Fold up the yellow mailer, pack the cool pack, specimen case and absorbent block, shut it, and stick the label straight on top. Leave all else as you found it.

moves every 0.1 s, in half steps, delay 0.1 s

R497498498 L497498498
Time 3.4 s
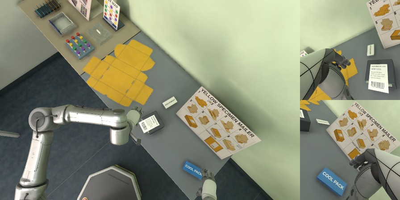C572 R573740213500600500539500592104t509490633i525612635m507613635r489613631e557661108 L484723291500600500461499408104t509510633i525388635m506387635r489387631e388678282

E510505
E536517
E569534
E595547
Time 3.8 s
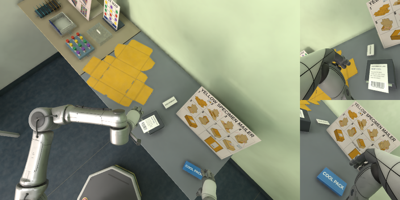C572 R573740213500600500539500592104t509490633i525612635m507613635r489613631e557661108 L484723291500600500461499408104t509510633i525388635m506387635r489387631e388678282

L497498500 E604551
E591544
E560529
hold
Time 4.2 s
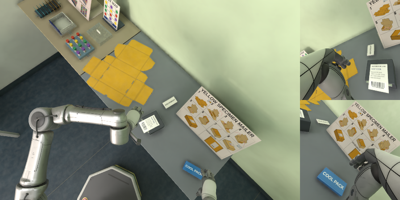C572 R573740213500600500539500592104t509490633i525612635m507613635r489613631e557661108 L484723291500600499461499408104t509510633i525388635m506387635r489387631e388678282

hold
hold
hold
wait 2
E502500
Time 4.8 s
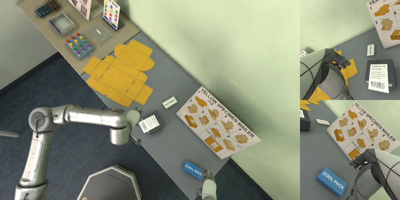C572 R573740213500600500539500592104t509490633i525612635m507613635r489613631e557661108 L484723291500600499461499408104t509510633i525388635m506387635r489387631e388678282

E515501
E541502
E574503
E606504
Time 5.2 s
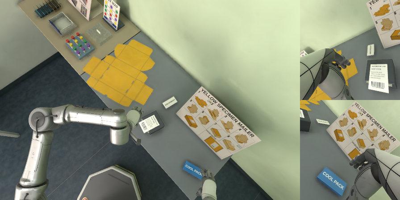C572 R573740213500600500539500592104t509490633i525612635m507613635r489613631e557661108 L484723291500600499461499408104t509510633i525388635m506387635r489387631e388678282

E633505
E651506
E658506
E653506
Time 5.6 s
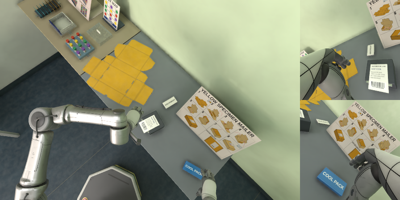C572 R573740213500600500539500592104t509490633i525612635m507613635r489613631e557661108 L484723291500600499461499408104t509510633i525388635m506387635r489387631e388678282

E638506
E613505
E580503
hold
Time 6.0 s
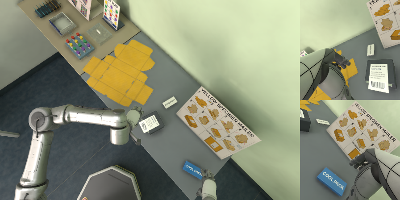C572 R573740213500600500539500592104t509490633i525612635m507613635r489613631e557661108 L484723291500600499461499408104t509510633i525388635m506387635r489387631e388678282

hold
hold
hold
hold
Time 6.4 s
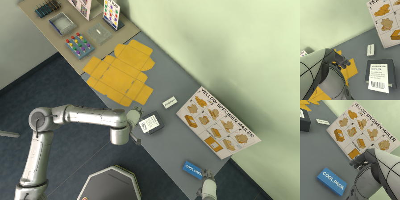C572 R573740213500600500539500592104t509490633i525612635m507613635r489613631e557661108 L484723291500600499461499408104t509510633i525388635m506387635r489387631e388678282

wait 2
E496500
E479500
E450498
E416497
E385495
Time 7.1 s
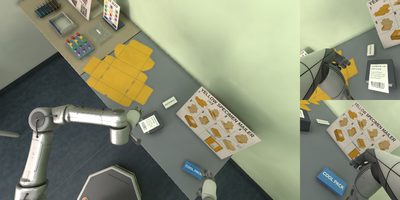C572 R573740213500600500539500592104t509490633i525612635m507613635r489613631e557661108 L484723291500600499461499408104t509510633i525388635m506387635r489387631e388678282

E361495
E346494
E342494
E350494
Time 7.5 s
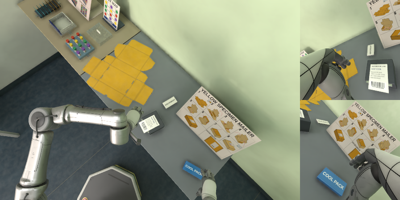C572 R573740213500600500539500592104t509490633i525612635m507613635r489613631e557661108 L484723291500600499461499408104t509510633i525388635m506387635r489387631e388678282

E368495
E396496
E431497
hold
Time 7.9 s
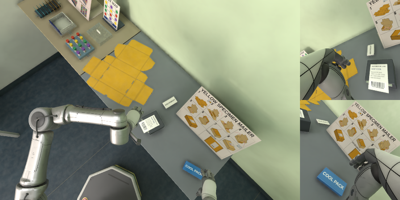C572 R573740213500600500539500592104t509490633i525612635m507613635r489613631e557661108 L484723291500600499461499408104t509510633i525388635m506387635r489387631e388678282

hold
hold
hold
hold
hold
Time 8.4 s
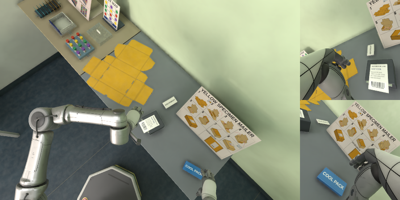C572 R573740213500600500539500592104t509490633i525612635m507613635r489613631e557661108 L484723291500600499461499408104t509510633i525388635m506387635r489387631e388678282

hold
R497494499 L497496499
R497488499e505498502 L497490499e503494501
R499478498e505486502 L497480497e503482501
R498468496e505476502 L497468497e503472501
R497460497e505470502 L497460499e503464501
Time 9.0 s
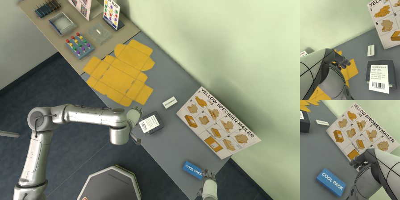C572 R573737213500600500539500592104t509490633i525612635m507613635r489613631e557659108 L484720291500600499461499408104t509510633i525388635m506387635r489387631e388676282

R497452497e505464502 L497454499e504460500
R497446499e503458501 L497446499e504454498
R497444499e503460501 L497444499e504454498
R497448497e504462500 L497450499e502456499
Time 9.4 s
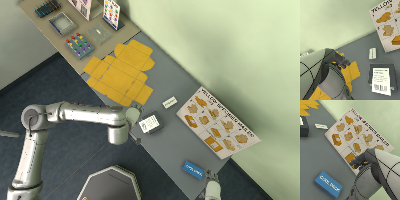C572 R573726213500600500539500592104t509490633i525612635m507613635r489613631e557648108 L484709291500600499461499408104t509510633i525388635m506387635r489387631e388665281

R497450497e504462500 L497452499e503456501
R497452499e505462502 L497454499e503456501
R499456498e506464504 L497456499e503460501
R499456498e505464502 L497456499e503460501
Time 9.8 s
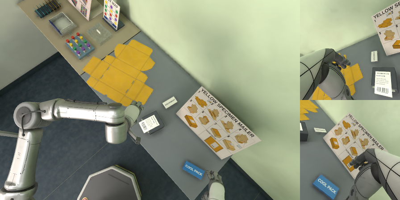C572 R573717213500600500539500592104t509490633i525612635m507613635r489613631e557641108 L484701291500600499461499408104t509510633i525388635m506387635r489387631e388657281

R497456497e505464502 L497456497e503460501
R497454497e505462502 L495454498e503458501
R497452497e505462502 L496454500e503458501
R497454499e506464504 L497454499e503458501
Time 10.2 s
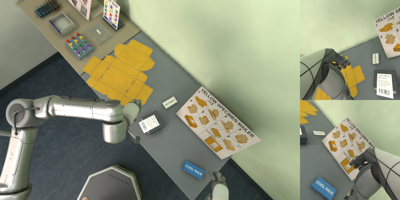C572 R573708213500600500539500592104t509490633i525612635m507613635r489613631e557632108 L484691291500600500461499408104t509510633i525388635m506387635r489387631e388648281

R497458499e506466504 L497458499e504460500
R497456499e505466502 L497456499e503460501
R497456497e505466502 L497458499e503462501
R497454497e505464502 L497456497e503460501
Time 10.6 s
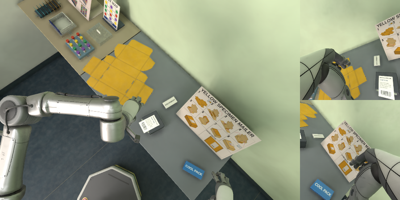C572 R573699213500600500539500592104t509490633i525612635m507613635r489613631e557623108 L484683291500600499461499408104t509510633i525388635m506387635r489387631e388639281

R497454497e505464502 L497456497e503460501
R497454497e505464502 L497454499e503460501
R497456497e508466503 L496456500e503460501
R497454499e506464504 L496454500e503458501
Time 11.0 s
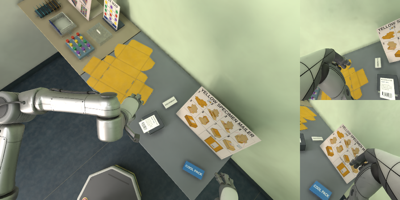C572 R573691213500600500539500592104t509490633i525612635m507613635r489613631e556614108 L484674291500600499461499408104t509510633i525388635m506387635r489387631e388631281

R497454499e506464504 L497456497e503458501
R497456497e505464502 L497456497e504460500
R497456497e507466501 L497458497e504460500
R497458497e508466503 L497458499e503462501
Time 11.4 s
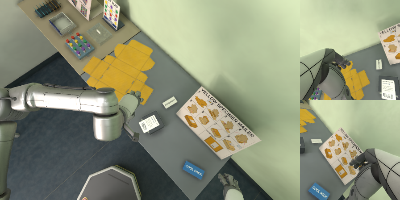C572 R573682213500600500539500592104t509490633i525612635m507613635r489613631e557605108 L484665291500600499461499408104t509510633i525388635m506387635r489387631e388621281

R497464497e509468505 L497464499e503464503
R497474497e509476505 L497474499e503472501
R497482499e508490503 L495484498
hold
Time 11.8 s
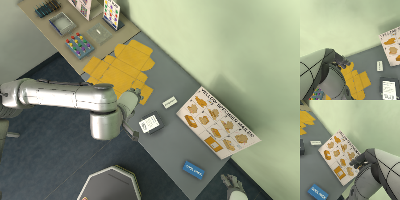C572 R573675213500600500539500592104t509490633i525612635m507613635r489613631e557596108 L484658291500600500461499408104t509510633i525388635m506387635r489387631e388613282

L497496499
hold
R497496497
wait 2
L499502494497500497500
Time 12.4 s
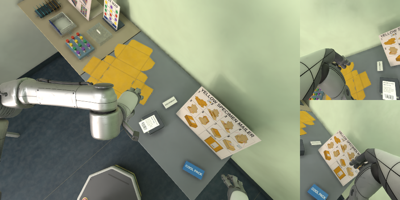C572 R573675213500600500539500592104t509490633i525612635m507613635r489613631e557596108 L484658291500600499461499408104t509510633i525388635m506387635r489387631e388613282

L509512485489498489500
L521526474478494483500e503528507
L533536460466492475500e504538509
L545542446454488468500e505552511
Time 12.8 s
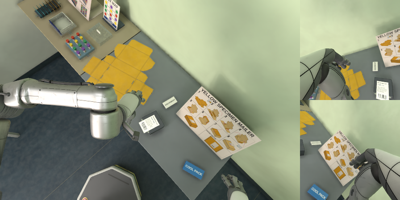C572 R573675213500600500539500592104t509490633i525612635m507613635r489613631e557596108 L487661288506599492463494407104t509510633i525388635m506387635r489387631e388616282

L553542436440480460500e505572513
L558536427427472455500e501584513
L564526425412464452500e500598511
L566510431396456450500e497606508
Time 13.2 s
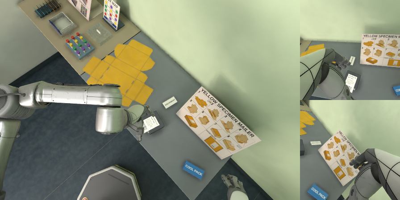C572 R573675213500600500539500592104t509490633i525612635m507613635r489613631e557596108 L502670271539579452472460413104t509510633i525388635m506387635r489387631e388634285

L567492448381446450500e492616501
L561478474368436454500e489632494
L548460506356432457500e483636485
L525436524355440455500e476628480
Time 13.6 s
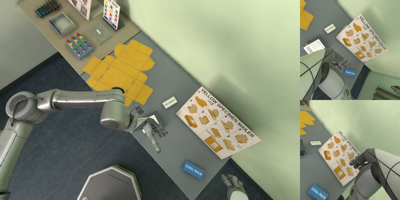C572 R573675213500600500539500592104t509490633i525612635m507613635r489613631e557596108 L516666262574517435478415452104t509510633i525388635m506387635r489387631e387651285

L494400533365450449500e466614475
L462380542374456445500e460602473
L431386564374458445500e456598469
L410414590372460448500
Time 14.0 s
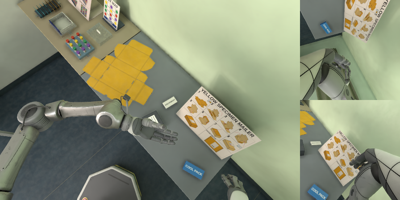C572 R573675213500600500539500592104t509490633i525612635m507613635r489613631e557596108 L518645270584447487452417528104t509510633i525388635m506387635r489387631e380672281

L393450611369462451500
L381492618368464454500e457598449
L373532615367464459500e459596444
L371570600369464462500e460590441
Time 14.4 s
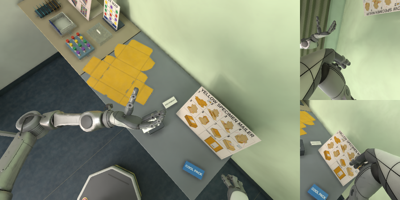C572 R573675213500600500539500592104t509490633i525612635m507613635r489613631e557596108 L497634295557447563421484559104t509510633i525388635m506387635r489387631e369689275

L370600577375466466500e457580440
L373624554381466470500e457572440
L374654540380464479500e451562440
L370690536380460488500e441548443
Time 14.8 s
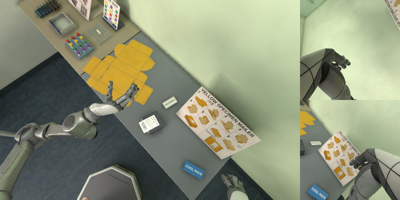C572 R573675213500600500539500592104t509490633i525612635m507613635r489613631e557596108 L470656313533513594414545524104t509510633i525388635m506387635r489387631e359704263

L365714529381456496500e430532447
L364712512390454501500e428518454
L370688490402456505500e433510459
L378660469414458508500e441504464
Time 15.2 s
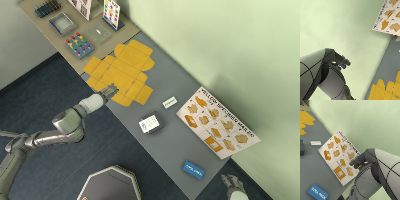C572 R573675213500600500539500592104t509490633i525612635m507613635r489613631e557596108 L440705317509584554421539453104t509510633i525388635m506387635r489387631e341712249

L389632458426462510500e448500470
L402604454437466509500e457496475
L418580456449472508500e465496480
L437558464461478510500e475496487
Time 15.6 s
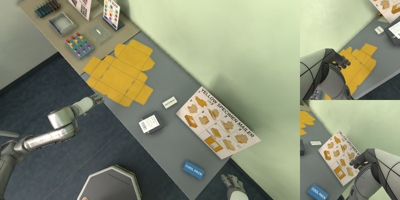C572 R573675213500600500539500592104t509490633i525612635m507613635r489613631e557596108 L420730308497599511434507425104t509510633i525388635m506387635r489387631e332713244

L455540471473484507500e483496492
L471522482484490504500
L485508491493496503500
hold
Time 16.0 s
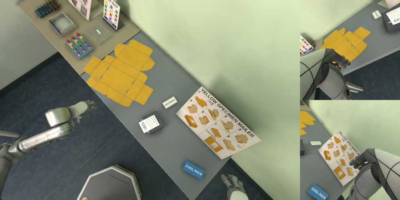C572 R573675213500600500539500592104t509490633i525612635m507613635r489613631e557596108 L410740301492599489444487418104t509510633i525388635m506387635r489387631e328712241

L499498498500500500500
hold
hold
R496498500
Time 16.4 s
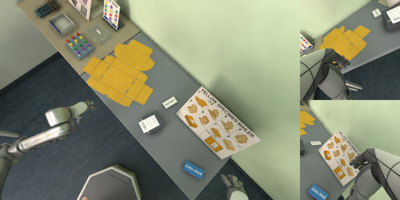C572 R573675213500600500539500592104t509490633i525612635m507613635r489613631e557596108 L410740301492599489444486418104t509510633i525388635m506387635r489387631e328712241

R493500505503500503500
R488506512508502509500
R482510523513504514500
R473512533516506522500
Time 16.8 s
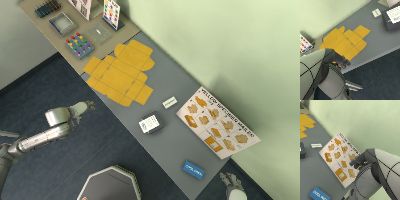C572 R571676217494600505540498592104t509490633i525612635m507613635r489613631e560599109 L410739301492599489444486418104t509510633i525388635m506387635r489387631e328712241

R466512543520508526500
R460512549525510533500
R456510556527512538500
R452508562530514546500 L497498499
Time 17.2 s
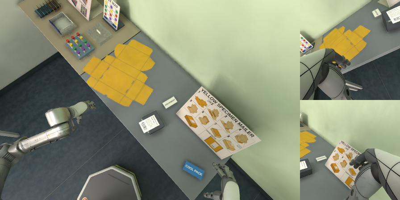C572 R562679228473594521547494588104t509490633i525612635m507613635r489613631e566611111 L410739301492599489444486418104t509510633i525388635m506387635r489387631e328712241

R447504566533516551500
R448500568535518557500
R449494569536520565500e531618526
R454488570535522572500e526632526
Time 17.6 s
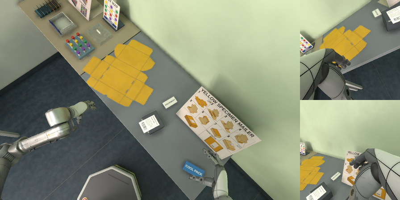C572 R552679241447573543558495581104t509490633i525612635m507613635r489613631e571624114 L410739301492599489444486418104t509510633i525388635m506387635r489387631e328712241

R461482567535524578500
R468478563535526583500
R479478557533526588500
R489480550534528594500
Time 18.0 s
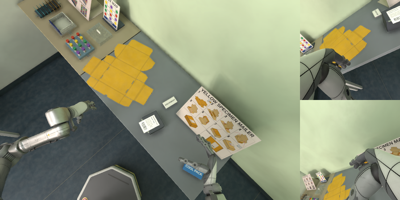C572 R544673256428523566570514571104t509490633i525612635m507613635r489613631e575651119 L410739301492599489444486418104t509510633i525388635m506387635r489387631e328712241

R502484545531528600500
R513492540529528605500e457650542
R526500537529528614500e445642549
R534516540525528626500e434636559
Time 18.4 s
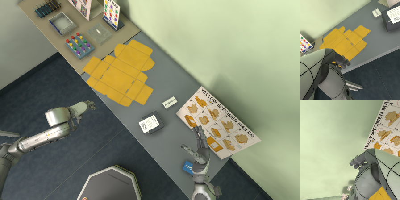C572 R547668266450460577560548564104t509490633i525612635m507613635r489613631e570682126 L410739301492599489444486418104t509510633i525388635m506387635r489387631e328712241

R537536547520522644500
R527564564514516661500
R504592581507510671500
R469612591501506671500
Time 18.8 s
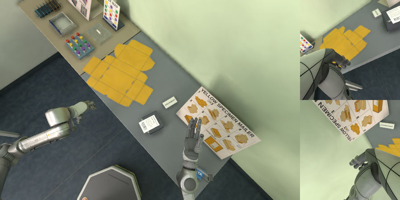C572 R557677278524435572498574567104t509490633i525612635m507613635r489613631e555708140 L410739301492599489444486418104t509510633i525388635m506387635r489387631e328712241

R438622594492504666500e427550609
R413626587483506659500e435530608
R409624571474516654500e442516603
R420614547466526640500e450506593
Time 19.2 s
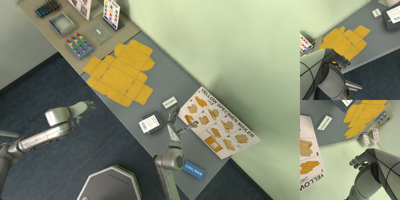C572 R546705296571502571433532566104t509490633i525612635m507613635r489613631e538721162 L409740301492599489444486418104t509510633i525388635m506387635r489387631e328712241

R442596522461536623500e463494577
R465578500459542604500e473488564
R483562485459548589500e481486554
R492552475460548575500e486486545
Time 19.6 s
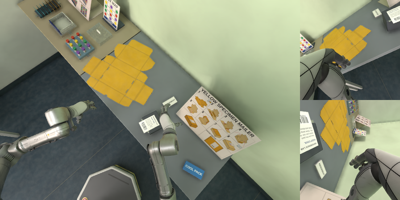C572 R535728299553574542442496581104t509490633i525612635m507613635r489613631e529721177 L409740301492599489444486418104t509510633i525388635m506387635r489387631e328712241

R495538472461546562500e489486540
R496528469464542552500e491486534
R496518471469540544500e495488528
R495512474474534535500e495488524
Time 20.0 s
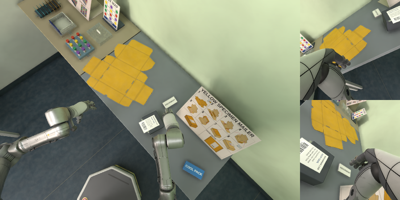C572 R532738292519598502476502597104t509490633i525612635m507613635r489613631e526718186 L409740301492599489444486418104t509510633i525388635m506387635r489387631e328712241

R495508478479528526500e496490521
R497506482483520520500e496492517
R496502486487514514500e499494513
R499498492492508508500
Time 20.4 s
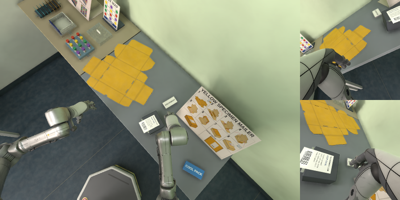C572 R530740288503599488490512599104t509490633i525612635m507613635r489613631e525718188 L409740301492599489444486418104t509510633i525388635m506387635r489387631e328712241

R500498496
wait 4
R500498496
hold
hold
hold
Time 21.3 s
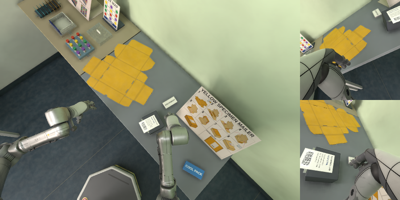C572 R530739287501599486492514599104t509490633i525612635m507613635r489613631e525717189 L409740301492599489444486418104t509510633i525388635m506387635r489387631e328712241

B501502499
B503506498
B505513495
B508520492
B512527488
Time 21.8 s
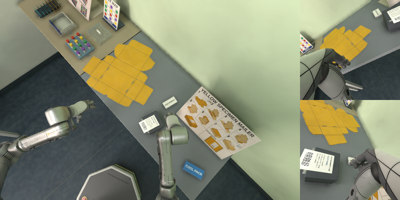C572 R530739288501599486493514599104t509490633i525612635m507613635r489613631e524717190 L409739303492599489444486419104t509510633i525388635m506387635r489387631e326712243

B516533486
R498498501 B518539484
B520545481
B523550479
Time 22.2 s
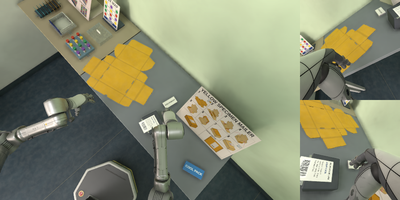C572 R525739295500599486496514599104t509490633i525612635m507613635r489613631e516717197 L405739314492599489441486421104t509510633i525388635m506387635r489387631e321712258

B525555477
R497498499 B527558476
B528562474
B530564473
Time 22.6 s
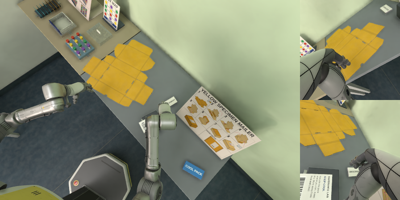C572 R517739307500599486504514599104t509490633i525612635m507613635r489613631e499717212 L399739336491599490435486425104t509510633i525388635m506387635r489387631e309712289

B531566472
B532568471
B531569471
B531568471
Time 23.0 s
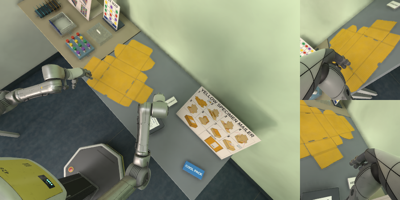C572 R511739320499599486511514598104t509490633i525612635m507613635r489613631e487717224 L395739357490599490430486430104t509510633i525388635m506387635r489387631e303712313

B531567472
B531566472
B529563473
B528560475
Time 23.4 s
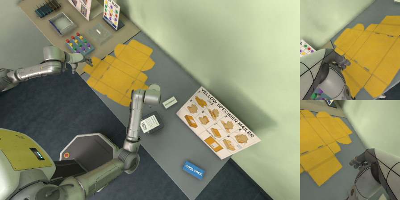C572 R504739335497599486519514597104t509490633i525612635m507613635r489613631e473717241 L391739381489599491424486436104t509510633i525388635m506387635r489387631e297712345

B526557477
B524553478
B521547480
B519542482
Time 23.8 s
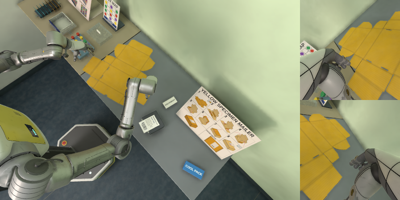C572 R499739350496599486526514595104t509490633i525612635m507613635r489613631e460717260 L390740405489599492419486442104t509510633i525388635m506387635r489387631e293712379

B516536485
B514530487
B511524490
B507517493
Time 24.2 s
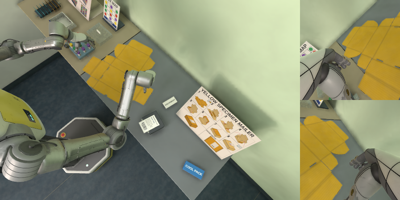C572 R497739358496599487530514594104t509490633i525612635m507613635r489613631e455717269 L391740417488599492417486446104t509510633i525388635m506387635r489387631e292712394

B504510496
hold
hold
hold
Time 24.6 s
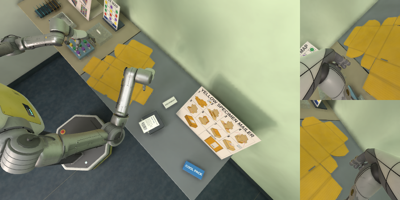C572 R496739360496599487531514594104t509490633i525612635m507613635r489613631e453717271 L391740420488599492416486447104t509510633i525388635m506387635r489387631e292712397

hold
hold
R497514500 L500514500
R497534500497500500500 L504534499499500501500
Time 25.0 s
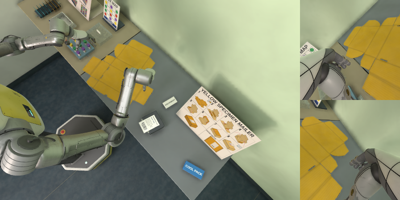C572 R497739359496599487531514594104t509490633i525612635m507613635r489613631e453717271 L391740420488599493416486447104t509510633i525388635m506387635r489387631e292712397

R497562503496500501500 L510562496499500504500
R496584507494500503500 L514584497497500506500
R495600509494502503500 L514598500497502506500
R493600507494502500500 L514598500497502506500
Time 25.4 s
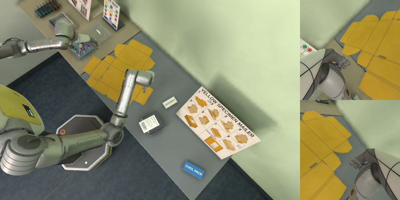C572 R496754361494598483531518593104t509490633i525612635m507613635r489613631e450719272 L393754420485598490417482447104t509510633i525388635m506387635r489387631e295717393

R493586504 L510586498
R496570501497500500500 L506568497499500501500
R499550499 L503550497
R499536499 L501536499
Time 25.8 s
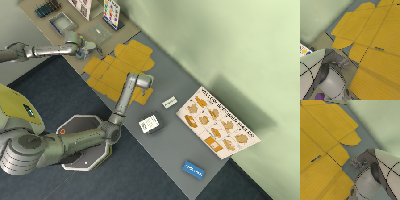C572 R495770362493598480532521592104t509490633i525612635m507613635r489613631e447721273 L395770420482598489417479448104t509510633i525388635m506387635r489387631e297720390

R499524499 L500524497
R499518496 L500516497
R499518496 L497516497
Rm500502501
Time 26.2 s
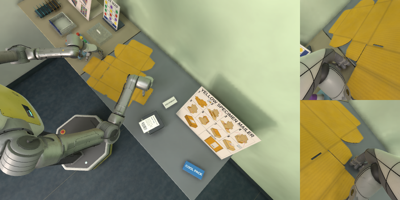C572 R495774362495598482532519593104t509490633i525612635m506612634r489613631e446721274 L395775420484598490417481448104t509510633i525388635m506388634r489387631e298721388

Lm500498501
hold
Rm500504502 Lm500497502
R496512493m500505502 L498510493
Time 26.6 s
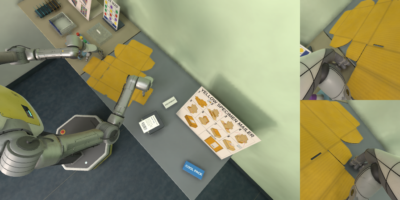C572 R495774363495598483532518593104t509490633i525612635m506610635r489613631e446721274 L395775420485598491417482448104t509510633i525388635m506389634r489387631e298722387

R491510489 L498508487
R483508483m501506501 L497504480m501496501
R474506475 L495502473494504506500
R468504464493496504500 L491502472494510506500m503498501
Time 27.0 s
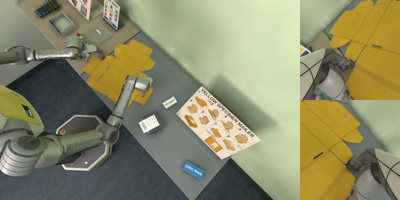C572 R493774361495598483532518593104t509490633i525612635m505617635r489613631e445723272 L395774418485598491417482448104t509510633i525388635m505385635r489387631e297722387

R465504453493494504500m503497501 L487502473496514504500m503500501
R466504446494494506500m502493501 L483502478496516504500m503502501
R468504441496494504500m501491501 L483502478496516504500m503505501
R468504441494492503500m501491501 L483502481499518504500m502506501
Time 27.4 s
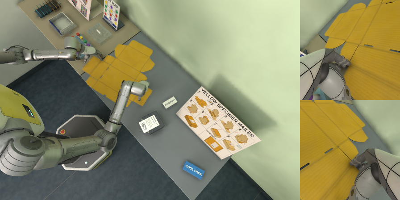C572 R486774351495598482529519594104t509490633i525612635m507618635r489613631e441728260 L393774414483598492412481457104t509510633i525387635m507382635r489387631e293721387

R468504441494492503500m500492501 L481504482497518503500m501506501
R468504441494492503500m500493501 L481504482497518503500m500506500
R468504441496494501500m500493501 L483502481497518503500
R466504443497494503500 L483502481499518504500m500505500
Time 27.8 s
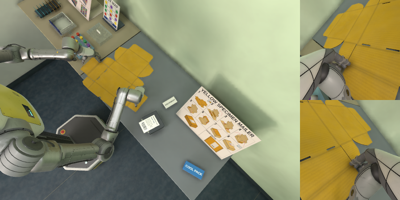C572 R480774340496598481524519595104t509490633i525612635m507613635r489613631e437732249 L389774411482598494407481468104t509510633i525387635m508387635r489387631e289719388

R468504441497494503500 L484502482497518503500
R468504441496492501500m500495502 L484502482497518503500m500503501
R466502443496492501500 L484502479499518501500m499503501
R465504444496494501500 L484502479500516503500
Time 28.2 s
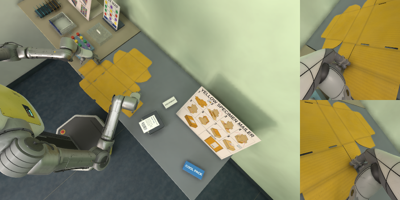C572 R474774330497598481519519596104t509490633i525612635m507612636r489613631e434733241 L387774408481598496404480479104t509510633i525387635m507388635r489387631e287717389

R465504444496494501500m500496501 L485502480500516503500
R466504446496494501500 L487502482497516503500
R469504448496494504500m500497500 L487502482497516503500m500502501
R474504458496494504500 L490502485500514503500
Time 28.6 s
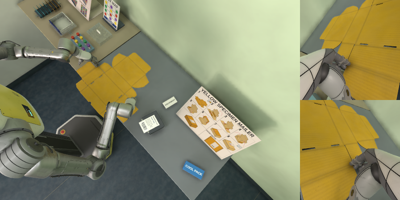C572 R467774320498598481515519597104t509490633i525613635m507611636r489613631e429734230 L385774405481598498402480490104t509510633i524387635m506388635r489387631e284715390

R481504468496496501500 L491502489500510503500
Rm500498500 L494502492m500501500
R496504490m500499500 Li501501500
Lm501501500
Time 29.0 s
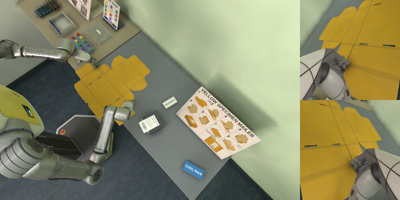C572 R464774316498598481513519597104t509490633i525613635m506611635r489613631e427734224 L384774403480598499402480495104t509510633i524387635m506388635r489387631e283714391

hold
R500502494i500498501m500499501 L499502499m501500500
R507496498 L501494504i501501501
R517488502m500499501e516498518 L506488514
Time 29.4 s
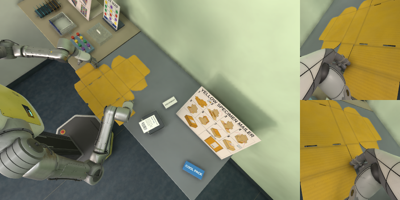C572 R465774316498598480513520597104t509490633i525612635m506611636r489613631e427734224 L384774404480598499402480495104t509510633i525387635m507388635r489387631e283714392

R529488511 L515486525
R533492518m500502500 L519492532m500499500
R523504514i500502499m500502499 L515502522i499500500m499499500
R507512507 L506512506
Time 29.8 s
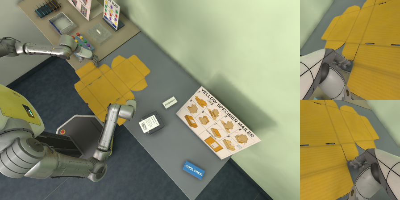C572 R470772318497598479513521597104t509490633i525610636m506612636r489613631e431733228 L387773409479598499402479495104t509510633i526388635m507388635r489387631e286712395

R487512496 L496512487
R474508486 L488506475
R468508481 L482506466m501500500
R470506479 L480506469
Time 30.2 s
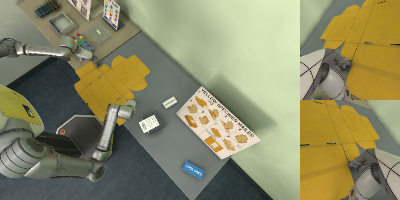C572 R468774318498598480513520597104t509490633i524608636m505614634r489613631e430733227 L386774407480598499402480495104t509510633i525388635m505387635r489387631e286713394

R477506483i501505498m502499501 L484504479
R487506488i501506498 L490504487
Ri501508498m502498502 Lm501502501
Ri501508497m502497502 L497504494i501499500
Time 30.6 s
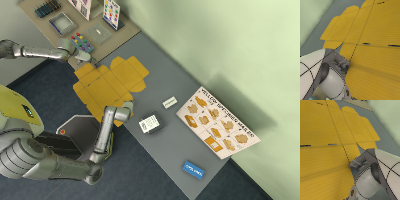C572 R465774315498598481513519597104t509490633i524610636m506615635r489613631e426734224 L384774403480598500402480495104t509510633i524388635m506386635r489387631e283714391

R496506496i501506498 Lm502503502
Ri501503499m502496501 Li502499500
Ri500499500 Lm502503501
R499504496i500497501 L497502497
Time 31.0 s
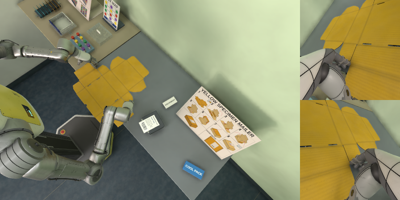C572 R465774315498598481513519597104t509490633i525616634m507614635r489613631e426734224 L384774403481598500402481495104t509510633i525388635m507386635r489387631e283714391

R506492497i500497501m501496501 L499492501m501503501
R516478498497498503500 L503478503
R533462509504496504500m500499500 L511462494501502499500i499500500m500501500
R549454522514494505500m499502499 L516456474506506494500m499499499
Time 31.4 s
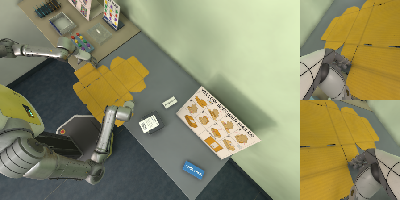C572 R468770316497598481512519597104t509490633i525612635m508610636r489613631e430733225 L385770404480598500402480496104t509510633i526387635m508389636r489387631e283713393

R563462536523492508500 L523468442508508491500m499498499
R572476547530488509500e544484532 L528484413511510488500
R575486555534486511500 L530494396512510487500
R576488559536486512500 L532496392512510484500
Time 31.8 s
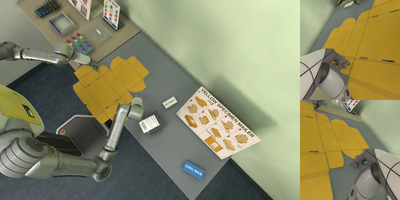C572 R480765325492600497504504600104t509490633i525612635m507612635r489613631e438730229 L390766391487599507401487500104t509510633i525387635m507388635r489387631e284716390

R575488561537488511500 L532496392512510484500
R573490562537488511500 L532498392512512484500
R572492564537486511500 L530500393512512484500
R571494568536486509500 L531504399511510486500
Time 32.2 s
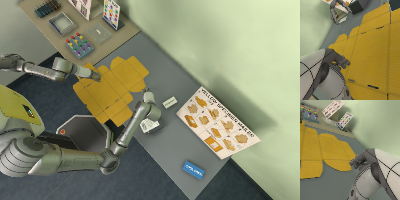C572 R495763339482596520495478598104t509490633i525612635m507612635r489613631e448725238 L397765369499599517400498507104t509510633i525387635m507388635r489387631e287726376

R560500577533488509500 L525516416511508488500
R543506583530490506500 L517528439508506491500
R520512583524490504500 L508532466503504494500
R506514575517492502500 L500528486
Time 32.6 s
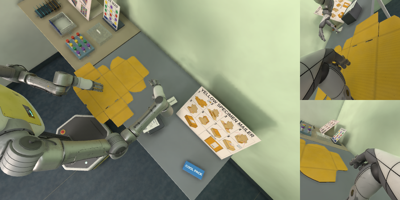C572 R507764358473587541488454588104t509490633i525612635m507612635r489613631e460714263 L403770353507597524401505513104t509510633i525387635m507387635r489387631e290734361

R498510551508496500500 L497516497
R496504527504498499500
hold
hold
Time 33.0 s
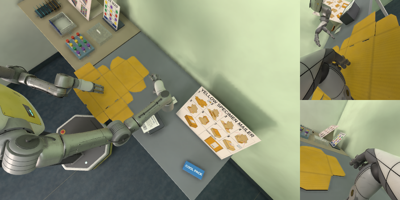C572 R507765366471585545486450586104t509490633i525612635m507612635r489613631e462709273 L403772353508597523401505513104t509510633i525387635m507388635r489387631e289734361

L499500499
hold
hold
R497498500
hold
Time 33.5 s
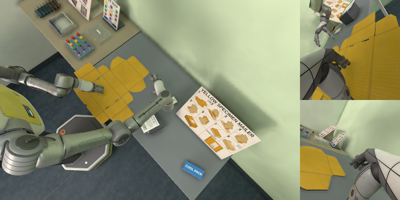C572 R507765366471585544486450586104t509490633i525612635m507612635r489613631e462709272 L403773353508597523401505513104t509510633i525387635m507387635r489387631e289734361

L497496500
hold
L499498499
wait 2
Rt500504501i500503499m500501500
Rt504525505i501515494m500509499r500503499
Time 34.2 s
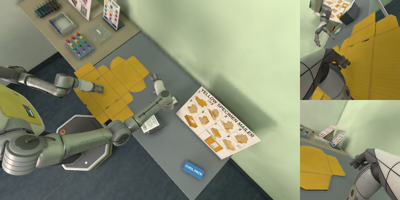C572 R507765366471585544486450586104t509490633i525612635m507612635r489613631e462709273 L403772353508597523401505513104t509510633i525387635m507387635r489387631e289734361

Rt510564500i502525487m499524496r498515495
Rt517592481i503535474m498539486r495528488
Rt517583467i502527478m498535482r494534479
Ri501514486m499521485r495521485
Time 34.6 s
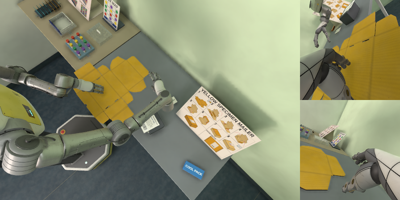C572 R507765366471585544486450586071t519552634i527639621m506639630r486630626e462709273 L403772353508597523401505513104t509510633i525387635m507387635r489387631e289734361

Ri501505494m500511490r497511491
Rt501505495i501500500m500504496
Rt500498501i501493507m500474516r500490508
Rt499493500i502479517m500413517r503440522
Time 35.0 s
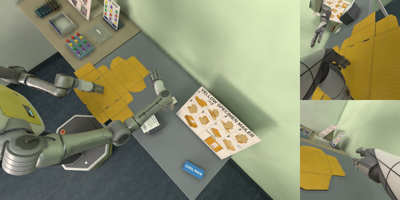C572 R507765366471585544486450586040t529601605i529652608m505661615r481653610e462709273 L403772353508597523401505513104t509510633i525387635m507387635r489387631e289734361

Rt498488497i502474519m501388473r507397494
Rt498488496i502481512m501420436r507408448
Rt498490500i501489506r505455434
Rt499495500i500492504r501493460
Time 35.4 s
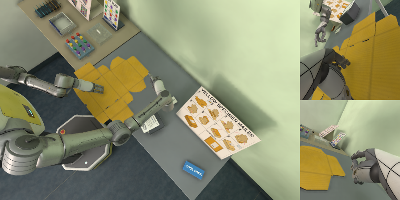C572 R507765366471585544486450586000t528591603i531627627m506545594r488548604e462709273 L403772353508597523401505513104t509510633i525387635m507387635r489387631e289734361

Rt500499498
Rr500500497
Rt500500499m500500497 L497502500
Rt500499501 L497506500
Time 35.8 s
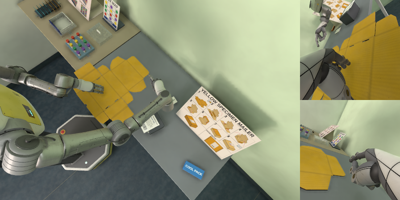C572 R507765366471585544486450586000t527586601i531619631m506543572r489541564e462709273 L403772353508597523401505513104t509510633i525387635m507387635r489387631e289734361

L499512499501500499500
L499518499503500497500
L497520497507500493500
L494516494514500486500
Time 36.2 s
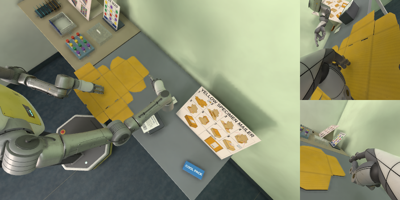C572 R507765366471585544486450586000t527586602i531619631m505543570r489541563e462709273 L403775353509597524401506513104t509510633i525387635m507387635r489387631e288734359

R496498499 L493512493519500480500
R494498500 L490508493525500474500
R487502504 L490506493525500471500
R476508513503498500500 L491506495522500474500
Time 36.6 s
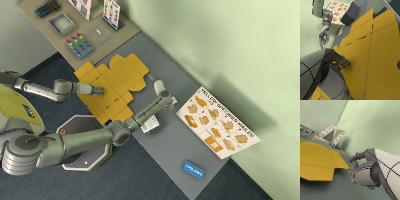C572 R506766366471585544486450586000t527586602i531619631m505543570r489541563e462709273 L403777353521591536402517514104t509511633i525387635m507387635r489387631e282735350

R464512521503494500500 L493506496517502483500
R452512529503494500500 L494504497510500490500
R450506532503494500500 L499502501501500496500t500499500
R457498525501494501500 L500500503494500503500
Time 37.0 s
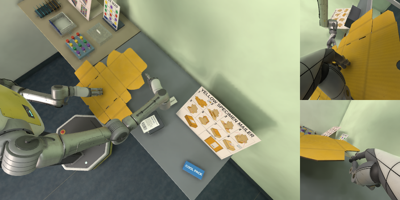C572 R498768371470584545483449584000t527586602i531619631m505543570r489541563e458712275 L402777352532583546405527517104t509511633i525387635m507387635r489387631e276735338

R471490516500492500500 L503498506486500512500
R482484507499492499500 L504496507479500522500i500501500
R492480500499492499500i500501499 L507496507475500526500t500498501
R494478494497492500500 L506498506475500529500
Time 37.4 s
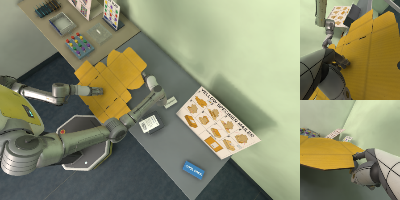C572 R493767374468584544479449583000t527586602i531619631m505543570r489541563e457712276 L402777352525589539403521515104t509511633i525387635m507387635r489387631e279735346

R493470490499490499500i500501499 L504500504479500527500t500499500
R487460488500488497500 L503504503486500526500e551496551
R481450482501486496500 L503506500493500521500t500501500
R475436476503484494500 L501510499502500518500i501502501
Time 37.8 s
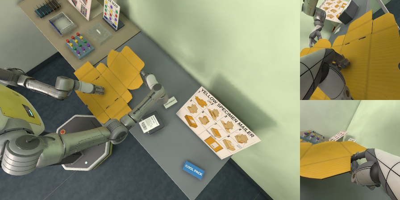C572 R491760372466585540471450582000t527586602i530617631m505543570r489541563e458713273 L403777353508596525401505513104t509509633i524387634m506388635r489387631e290734360

R470430471504482493500 L499512496507500513500t500501500
R464430468504480493500i501503499 L497510497511498508500
R461436465505478491500 L497510497513498504500i503502500
R455440466508474491500 L497510497516500501500
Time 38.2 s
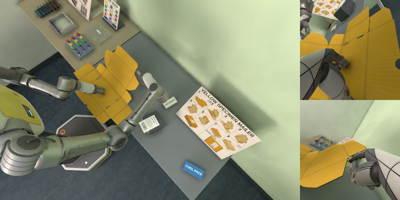C572 R485746366466586537458451576000t527586602i530618631m505543570r489541563e458716264 L403777353504595530401500513104t509510633i523387634m507387635r489387631e292735358

R451452464507474490500i501502499 L497510497516500501500i504503501
R447462466505474491500 L497510497514500503500i504506502
R443478462503474491500i502501500 L497510497514500503500i504508503
R443494459497474492500 L496510499511500503500i504507502
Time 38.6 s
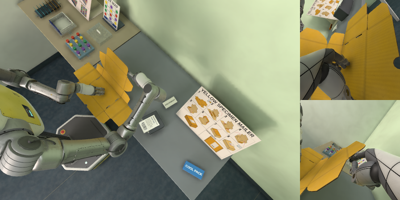C572 R477738359467587536444451567000t527586602i531620630m505543570r489541563e458717259 L403777352507592538401502513104t509510633i523387634m507387635r489387631e291736356

R441512457494478492500 L496510499507500504500i504508502
R443524459491482492500
R447538457491490492500 Li504509502
R452550457491500492500 Li504511503
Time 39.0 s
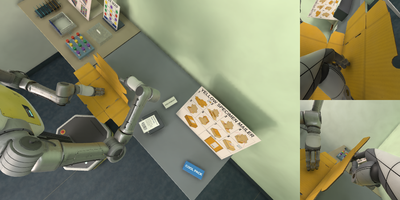C572 R464741349468591527430458558000t527586602i532620631m505543570r489541563e454721250 L403777352508590542401503513104t509510633i524388635m507387635r489387631e290736354

R455560454490510490500e454536450 Li504513503
R458562454490514487500 Li504514504
R460556456493516485500i500499500 L494510500
R464548457498518479500 Li505514503
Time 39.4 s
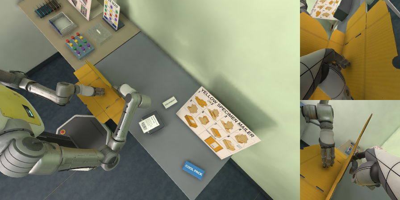C572 R455753340477595523432468566000t527586602i532621631m505543570r489541563e444728238 L404777352508590542401503513104t509510633i524389635m507387635r489387631e290737354

R467534462504516479500i500498500
R473520471511510480500i501497501 Li505513503
R481510482511506486500i501496501 L494512500503500508500
R490506490507502490500
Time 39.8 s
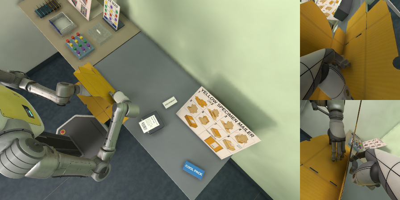C572 R450759333491596527435474571000t527586602i531621630m505543570r489541563e435731228 L404777352508590543401503513104t509510633i524390635m507387635r489387631e290737354

hold
Ri501497501
Ri501496501 L493512502
R497500500
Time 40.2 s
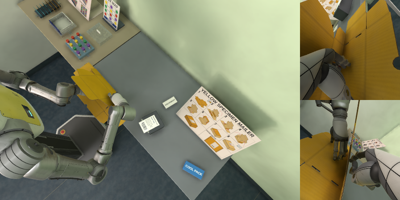C572 R449760332496595530435474571000t527586602i531619630m505543570r489541563e432732225 L404777352508590543401503513104t509510633i524390636m507387635r489387631e291737354

Ri501496502
R501500501499500501500i501496502
R511502508496498507500i501497501
R526504516492498514500i501500500
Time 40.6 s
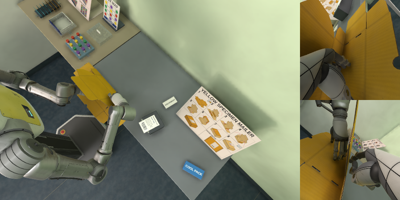C572 R449760332495595530435474572000t527586602i531616632m505543570r489541563e432732226 L404777352508590543401503513104t509510633i524390636m507387635r489387631e291737354

R539506526485496522500 Li505513503
R549508533482496527500
R554510536481496529500i500501500e560474582
R554514530481500529500i500501500
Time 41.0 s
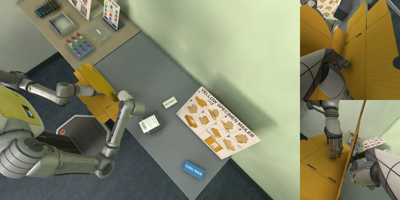C572 R458762338477595519438471573000t527586602i532617632m505543570r489541563e445727240 L404777352508590543401503513104t509510633i525390636m507387635r489387631e291737354

R556516523482506524500i500501500
R554522516482510522500
R554526510483514517500
R548524502485518513500 L493512502497500509500i505512502
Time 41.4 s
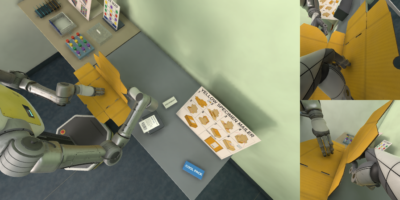C572 R469766342460591508447470579000t527586602i531618631m505543570r489541563e453722252 L404777352508590543401503513104t509510633i525390636m507387635r489387631e290737354

R539522491485522507500 L494512503493500510500
R525518477485528505500 L493512504485500513500
R513514463486532500500 L494510506475500515500i504513503
R506510456487536499500 L495510509468500516500i504514503
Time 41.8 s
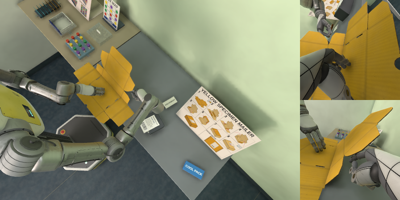C572 R476771340456589505461475589000t527586602i531618631m505543570r489541563e454721252 L404777353507592538401502512104t509510633i525389635m507387635r489387631e291736355

R503508453487538499500 L495510509464500518500
R499508455487536499500 L495510509465498519500i504513503
R491510461487532499500 L493512507468498519500
R481508465490526499500 L494512506475500515500i503513503
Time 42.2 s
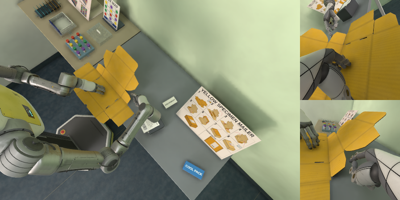C572 R477773331458590508485485598000t527586602i531618631m505543570r489541563e447726238 L404777353500599514401499511104t509510633i526390635m507387635r489387631e293734363

R468506470496516499500 L492514503483500512500i501511502
R461500471500506497500 L493514502
R460494473504500496500
R458490474510496493500 L493514499499502510500i499509502m500501502
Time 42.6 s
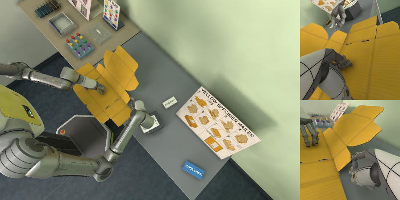C572 R471774323461591510498488599000t527586602i531619631m505543570r489541563e437730226 L404776354497600501401497511103t509510633i529395637m506386634r489387631e294733367

R456490477514492491500 L493514499i499508502m500501502
R454490484517492488500 Li498508502
R453492494518492487500i500500499e454512475 Li498505501
R452494507518494487500e452514487 Li498503500m501502502
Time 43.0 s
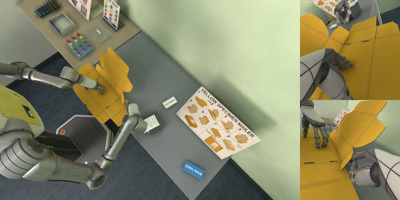C572 R464772320466593517494480598000t527586602i531619631m505543570r489541563e431731219 L404776354497600500401497511102t509510633i528397638m506387635r489387631e294733367

R451494517518496487500e452516492 Li497501500
R454494525517500483500i501500500e449516498 Li497500500m502502502
R458498535515502481500i502501500 Li497500500
R464502540512504479500 Li497499499
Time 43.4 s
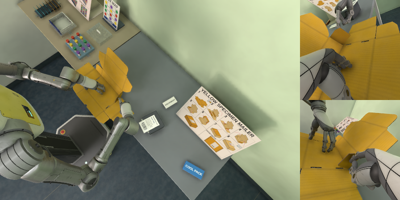C572 R455771323475593528489469594000t527586602i530618631m505543570r489541563e420734217 L404776354497600500401497512102t509510633i526397637m505386635r489387631e294733367

R468508544511506477500i502500500 L496516499500500508500i498498499m502503501
R474514544509508476500i501501500
R482518544508508474500 Li499500500
R490524543505508477500 Li500501501m502503502
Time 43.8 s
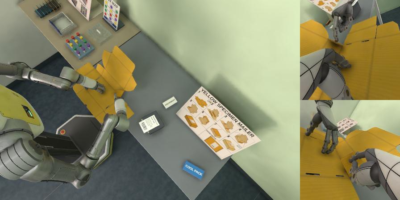C572 R448773333494593536487463592000t527586602i532618631m505543570r489541563e407739222 L404776354497600501401497511103t509510633i523396637m506386635r489387631e294733367

R497528538504508482500 Lm502504502
R501526531503506486500e488506521 Li500499499
R502518521501504490500e504502510 Li501497499
R502502507500500494500e513498498 L494512497i501495498
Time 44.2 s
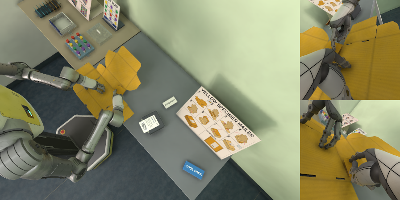C572 R448778341507592539487462592000t527586602i532619631m505543570r489541563e404740227 L404776354498600501401498511102t509510633i523397637m507386635r489387631e294733367

R498482493499496499500i499500500e515496490 L494508497i501492498m501504502
R500454480496492501500 L494500497i501491497m501505502
R499428466496488504500 L496488496i501491497
R499414460496486504500 L497480497
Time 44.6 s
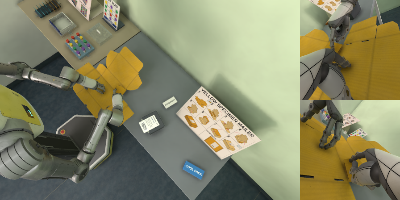C572 R448773339506593537483464592000t527586602i531619631m505543570r489541563e409738222 L403776354496600501401496511104t509510633i524392636m507387636r489387631e295733368

R496416460496486504500 L499474499i501496499m499502500
R497434469496488504500e541484478 L499480499m499498499
R497460480497492503500 L499488499i500497499m499497498
R498480490 L499494499
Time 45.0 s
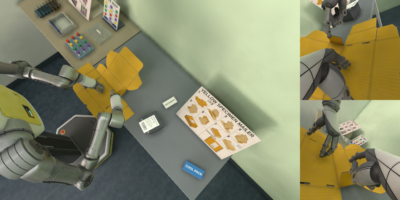C572 R448758332501594535476466591000t527586602i531619631m505543570r489541563e416735217 L403772354494600501401494511104t509510633i525389635m507390636r489387631e296732369

R499492496499498501500
Lm500499500
hold
hold
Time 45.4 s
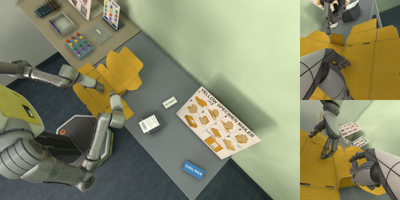C572 R448756331500594535475466591000t527586602i531619631m505543570r489541563e417735217 L403771354493600501401493512104t509510633i525389635m507388635r489387631e296732369

hold
hold
R497500500
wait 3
B496499500
B484496499
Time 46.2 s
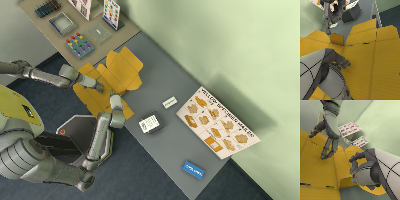C572 R448756331499594535475466591000t527586602i531619631m505543570r489541563e417735217 L403771354493600501401493512104t509510633i525389635m507387635r489387631e296732369

B468492497
B455489496
B449488496
B451488496
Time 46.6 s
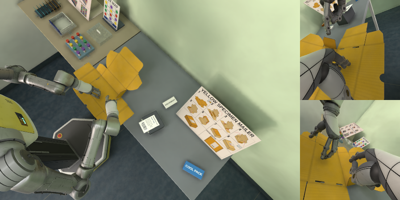C572 R441756318500594535476466591000t527586602i531619631m505543570r489541563e410735206 L396771341493600500401493512104t509510633i525389635m507387635r489387631e290732360

B459490496
B475494497
hold
hold
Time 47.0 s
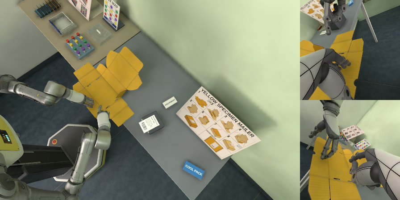C572 R432756304500594535477466591000t527586602i531619631m505543570r489541563e401735191 L388771327494600501401494513104t509510633i525389635m507387635r489387631e282732346

hold
hold
hold
hold
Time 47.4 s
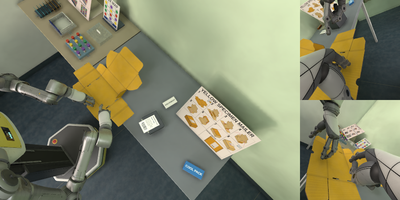C572 R433756305500594535477466591000t527586602i531619631m505543570r489541563e401735191 L389771328493600501401493513104t509510633i525389635m507387635r489387631e282732346

hold
hold
hold
hold
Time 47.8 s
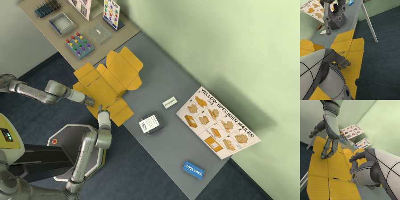C572 R433756305500594535477466591000t527586602i531619631m505543570r489541563e401735191 L389771328493600501401493513104t509510633i525389635m507387635r489387631e282732346

R486508495504496501500 L505498513500506500500
R470520488507494504500 L514500529500512497500
R453542481512490505500 L528502556500522497500
R438556473519488506500 L538504574498530496500
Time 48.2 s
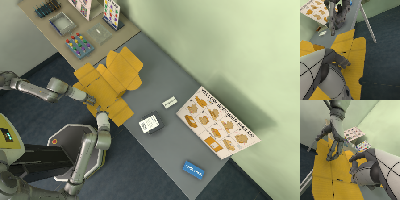C572 R428761303496592539474461588000t527586602i531619631m505543570r489541563e397734187 L392772334494600501403494522104t509510633i525389635m507387635r489387631e285729353

R431572463524492506500e443488441 L546504589498536496500
R430578457527498506500e436486443 L549504592497538494500
R432582459527506506500 L550502593497540494500
R438582464527510506500 L550502590498538496500
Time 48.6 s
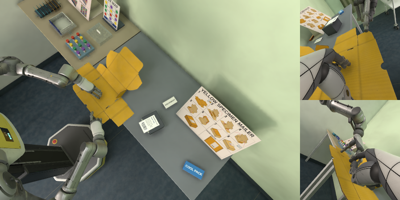C572 R415774297492584553473447580000t527586602i531619631m505543570r489541563e388732178 L401773350497600501410497544104t509510633i525389635m507387635r489387631e292719368

R446580482524516506500 L542506575498530496500
R456574500523522508500 L533514555498522496500
R463560520521526506500 L518522530499512499500
R469546531519528506500 L508524512500506500500
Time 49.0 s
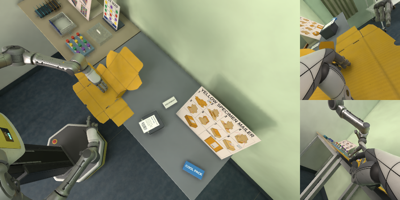C572 R405790295496574568487433573000t527586602i531619631m505543570r489541563e375732175 L409775365500600500421500561104t509510633i525389635m507387635r489387631e304709379

R477526539514526505500e436516558 L499522501
R486510542510522501500e454512547 L497524500
R497486535506518500500e470506527 L497524500m498500502
R504466528501512501500
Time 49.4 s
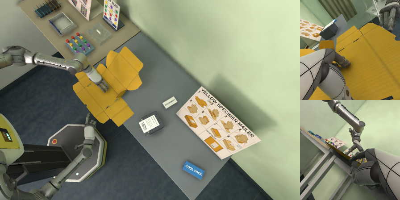C572 R401794304508566574502425566000t527586602i531618631m505543570r489541563e359735188 L410777365503600499422503563104t509511633i525389635m508388634r489387631e307709379

R512448522494504500500 L496522499i500498499
R521438519490498499500e555494458
R528434520486494498500e543498477
R534438526480494498500e505506513 Li501496499m498499503
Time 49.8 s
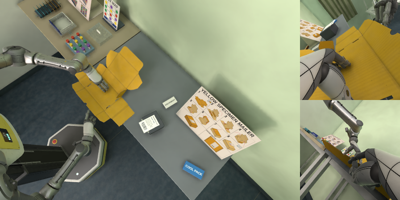C572 R404784307508570571501429570000t527586602i532613633m505543570r489541563e364735183 L410777365503600499422503563104t509511633i524390636m507388634r489387631e307709379

R539444531477494498500i498507498e492514541 Lt500498501
R550452538476492497500i498508497e516520553 Li501495499
R558466543477488498500i498508497e560520553 Li500499499
R567486546483484503500i498508497 Li500501500m499499502
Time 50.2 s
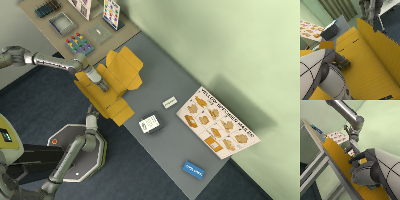C572 R413774314505581559493442581000t527586602i532615632m505543570r489541563e371738191 L410777366503600499422503563104t509510633i525387634m506387635r489387631e306709379

R567504543488480508500i498509496
R564518537493478510500i498508497
R553520528497482509500
R537516516497488506500i497503499
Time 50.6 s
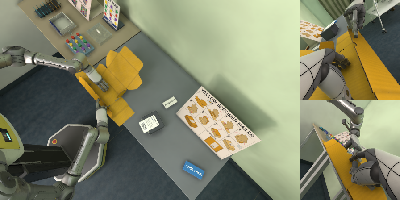C572 R423776321493584554485445582000t527586602i531624629m505543570r489541563e391738196 L410777366504600499422504562104t509510633i525388635m506387636r489387631e306709379

R521508503i500497501
R511502494i501495502
R509494478496502499500i501495502
R510488460491504495500e483498471 Lm499499501
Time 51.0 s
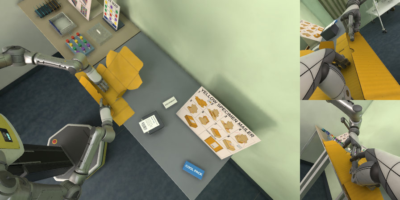C572 R427777322490584553483446582000t527586602i530621630m505543570r489541563e401737198 L410777366504600499422504562104t509510633i525388635m507387636r489387631e306709379

R506482446491504492500e476496458
R499480439491504492500i500498501e471494452
R488484440493502493500e467492450 Lt500498500
R474494446496502496500i499498501e463490452
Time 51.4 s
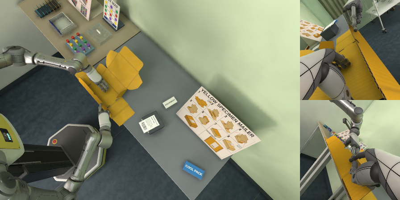C572 R427773311497587549482452586000t527586602i532619631m505543570r489541563e397736190 L410777366503600499422503562104t509511633i525388635m507387635r489387631e306709379

R466502455e463490458
R468508467
R477508478 Lt500496501
hold
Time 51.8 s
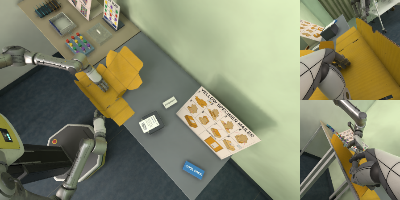C572 R421774302498588548482453586000t527586602i531618631m505543570r489541563e388734180 L410777366503600499422503562104t509511632i525388635m507387635r489387631e306709379

Ri500501500 Lt501495501
Lt501494501
Lt501495501m498499502
hold
Lm498500502
R503502500
hold
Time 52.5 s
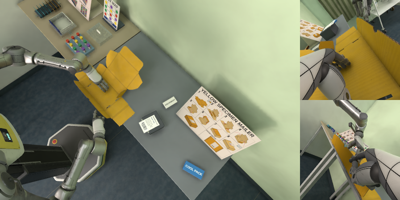C572 R420774301498588548482453586000t527586602i531619631m505543570r489541563e388733180 L410777366503600499422503563104t509510632i525388635m506386635r489387631e306708379

hold
Lm498501502
hold
hold
hold
hold
hold
Lm499502502
hold
hold
hold
hold
hold
hold
Lm498503502
hold
hold
hold
hold
hold
hold
hold
Lm499503502
hold
Lm499504502
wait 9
Lm498504503
hold
hold
hold
Lm499504502
hold
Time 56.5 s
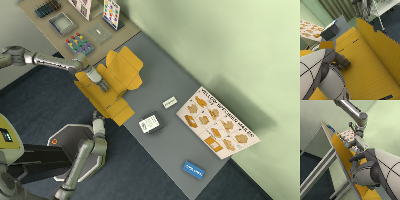C572 R420774301498588548482453586000t527586602i531619631m505543570r489541563e389733180 L410777366503600499422503563104t509510632i525388635m506387635r489387631e306709379

R501500499
R508502491497498500500
R518502484493494502500
R533504470490488502500
R544506462487484502500
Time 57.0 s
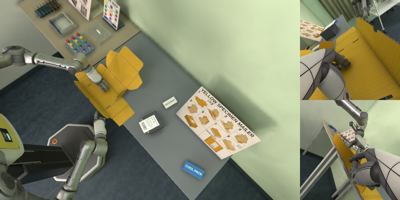C572 R424775298495590544479456587000t527586602i531619631m505543570r489541563e395731178 L410777366503600499422503563104t509510632i525388635m506387635r489387631e306709379

R551506457486482503500e580468481
R554504460486484503500
R553498475487486502500
R549492494492488500500
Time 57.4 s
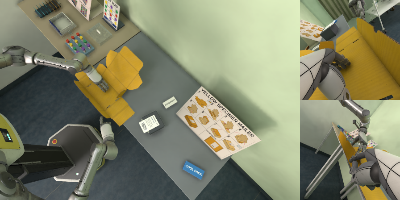C572 R434776290489593534469464588000t527586602i531619631m505543570r489541563e411725175 L410777366503600499422503563104t509510632i525388635m507388635r489387631e306708379

R546488518497490503500
R542486534500490503500
R536486547504486501500
R529486551506484503500i500500499 Lm498503502
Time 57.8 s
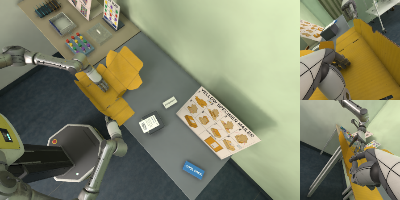C572 R442774294486593533463464586000t527586602i532619632m505543570r489541563e420723180 L410777366503600499422503563104t509510632i525388635m507388635r489387631e306708379

R516488556506482503500
R508490559506482503500
R497492560504482504500i499503499
R488496557503484503500
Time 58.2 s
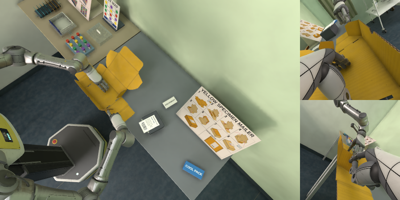C572 R445772306480592535453460579000t527586602i531616631m505543570r489541563e429723193 L410777366503600499422503563104t509510632i525388635m506388635r489387631e306708379

R481502553503484503500
R475510548501482501500i500503499 Lm499502502
R471516544499480504500
R467522538495476506500
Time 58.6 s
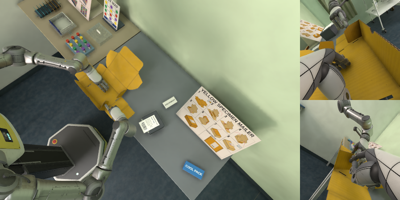C572 R440772316474591533444458571000t527586602i531619631m505543570r489541563e433723205 L410777366503600499422503563104t509510632i525388635m506388635r489387631e306708379

R464524530492474509500
R464524521489474509500
R467520513490478507500
R473516505493482505500 Lm498502502
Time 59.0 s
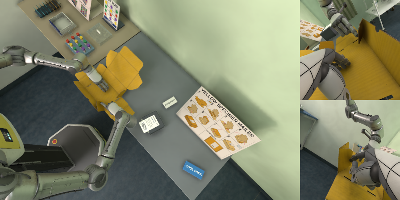C572 R432777321463590522435458563000t527586602i531620630m505543570r489541563e435723219 L410777366503600499422503563104t509510632i525388635m507387635r489387631e306708379

R482510502496490504500
R492506500497496503500i500499500
hold
Ri500499501
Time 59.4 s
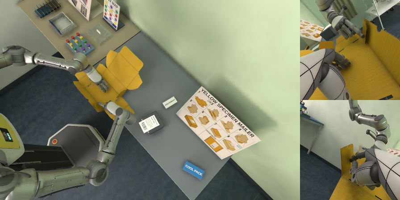C572 R429779322459590517432457559000t527586602i531620630m505543570r489541563e436722225 L410777366503600499422503563104t509510632i525388635m506387635r489387631e306708379

hold
R500500500i501499501
hold
hold
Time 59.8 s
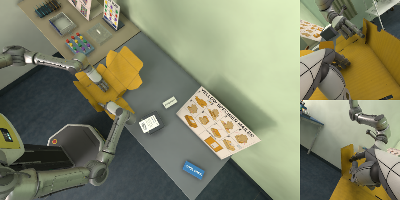C572 R429779322459590517432458560000t527586602i531619631m505543570r489541563e436722225 L410777366503600499422503563104t509510632i525388635m506387635r489387631e306708379

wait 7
Ri500500499
hold
Ri500499500
hold
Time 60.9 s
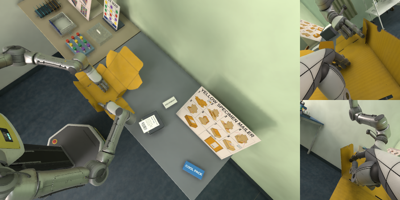C572 R429779322459590517432458560000t527586602i531619630m505543570r489541563e436722225 L410777366503600499422503563104t509510632i525388635m506387635r489387631e306708379

Ri501498501
hold
hold
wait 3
R508486500i499500500
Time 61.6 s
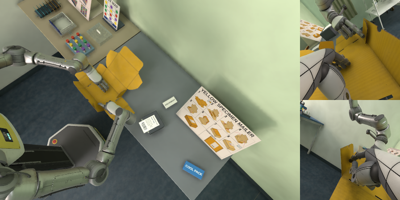C572 R429779322459590517432458560000t527586602i532618631m505543570r489541563e436722225 L410777366503600499422503563104t509510632i525388635m506387635r489387631e306708379

R517466502
R531440504 Lm499502502
R540422507i501501500 L494522497
R541416508497502497500 L494508500
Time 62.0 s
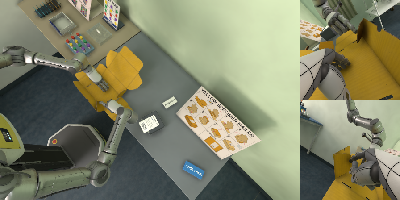C572 R435768322460590517432458560000t527586602i531618631m505543570r489541563e440719224 L410777366503600499422503563104t509510632i525388635m506387635r489387631e306708379

R536422509494506495500 L493488502
R520440511490514488500 L492454509503498506500
R503458511487520482500 L488424516500496503500t500502500m500501500
R490470510484524479500 L474422525494490503500t499504500m501499498
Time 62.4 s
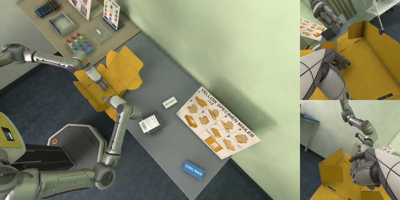C572 R440757325466593514434466567000t527586602i532619631m505543570r489541563e445715222 L409771367501600499422501562101t509506633i525388635m506389637r489387631e305707381

R485474513482524478500 L459442538490482505500
R485478516482526478500 L445468553486474503500
R484478520484526477500 L436488563482470505500m500499500
R482480519484526477500 L430498566479468505500
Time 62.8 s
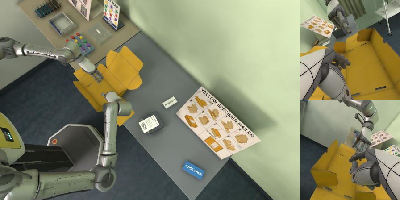C572 R439752327483598506443485581000t527586602i532619631m505543570r489541563e447713220 L400761376499600492413504550104t509510633i525388635m506388635r489387631e296701385

R481480521482526478500 L432496565479466505500
R484482518484524479500 L433496563480466504500
R485482516487520482500 L433496563480466504500
R489488509490514488500 L433496563480466504500
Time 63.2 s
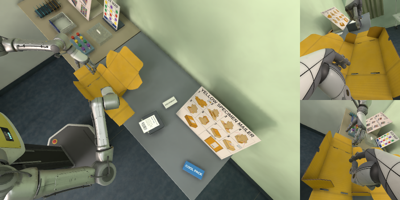C572 R436748331499600496458503590000t527586602i532619631m505543570r489541563e446713225 L386760389500597477404507527104t509510633i525388635m506387635r489387631e282697386

R493494505494508492500 L436494560480466504500
L440494556482468505500
L447494552482472505500
L459494538486478503500
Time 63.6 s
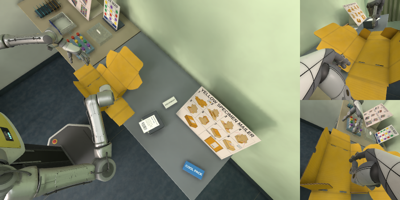C572 R435747333504600492463509592000t527586602i532619631m505543570r489541563e446714229 L372759403506592462400506500104t509510633i525388635m506387635r489387631e269693385

L474496522492486503500
L489496509
L496498502500498500500
hold
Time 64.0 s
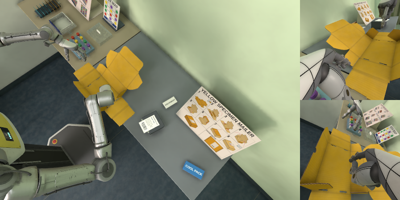C572 R435747333504600492463509592000t527586602i532619631m505543570r489541563e446714229 L369758406507591459400505493104t509510633i525388635m506387635r489387631e267692385

L500498497
hold
hold
L501498496
R498498496
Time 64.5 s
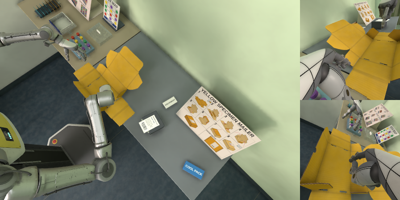C572 R435747333504600492463509592000t527586602i532619631m505543570r489541563e446714229 L369758406508591459400505493104t509510633i525388635m506387635r489387631e267692385

L500498494
hold
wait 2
Lt500496501i500497499
Lt504470505i501487495m500491499r500497499
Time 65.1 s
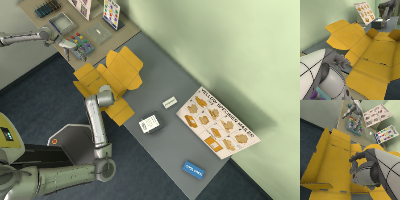C572 R435747332504600492463509592000t527586602i532619631m505543570r489541563e446714229 L369758406508591459400505493104t509510633i525388635m506387635r489387631e266692385

Lt511432499i502471484m499476495r498485495
Lt517406478i503467477m499460485r495472488
Lt517418464i503472475m499465482r494466479
Li502485485m499479486r495479485
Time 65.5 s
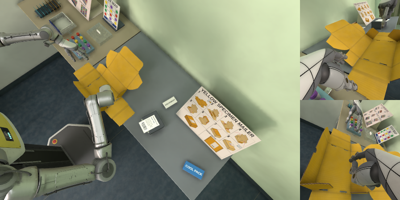C572 R435747332504600492463509592000t527586602i532619631m505543570r489541563e446714229 L369758406508591459400505493068t519445633i527360620m506361630r486370626e266692385

Lm499487488r497489491
Li500501500m499494494r499497497
Lt500501500i501504504m500523516r500510508
Lt499508502i502517514m500587520r503559522
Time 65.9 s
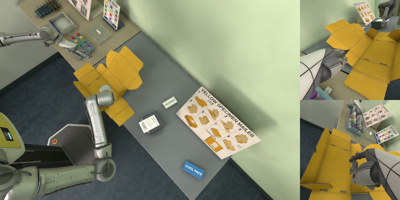C572 R435747332504600492463509592000t527586602i532619631m505543570r489541563e446714229 L369758406508591459400505493037t530397602i529350611m504337613r481348610e266692385

Lt498513501i503520515m501615477r507603494
Lt498515499i502523513m501583436r507592448
Lt498510500i501514506m501531446r506547437
Lt499505499i500509503r501508463
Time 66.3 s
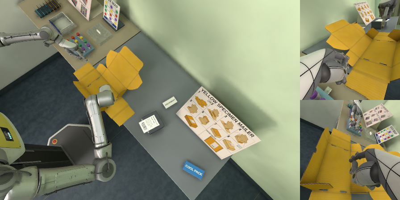C572 R435747332504600492463509592000t527586602i532619631m505543570r489541563e446714229 L369758406508591459400505493000t528408603i531375629m506455595r488453604e266692385

Lt500502500i500499499m500500496
Lt500501499i500497498r500499494
R497506500499500499500 L506504500t500501500r500499496
R493518505496500499500 L516514506t500501499m500500497
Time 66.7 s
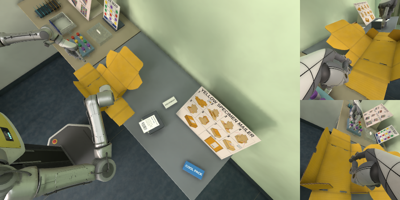C572 R435747332504600492463509592000t527586602i532619631m505543570r489541563e445714229 L369758406508591459400505493000t527414603i530385634m505457575r489460565e267693385

R488540516491502497500 L532534516t500500499
R484564526488504495500 L549554524i501496498
R479580532487504493500 L556562528m501500497
R477584531487502493500 L553558528
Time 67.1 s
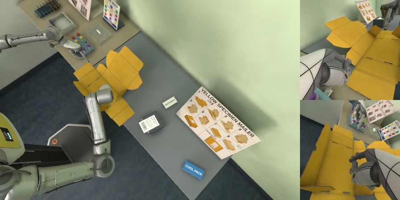C572 R432757336506599485464516592000t527586602i532619631m505543570r489541563e441716237 L377767410508591458400505493000t527415603i530386634m505457574r489460563e281699385

R480574525488502495500 L540544518
R485558516493502496500 L523524508
R492540506 L514510497m500500497
R496526499 L517504488
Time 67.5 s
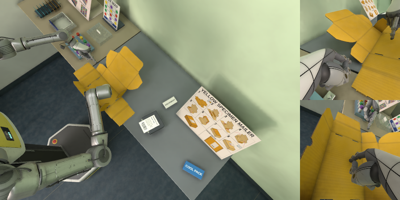C572 R429772341508597477466525591000t527586602i532619631m505543570r489541563e436718244 L384776414507591458400505493000t527415603i531386634m506457573r489460563e291702384

R500516497 L525506476
R501512496 L534506469
L528502466m500500498
Ri499500500 L511492467503500497500
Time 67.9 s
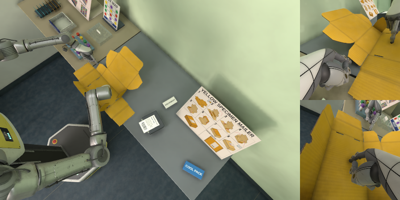C572 R429774342508598479466522591000t527586602i532619631m505543570r489541563e436719243 L390777409507591459400505493000t527415603i530386634m506457571r489460563e293704383

L492484465503502494500i501495497m500500498
L480478460505506491500i503494496
Ri499502499 L475476463508506488500i503494496
L477480463508508486500i503494495
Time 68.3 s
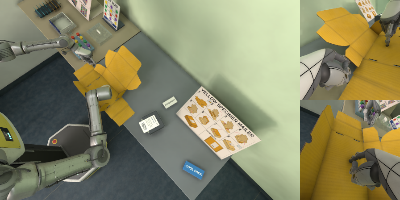C572 R428774342507598480466521591000t527586602i531618631m505543570r489541563e436719243 L388774404510592461401509494000t527415603i530386634m505456571r489460563e286705382

L486486459509512481500i502494495
L496488458512514481500i502494494
L507490457513512480500i501495495
L518492457516512480500i501497496
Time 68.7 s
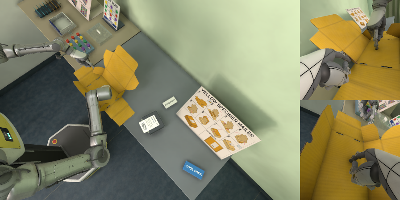C572 R428774342507598480466521591000t527586602i531618631m505543570r489541563e436719243 L386771396519593467402521503000t527415603i532380629m505456570r489460563e277706378

L528496461519510479500i501498498
L537500466521506481500i501499500
L543504469523502484500
L546508474525500488500i500500501
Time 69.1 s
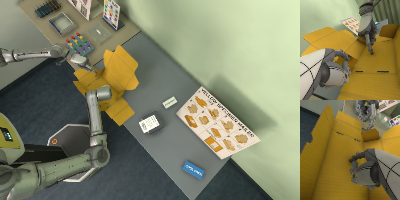C572 R428774342507598480466521591000t527586602i531619631m505543570r489541563e436719243 L391771389530593478406533513000t527415602i532378626m505456570r489460563e275711373

L547512478525496491500i500501501
Ri500500501 L546520486524494492500i499501502
L542526487522492493500
L537528493518492495500i500501502
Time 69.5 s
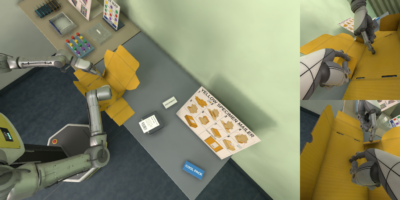C572 R429774342507598480466521591000t527586602i531619631m505543570r489541563e436719243 L402774385538593497409538517000t527415602i532378628m505456570r489460563e281720365

Ri499501500 L530526497514494497500
Ri500502499 L521520501508496500500i500501501
L513512501506498500500i500502501
Li499502502
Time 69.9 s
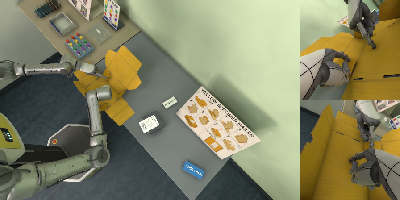C572 R429774342507598480466521591000t527586602i531619632m505543570r489541563e436719243 L408779385539592505409538517000t527415602i532379630m505456570r489460563e285723361

Ri499501499 Li499503502
L499500499
Ri499500500 Li500502501
hold
hold
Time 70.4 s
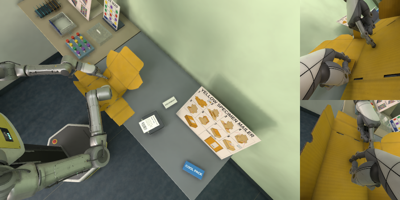C572 R429774342507598480466521591000t527586602i531619631m505543570r489541563e436719243 L408779385540592506409538517000t527415602i531380631m505456570r489460563e285724361

L499502501i500501500
Li500500499
Li500501500
Li499503501
Li499504501
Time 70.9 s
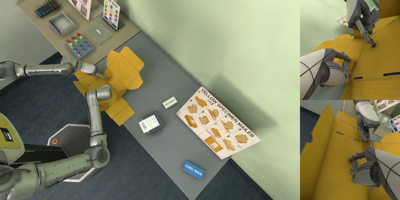C572 R429774342507598480466521591000t527586602i531619631m505543570r489541563e436719243 L408780385540592506409538517000t527415602i531380630m505456570r489460563e285724361

L500496500i499504501
L493486499499502501500
Ri499499500 L484468499496504504500i500502501
L472442498492510506500i500502501
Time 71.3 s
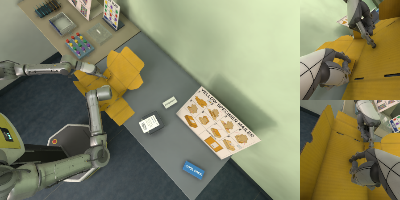C572 R429774342507598480466521591000t527586602i531619631m505543570r489541563e436719243 L407778385539592505409537518000t527415602i531383631m505456570r489460563e285723361

L459420497489514506500i500501501
Ri499499501 L445416498486516506500i500498500
Ri499499501 L433424498486516506500i500497499
L419444502490514505500
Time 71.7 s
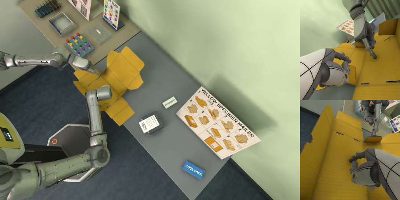C572 R428774342507598480466521591000t527586602i531619631m505543570r489541563e436719243 L398763385535594495409535524000t527415602i531383632m505456570r489460563e276714371

L405466505494512503500
L394482508496510502500
Ri500500501 L389490508497510500500
L388494506499510501500
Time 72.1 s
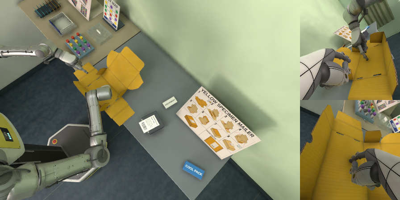C572 R428774342507598480466521591000t527586602i531618631m505543570r489541563e436719243 L378756386533594490411535529000t527415602i531382631m505456570r489460563e260700376

L392500498499508501500
Ri500501500 L403514481499506501500
Ri500502499 L414530464499506501500
L432544450
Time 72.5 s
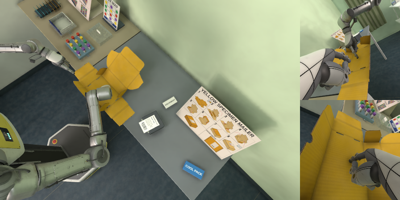C572 R429774342507598480466521592000t527586602i531618632m505543570r489541563e436719243 L356758384532594488412534534000t527415602i531382631m505456570r489460563e244691372

Ri500501499 L451552444
Ri500501499 L477560449
Ri500502499 L500560459
Ri500500499 L516554474
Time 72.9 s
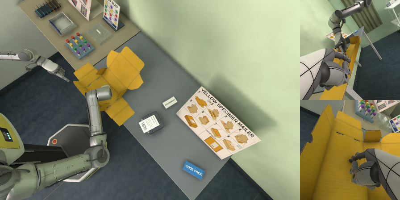C572 R429774342508598480466521592000t527586602i531619631m505543570r489541563e436719243 L348769374532594487413534535000t527415602i531382631m505456570r489460563e237693364

L525544485
L527526500
Ri499499500 L527506515500502500500
Ri499500500 L531490529500506497500
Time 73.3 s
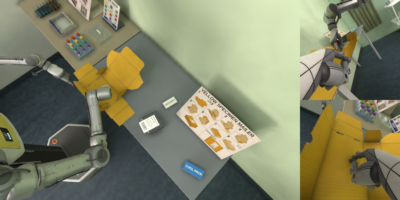C572 R428774342508598480466522591000t527586602i531619630m505543570r489541563e436719243 L353777373532594487413534535000t527415602i531382631m505456570r489460563e243701363

L537480534500508497500
Ri500501500 L544478532498512496500
Ri500501501 L550480525498514496500
L556482516497516494500
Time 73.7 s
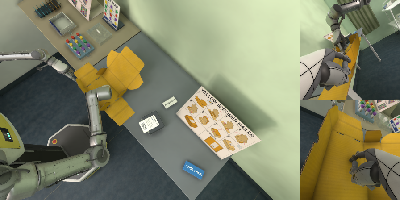C572 R428774342508598480466522591000t527586602i531619630m505543570r489541563e436719243 L361774379533593484417537541000t527415602i531382631m505456570r489460563e249703367

Ri500499501 L558484508497518494500i500498499
L558488496497518494500i500497499
L558492488497518497500i500496498
L553498481497516497500i500495498
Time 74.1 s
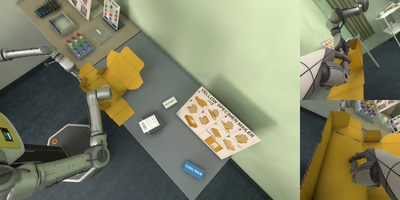C572 R429774342508598480466521592000t527586602i531618631m505543570r489541563e436719243 L372771380534591477424541550000t527415602i531384632m505456570r489460563e262707372

L549506474499516499500
Ri499500500 L543514469499520501500
L538520465496524504500i500497499
L533524465493524507500
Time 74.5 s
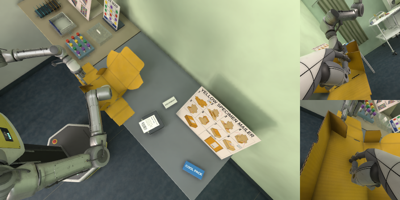C572 R428774342508598480466521592000t527586602i531619631m505543570r489541563e436719243 L383774373530590470433543561000t527415602i531380630m505456570r489460563e278711374

L524526462490526510500i501499500
L514522464490524510500
L507518469495518509500i501501501
L502512477497512506500
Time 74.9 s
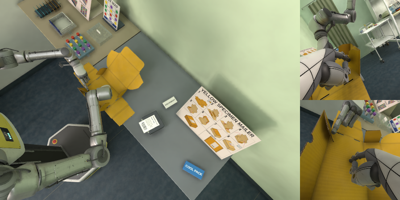C572 R429774342507598480466521591000t527586602i531618631m505543570r489541563e436719243 L386778367520590460440543568000t527415602i531379630m505456570r489460563e288713375

Ri499500500 L501506487
L500500494499504501500i500502500
hold
hold
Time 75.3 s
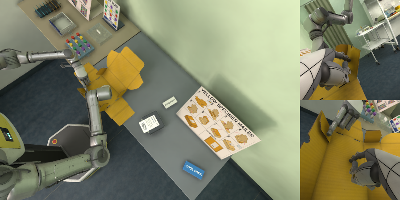C572 R428774342507598480466521591000t527586602i531619631m505543570r489541563e436719243 L386779364516589458443543570000t527415602i531380631m505456570r489460563e292713374

L499500499
L500498500
L499486507i500501501
L501468517i500502501e498482520
L501442531e494468530
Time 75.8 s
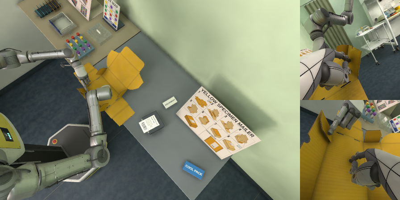C572 R429774342507598480466521591000t527586602i531619631m505543570r489541563e436719243 L386777365516590459443543570000t527415602i531381631m505456570r489460563e292713375

L502422542
L499416548499496504500
L497426544496492507500i500499500
L497446535492486514500
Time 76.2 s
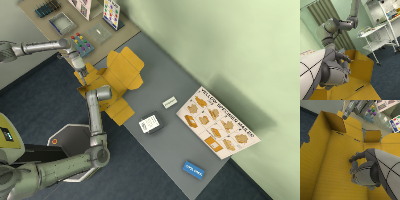C572 R428774342507598480466521591000t527586602i531619631m505543570r489541563e436719243 L386762374515590459441542569000t527415602i531382631m505456570r489460563e290706381

L495464526489482520500
L492478520488478525500
L494482516487476526500
L494484516485476527500
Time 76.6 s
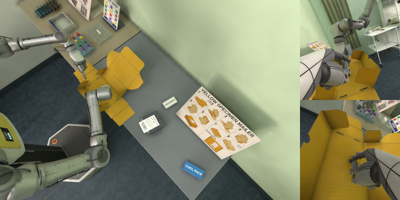C572 R428774342507598480466521591000t527586602i531619631m505543570r489541563e436719243 L384755380507588452424535555000t527415602i531381631m505456570r489460563e287700386

L494482516485476527500
L495482514485474527500
L493480513487474526500e492476514
L495480512487474526500e492474514
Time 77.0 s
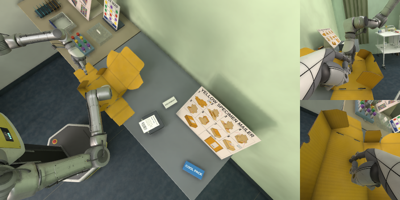C572 R428774342507598480466521591000t527586602i531619631m505543570r489541563e436719243 L383751383499583444410524536000t527415602i531381631m505456570r489460563e285695388

Ri500500501 L496478513487474526500
L499480513485476525500
L502482513484476523500
Ri500501499 L506488508481474518500
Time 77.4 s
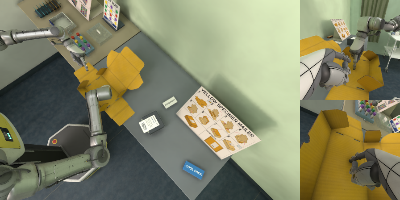C572 R429774342507598480466521591000t527586602i531618632m505543570r489541563e436719243 L382747386496577436403511520000t527415602i531381631m505456570r489460563e284691390

Ri500501500 L512494505478474509500
Ri500501499 L516500501476474502500
Ri499500500 L521502498474472495500
Ri499498500 L523504496473472494500
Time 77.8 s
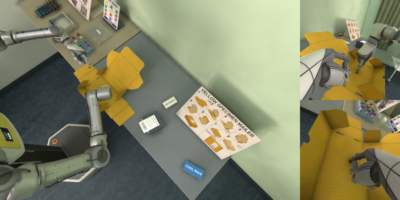C572 R429774342507598480466521592000t527586602i531619631m505543570r489541563e436719243 L386746386507563423400507497000t527415602i531381631m505456570r489460563e283694388

Ri499501499 L523504496473472494500
L524504495473472494500
Ri500501500 L527502495473470494500
L527502495473470494500e496528480
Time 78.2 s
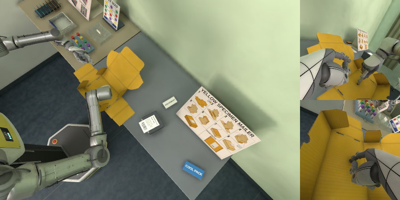C572 R428774342507598480466521591000t527586602i531619631m505543570r489541563e436719243 L392746386526546415403508475000t527415602i531381631m505456570r489460563e281701384

L527500495474472495500
L527502495474472495500
L530498495473472494500
L530498495473472494500
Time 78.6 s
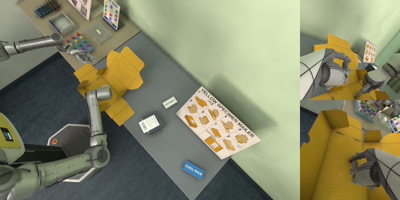C572 R429774342507598480466521592000t527586602i531619631m505543570r489541563e436719243 L397746385542531415410506458000t527415602i531381631m505456570r489460563e280704381

L530496495476474494500
L522498493481478496500
Ri499500499 L517496494487484496500
L508498497
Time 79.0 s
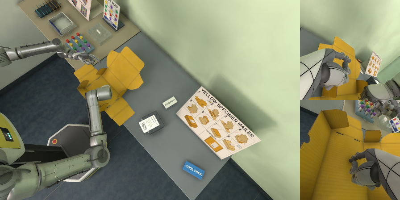C572 R429774342507598480466521592000t527586602i531619631m505543570r489541563e436719243 L404745384558515420419500442000t527415602i531381631m505456570r489460563e279711375

hold
Ri499499500 L501498499500500500500
Ri500501500
hold
Le505516486
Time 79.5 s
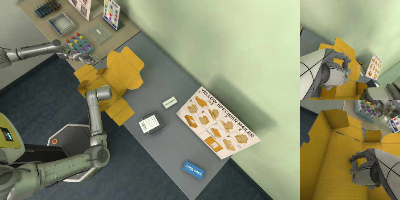C572 R428774342508598480466522591000t527586602i531619630m505543570r489541563e436719243 L404745385559514420419500441000t527415602i531381631m505456570r489460563e279711374

Ri500500501 Le507534466
Le512546454
Ri499499501 Le518548448
Le519542453
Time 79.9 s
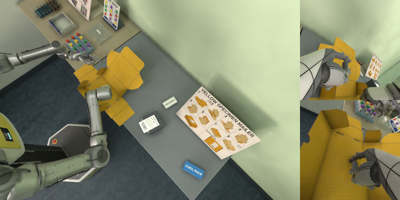C572 R429774342508598480466521592000t527586602i531619631m505543570r489541563e436719243 L404745384558514420419500441000t527415602i531381631m505456570r489460563e280717369

L500500500
hold
hold
hold
Lt500502502i500499499
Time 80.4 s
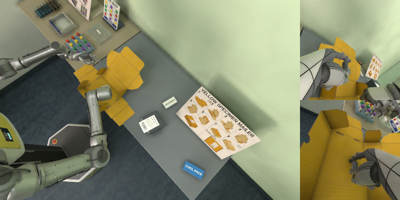C572 R428774342507598480466521591000t527586602i531618631m505543570r489541563e436719243 L404745385559514420419500441000t527415602i531381631m505456570r489460563e282722363

Lt496517518i499493495m500497509r500500505
Lt486563535i496486490m500481538r499494530
Lt481603520i495480484m500444550r498462554
Lt485594497i495487488m501410529r498412543
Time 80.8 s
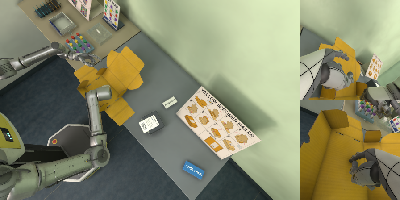C572 R428774342507598480466521591000t527586602i531618631m505543570r489541563e436719243 L404745385559514420419500441057t514475637i527367621m505436610r488452598e282722363

Lt492561481i498490491m501427505r498405511
Lt497528482r502437487
Lm500485493r502479488
Lt500506495r502495496
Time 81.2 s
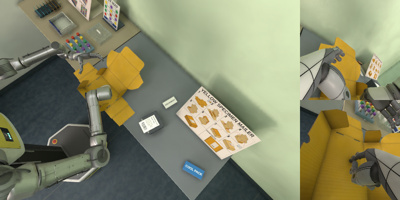C572 R428774342507598480466521591000t527586602i531618631m505543570r489541563e436719243 L404745385559514420419500441104t506536617i525358612m506364616r488359610e282722363

hold
L503500497499498501500t500496503i500504504m500503504r500502503
L508502494499496501500t501492507i500508507m500508507r500506507
L517506491496494502500t501488510i500511509m500510510r500509509
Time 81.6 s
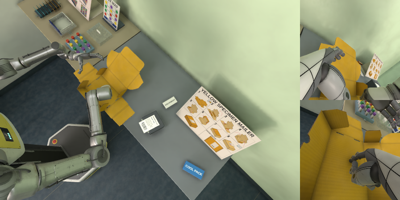C572 R428774342507598480466521591000t527586602i531618631m505543570r489541563e436719243 L404745385559514421420499440104t506537617i525360615m506360615r489359610e282722363

L526510489493490505500t501489508i500511509m500511509r500511509
L533512487490486507500t501490506i500511509m500511509r500511509
L538514486490484507500t501491504i500511508m500511508r500511508
L536516484490484507500i500505503m500505503r500510507
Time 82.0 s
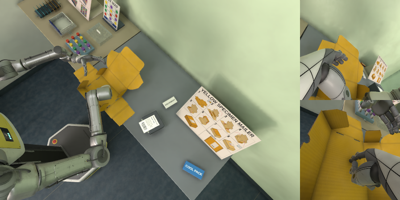C572 R428774342507598480466521591000t527586602i531619631m505543570r489541563e436719243 L411748382566511425426492434104t507522627i525376628m506376628r489374623e284723361

Ri500500499 L528518485489486509500i500505503m500505503r500505503
L513516483490490507500t500498500i500503502r500503502
L495516479495494506500t499507497i500502501m500502501
Ri499498501 L481512474500498500500t499494502i499508503m500505502
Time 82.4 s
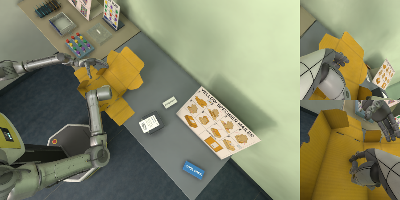C572 R429774342507598480466522591000t527586602i531619630m505543570r489541563e436719243 L415751380570510429431485429104t508518629i525380630m506380631r489379627e284724361

L471506473508498491500t500502499i500501501m500501501
L468502470515500487500t500500499
L465502467514500488500t500500499
Ri500498501 L465500467510500490500t500497501
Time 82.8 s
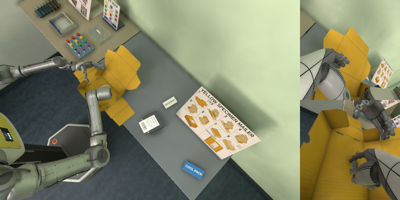C572 R428774342508598480466522591000t527586602i531619630m505543570r489541563e436719243 L409752373572511431431495428104t508519628i525382632m506381632r490379627e278728353

L466500469r498501501
Ri500497502 L468502470t500499501
L468504470r498502501
Ri499498501 L469504471496502502500
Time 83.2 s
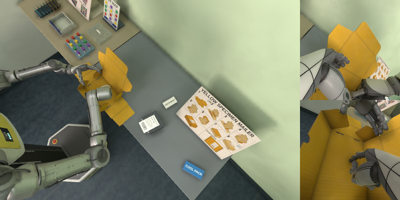C572 R429774342507598480466521592000t527586602i531619631m505543570r489541563e436719243 L403752368572511431431498427104t508516629i525382632m506381632r490379628e273729348

L473506473494502503500r498502501
L478510477499500501500
L482514481504500496500r498501500
L487516485510500490500
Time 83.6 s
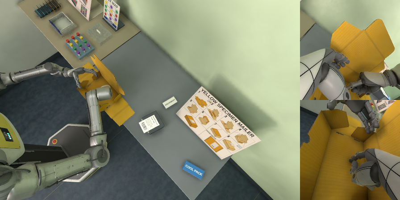C572 R428774342507598480466521592000t527586602i531618631m505543570r489541563e436719243 L397754363572511431431497428104t508516630i525382632m506381632r489381628e267729344

L493516490514500485500
Ri500499501 L496514496514500485500t500497502i500503502m500503502r500504502
L500510500510502490500t501494503i500507503m500507503r500507504
L504506501504502496500t501491503i500507503m500510502r500510503
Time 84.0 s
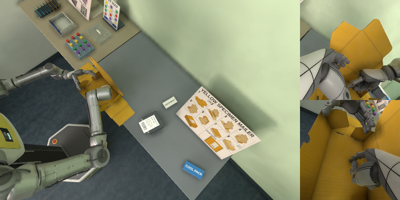C572 R429774342507598480466521592000t527586602i531619631m505543570r489541563e436719243 L396757362572510432431511428104t508514631i525385633m506385634r489384629e270734334

Lt501496502i500505502m500505501r499505502
L504500501500502500500m500503501r499504501
L504500501t500500501i500504501m500502501r499504501
L504500501t501496501
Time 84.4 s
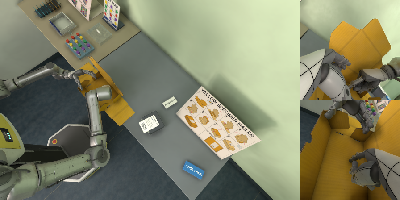C572 R429774342507598480466521592000t527586602i531619631m505543570r489541563e436719243 L397757362572510431430512429103t509510633i525390636m506391636r490390631e272734334

Ri499500500 L504500501
L504500501499502501500t501493501i500504500m500504500r499504500
L503500503t501492500i500507499m501507499r499507500
L504500504500502500500t501493500i500509500m501510500r499509500
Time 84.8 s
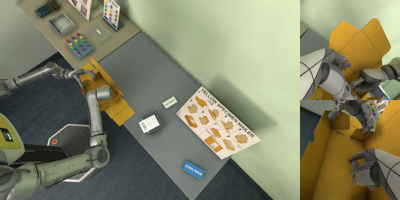C572 R428774342507598480466521592000t527586602i531619631m505543570r489541563e436719243 L397757363571511431430512430093t510505634i525396636m506394636r490394631e272734335

L504500504501502499500i500503500m500504500r499504500
L504500501t501496499i500503500m500504500r499504500
L504500501500504500500t500498500
L504500501500504497500t500497500i500501500
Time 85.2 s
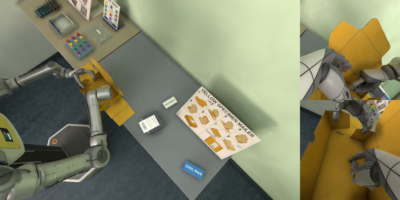C572 R428774342507598480466521591000t527586602i531619631m505543570r489541563e436719243 L398757363571511430429513431078t511497634i525402636m507402635r490401631e274734336

Ri500499500 L504502501t501483500i500508500m500506500
L504502501501502499500t502470498i499515500m500509499r499505500
L503502503501502499500t502464494i499521498m500512498r498507500
Ri500499500 L503502503501502499500t502469491i499522496m500516498r498509500
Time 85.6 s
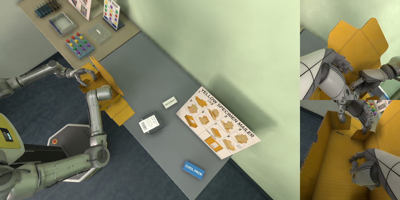C572 R429774342507598480466521592000t527586602i531619631m505543570r489541563e436719243 L399757364569511429428515432046t514475634i524415636m507410635r490405631e275734336

L504502501501504499500t500485495i500513497m500511499r499507500
L504500501501504499500t497505501i500501500m500504500
L503500503501502496500t496516505i501492502m500497501
Ri500498501 L503502503501502496500t496517504i501491502m500495501r499501500
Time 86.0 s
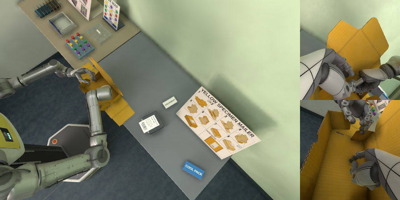C572 R429774342507598480466522592000t527586602i531619630m505543570r489541563e436719243 L399757364568511427427517434017t518459629i524429633m507422633r490413631e277735337

L503504500503504497500t497514503i501493501m500496501
L503506500t497512502i500495501m500497501
L501508499501502496500t498511502i500496501
Ri499498501 L501508499503502494500t500495499i499510499m500511499r499513500
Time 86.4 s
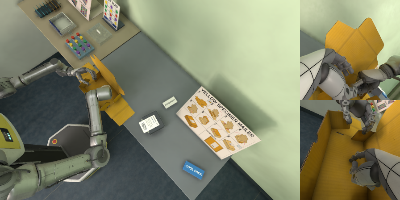C572 R429774342508598480466522592000t527586602i531619631m505543570r489541563e436719243 L400757365567511426426520436037t515471633i525419635m507417635r489413631e279735338

L501510499504502493500t501482495i499517497m500515498
L503510500504502490500t503471490i499522495m499516497
L503508500504502490500t501479492m499510498
L504504498504502490500t499492498i499507499m500504500
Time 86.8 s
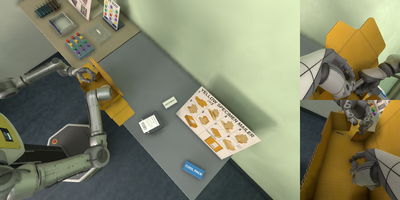C572 R428774342507598480466521592000t527586602i531619631m505543570r489541563e436719243 L401758365566511425426526438000t519448626i524438632m506434632r489425631e283735338

L503504500504502493500t497504503i500500501m500498501
L503504500504502493500t497510504i500498501m500496502
Ri500498501 L503504500504502493500t497513504i501496501m500495501
L503506500503502494500t497514504i500495501m500496501
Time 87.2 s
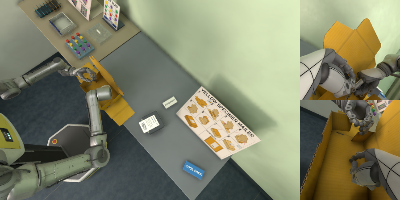C572 R428774342508598480466522592000t527586602i531619631m505543570r489541563e436719243 L401758365565510425426532441003t518453630i524435634m506432634r489426631e286736338

L501512499501502496500t497513504i500495501
L501516496t497512503i500496501
L500522494499500499500t498512503m500499501
L501526493i501498501
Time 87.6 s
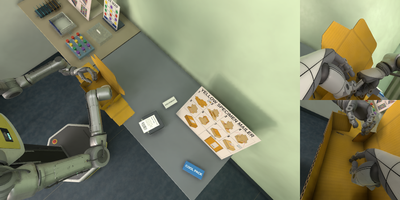C572 R429774342508598480466522592000t527586602i531619631m505543570r489541563e436719243 L402758366564511424425533443011t518457632i524430635m506429635r489426631e288735339

L498528493497498500500t498513502m500499500
Ri499497502 L495528493494498500500i500499500
L494526492i500499500
Lt497516503
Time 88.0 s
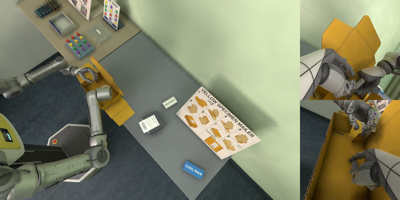C572 R429774342508598480466521592000t527586602i531619632m505543570r489541563e436719243 L403759365562513423424532444010t518454631i525429635m506428635r490426631e288735340

Ri500499500
Ri500498501 L493524493
R500502497i500499500
R498486493
R501462487
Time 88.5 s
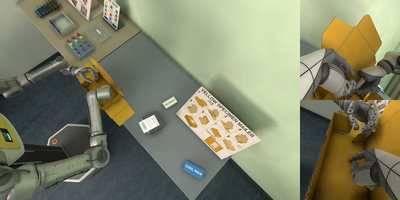C572 R429774341507598480466522592000t527586602i531620631m505543570r489541563e436719243 L403759366562513423424532444010t518455631i525428635m506428635r490426631e288735340

R504434481501502499500i500498500
R508426474509506503500i500500499
R513438468517510505500i500501499
R521454465526512508500
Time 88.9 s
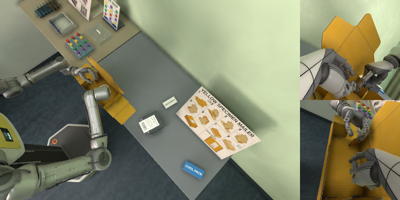C572 R429763338507598481468520593000t527586602i531617631m505543570r489541563e439718239 L403760365563513423424533444016t517460632i525428635m506428635r491425631e288735340

R526464464530514509500e488520416
R530470462532516510500e480522413
R535474462532518510500
R547474459527520506500
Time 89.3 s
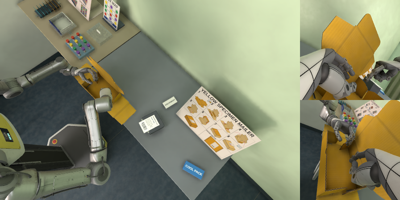C572 R435754331500600504478496598000t527586602i531618631m505543570r489541563e436722218 L403760365563513424425533443016t517461632i525428635m506428635r491424631e289736339

R561472455521522503500
R571472456514522502500
R576474459510522501500
R574478470507518501500
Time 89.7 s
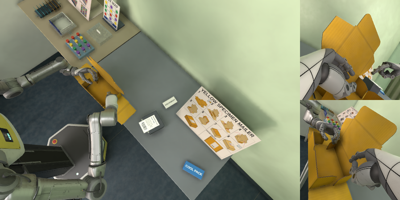C572 R445749323499599517491483598000t527586602i531618631m505543570r489541563e435722207 L403760365563513424425533443016t517461632i525428635m506428635r491424631e289736339

R566486488506512500500
R554492504503508500500
R540496513
R523502508500500500500
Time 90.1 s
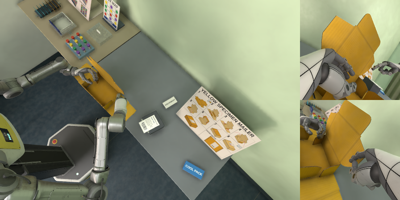C572 R459745320500598521501479598000t527586602i531618631m505543570r489541563e438719203 L403760365563513424425533443017t517461633i525428635m506428635r491424631e289736339

R505504491501496499500
R489512465504494498500
R475522439510490498500
R466534419514486499500e464496404
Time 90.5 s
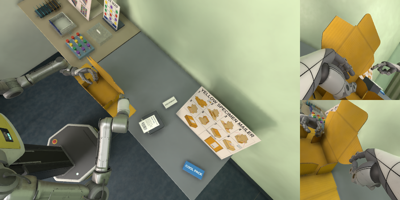C572 R462746318500597522499478597000t527586602i531618631m505543570r489541563e439718200 L403760365563513424425533443017t517461633i525428635m506428635r491424631e289736339

R464542409520482499500e462486391
R464550409524480498500
R465558411527482498500
R467566418530486497500e480456413
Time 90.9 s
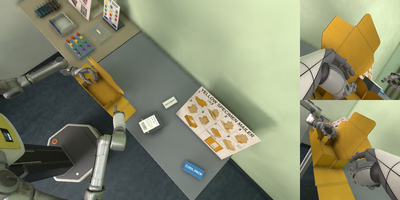C572 R454755301498594535487465593000t527586602i531618631m505543570r489541563e431715178 L403760365563513424425533443016t517461632i525428635m506428635r491424631e289736339

R472578425530492497500e467480439
R476590437530498497500e430526470
R478600450530504500500
R477600463530510500500
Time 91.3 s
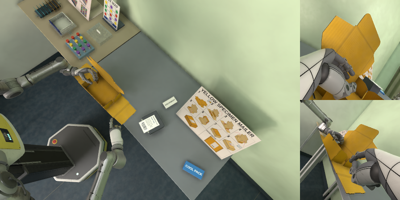C572 R449770285498584554481447582000t527586602i531618631m505543570r489541563e422712165 L403760365563513424425533443017t517461633i525428635m506428635r491424631e289736339

R481596477528516499500
R487584493523520496500
R499564510515518498500
R512540522508514497500
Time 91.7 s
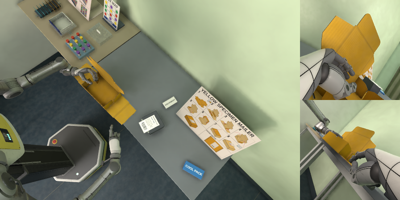C572 R446789280504571570489431571000t527586602i531618631m505543570r489541563e397729173 L403760365563513424425533443017t517461633i525428635m506428635r491424631e289736339

R524516530
R525496529e525502517
R522478523e530494500
R515460516497498500500
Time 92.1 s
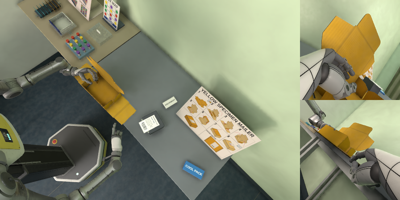C572 R450794286510568573492428569000t527586602i531618631m505543570r489541563e396733182 L403760365563513424425533443018t517462633i525428635m506428635r491424631e289736339

R506444514496492502500
R502434513494486503500
R501434514493480505500
R504436523492472506500e584460485
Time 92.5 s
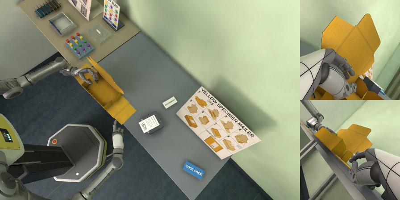C572 R452784289505570571489430570000t527586602i531618631m505543570r489541563e403729177 L403760365563513424425533443018t517462633i525428635m506428635r491424631e289736339

R508442532489466506500e601458506
R513446542487464505500e604460529
R516450550486464503500
R519452559486464503500
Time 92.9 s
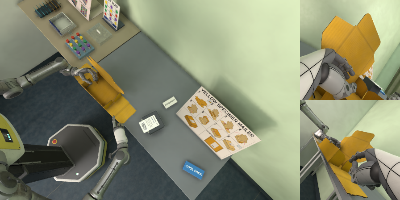C572 R452772294488575565476435572000t527586602i531618631m505543570r489541563e422721178 L403760365563513424425533443018t517462633i525428635m506428635r491424631e288736339

R518454566485466502500
R515458566486470501500
R511466559489474498500
R507476545493480499500
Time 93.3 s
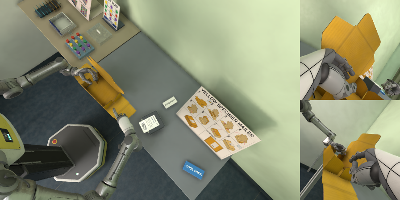C572 R456763306472581552460441570000t527586602i531618631m505543570r489541563e440714193 L403760365564513424425533443018t517462633i525428635m506428635r491424631e288736339

R504484528496490499500
R499492513499496499500
R499498504
hold
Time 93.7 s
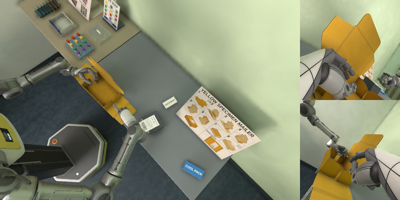C572 R457760313469583546453444568000t527586602i531618631m505543570r489541563e446712201 L403760365564513424425533443018t517462633i525428635m506428635r491424631e288736339

hold
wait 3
R497500503
R497500506
hold
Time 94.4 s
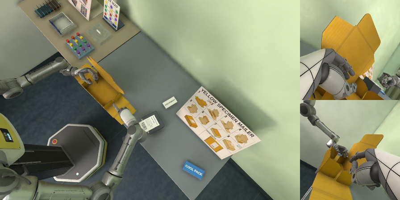C572 R456760313469583546453444568000t527586602i531618631m505543570r489541563e446712202 L403760365564513424425533443018t517462633i525428635m506428635r491424631e288736339

hold
hold
R497502489500506500500
R492508473501512499500
R488518451504522498500e469506428
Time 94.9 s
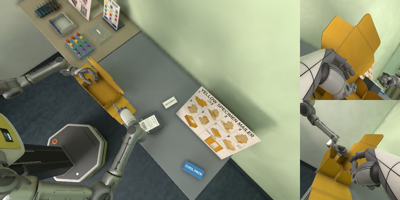C572 R456760313469583547454444569000t527586602i531618631m505543570r489541563e445712201 L403760365563513424425533443018t517462633i525428635m506428635r491424631e288736339

R483524436506530497500e451508406
R480530427506536497500
R479534426508538497500
R478544433513536498500
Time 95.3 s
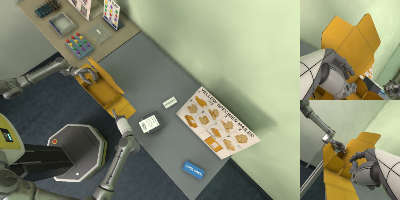C572 R454765299483582555469442576000t527586602i531618631m505543570r489541563e431715178 L403760365563513424425533443018t517462633i525428635m506428635r491424631e288736339

R477554443517534497500
R478566453521530498500
R477574460524530498500
R479578470525530499500 L494520497
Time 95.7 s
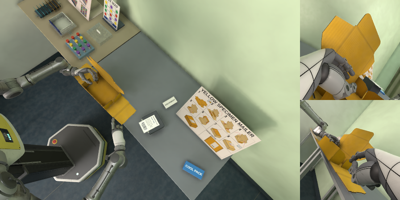C572 R450775288497575566484434574000t527586602i531618631m505543570r489541563e413722171 L403760365563513424425533443018t517462633i525428635m506428635r491424631e288736339

R481578479525528499500
R487574493523528496500e415548568
R492566509518526495500e442538572
R504548523511518497500
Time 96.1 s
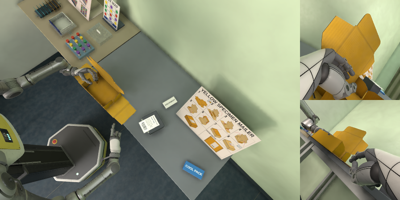C572 R448790284512562578498422562000t527586602i531618631m505543570r489541563e389734181 L403760365563513424425533443018t517462633i525428635m506428635r491424631e289736339

R515528531507510498500
R522506529
R522490526
R518474516496496499500
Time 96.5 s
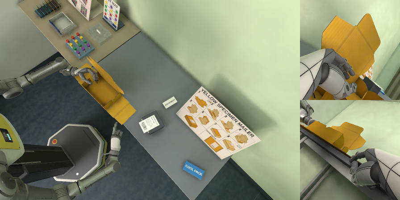C572 R450797289520556580502418557000t527586602i531618631m505543570r489541563e387738193 L403760365563513424425533443018t517462633i525428635m506428635r491424631e288736339

R513462509493492499500
R510454507489486500500
R510452507489482500500e555474455
R510452510487478502500i500501500e566470458
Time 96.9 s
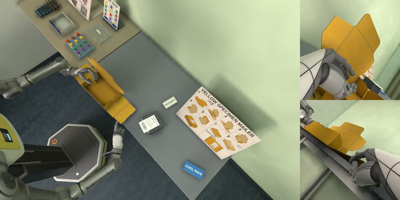C572 R453790291516560578499421561000t527586602i531617631m505543570r489541563e392736189 L403760365563513424425533443018t517462633i525428635m506428635r491423631e288736339

R509456508487478502500e567470466
R506468505490484502500e551476477
R504480504494490500500i499503499
hold
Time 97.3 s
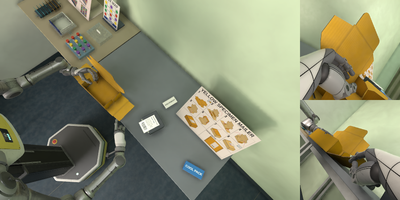C572 R454782292505566575490426567000t527586602i532617632m505543570r489541563e405730181 L403760365564513424425533443018t517462633i525428635m506428635r491423631e288736339

R500496503i499504499
R499498501499500501500
Ri498503499
hold
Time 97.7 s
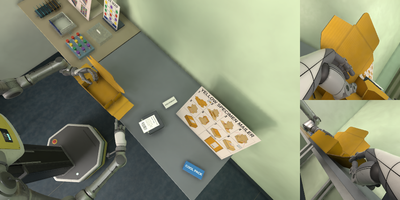C572 R455781293503567574489427567000t527586602i532619631m505543570r489541563e407729181 L403760365564513424425533443018t517462633i525428635m506428635r491422631e288736339

Ri499503499
R500492506499494501500
R503484511496488502500
R505472518492480503500i500501499
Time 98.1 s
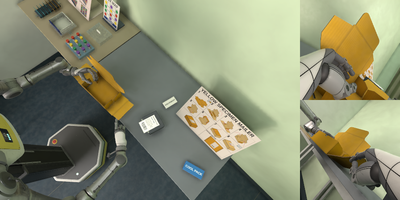C572 R455780293501568573487427567000t527586602i530620631m505543570r489541563e408729181 L403760365564513424425533443018t517462633i525428635m506428635r491422631e288736339

R507462525489472503500
R511454535486466503500
R513452542486464503500
R513454550486464503500i501502499
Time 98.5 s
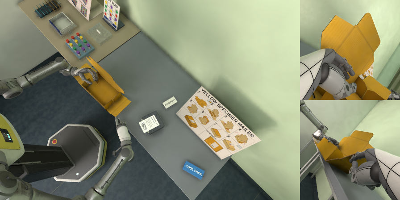C572 R456773298485573566474433569000t527586602i530619631m505543570r489541563e422723183 L403760365564513424425533443018t517462633i525428635m506428635r491423631e288736339

R513456556485466502500
R512458563484468499500
R509462563486470498500i500503499
R506468558489474498500e557468574
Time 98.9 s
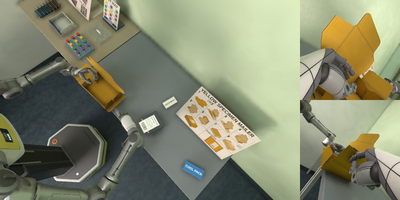C572 R458764309470579553458439568000t527586602i531618631m505543570r489541563e439716197 L403760365564513424425533443018t517462633i525428635m506428635r491423631e288736339

R503474547491480497500
R501484528494488497500
R499492516
R499496504499498499500
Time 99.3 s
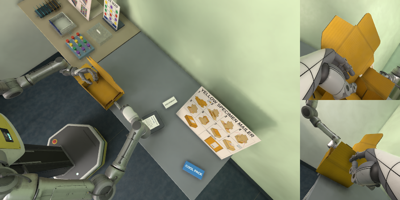C572 R459760317465583544449444565000t527586602i531620631m505543570r489541563e448711210 L403760365564513424425533443018t517462633i525428635m506428635r491423631e288736339

Ri500501500
R499500501
Ri500500499
Ri500499500
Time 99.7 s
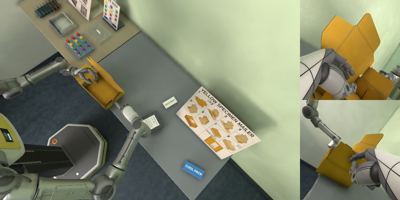C572 R459760317465583544448444565000t527586602i531620631m505543570r489541563e449711210 L403760365564513424425533443018t517462633i525428635m506428635r490423631e288736339

Rt498493509i499498501m500499504r500500501
Rt493471526i497496503m500500523r500497515
Rt487442533i496494504m500527555r499510548
Rt485419522i496495503m501562559r498549564
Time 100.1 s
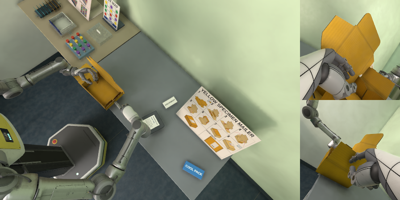C572 R459760317465583544448444565006t520557628i528615634m505544599r489537585e448711210 L403760365564513424425533443018t517462633i525428635m506428635r490423631e288736339

Rt490443508i497497501r500567548
Rt494462497m501536509r501559517
Rt498483497i498501500m501519500r501529500
Ri499505499r500512498
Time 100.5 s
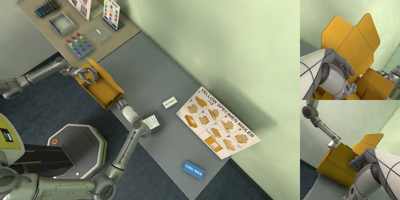C572 R459760317465583544448444565093t510496635i525608636m506603636r489606633e448711210 L403760365564513424425533443018t517462633i525428635m506428635r490423631e288736339

Ri499506498
hold
R497498503t500503501i500501500m500498500r500498500
R495496506501500499500t501506501i501496501m500495500r500495500
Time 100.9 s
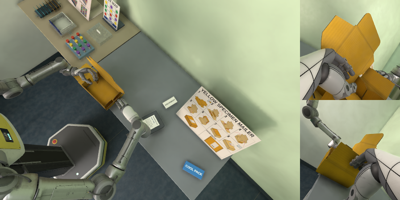C572 R459760317466583544448444565104t509491633i524612635m507613636r489612631e448711210 L403760365564513424425533443018t517462633i525428635m506428635r490423631e288736339

R490494510503502497500i501496500r500495500
R482492516504504493500i501496500m500496500r500496500
R477488522508504488500t500502500i500499500m500499500
R473486527509504487500t500512501i500494501m500497500
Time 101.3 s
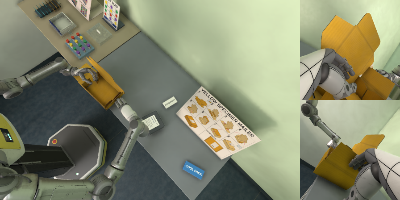C572 R457759320469583546447444564093t510497634i525606636m507607636r489607631e448712209 L403760365564513424425533443018t517462633i525428635m506428635r490423631e288736339

R471486528509504487500t500521501i499490501m500494500
R471488531509504487500t500518501
R471492531509504487500t499491499i500506499m500500499r500498500
R471496531508506488500t498488498i501506498m500499500r500495500
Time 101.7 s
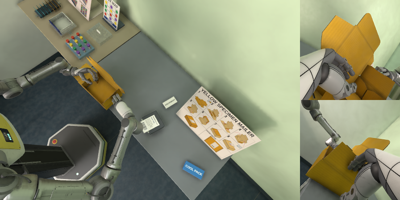C572 R452756326478582553444445562067t513515636i524595637m507601636r489606631e445714207 L403760365564513424425533443018t517462633i525428635m506428635r490423631e288736339

R469500531508506491500t498489498i501508498m500499500r500494500
R469502531508506491500t500506499i500502499m500496500r500495500
R473502529508506491500t501521500i499493501m500493500e488510508
R478502523507504493500t501527498i499489500m500490499
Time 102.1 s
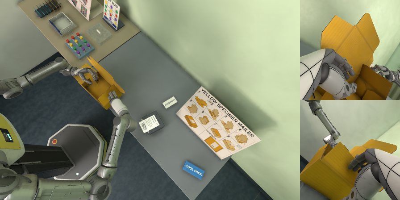C572 R447756331486580558442446561074t511507634i524595636m507599635r489600631e442717208 L403760365564513424425533443018t517462633i525428635m506428635r491423631e288736339

R484504518504502496500t499492499i501506499m500501500
Ri501511499
R497504506t497482500i502514499
Ri501510499
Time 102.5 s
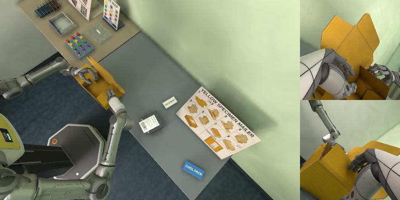C572 R444756334489578561442445560074t511506634i524596636m507598635r489599631e440718209 L403760365564513424425533443018t517462633i525428635m506428635r491423631e288735339

hold
Rt500503500i501500500m500498500r500498500
R496504504498502496500t501505500i500494500m500495500r500495500
R492508509500504492500i500493500
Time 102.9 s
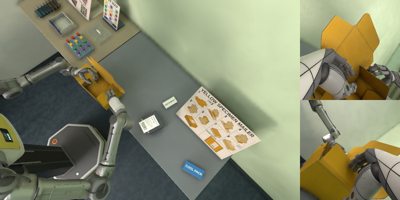C572 R444756335489579561442445560079t511505634i525602635m507598635r489598631e440718209 L403760365564513424425533443018t517462633i525428635m506428635r491423631e288735339

R487514517501504487500i500493500
R482520522501506482500t500505500i500495501
R483522525501506479500t500501500i500496501
R480522525499508477500t500501500i500496500m500498500r500498500
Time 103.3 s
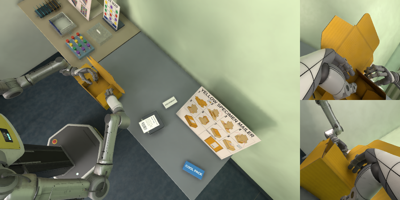C572 R442759338499579562439451562068t512510634i525595635m507594635r489594631e439719210 L403760365564513424425533443018t517462633i525428635m506428635r491423631e288735339

R483520525498506473500t500503500i500495500m500495500r500495500
R485520522497506468500i500495500
R489518520496506463500t500508500i500495500m500498500
R492520514494506462500t501517499i500490500m500496500
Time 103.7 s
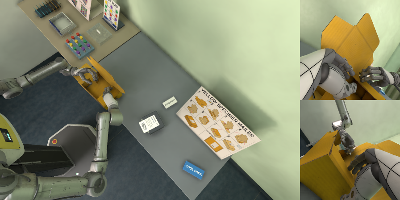C572 R440763342517578561433464565061t512513634i524591635m507589635r489590631e434723212 L403760365564513424425533443018t517462633i525428635m506428635r490423631e288735339

R495522514493506461500t500509499i500495500m500499500r500496500
R498522514493504463500t500498500i501500500m500499500r500498500
R496520513495504468500m500497500r500496500
R499518510498502473500m500495500r500495500
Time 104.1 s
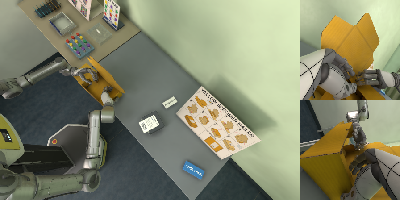C572 R440766345539573557428485568057t513514634i524588635m507588635r489587631e425729215 L403760365564513424425533443018t517462633i525428635m506428635r490423631e288735339

R503516503498500479500m500495500
R504514498499498483500t501509500i500495500m500499500
R506514497499498486500t502523497i499488499m500497499
R506512497500498489500t501521497 L496520496
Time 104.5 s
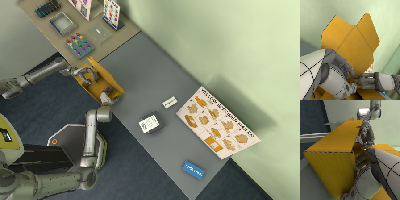C572 R440768345549567556427496568054t513515634i525588635m507583635r489582631e420732217 L403760365564513424425533442018t517463633i525428635m506428635r490423631e288735339

R506510497500498492500t501521496i499487499m500495499r500498500 L496518496
R503510497t501521496i500488499m500494499r500495500 L496514496
R501510499499498499500t501521496i500489499m500494500r500494500 L496506496
R500508497t501522495i500490498m500494499r500495500 L496498496
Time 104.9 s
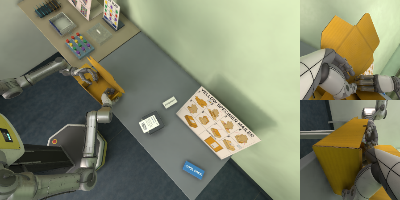C572 R442770344552564557426500567036t514524633i524576635m507576634r489579631e420732216 L403760365564513424425533442019t516463633i525428635m506428635r490423631e288735339

R501504496500498500500t500523494i500491498m500495499r500495500 L496492496
R503502494t500521494i499490498m500494499r500495500 L497486497
R504500493501498501500t498516496i499489498m500495500r500495500 L500486497t500502500i500499500m500499500
R507498493t497511497i499488497m500495500r500496500 L500490497t500502500r500501500
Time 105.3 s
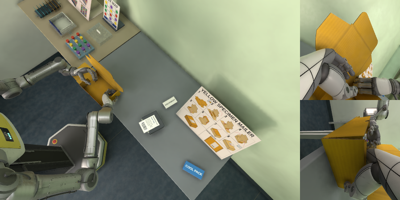C572 R443771344551564557425500566010t518542630i524568633m507569633r489572631e421732215 L402758365564511424425532442026t515470634i525428635m506428635r488426631e287736338

R507498493t495503500i500492498r500495500
R507496493t494498501i500495499m500497500r500495500 L499498499
Rt494502500i499494499m500497500
R501496496t495508497i499494498
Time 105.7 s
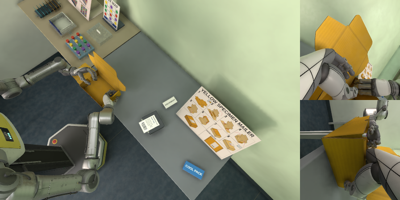C572 R444770343551564558425500566007t517541631i524564633m507565633r489566631e423730213 L402757365564510424425532441028t515472634i525427635m506427635r489427631e286736338

R500494497t494503499i500499500m499500500
R500494497t494505498i500497499m500499500
R500494497t493508497i500495498m500497499
R500494497t493510496i499493498
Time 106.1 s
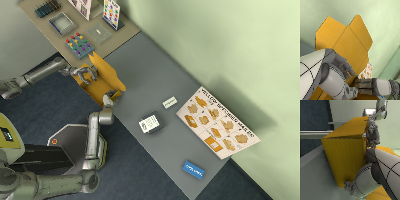C572 R445769342551564558425500566006t517542631i524564634m506565634r489565631e423730213 L402757365564510424425532441028t515472634i525427635m506427635r489427631e287736338

Rt493512495i499491497m500494498r500499500
R500494500t493512496r500497500
Rt492512495
R500496497t492513495i499492498m500494498r500497500
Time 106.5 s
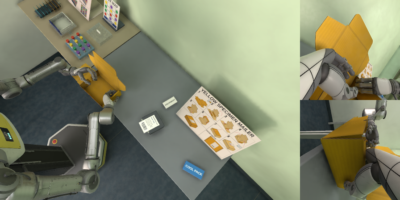C572 R445768342551564558425500566005t517542632i525562633m507563634r489564632e424730213 L402757365564510424425532441028t515472634i525427635m506427635r489427631e287736338

Rt492514495r500496498
Rt491514495r500495498
R499498499t491515494i499492497
Rt491518492i499490496m499493497r500497499
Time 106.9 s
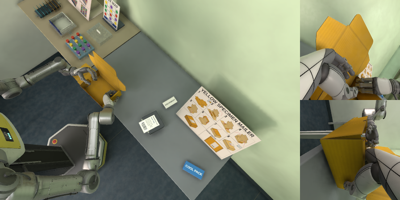C572 R445768342551564558425500566004t517541632i525562634m507563634r489563631e424730213 L402757365564510424425532441028t515472634i525427635m506427635r489427631e287736338

R499498499500500500500t491521491i498489496m499492497r500496499
Rt492524489i498487495m499491496r500496498
R499498499t491524489r500495498
Rt491525489m500490496
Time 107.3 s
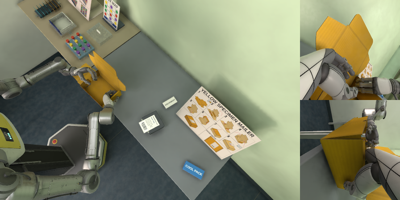C572 R445768342551564558425500566004t517542632i525561634m506562634r489563631e424730213 L402757365564510424425532441028t515472634i525427635m506427635r489427631e287736338

R500496497t491525489
Rt491525489i498487495 L498498496
Rt491526488m499490495
Rt491526488
Rt491526489 L499498499
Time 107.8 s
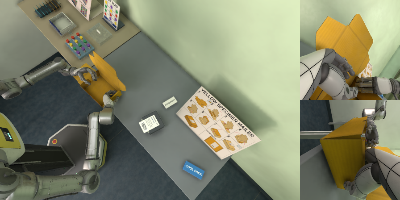C572 R445768342550564558425500566003t517541632i525561634m507562634r489562631e424730213 L402757365564510424425532441028t515472634i525427635m506427635r489427631e286736338

Rt491526489
R499500499t491521492i498491497m499491496r500497499
R499504499t492517493i499493497m499492496
R499510499t492514495i499494498m500493497
R497518497t493512496i499495498r500498499
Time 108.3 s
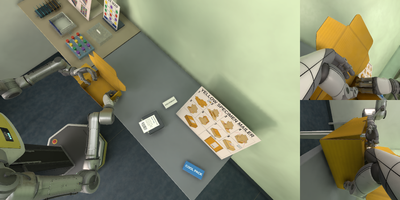C572 R445769342551564558425500566004t517541632i525561634m506562634r489562631e424730213 L402757365564510424425532441028t515472634i525427635m506427635r489427631e286736338

R497522497t494509497i499497499m500495497
R499522499t495506498i499498499m499497498r500499500e490506505
R500526497t495508498r500501500
R500522497t495509497i500497499
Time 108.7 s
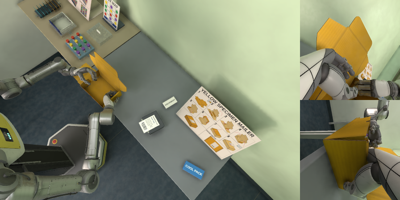C572 R445772342551564558425500566005t517540633i525561634m507561633r489562631e423730213 L402757364564510424425532441028t515472634i525427635m506427635r489427631e286736338

R500524497t495511496i500498499r500499500
R501526499t501512496i499497499m500498500r500499500
R503528497t501511496
R503530497t501511496r500499500
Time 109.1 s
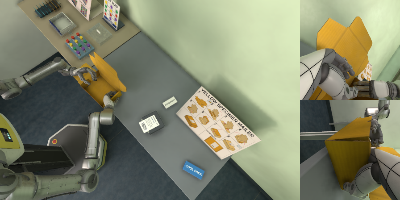C572 R444773342550566556425500566005t517539633i525561634m506561633r489561631e422731214 L402757364564510424425532441028t515472634i525427635m506427635r489427631e287736338

R503532497t501511497
R503536497t501511497
R503540497t501511497m500499500
R504542496t501512497
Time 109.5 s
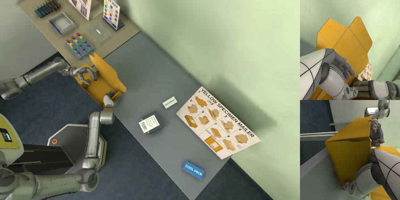C572 R444774342549567555426500567006t517538634i524560634m506560634r489561631e423730215 L402757364564510424425532441028t515472634i525427635m506427635r489427631e287736338

R504540496t501512497r500499500
R504540496t501512497
Rt501512496
Rt501512496
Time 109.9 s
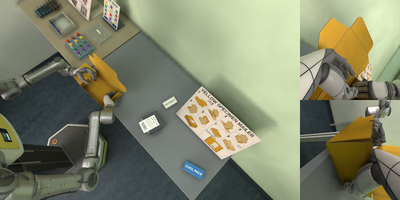C572 R444775342549569553426500567006t516538634i524560634m506560634r489560631e423731216 L402757364564510424426532442028t515472634i525427635m506427635r489427631e287736338

Rt501512496r500499500
Rt501512496
Rt501512496
R506534497t502521493i499494498m500497499r500498499
R506528497t504531486i499488495m500493497r500496498
R506518497t504533485i499487495
R506502497t504534484i498486494m500492497
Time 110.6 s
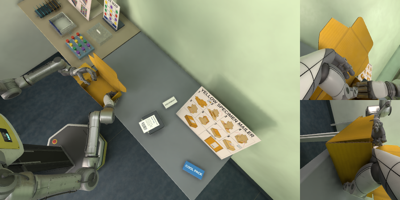C572 R444775342549569553426501567004t517539634i524559633m506559634r489559631e422731216 L402757364564510424426532442028t515472634i525427635m506427635r489427631e287736338

R504490496t504533484 Lr500499500
R503478497t504533484m499492496
R497470494510496495500t502518494i499493497m499496498r500498499
R493466493503498500500t500501500i501500500m500500499r500499500
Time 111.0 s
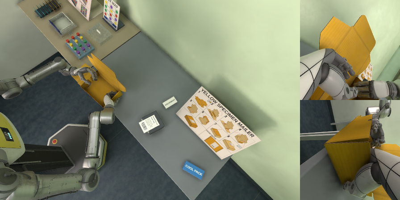C572 R445773342550567555426501567004t517539634i524559634m507559635r489560631e423731214 L403757365564510424425532441028t515472634i525427635m506427635r489426631e286736338

R491460492496500507500t500500499i501501500m500501500r500500499
R490450493488502516500t500501499i501502500r500501500e523488510
R488442492480504522500t500501499i500502500m500501500 Lr499501500
R487438491476506526500i500502500m500502500r500501500
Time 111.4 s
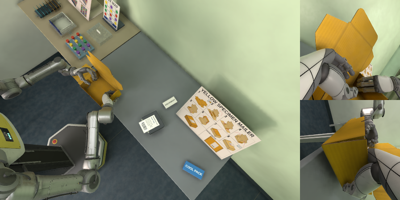C572 R443765341547572551426500568008t516535634i525559634m506560634r489562631e425729214 L402757365564510424426532441028t515472634i525427635m506427635r489426631e286736338

R484444494474510528500t500497500i500505501m500505500r500504499 Lr500501500
R480456501473514527500t499494499i500510501m500510500r500506499
R475470509476516526500t499492500i500510501m500509501r500511500
R471484517477518525500t499496500m500506501r500508501
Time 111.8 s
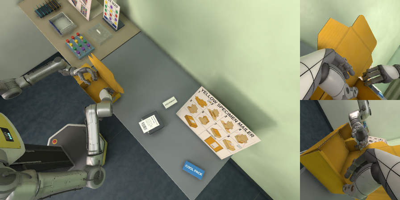C572 R440755339536587534431500573017t516533634i525566634m506566634r489566630e431726221 L402757365564510424425532441028t515472634i525427635m506427635r488427631e286736338

R468494520477520525500r500504501
R467496521477522525500m500501500
R468502520480522525500
R470510518481520523500e475506550
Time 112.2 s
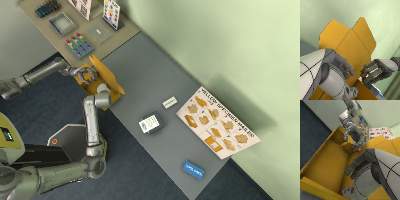C572 R433754342522596515442501582027t515528634i525572635m507572635r489574632e430725233 L402757365564510424425532441028t515472634i525427635m506427635r489427631e286736338

R472532515485518522500
R476558514489516520500
R482578508495514517500
R489582503499510513500
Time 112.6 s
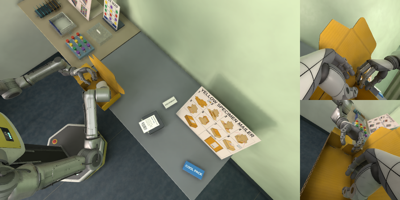C572 R427761346507600501453502588027t515528634i525572635m507572635r489574632e424727240 L402757365564510424425532441028t515472634i525427635m506427635r489427631e286736338

R492572500500506508500
R496554499
R496536499
R499524499
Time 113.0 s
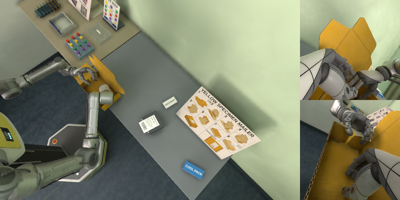C572 R425776346500600500458500591027t515528634i525572635m507572635r489574632e420730240 L402757365564510424425532441028t515472634i525427635m506427635r489427631e286736338

R500522497i500501500
Rt500505499i500499500m500499500
Rt501510498i500497499m500498499
R500522494t501516497i499494499m500497499
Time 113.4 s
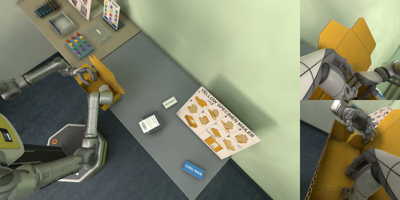C572 R424776347501600500458500591028t515527634i525571635m506572635r489574632e419730241 L402757364564510424425532442028t515472634i525427635m506427635r489427631e287736338

Rt502518496i499493499m500496499
R498522496501500501500t501518496i499494499 L500496500t499504500i500496500m500496500r500495500
Rt501514497m500499500 L499492501t499508500i500492500m500492500r500492500
Rt501510498i500501500m500501500 L489486506504500501500r500493500e481492512
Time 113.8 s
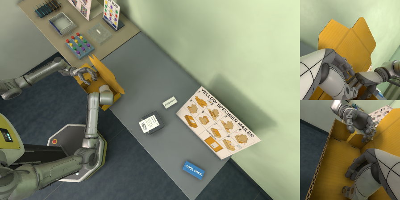C572 R425776346501600499458501591020t515531633i524565634m506568634r489574632e420730241 L402756364564510424425532442030t515473634i525426635m506426635r489426631e287736338

Rt500507499i501503501m500502501 L474482514512502505500r500496500
Rt500504500i501504501m500503501 L454482523520506508500
Rt500503500i501505501m500503501 L435486532527508512500
Rt500503500m500503501 L424488538533508514500
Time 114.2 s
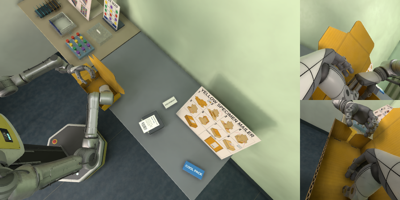C572 R425776346501600499458502591020t515530633i524566633m506568634r489574632e420729241 L397754367562518424423534445044t514479634i525419635m506419635r489418631e280733342

Rt500503500i500504501 L419488537535508516500
Rt500505500i500502501 L425492534534508513500
Rt500507500i500501501m500501501 L433498528536506509500
Rt500508499 L443504521537504504500
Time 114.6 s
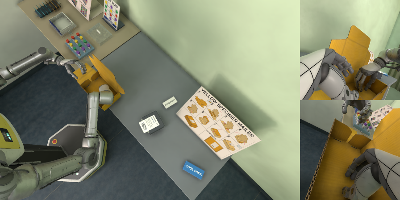C572 R425776347501600499458502591024t515529633i524568634m506570634r489574632e420729241 L379753375554545429417538460044t514480634i525419635m506419635r489418631e263725349

Rt500508499 L450510513538502500500
Rt500506499m500501500 L456516509538500497500
Rt500504500i500503501m500502501 L461518507539500496500
Rt500503500 L462518506538500494500
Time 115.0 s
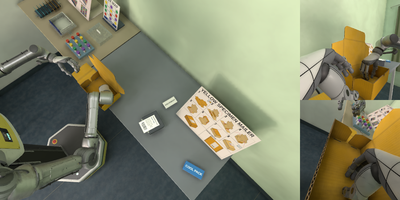C572 R425776347501600499458501591023t515529634i524567634m506570634r489574632e420729241 L369755379554561442416546471044t514480634i525419635m506419635r489418631e257723347

Ri500504501 L462516506538500494500
Rt500502500 L462518506538500494500
L462516506539500496500e469496471
L462516506539500496500e471496470
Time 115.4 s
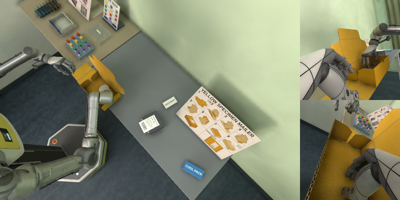C572 R425776347501600499458501591024t515528634i524567634m506570634r489574632e420729241 L361760381557572461418556485044t514480634i525419635m506419635r489418631e251723341

Rt500503500 L461514507538500494500e473498467
Rt500504500 L462514506535500494500
Ri501503501 L468512505531498496500
L477508504525498496500
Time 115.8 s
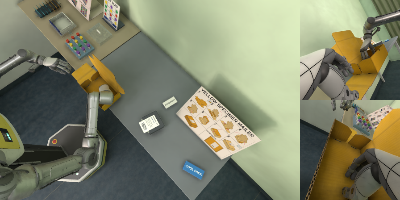C572 R425776347501600499458501591024t515528634i524567634m506569634r489574632e420730241 L352763383560578484421561503044t514480634i525419635m506419635r489418631e244723332

L486506501515500498500
Rt500504500i500503501 L494504500508500500500
hold
Rt500503500
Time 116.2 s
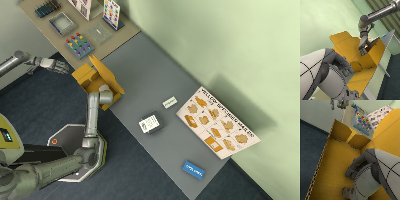C572 R425776347501600499458501591024t515528634i524568634m506570634r489574632e420730241 L349765384561579493422562509044t514480634i525419635m506419635r489418631e244723330

hold
Ri500504501
hold
hold
L503500500
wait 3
Lt500497500i500495500m500499501
Lt504478500i501476499m500488502r500495501
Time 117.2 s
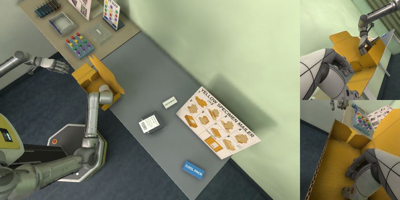C572 R425776347501600499458501591024t515528634i524568634m506570634r489574632e420730241 L350765384561579493422562509044t514480634i525419635m506419635r489418631e244723330

Lt509448491i503453490m500464503r499483501
Lt514430475i503445479m499432486r496447491
Lt513440468i502455473m499435475r494443482
Lt507468478i501475480m499464480r494457479
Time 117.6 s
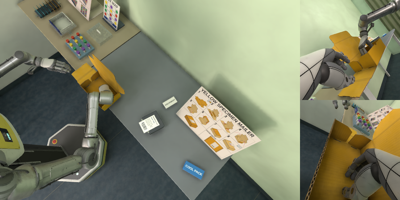C572 R425776347501600499458501591024t515528634i524568634m506570634r489574632e420730241 L350765384561579493422562509040t522431627i528372626m506377637r487393632e244723330

Lt502490491i501489489m499488491r497481487
Li501497498m499500500r499494495
Lt500502501i501506506m500528517r500509507
Lt499505499i502521518m500587513r503555520
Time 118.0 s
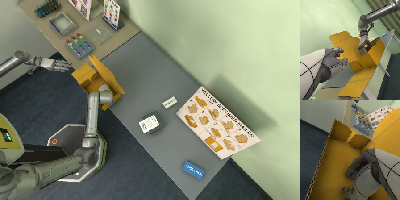C572 R425776347501600499458501591024t515528634i524568634m506570634r489574632e420730241 L350765384561579493422562509040t529400606i529346606m505340616r482350612e244723330

Lt498512498i502525519m501609469r506600492
Lt498512498i501526516m501578439r507591448
Lt498510500m501527448r499546436
Lt499505500r500509463
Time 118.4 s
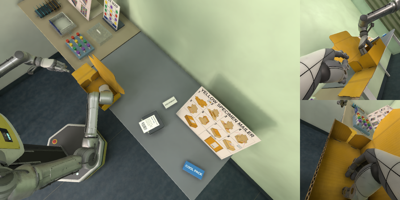C572 R425776347501600499458501591024t515528634i524568634m506570634r489574632e420730241 L350765384561579493422562509000t528411603i531377629m506457584r487459588e244723330

Lt500502499r501500491
Lr501500495
L499508499501498499500t500501501r501499496
L493522493503496494500t500501500m500500497
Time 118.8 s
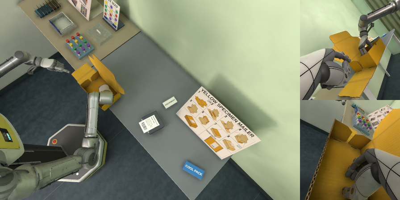C572 R425776347501600499458501591024t515528634i524568634m506570634r489574632e420730241 L350765384561579493422562509000t527414602i531381631m506457576r489460567e244723330

L484546485505490488500
L476574475508482483500
L473592473509476478500
L476596473510474477500m500500497
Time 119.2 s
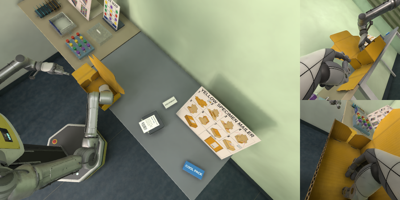C572 R425776347501600499458501591024t515528634i524568634m506570634r489574632e420730241 L347774382567574501426567506000t527414602i531381631m505457575r489459564e247727320

L488588478509474478500
L502576486508472480500e566530452
L517558497505476483500m501500497e550520484
L524538509504484490500e537514507
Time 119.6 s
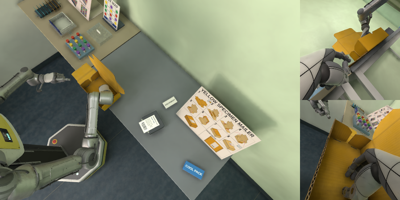C572 R425776347501600499458501591024t515528634i524568634m506570635r489574632e420730241 L345793378577560521440580496000t527414602i531381631m505457573r489459564e262736304

L528520520501492496500e529510519
Rt500503500 L529506530501496499500e524506525
Ri500503501 L527490530500500503500m500500497
L521472525500506506500
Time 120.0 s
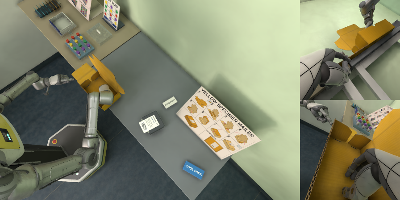C572 R425776347501600499458501591024t515528634i524568634m506570635r489574632e420730241 L350796383578556526443582493000t527414602i531381631m506457572r489459564e267737309

L515456519500514508500e478492521
L508442515499520513500e463484531
L506438511496526516500e448476547
L507438510495530517500
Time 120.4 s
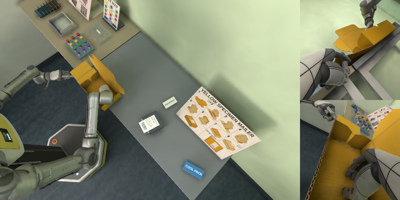C572 R425776347501600499458501591024t515528634i524568634m506570635r489574632e420730241 L353789386577561519438578499000t527414602i531382631m506457571r489459564e263736313

L513442509495534517500
L519444509496536516500i500498499
L526448510495536514500
L534450513495536514500
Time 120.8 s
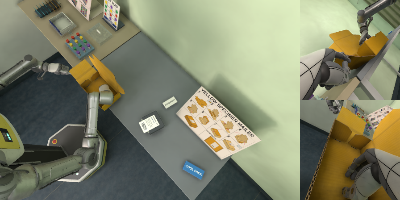C572 R425776347501600499458501591024t515528634i524568634m506570635r489574632e420730241 L355777387571570500430570512000t527414602i531383631m506457571r489459564e254729328

L546452515495538514500
L557454518496538516500i500497499
L562456519499534516500
L566458517501532514500
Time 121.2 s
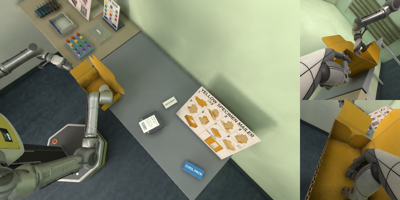C572 R425776347501600499458501591024t515528634i524568634m506570635r489574632e420730241 L363767389560577480429564529000t527414602i531382631m506457571r489459564e259723349

L560464512502528513500
L546472507502522510500
L527484503500512506500i499498500
L513492501500506503500
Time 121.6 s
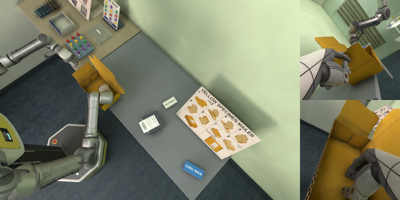C572 R425776347501600499458501591024t515528634i524568634m506570635r489574632e420730241 L375760392547582469431557545000t527414602i531381631m506457571r489459564e273718365

hold
Li500497499
Li500498499
L501500499t499502503i500501500
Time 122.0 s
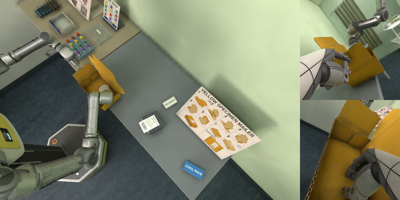C572 R425776347501600499458501591024t515528634i524568634m506570635r489574632e420730241 L376759392546583468431556546000t527414602i531380631m506457571r489459564e274717366

Lt496515516i499503502m500504509r500502505
Lt489550533i496505503m500491540r499501529
Lt485577529i496506503m500455560r499479558
Lt487569515i496504502m502431550r499441559
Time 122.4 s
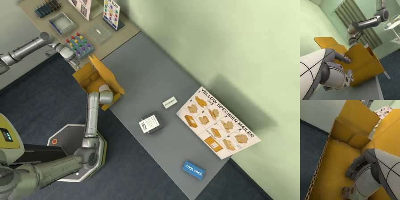C572 R425776347501600499458501591024t515528634i524568634m506570635r489574632e420730241 L376759392546583468431556546009t520445629i528384634m504456599r489463584e274718366

Lt492548500m501443522r500436535
Lt496524496r501457509
Lm500490499r501481499
Li499498499r500488498
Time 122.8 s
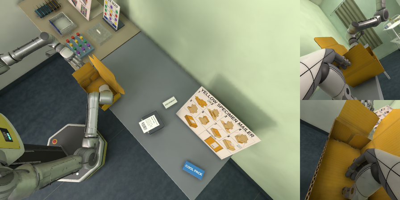C572 R425776347501600499458501591024t515528634i524568634m506570635r489574632e420730241 L376759392547583468431556546103t509509633i525390636m507390636r489395633e274718366

L503498497501498499500t501497500i500501500m500504500r500499499
L508496494504498498500t501495501i500502500
L515494487506498497500t501495500m500505500
L521490481510496495500
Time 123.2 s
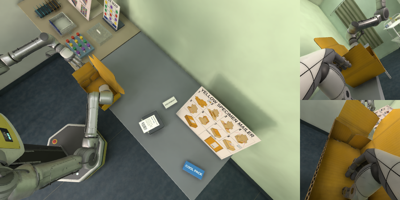C572 R425776347501600499458501591024t515528634i524568634m506570635r489574632e420730241 L377759391548583471432556546093t510505634i524396637m507394635r489394632e273718365

L525488476512496492500t500499500
L527486473514496494500
L530486473512494492500t500496501i500492498m500501500e492508485
L531490472514494491500t500491501i500495499m500502500
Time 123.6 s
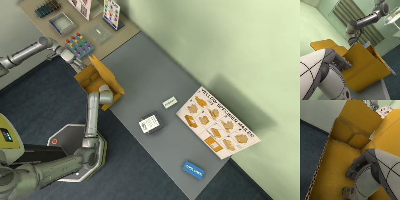C572 R425776347501600499458501591024t515528634i524568634m506570635r489574632e420730241 L382756387552583479432555549091t510504634i524398638m507395635r489394632e272720362

L531494472514494491500t501482501i500501500m500506500r500503500
L533498473511494491500t501472499i500511502m500509500
L533500473510494493500t501467496i499517502m500511500r500504500
L533504473510496493500t501474494i499517499m500512499r500505500
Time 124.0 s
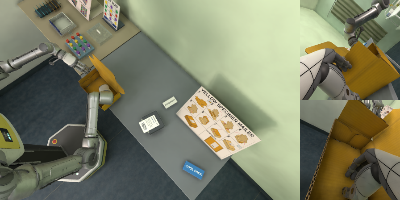C572 R425776347501600499458501591024t515528634i524568634m506570635r489574632e420730241 L389755382558580489434555551052t515474634i524406639m507404635r489397632e272723357

L529504478508496494500t496523500i501492496m500497500
L523506484507496495500i502486495
L517504488i503482496
Li502488497
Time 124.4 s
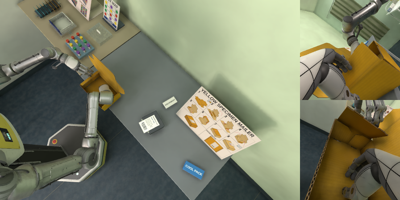C572 R425776347501600499458501591024t515528634i524568634m506570635r489574632e420730241 L394756378561579494434555552076t511494634i524402634m507402635r489401632e273726354

hold
Li501495500
Li501498501
L504502498503498500500t500497500i500508502m500504500r500502500
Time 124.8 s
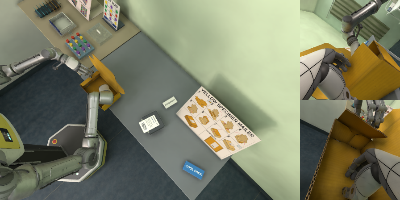C572 R425776347501600499458501591024t515528634i524568634m506570635r489574632e420730241 L394756378561579494434555552082t511497634i525396633m507402635r489401632e273726354

L508506494506498500500t501496500i500510502m500505500r500504500
L514510491510496501500m500504500
L521516486516496501500t500498500i500505501m500501500r500503500
L526520483520494502500t500490500i499508501m500503500
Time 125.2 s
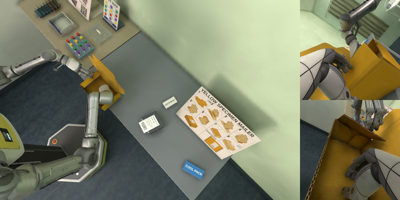C572 R425776347501600499458501591024t515528634i524568634m506570635r489574632e420730241 L396757377562579499434553553072t511493634i525404635m507406635r489405632e274727352

L526520483523492502500t501482499i499511500m500505499
L526520483526492502500t501476497i499515499m500508499r500505500
L524520486528494505500t502472494i499519497m500512498
L519520491531494507500t498511501i501496500m500500501
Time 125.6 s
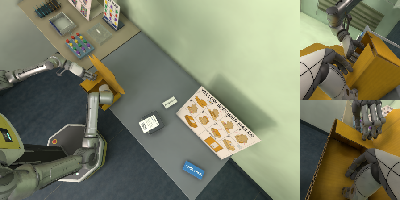C572 R425776347501600499458501591024t515528634i524568634m506570635r489574632e420730241 L401761375560578515431542558043t515474633i524417635m506413634r489408632e276730348

L519518491536494509500t497516501
L521522492537496510500t497518501i501487501
L517520497537496510500t499507500i501494500
L510518498533496509500t501494500i500499500m500504500r500503500
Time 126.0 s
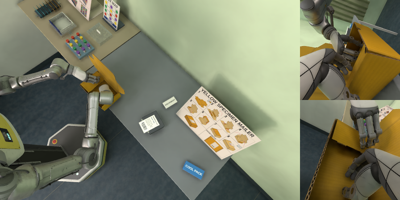C572 R425776347501600499458501591024t515528634i524568634m506570635r489574632e420730241 L405765374554575539426520564064t512490634i525408635m507412635r489410632e281734339

L506516500529498507500t501493500i500501500m500505500r500505500
L502514504523498505500t501494500i500501500m500505500r500505500
L500514506520500502500t501496500m500503500r500505500
L499512504517502502500t500494499i500505500r500502500
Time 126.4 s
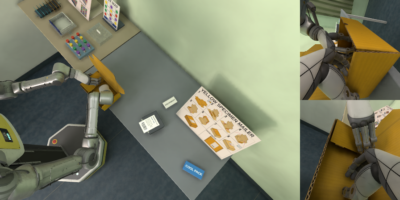C572 R425776347501600499458501591024t515528634i524568634m506570635r489574632e420730241 L405768375551568552425506566054t513483634i525407635m506417635r489416632e283736334

L497510506513502501500t500494499
L497510506510502501500t500494499i500506500m500502499r499502500
L496508504t500494500i500507500m500503499
L496506504503502500500t500494500i500507500r500503500e499500499
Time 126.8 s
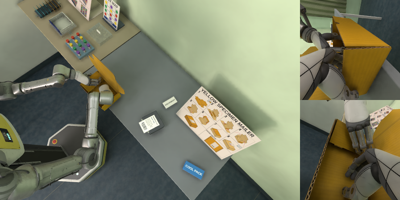C572 R425776347501600499458501591024t515528634i524568634m506570635r489574632e420730241 L405769376552565556426501567048t514478633i525410635m506419635r489418632e282737334

L495504506t500494500i500508500m500503500
L495504506501502501500t500492499i500508500m500503500r500503500
L493502507t499492499i500509500m500504500
L493502507500502500500t499491498i500510499m500504500r500504500
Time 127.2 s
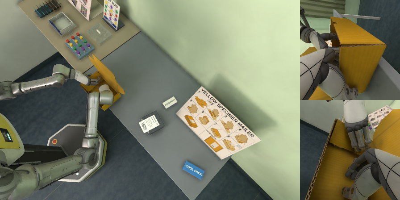C572 R425776347501600499458501591024t515528634i524568634m506570635r489574632e420730241 L404770377552565556427500568036t515472633i525415636m506423634r489422632e281736335

L493500507t499491498i499510498m500505499r500504500
L493500507t499491498i499510498m500505499r500504500
L493498507t498491498i499509498m500505499r500503500
Lt498491498i500509499m500505500r500503500
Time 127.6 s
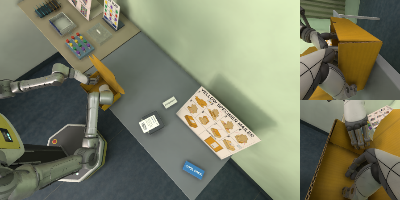C572 R425776347501600499458501591024t515528634i524568634m506570635r489574632e420730241 L402770378553564555427500569024t516465632i524422634m506428634r489426632e280735336

L497496503t497491498i500508499m500506499
L499494501t497491498i500508499m500507499r500503500
L499494501t497489497i499509498m500507498r500503500
L499494501t497487496i499510498m500508498r500504500
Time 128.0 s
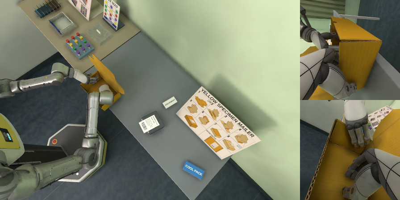C572 R425776347501600499458501591024t515528634i524568634m506570635r489574632e420730241 L402770379553565555427500569017t517462632i525426634m507431635r489429632e279735337

L499492501t497486495i499510498m500508497
L499492501t497485494i499511497m499509497r500502500
L499492501t497483494i499512497m499510497r500502500
L499492501t497483494i499512497
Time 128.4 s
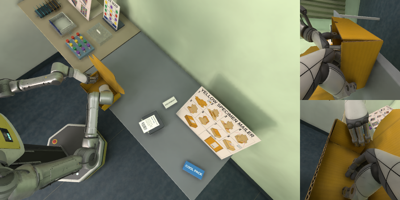C572 R425776347501600499458501591024t515528634i524568634m506570635r489574632e420730241 L402769379553565555427500569015t517461632i525428635m507432635r489433632e279735337

Lt496481493i499513497m500511496
L500492500t496480492i499514496m500512495r500501500
Lt496479491i499515495r500501500
Lt496478491i498516495m499513495r500502500
Lt496477490
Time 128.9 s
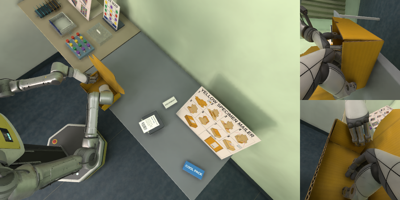C572 R425776347501600499458501591024t515528634i524568634m506570635r489574632e420730241 L402768379553565555427500569014t517461633i525428635m507432635r489435632e279735337

Lt496475489i498517495m499514494
L499494501t496474489
Lt496473488i498517494m499514494
Lt496473488
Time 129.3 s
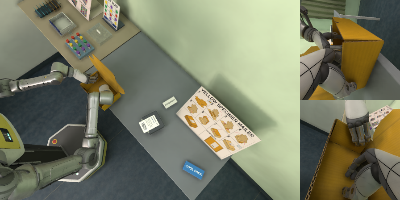C572 R425776347501600499458501591024t515528634i524568634m506570635r489574632e420730241 L402768379553565555428500569013t517461633i525429635m507433635r489436632e279735337

Lt496474488
Lt495474488m500515493
L499492501t495474488
L499490501t494474488
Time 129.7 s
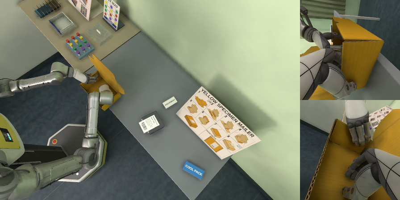C572 R425776347501600499458501591024t515528634i524568634m506570635r489574632e420730241 L402768379553565555428500569013t517460633i525429635m507433635r489436632e278735337

L499490501t494474488
Lt494474488
L500490500t494474488
Lt493475489
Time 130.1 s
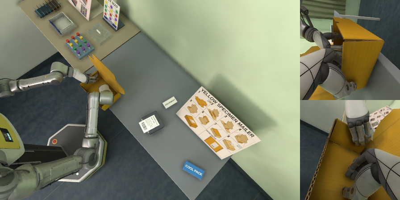C572 R425776347500600500458500591024t515528634i524568634m506570635r489574632e420730241 L402768379553565555428500569013t517460633i525429635m508433635r489436632e278735337

Lt493475489i499517495
Lt493475489
Lt492475488i498516495
Lt492475489
Lt492475489
Lt492475489
L499492501t491475489
L499490501t491475489
Lt491475489m498516493
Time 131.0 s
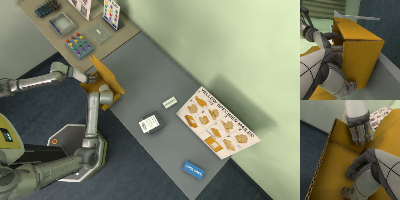C572 R424776347500600500458500591024t515528634i524568634m506570634r489574632e420730241 L402767379553565555428500569013t517460633i525429635m508433635r489436632e278735337

L500490503t491475489
L500490503t491475489
Lt491475489
L499490501t491475488m499516492
Lt491475488
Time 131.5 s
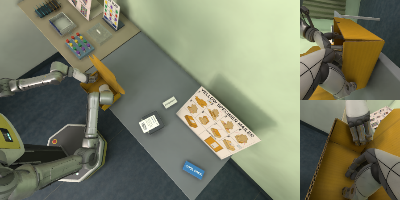C572 R425776347500600500458500591024t515528634i524567634m506570634r489574632e419730241 L402767379553565555428500569013t517460633i525429635m507433635r489436632e278735338

Lt491475489
Lt491475489
Lt491475489
Lt491475489
Lt491475489
L499490501t491475489
Lt491475489
L500488503t491475489
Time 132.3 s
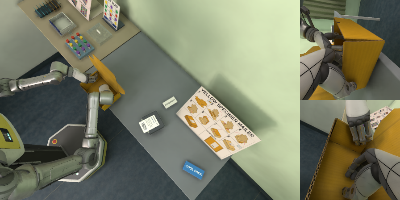C572 R424776347500600500458500591024t515528634i524567634m506570634r489574632e420730241 L402767379553565555428500569012t517460633i525430635m507433635r489436632e278735338

L500488503t491475489
Lt491475489
L500492500t492474488m499515492r500501500
Lt492474488
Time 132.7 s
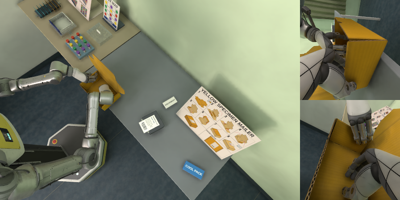C572 R425776347500600500458500591024t515528634i524568634m506570634r489574632e420730241 L402766379553565555428500569011t517460633i525431635m506435634r489437632e278734338

L500492500t492474488
R500524494 Lt492474488
Lt492474488
Lt492474488m500516492
Lt495487495i500507498m500508497
L499494499t500499500i500500501m499500500
L500494497t500501500i500499500m499499500r500499500
L500500494497500503500m500498500
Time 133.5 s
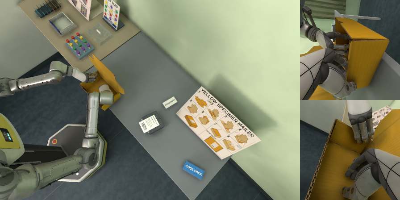C572 R425776347500600500458501591024t515529633i524568634m506570635r489574632e420730241 L402765379553564555427500569011t517461633i525431635m506436634r489437632e278734338

L503502494t500500499i500500499m500498500r500498500
L503504494497500503500i500500499m500498500r500498500
L500506494497500503500t500503499i500496499m500495500r500495500
L500510494495500506500t499507500i499493500m501493500r500491500
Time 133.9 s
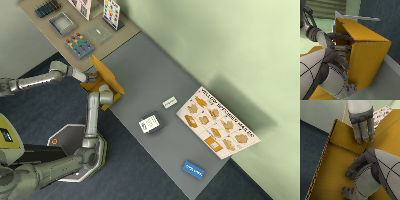C572 R425776347501600500458501591024t515529633i524568634m506570635r489574632e420730241 L402765378552566554427500569019t516465633i525428635m505433634r489435632e279735338

L501516496493500507500t499509501i499493501m501494501r500491500
L501522496492500509500i500495501
L500526497490500510500t500502501
L499526499489500512500m500499500
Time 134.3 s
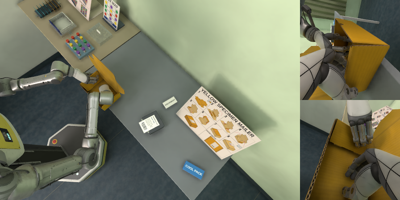C572 R425776347501600500458501591024t515529633i524568634m506570635r489574632e420730241 L402768377549570552427500569035t515474634i524419635m506426635r489425632e280734339

L500522500490500507500t501496500i500499500r500505500e512500508
L500516500495500506500t501495500i500501500r500506500e510500504
L500510500497500503500i500501500r500506500e506500503
L499504501t501497500i500501500r500506499e502498504
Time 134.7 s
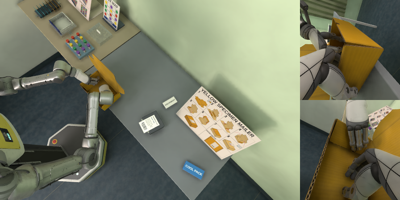C572 R425776347501600500458501591024t515529633i524568634m506571635r489574632e420730241 L402773377545576547427500569033t515471634i525418635m506425635r489429632e283734341

Lt500497500r500506500e500500503
L499500501r500501500
L499500501t500501500i500501500r500495499
Lt501488497i500508499m500503499
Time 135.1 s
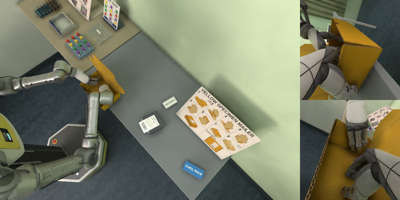C572 R425776347501600500458501591024t515529633i524568634m506571635r489574632e420730241 L401773377544577547428500569030t515468634i525419635m506425635r489432632e282734341

L499500501t502476491i499515497m500507498
L499500501t503468486i498519495m500510496r500501500
Lt503471487i499514496m500507497r500504499
Lt503471488i499516496m500509498r500504499
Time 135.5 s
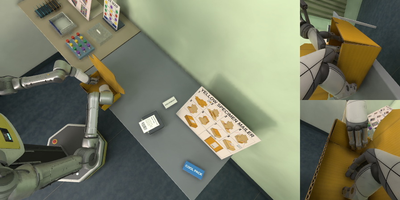C572 R425776347501600500458501591024t515529634i524568634m506570635r489574632e420730241 L401773378544577547427500569020t517462633i524425635m506428634r489428631e282734341

L501498496t502472488r500504499
L501496496t502472488m500509498
Lt502472487r500502500
L503494494t502471487i499513496m500509497r500502500
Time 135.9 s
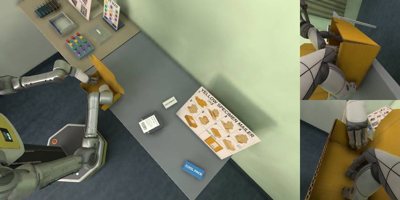C572 R425776347501600499458501591024t515529634i524568634m506570635r489574632e420730241 L401773378544577547427500569014t517460633i525429634m507431634r489433630e282734342

L503492494t502471487r500502500
L503490494t502471487r500502500
Lt502471487i499511497m499508498r500503499
L504490493t502472487r500503499
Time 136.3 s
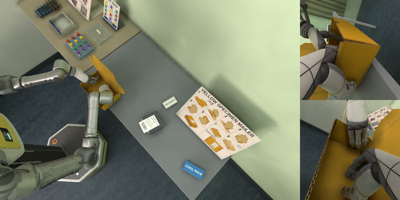C572 R425776347501600499458501591024t515528634i524568634m506570635r489574632e420730241 L400773378544577547427500569008t517458632i525433633m507434634r489434630e282734342

L505488491t501472487m499507498r500504499
Lt501471486m500507497r500501500
Lt501470486i499507498r500502500
Lt501470486m500507497
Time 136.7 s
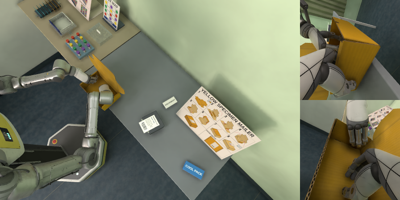C572 R425776347501600499458501591024t515528634i524568634m506570635r489574632e420730241 L400773378544577547427499569004t517457633i524436633m507436634r489435630e282734342

Lt501471486
Lt501471485r500503499
Rt500503500 Lt501471485
L507492493501502496500t499477490i499503499m499506498
L505496494505500494500t498481492i500501500m500505498r500502499
L507500495511500488500t497484494i500499501m500504499
L507504498515500484500t497486495i500498501m500503499r500501500
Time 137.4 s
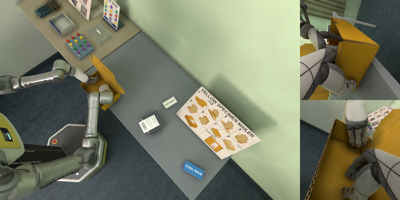C572 R425776347501600499458501591024t515528634i524568634m506570635r489574632e420730241 L400773379547573550427499569005t517457633i524435634m507436634r489436630e280734340

L507508498515500484500t496488495
L507510498511500488500t496489496i500502499m500502499
L507514498507500493500t496490497
L506516500t496491497i500501499
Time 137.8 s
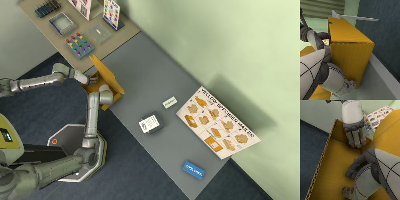C572 R425776347501600500458501591024t515529634i524568634m506570635r489574632e420730241 L401773379552566555427500569006t517458633i524435634m507436635r489435631e279735338

L506520500t501489496
L506524500t501489496e504506487
L504526498t501489496
L503530500t501489496
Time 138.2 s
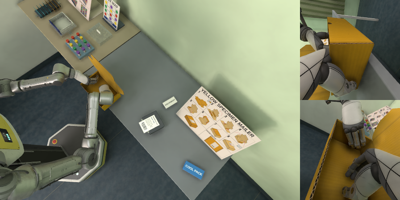C572 R425776347501600500458500591024t515529634i524569634m506571635r489574632e420730241 L401774379551566554427500569006t517459634i524436633m507436634r489436631e279735337

Rt500501500 L503532500t501489496
L503534500t501489496
Rm500501500 L501536501t501488496
Rt500502500 L501538501t501488496i500499500
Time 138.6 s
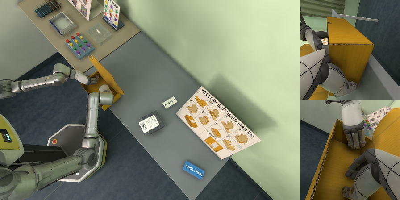C572 R425776347501600500458500591024t515529633i524569635m506571635r489574632e420730241 L401775379550568554427500568007t517460634i524436633m507437634r489437631e280735337

Rt500503500 L503538503t501488496
Rt500504500i501501500 Lt501488496
Rt500505500i501500500 Lt501488496
Rm500499500 Lt501488496
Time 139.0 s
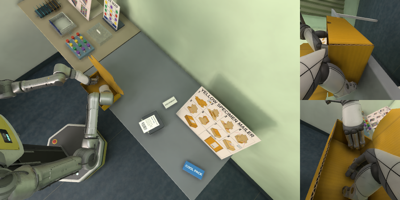C572 R425776346501600500458500591024t515530633i524570634m506572635r489574632e420730241 L401775378548569554426499567008t517460634i524435633m507437634r489437631e281736336

Lt501488496
Rt500503500 Lt501488496
Rt500502500i500501500m500501500 Lt501488496
Rt500501500 L500532503t502479492i499505499m499502499r500501500
L500526503t504468485i499511496m499506497r500503499
Rt500500501i500502501 L502516504t504467484i499511496
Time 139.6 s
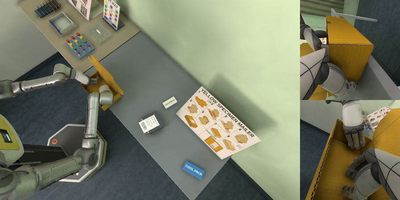C572 R425776346501600500458501591024t515530633i525570634m506571635r489574632e420730241 L401775379547569554426499567005t517459634i524438633m506438634r489437630e281736336

Rt500503500i500500501 L501500501t504467484r500503499
Rt500505499m500499500 L501488501t504468485m500506498
Rt500504499 L503476500t504468484
Rm500500501 L501466499505504488500t502483493i499505498m500504498r500502499
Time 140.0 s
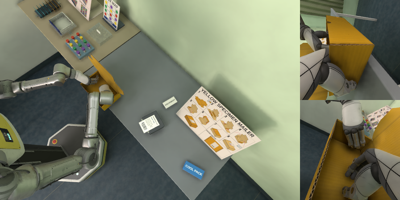C572 R425776347500600499458501591024t515529634i524568634m506571634r489574632e420730241 L401775379548568555426498567004t517458633i524438633m506437634r489437631e281736336

Rt500504500i500503501 L497460494500504494500t500501500i500501500m500501499r500501500
Rt500504500m500502501 L495454490493502502500t500502500i500501500m500501499r500501499e499494510
L494448489483498512500t500501500i500500499m500500499r500500499
Rt500502500m500502500 L491444489475494518500t500500499i500499499m500499499r500499500
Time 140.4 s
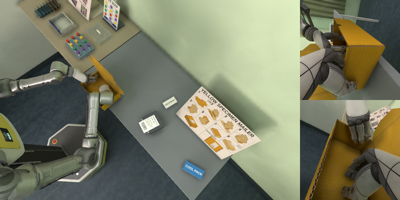C572 R425776347501600500458500591023t515530633i524568635m506570635r489574632e420730241 L400765378547572552426500567008t517461634i524437633m506437634r489437630e280735338

Rt500501500 L490442490471492522500t500500499i500498500r500498500
Ri500503501 L486446498470490524500t499504500i500495501m500495501r500494500
L479456511468488522500t498510500i500491502m500493501r500492500
Rt500502500 L471468525467486518500i500491502e516486536
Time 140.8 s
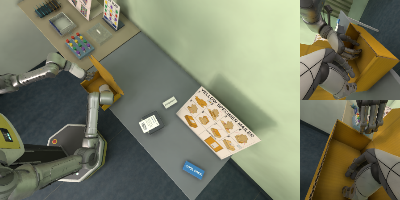C572 R425776347500600500458500591024t515530633i524568634m506572635r489574632e420730241 L398755376534585540423502563014t516464634i524433633m506433634r489432630e284733344

Rt500504500i500502500m500500501 L465480535465482514500t499506501m500496501r500497501
L459486541465480511500r500499501
Rm500499500 L458488545468480511500i500500501
Rt500505500 L456488547468482511500i500501501
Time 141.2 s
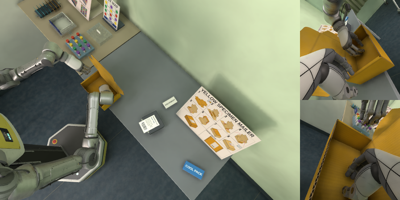C572 R425776347501600500458500591024t515530633i524569634m506572635r489574632e420730241 L389751383522595521415508552028t515472634i525426635m506428635r489427631e285730351

L458488543466482510500
L458488543465480511500
L459486541467480513500
Rt500503500 L459486544468480511500e501484525
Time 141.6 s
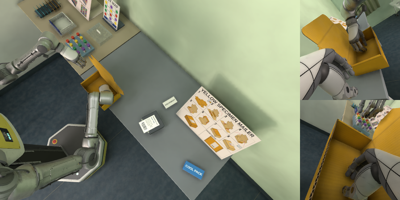C572 R425776347501600499458501591023t515530634i524570634m506571635r489574632e420730241 L380749391513599500408512537028t515472635i524427636m506428635r489427631e283726357

Rt500502500m500501501 L459486541468482511500
Rt500501500i500501501 L462486538469482510500
Ri500502501 L467486532475484509500
L478492523483490506500
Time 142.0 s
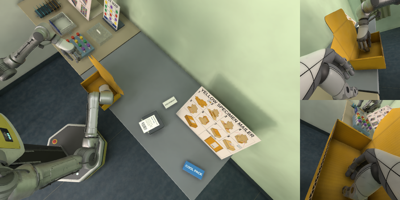C572 R425776347501600499458501591024t515530634i524569634m506570635r489574632e420730241 L371745400507597477403512520028t515472635i524427636m506428635r489427631e281722363

Rt500500501 L489496512490494505500
L496498504
Ri501503501
L501500499500500500500
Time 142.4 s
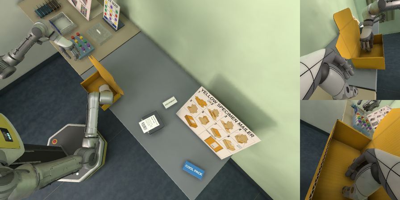C572 R425776347501600499458501591023t515530634i524569635m506570635r489574632e420730241 L369745401506596473402511517028t515472635i524427636m506428635r489427631e281721364

hold
Rm500502500 L501500499
Lt500497500i501496500m500499501
Lt503480498i502480501m500485504r500494501
Lt509453488i503447491m500462504r499471502
Lt513437474i503435478m499430490r496441492
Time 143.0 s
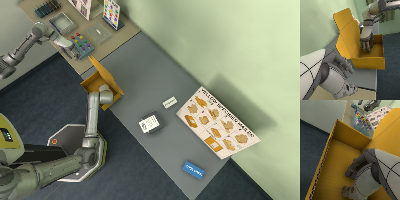C572 R425776347501600499458501591024t515530634i525569635m506572635r489574632e420730241 L369745401506596472402511517028t517459634i526413637m507418638r488423632e281721364

Lt512445468i502448473m498431476r493431476
Lt507470478i501473480m498456477r494454477
Lt502491492i500489489
Li500497497m500498498
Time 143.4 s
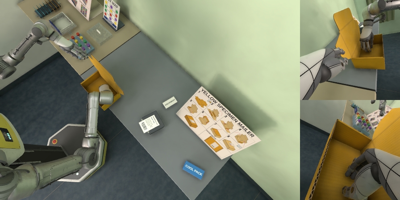C572 R425776347501600499458501591024t515530634i525569635m506572635r489574632e420730241 L369745401506596472402511517036t530398604i529349609m505342618r482350612e281721364

Lt499503502i501507507m500528517r501510508
Lt499507501i502518516m500586513r503555521
Lt498512499i503523517m501609470r507601495
Lt498513497i501523514m501576439r507592449
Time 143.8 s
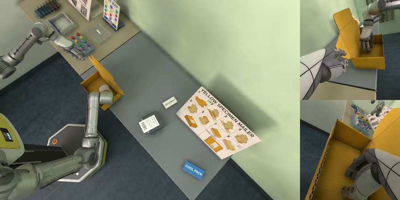C572 R425776347501600499458501591024t515530634i525569635m506572635r489574632e420730241 L369745401506596472402511517003t529403605i530360619m504406636r485387630e281721364

Lt498509500i500515508m501526443r499548434
Lt499505500i500509504r501509459
Lt500502500i500504502r501500490
Lt500501499r500500497
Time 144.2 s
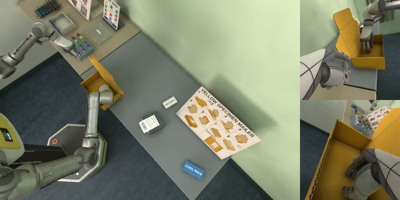C572 R425776347501600499458501591024t515530634i525569635m506572635r489574632e420730241 L369745401506596472402511517000t527414603i531380630m506456571r489460566e281721364

L507500504t500501500
L519500515500502500500t500501500
L537502531
L557502547500502500500
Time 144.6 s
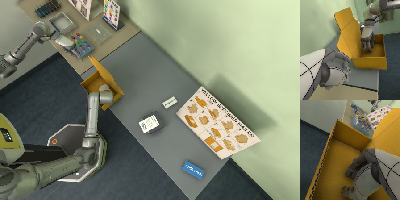C572 R425776347501600499458501591024t515530634i525569635m506572635r489574632e420730241 L371745403506596472402511518000t527415602i531381631m506456571r489460564e283720366

L568502541500502500500
L567500522
L555500494
L537500469503500497500
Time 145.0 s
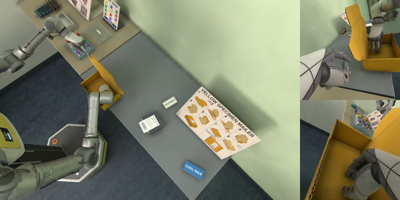C572 R425776347501600499458501591024t515530634i525569635m506572635r489574632e420730241 L386746410505596471402511519000t527415602i531381631m506456571r489460564e298716372

L512506451501500493500e497528468
L487510450499500486500
L473516450499500477500
L467522450499500469500
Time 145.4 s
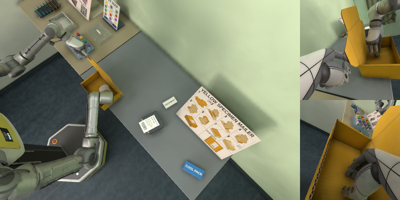C572 R425776347501600499458501591024t515530634i525569635m506572635r489574632e420729241 L386747401512595472403518519000t527415602i530381631m506456571r489460564e295720367

L474526446500500465500
L487524444501500463500
L504520443507498463500i503500500
L519514444511498464500i504499499
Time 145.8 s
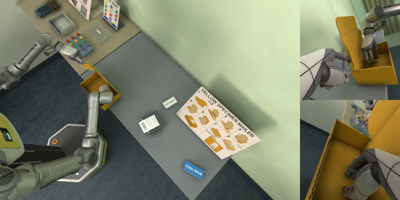C572 R425776347501600499458501591024t515530634i525569635m506572635r489574632e420729241 L382752391535590474411541518000t527415602i528382632m506456571r489460564e285729352

L533508449517494467500i505498499
L545504457522490471500e518532424
L554502465520486475500i504497499e530530424
L558502472518480478500e529522431
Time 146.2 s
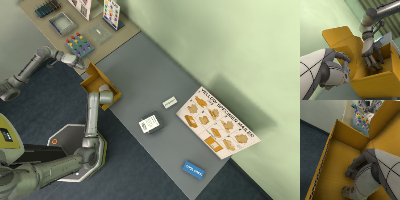C572 R425776347501600499458501591024t515530634i525569635m506572635r489574632e420730241 L390753382556582487420558519000t527415602i532383631m506456571r489460564e284736335

L557502479512474481500e518514443
L550504487508472486500i501497499e510510452
L545504493505474488500i500497499e509508464
L538504497504476490500i499497499e506506476
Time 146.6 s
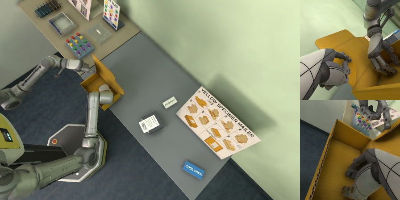C572 R425776347501600499458501591024t515530634i525569635m506572635r489574632e420730241 L401753379566575504425566510000t527415602i534382631m506456571r489460564e288740323

L531506502504480493500e506504481
L526506502504482493500i498498499e511502483
L521504501503486494500i498499499e509502487
L513504501e503500497
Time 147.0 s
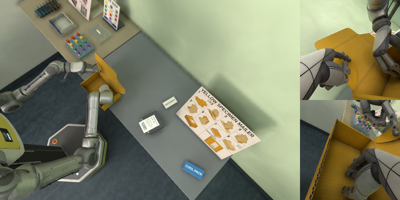C572 R425776347501600499458501591024t515530634i525569635m506572635r489574632e420730241 L407754380569571515428570501000t527415602i532380631m506456571r489460564e289741318

L507502501501496499500e500500503
Li499500500
hold
hold
L496500496i499500500e490500502
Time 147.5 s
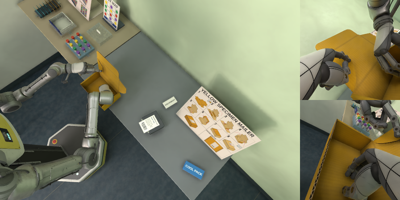C572 R425776347501600499458501591024t515530634i525569635m506572635r489574632e420730241 L408754380570570517429571500000t527415602i531381630m506456571r489460564e289741318

L487500491i499500501e477498504
L474500481i499501501e460496499
L462500476500502503500
L457496473499506507500i499501500
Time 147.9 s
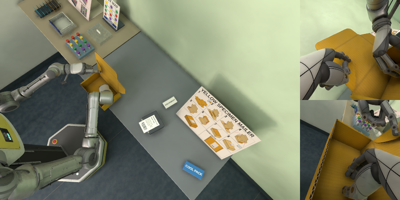C572 R425776347501600499458501591024t515530634i525569635m506572635r489574632e420730241 L405754378569570517429571500000t527415602i531381631m506456571r489460564e284740318

L455492475496510513500
R495514493 L457486476495516520500
R494504489 L458480480494522527500
R490480488 L461478483494524530500i501499500
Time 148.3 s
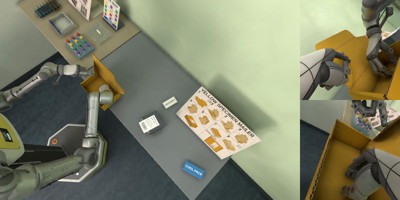C572 R425776347501600499458501591024t515530634i525570635m506572635r489574632e420730241 L396753373564576512424564504000t527415602i530382631m506456571r489460564e275739318

R488448483i500502500 L463478484494522527500
R489414482t499497500i500503500m500502501r500502500 L470480486497518521500
R495402479t499494499i500507500m500506500r500505500e514492497 L478486488498512514500
R510408474500502503500t499491499i500508500m500508500r500507500 L490492493497506509500
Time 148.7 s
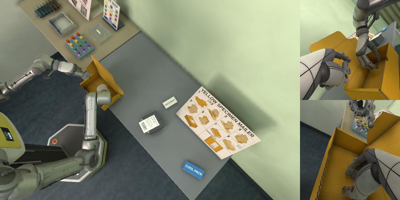C572 R423767344500600500458500591027t515529635i525572635m506573635r489574632e421730238 L388749370550587500414550514000t527415602i531381631m506456571r489460564e270735329

R530426465499502507500t499493500i500506500m500507500r500506500 L498498496
R558450450500504511500 L505498494500500508500e519504504
R580470438501504514500m500501500 L508496488501498517500e531508504
R591482431502506515500 L515494481501496528500
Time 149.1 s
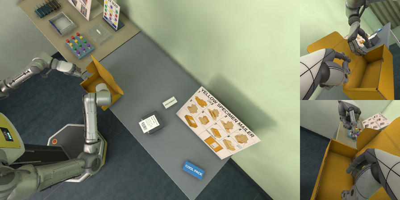C572 R430751336495600501460497592044t514520634i525581635m506581635r489582632e428727231 L387748368544590498411543516000t527415602i531381631m506456571r489460564e272735332

R594484431503506517500 L518492478501496534500
R594486431502506515500 L520492478500494538500
R592488433501506517500e534476458 L520492478501494540500
R589488433501506517500e530476465 L522490477501494540500
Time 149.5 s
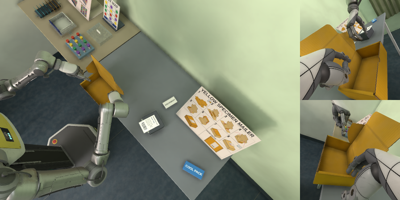C572 R447748324485599503464492593045t514520634i525581635m506581635r489582632e434724223 L389748365524597499404524513000t527415602i531381631m506456571r489460564e280736336

R585488435502506515500e531476469 L523492478501494540500
R569490446500504511500 L523494478500496535500
R549492461500504508500 L521494481500496530500
R526494481 L512494490501498520500
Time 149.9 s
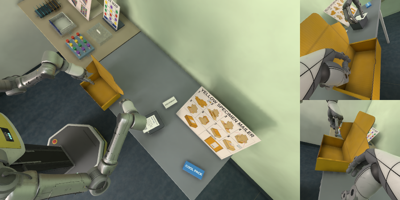C572 R464746311474597505469487594045t514520634i525581635m506581635r489582632e440719215 L393747360497600501400496509000t527415602i531381631m506456571r489460564e296735343

R508498491 L505496494500498511500
L500498497500500506500
hold
R497498500 L497498500500500500500
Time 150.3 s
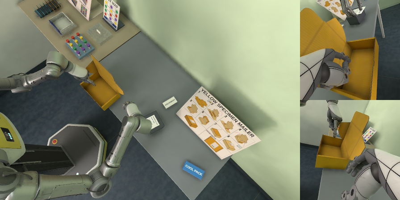C572 R468745308473596505470486594045t514520634i525581635m506581635r489582632e441718214 L395746359486599501401486508000t527415602i531381631m506456571r489460564e303733346

hold
Ri500501500
Rt501508500i501512500m500505501r500501500 L499500499
Rt505532498i502535496m500523503r499513501
Rt511558487i503557482m500558494r497531499
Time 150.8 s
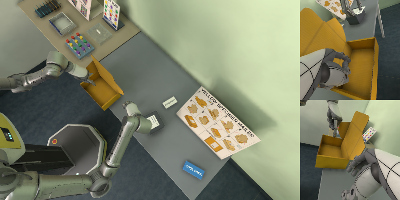C572 R468745308473596505470486594045t514525634i526589635m506585636r489583632e441718214 L395746359486599501401486508000t527415602i531381631m506456571r489460564e303733346

Rt515572467i502553475m499564484r494560483
Rt512553468m498548479r494554478
Rt507528478i500512490r495536477
Rt501503498i501508492m499511490r498509493
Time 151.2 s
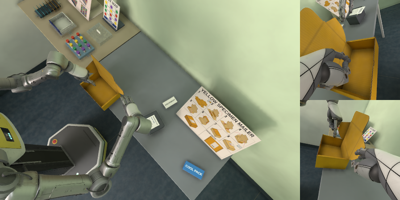C572 R468745308473596505470486594036t529600605i528648611m505655620r483647615e441718214 L395746359486599501401486508000t527415602i531381631m506456571r489460564e303733346

Rt500498502i501501499m500497502r500498502
Rt499496502i502488510m500446521r501473517
Rt499491499i503479517m501395498r505416511
Rt498488498i502476517m501400452r507396467
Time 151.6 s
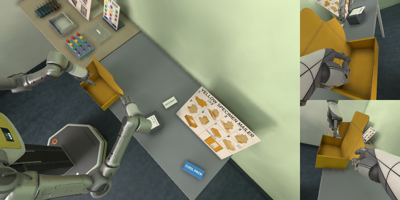C572 R468745308473596505470486594004t529598604i531640619m505597636r484612630e441718214 L395746359486599501401486508000t527415602i531381631m506456571r489460564e303733346

Rt498489498i501484510m501445438r506428439
Rt500495496i500491505r503476448
Rt499495500i500492504
Rt500498498r500500493
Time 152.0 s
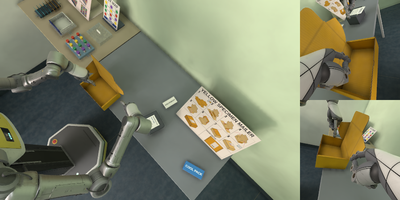C572 R468745308473596505470486594000t528589600i532623629m506542577r490540569e441718214 L395746359486599501401486508000t527415602i531381631m506456571r489460564e303733346

R499498501t499497502r500501495 L499502499
R509498511 L501514496
R521500525m500500497 L507530490500498503500
R534500545 L515556484500494508500
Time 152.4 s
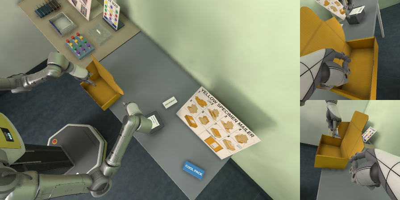C572 R469745310473596505470486594000t527586602i532618631m506542576r490540563e442718215 L395748358485599501401485508000t527415602i531381631m506456571r489460564e303733345

R539502561 L523576478500492511500
R522502564 L525586476500492511500
R495500558m500500497 L520582478502494507500
R475498545 L512566484502496504500
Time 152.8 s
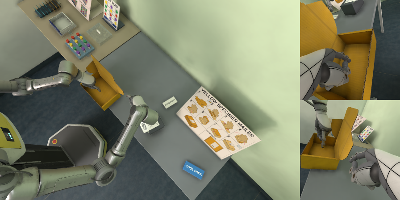C572 R475746323472596505470486594000t527586602i532618631m505543575r490541563e447713229 L401766354477597500403477502000t527415602i531381631m506456571r489460564e306736339

R466496531 L505550488501498501500
R471498511501500499500m500500497 L501534496500498500500
R473502494504500501500 L500524497
R468508476511500502500 L499514499
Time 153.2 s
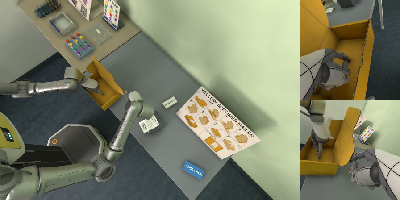C572 R469746327473596506470485594000t527586602i532618631m505543573r490541563e444715230 L402774352476597500403476501000t527415602i531382632m506456571r489460564e306736337

R460512463520500502500m501500497 L496512499
R455518461528502502500 L496512499
R449524467533504503500e427554440
R443524480535504500500e418554454 Li501498499
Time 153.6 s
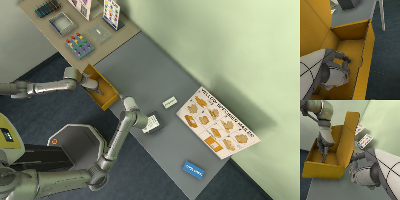C572 R460750320472593524472468591000t527586602i529619631m506543571r490541563e433725218 L402774352479598499402479501000t527415602i531383632m506456571r489460564e305736337

R440520494537506496500i502500499
R441514511537508493500m500500498
R443510526533510487500i504501499 Li501497499
R449504540531514485500i504501500
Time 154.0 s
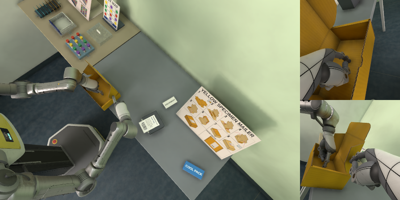C572 R451753321477586545475450583000t527586602i529617631m506543571r490541563e419732212 L402774352479598499402479501000t527415602i531382631m506456571r489460564e305736337

R457502550526520483500m500500498
R465500555522526485500e427524517 Li501497499
R475500556519528488500i502503499e440518515
R483502550515528492500e452512513
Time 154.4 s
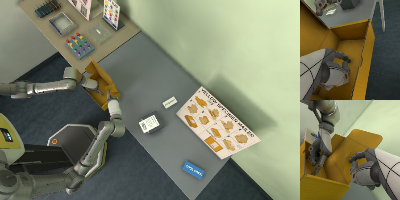C572 R443753333497577563483437576000t527586602i532616632m505544570r490541563e400739214 L402774352479598499402479501000t527415602i531382631m506456571r489460564e305737337

R490504543513528495500e459508514
R497504538510524495500i500504499e469506515 Li501497499
R501506534510522495500e475506518
R501506528507518495500i499503499e479504516
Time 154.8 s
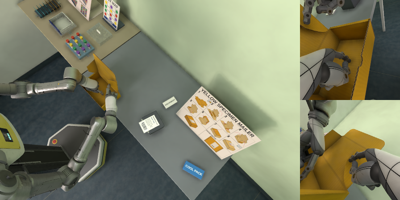C572 R443753340509573568493432573000t527586602i533619631m505544570r490541563e394740216 L402774352479598499402479501000t527415602i531382631m506456571r489460564e305736337

R499504521506514497500i499503499e482502516
R502502513i498503499e492500509 Li501497499
R502502507501504499500e500500503
Ri499502499e504500501
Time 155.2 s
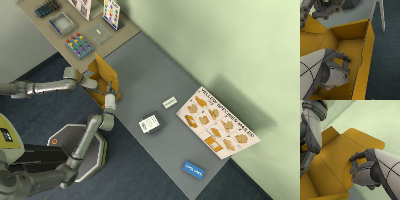C572 R443754344516570570498430571000t527586602i532622630m505544570r490541563e392741218 L402774352479598499402479501000t527415602i531381631m506456571r489460564e305736337

R500500500500502500500i499501499
hold
Ri499499500
Ri498497501
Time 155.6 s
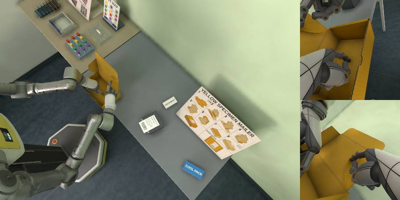C572 R443754344516570570498429571000t527586602i532622630m505544570r490541563e391741218 L402774352479598499402479501000t527415602i531381631m506456571r489460564e305736337

Ri498496501
R503502500 Li501499500
Ri499497501
Ri499497501
Li501499499
Ri499497501
Ri499497501
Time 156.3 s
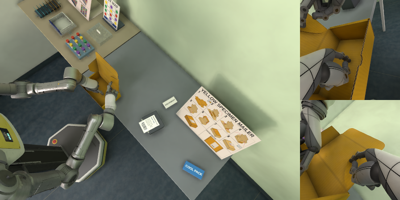C572 R443754345516570570498429571000t527586602i531618631m505544570r490541563e392741218 L402774352479598499402479501000t527415602i531381631m506456571r489460564e305736337

R498500496
R494500489i500498501e501500487
R486500479e502500472 Li501500500
R479498467e501498457
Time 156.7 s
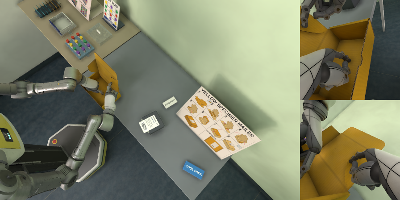C572 R442755343516570570498430571000t527586602i530616632m505544570r490541563e392741217 L402774352479598499402479501000t527415602i531381630m506456571r489460564e305736337

R473496459496498502500i500501500e507496449
R474492454490492502500
R476486456483486503500i500502500 L500502500502500507500i501500501
R479482456476480505500i500503499 L502492504
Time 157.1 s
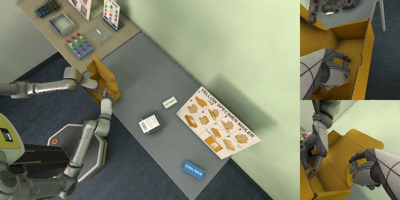C572 R437754334514573567497433574000t527586602i531616632m505544570r490541563e393740207 L402774352479598499402479500000t527415602i531381630m506456571r489460564e305737337

R484478455473476505500 L505482510503494503500
R491476454470474505500 L508474515504486496500
R504474449469474504500 L509478514507478490500i499501500
R523472443470474503500 L512492514508472486500e487502493
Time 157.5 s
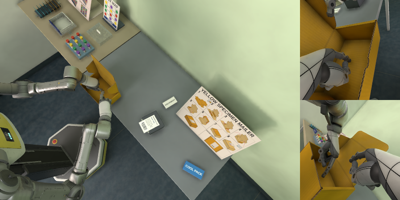C572 R435750323500586550484451585000t527586602i531619631m505544570r490541563e409734197 L404771355481598500402481491000t527415602i532381631m506456571r489460564e306737336

R549474436472474501500e616436466 L515504514508468483500e484504488
R570476431473476500500 L516510515509466481500e483504492
R579476429473476500500 L519510515508470483500e491504492
R579474429474476498500 L523508522506476484500e501500501
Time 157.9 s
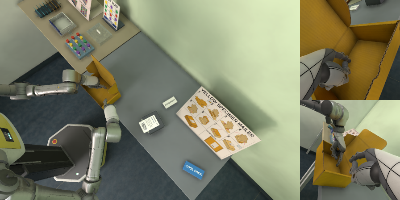C572 R445746310494594534471465589000t527586602i531619631m505544570r490541563e426725192 L407772358491600502405492470000t527415602i531382631m506456571r489460564e304737334

R570476439479478499500 L529506527505482488500e516494509
R553482454483484501500 L535502535e528488529
R533488473489490500500 L538500541503496497500e536482541
L540498545
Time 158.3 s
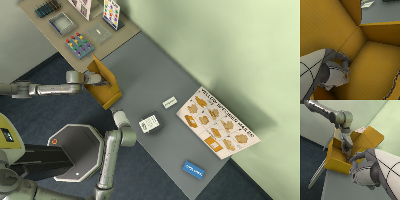C572 R458742298491598520459478588000t527586602i531619631m505544570r490541563e442710187 L415773364497600504408499460000t527415602i531382632m506456571r489460564e306736337

R503496497 L538498544
L538496541
L527490530
L509482511500502497500
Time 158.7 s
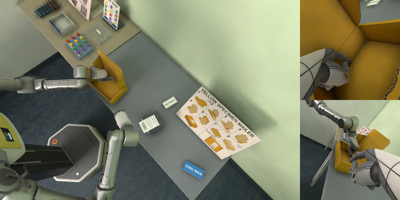C572 R459742297491598519458479588000t527586602i531619631m505544570r490541563e444708187 L423773373497600505408499460000t527415602i531382632m506456571r489460564e315733344

L484468494500506497500
R494498500 L463450482498510496500
L448432479498516493500
L443420480498522490500
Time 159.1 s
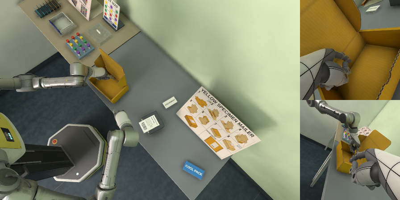C572 R459742297491598519458479588000t527586602i531619631m505544570r490541563e444708187 L418763371501600504406502466000t527415602i531382631m506456571r489460564e309732347

L439418490495528490500
L435426502495530490500
L429442524495530493500
L421458547497530494500
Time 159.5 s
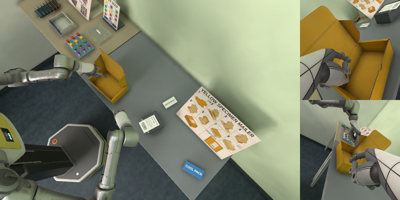C572 R459742297491598519458479588000t527586602i531619631m505544570r490541563e444708187 L408750370508600502402508483000t527415602i531382631m506456571r489460564e298730353

L415470563498532496500
L411480573499532499500
L411482578499532499500
L412482580497532497500
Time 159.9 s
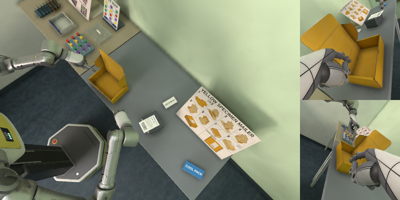C572 R459742298491598519458479588000t527586602i531619631m505544570r490541563e444708187 L391744383510599500401510505000t527415602i531382631m506456571r489460564e280719366

L414482578497532497500
L415482577499530499500e445428539
L425484567500526497500
L441486552500520497500
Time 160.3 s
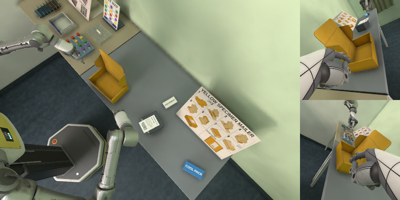C572 R459742298491598519458479588000t527586602i531619631m505544570r490541563e444708187 L373741399512599497404513527000t527415602i531382631m506456571r489460564e265703377

L463490534499514499500
L484494515
hold
hold
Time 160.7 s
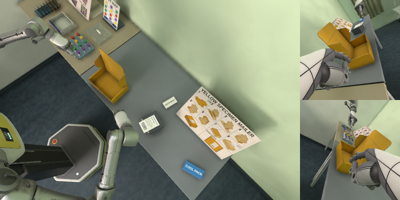C572 R459742298491598519458479588000t527586602i531619631m505544570r490541563e444708187 L367739405513599495407514534000t527415602i531382631m506456571r489460564e261697379

hold
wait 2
R497498497 L496498499
hold
L497498497
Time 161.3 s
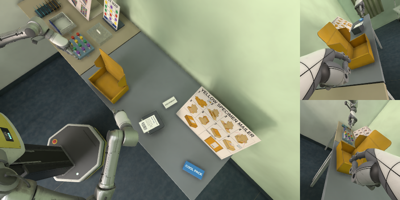C572 R459742298491598519458479588000t527586602i531619631m505544570r490541563e444708187 L367739405513599495407514534000t527415602i531382631m506456571r489460564e261697379

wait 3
Lt498507508i499500501m500501503
Lt493527524i497502502m500502521r500503514
Lt486567534i495505503m500473555r499490548
Lt485578523i495506502m501438559r499450565
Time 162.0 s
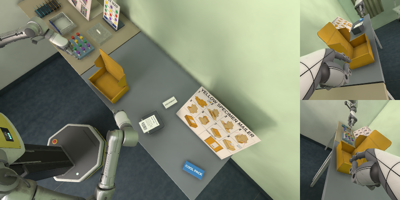C572 R459742298491598519458479588000t527586602i531619631m505544570r490541563e444708187 L367739405513599495407514534000t525423612i530382632m505459576r489461567e260696379

Lt490556508m501440538r499433549
Lt495535496m501464509r501441517
Lm500482500
Lr500488498
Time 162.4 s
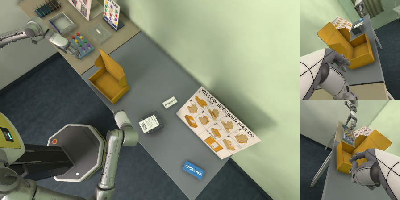C572 R459742298491598519458479588000t527586602i531619631m505544570r490541563e444708187 L367739405513599495407514534091t510500636i525388634m506398636r488399634e260697379

hold
Rt500499500 Lm500498500
Rt498493508i500499501m500499503r500500501 Lt500501500
Rt493473524i497497502m500498521r499497514
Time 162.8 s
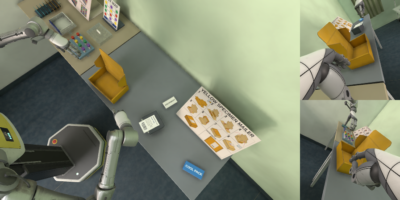C572 R459742298491598519458479588000t527585602i531619631m505543570r490541563e444708187 L367739405513599495407514534104t509510633i525388634m506388635r488387632e260697379

Rt486433534i495495503m500527555r498509548
Rt485421523i495494503m501562559r498549565
Rt490444508m501560538r497567549
Rt495465496i499498501m501536509r499559517
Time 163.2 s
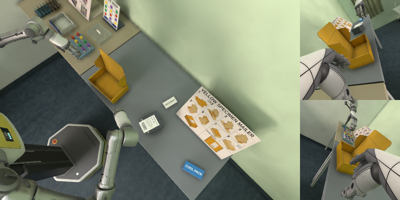C572 R459742298491598519458479588081t511507637i525613635m506594635r487582632e444708187 L367739405513599495407514534104t509510633i525388634m506387635r488387632e260696379

Rt498483496m501519500r502529500
Rr502513498
hold
Rt500499500
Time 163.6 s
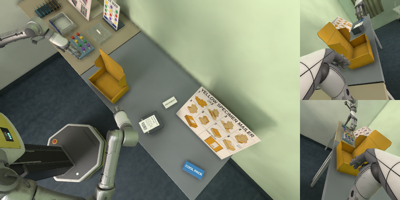C572 R459742298491598519458479588104t509490633i525613635m507612635r488612632e444708187 L367739405513599495407514534104t509510633i525388634m506387635r488387632e260696379

B507494502
B520485506
R504500498500500500500 B533475511
B540470513
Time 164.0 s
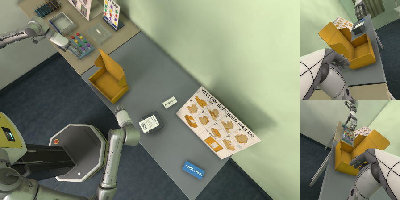C572 R463741300491598519457479588104t509490633i525613635m507613635r489613631e448708188 L370739406514599495407515533104t509510633i525388634m506387635r488387632e264697379

B540469513
B535473511
B524481508
hold
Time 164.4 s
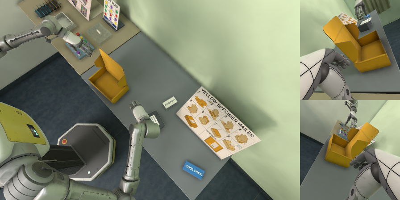C572 R485743307489598518454479586104t509490633i525613635m507613635r489613631e474708195 L388740410513599495405513530104t509510633i525388634m506387635r488387632e281696379

hold
hold
hold
hold
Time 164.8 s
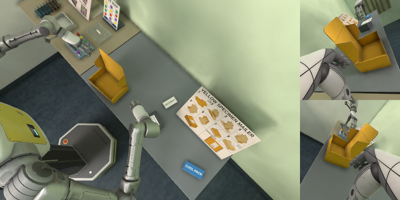C572 R482741307491598519453479586104t509490633i525613635m507613635r489613631e474708195 L385739409514599496406514530104t509510633i525388634m506387635r488387632e281696379

hold
hold
hold
hold
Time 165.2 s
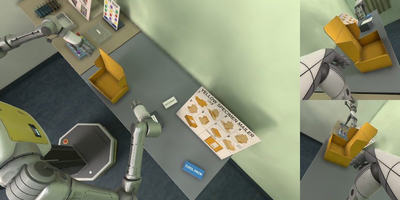C572 R483742307490598518453479586104t509490633i525613635m507613635r489613631e474708196 L387739410513599495406514530104t509510633i525388634m506387635r488387632e281696379

hold
R503500497m500499500
R514502489500504500500t501504501i500496501m500496500r500496500
R527504476499508501500t501507501i500493501m500493500r500493500
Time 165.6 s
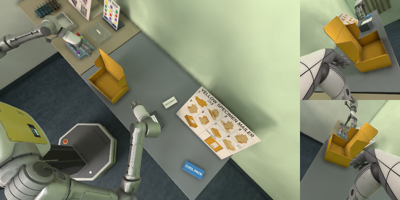C572 R484742307490598518454479586104t509490633i525612635m507612635r489613631e474708196 L386739410513599495406514530104t509510633i525388634m506387635r488387632e281697379

R547508457497514503500t501509500i500491500m500490500r500490500
R566512441496520501500t502509500i500491500m500490500r500495500
R580516430496524501500t500508501i500497500m500498500r500495500
R581516426496526501500t500500499m500499500r500499500
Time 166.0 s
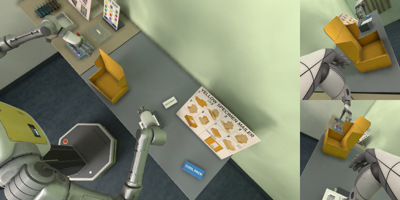C572 R495744297491598517464481591083t511501634i525601636m507601635r489604631e473705190 L386739410513599495406514530104t509510633i525388634m506387635r488387632e281696379

R584516423494526500500t500501500i500498500m500498500r500496500
R584516423493526501500t500509500i500495500m500496500
R584516423493526501500t500501500i500501500m500499500r500499500
R583516425494526500500i500500499m500499500r500499500
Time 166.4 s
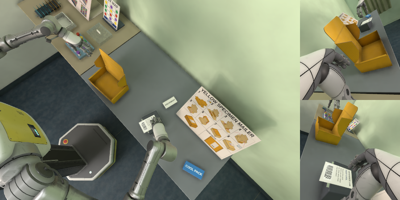C572 R513748282492599515482484597075t511507634i525598636m507599635r489600631e472701181 L386739410513599496406514530104t509510633i525388634m506387635r488387632e281697379

R583516425494526500500
R582516423494526500500i500499500
R581516423494526500500
R583514425494526500500
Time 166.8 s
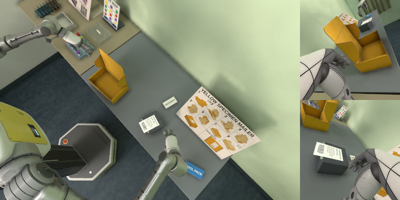C572 R530752266494599513501487599079t511504634i525599635m507599635r489599631e472698176 L386739410513599496406514530104t509510633i525388634m506387635r488387632e281697379

R583516425493526501500
R583514425493526501500
R583516425494526500500
R583514425494526500500
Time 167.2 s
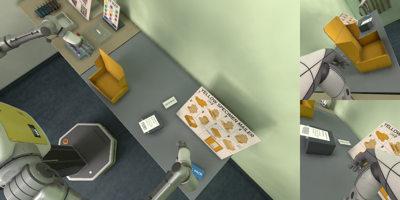C572 R548755250494599510520491598079t511504634i525599636m507598635r489599631e474695177 L386739410513599496406514530104t509510633i525388634m506387635r488387632e281697379

R583514427494526500500
R583516427493524501500
R576520432493524501500
R566524441494520500500
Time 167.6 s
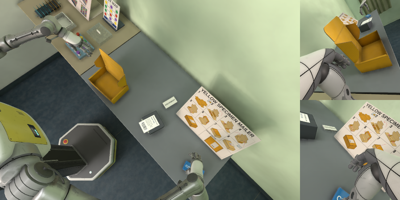C572 R567760233494600508539495592079t511504634i525599636m507598635r489599631e481692185 L386739410513599496406514530104t509510633i525388634m506387635r488387632e281697379

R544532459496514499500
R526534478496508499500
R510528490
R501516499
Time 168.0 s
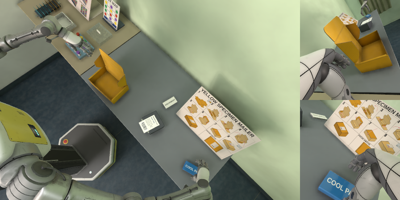C572 R574766227494600506545497589079t511504634i525599636m507598635r489599631e485691193 L387739410513599496406514530104t509510633i525388634m506387635r488387632e281697379

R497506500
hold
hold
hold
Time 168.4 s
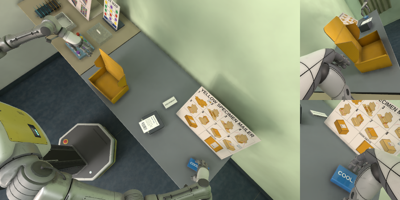C572 R575768226494600506545497589079t511504634i525599636m507598635r489599631e486691195 L386739410513599496406514530104t509510633i525388634m506387635r488387632e281696379

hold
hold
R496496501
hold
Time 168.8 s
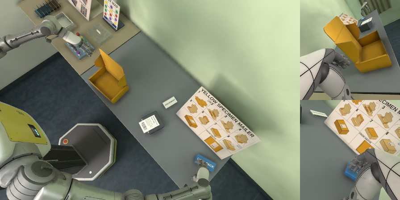C572 R575768227494600506545497589079t511504634i525599636m507598635r489599631e486691195 L386739410513599496406514530104t509510633i525388634m506387635r488387632e281696379

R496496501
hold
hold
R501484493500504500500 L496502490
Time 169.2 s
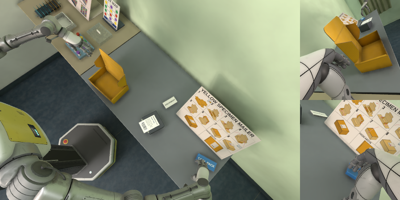C572 R574768227495600506545497589079t511504634i525599636m507598635r489599631e486692195 L386739410513599496406514530104t509510633i525388634m506387635r488387632e281696379

R507468485500508500500 L495504477
R512460472500514500500 L492508460
R510462465501518499500 L491508453
R507476468501518499500 L492508457
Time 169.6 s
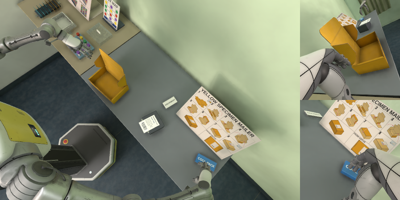C572 R577761222495600506553497585079t511504634i525599636m507598635r489599631e484690189 L386741403513599496405514530104t509510633i525388634m506387635r488387632e278698376

R505492476500514500500 L493506470
R500500489 L497504486
hold
R499498501
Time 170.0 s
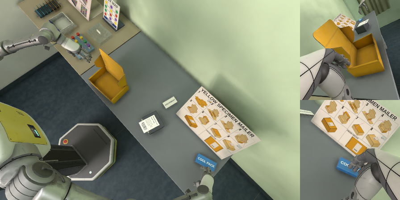C572 R578760219495600507558498581079t511504634i525599636m507598635r489599631e484689187 L385742399513599496405514530104t509510633i525388634m506387635r488387632e277699374

hold
hold
B500499501
B500491510
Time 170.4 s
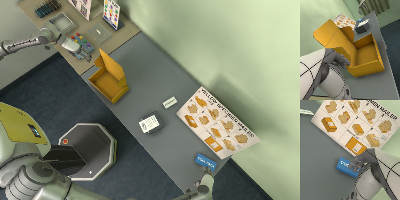C572 R578761219495600506558498581079t511504634i525599636m507598635r489599631e484689187 L385742399513599496406514530104t509510633i525388634m506387635r488387632e277699374

B500476525
L500498497 B500462539
B499457544
B499461540
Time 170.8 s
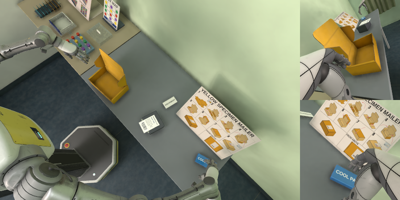C572 R589760232495600506550497587079t511503634i525599636m507598635r489599631e499689192 L380742393514599497403514520104t509510633i525388634m506387635r488387632e275699357

B500474527
hold
hold
hold
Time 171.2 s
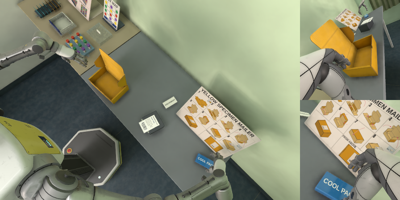C572 R595761239494600505546498589079t511503634i525599636m507598635r489599631e506690193 L379742389514599498402514516104t509510633i525388634m506387635r488387632e274699349

hold
hold
hold
hold
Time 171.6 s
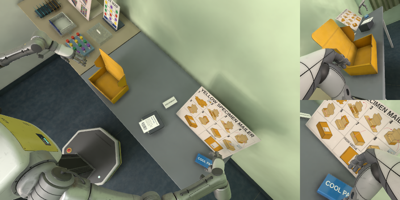C572 R595760239494600506546498589079t511503634i525599636m507598635r489599631e506689194 L378742389514599498402514516104t509510633i525388634m506387635r488387632e274699349

hold
hold
hold
R496506498
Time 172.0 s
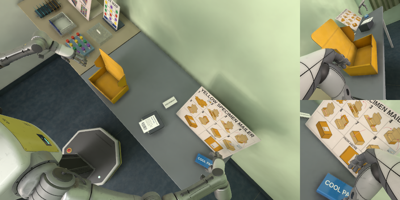C572 R595760239494600506546498589079t511503634i525599636m507598635r489599631e506689194 L378742389514599497402514516104t509510633i525388634m506387635r488387632e274699349

R498516497
R498524497
R498526497
R496520498
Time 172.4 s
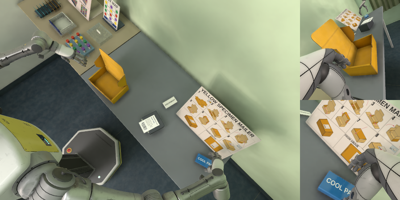C572 R595765238494600506546497589079t511503634i525599636m507598635r489599631e506690196 L378742389514599498402514516104t509510633i525388634m506387635r488387632e274699349

R496510498
R496504498499500498500
hold
hold
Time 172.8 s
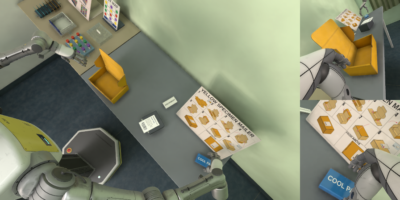C572 R595767238495600505546498589079t511503634i525599636m507598635r489599631e507691198 L378742389514599498402514516104t509510633i525388634m506387635r488387632e274699349

R497496500
hold
R496502498
R495512496
R495522496
R496528498
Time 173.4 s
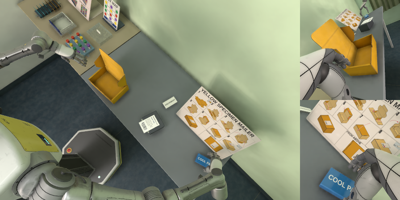C572 R594769238495600505546498589079t511503634i525599636m507598635r489599631e507692200 L378742389514599498402514516104t509510633i525388634m506387635r488387632e274699349

R497528500
R496526501t500502500i500499500m500498500r500498500
R496516501t501505500i500496500m500495500r500495500
R497506500m500495500r500495500
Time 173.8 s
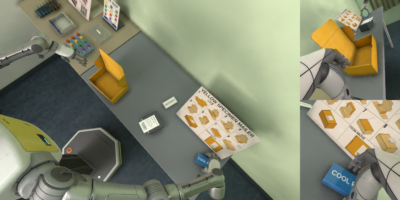C572 R594776238495600506546497589077t511504634i525598636m507597635r489598631e508692208 L378742389514599498402514516104t509510633i525388634m506387635r488387632e274699349

R496500498t501505500i500496500m500495500r500495500
Rt501505500i500496500m500495500r500495500
Rt501505500i500496500m500495500r500495500
Rt501504500i500496500m500495500r500495500
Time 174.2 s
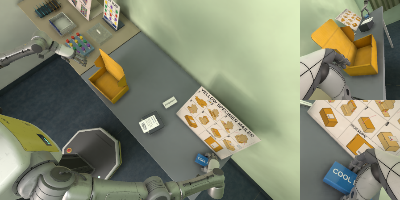C572 R594776237495600505546498589066t512510634i525593636m507591635r489592631e509691208 L378742389514599498402514516104t509510633i525388634m506387635r488387632e274699349

Rt501504500i500496500m500495500r500495500
Rt501504500i500496500m500495500r500495500
Rt501504500i500495500m500499500r500495500
Rt500499500i500495500r499500500
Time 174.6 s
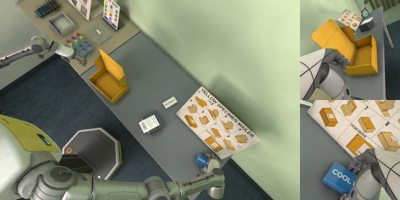C572 R594776237495600505546498589057t513514634i525588636m507586636r489586631e509691209 L378742389514599497402514516104t509510633i525388634m506387635r488387632e274699349

R497496500i500495500m500501500r500501500
R497494500t500504500i500499500m500498500r500499500
R497488500t501511499i500497499m500497499
R496480498t501516499i500495499m500496499
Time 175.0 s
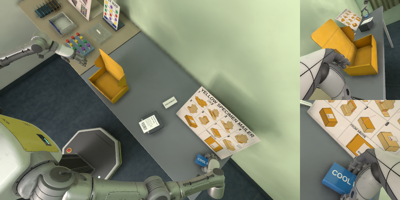C572 R594776237495600505546498589056t512513634i525585636m507586636r489586631e509691209 L378742389514599498402514516104t509510633i525388634m506387635r488387632e274699349

R497456500t501514499i499494499r500498500
R496434498t501514498i499492499m500495499
R496414498t501513498
R494410499t501513498r500497499
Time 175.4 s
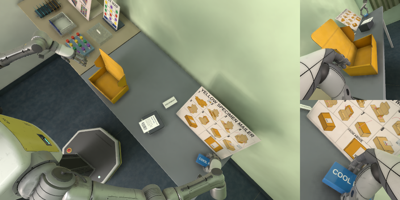C572 R594769237495600505546498589053t513515634i525585635m507585635r489585632e506692198 L378742389514599497402514516104t509510633i525388634m506387635r488387632e274699349

R496426501t501514498
R497452500t501514498
R497478500t501514499r500498500
R497492500t501514499
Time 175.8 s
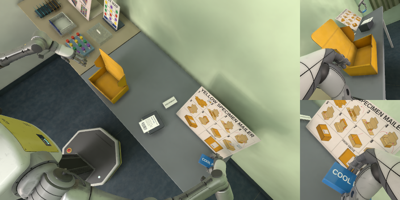C572 R594754237495600505546498589053t513515634i525585635m507585635r488585631e505688188 L378742389514599497402514516104t509510633i525388634m506387635r488387632e274699349

Rt501514498
Rt501514498
R495494504t501514498
R487492512t501514498
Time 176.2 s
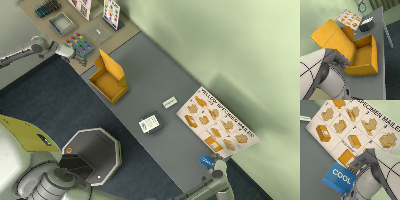C572 R594754237495600505546498589053t513515634i525585635m507585635r488585631e505688188 L378742389514599498402514516104t509510633i525388634m506387635r488387632e274699349

R474490526t500514498e493500483
R454486546t500514498e485504469
R436480562500498500500t500514498
R419478569t500514498
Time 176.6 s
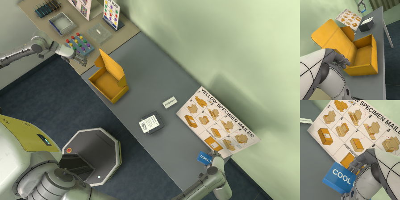C572 R590753243495600505546498589053t513515634i525585635m507585635r488585631e503688184 L378742389514599498402514516104t509510633i525388634m506387635r488387632e274699349

R411478572t500514499
R407482570t500514499
R405482567t500514498
R403482561t500514498
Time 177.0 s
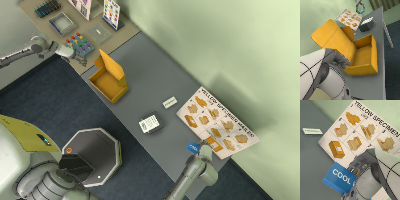C572 R572749258495600505545498589053t513515634i525585635m507585635r488585631e498691177 L378742389514599497402514516104t509510633i525388634m506387635r488387632e274699349

R399484559500498500500t500514498
R398486557t500514498
R400488556t500514498
R398486554t500514498
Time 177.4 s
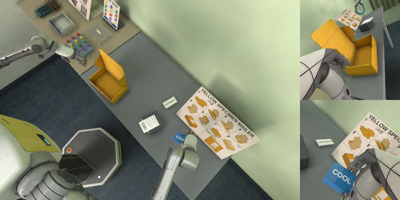C572 R552746270496600504545498589053t513515634i525585635m507585635r488585631e493695173 L378742389514599497402514516104t509510633i525388634m506387635r488387632e274699349

R396488554t500514498
R396490551t500514498
R396490551t500514498e477546529
R395490549t500514498e476548535
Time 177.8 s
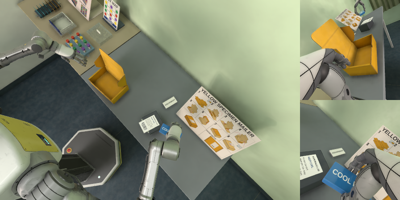C572 R531744282496600504545498589053t513515634i525585635m507585635r488585631e488703176 L378742389514599497402514516104t509510633i525388634m506387635r488387632e275699349

R395490549t500514499
R398492550t500514499
R398494550498498501500t500514498
R397494548t500514498
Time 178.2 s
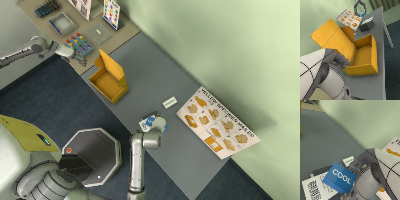C572 R509742292496600505545498589053t513515634i525585635m507585635r488585631e483713183 L378742389514599497402514516104t509510633i525388634m506387635r488387632e275699349

R395494549t500514498
R396496551t500514498
R396498551t500514498
R397496553t500514498
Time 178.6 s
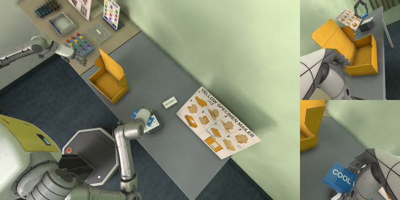C572 R488742303495600504544499590053t513515634i525585635m507585635r488585631e478722195 L378742390514599497402514516104t509510633i525388634m506387635r488387632e275699349

R399498551t500514498
R400500553t500514498
R400500556498498501500t500514498
R401502558t500514499i500493500
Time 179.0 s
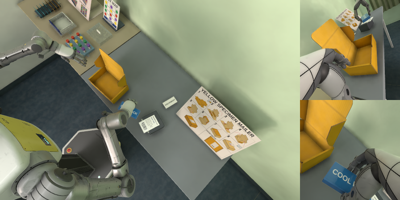C572 R467742314495600504544499590053t513515634i525585635m507585635r488585631e469730211 L378742390514599497402514516104t509510633i525388634m506387635r488387632e275699349

R403502561t500514499
R407504563t500514498
R410506566t500514498
R412508569500498500500t500514498e472496584
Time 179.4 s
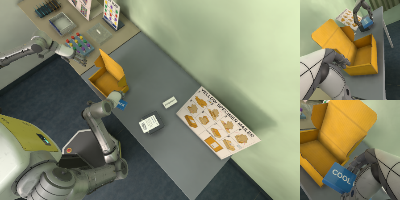C572 R447743327495600503544500590053t513515634i525585636m507585635r488585631e458735229 L378742390514599497402514516104t509510633i525388634m506387635r488387632e274699349

R417510576t500514498e511476593
R431512582t500514498e539460601
R449518587t500514498e529458598
R472524590t499514498e505468581
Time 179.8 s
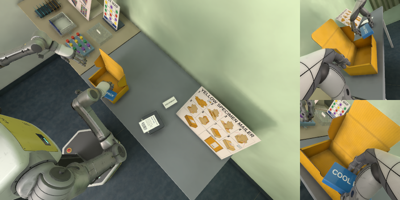C572 R429745344496600502543500590053t513515634i525585636m507585635r488585631e457731248 L378742390514599497402514516104t509510633i525388634m506387635r488387632e275699349

R488534585t499514498e489478563
R501554566t499514498e487488537
R507574544t499514498e489498513
R510588520t499514498e489506495
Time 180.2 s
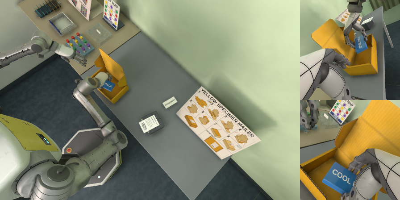C572 R425753361496600501543501590053t513515634i525585636m507585635r488585631e457726262 L378742390514599497402514516104t509510633i525388634m506387635r488387632e274699349

R508588507t499514498i499493499e489510485
R507572500t499514498e491508487
R505552496t499514498e493506490
R505532496t499514498
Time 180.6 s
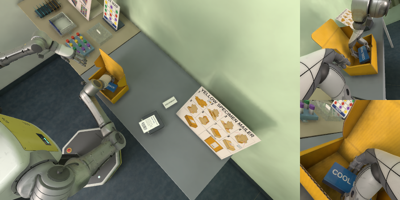C572 R426770365495600502543500590053t513515634i525585636m507585635r488585631e454728260 L378742390514599497402514516104t509510633i525388634m506387635r488387632e274699349

R502518496t499514498
R502508496t499514498
Rt499514498m499496500
Rt499514498
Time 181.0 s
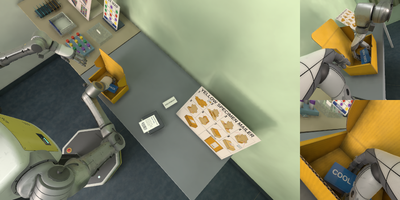C572 R426776365495600502543500590053t513515634i525585636m507585635r488585631e453729259 L378742390514599497402514516104t509510633i525388634m506387635r488387632e274699349

Rt499514498m500496500
Rt499514498
Rt499514498
R500498497t499514498 L502496496
Rt499514498 L504496495
Rt499514498
Rt499514498
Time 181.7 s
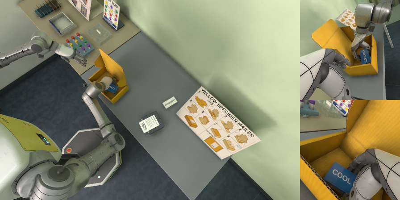C572 R426776365495600503543500590053t513515634i525585636m507585636r488585631e454729259 L378742389514599497402514516104t509510633i525388634m506387635r488387632e275699349

Rt499514498
Rt499514498
Rt499507500i500497500m500498500r500499500
Rt500499500i500499500m500499500r500499500
Ri500501500m500501500r500501500
hold
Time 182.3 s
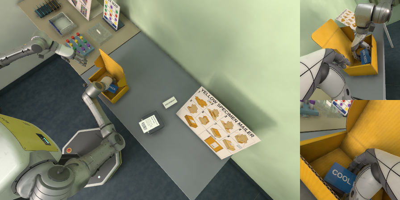C572 R426776365495600503543500590056t512513634i525585636m507585636r488585631e454729259 L378742389514599497402514516104t509510633i525388634m506387635r488387632e275699349

Rt500500499i500501500m500502500r500502500
Rt500499500i500502500r500502500
Rt499496500i500505500m500505500r500505500
Rt499493500i500508500m500508500r500508500
Rt499494500i500508500m500508500r500508500
hold
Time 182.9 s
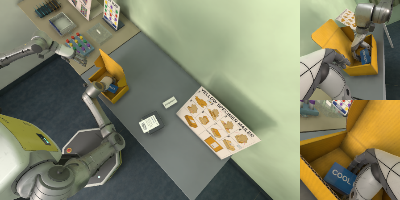C572 R426776365495600502543500590069t512508634i525593636m507593636r488593631e454729259 L378742389514599497402514516104t509510633i525388634m506387635r488387632e275699349

hold
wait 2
R500496497
R500482497
R499460496
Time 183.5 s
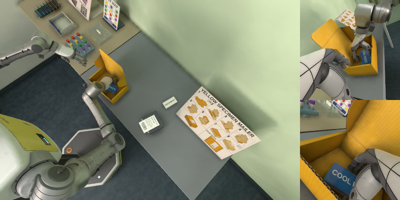C572 R426775365495600502543500590074t511506634i525596636m507596636r488596631e454729259 L378742389514599497402514516104t509510633i525388634m506387635r488387632e275699349

R498434494
R497410492e514486519
R496402481e515488517
R494408462e512494503
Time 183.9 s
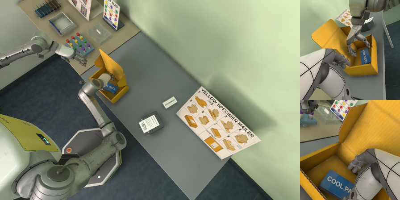C572 R426760364495600503543499590074t511506634i525596636m507596636r488596631e455727260 L378742389514599497402514516104t509510633i525388634m506387635r488387632e275699349

R498428437499500498500e513504483
R508452415498502497500e517510463
R525474405495504494500t501505500i500498499m500497499r500497500e522512449
R546492407492506489500t501506500i500496499m500495499r500495500e528508443
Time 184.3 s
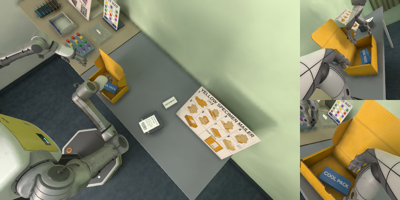C572 R426747350496600503544499590074t511506634i525596636m507596636r488596631e459728256 L378742389514599497402514516104t509510633i525388634m506387635r488387632e275699349

R563500410491508487500t501506500i500495500m500495500r500495500e535504442
R572504415489510485500t501505500i500494500m500495500r500495500e539500442
R578506416488512484500t500503500i500497500m500499500e541496441
R580506417488512484500t500507500i500496500m500499500e540492439
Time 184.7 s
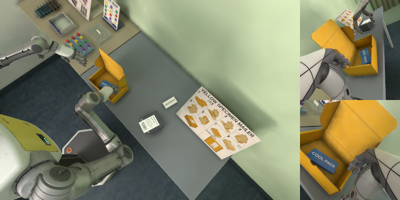C572 R440747332506600497549500587060t512513634i525589635m507590635r488590631e466730243 L378742389514599497402514516104t509510633i525388634m506387635r488387632e275699349

R583504417488512484500t500499500i500499500e542490435
R584502419488510484500t500504500i500497500m500498500e542486435
R583502420490510483500t500498500i500500501e543482437
R584502421490512483500i500501500e542478435
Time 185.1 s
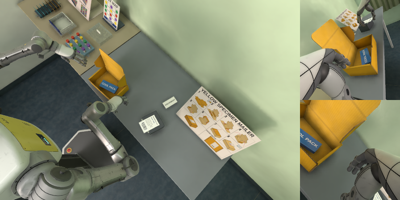C572 R457748316516598489556500583055t513516634i525586635m507589635r488589631e474727229 L378742389514599497402514516104t509510633i525388634m506387635r488387632e275699349

R585498423490512483500i500501500e540474436
R586498425488510484500e539470435
R584498429489510485500e536468437
R580498434491510484500e532466439
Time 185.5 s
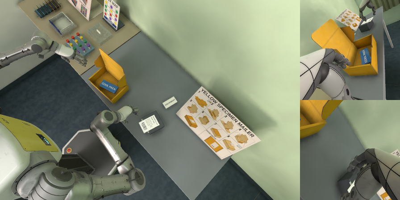C572 R475748300526595480562499578057t513514634i525588635m507588635r488589631e482722215 L378742389514599497402514516104t509510633i525388634m506387635r488387632e275699349

R566496444492508486500e526470451
R546496461494506492500e518480467
R526496478496504495500e511488485
hold
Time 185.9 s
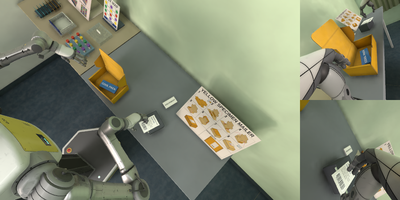C572 R488747290531591475566498575057t513514634i525588635m507588635r488589631e488716204 L378742389514599497402514516104t509510633i525388634m506387635r488387632e275699349

R502500496
hold
hold
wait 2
R500500497
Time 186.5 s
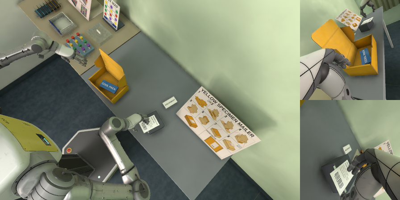C572 R489747289532591474566498575057t513514634i525588635m507588635r488589631e488716203 L378742389514599497402514516104t509510633i525388634m506387635r488387632e275699349

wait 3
B502499504
B509497517
R500500497 B519493534
B528491550
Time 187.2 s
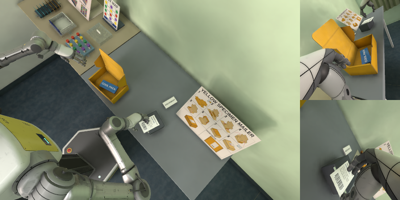C572 R488747292533591475565498576057t513514634i525588635m507588635r488589631e490715206 L377741390514599498402514514104t509510633i525388634m506387635r488387632e274699348

B534489562
B538488568
B538488567
B534490561
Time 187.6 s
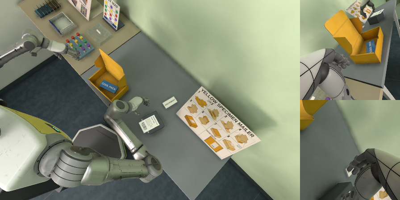C572 R490748321536591480552498586057t513514634i525588635m507588635r488589631e505715235 L363742399514599500401514498104t509510633i525388634m506387635r488387632e268699340

B527492550
B519494535
R498496494 B509497517
hold
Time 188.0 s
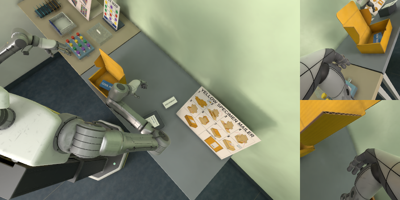C572 R486748346539591486538498592057t513514634i525588635m507588635r488589631e514715263 L349742404514599502402514483104t509510633i525388634m506387635r488387632e264699332

hold
hold
hold
hold
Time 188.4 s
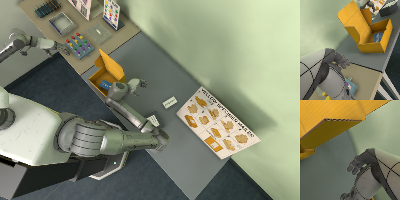C572 R485747346539591486538498593057t513514634i525588635m507588635r488589631e514715265 L348741404514599502403514482104t509510633i525388634m506387635r488387632e264699332

R518502503499504498500
R537504504499508496500
R564508506499512490500
R586512510498516486500
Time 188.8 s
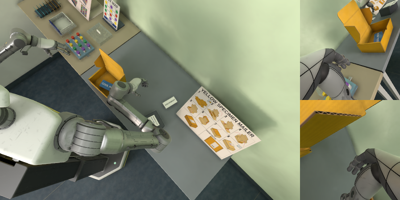C572 R489748347540590485540498592057t513514634i525588635m507588635r488589631e515715265 L348742404514599502403514482104t509510633i525388634m506387635r488387632e264699332

R602514513497522484500e522476504
R608516514497524484500e522476510
R613516514497524482500e519480513
R613514514497522482500e515484516
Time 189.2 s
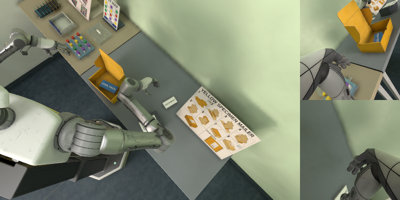C572 R509751350546585476553495585057t513514634i525588635m507588635r488589631e519710265 L348742404514599502403514482104t509510633i525388634m506387635r488387632e264699332

R611512517499522482500e511484522
R611514517499522482500e506488527
R612514519498524480500e505490536
R612516519496524480500e501492544
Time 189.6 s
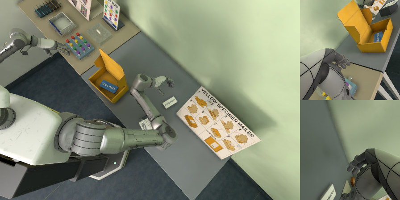C572 R533754353552579466565490575057t513514634i525588635m507588635r488589631e522707269 L348742404514599502403514482104t509510633i525388634m506387635r488387632e264699332

R611514523497522482500e498492549
R609514524497522482500e493492554
R606514520499520484500e491494559
R601514518499518484500e488494558
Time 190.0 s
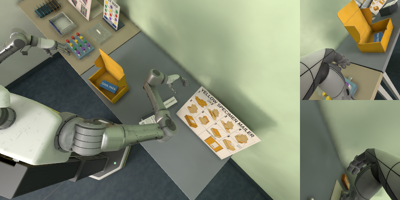C572 R556757357554570454575483563057t513514634i525588635m507588635r488589631e521705278 L348742404514599502403514482104t509510633i525388634m506387635r488387632e264699332

R588518509498512488500e489496547
R573522501500506492500e490498536
R563526494501502496500e494498521
R555526490e494498516
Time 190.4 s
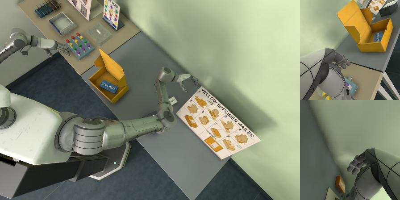C572 R575761359555565447580478556057t513514634i525588635m507588635r488589631e519704288 L348742404514599502403514482104t509510633i525388634m506387635r488387632e264699332

R550528487
R548528488
R541524490
R531516493
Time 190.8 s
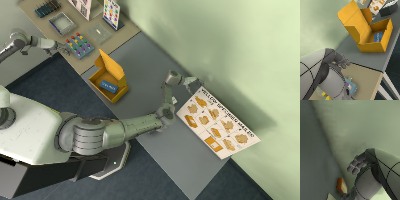C572 R587767357555565447580477555057t513514634i525588635m507588635r488589631e518704290 L348742404514599502403514482104t509510633i525388634m506387635r488387632e264699332

R519508494
R507504496
hold
hold
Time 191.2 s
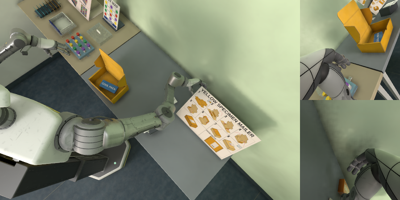C572 R592770356555565447580477555057t513514634i525588635m507588635r488589631e517704292 L348742404514599502403514482104t509510633i525388634m506387635r488387632e264699332

R499498498
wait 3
R498498499 L497498497
R496496499
hold
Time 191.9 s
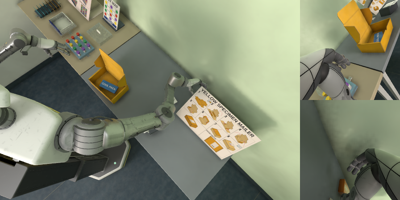C572 R592770356555565448580477556057t513514634i525588635m507588635r488589631e517705292 L348742404514599502403514482104t509510633i525388634m506387635r488387632e264699332

L498498499
hold
hold
R505500494
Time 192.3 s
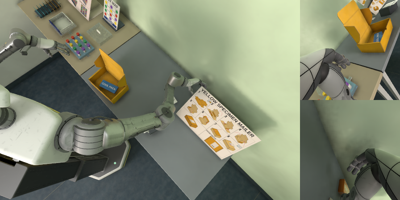C572 R591770356555565448580477556057t513514634i525588635m507588635r488589631e517705292 L348742404514599502403514482104t509510633i525388634m506387635r488387632e263698331

R511504488
R519508480
R524512474
R529512471
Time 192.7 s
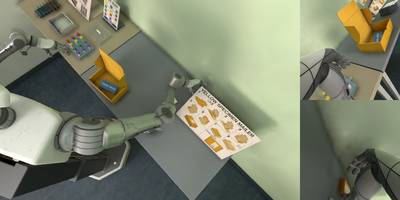C572 R594771353555565447580477556057t513514634i525588635m507588635r488589631e518705291 L348742404514599502403514482104t509510633i525388634m506387635r488387632e263698331

R529512471
R529512471
R524510474
R518508478
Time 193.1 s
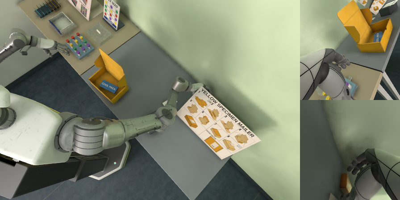C572 R600774349555565447580477556057t513514634i525588635m507588635r488589631e518705290 L348742404514599502403514482104t509510633i525388634m506387635r488387632e263698331

R514504483t500502500i500498500m500498500r500498500
R507502489t501505500i500495500m500495500r500495500
R504500493i500495500r500495500
R501500496t501504500i500495500m500495500r500495500
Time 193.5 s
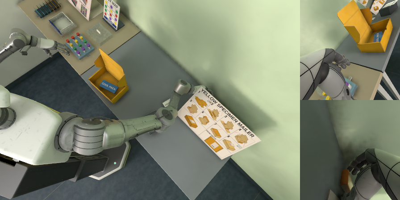C572 R603776345555565448580477556053t513516634i525585635m507586635r488586631e518705289 L348742404514599502403514482104t509510633i525388634m506387635r488387632e263698331

Rt501504500i500495500m500495500r500495500
Ri500495500m500495500r500495500
Rt501503500i500495500m500495500r500495500
Rt501503500i500495500m500495500r500495500
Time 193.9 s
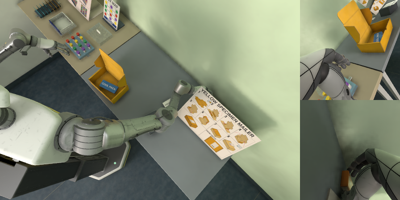C572 R603776345555565448580477556041t514521634i525578635m507578635r489579631e518705289 L348742404514599502403514482104t509510633i525388634m506387635r488387632e263698332

Rt501504500i500495500m500495500r500495500
R496500501t500499500i500495500m499500500r500495500
R491500505t500503500i500499500m500499500r500495500
R484500511t500508499i500497499m500498499
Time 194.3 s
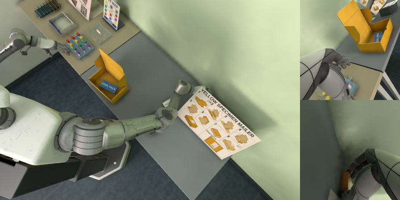C572 R603776345555565448580477556037t514521634i525574636m506576635r489573631e518705290 L348742404514599502403514482104t509510633i525388634m506387635r488387632e263698332

R476500518t501513498i499494498m500497499
R468500524t501513498m500496499
R461498530t501513497i499492498m500494498r500499500
R455498537t501512498i499491498
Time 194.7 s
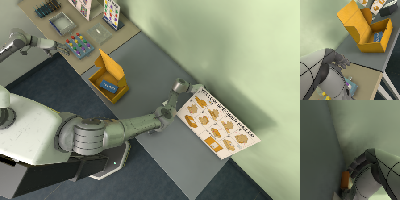C572 R598776350555565447580477556035t514524634i525575635m506576636r489570631e516706292 L348742404514599502403514482104t509510633i525388634m506387635r488387632e263698332

R450498542t501512498r500499500e483504532
R447498545t500512498
R445498546t501512497
R443498546t500511498i499493499
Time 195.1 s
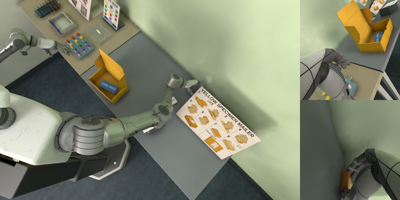C572 R589776357556565448580477556035t514524634i525574635m506576635r489569631e513707296 L348742404514599502403514482104t509510633i525388634m506387635r488387632e263699332

R443498546t500510499m500495499
R445498546t500508499i500494499
R447498545t500509499
R446498541t500509499
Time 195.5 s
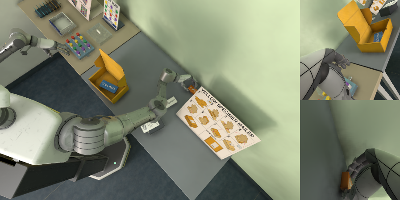C572 R576776369555565448580477556035t514523634i525574636m506575636r489569631e505709305 L348742404514599502403514482104t509510633i525388634m506387635r488387632e263698332

R446498535t500509498
R445500527t500509498
R447500520t500509498
R453500516t500509499
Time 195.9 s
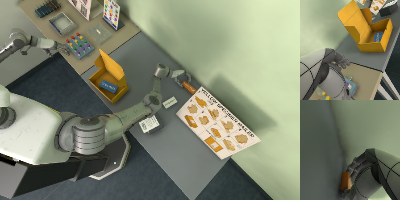C572 R567776375555565448580477556035t514523634i525574636m506575636r489569631e501710309 L348742404514599502403514482104t509510633i525388634m506387635r488387632e263698332

R462500511t500510498i499493498
R475500507t501512498
R486500502t501513497i499492498m500494498
Rt501513497
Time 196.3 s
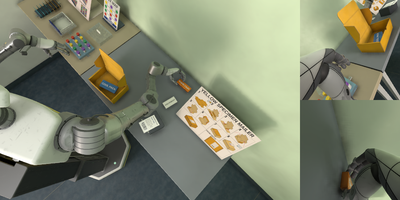C572 R558776378556565448580477556035t514523634i525574636m506576636r489569631e497711311 L348742404514599502403514482104t509510633i525388634m506387635r488387632e263698332

Rt501512498
Rt501512498
Rt501512498
Rt500509499i499494499m500496499
Rt500503500i500498500m500499500
Rt500499500i500501500m500501500
Rr500501500
Rt500499500m500501500r500502500
Rt500498500i500501500m500502500r500502500
Rt499496500i500503500m500503500r500504500
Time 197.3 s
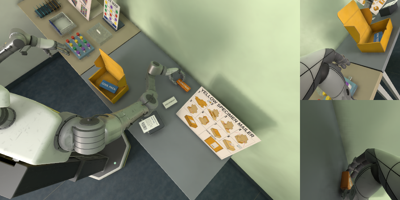C572 R558776379555565447580477556037t514523634i525576636m506577636r489570631e497711311 L348742404514599502403514482104t509510633i525388634m506387635r488387632e263698332

Rt499492500i500509500m500507500r500508500
Rt498487500i500510500m500509500r500514500
Rt497484499i500510499m500510499r500516500
Rt498485499i499505499
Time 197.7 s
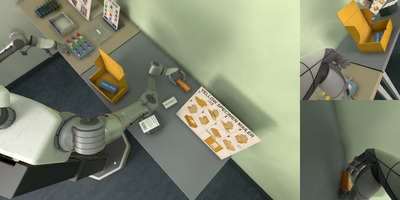C572 R558776379555565447580477556050t513518634i525585636m506584636r489579632e497711311 L348742404514599502403514482104t509510633i525388634m506387635r488387632e263698332

Rt498488500m500503500
Rt499492500
hold
R503500495t499496500
Rt500497500
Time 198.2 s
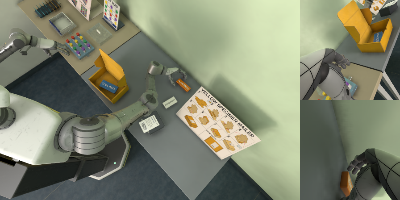C572 R558776379555565447580477556067t511506633i524589635m506590636r489590631e497711311 L348742404514599502403514482104t509510633i525388634m506387635r488387632e263699332

R503498495t500499500
R502490493t500501500 L501498498
R504482493502500501500t500501500e519490492
R508476491506498507500t501504500
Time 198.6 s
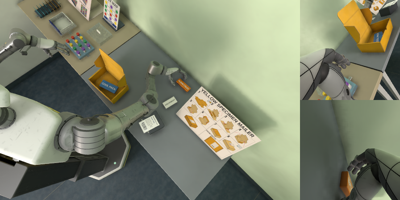C572 R558775378555565448580477556068t511506634i524589635m506590636r489590631e500711309 L348742404514599502403514482104t509510633i525388634m506387635r488387632e263698332

R508474491510496512500t501506501
R509478489514494519500
R511484488520492523500t500503500
R511488488521490527500
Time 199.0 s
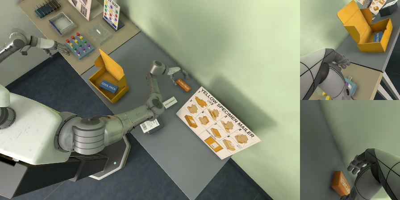C572 R559771378551572453580480557063t512511634i524589635m506590636r489590631e507709303 L348742404514599502403514482104t509510633i525388634m506387635r488387632e263698331

R511490488523490529500
R511490488524488530500
R511490488524488530500
R511490488524488530500
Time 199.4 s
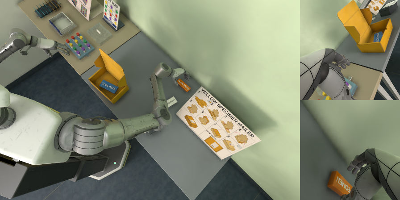C572 R561769376536589472578488561061t512512634i524589635m506590636r489590631e517707286 L348742404514599502403514482104t509510633i525388634m506387635r488387632e263698331

R511492488524490530500
R512492486524490530500e530482447
R513494488524490530500
R513494488523490529500
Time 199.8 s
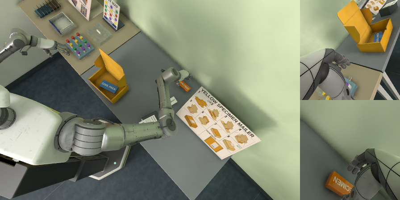C572 R562769375519597487576493565061t512512634i524589635m506590636r489590631e522705277 L348742404514599502403514482104t509510633i525388634m506387635r488387632e263698332

R511494488523490527500
R509494489519492521500
R506494492513494517500
R503496497507496510500
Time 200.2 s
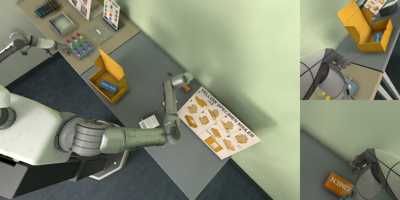C572 R564768374501600503572497569061t512512634i524589635m506590636r489590631e526702269 L348742404514599502403514482104t509510633i525388634m506387635r488387632e263699332

R501498498503498503500
hold
hold
R499504496
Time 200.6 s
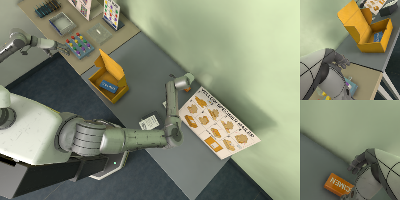C572 R564768374497600507571498571061t512512634i524589635m506590636r489590631e527701267 L348742404514599502403514482104t509510633i525388634m506387635r488387632e263699332

R498512494500498500500
R498524492
R498530494500498500500
R497530497
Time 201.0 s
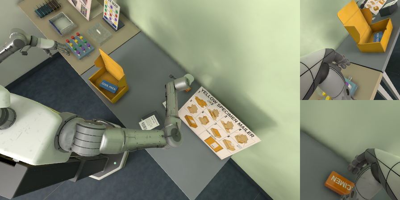C572 R564771373496600507570498571061t512512634i524589635m506590636r489590631e525703267 L348742404514599502403514482104t509510633i525388634m506387635r488387632e263699332

R498526499t500502500i500498500m500498500r500498500
R499518498t501505500i500495500m500495500r500495500
R499508498i500495500m500495500r500495500
Rt501504500i500495500m500495500r500495500
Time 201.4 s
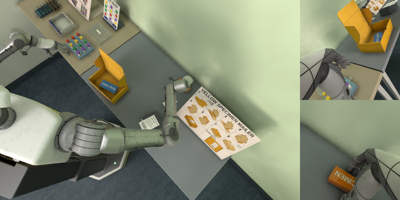C572 R564776373496600506570498572055t513515634i524586635m506587636r489587631e524705268 L348742404514599502403514482104t509510633i525388634m506387635r488387632e263699332

Rt501504500i500496500m500495499r500495500
R499498498t501504500i500496500m500495499r500495500
Rt501504500i500496500m500495500r500495500
Rt501504500i500496500m500496500r500495500
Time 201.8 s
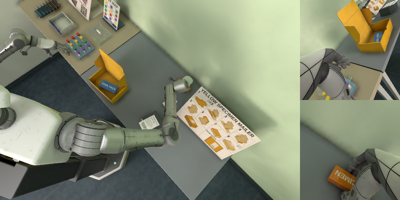C572 R564776373497600506570498571046t513519634i524581635m506581635r489581631e524705268 L348742404514599502403514482104t509510633i525388634m506387635r488387632e263699332

Rt501504500i500496500m500496500r500495500
Rt501504500i500496500m500495500r500495500
Rt500499500i500496500r500495500
Rt500501500i500501500m500501500r500499500
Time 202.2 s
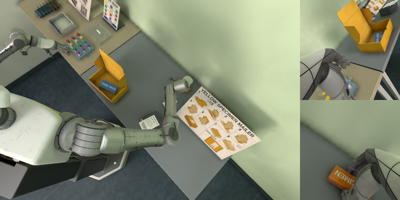C572 R564776373496600506570498571038t514522634i524577635m506576635r489576632e524705268 L348742404514599502403514482104t509510633i525388634m506387635r488387632e263699332

R499496498t501507499i500499500m500501500r500499500
R499490498t501514498i500496499m500499499r500498499
R499480498t501514498i500494499m500497499r500497499
R499458498t501512498m500496499r500496499
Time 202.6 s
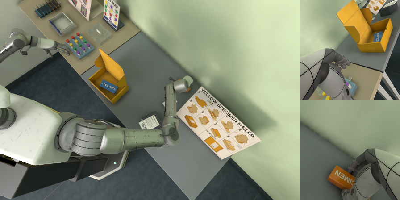C572 R564776373496600507570498572037t514524634i525577635m506576635r489575632e524704268 L348742404514599502403514482104t509510633i525388634m506387635r488387632e263699332

R499436496t501513498i499492499m500495499e526466488
R499418498t501513497
R499412498500498500500t501513497m500496499
R499428498t501513497
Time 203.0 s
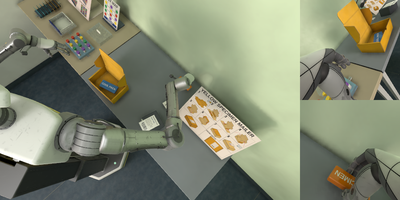C572 R564762373497600507570497571035t514524634i524575636m506575635r488574632e530696264 L348742404514599502403514482104t509510633i525388634m506387635r488387632e263699332

R499454498t501513497i500494498
R498480499t501514497
Rt501514497
R499498498t501513498
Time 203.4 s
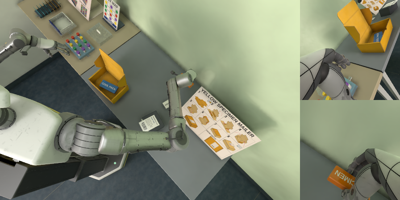C572 R564754373497600507569497572036t514524634i525575635m506575635r488574632e532694263 L348742404514599502403514482104t509510633i525388634m506387635r488387632e263699332

Rt501513497
R497496497t500513497
R486496488t501514497
R472496475t500514498
R449496457500496500500t500513498
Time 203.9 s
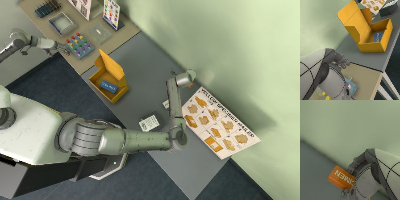C572 R562754371497600507569498572036t514524634i525575635m506575635r488574632e532694261 L348742404514599502403514482104t509510633i525388634m506387635r488387632e263699332

R430496442t500513497
R413496434500494500500t500514497
R407498432498494501500t500514497e493500435
R401498436498494501500t500513497e491500442
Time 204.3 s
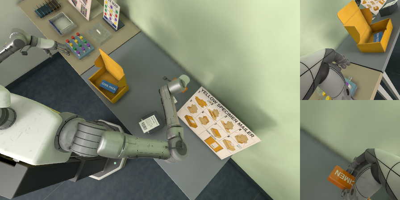C572 R550753361497600507567497574036t514523634i525575635m506575635r488574632e531694250 L348742404514599502403514482104t509510633i525388634m506387635r488387632e263699332

R399498441499494502500t500513497
R396498445499494502500t500513497
R395500448498494501500t500514497
R392500453498494501500t500514498
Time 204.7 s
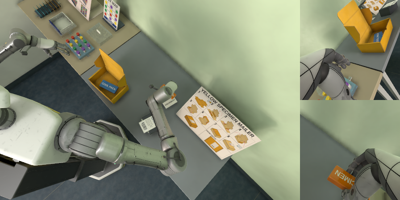C572 R529753349497600506564497576036t514523634i525575635m506575635r488574632e528696238 L348742404514599502403514482104t509510633i525388634m506387635r488387632e263699332

R391500457499494502500t500513498
R390500460499494502500t500513497e471532486
R389500462498494501500t500514497e469536493
R388500467498494501500t500514497e462544499
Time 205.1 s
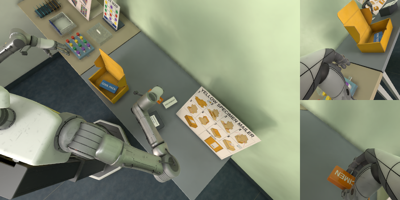C572 R507753340496600506561498579036t514523634i525575635m506575635r488574632e521702232 L348742404514599502403514482104t509510633i525388634m506387635r488387632e264699332

R385500472499494502500t500513497e456550507
R384498476499492502500t500513497e452556514
R385498480498492501500t500513497e448560522
R385498484498492501500t500514497e440562530
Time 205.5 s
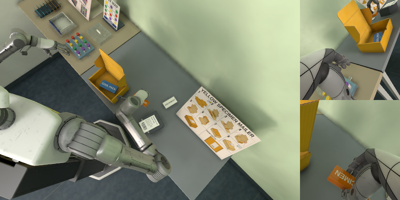C572 R481753333496600505557498582036t514523634i525575635m506575635r488574632e509715233 L348742404514599502403514482104t509510633i525388634m506387635r488387632e264699332

R384496491498494501500t500514498e436562538
R386496496498492501500t500513498e430560546
R386494503498492501500t500514497e426558553
R386492511499492502500t500514497e423554563
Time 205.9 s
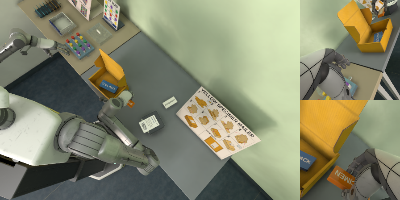C572 R460752332496600504554499584036t514523634i525575635m506575635r488574632e499725239 L348742404514599502403514482104t509510633i525388634m506387635r488387632e264699332

R390490522499492502500t500514497e420550574
R399486539498490501500t500513497e421542586
R409482552498490501500t500513497e426530595
R429480571499490502500t500513497e442518601
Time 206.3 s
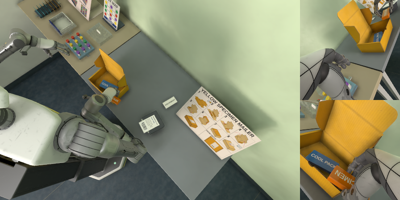C572 R437751337496600503549499587036t514524634i525575635m506575635r488574632e482735254 L348742404514599502403514482104t509510633i525388634m506387635r488387632e264699332

R452486583501492502500t500514497e458506598
R477504590501494502500t500514497e478498582
R495524587t500513497e493492561
R508550569t500513497e505494530
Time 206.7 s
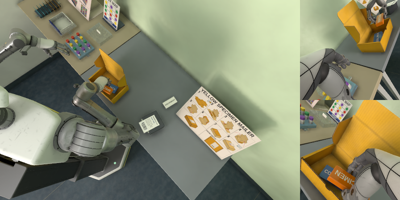C572 R425750356496600502544501590036t514524634i525575635m506575635r488574632e472737277 L348742404514599502403514482104t509510633i525388634m506387635r488387632e264699332

R511572545t500513497e511496503
R511580522t500513498e512500486
R508574506t500513498e511500480
R506556498t500514498
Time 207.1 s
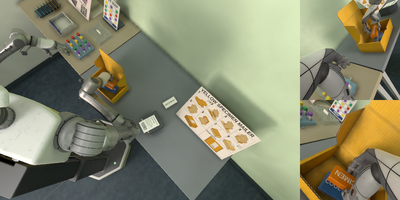C572 R426764365495600501543501590036t514523634i525575635m506575635r488574632e474737276 L348742404514599502403514482104t509510633i525388634m506387635r488387632e263699332

R505538496t500514497
R503520497t500514497
R503510497t500514497
Rt500513497
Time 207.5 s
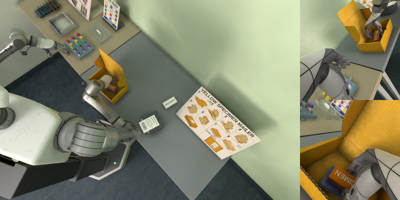C572 R427771365495600502544500590035t514524634i525575635m506575635r488574632e474737274 L348742404514599502403514482104t509510633i525388634m506387635r488387632e264699332

Rt500513497
Rt500514497
Rt500514497
Rt500514497
Rt499514497
R503500497t499514497
Rt499514497 L503498497
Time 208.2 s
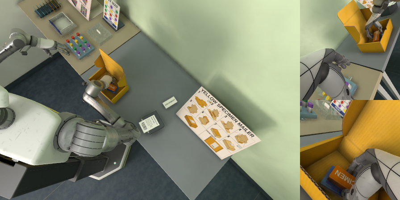C572 R427771365495600502544500590035t514523634i525575635m506575635r488574632e474737274 L348742404514599502403514482104t509510633i525388634m506387635r488387632e264699332

R503500497t499514497i499494499
Rt499514497
Rt499514497
Rt499514497
Rt500507499i500497500m500498500r500498500
Rt500499500i501500500m500499500r500499500
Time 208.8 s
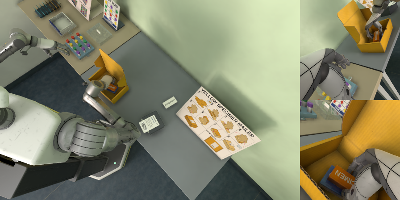C572 R427771365495600502544500590036t514523634i524575635m506575635r488574632e474737273 L348742404514599502403514482104t509510633i525388634m506387635r488387632e264699332

Ri500501500m500501500r500501500
hold
Rt500500499i499501500m500502500r500502500
Rt500499500i500502500m500502500r500502500
Rt499496500i500505500m500507500r500505500
Rt499493500i500509500m500512500r500511500
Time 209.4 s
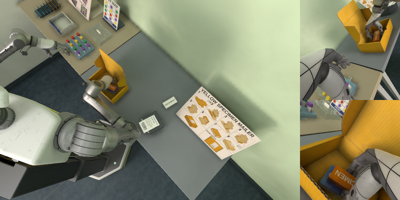C572 R427771365495600502544500590042t514520634i524579635m506578635r488578632e474737273 L348742404514599502403514482104t509510633i525388634m506387635r488387632e264699332

Rm500514500
Rm500506500
Rt500499500m500500501
Ri501501500
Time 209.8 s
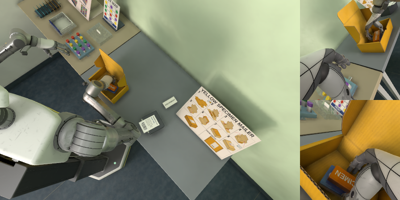C572 R427772365495600502544500590057t513514634i524586635m506589635r488587632e474737273 L348742404514599502403514482104t509510633i525388634m506387635r488387632e264699332

R501498498m500498500
R501496498i500501500
R501482498
R501460496
R497436490
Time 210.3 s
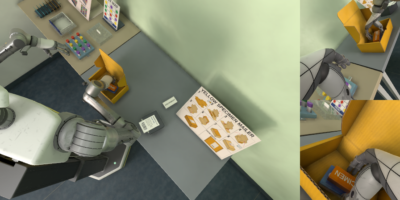C572 R427770365495600502544500590057t513514634i525587635m506587635r488587632e474737274 L348742404514599502403514482104t509510633i525388634m506387635r488387632e264699332

R495416485e495498525
R495412468e495498518
R494424445
R495446433
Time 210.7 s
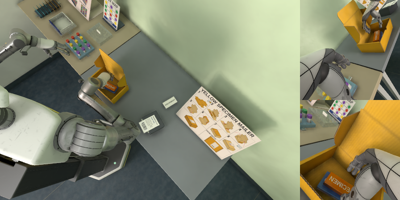C572 R427755362495600503544500590057t513514634i525587635m506587635r488587632e474737276 L348742404514599502403514482104t509510633i525388634m506387635r488387632e264699332

R495466435
R496482451
R499492475
hold
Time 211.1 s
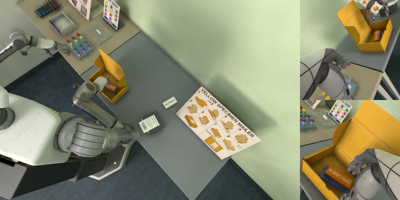C572 R425747349495600503544500590057t513514634i525587635m506587635r488587632e472738270 L348742404514599502403514482104t509510633i525388634m506387635r488387632e264699332

hold
hold
B496501495
B487503481
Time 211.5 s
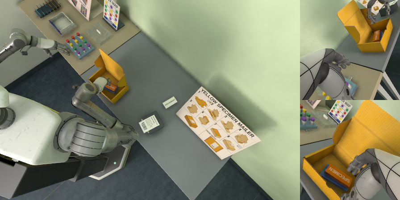C572 R425747349495600502544500590057t513514634i525587635m506587635r488587632e472738271 L348742404514599502403514482104t509510633i525388634m506387635r488387632e264699332

B474506462
B465509448
B461510443
R500498494 B464510447
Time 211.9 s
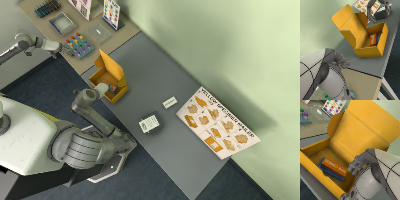C572 R429747334495600503554500584057t513514634i525587635m506587635r488587632e465738247 L359742398514599501401514494104t509510633i525388634m506387635r488387632e267699336

B472507460
B486503479
hold
hold
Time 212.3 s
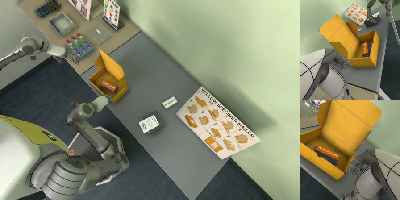C572 R431746320496600504562500579057t513514634i525587635m506587635r488587632e460738235 L367741390514599500401514503104t509510633i525388634m506387635r488387632e270699338

hold
hold
hold
hold
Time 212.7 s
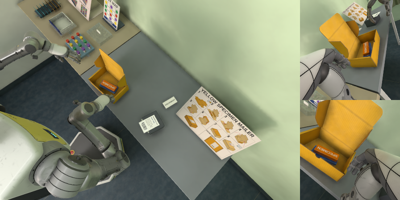C572 R432747322495600503562500579057t513514634i525587635m506587635r488587632e461738235 L368742392514599499401514503104t509510633i525388634m506387635r488387632e270699338

hold
hold
R518500499500494500500t500498500i500503500m500503500r500503500
R536500499500488500500t499494500i500506500m500506500r500507500
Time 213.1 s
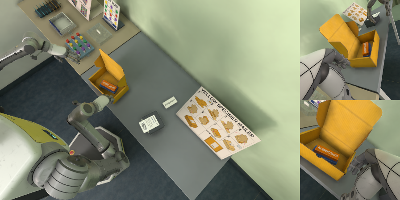C572 R431747321496600503561500579057t513514634i525587635m506587635r488587632e461738235 L367742391514599499401514503104t509510633i525388634m506387635r488387632e270699338

R564502501500478500500t499493500i500507500m500507500r500507499
R589504504501470502500
R608506509503464501500r500502500e621444454
R613506511503462501500e624430452 L501498497
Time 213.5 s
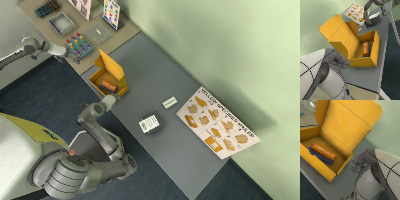C572 R446748322495600502546501589071t512508634i525594635m506594635r488595631e480730227 L367742391514599499401514503104t509510633i525388634m506387635r488387632e270699338

R617508514503462501500e616420454
R615508514503462501500e606414460
R615510514503464501500e596410468
R616510516503464501500
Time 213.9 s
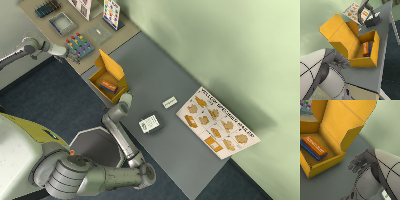C572 R469750326494600501520500598071t511507634i525595635m506595635r488595632e503713219 L367742391514599499401514503104t509510633i525388634m506387635r488387632e270699338

R617512518503464501500
R616512516503462501500
R616514516501462502500
R616514516501464502500
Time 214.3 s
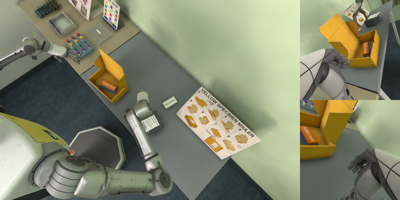C572 R490752329494600500497500600071t511507634i525595635m506595635r488595632e515699218 L367742391514599499401514503104t509510633i525388634m506387635r488387632e270699338

R616514516503464501500
R615516514503464501500e532438551
R615516514503464501500e518466561
R611518512503464501500
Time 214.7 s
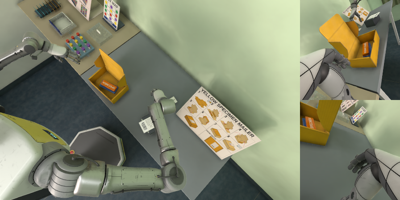C572 R514756333493600499470499595071t511507634i525595635m506595635r488595632e525682226 L367742391514599499401514503104t509510633i525388634m506387635r488387632e270699338

R597524511502466499500
R577532508500472500500
R550538504500480500500
R527538499
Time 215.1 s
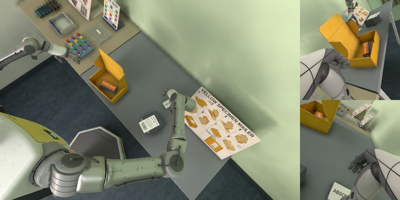C572 R536763336492600499447497585071t511507634i525595635m506595635r488595632e523684243 L368742391514599499401514503104t509510633i525388634m506387635r488387632e269699338

R510530497499496498500
R503516496
R499506498
hold
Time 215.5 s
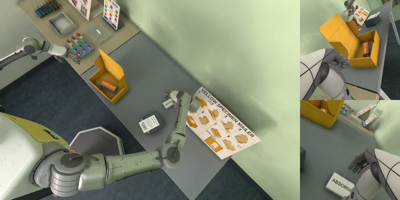C572 R538768336492600498445497583071t511507634i525595635m506595635r488595632e521686246 L367742391514599499401514503104t509510633i525388634m506387635r488387632e269698338

hold
hold
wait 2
R497496499
hold
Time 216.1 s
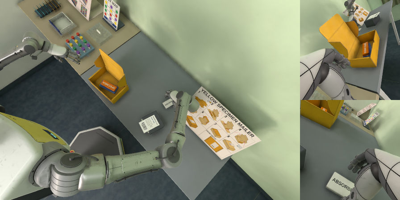C572 R538768336492600498445497583071t511507634i525595635m506595635r488595632e521686246 L367742391514599499401514503104t509510633i525388634m506387635r488387632e269699338

R497496499
hold
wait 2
R499504498
R501512497
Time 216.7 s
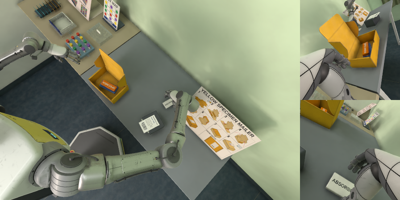C572 R538769336492600498445497583071t511507634i525595635m506595635r488595632e521687246 L367742391514599499401514503104t509510633i525388634m506387635r488387632e269699338

R501524497500502500500
R501530497
R499530498
R499524498t500503500i500497500m500498500r500499500
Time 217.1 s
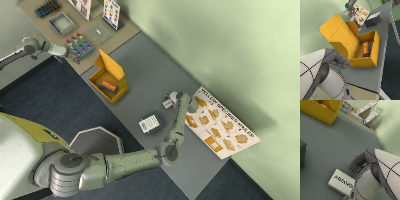C572 R539774336492600498446497584071t511507634i525595635m506595635r488595632e520689248 L367742391514599499401514503104t509510633i525388634m506387635r488387632e269699338

R499516498t501506500i500494500m500495500r500495500
R497508499i500494500
Rt501505500i500494500m500495500r500495500
R499502498t501505500i500495500m500495500r500495500
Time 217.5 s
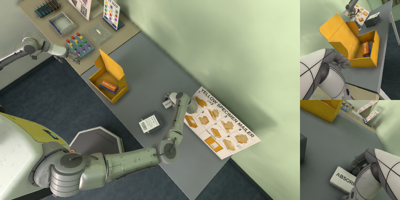C572 R539777336492600498446498584064t512510634i525589635m506590635r488591632e518691250 L367742391514599499401514503104t509510633i525388634m506387635r488387632e269698338

Rt501506500i500495500m500495500r500495500
Ri500495500m500495500r500495500
Rt501505500i500495500m500495500r500495500
Rt501505500i500496500m500495500r500495500
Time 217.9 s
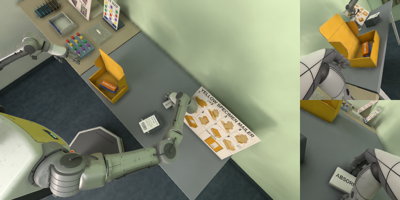C572 R539777336492600498446498584054t512513634i525582635m506584635r488585632e518691250 L367742391514599499401514503104t509510633i525388634m506387635r488387632e270699338

Rt501505500i500496500m500495500r500495500
Rt501505500i500496500m500495500r500495500
Rt501506500i500496500m500496500r500494500
Rt500501500i500501500m500496500r500499500
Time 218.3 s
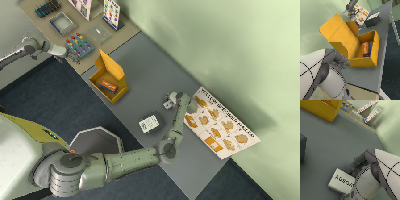C572 R539777336492600498446498584048t513514634i525578635m506579635r489579632e518691250 L367742391514599499401514503104t509510633i525388634m506387635r488387632e270699338

Ri500501500m500499500
Rt500506500i500498500r500498499
R498500496t501509500i500496500r500498499
R498496496t501509500
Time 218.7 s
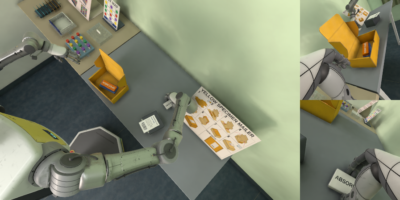C572 R539777336492600498446498584047t513514634i525577635m506578635r488578631e518691250 L367742391514599499401514503104t509510633i525388634m506387635r488387632e269699338

R498480496t501509499i500496499m500498499r500499500
R499460498t501508499r500499500
R499432498t500508499e522462479
R499412498t500508500
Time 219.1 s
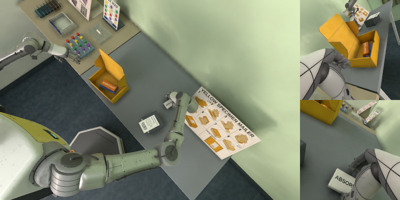C572 R538772336492600498446498584046t513515634i525577635m506578635r488578631e520689247 L367742391514599499401514503104t509510633i525388634m506387635r488387632e269699338

R499412498
R499428498
R499456498
R499478498
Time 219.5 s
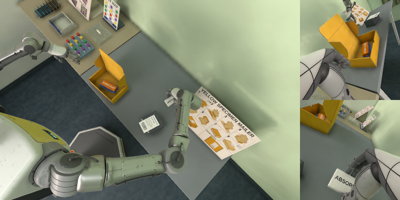C572 R539755336493600498446498584046t513515634i525577635m506578635r488578631e525679241 L367742391514599499401514503104t509510633i525388634m506387635r488387632e269698338

hold
hold
hold
R481496499500506500500
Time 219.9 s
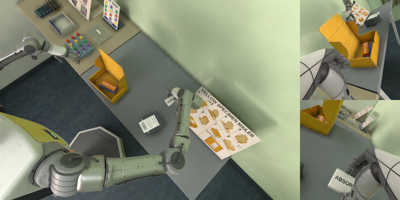C572 R539754336492600498446497584046t513515634i525577635m506578635r488578631e525679241 L367742391514599499401514503104t509510633i525388634m506387635r488387632e269698338

R462492498500512500500
R435490494499520498500
R411488492499526498500
R391486489500530500500
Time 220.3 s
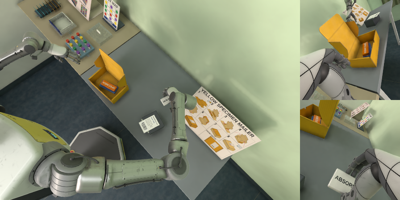C572 R527753335493600498457499590046t513515634i525577635m506578635r488578631e526677232 L367742391514599499401514503104t509510633i525388634m506387635r488387632e269698338

R385486486500532500500
R383488482501534502500
R382490480501532502500
R384490479500532500500
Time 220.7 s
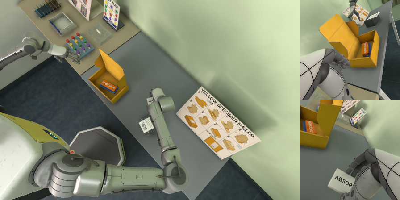C572 R506750333493600499476499597046t513515634i525577635m506578635r488578631e526679225 L367742391514599499401514503104t509510633i525388634m506387635r488387632e269698338

R385490481500534500500
R388492484500534500500
R387494485500534500500
R387494489499534498500
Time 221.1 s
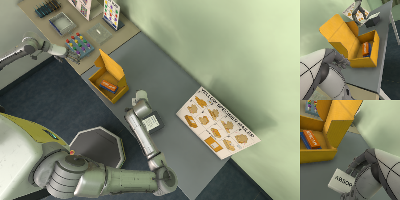C572 R479748329493600501503499600046t513515634i525577635m506578635r488578631e514700220 L367742391514599499401514503104t509510633i525388634m506387635r488387632e270699338

R385494494499536498500
R385496502497536499500
R386496508497536499500
R389496522497538499500t500508499m500498500
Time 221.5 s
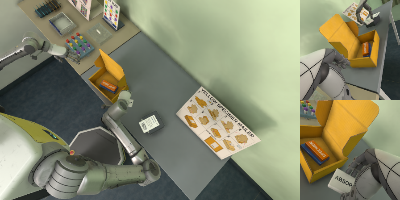C572 R455747329494600503529499596046t513515634i525577635m506578635r488578631e495721230 L367742391514599499401514503104t509510633i525388634m506387635r488387632e270699338

R391496535497538499500e387568601
R397498550497538499500e388550612
R407498563497536499500e388532612
R424500578499532498500e398514609
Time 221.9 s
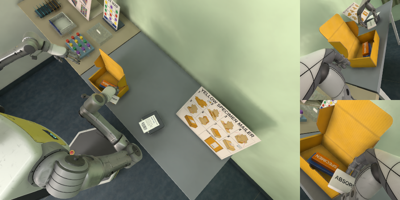C572 R434747339494600503554500584046t513515634i525577635m506578635r488579631e472732251 L367742391514599499401514503104t509510633i525388634m506387635r488387632e270699338

R442504586499526498500e415498599
R468516591499516498500e445488583
R487528589500508500500e469482565
R503550572e487486539
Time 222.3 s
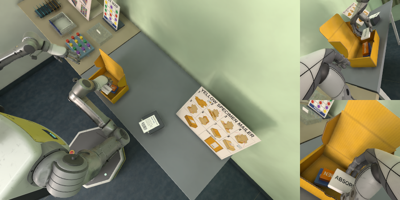C572 R426750358496600503565501576046t513515634i525577635m506578635r488579631e458730268 L367742391514599499401514503104t509510633i525388634m506387635r488387632e270699338

R508564548e497494515
R511568524e501502497
R508562507e501504490
R506546499e501504490
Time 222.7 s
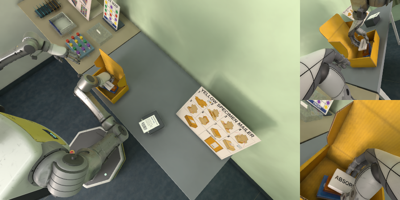C572 R427761365496600503565501576046t513515634i525577635m506578635r488579631e457730270 L367742391514599499401514503104t509510633i525388634m506387635r488387632e270699338

R505528497e502502495
R503514496
R503506496
hold
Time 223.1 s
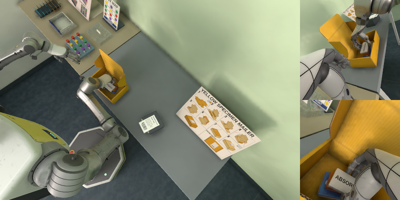C572 R427767365496600503565500576046t513515634i525577635m506578635r488579631e458730268 L367742391514599499401514503104t509510633i525388634m506387635r488387632e270699338

hold
Rt500504500i500498500m500499500r500499500 L498482496500498500500t500497501i500507501m500503500r500503500
Rt500501500i500500501m500499500r500500501 L496462497501496502500t501493501i500511501m500507500r500506500
R501498497t500499500i500501500m500501500r500501500 L494434497499490503500t501490501i500507501m500510500r500509499
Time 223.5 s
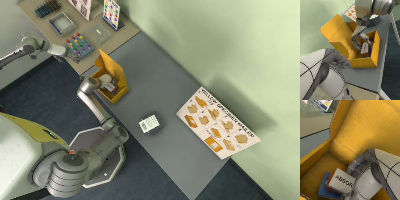C572 R427767365496600503565500576047t513514634i525577636m506578635r488579632e458730268 L367739391514599500401514502098t509507634i525395635m506391635r488391632e269697338

R500492496 L493412495497486504500t502490500i500505500m500510500r500510499
R500472496t500499500i500501499m500502500r500502499 L494398494498484505500t500498499i500504500m500505500r500504500
R498450492t500499500i500502500r500502500 L499392498498484505500t500498500m500503500r500503500
R496430480t499496500i500505500m500505500r500505500 L508390498498482505500t500498500
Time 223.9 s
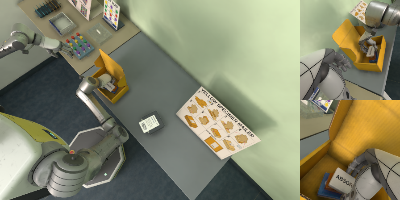C572 R427763365496600503565500576050t512513634i525578635m506580635r488580631e458730268 L365722391511599500401511492083t510499634i525400635m506400635r488399631e265690341

R496422463t499494500i500512500m500511500r500511500e505498504 L517392498498478505500t500491501i500504501m500503500
R498432437i500512500m500511500r500511500e512504484 L529398498497474506500t500499500i500501500m500501500
R500450413501498497500t501505500i500497500m500496500r500496500 L541408496497470506500t500497500i500503500m500502500
R510474397504492495500t502510500i500495500m500495500r500495500 L553434489498468508500t500503499i500498499m500499500e551486556
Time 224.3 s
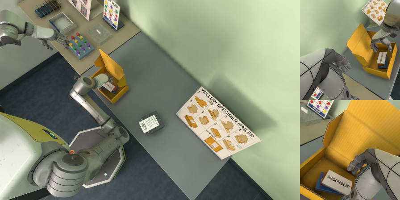C572 R426749356496600504565500576066t512508634i525590635m507590635r488591632e459731268 L369700392506600499403506476076t511495634i525403636m506402635r488400631e266680349

R523490392505486493500t502511500i500495500m500495500r500495500 L560466481496466509500i500498500
R543500399509480491500t501505500i500497500m500497500r500497500 L560510472496466509500
R562500414510478490500t500499500i500499500m500499500e591486400 L554544466498468508500
R578488439510478490500t500507499i499495499m500497499e604468416 L543572458498474505500
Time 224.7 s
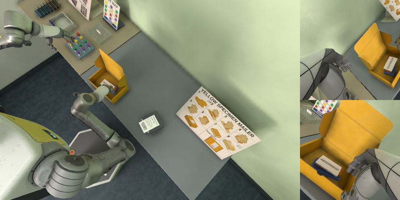C572 R432747336501600510556492583048t513519634i525583635m506583635r488583632e468734250 L381697388500600497412499453079t511497634i525401636m506401635r488400631e278680359

R588470465509478491500t500501500i500499500m500499500e602454440 L532588458498478505500
R589450492507482492500t500503500i500498500m500499500e593448465 L517598456498480505500
R588436511505486493500t500499500i500501500e585444488 L510600456497484504500
R584426525506490494500e575442504 L504600457499486503500
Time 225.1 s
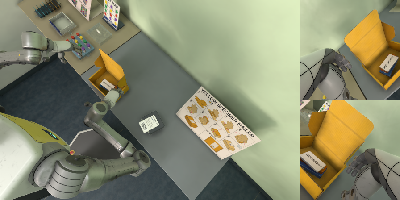C572 R450740331505599516543483589044t514521634i525580635m506581635r488582632e488725236 L386715379496600496421494439079t511497634i525401636m506401635r488400631e285693357

R580424529504492495500i500501500e568442513 L499600457499488503500
R572424531504492495500e562442518 L498596458500488504500
R565428531504494495500 L497588461499490503500
R549444523504496498500 L494566469499494503500
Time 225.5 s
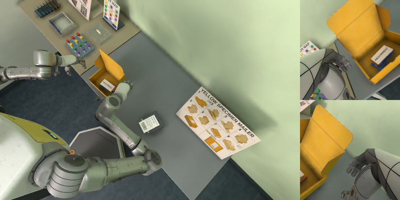C572 R467725337507598520536479591044t514521634i525581635m506581635r488582632e503713238 L386736371494600494427492432079t511497634i525401636m506401635r488400631e286707345

R532460517 L495544478501496502500
R514480508502498499500 L498520488
R505492502
hold
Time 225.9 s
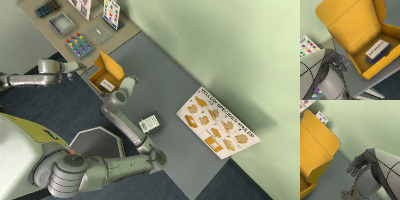C572 R473718341507598521534478591044t514521634i525581635m506581635r488582632e509707240 L386744367494600494429491431079t511497634i525401636m506401635r488400631e286713338

hold
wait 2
L497500499
L498500501
hold
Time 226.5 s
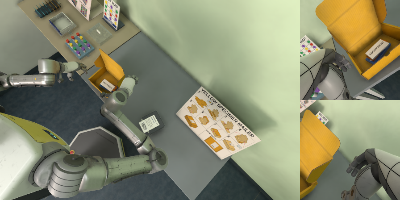C572 R473718341508597521534478591044t514521634i525581635m506581635r488582632e509707240 L386744367494600494429491431079t511497634i525401636m506401635r488400631e286713338

hold
hold
R499498507496504502500 L504504495498498501500
R500496521493510504500 L511512494496494502500
R500494541487518505500 L520524496497492504500
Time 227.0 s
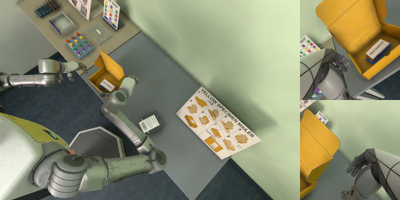C572 R473718342507598519536479591044t514521634i525581635m506581635r488582632e508707244 L386745367493600493429491430079t511497634i525401636m506401635r488400631e287714338

R497492557481522508500 L527532495496490505500
R482492567482526510500 L524536494496490505500
R467496568486526508500e455494614 L517534493496492502500
R443502567491522505500 L508530493
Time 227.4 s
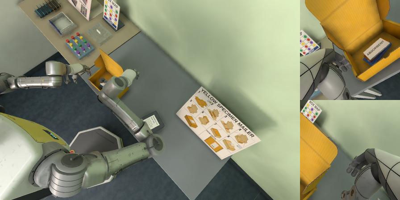C572 R471717354503600507552493585044t514521634i525581635m506581635r488582632e501707266 L391752366491599490435486426079t511497634i525401636m506401635r488400631e294719337

R427508567496520500500 L503526496500498500500
R426516561500516500500 L501522497
R439524552502512499500 L499516498
R463532536505508497500 L498510496
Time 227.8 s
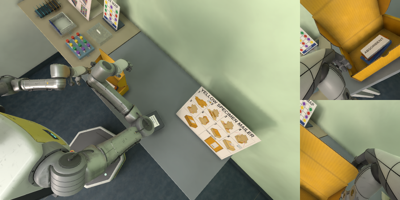C572 R459719366502600503562496578044t514521634i525581635m506581635r488582632e490707280 L392757366491599489436486425079t511497634i525401636m506401635r488400631e295720335

R481536524508504493500e484506509 Lm501500500
R497532515513500491500 L501504497
R506522511519500485500
R507514505523500483500
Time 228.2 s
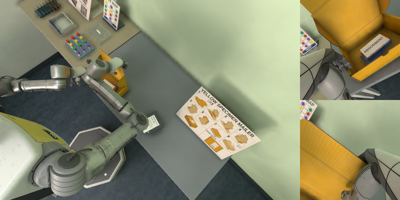C572 R454727373508599509564488575044t514521634i525581635m506581635r488582632e485709283 L392758366491599490436487425079t511497634i526402636m506402635r488400631e295720335

R505506502524500482500
R504502498523500480500 Li498500499m502499500
R501500497523500480500
R501500497523500480500e508502489 Lm502499501
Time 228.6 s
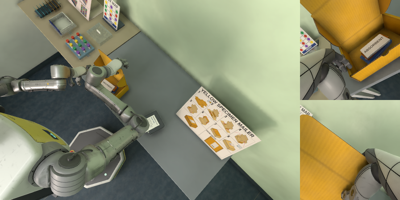C572 R455727374520595523562469572045t514520634i525581635m506581635r488582632e486710280 L392758366491599490436487425079t511497634i526401635m506402635r488400631e294720334

R500500496523500480500 Li498500500
R498500492523500480500
R494502489525500479500t501504500
R493504488524500478500 Lm503499500
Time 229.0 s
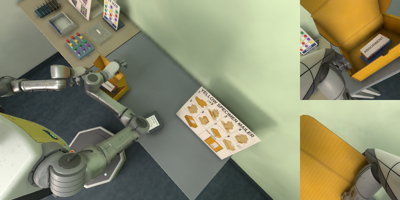C572 R455726374532587538556450566048t513517634i525581635m506581635r488582632e487711278 L392758366491599490436487425079t511497634i526401635m506401635r488400631e295720335

R493504488524500478500t501506500 Li497500500
R493506488523500480500t501507500e501504493 Li497501501m503500501
R492508486523500480500t501507500e500504496
R495508487520500482500t501507500e498504496
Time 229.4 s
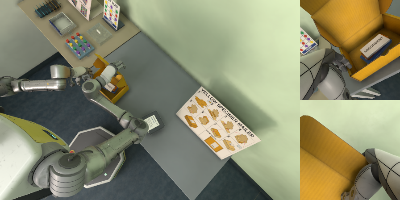C572 R453726372543574551548433556047t513518634i525581635m506581635r488582632e486713276 L392758366491599490436487425079t511497634i526401635m506401635r488400631e295720335

R497508490516500487500
R500506496511502492500t501505500 Lm503499500
Li496500499
R504504498
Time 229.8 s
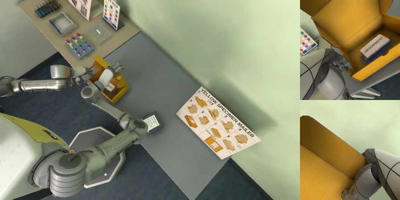C572 R451727371550564558542423549043t514522634i525581635m506581635r488582632e485714275 L392758366491599490436487425079t511497634i526401636m506401636r488400631e295720335

hold
Rt500502500
R504502500 Lm504499500
Rt500501500
R504502500504500495500 Li495501500
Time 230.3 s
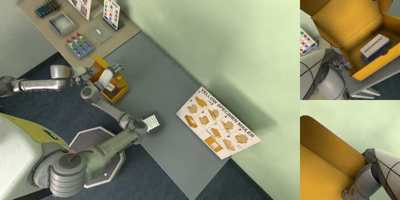C572 R451727370550564558542423548043t514522634i525581635m506581635r488582632e485714275 L392758366491599490436487425079t511497634i526401635m506401635r488400631e295720335

R505504497510500492500t500501500
R505508497514500488500t500501500
R504512495517500486500t500500499
R502516492517500486500
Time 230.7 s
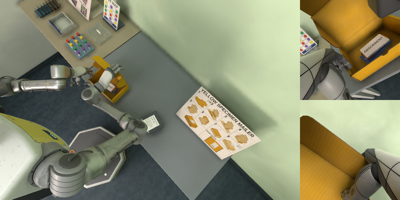C572 R451727370554556563536417543043t514522634i525581635m506581635r488582632e485715275 L392758366491599490436487425079t511497634i526401635m506401635r488400631e295720335

R499522489514500488500t500498500i500501500m500501500r500501500 Lm504500501
R497524490511500492500t499493500i500505500m500505500r500505500
R496526489510498492500t498490500i500508500m500508500r500508500e493506499
R497528490508500493500t498489500i500510500m500510500r500510500e493504499 Li494502500
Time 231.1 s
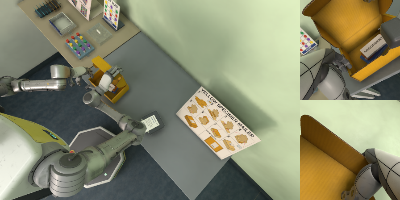C572 R450731369557547567530412536054t513516634i525586635m507586635r488587632e483717274 L392758366491599490436487425079t511497634i526401635m506401635r488400631e295720335

R498528492508500493500t498489500i500511500m500511500r500510500
R502526495510500492500t498489500i500511500m500511500r500511500 L498500496
R503522496510500492500t498489500i500511500m500511500r500511500e485516490 L498494496
R503516496508500493500t498490500i500510500m500510500r500511500e483518486 L496480497
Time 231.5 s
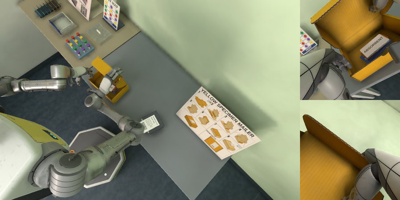C572 R450736368559541570526409531079t511504634i525599635m507599635r488599632e481718274 L392758366491599490436487425079t511497634i526401635m506401636r488400631e295720335

R503510496t498490500i500508501m500510500r500510499e486516487 L496462500i494502500
Rt499492499i500508500m500509500r500509499 L490444510
Ri500504499 L486434524498502501500i499500500m500500499
Ri499500500 L491428546498504501500i503499500m498500499
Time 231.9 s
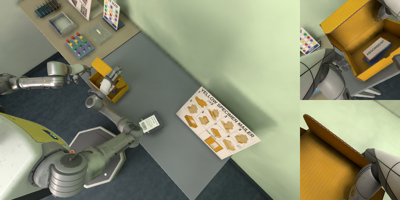C572 R449737368559538571524407529104t509491633i525614634m507611635r488612631e479720271 L390750367491599489436486425079t511497634i521403635m509401636r488400631e294718337

Rt500499500 L502430565497506504500
L518432579496506505500i502499500
L531434581492506507500i501499500
Ri500498501 L547436577490502510500
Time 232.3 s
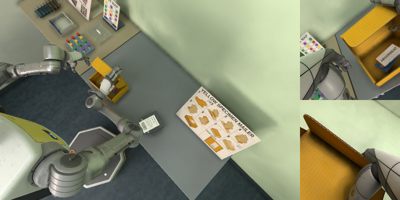C572 R449737368559538571524408529104t509490633i524615634m507612635r488614631e479720271 L391736381488598487433482428079t511497634i524402635m507401635r488400631e297710350

Ri500497501 L558440569489500513500i501500500
L568444561485498515500
Ri500497501 L571450550484496516500
L577464524484496516500e602446549
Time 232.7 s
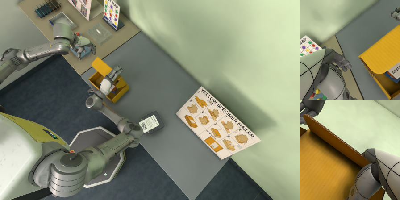C572 R450737368559538571524408529104t509490633i525613634m507613635r488614631e479720271 L405723397477594475436466431079t511497634i525402636m507401635r488400631e320696368

L580484493485496515500e589440542
Ri501497501 L582502462485496515500e580442534
L579516445484496516500e579452523
L566524441484496513500e570468512
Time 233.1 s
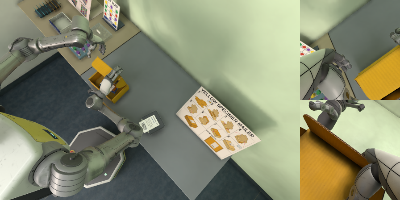C572 R450737368559538571524408529104t509490633i525613635m507613635r488614631e479720271 L419722392468588464442452434079t511497634i525402636m507401635r488400631e334687374

Ri500497501 L547528449486496512500e556490499
L526532461489498508500e537504493
Ri499497501 L510534467490500508500e520502496
L500532475491500505500e508494502
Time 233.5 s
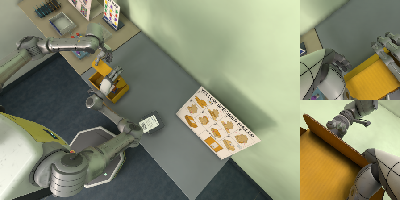C572 R450737368559538571524408529104t509490633i526613635m507613635r488614631e479720271 L428729382461580455449440439079t511497634i525402636m507401635r488400631e346684375

L497530481495500503500e503498501
L498524488e501506497
L500518491
L500512496
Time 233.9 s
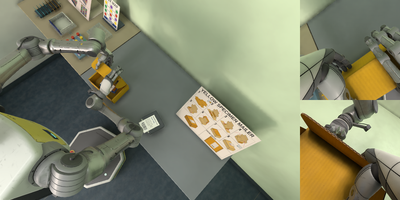C572 R450737368559538571524407529104t509490633i525612635m507613635r488614631e479720271 L427733379459578453450438440082t510499633i525401635m507401635r488400631e346683375

R504500500500502500500 L500508496t501496501
hold
Lt501495501m499501500
Ri499498500 Lt501494501
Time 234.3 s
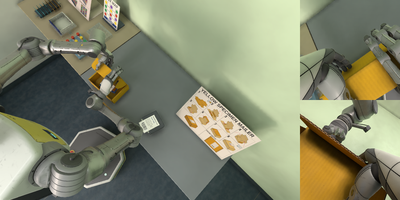C572 R450737368560537571524407529104t509490633i525612635m507613635r488614631e479720271 L427734379460578453449438440082t510500634i525401635m507401635r488400631e346684375

Li500502500r500503500
R502500499 Lt500491500i500505500m500502500r500506500
R500498496i500499500 Lt500491500i500504500
R492488489i501502500 Lt500491500
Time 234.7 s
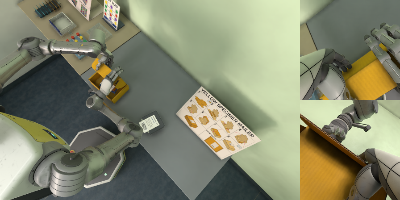C572 R450737368560538571524407529104t509490633i524610635m507613635r488614631e479720271 L427735379460578453449438440080t511498634i525402635m506402635r488405631e346684375

R482476476i501503500 Lt500493501
R470462457e492518473 Lt499495501i500502501
R464452442499498503500e486532450 Lt499497500i500501500m501501500
R479458432494496506500e497530433 L497500495502500499500t499498500m501500500
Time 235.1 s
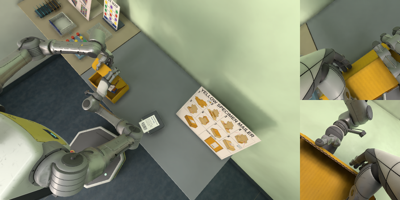C572 R444731360559539571525408530104t509490633i525611635m507613635r488614631e478724265 L427735379460578453449438440079t511498634i525402636m506402635r488406631e346684375

R504472427487494509500 L494504494505500497500t499497500
R535494426480492513500 L490510490510500492500t499497500i500501500
R557510425476488518500 L486516487512500489500t499497500
R568518424472486520500e586464407 L481520483516500484500t499497500i500499500m499500500
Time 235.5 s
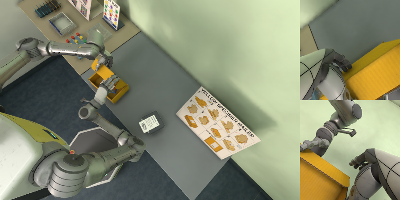C572 R448729347552551568530414541104t509490633i525611635m507613635r488614631e483725254 L426736378463582456447443437081t510500633i525402635m507402635r488406631e344686375

R568520424470488521500e589452408 L480522481522500481500t500497500
R560518431474490519500e576448417 L479522478525500479500t500497500
R548512442480492513500e560450431 L479520478525500479500t500498500
R530508463487494509500 L479520478523500480500t499498500
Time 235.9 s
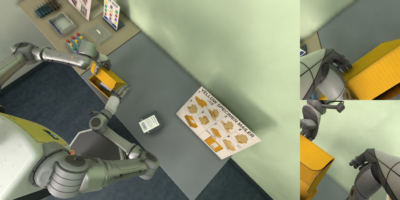C572 R461733332537571560537429560104t509490633i525611635m507613635r488614631e500717234 L423740375474592470441460430081t510499633i525401635m506402635r488406631e333691372

R515504482493496504500 L480520481522500479500t500498500
R503502494 L482518485518500483500t500498500
L486514487514500488500t500498500
R500498500500502500500 L492508493508500493500t500499500
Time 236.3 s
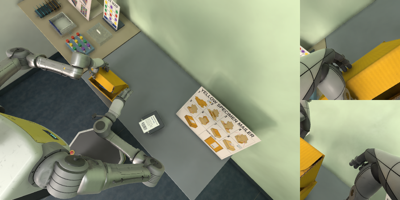C572 R464735328533574558537433564104t509490633i525611635m507613635r488614631e505711228 L421744372486598484437478425082t511499633i525401635m506401635r488406631e323697368

R500498500
L497502499
hold
hold
L495504498503500496500
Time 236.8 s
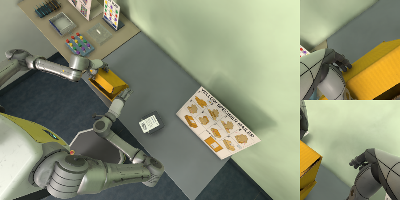C572 R464735328534574558538433564104t509490633i525611635m507613635r488614631e505712228 L420745371488598486437481425082t510499633i525401635m506401635r488406631e321699367

L493510495508500493500
L488516491514500488500
L483522486519500485500
L482526485522500481500
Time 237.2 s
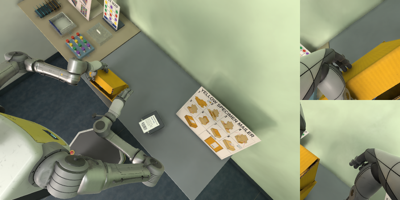C572 R464735328534574558538433564104t509490633i525611635m507613635r488614631e505712228 L419747370494600493436490424082t510500633i525401635m506401635r488406631e318701364

L482528485523500480500e458534461
L485528485522500481500e461532462
L486526487517500486500t500498501e467528465
L487524489510500492500t500497501i500502501e478520473
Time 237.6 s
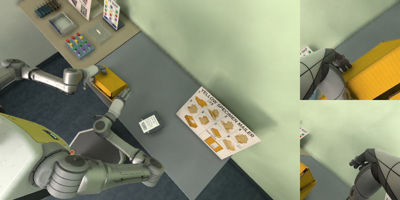C572 R464735328534574558538433564104t509490633i525611635m507613635r488614631e505712228 L417752368508599510436513424085t510501633i525400635m506400635r488405631e309710355

L488520491t500493501i500504501m500503501e487510484
L492514493496498502500t500488501i499506501m500505501e496502497
L493514495490498508500t500492500i499505500m500504500
L493516495484500513500t500499500i500502500m500503500r500501500
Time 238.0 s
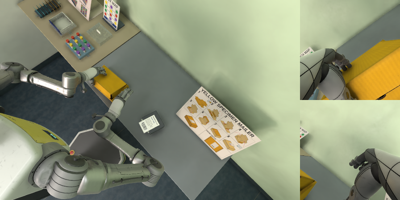C572 R464734328534574558538433564104t509490633i525611635m507613635r488614631e505712228 L416753367509599511436514424085t510499634i525398635m506397635r488404631e307711353

L492516493481500515500t500503500i500501500m500502500
L489518488481500515500t499504500i500501501m500502501r500501500
L486522483481500515500t499504500m500502501
L481524474483500514500t500502500i500503501r500503501
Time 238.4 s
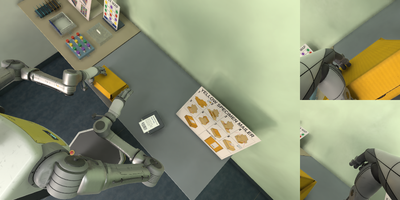C572 R464735328534574558538433564104t509490633i525611635m507613635r488614631e505712228 L416753366503600504436505424093t510502634i525393634m506392633r488399630e309709356

L477526462484500513500t500500499i500506501m500507502
L474528457t500499500i500507501m500509502r500507501
L472530454485500510500i500509502m501511502r501509501
L473532455i501511502m501513502r501510501
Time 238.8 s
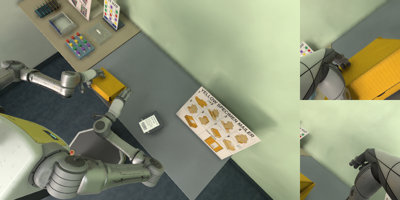C572 R464735328534574558538433564104t509490633i525611635m507613635r488614631e505712228 L413753360500600502436501423096t510503633i525391634m506389633r488397630e309709355

L476534461485500510500i501512502m501514502r501511501e496506493
L481538465i501512502m501515503r501511501
L484542470i500512502m501515503r501512502
L484542475483502511500i500512502m500516503
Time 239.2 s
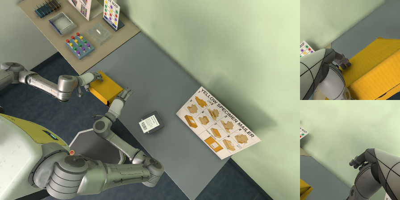C572 R464735328534574558538433564104t509490633i525611635m507613635r488614631e505712228 L410753354501600502436502423094t510502634i525394634m506391633r488400630e307711353

L483540482483504511500i500513502m500517503r500512501
L478524494483510511500i500513502
L470504507485518510500i500513502m500517502r500511501
L457482530489528508500
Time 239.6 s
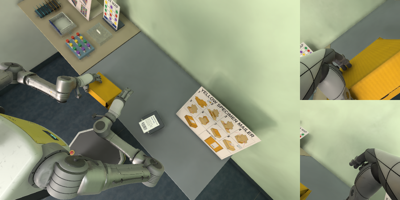C572 R464735328534574558538433564104t509490633i525611635m507613635r488614631e505712228 L408752354500600501431501428087t510503634i526401636m507399635r489409631e304709354

L446462550491532505500r500499500
L438452566493534499500i499502500m500505500r500493499e412384539
L436458571495532496500t501496501i500495500m500497500r500492499e411378528
L444468565497526495500i500491499m500490499
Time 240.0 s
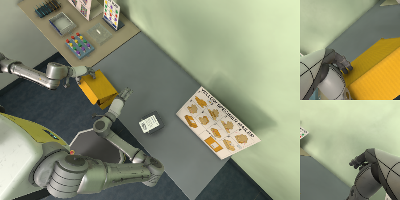C572 R464734328534574558538433564104t509490633i525611635m507613635r488614631e505712228 L398745364499600498418498443080t510504633i525407637m506408636r489407631e291695360

L458478548498518496500t500497500i500492499m500489499
L478486526499510498500
L491496509t500501500i500498500
Li500499500
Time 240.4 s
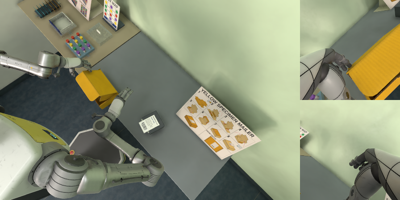C572 R464734328534574558538433564104t509490633i525611635m507613635r488614631e505712228 L391742373501600497412499453087t510500634i525397635m506397635r488403631e280678362

hold
Li500501500
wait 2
L500500496
Li499502500
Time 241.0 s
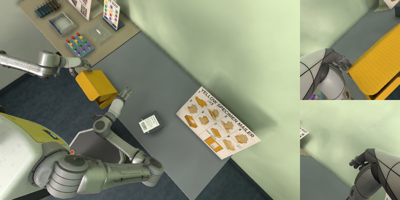C572 R464734328534574558538433564104t509490633i525611635m507613635r488614631e505712228 L391742373501600497412499453090t510502634i525396635m506397635r488403631e280678362

hold
L499500498
Li500502500
R500498496t501505501i500498500m500497500r500495500 L500494500t500497500i500501500m500504500r500497501
R499494489t501509501i500494500m500493500r500492500 L501484502t501496500m500505500
R498492488t502511501i500492500m500490500r500490500 L504470507t501496500
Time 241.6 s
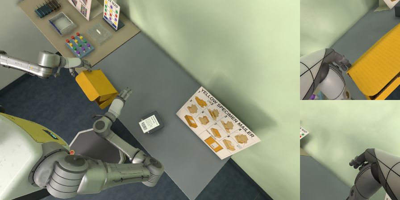C572 R464734328534574558538433564103t509491633i525610636m507612635r488612631e505712228 L391742373501600497412499453088t510501634i525397635m506397635r488402631e280678362

R493490492t502510500i500493499m500490500r500490500 L509454513t500498500i500504500m500500501r500502500
R489494506500502500500t502509500i500493499m500490500r500490500 L521446525500498500500t500492501i500508501m500503500r500501500
R483500523t501509500i500492500m500490500r500489500 L538450541499494503500t500491501i500508501
R478510530502504499500t502509500i500490500m500489500r500489500e476524540 L554460557498492508500t499500500i500501500m500500499r500499500
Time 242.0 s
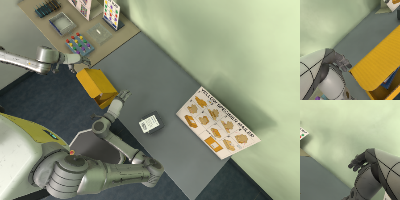C572 R462733328534574557538433564075t511506634i525598635m507597635r488597631e503714229 L394732377501600497412499452075t511494635i525403636m506402635r488402632e284672367

R473520531t502509500i500490500m500489500r500489500 L571468571497490511500i500497499m500498500
R471528523502504499500t501509500i500489500m500489500r500490500 L579472578497488511500t499505499
R469532510502504499500t501509500i500490500m500489500r500490500 L581474577497488511500e605482545
R470532500t501509500i500489500m500489500r500490500 L574476569499488510500e597484536
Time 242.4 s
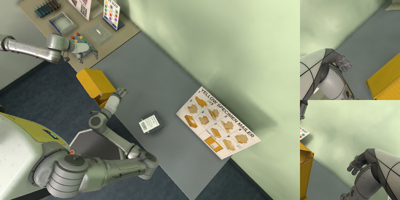C572 R458737334536574557539432562053t513516634i525586636m507585635r488585631e498718235 L406727390495600494416492446078t511496634i525402635m506401635r488401632e298670375

R476528497502502499500t501508500i500495500m500495500r500496500 L561478558499490507500e585486526
R485520497t501503500i500495500m500496500r500496500 L543484540500492504500e559492516
R489512497i500499500m500499500 L523490522
Rt500505498i500495499m500497499 L507496508503498501500
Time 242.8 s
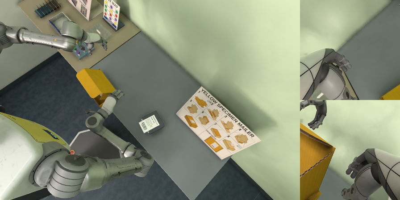C572 R453743334538573557540431561034t514526634i525577636m506575635r488576631e493722236 L419723403489599491421486441079t511497634i525401635m506401635r488401632e315666381

Rt500501500i500498500m500499500
Rt500503500i500498500m500499500 L499500498
Rt500508498i500496499m500498499
Rt500500501i500501500m500501500
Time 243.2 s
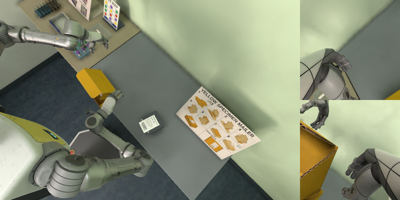C572 R452744334538573557540431561029t515528634i525573635m506573635r488574631e492723236 L420722404489599492421486440079t511497634i525401635m506401635r488401632e317666381

Rt499497500i500502500m500501500
Rt499495501 B499500500
Rt500498500 B493504497
B482512493
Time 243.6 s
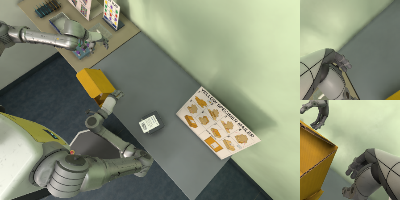C572 R452744334538573557540432561029t515528634i525574635m506574635r488574631e492723236 L420723404489599492421486440079t511497634i525401635m506401635r488401632e317666381

B470521487
B460528483
B453533481
B449535480
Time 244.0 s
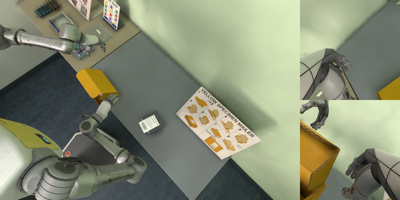C572 R444744325539573556542432560030t515528634i525574635m506574635r488574631e480723226 L414723396488599492419486443079t511497634i525401635m506401635r488401632e309666377

B451534480
B456530481
B465524485
B476516490
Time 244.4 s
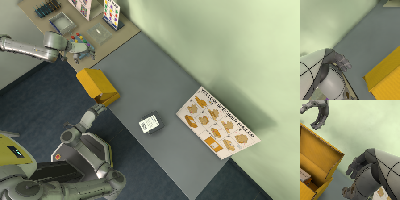C572 R424743309543573553545431557030t515528634i525574635m506574635r488574631e453723207 L399722382488599493416486448079t511497634i525401635m506401635r488401632e294666368

B489508495
hold
hold
hold
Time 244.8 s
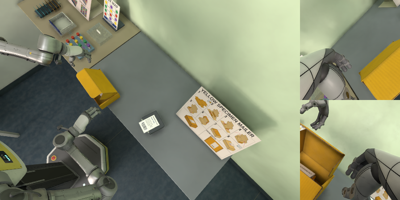C572 R420743306544573553546431556030t515528634i525574635m506574635r488574631e450723205 L396723379488599493415486449079t511497634i525401635m506401635r488401632e292666367

hold
hold
hold
hold
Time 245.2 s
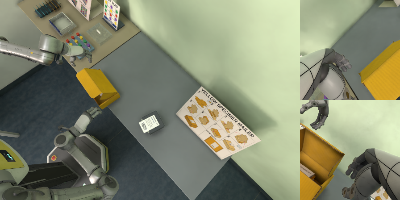C572 R421743306544573553546431556030t515528634i525574635m506574635r488574631e450723204 L396723379488599493415486449079t511497634i525401635m506401635r488401632e291666368

hold
hold
hold
R487510499
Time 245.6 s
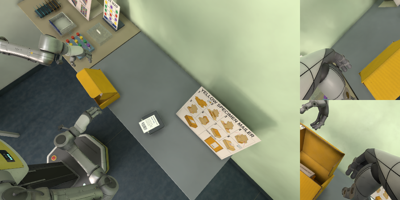C572 R421744306544573553546432556030t515528634i525574635m506574635r488574631e450723205 L397723379488599493415486449079t511497634i525401635m506401635r488401632e291666368

R475524506502500499500
R455544519502502499500 L495498496
R442558533502504499500e441536544 L495498496
R429560545503504498500e428536558 L494496495
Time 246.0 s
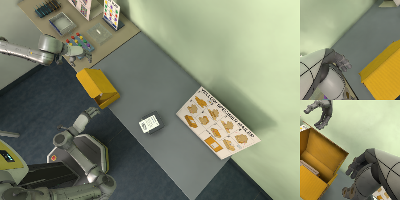C572 R414750309545572553547431555030t515528634i525574635m506574635r488574631e441728209 L396723379488599493415486449079t511497634i525401635m506401635r488401632e291666368

R423556554503504498500e418534565 L494496495
R419544555502504499500e414530565 L494496495
R420532549502504499500e416522561
R434518534502502499500e433514547 L498496497
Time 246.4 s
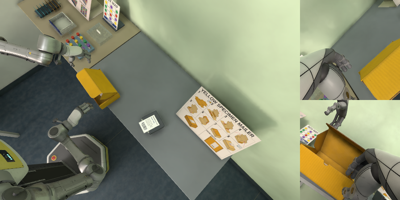C572 R401761319548570553547429552030t515528634i525574635m506574635r488574631e428734219 L395722378488599493415486449079t511497634i525401635m506401635r488401632e290666367

R453510520 L499496496
R476504507501500502500
hold
R500498497500500500500 L500498497
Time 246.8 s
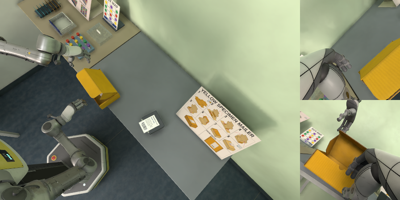C572 R390764325549569553547428551030t515528634i525574635m506574635r488574631e417736226 L395722378488599493415486449079t511497634i525401635m506401635r488401632e290666368

hold
R502500499
R502504506502502499500
R503508515503504498500
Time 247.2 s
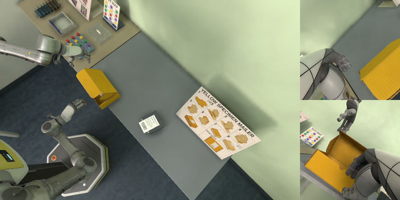C572 R390764325549569553547428551030t515528634i525574635m506574635r488574631e417736226 L395722378488599493415486449079t511497634i525401635m506401635r488401632e290666367

R506516530507506495500
R509524540507508493500
R512526545507508493500
R515522546507508493500
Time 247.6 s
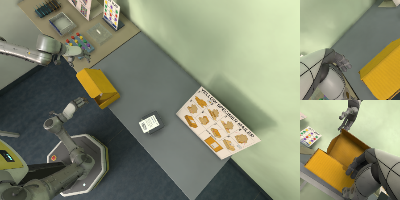C572 R392767331554566553547424546030t515528634i525574635m506574635r488574631e412736231 L395722378488599493415486449079t511497634i525401635m506401635r488401632e290666368

R520516539
R525508532502502499500
R531502527
R534500528e514488524
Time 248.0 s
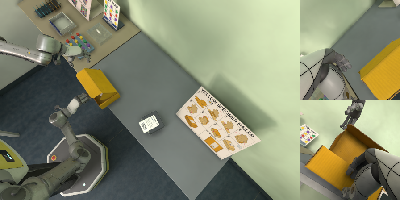C572 R396771340558562553545421542030t515528634i525574635m506573635r488574631e408734238 L394722378488599493415486449079t511497634i525401635m506401635r488401632e290666368

R537500528e519486523
R538498527m500501501e518486522
R538498527e514488520
R538498527e514490520
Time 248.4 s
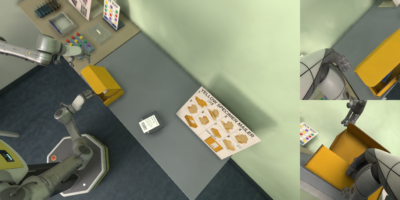C572 R404771346558562553546421542030t515528634i525574635m506573635r488574631e412731243 L395722378488599493415486449079t511497634i525401635m506401635r488401632e290666367

R534496520
R530494508
R527490486500496500500
R527486462497492502500m500502500 L502498496
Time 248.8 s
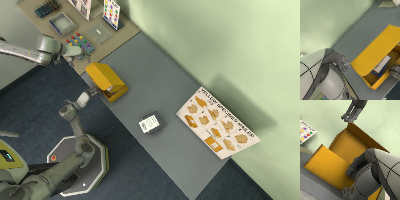C572 R410771350558562553546421542030t515528634i525574635m506573635r488574631e415730245 L395722378488599493415486449079t511497634i525401635m506401635r488401632e290666368

R539482436492484506500m500501500 L508498494500498500500
R553476419489476508500e616484411 L518498495500496503500
R566476410486472508500m500499500e634466402 L537498496496494505500
R572476411484468509500e635446400 L552498498494492509500
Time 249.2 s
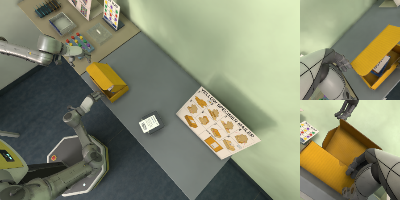C572 R417768339550567555543426551030t515528634i525574635m506575636r488574631e432729231 L396722378488599492416485448079t511497634i525401635m506401635r488401632e292666368

R573476422481468508500e627432409 L562500498492490510500
R571472438480468509500e614418425 L567500497492488510500
R565472467479470508500e600412454 L567502497494488509500
R560470492475472506500 L561502496495490511500
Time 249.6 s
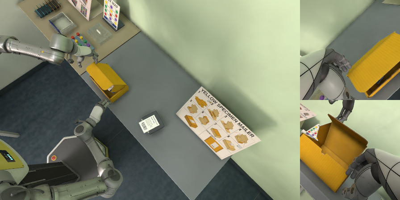C572 R431763324533577555534436569030t515528634i525574635m506574635r488574631e458716212 L408723378481597486421476443079t511497634i525401635m506401635r488401632e307666367

R557470512472472505500 L550510492494492509500
R554470521472474505500 L541518486494496509500
R550472526472474505500 L526518484496498505500
R547474533475474506500e547410540 L515514487498500504500
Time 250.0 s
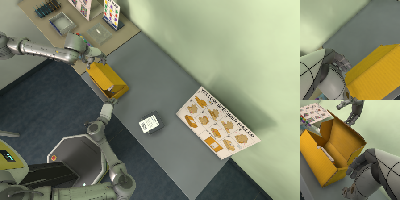C572 R443758324520587544521452585030t515528634i525574635m506574635r488574631e473698211 L419725376475595480426468440079t511497634i525401635m506401635r488401632e323665364

R541480542480476502500e536420551 L504508492
R536486548484480501500
R527490542487484502500
R517492532491488501500
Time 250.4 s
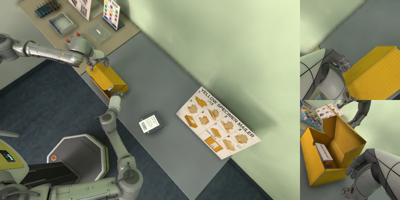C572 R452755332511594533506466594030t515528634i525574635m506574635r488574631e481682219 L422727374473594479427466441079t511497634i525401635m506401635r488401632e327666363

R507496517
R501498504
hold
hold
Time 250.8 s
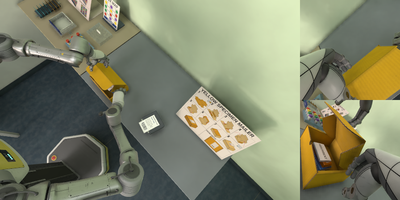C572 R455754336509595530501470595030t515528634i525574635m506574635r488574631e482678224 L422727374473594479427466441079t511497634i525401635m506401635r488401632e327666363

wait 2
L497498500
R496500501 L496496501
hold
R497498500
hold
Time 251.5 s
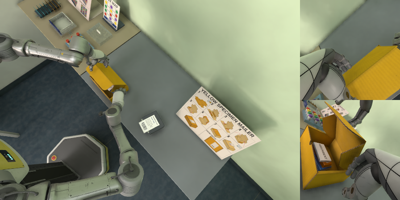C572 R454755336509595530501470595030t515528634i525574635m506574635r488574631e482678224 L422727375473594479427466441079t511497634i525401635m506401635r488401632e326666363

hold
R495500503 L495502496498498501500
R493504507 L492506496498494501500
R489508512 L489512495498492501500
R486512515 L487514495497490502500
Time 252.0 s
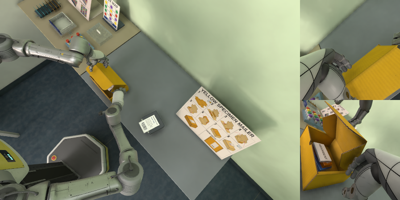C572 R454756338509595530502470595030t515528634i525574635m506574635r488574631e481679225 L421728374473594477429465439079t511497634i525401635m506401635r488401632e326667363

R485516513 L487510495498492504500
R490518510499500498500 L492506496
R493516505 L495504496498498501500
R496514501 L498506497
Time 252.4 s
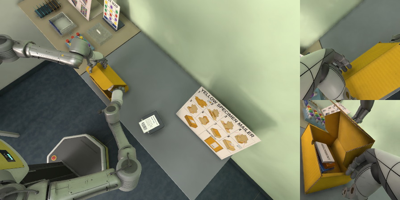C572 R452759340509595529501471596030t515528634i525574635m506574635r488574631e479682227 L419730373473593475432463437079t511497634i525401635m506401635r488401632e326668363

R497512500 L496508498
R499514498i501500501 L496514498502500499500
R499514498 L493518497505500494500
L491520494510500490500
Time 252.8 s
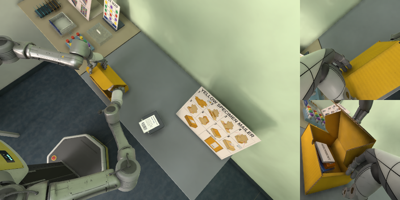C572 R452759340509595530501469595030t515528634i525574635m506574635r488574631e479684227 L419732373473593475432463436079t511497634i525401635m506401635r488401632e326669362

L490520492511500488500
L489518491512500486500
L486518490514500485500
L488516489514500485500
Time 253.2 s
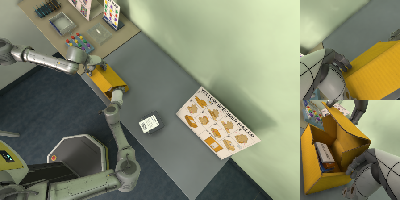C572 R452759340509595531501469595030t515528634i525574635m506574635r488574631e478684227 L417736371482597483430475433080t511498634i525401635m506401635r488401632e320674363

L489516491511500485500t500498500e467522499
L490518492511500485500
L491520494512500486500
L492522496512500486500
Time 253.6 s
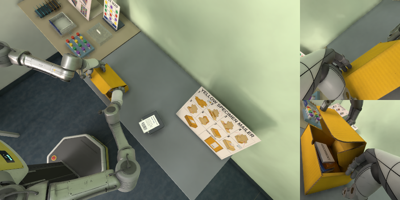C572 R452759340509595531501469595030t515528634i525574635m506574635r488574631e478684227 L416740370492599492428489432079t511497634i525401635m506401635r488401632e313679362

L496522498512500486500
Ri500499501 L497524500512500486500
L500526503510500490500i500500501
L503524505507500493500
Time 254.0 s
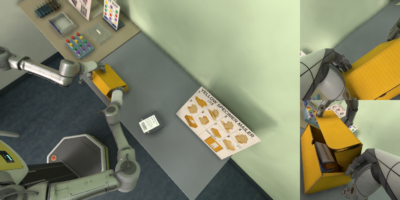C572 R452759340509595531501468595030t515528634i525573636m506574635r488574631e478684227 L416744370502600502427503431080t511497634i525401635m506401635r488401632e307687359

L508524511i500501501
L512522514
L510518515498500501500i500502500
Ri501500499 L508514511497500502500t500497501m500501501
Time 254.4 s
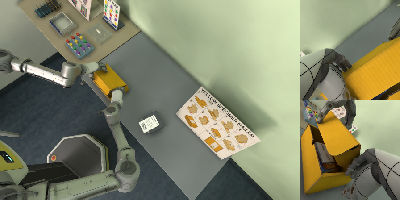C572 R452759340509594532501468595030t515528634i525573636m506574635r488574631e478684227 L418748372504600504427505432081t511498633i525400636m506401635r488401632e309689358

Li500502500
hold
Lt500495500m500501500r500503500
Ri500499500 Lt500491500i500504500m500503499r500505500
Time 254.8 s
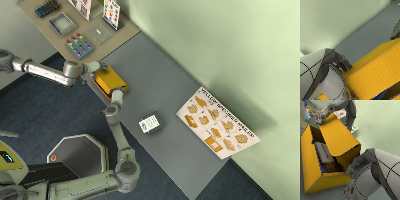C572 R452759340509594532501468595030t515528634i525574635m506574635r488574631e478685227 L419748373503600503427504432082t511499634i525401636m506400636r488401632e310689358

Lt500492500
R496514501495504503500 L498506501t500493500m500503500
R496516501496508508500 Lt500494500m500502500r500501500
R494516499500516514500e491518501 Lt500494501
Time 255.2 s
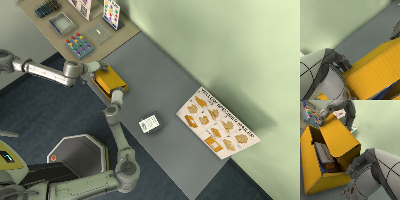C572 R452759340507595532505468595030t515528634i525574635m506574635r488574631e478686226 L419748373503600503427505432078t511496634i525401635m506401635r489404631e310689358

R494516499502522520500e487528492 Lt499495501i500503501
R493516497503526525500e482538488 Lt499497500i500502500m500501500
R493516497504526527500e478542486 Lt499498500i500501501
R493516497504524524500e479538488 Lt499495500i500502500m500502500
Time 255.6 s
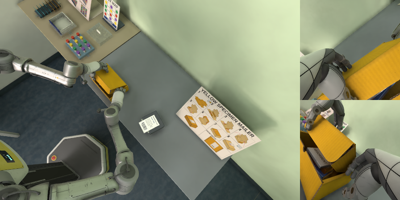C572 R451760340497593536526466590029t515528634i525573635m506574635r488574631e475692222 L419749373503600503427505432080t511497634i525401635m506401635r489405631e310689358

R492516499504520519500i500500501 Lt499495500i500502500
R492516499501514512500 Lt500493500i500503500
R494514499499508508500 Lt499493500
R496514501i501500501 Lt499495500i500502500m500501500
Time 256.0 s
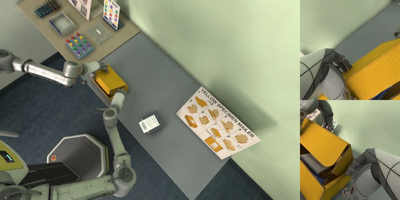C572 R450760340492591540538466586030t515528634i525573635m506574635r488574631e473697219 L419749373503600503427504432079t511497634i525401635m506401635r489405631e310689358

R496514501 Lt499497500i500501500
Ri500501501 Lt499498500
Ri500501501 Lt499498500i500500501m500500501
Lt499498500r500499500
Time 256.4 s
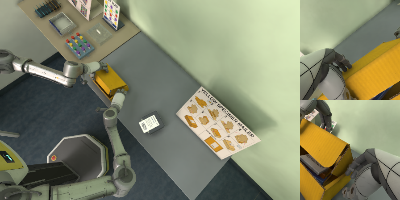C572 R450760340491591541540466585029t515528634i525573636m506574635r488574631e472697219 L419749373503600503427504432081t511498634i525401635m506401635r488405631e310689358

Lt499498500
Ri500501500 Lt500495501i500503500m500501500
Lt500491501i500504500m500502500r500501500
Lt500490501
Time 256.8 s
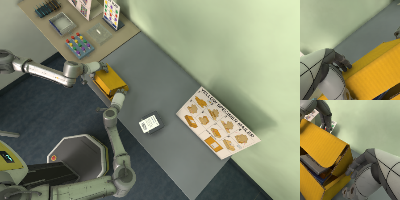C572 R450760340491591541540466585030t515528634i525573635m506574635r488574631e472698219 L419749373503600503427504432082t511499634i525401636m506401635r488404631e310689358

Ri500501501 L497504502502500499500t500491500
L496508501503500498500t500493500m500502500
L494516499507500493500t499494500i500504500m500503500
Ri501502501 L492522499509500489500t499495500m500502500e482524488
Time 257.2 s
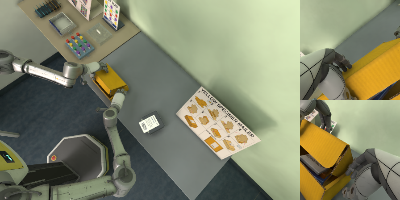C572 R450760340491591541540466585030t515528634i525573635m506574635r488574631e472698219 L419749373505600505427507432078t511496634i525401636m507401635r488405631e309690358

L488524496509500489500t499496500i500502500
L487524495507500493500t499497500i500501500m500500501
L489520495505500497500t499498500i499500500
L490516497t499499500
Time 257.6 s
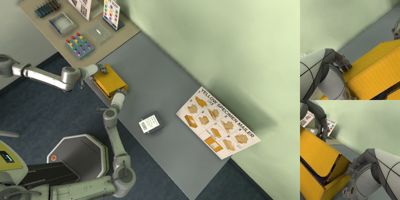C572 R450760340491591541540466585030t515528634i525574636m506574635r488574631e472697219 L417753371513599512428517433079t511497634i525401635m507401635r489405631e305695355

Lt499499500m500501500
L496508501498498501500t499497500i500501500
Lt500495501i500502501m500502500
Lt500495501
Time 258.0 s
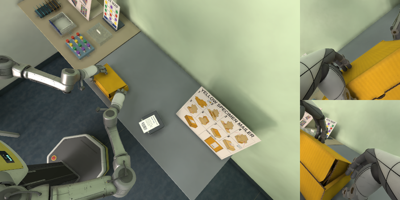C572 R450760340491591541540466585030t515528634i525573636m506574635r488574631e472697219 L417754371513598513428519433082t511498634i525400635m507399635r489405631e304697354

Ri500502500 Lt500494500i500503500m500503500
L497504502497500502500t500493500i500505500m500504500r500501500
L497504502495500506500t500493500
L498504504491500509500t500493500
L500506503489500512500t500494500i500504500
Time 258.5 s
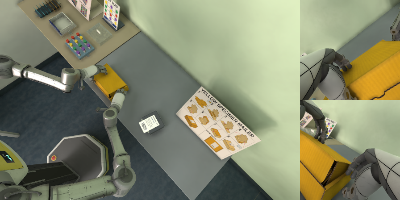C572 R450760340491591540540466585030t515528634i525574635m506574635r488574631e472698219 L417754371512599511428516432080t511496634i525401635m507400635r489405631e304696354

Ri500501501 L500506503486500515500t500494500r500501500
L500506503484500516500t500494500m499504500
Ri500501502 L500506503484498516500t500496500i500501500
L500506503485498518500t500497500
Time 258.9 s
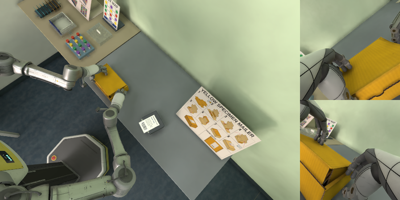C572 R450760340491591540540466585030t515528634i525574635m506574635r488574631e472697219 L417754371502600501427503431078t511496634i525403635m507400634r489406631e309691357

L500506503486500515500t500498501m500503501
L500506503489500512500t500496501
L501506504491500509500t501485500i500506500m500506500r500502500
L502506506495500506500t501482500i499508501
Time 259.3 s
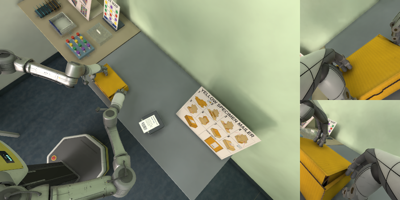C572 R450760340491591541540466585030t515528634i525573636m506574635r488574631e472697219 L417755371495600496428493431078t511496634i525404635m506400635r489406631e312689358

Ri501502500 L503504508496500505500t500487500i500505501e515488504
L503502505t500493500i500505500m500505501r500501500
L503502508497500502500t500497499m500505500
Ri500499500 L502502506t500496499i500505499m500506500r500501500
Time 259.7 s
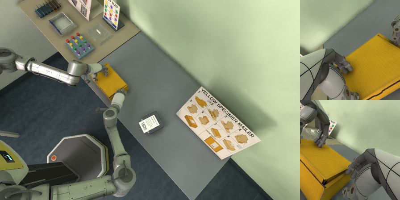C572 R450760340491591541540466585031t515528634i525576636m506574635r488574631e472698219 L418755372493600493428490432056t513482634i525411636m506408635r489408631e314687358

L502502506t500494499i500506500m500506500r500501500
Ri500498500 L502502503502500499500t499504500i500501500m500503500r500505500
hold
Ri499497500 L497502500502500499500i500498500
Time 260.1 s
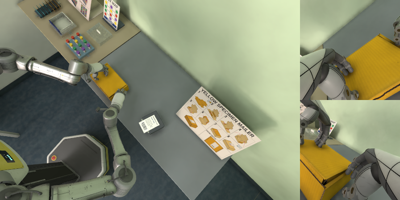C572 R450760340491591541540466585031t515528634i525576636m506574635r488574631e472698219 L419755373493600493428490432051t513483634i525416635m506414635r489413631e315687358

L498502501
L498502501i500498500
R498500501500500500500i499496500 L498500501
Li500497500
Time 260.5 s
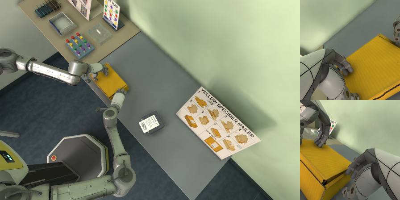C572 R450760340491591541540466585031t515528634i525575636m506574635r488574631e472698219 L418755373493600494427491432054t513485634i525415635m506414635r489413631e315687358

Ri500496500
hold
R498502497i500498499
Ri500498499 Li500498501
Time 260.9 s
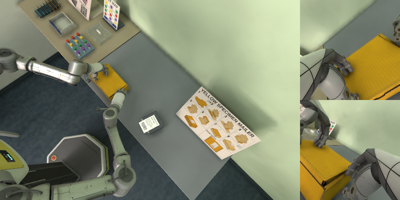C572 R450760341491591541540465585030t515528634i525573636m506574635r488574631e472698219 L418755373493600494427491432054t513485634i525414635m506414635r489413631e315687358

R496504498497500500500 L499502498503500498500i500498501
R495508496 L499504498504500495500
R495512496496498501500 L498506497504500495500
R497514495 L499506498505500494500
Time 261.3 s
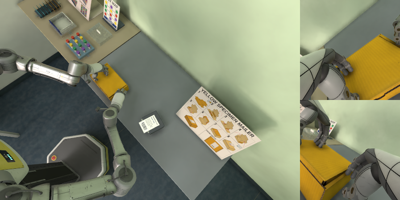C572 R450760340491591540539466585030t515528634i525575636m506574635r488574631e472698219 L419756373496600496427494432055t513485634i525412636m506414635r489413631e314688358

R498516497496500501500 L498508497510500490500
L496510498514500485500i500501499
R496514498i499495499 L496510498514500485500i500502499
Ri499494499 L496510498511500488500t500499501
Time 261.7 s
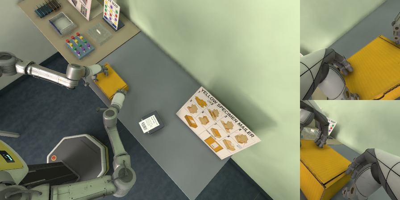C572 R450760340491591540540466585031t515528634i525576636m506574635r488574631e472698219 L418757372503600503427504432056t513485634i525413635m506414635r489413631e311692356

L497506500506500491500
Ri499493499 Lt500498500
Lt500498500
Ri499492499
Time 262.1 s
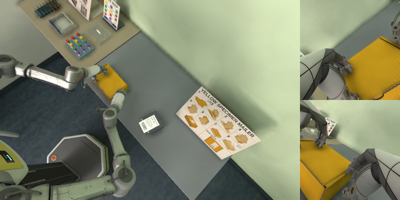C572 R450760340492591540540466585031t515528634i525576635m506574635r488574631e472698219 L418758372508600506427510432055t513485634i525414635m506414635r489413631e308695355

hold
Ri499491499
hold
Lt500497500
Ri499491499
L500506500
Ri498490498
L498504501
L498498501500500500500
R497508495i499490498 L497482502498504504500
R500500493i499490498 L493462505495510506500
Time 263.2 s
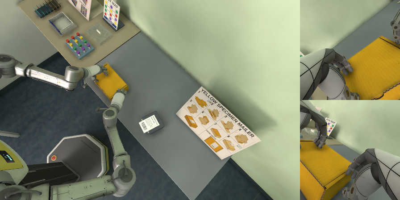C572 R450760340492591540540466585030t515528634i524574636m506574635r488574631e472698219 L418758372507600506427509432053t513483634i525414635m506414635r489413631e308695355

R500482490494498499500 L484446509493516507500t500501500e491438536
R501466484498496497500 L470440516491520509500t500502500i500499501m500499501r500499500
R500456478501494492500i501503500 L452444526492526506500t499506499i500496500m500496500r500496500
R500460468505490487500i501507501 L438454536494532502500t499509500i500493500m500492500r500492500
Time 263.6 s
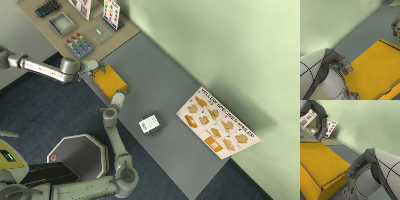C572 R451756338492592539538467586025t515528634i524565634m506574635r488574631e475694218 L414747375501600500419501441055t513484634i525413636m506413635r489413631e305684361

R499468460510484479500i501507501e514482464 L432466543496534501500t498510500i500490500m500490500r500490500
R501478453511480473500i500504501e508490453 L435474540497530500500t498511500i500489500m500489500r500489500
R503484449512478472500i500502501e503498444 L455482529497522500500t498510500i500489500m500490500r500489500
R504484451512478472500 L474490516497512500500t498511500i500490500m500490500r500490500
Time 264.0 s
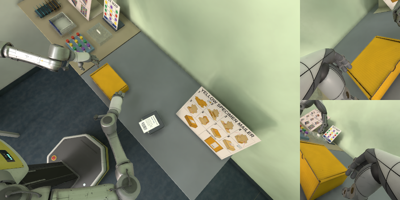C572 R451750330502590544521456587029t515528634i525573635m506574635r488574631e478690210 L401741383501600498408500460080t511497634i525401636m506401635r489400632e292671366

R502488457511482478500 L489494505t498510499m500489500r500490500
R500492468507486483500 L496496501500502500500t499508499i500493500m500491500r500492500
R499494481505492489500 L497498500m500495500
hold
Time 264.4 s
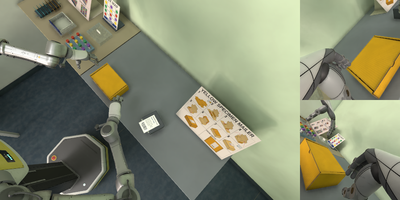C572 R452747322511585551503448585030t515528634i525573636m506574635r488574631e478690198 L399740385501600497407500464104t509510633i525389635m507388635r488387632e289667367

Li500499500
hold
hold
hold
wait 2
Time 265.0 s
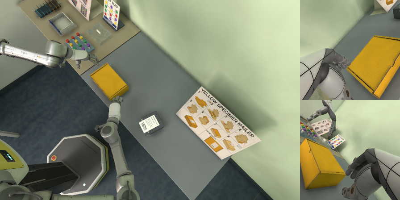C572 R452747322510585552503448585030t515528634i525573636m506574635r488574631e477690198 L399740385501600497407500464104t509510633i525388635m507387635r488387632e289667367

L500500497
hold
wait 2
R497492485503504498500
R495486472506512498500
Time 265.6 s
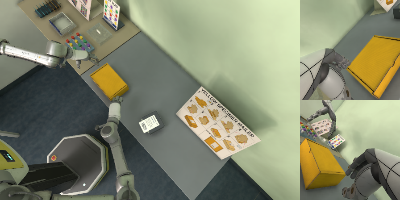C572 R452747322510585552503448585030t515528634i525573636m506574635r488574631e477690198 L400740385501600497407500464104t509510633i525388635m507387635r488387632e289667367

R498484452508522497500e493508466
R505482441509528496500e487512458
R517486437513534494500e481520452
R530494442514536495500e475526457
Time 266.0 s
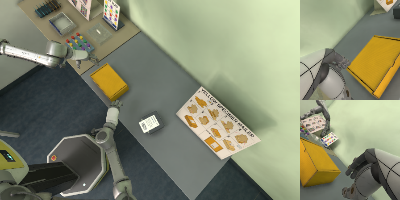C572 R453744314519582554513444581030t515528634i525573636m506574635r488574631e476692190 L400740384501600497407500464104t509510633i525388635m507387635r488387632e289668367

R545504449515538494500e473528465
R554512455514538492500
R559518459513538494500
R563522461513538494500
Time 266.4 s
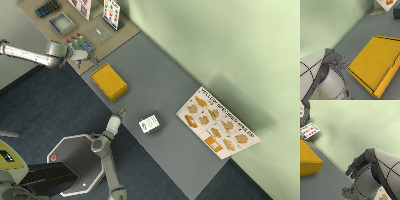C572 R462744303536575555531435569030t515528634i525573636m506574635r488574631e471697182 L400740385501600497407500464104t509510633i525388635m507387635r488387632e289667367

R562522459513538494500e474534491
R555520457514538492500e474534494
R546514453514538492500e469536495
R532510448513538494500e465536492
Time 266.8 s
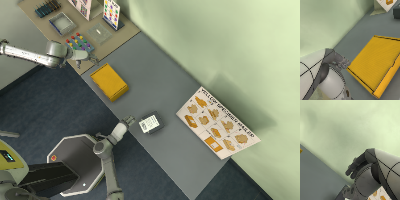C572 R477748294555568549546427551030t515528634i525573636m506574635r488574631e464705178 L400740385501600497407500464104t509510633i525388635m507387635r488387632e289668367

R518504449511534495500 L496498498
R507500454511528495500
R500498466507520495500
R499498481503512498500
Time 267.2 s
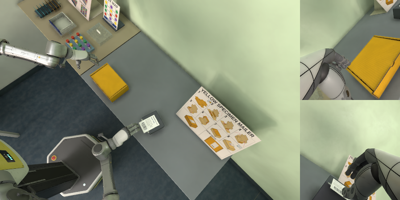C572 R480749283566563541553422534030t515528634i525573636m506574635r488574631e458710175 L399740384501600497407500464104t509510633i525388635m507387635r488387632e289667367

hold
hold
R499498498
hold
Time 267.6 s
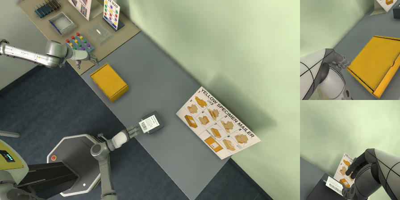C572 R481749282568562539553421531030t515528634i525573636m506574635r488574631e457711175 L399740385501600497407500464104t509510633i525388635m507387635r488387632e289667367

hold
R497498500
R498504501502500499500
R502514503502500496500
R506528505504500492500
R511540509505500489500
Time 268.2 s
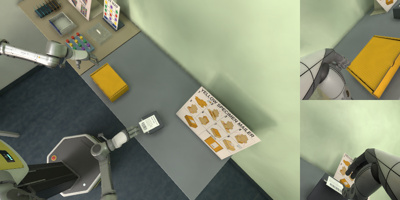C572 R481751282569560539552420530030t515528634i525573636m506574635r488574631e456713176 L399740384501600497407500464104t509510633i525388635m507387635r488387632e289667367

R518544512505502489500
R522538514506502491500e497514534
R525524514
R528510515
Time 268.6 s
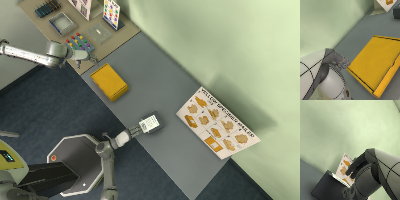C572 R486759285574553541546415527030t515528634i525573636m506574635r488574631e455716182 L399740385501600497407500464104t509510633i525388635m507387635r488387632e289667367

R524502513500500500500
R519498509
R512498506
hold
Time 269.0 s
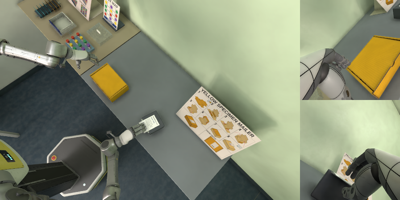C572 R490760288574553541546415526030t515528634i525573636m506574635r488574631e456715184 L399740384501600497407500464104t509510633i525388635m507387635r488387632e289667367

hold
Rt500501500i500497500m500498500r500499500
R499498498t501505500i500494500m500495500r500496500
Ri500494500m500495500
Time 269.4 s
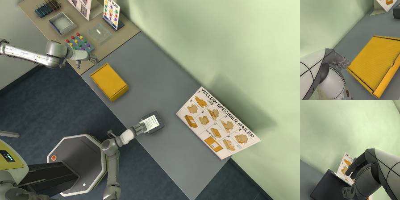C572 R491760288574553541546415527028t515528634i525572636m506572636r488573631e456715185 L399740384501600497407500464104t509510633i525388635m507387635r488387632e289667367

Ri500494500m500495500r500496500
Rt501503501i500494500m500495500r500496500
Rt500503501i500494500m500495500r500496500
Rt501504500i500493500m500494500r500496500
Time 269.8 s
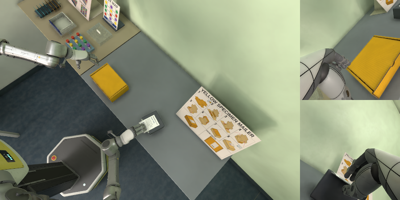C572 R491760288574553541546415527015t516533635i525564636m506566636r488568631e456715185 L399740385501600497407500464104t509510633i525388635m507387635r488387632e289667367

Rt501506500i500493500m500494500r500496500
Rt501506500i500494500m500494500r500496500
Rt501505500i500496499m500494500r500496500
Rt501507500r500496500
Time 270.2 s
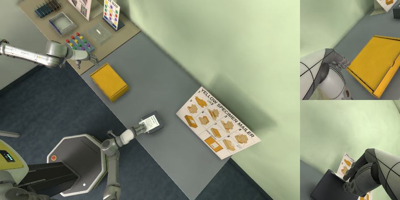C572 R491760288574553541546415527003t516538635i525557637m506558636r489563631e456715185 L399740384501600497407500464104t509510633i525388635m507387635r488387632e289667367

Rt501504499i500497499m500499499r500495500
Rt501512496i499493498m500497498r500493500
Rt502518493i497488496m500494497r500492500
Rt503524490i496485494m499493496
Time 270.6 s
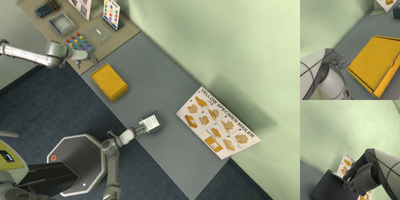C572 R491760288574553541546415526000t517540635i525556636m507557636r488555631e456715184 L399740384501600497407500464104t509510633i525388635m507387635r488387632e289667367

Rt502523491m499492496r500497499
Rt502522491r500496498
Rt502521492
Rt502521492
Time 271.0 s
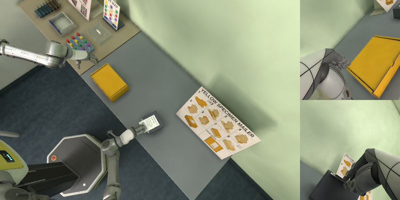C572 R491760288574553541546415526000t517542634i524555636m506556635r488554631e456715185 L399740384501600497407500464104t509510633i525388635m507387635r488387632e289667367

Rt502521492
Rt501521492m500494497
Rt501521492
Rt501521492
Rt501521492
Rt501521492
R500502500t501520492
R499498498t501520492
R496490498t501521492r501496498
R495484496t501520492
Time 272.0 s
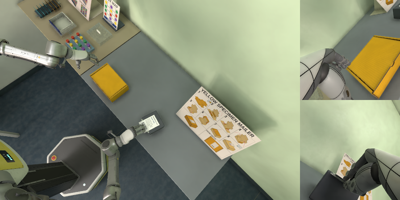C572 R491759288574553541546415526000t517542634i524555636m507556635r488553631e456715184 L399740384501600497407500464104t509510633i525388635m507387635r488387632e289667367

R492476496t500520492
R488466494t500519492
R485454493t500519493
R485446493t500518493r500499500
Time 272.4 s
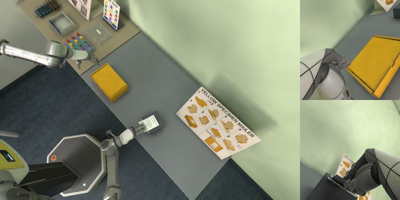C572 R490755288574553541546415527000t517543634i524554636m507555635r489551630e457714182 L399740385501600497407500464104t509510633i525388635m507387635r488387632e289667367

R484438491t500518493e517480486
R484434491t499518493e518476487
R484432491t499518493
R484436491t499518493i498488495
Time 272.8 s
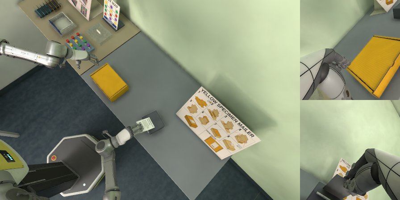C572 R487743286574554541546416527000t517543634i524554636m507556635r489550630e459710179 L399740385501600497407500464104t509510633i525388635m507387635r488387632e289667367

R487452492t499518493
R491468494t499518493
R495484496t499518493
Rt499518493m499493497
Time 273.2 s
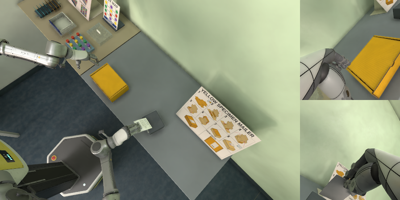C572 R485733285574554541546416527000t517543634i526554636m507556635r489550630e461707176 L399740384501600497407500464104t509510633i525388635m507387635r488387632e289667367

Rt499518493
Rt499518493
R497498502t499518493
R489498512500498500500t499518493 L498498501500504500500
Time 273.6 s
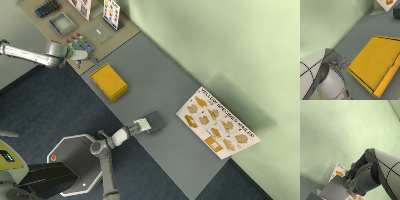C572 R485732285574553541546415527000t517543634i526553635m506556635r489550630e461707176 L399740384501600497407500464104t509510633i525388635m507387635r488387632e289667367

R478498528t498518493 L501498504498508501500
R461500552500494500500t498518493e494526551 L501500509498514501500
R447500574500492500500t498518493m500493496e490534570 L499502513497520502500
R439500587500492500500t498518493e482540583 L500502514498524504500
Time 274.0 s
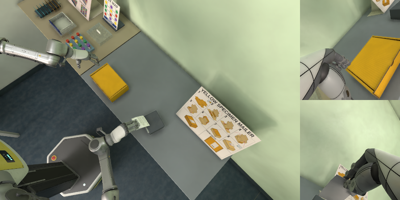C572 R480733291573553543546415528000t517543634i526553635m506556635r489550630e460710181 L400740385500600496405499469104t509510633i525388635m507387635r488387632e291665368

R434500590500492500500t498518493e476540588 L500500517498526504500
R432498591500490500500t498518493e473534587 L500500514498526504500
R432498591500490500500t498518493e471530588 L502498513497526502500
R434500590500490500500t498518493e470524589 L502500513498526504500
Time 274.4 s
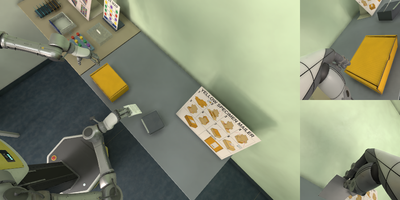C572 R467733310571553547544415530000t517543634i526553635m507556635r489550630e455718198 L400741389497600494401497487104t509510633i525388635m507387635r488387632e296658369

R434500590501490502500t498518493e469520588 L501500516500526503500
R434500590501490502500t498518493e466514587 L503500515498526504500
R434500590500490500500t498518493e464512588 L502500513498526504500
R435500592500490500500t498518493e461506588 L502500513498526504500
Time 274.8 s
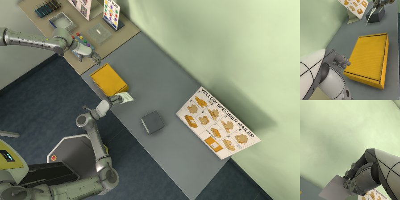C572 R454733329568553551542415533000t517543634i526553635m507556635r489550630e448723217 L400742393494600494400494506104t509510633i525388635m507387635r488387632e302658369

R434500590500490500500t498518493e459502587 L502502513498526504500
R434498590501490502500t498518493e458496586 L502500513498526504500
R438498585500490503500t498518493 L502500513500524503500
R447498574498490501500t498517493 L502500510500522503500
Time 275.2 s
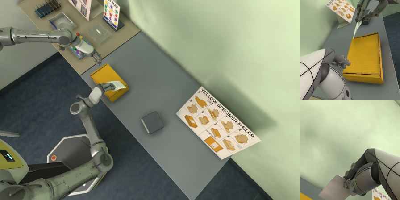C572 R440734349564553555539415535000t517543634i526553635m507556635r489550630e439724235 L401742396491599493403492525104t509510633i525388635m507387635r488387632e310661368

R457500557500492500500t497517493 L502500506500518503500
R474500533t497518493 L501498502498510501500
R488498514t497518493 L500496500
Rt497518493
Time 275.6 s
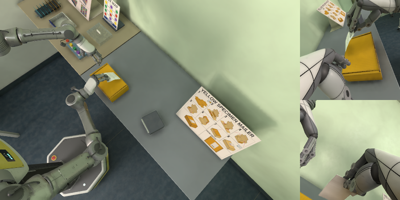C572 R430734363562553558538415537000t517543634i526553635m507556635r489550630e431723247 L401743398489599493407492537104t509510633i525388635m507387635r488387632e316663367

R500498497t497518493 L499496496501500502500
Rt497518493
Rt497518493
Rt497518493 L500498497
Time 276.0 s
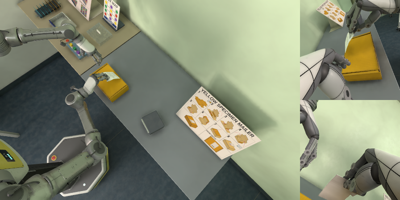C572 R430734363561553558538415537000t517543634i526553635m507556635r489550630e431723247 L401743398488599493408491537104t509510633i525388635m507387635r488387632e317663367

Rt497518493
R502498496t497518493
Rt497517493
R502496496t497517493
Rt497517493
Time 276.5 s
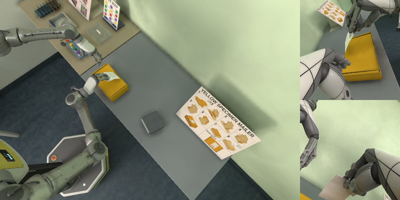C572 R430734363561553558538415537000t517543634i526553635m507556635r489550630e431723247 L401743398488599493408491537104t509510633i525388635m507387635r488387632e317663366

Rt497518493
Rt497518493
R500502497t497518493 L501498494
R500506497t497517493 L503498493
R500514497t497517493 L506500491
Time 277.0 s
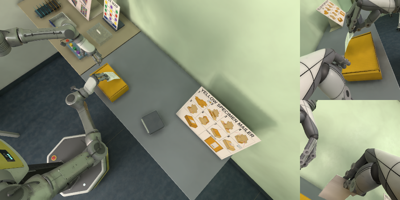C572 R431734363561553558538415537000t517543634i526553635m507556635r489550630e432723247 L401743398488599493408491537104t509510633i525388635m507387635r488387632e317663366

R500522497500498500500t497517493 L509502489
R499528496t497518493 L511502485
R498530494t497518493e497500502 L513502484
R495530489t496517493e496502501 L515504482
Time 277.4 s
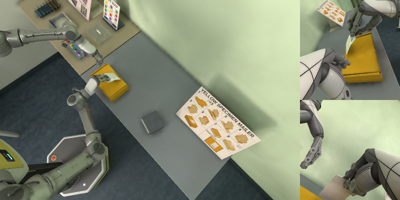C572 R430739363561553559538415538000t517543634i526553635m507556635r489550630e431723246 L403743397488599493407491537104t509510633i525388635m507387635r488387632e318664366

R490526485t496517493 L515504482
R486526483t496517493 L515504482
R484526484t496517493 L513502484
R484528484t496517493 L513504484
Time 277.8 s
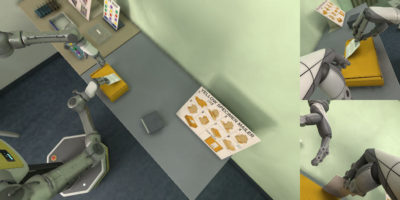C572 R429745361561553559537415538000t517543634i526553635m507555635r489550630e429725245 L406745394488599493408491537104t509510633i525388635m507387635r488387632e320665365

R485528486t496517493 L513504484
R488530486t496517493 L514504485
R489530488t496517494 L514504485e521502492
R493528490t496517494 L513504484e520500493
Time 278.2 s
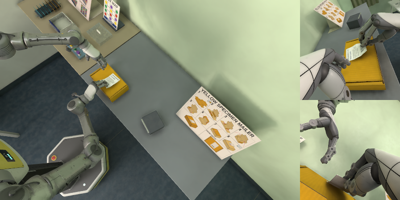C572 R425751358561553559537415538000t517543634i526553635m507555635r489550630e426727244 L409746391488599493408491537104t509510633i525388635m507387635r488387632e322666365

R494524492t496517494 L510500486
R495518493t496518493 L506500491
Rt496518493r500498499 L504498495
R502502499t496518493
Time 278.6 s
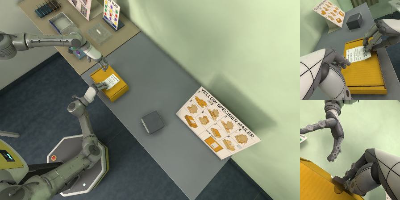C572 R424757357561553559537415538000t517542634i526553635m506555634r489552631e424728243 L411747389488599493408491537104t509510633i525388635m507387635r488387632e324665364

Rt496518493m500495497r500497498
Rt496518493 L499498496
Rt496518493
Rt496518493m499495498
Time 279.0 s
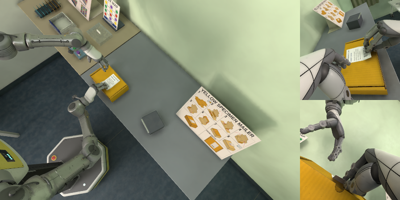C572 R424757357561553559537415538000t517542634i526553635m507555634r489552630e424728243 L412747389488599493408491537104t509510633i525388635m507387635r488387632e324665364

Rt496518493
Rt496518493
Rt496518493 L500496497
Rt496518493
Rt495518493
Rt495518493
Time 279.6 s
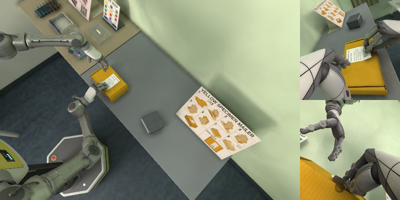C572 R424757357561553559537415538000t517542634i526553635m506555634r489552630e424728243 L412747389488599493408491537104t509510633i525388635m507387635r488387632e324665364

Rt495518493
Rt495518493
R500500497501498502500t495518493r500497498
R501500494501496502500t495518493m500496498
R501498492500494500500t495518493
R501498492500492500500t495518493
R501498492500492500500t495518493
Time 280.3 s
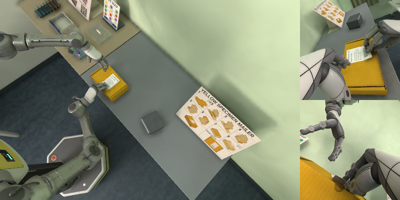C572 R424757356559553561536415539000t517542634i526553635m507555634r489552630e426728241 L412747389488599493408491537104t509510633i525388635m507387635r488387632e324665364

R501498492500492500500t495518493
R503500493500494500500t495518493
R501500494t495518493
R499498496501498502500t495518493
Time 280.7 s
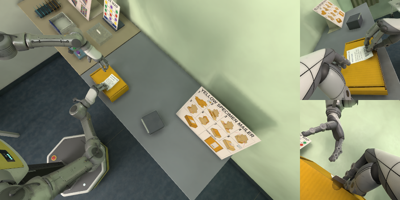C572 R424757355556553563534415541000t517542634i526553635m507555634r489552630e429727240 L412747389488599493408491537104t509510633i525388635m507387635r488387632e324665364

Rt495518493
Rt495518493
R499500498500500500500t494518493
Rt494518493
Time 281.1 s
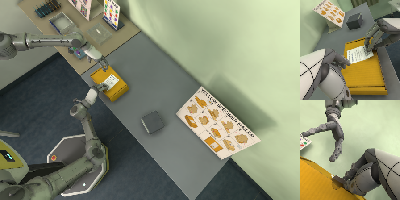C572 R424757355555553564534415541000t517542634i526553635m507555634r489552630e429727239 L412747389488599493408491537104t509510633i525388635m507387635r488387632e324665364

R500498500500502500500t494518493r500496498
Rt494518493m499496499
R498498501500506500500t494518493
R498498501500508500500t494518493
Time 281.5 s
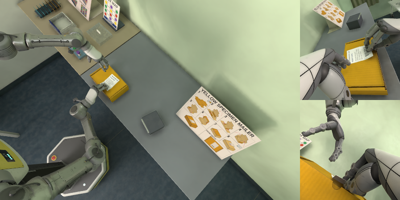C572 R424757355556553563535415540000t517542634i526553635m506555635r489552630e428727240 L412747389488599493408491537104t509510633i525388635m507387635r488387632e324665364

R498498504500510500500t494518493m500496498
R500498503500510500500t494518493
R499500506500510500500t494518493i497490496
R500500503501508502500t494518493
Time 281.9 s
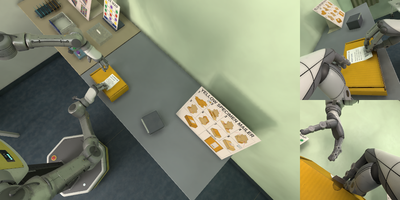C572 R424757356560553560537415538000t517542634i526553635m506555635r489552630e425728242 L412747389488599493408491537104t509510633i525388635m507387635r488387632e324665364

R500498503501506502500t494518493
R500498500500504500500t494518493r500495497
R500498500t494518493
R500498500500502500500t494519493
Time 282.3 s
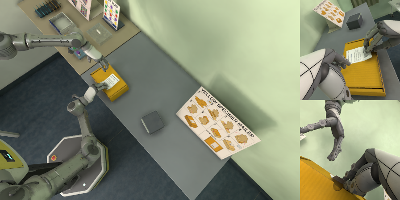C572 R424757357562553557539415537000t517541634i526552635m507555635r489552630e422728244 L412747389488599493408491537104t509510633i525388635m507387635r488387632e324665364

Rt494519493
Rt494519493
Rt494519493
Rt494519493
Rt494519493
R500498497t494519493
R500496497t494519493
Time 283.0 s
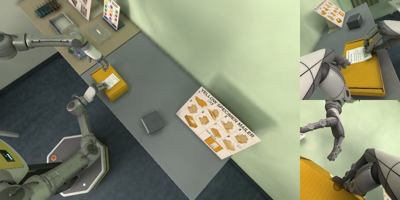C572 R424757357563553557539415536000t517541634i526552635m507555635r488552630e421728244 L412747389488599493408491537104t509510633i525388635m507387635r488387632e324665364

R499494498500502500500t494519493
R497494500500504500500t494519493
R496494501500506500500t494519493
R497496502500508500500t494519493
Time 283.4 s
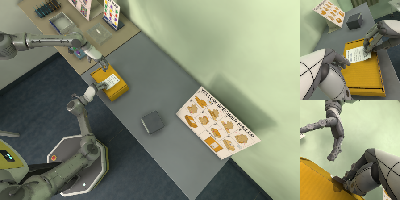C572 R424756357564553555539415536000t517541634i526552635m507555635r488550629e420728245 L412747389488599493408491537104t509510633i525388635m507387635r488387632e324665364

R497498502501508502500t494519493r501498499
R494498502501508502500t494519493
R496498501500506500500t494519493i496490496
R497498500500504500500t494519493r500499499
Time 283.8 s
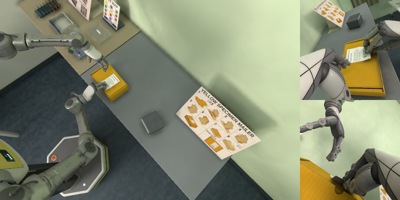C572 R423756358566553552542415534000t517541634i526552635m507555635r489550629e417728247 L412747389488599493408491537104t509510633i525388635m507387635r488387632e324665364

Rt494519493
Rt494519493
R502498499t494519493
Rt494519493
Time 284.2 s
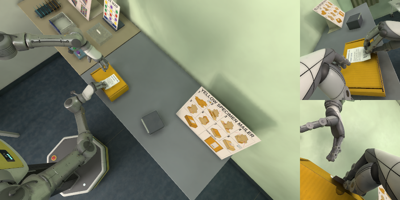C572 R423756358567553551542415533000t517542634i524553635m507555635r489550628e416728248 L412747389488599493408491537104t509510633i525388635m507387635r488387632e324665364

Rt494519493i498490496r500499500
Rt494519492
Rt494519492
Rt494519492
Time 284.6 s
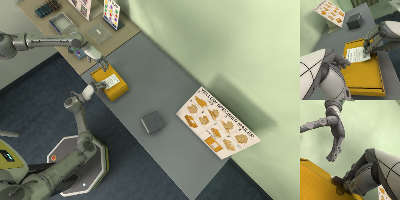C572 R423756358567553551542415533000t517542634i525552635m507555635r489551629e416728248 L412747389488599493408491537104t509510633i525388635m507387635r488387632e324665364

R499498496500498500500t494519493
R501498494500496500500t494519493i497491496
R502498496500496500500t494519493
R502498496500496500500t494519492
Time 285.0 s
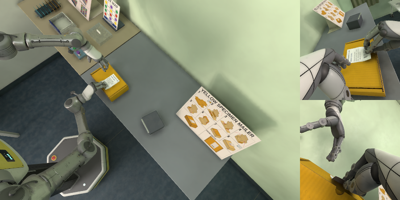C572 R423756358567554552542416534000t517541634i525552635m507555635r489551629e416728247 L412747389488599493408491537104t509510633i525388635m507387635r488387632e324665364

R502498496500496500500t494520492i498493497
R502500496500496500500t494520492
R502500496503496500500t494520492
Rt494520492
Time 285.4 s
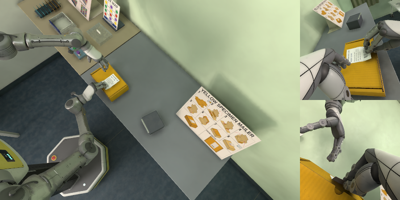C572 R423756358565554554540416535000t517541634i524551635m507555635r489551629e418728246 L412747389488599493408491537104t509510633i525388635m507387635r488387632e324665364

Rt494520492
Rt494520492
Rt494520492
Rt494520492
Rt494520492
Rt494520492 L513502484
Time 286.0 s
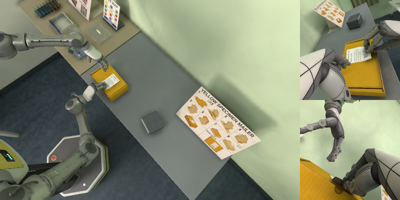C572 R423756358565553555540415535000t517541634i524551635m507555635r489551629e419728246 L412747389488599493408491537104t509510633i525388635m507387635r488387632e324665364

Rt494520492i499494497 L532508463
Rt494520492 L550512446
R500498497500500500500t494520492 L556512441
Rt494520492 L548514450
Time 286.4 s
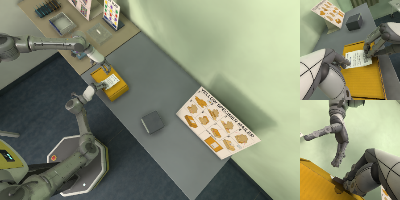C572 R423756358565553555540415535000t517541634i525551635m507555635r489551629e419728246 L419749382488599493408491537104t509510633i525388635m507387635r488387632e329667362

R500498497t494520492 L530518467e535512483
Rt494520492e507496507 L513520484e525512487
Rt494520492r500498499 L504518492e515514487
Rt494520492i498495498 L499518496e511518488
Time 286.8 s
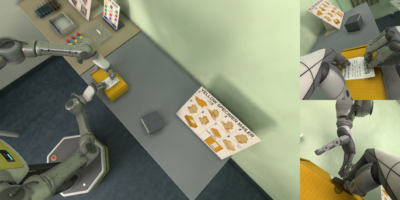C572 R423756358565553555540415535000t517541634i525551635m507555635r489551629e419728246 L425753376488599494408491537104t509510633i525388635m507387635r488387632e333669360

Rt493520492 L498518497e514516488
Rt493520492 L498518497
Rt493520492i498493497 L498518497
Rt493520492 L498518497
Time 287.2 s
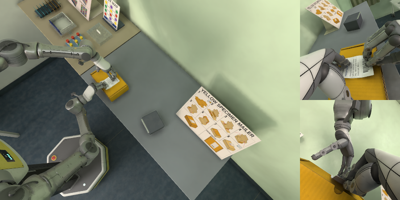C572 R423756358565553555540415535000t517541634i524552635m507554635r489550629e419727247 L425756376489599493407492537104t509510633i525388635m507388635r488387632e334672358

Rt493520492
Rt493520492 L497510495m498498501
Rt493520492 L497502495
Rt493520492 L501492492m498497502
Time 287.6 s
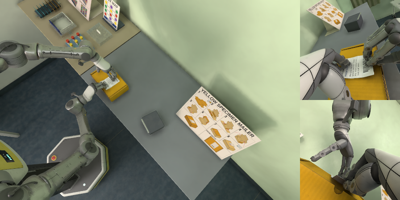C572 R423756358565553555540415535000t517541634i524552635m507554634r489550629e419727247 L425757376491599493407494537104t509510633i525388635m507389634r488387632e334672358

Rt493520492 L510486483
Rt493520492 L516488477
Rt493520492 L516500474m500501500
Rt493520492 L511512480m501501499
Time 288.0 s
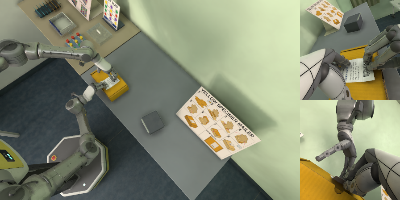C572 R423756358565553555540415535000t517541634i524552635m507554635r489550629e419727247 L428755373488599493408492537104t509510633i525388635m505386636r488387632e336671358

Rt493520492 L505518489m501501499
Rt493521492 L500520493
Rt493521492r500499500
Rt493521492 L495510496
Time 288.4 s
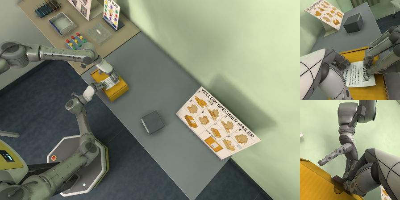C572 R423756358565553555540415535000t517541634i524552635m506554634r489550629e419727247 L429756372490599494407493537104t509510633i525388635m506390634r488387632e337672357

Rt493521492i499494498 L494502499m501496501
Rt493521492 L491494504
Rt493521492r500498499 L484486511501502504500m501496501
Rt493520492i498492497 L476484522m500498501e495486506
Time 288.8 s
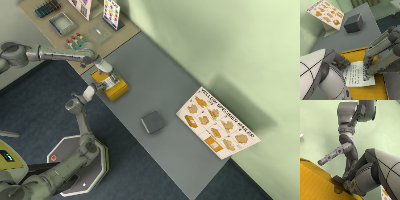C572 R423756358565553555540415535000t517542634i525553635m507554634r489550629e419727247 L429756372489599493407493537104t509510633i525388635m507387635r488387632e336672358

Rt493519492 L469488529m500501500e493490507
Rt493519492 L469498529m499502500
Rt493520492 L476510524
Rt493520492 L481518515
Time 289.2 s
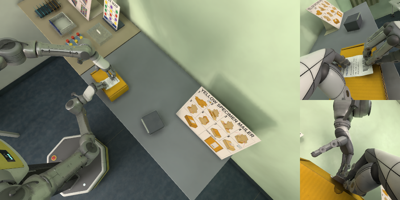C572 R423756358565553555540415535000t517542634i525553635m507554635r489550629e420728246 L423755379488599494408492538104t509510633i525388635m507387635r488387632e332671360

Rt493520492 L489524505
Rt493519492 L493522500
Rt493519492 L496520498m498503501
Rt496510497i499496499m500498499r500499500 Lm498504502
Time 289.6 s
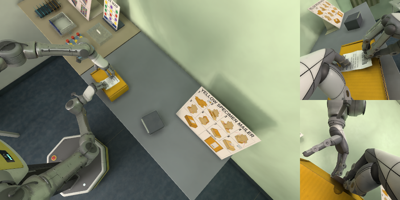C572 R423756358565553555540415535000t517542634i525553635m507555635r489550629e420728247 L421757380491599493408494538104t509510633i525388635m508385634r488387632e332673359

R500498500t500500501i500501500m500499500r500501500
R502496499t500499500m500501500 Lm497504503
R503494500r500501500 Lm497505503
Rt500500499i500503501m500502500r500502500
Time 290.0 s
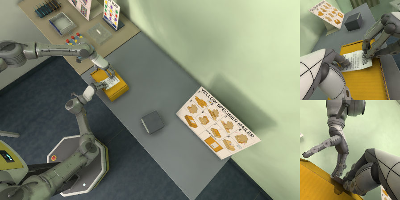C572 R423755358565553555540415535000t517539635i524552635m507555635r489551629e420728247 L422757380492599493408495538104t509511633i525388635m508385634r488387632e332673359

R503494500t500500499i501505501m500502500 Lm496505503
R502494499t500497499i500505499m500505500r500506500 Lm496506503
R500496497t499492499i501516499m500509500r500512502
R497496495t499492500i500515501 Lm496506503
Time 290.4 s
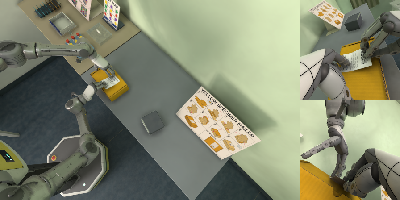C572 R424755358565553555540415535002t517538634i524555636m507558635r489554629e420727247 L422757380492599493408496538104t509511633i525388635m508386634r488387632e332673359

R494496492t499493500i500509501m500505501r500508502 Lm495506503
R489496488t499495500i500501500
R487496485i500498499r500502500 Lm494505503
R480496482r500501500 Lm494505503
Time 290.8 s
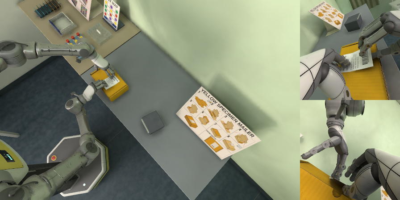C572 R423754358565553555540415534019t515531634i524567636m507566635r489565631e420728247 L422757380493599493408496539104t509511633i525388635m508387635r488387632e332673359

R478496479
R476496480t500499500 Lm494503503
R479496483 Lm493502502
R482496485t500500501
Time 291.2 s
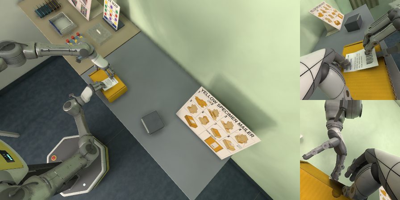C572 R420754355565553555540415534020t515530634i525567635m507566635r489566631e419729245 L422757380493599493408496539104t509510633i525388635m508390636r488387632e332673359

Rt500501501 Lm495502502
Rt501503500
Rt501504500 Lm496502502
Rt501504500 Lm497502502
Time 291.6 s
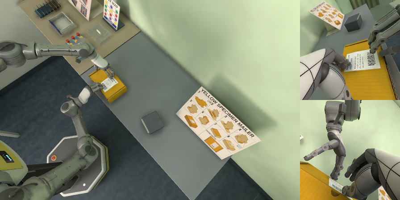C572 R418754353565553555540415535019t515531635i525567635m507566635r489566631e419730243 L422756380493599493408496538104t509510633i525388635m505388636r488387632e332673359

hold
Lm497502501
R502502503
Lm497501501
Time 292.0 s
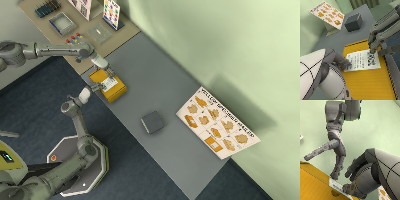C572 R418754353565553555540415535015t516535635i525567635m507566635r489566631e419729243 L422757380493599493408496538104t509510633i525388635m506388635r488387632e332673359

hold
hold
R485488479498498501500 L492500496
R477476457497496502500t500499500i500501500m500502500r500502500 L486484490m497501502
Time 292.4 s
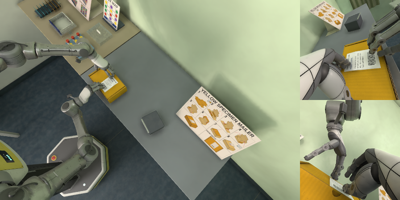C572 R418754353565553555540415535015t516535635i525567635m507566635r489566631e418729244 L421757380492599493408496538104t509510633i525388635m506387635r488387632e332673359

R503468432490486507500t499495500i500505500m500505500r500506500 L476484476
R540462414486476512500t499492500i500508500m500508500r500509500e604492398 L465486461m501502500e459476521
R562460400483470514500t498490500i500510500m500510500r500510500e628472383 L459492455m502500499
R567460400481470515500t498489499i500510500m500511500r500510500e626456383 L463498458m503499499
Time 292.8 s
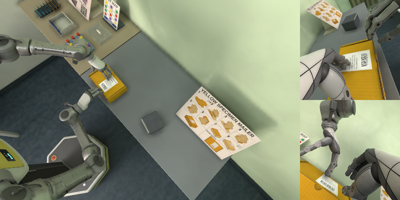C572 R420747339554562557541421546027t515529635i525573635m507572635r489574631e430731229 L416754376489599494408492538104t509510633i525388635m504389637r488387632e324669363

R566462405481470515500t498489499i500511500m500511500r500510500e618442383 L472518471
R561462413483470514500t498489500i500511500m500511500r500511500e610428392 L487530485m501499499
R548470430485476510500t498489500i500511500m500511500r500511500e584430414 L495524496
R533478450490484507500t498489500i500511500m500511500r500511500e558444443
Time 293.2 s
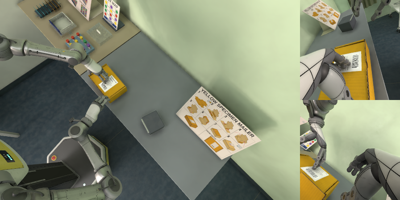C572 R433740318532575558536434566059t512513634i525589635m507589636r489589631e458716201 L412757371490599494407493537104t509510633i525388635m506388634r488387632e318669365

R517488476495492503500t498490500i500510500m500511500r500511500
Rt498490500i500510500m500510500r500511500 L496512498m500499502
Rt498490500i500510500m500510500r500510500 L492498496m500498502
Rt498489500i500511500m500510500r500510500 L488484489
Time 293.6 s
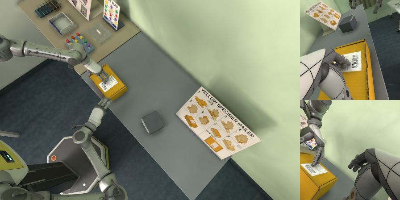C572 R436738315529577557534436569083t511501634i525601635m507601636r489602632e462711197 L412757371491599493407494537104t509510633i525388635m506388634r488387632e317669365

Rt499490499i500509500m500510500r500509500 L471484472
Ri500506500r500507500 L457490459m500501500
L461512469
L480528485
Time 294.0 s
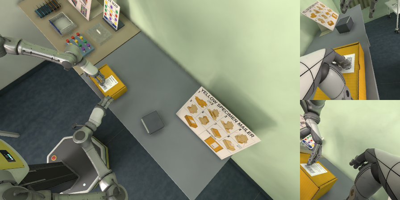C572 R436738315529577557534436569104t509490633i525612635m507612636r489613632e462712197 L405755365489599494408492537104t509510633i525388635m506387636r488387632e311666367

L495524496
hold
Lm500500501
L496512498
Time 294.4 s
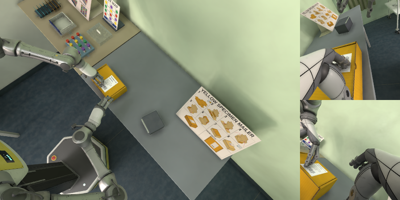C572 R436738315529577557534436569104t509490633i525611635m507612636r489614632e462712197 L405757365491599493407494537104t509510633i525388635m507388634r488387632e309668367

L498496497e513488501
L501482492
L515480480m500499501
L524490468
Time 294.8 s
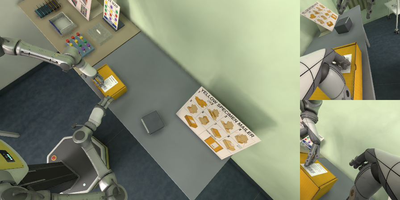C572 R436739316529577557534436569104t509490633i525611635m507612636r489614632e462712197 L405755364489599493408492537104t509510633i525388635m506387635r488387632e310666367

L519512475m500500499
L508526487m500501499
L499522496
L494516499m500499501
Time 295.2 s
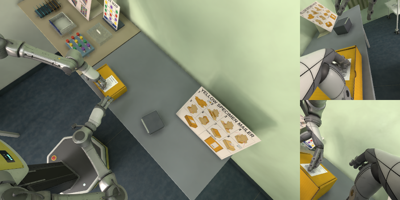C572 R436738315529577557534436569104t509490633i525611635m507612636r489614632e462711197 L409757360489599494408492538104t509510633i525388635m507389634r488387632e313667366

Lm500498502
L494510499
L498496497m499498502
L501482492
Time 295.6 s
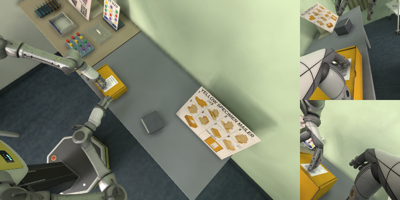C572 R436739315529577557534436569104t509490633i525611635m507612636r489614632e462711197 L409757360491599493407494537104t509510633i525388635m507388635r488387632e313668366

L513482481
L521490471e529492497
L516512474m500501499e527506493
L508526487e520518491
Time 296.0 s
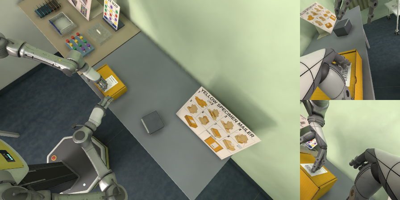C572 R436738316529577557534436569104t509490633i525611635m507612636r489614632e462712197 L412755356488599494408491538104t509510633i525388635m506386636r488387632e315666366

L499522496
L494516499
Lm500498502
L496510501m500498502
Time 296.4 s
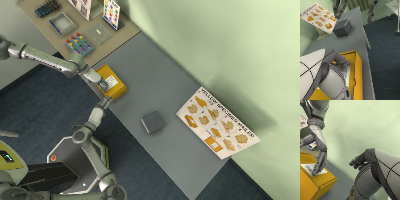C572 R435738315529577557534436569104t509490633i525611635m507612636r489614632e462712197 L413757355491599493408494538104t509510633i525388635m507389634r488387632e316668365

L498494501
L503480505m499497502
L525480522
L541488535m500500499
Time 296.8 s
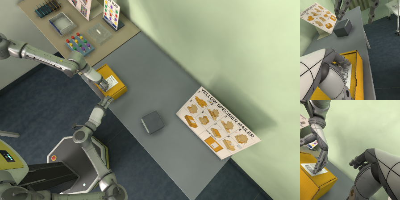C572 R436739316529577557534436569104t509490633i525611635m507612636r489614632e462712197 L414755357489599493408492538104t509510633i525388635m506386636r489387632e317667366

L531512527m500501499
L514528512m500501499
L498524501
hold
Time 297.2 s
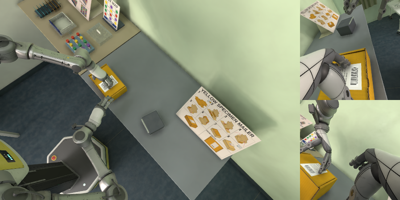C572 R436738315529577557534436569104t509490633i525611635m507612636r489614632e462711197 L420757361490599493408493538104t509510633i525388635m507388634r489387632e324670363

hold
L497510500m499499502
L496496501
L491482504m498499502e503480505
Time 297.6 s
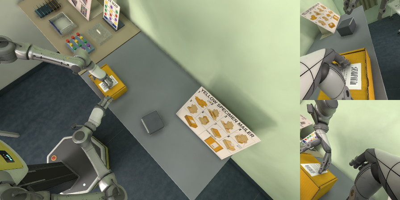C572 R436739315529577557534436569104t509490633i525611635m507612636r489614632e462712197 L420757361491599493408494538104t509510633i525388635m508388634r488387632e323670363

L481482515e497482507
L474488526e489490505
L475512520
L487526509m501500499
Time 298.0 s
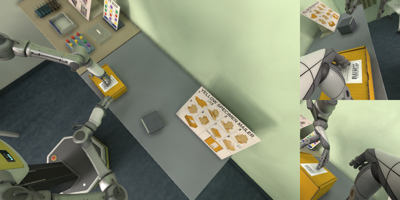C572 R436738315529577557534436569104t509490633i525611635m507612636r489614632e462711197 L416756366488599494408492537104t509510633i525388635m506387636r488387632e321668364

L497524500
hold
Lm499500501
L494508499m499499502
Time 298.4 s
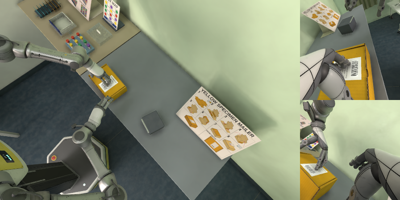C572 R436738315529577557534436569104t509490633i525611635m507612636r489614632e462711197 L416757366491599493407494537104t509510633i525388635m507388634r489387632e320670364

L493484500
L490458507
L481442525
L467444550e479468512
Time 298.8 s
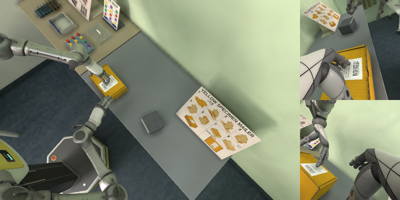C572 R436739316529577557534436569104t509490633i525611635m507612636r489614632e462712197 L415752367489599493408492538104t509510633i525388635m506387636r489387632e319667365

L453456572e478476510
L447464588e480486507
L446468597e489492505
L444470598
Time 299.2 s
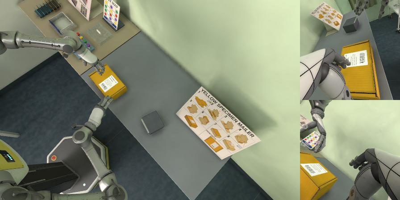C572 R436738315529577557534436569104t509490633i525611635m507612636r489614632e462712197 L405743383489599494408492538104t509510633i525388635m506387636r489387632e313661367

L443468596
L445470589
L466480556
L487492519
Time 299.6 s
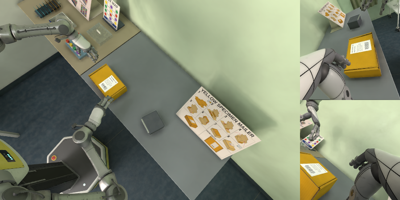C572 R436738316529577557534436569104t509490633i525611635m507612636r489614632e462712197 L394738403489599493408492538104t509510633i525388635m506387636r488387632e311660368

hold
hold
hold
hold
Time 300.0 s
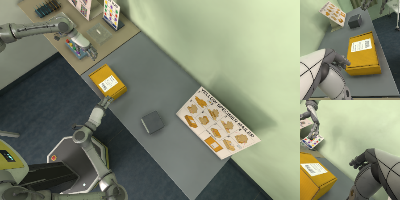C572 R436739316529577557534436569104t509490633i525611635m507612636r489614632e462712197 L394737404488599493408492538104t509510633i525388635m506387636r489387632e312660368

R496498498
hold
R498498497
hold
hold
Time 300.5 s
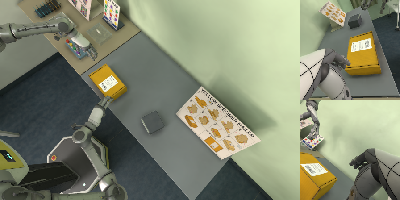C572 R435738315529577557534436569104t509490633i525611635m507612636r489614632e462712197 L394737404488599494408491538104t509510633i525388635m506387636r489387632e312660368

hold
hold
hold
hold
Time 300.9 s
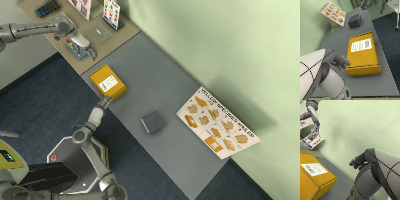C572 R435738315529577557534436569104t509490633i525611635m507612636r489614632e462712197 L394737404488599494408491538104t509510633i525388635m506387636r489387632e312660368

hold
hold
hold
hold
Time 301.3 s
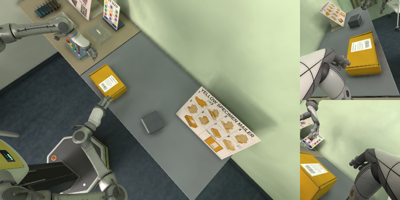C572 R435738315529577557534436569104t509490633i525611635m507612636r489614632e462712197 L394737404488599494408491538104t509510633i525388635m506387636r489387632e312660368

done
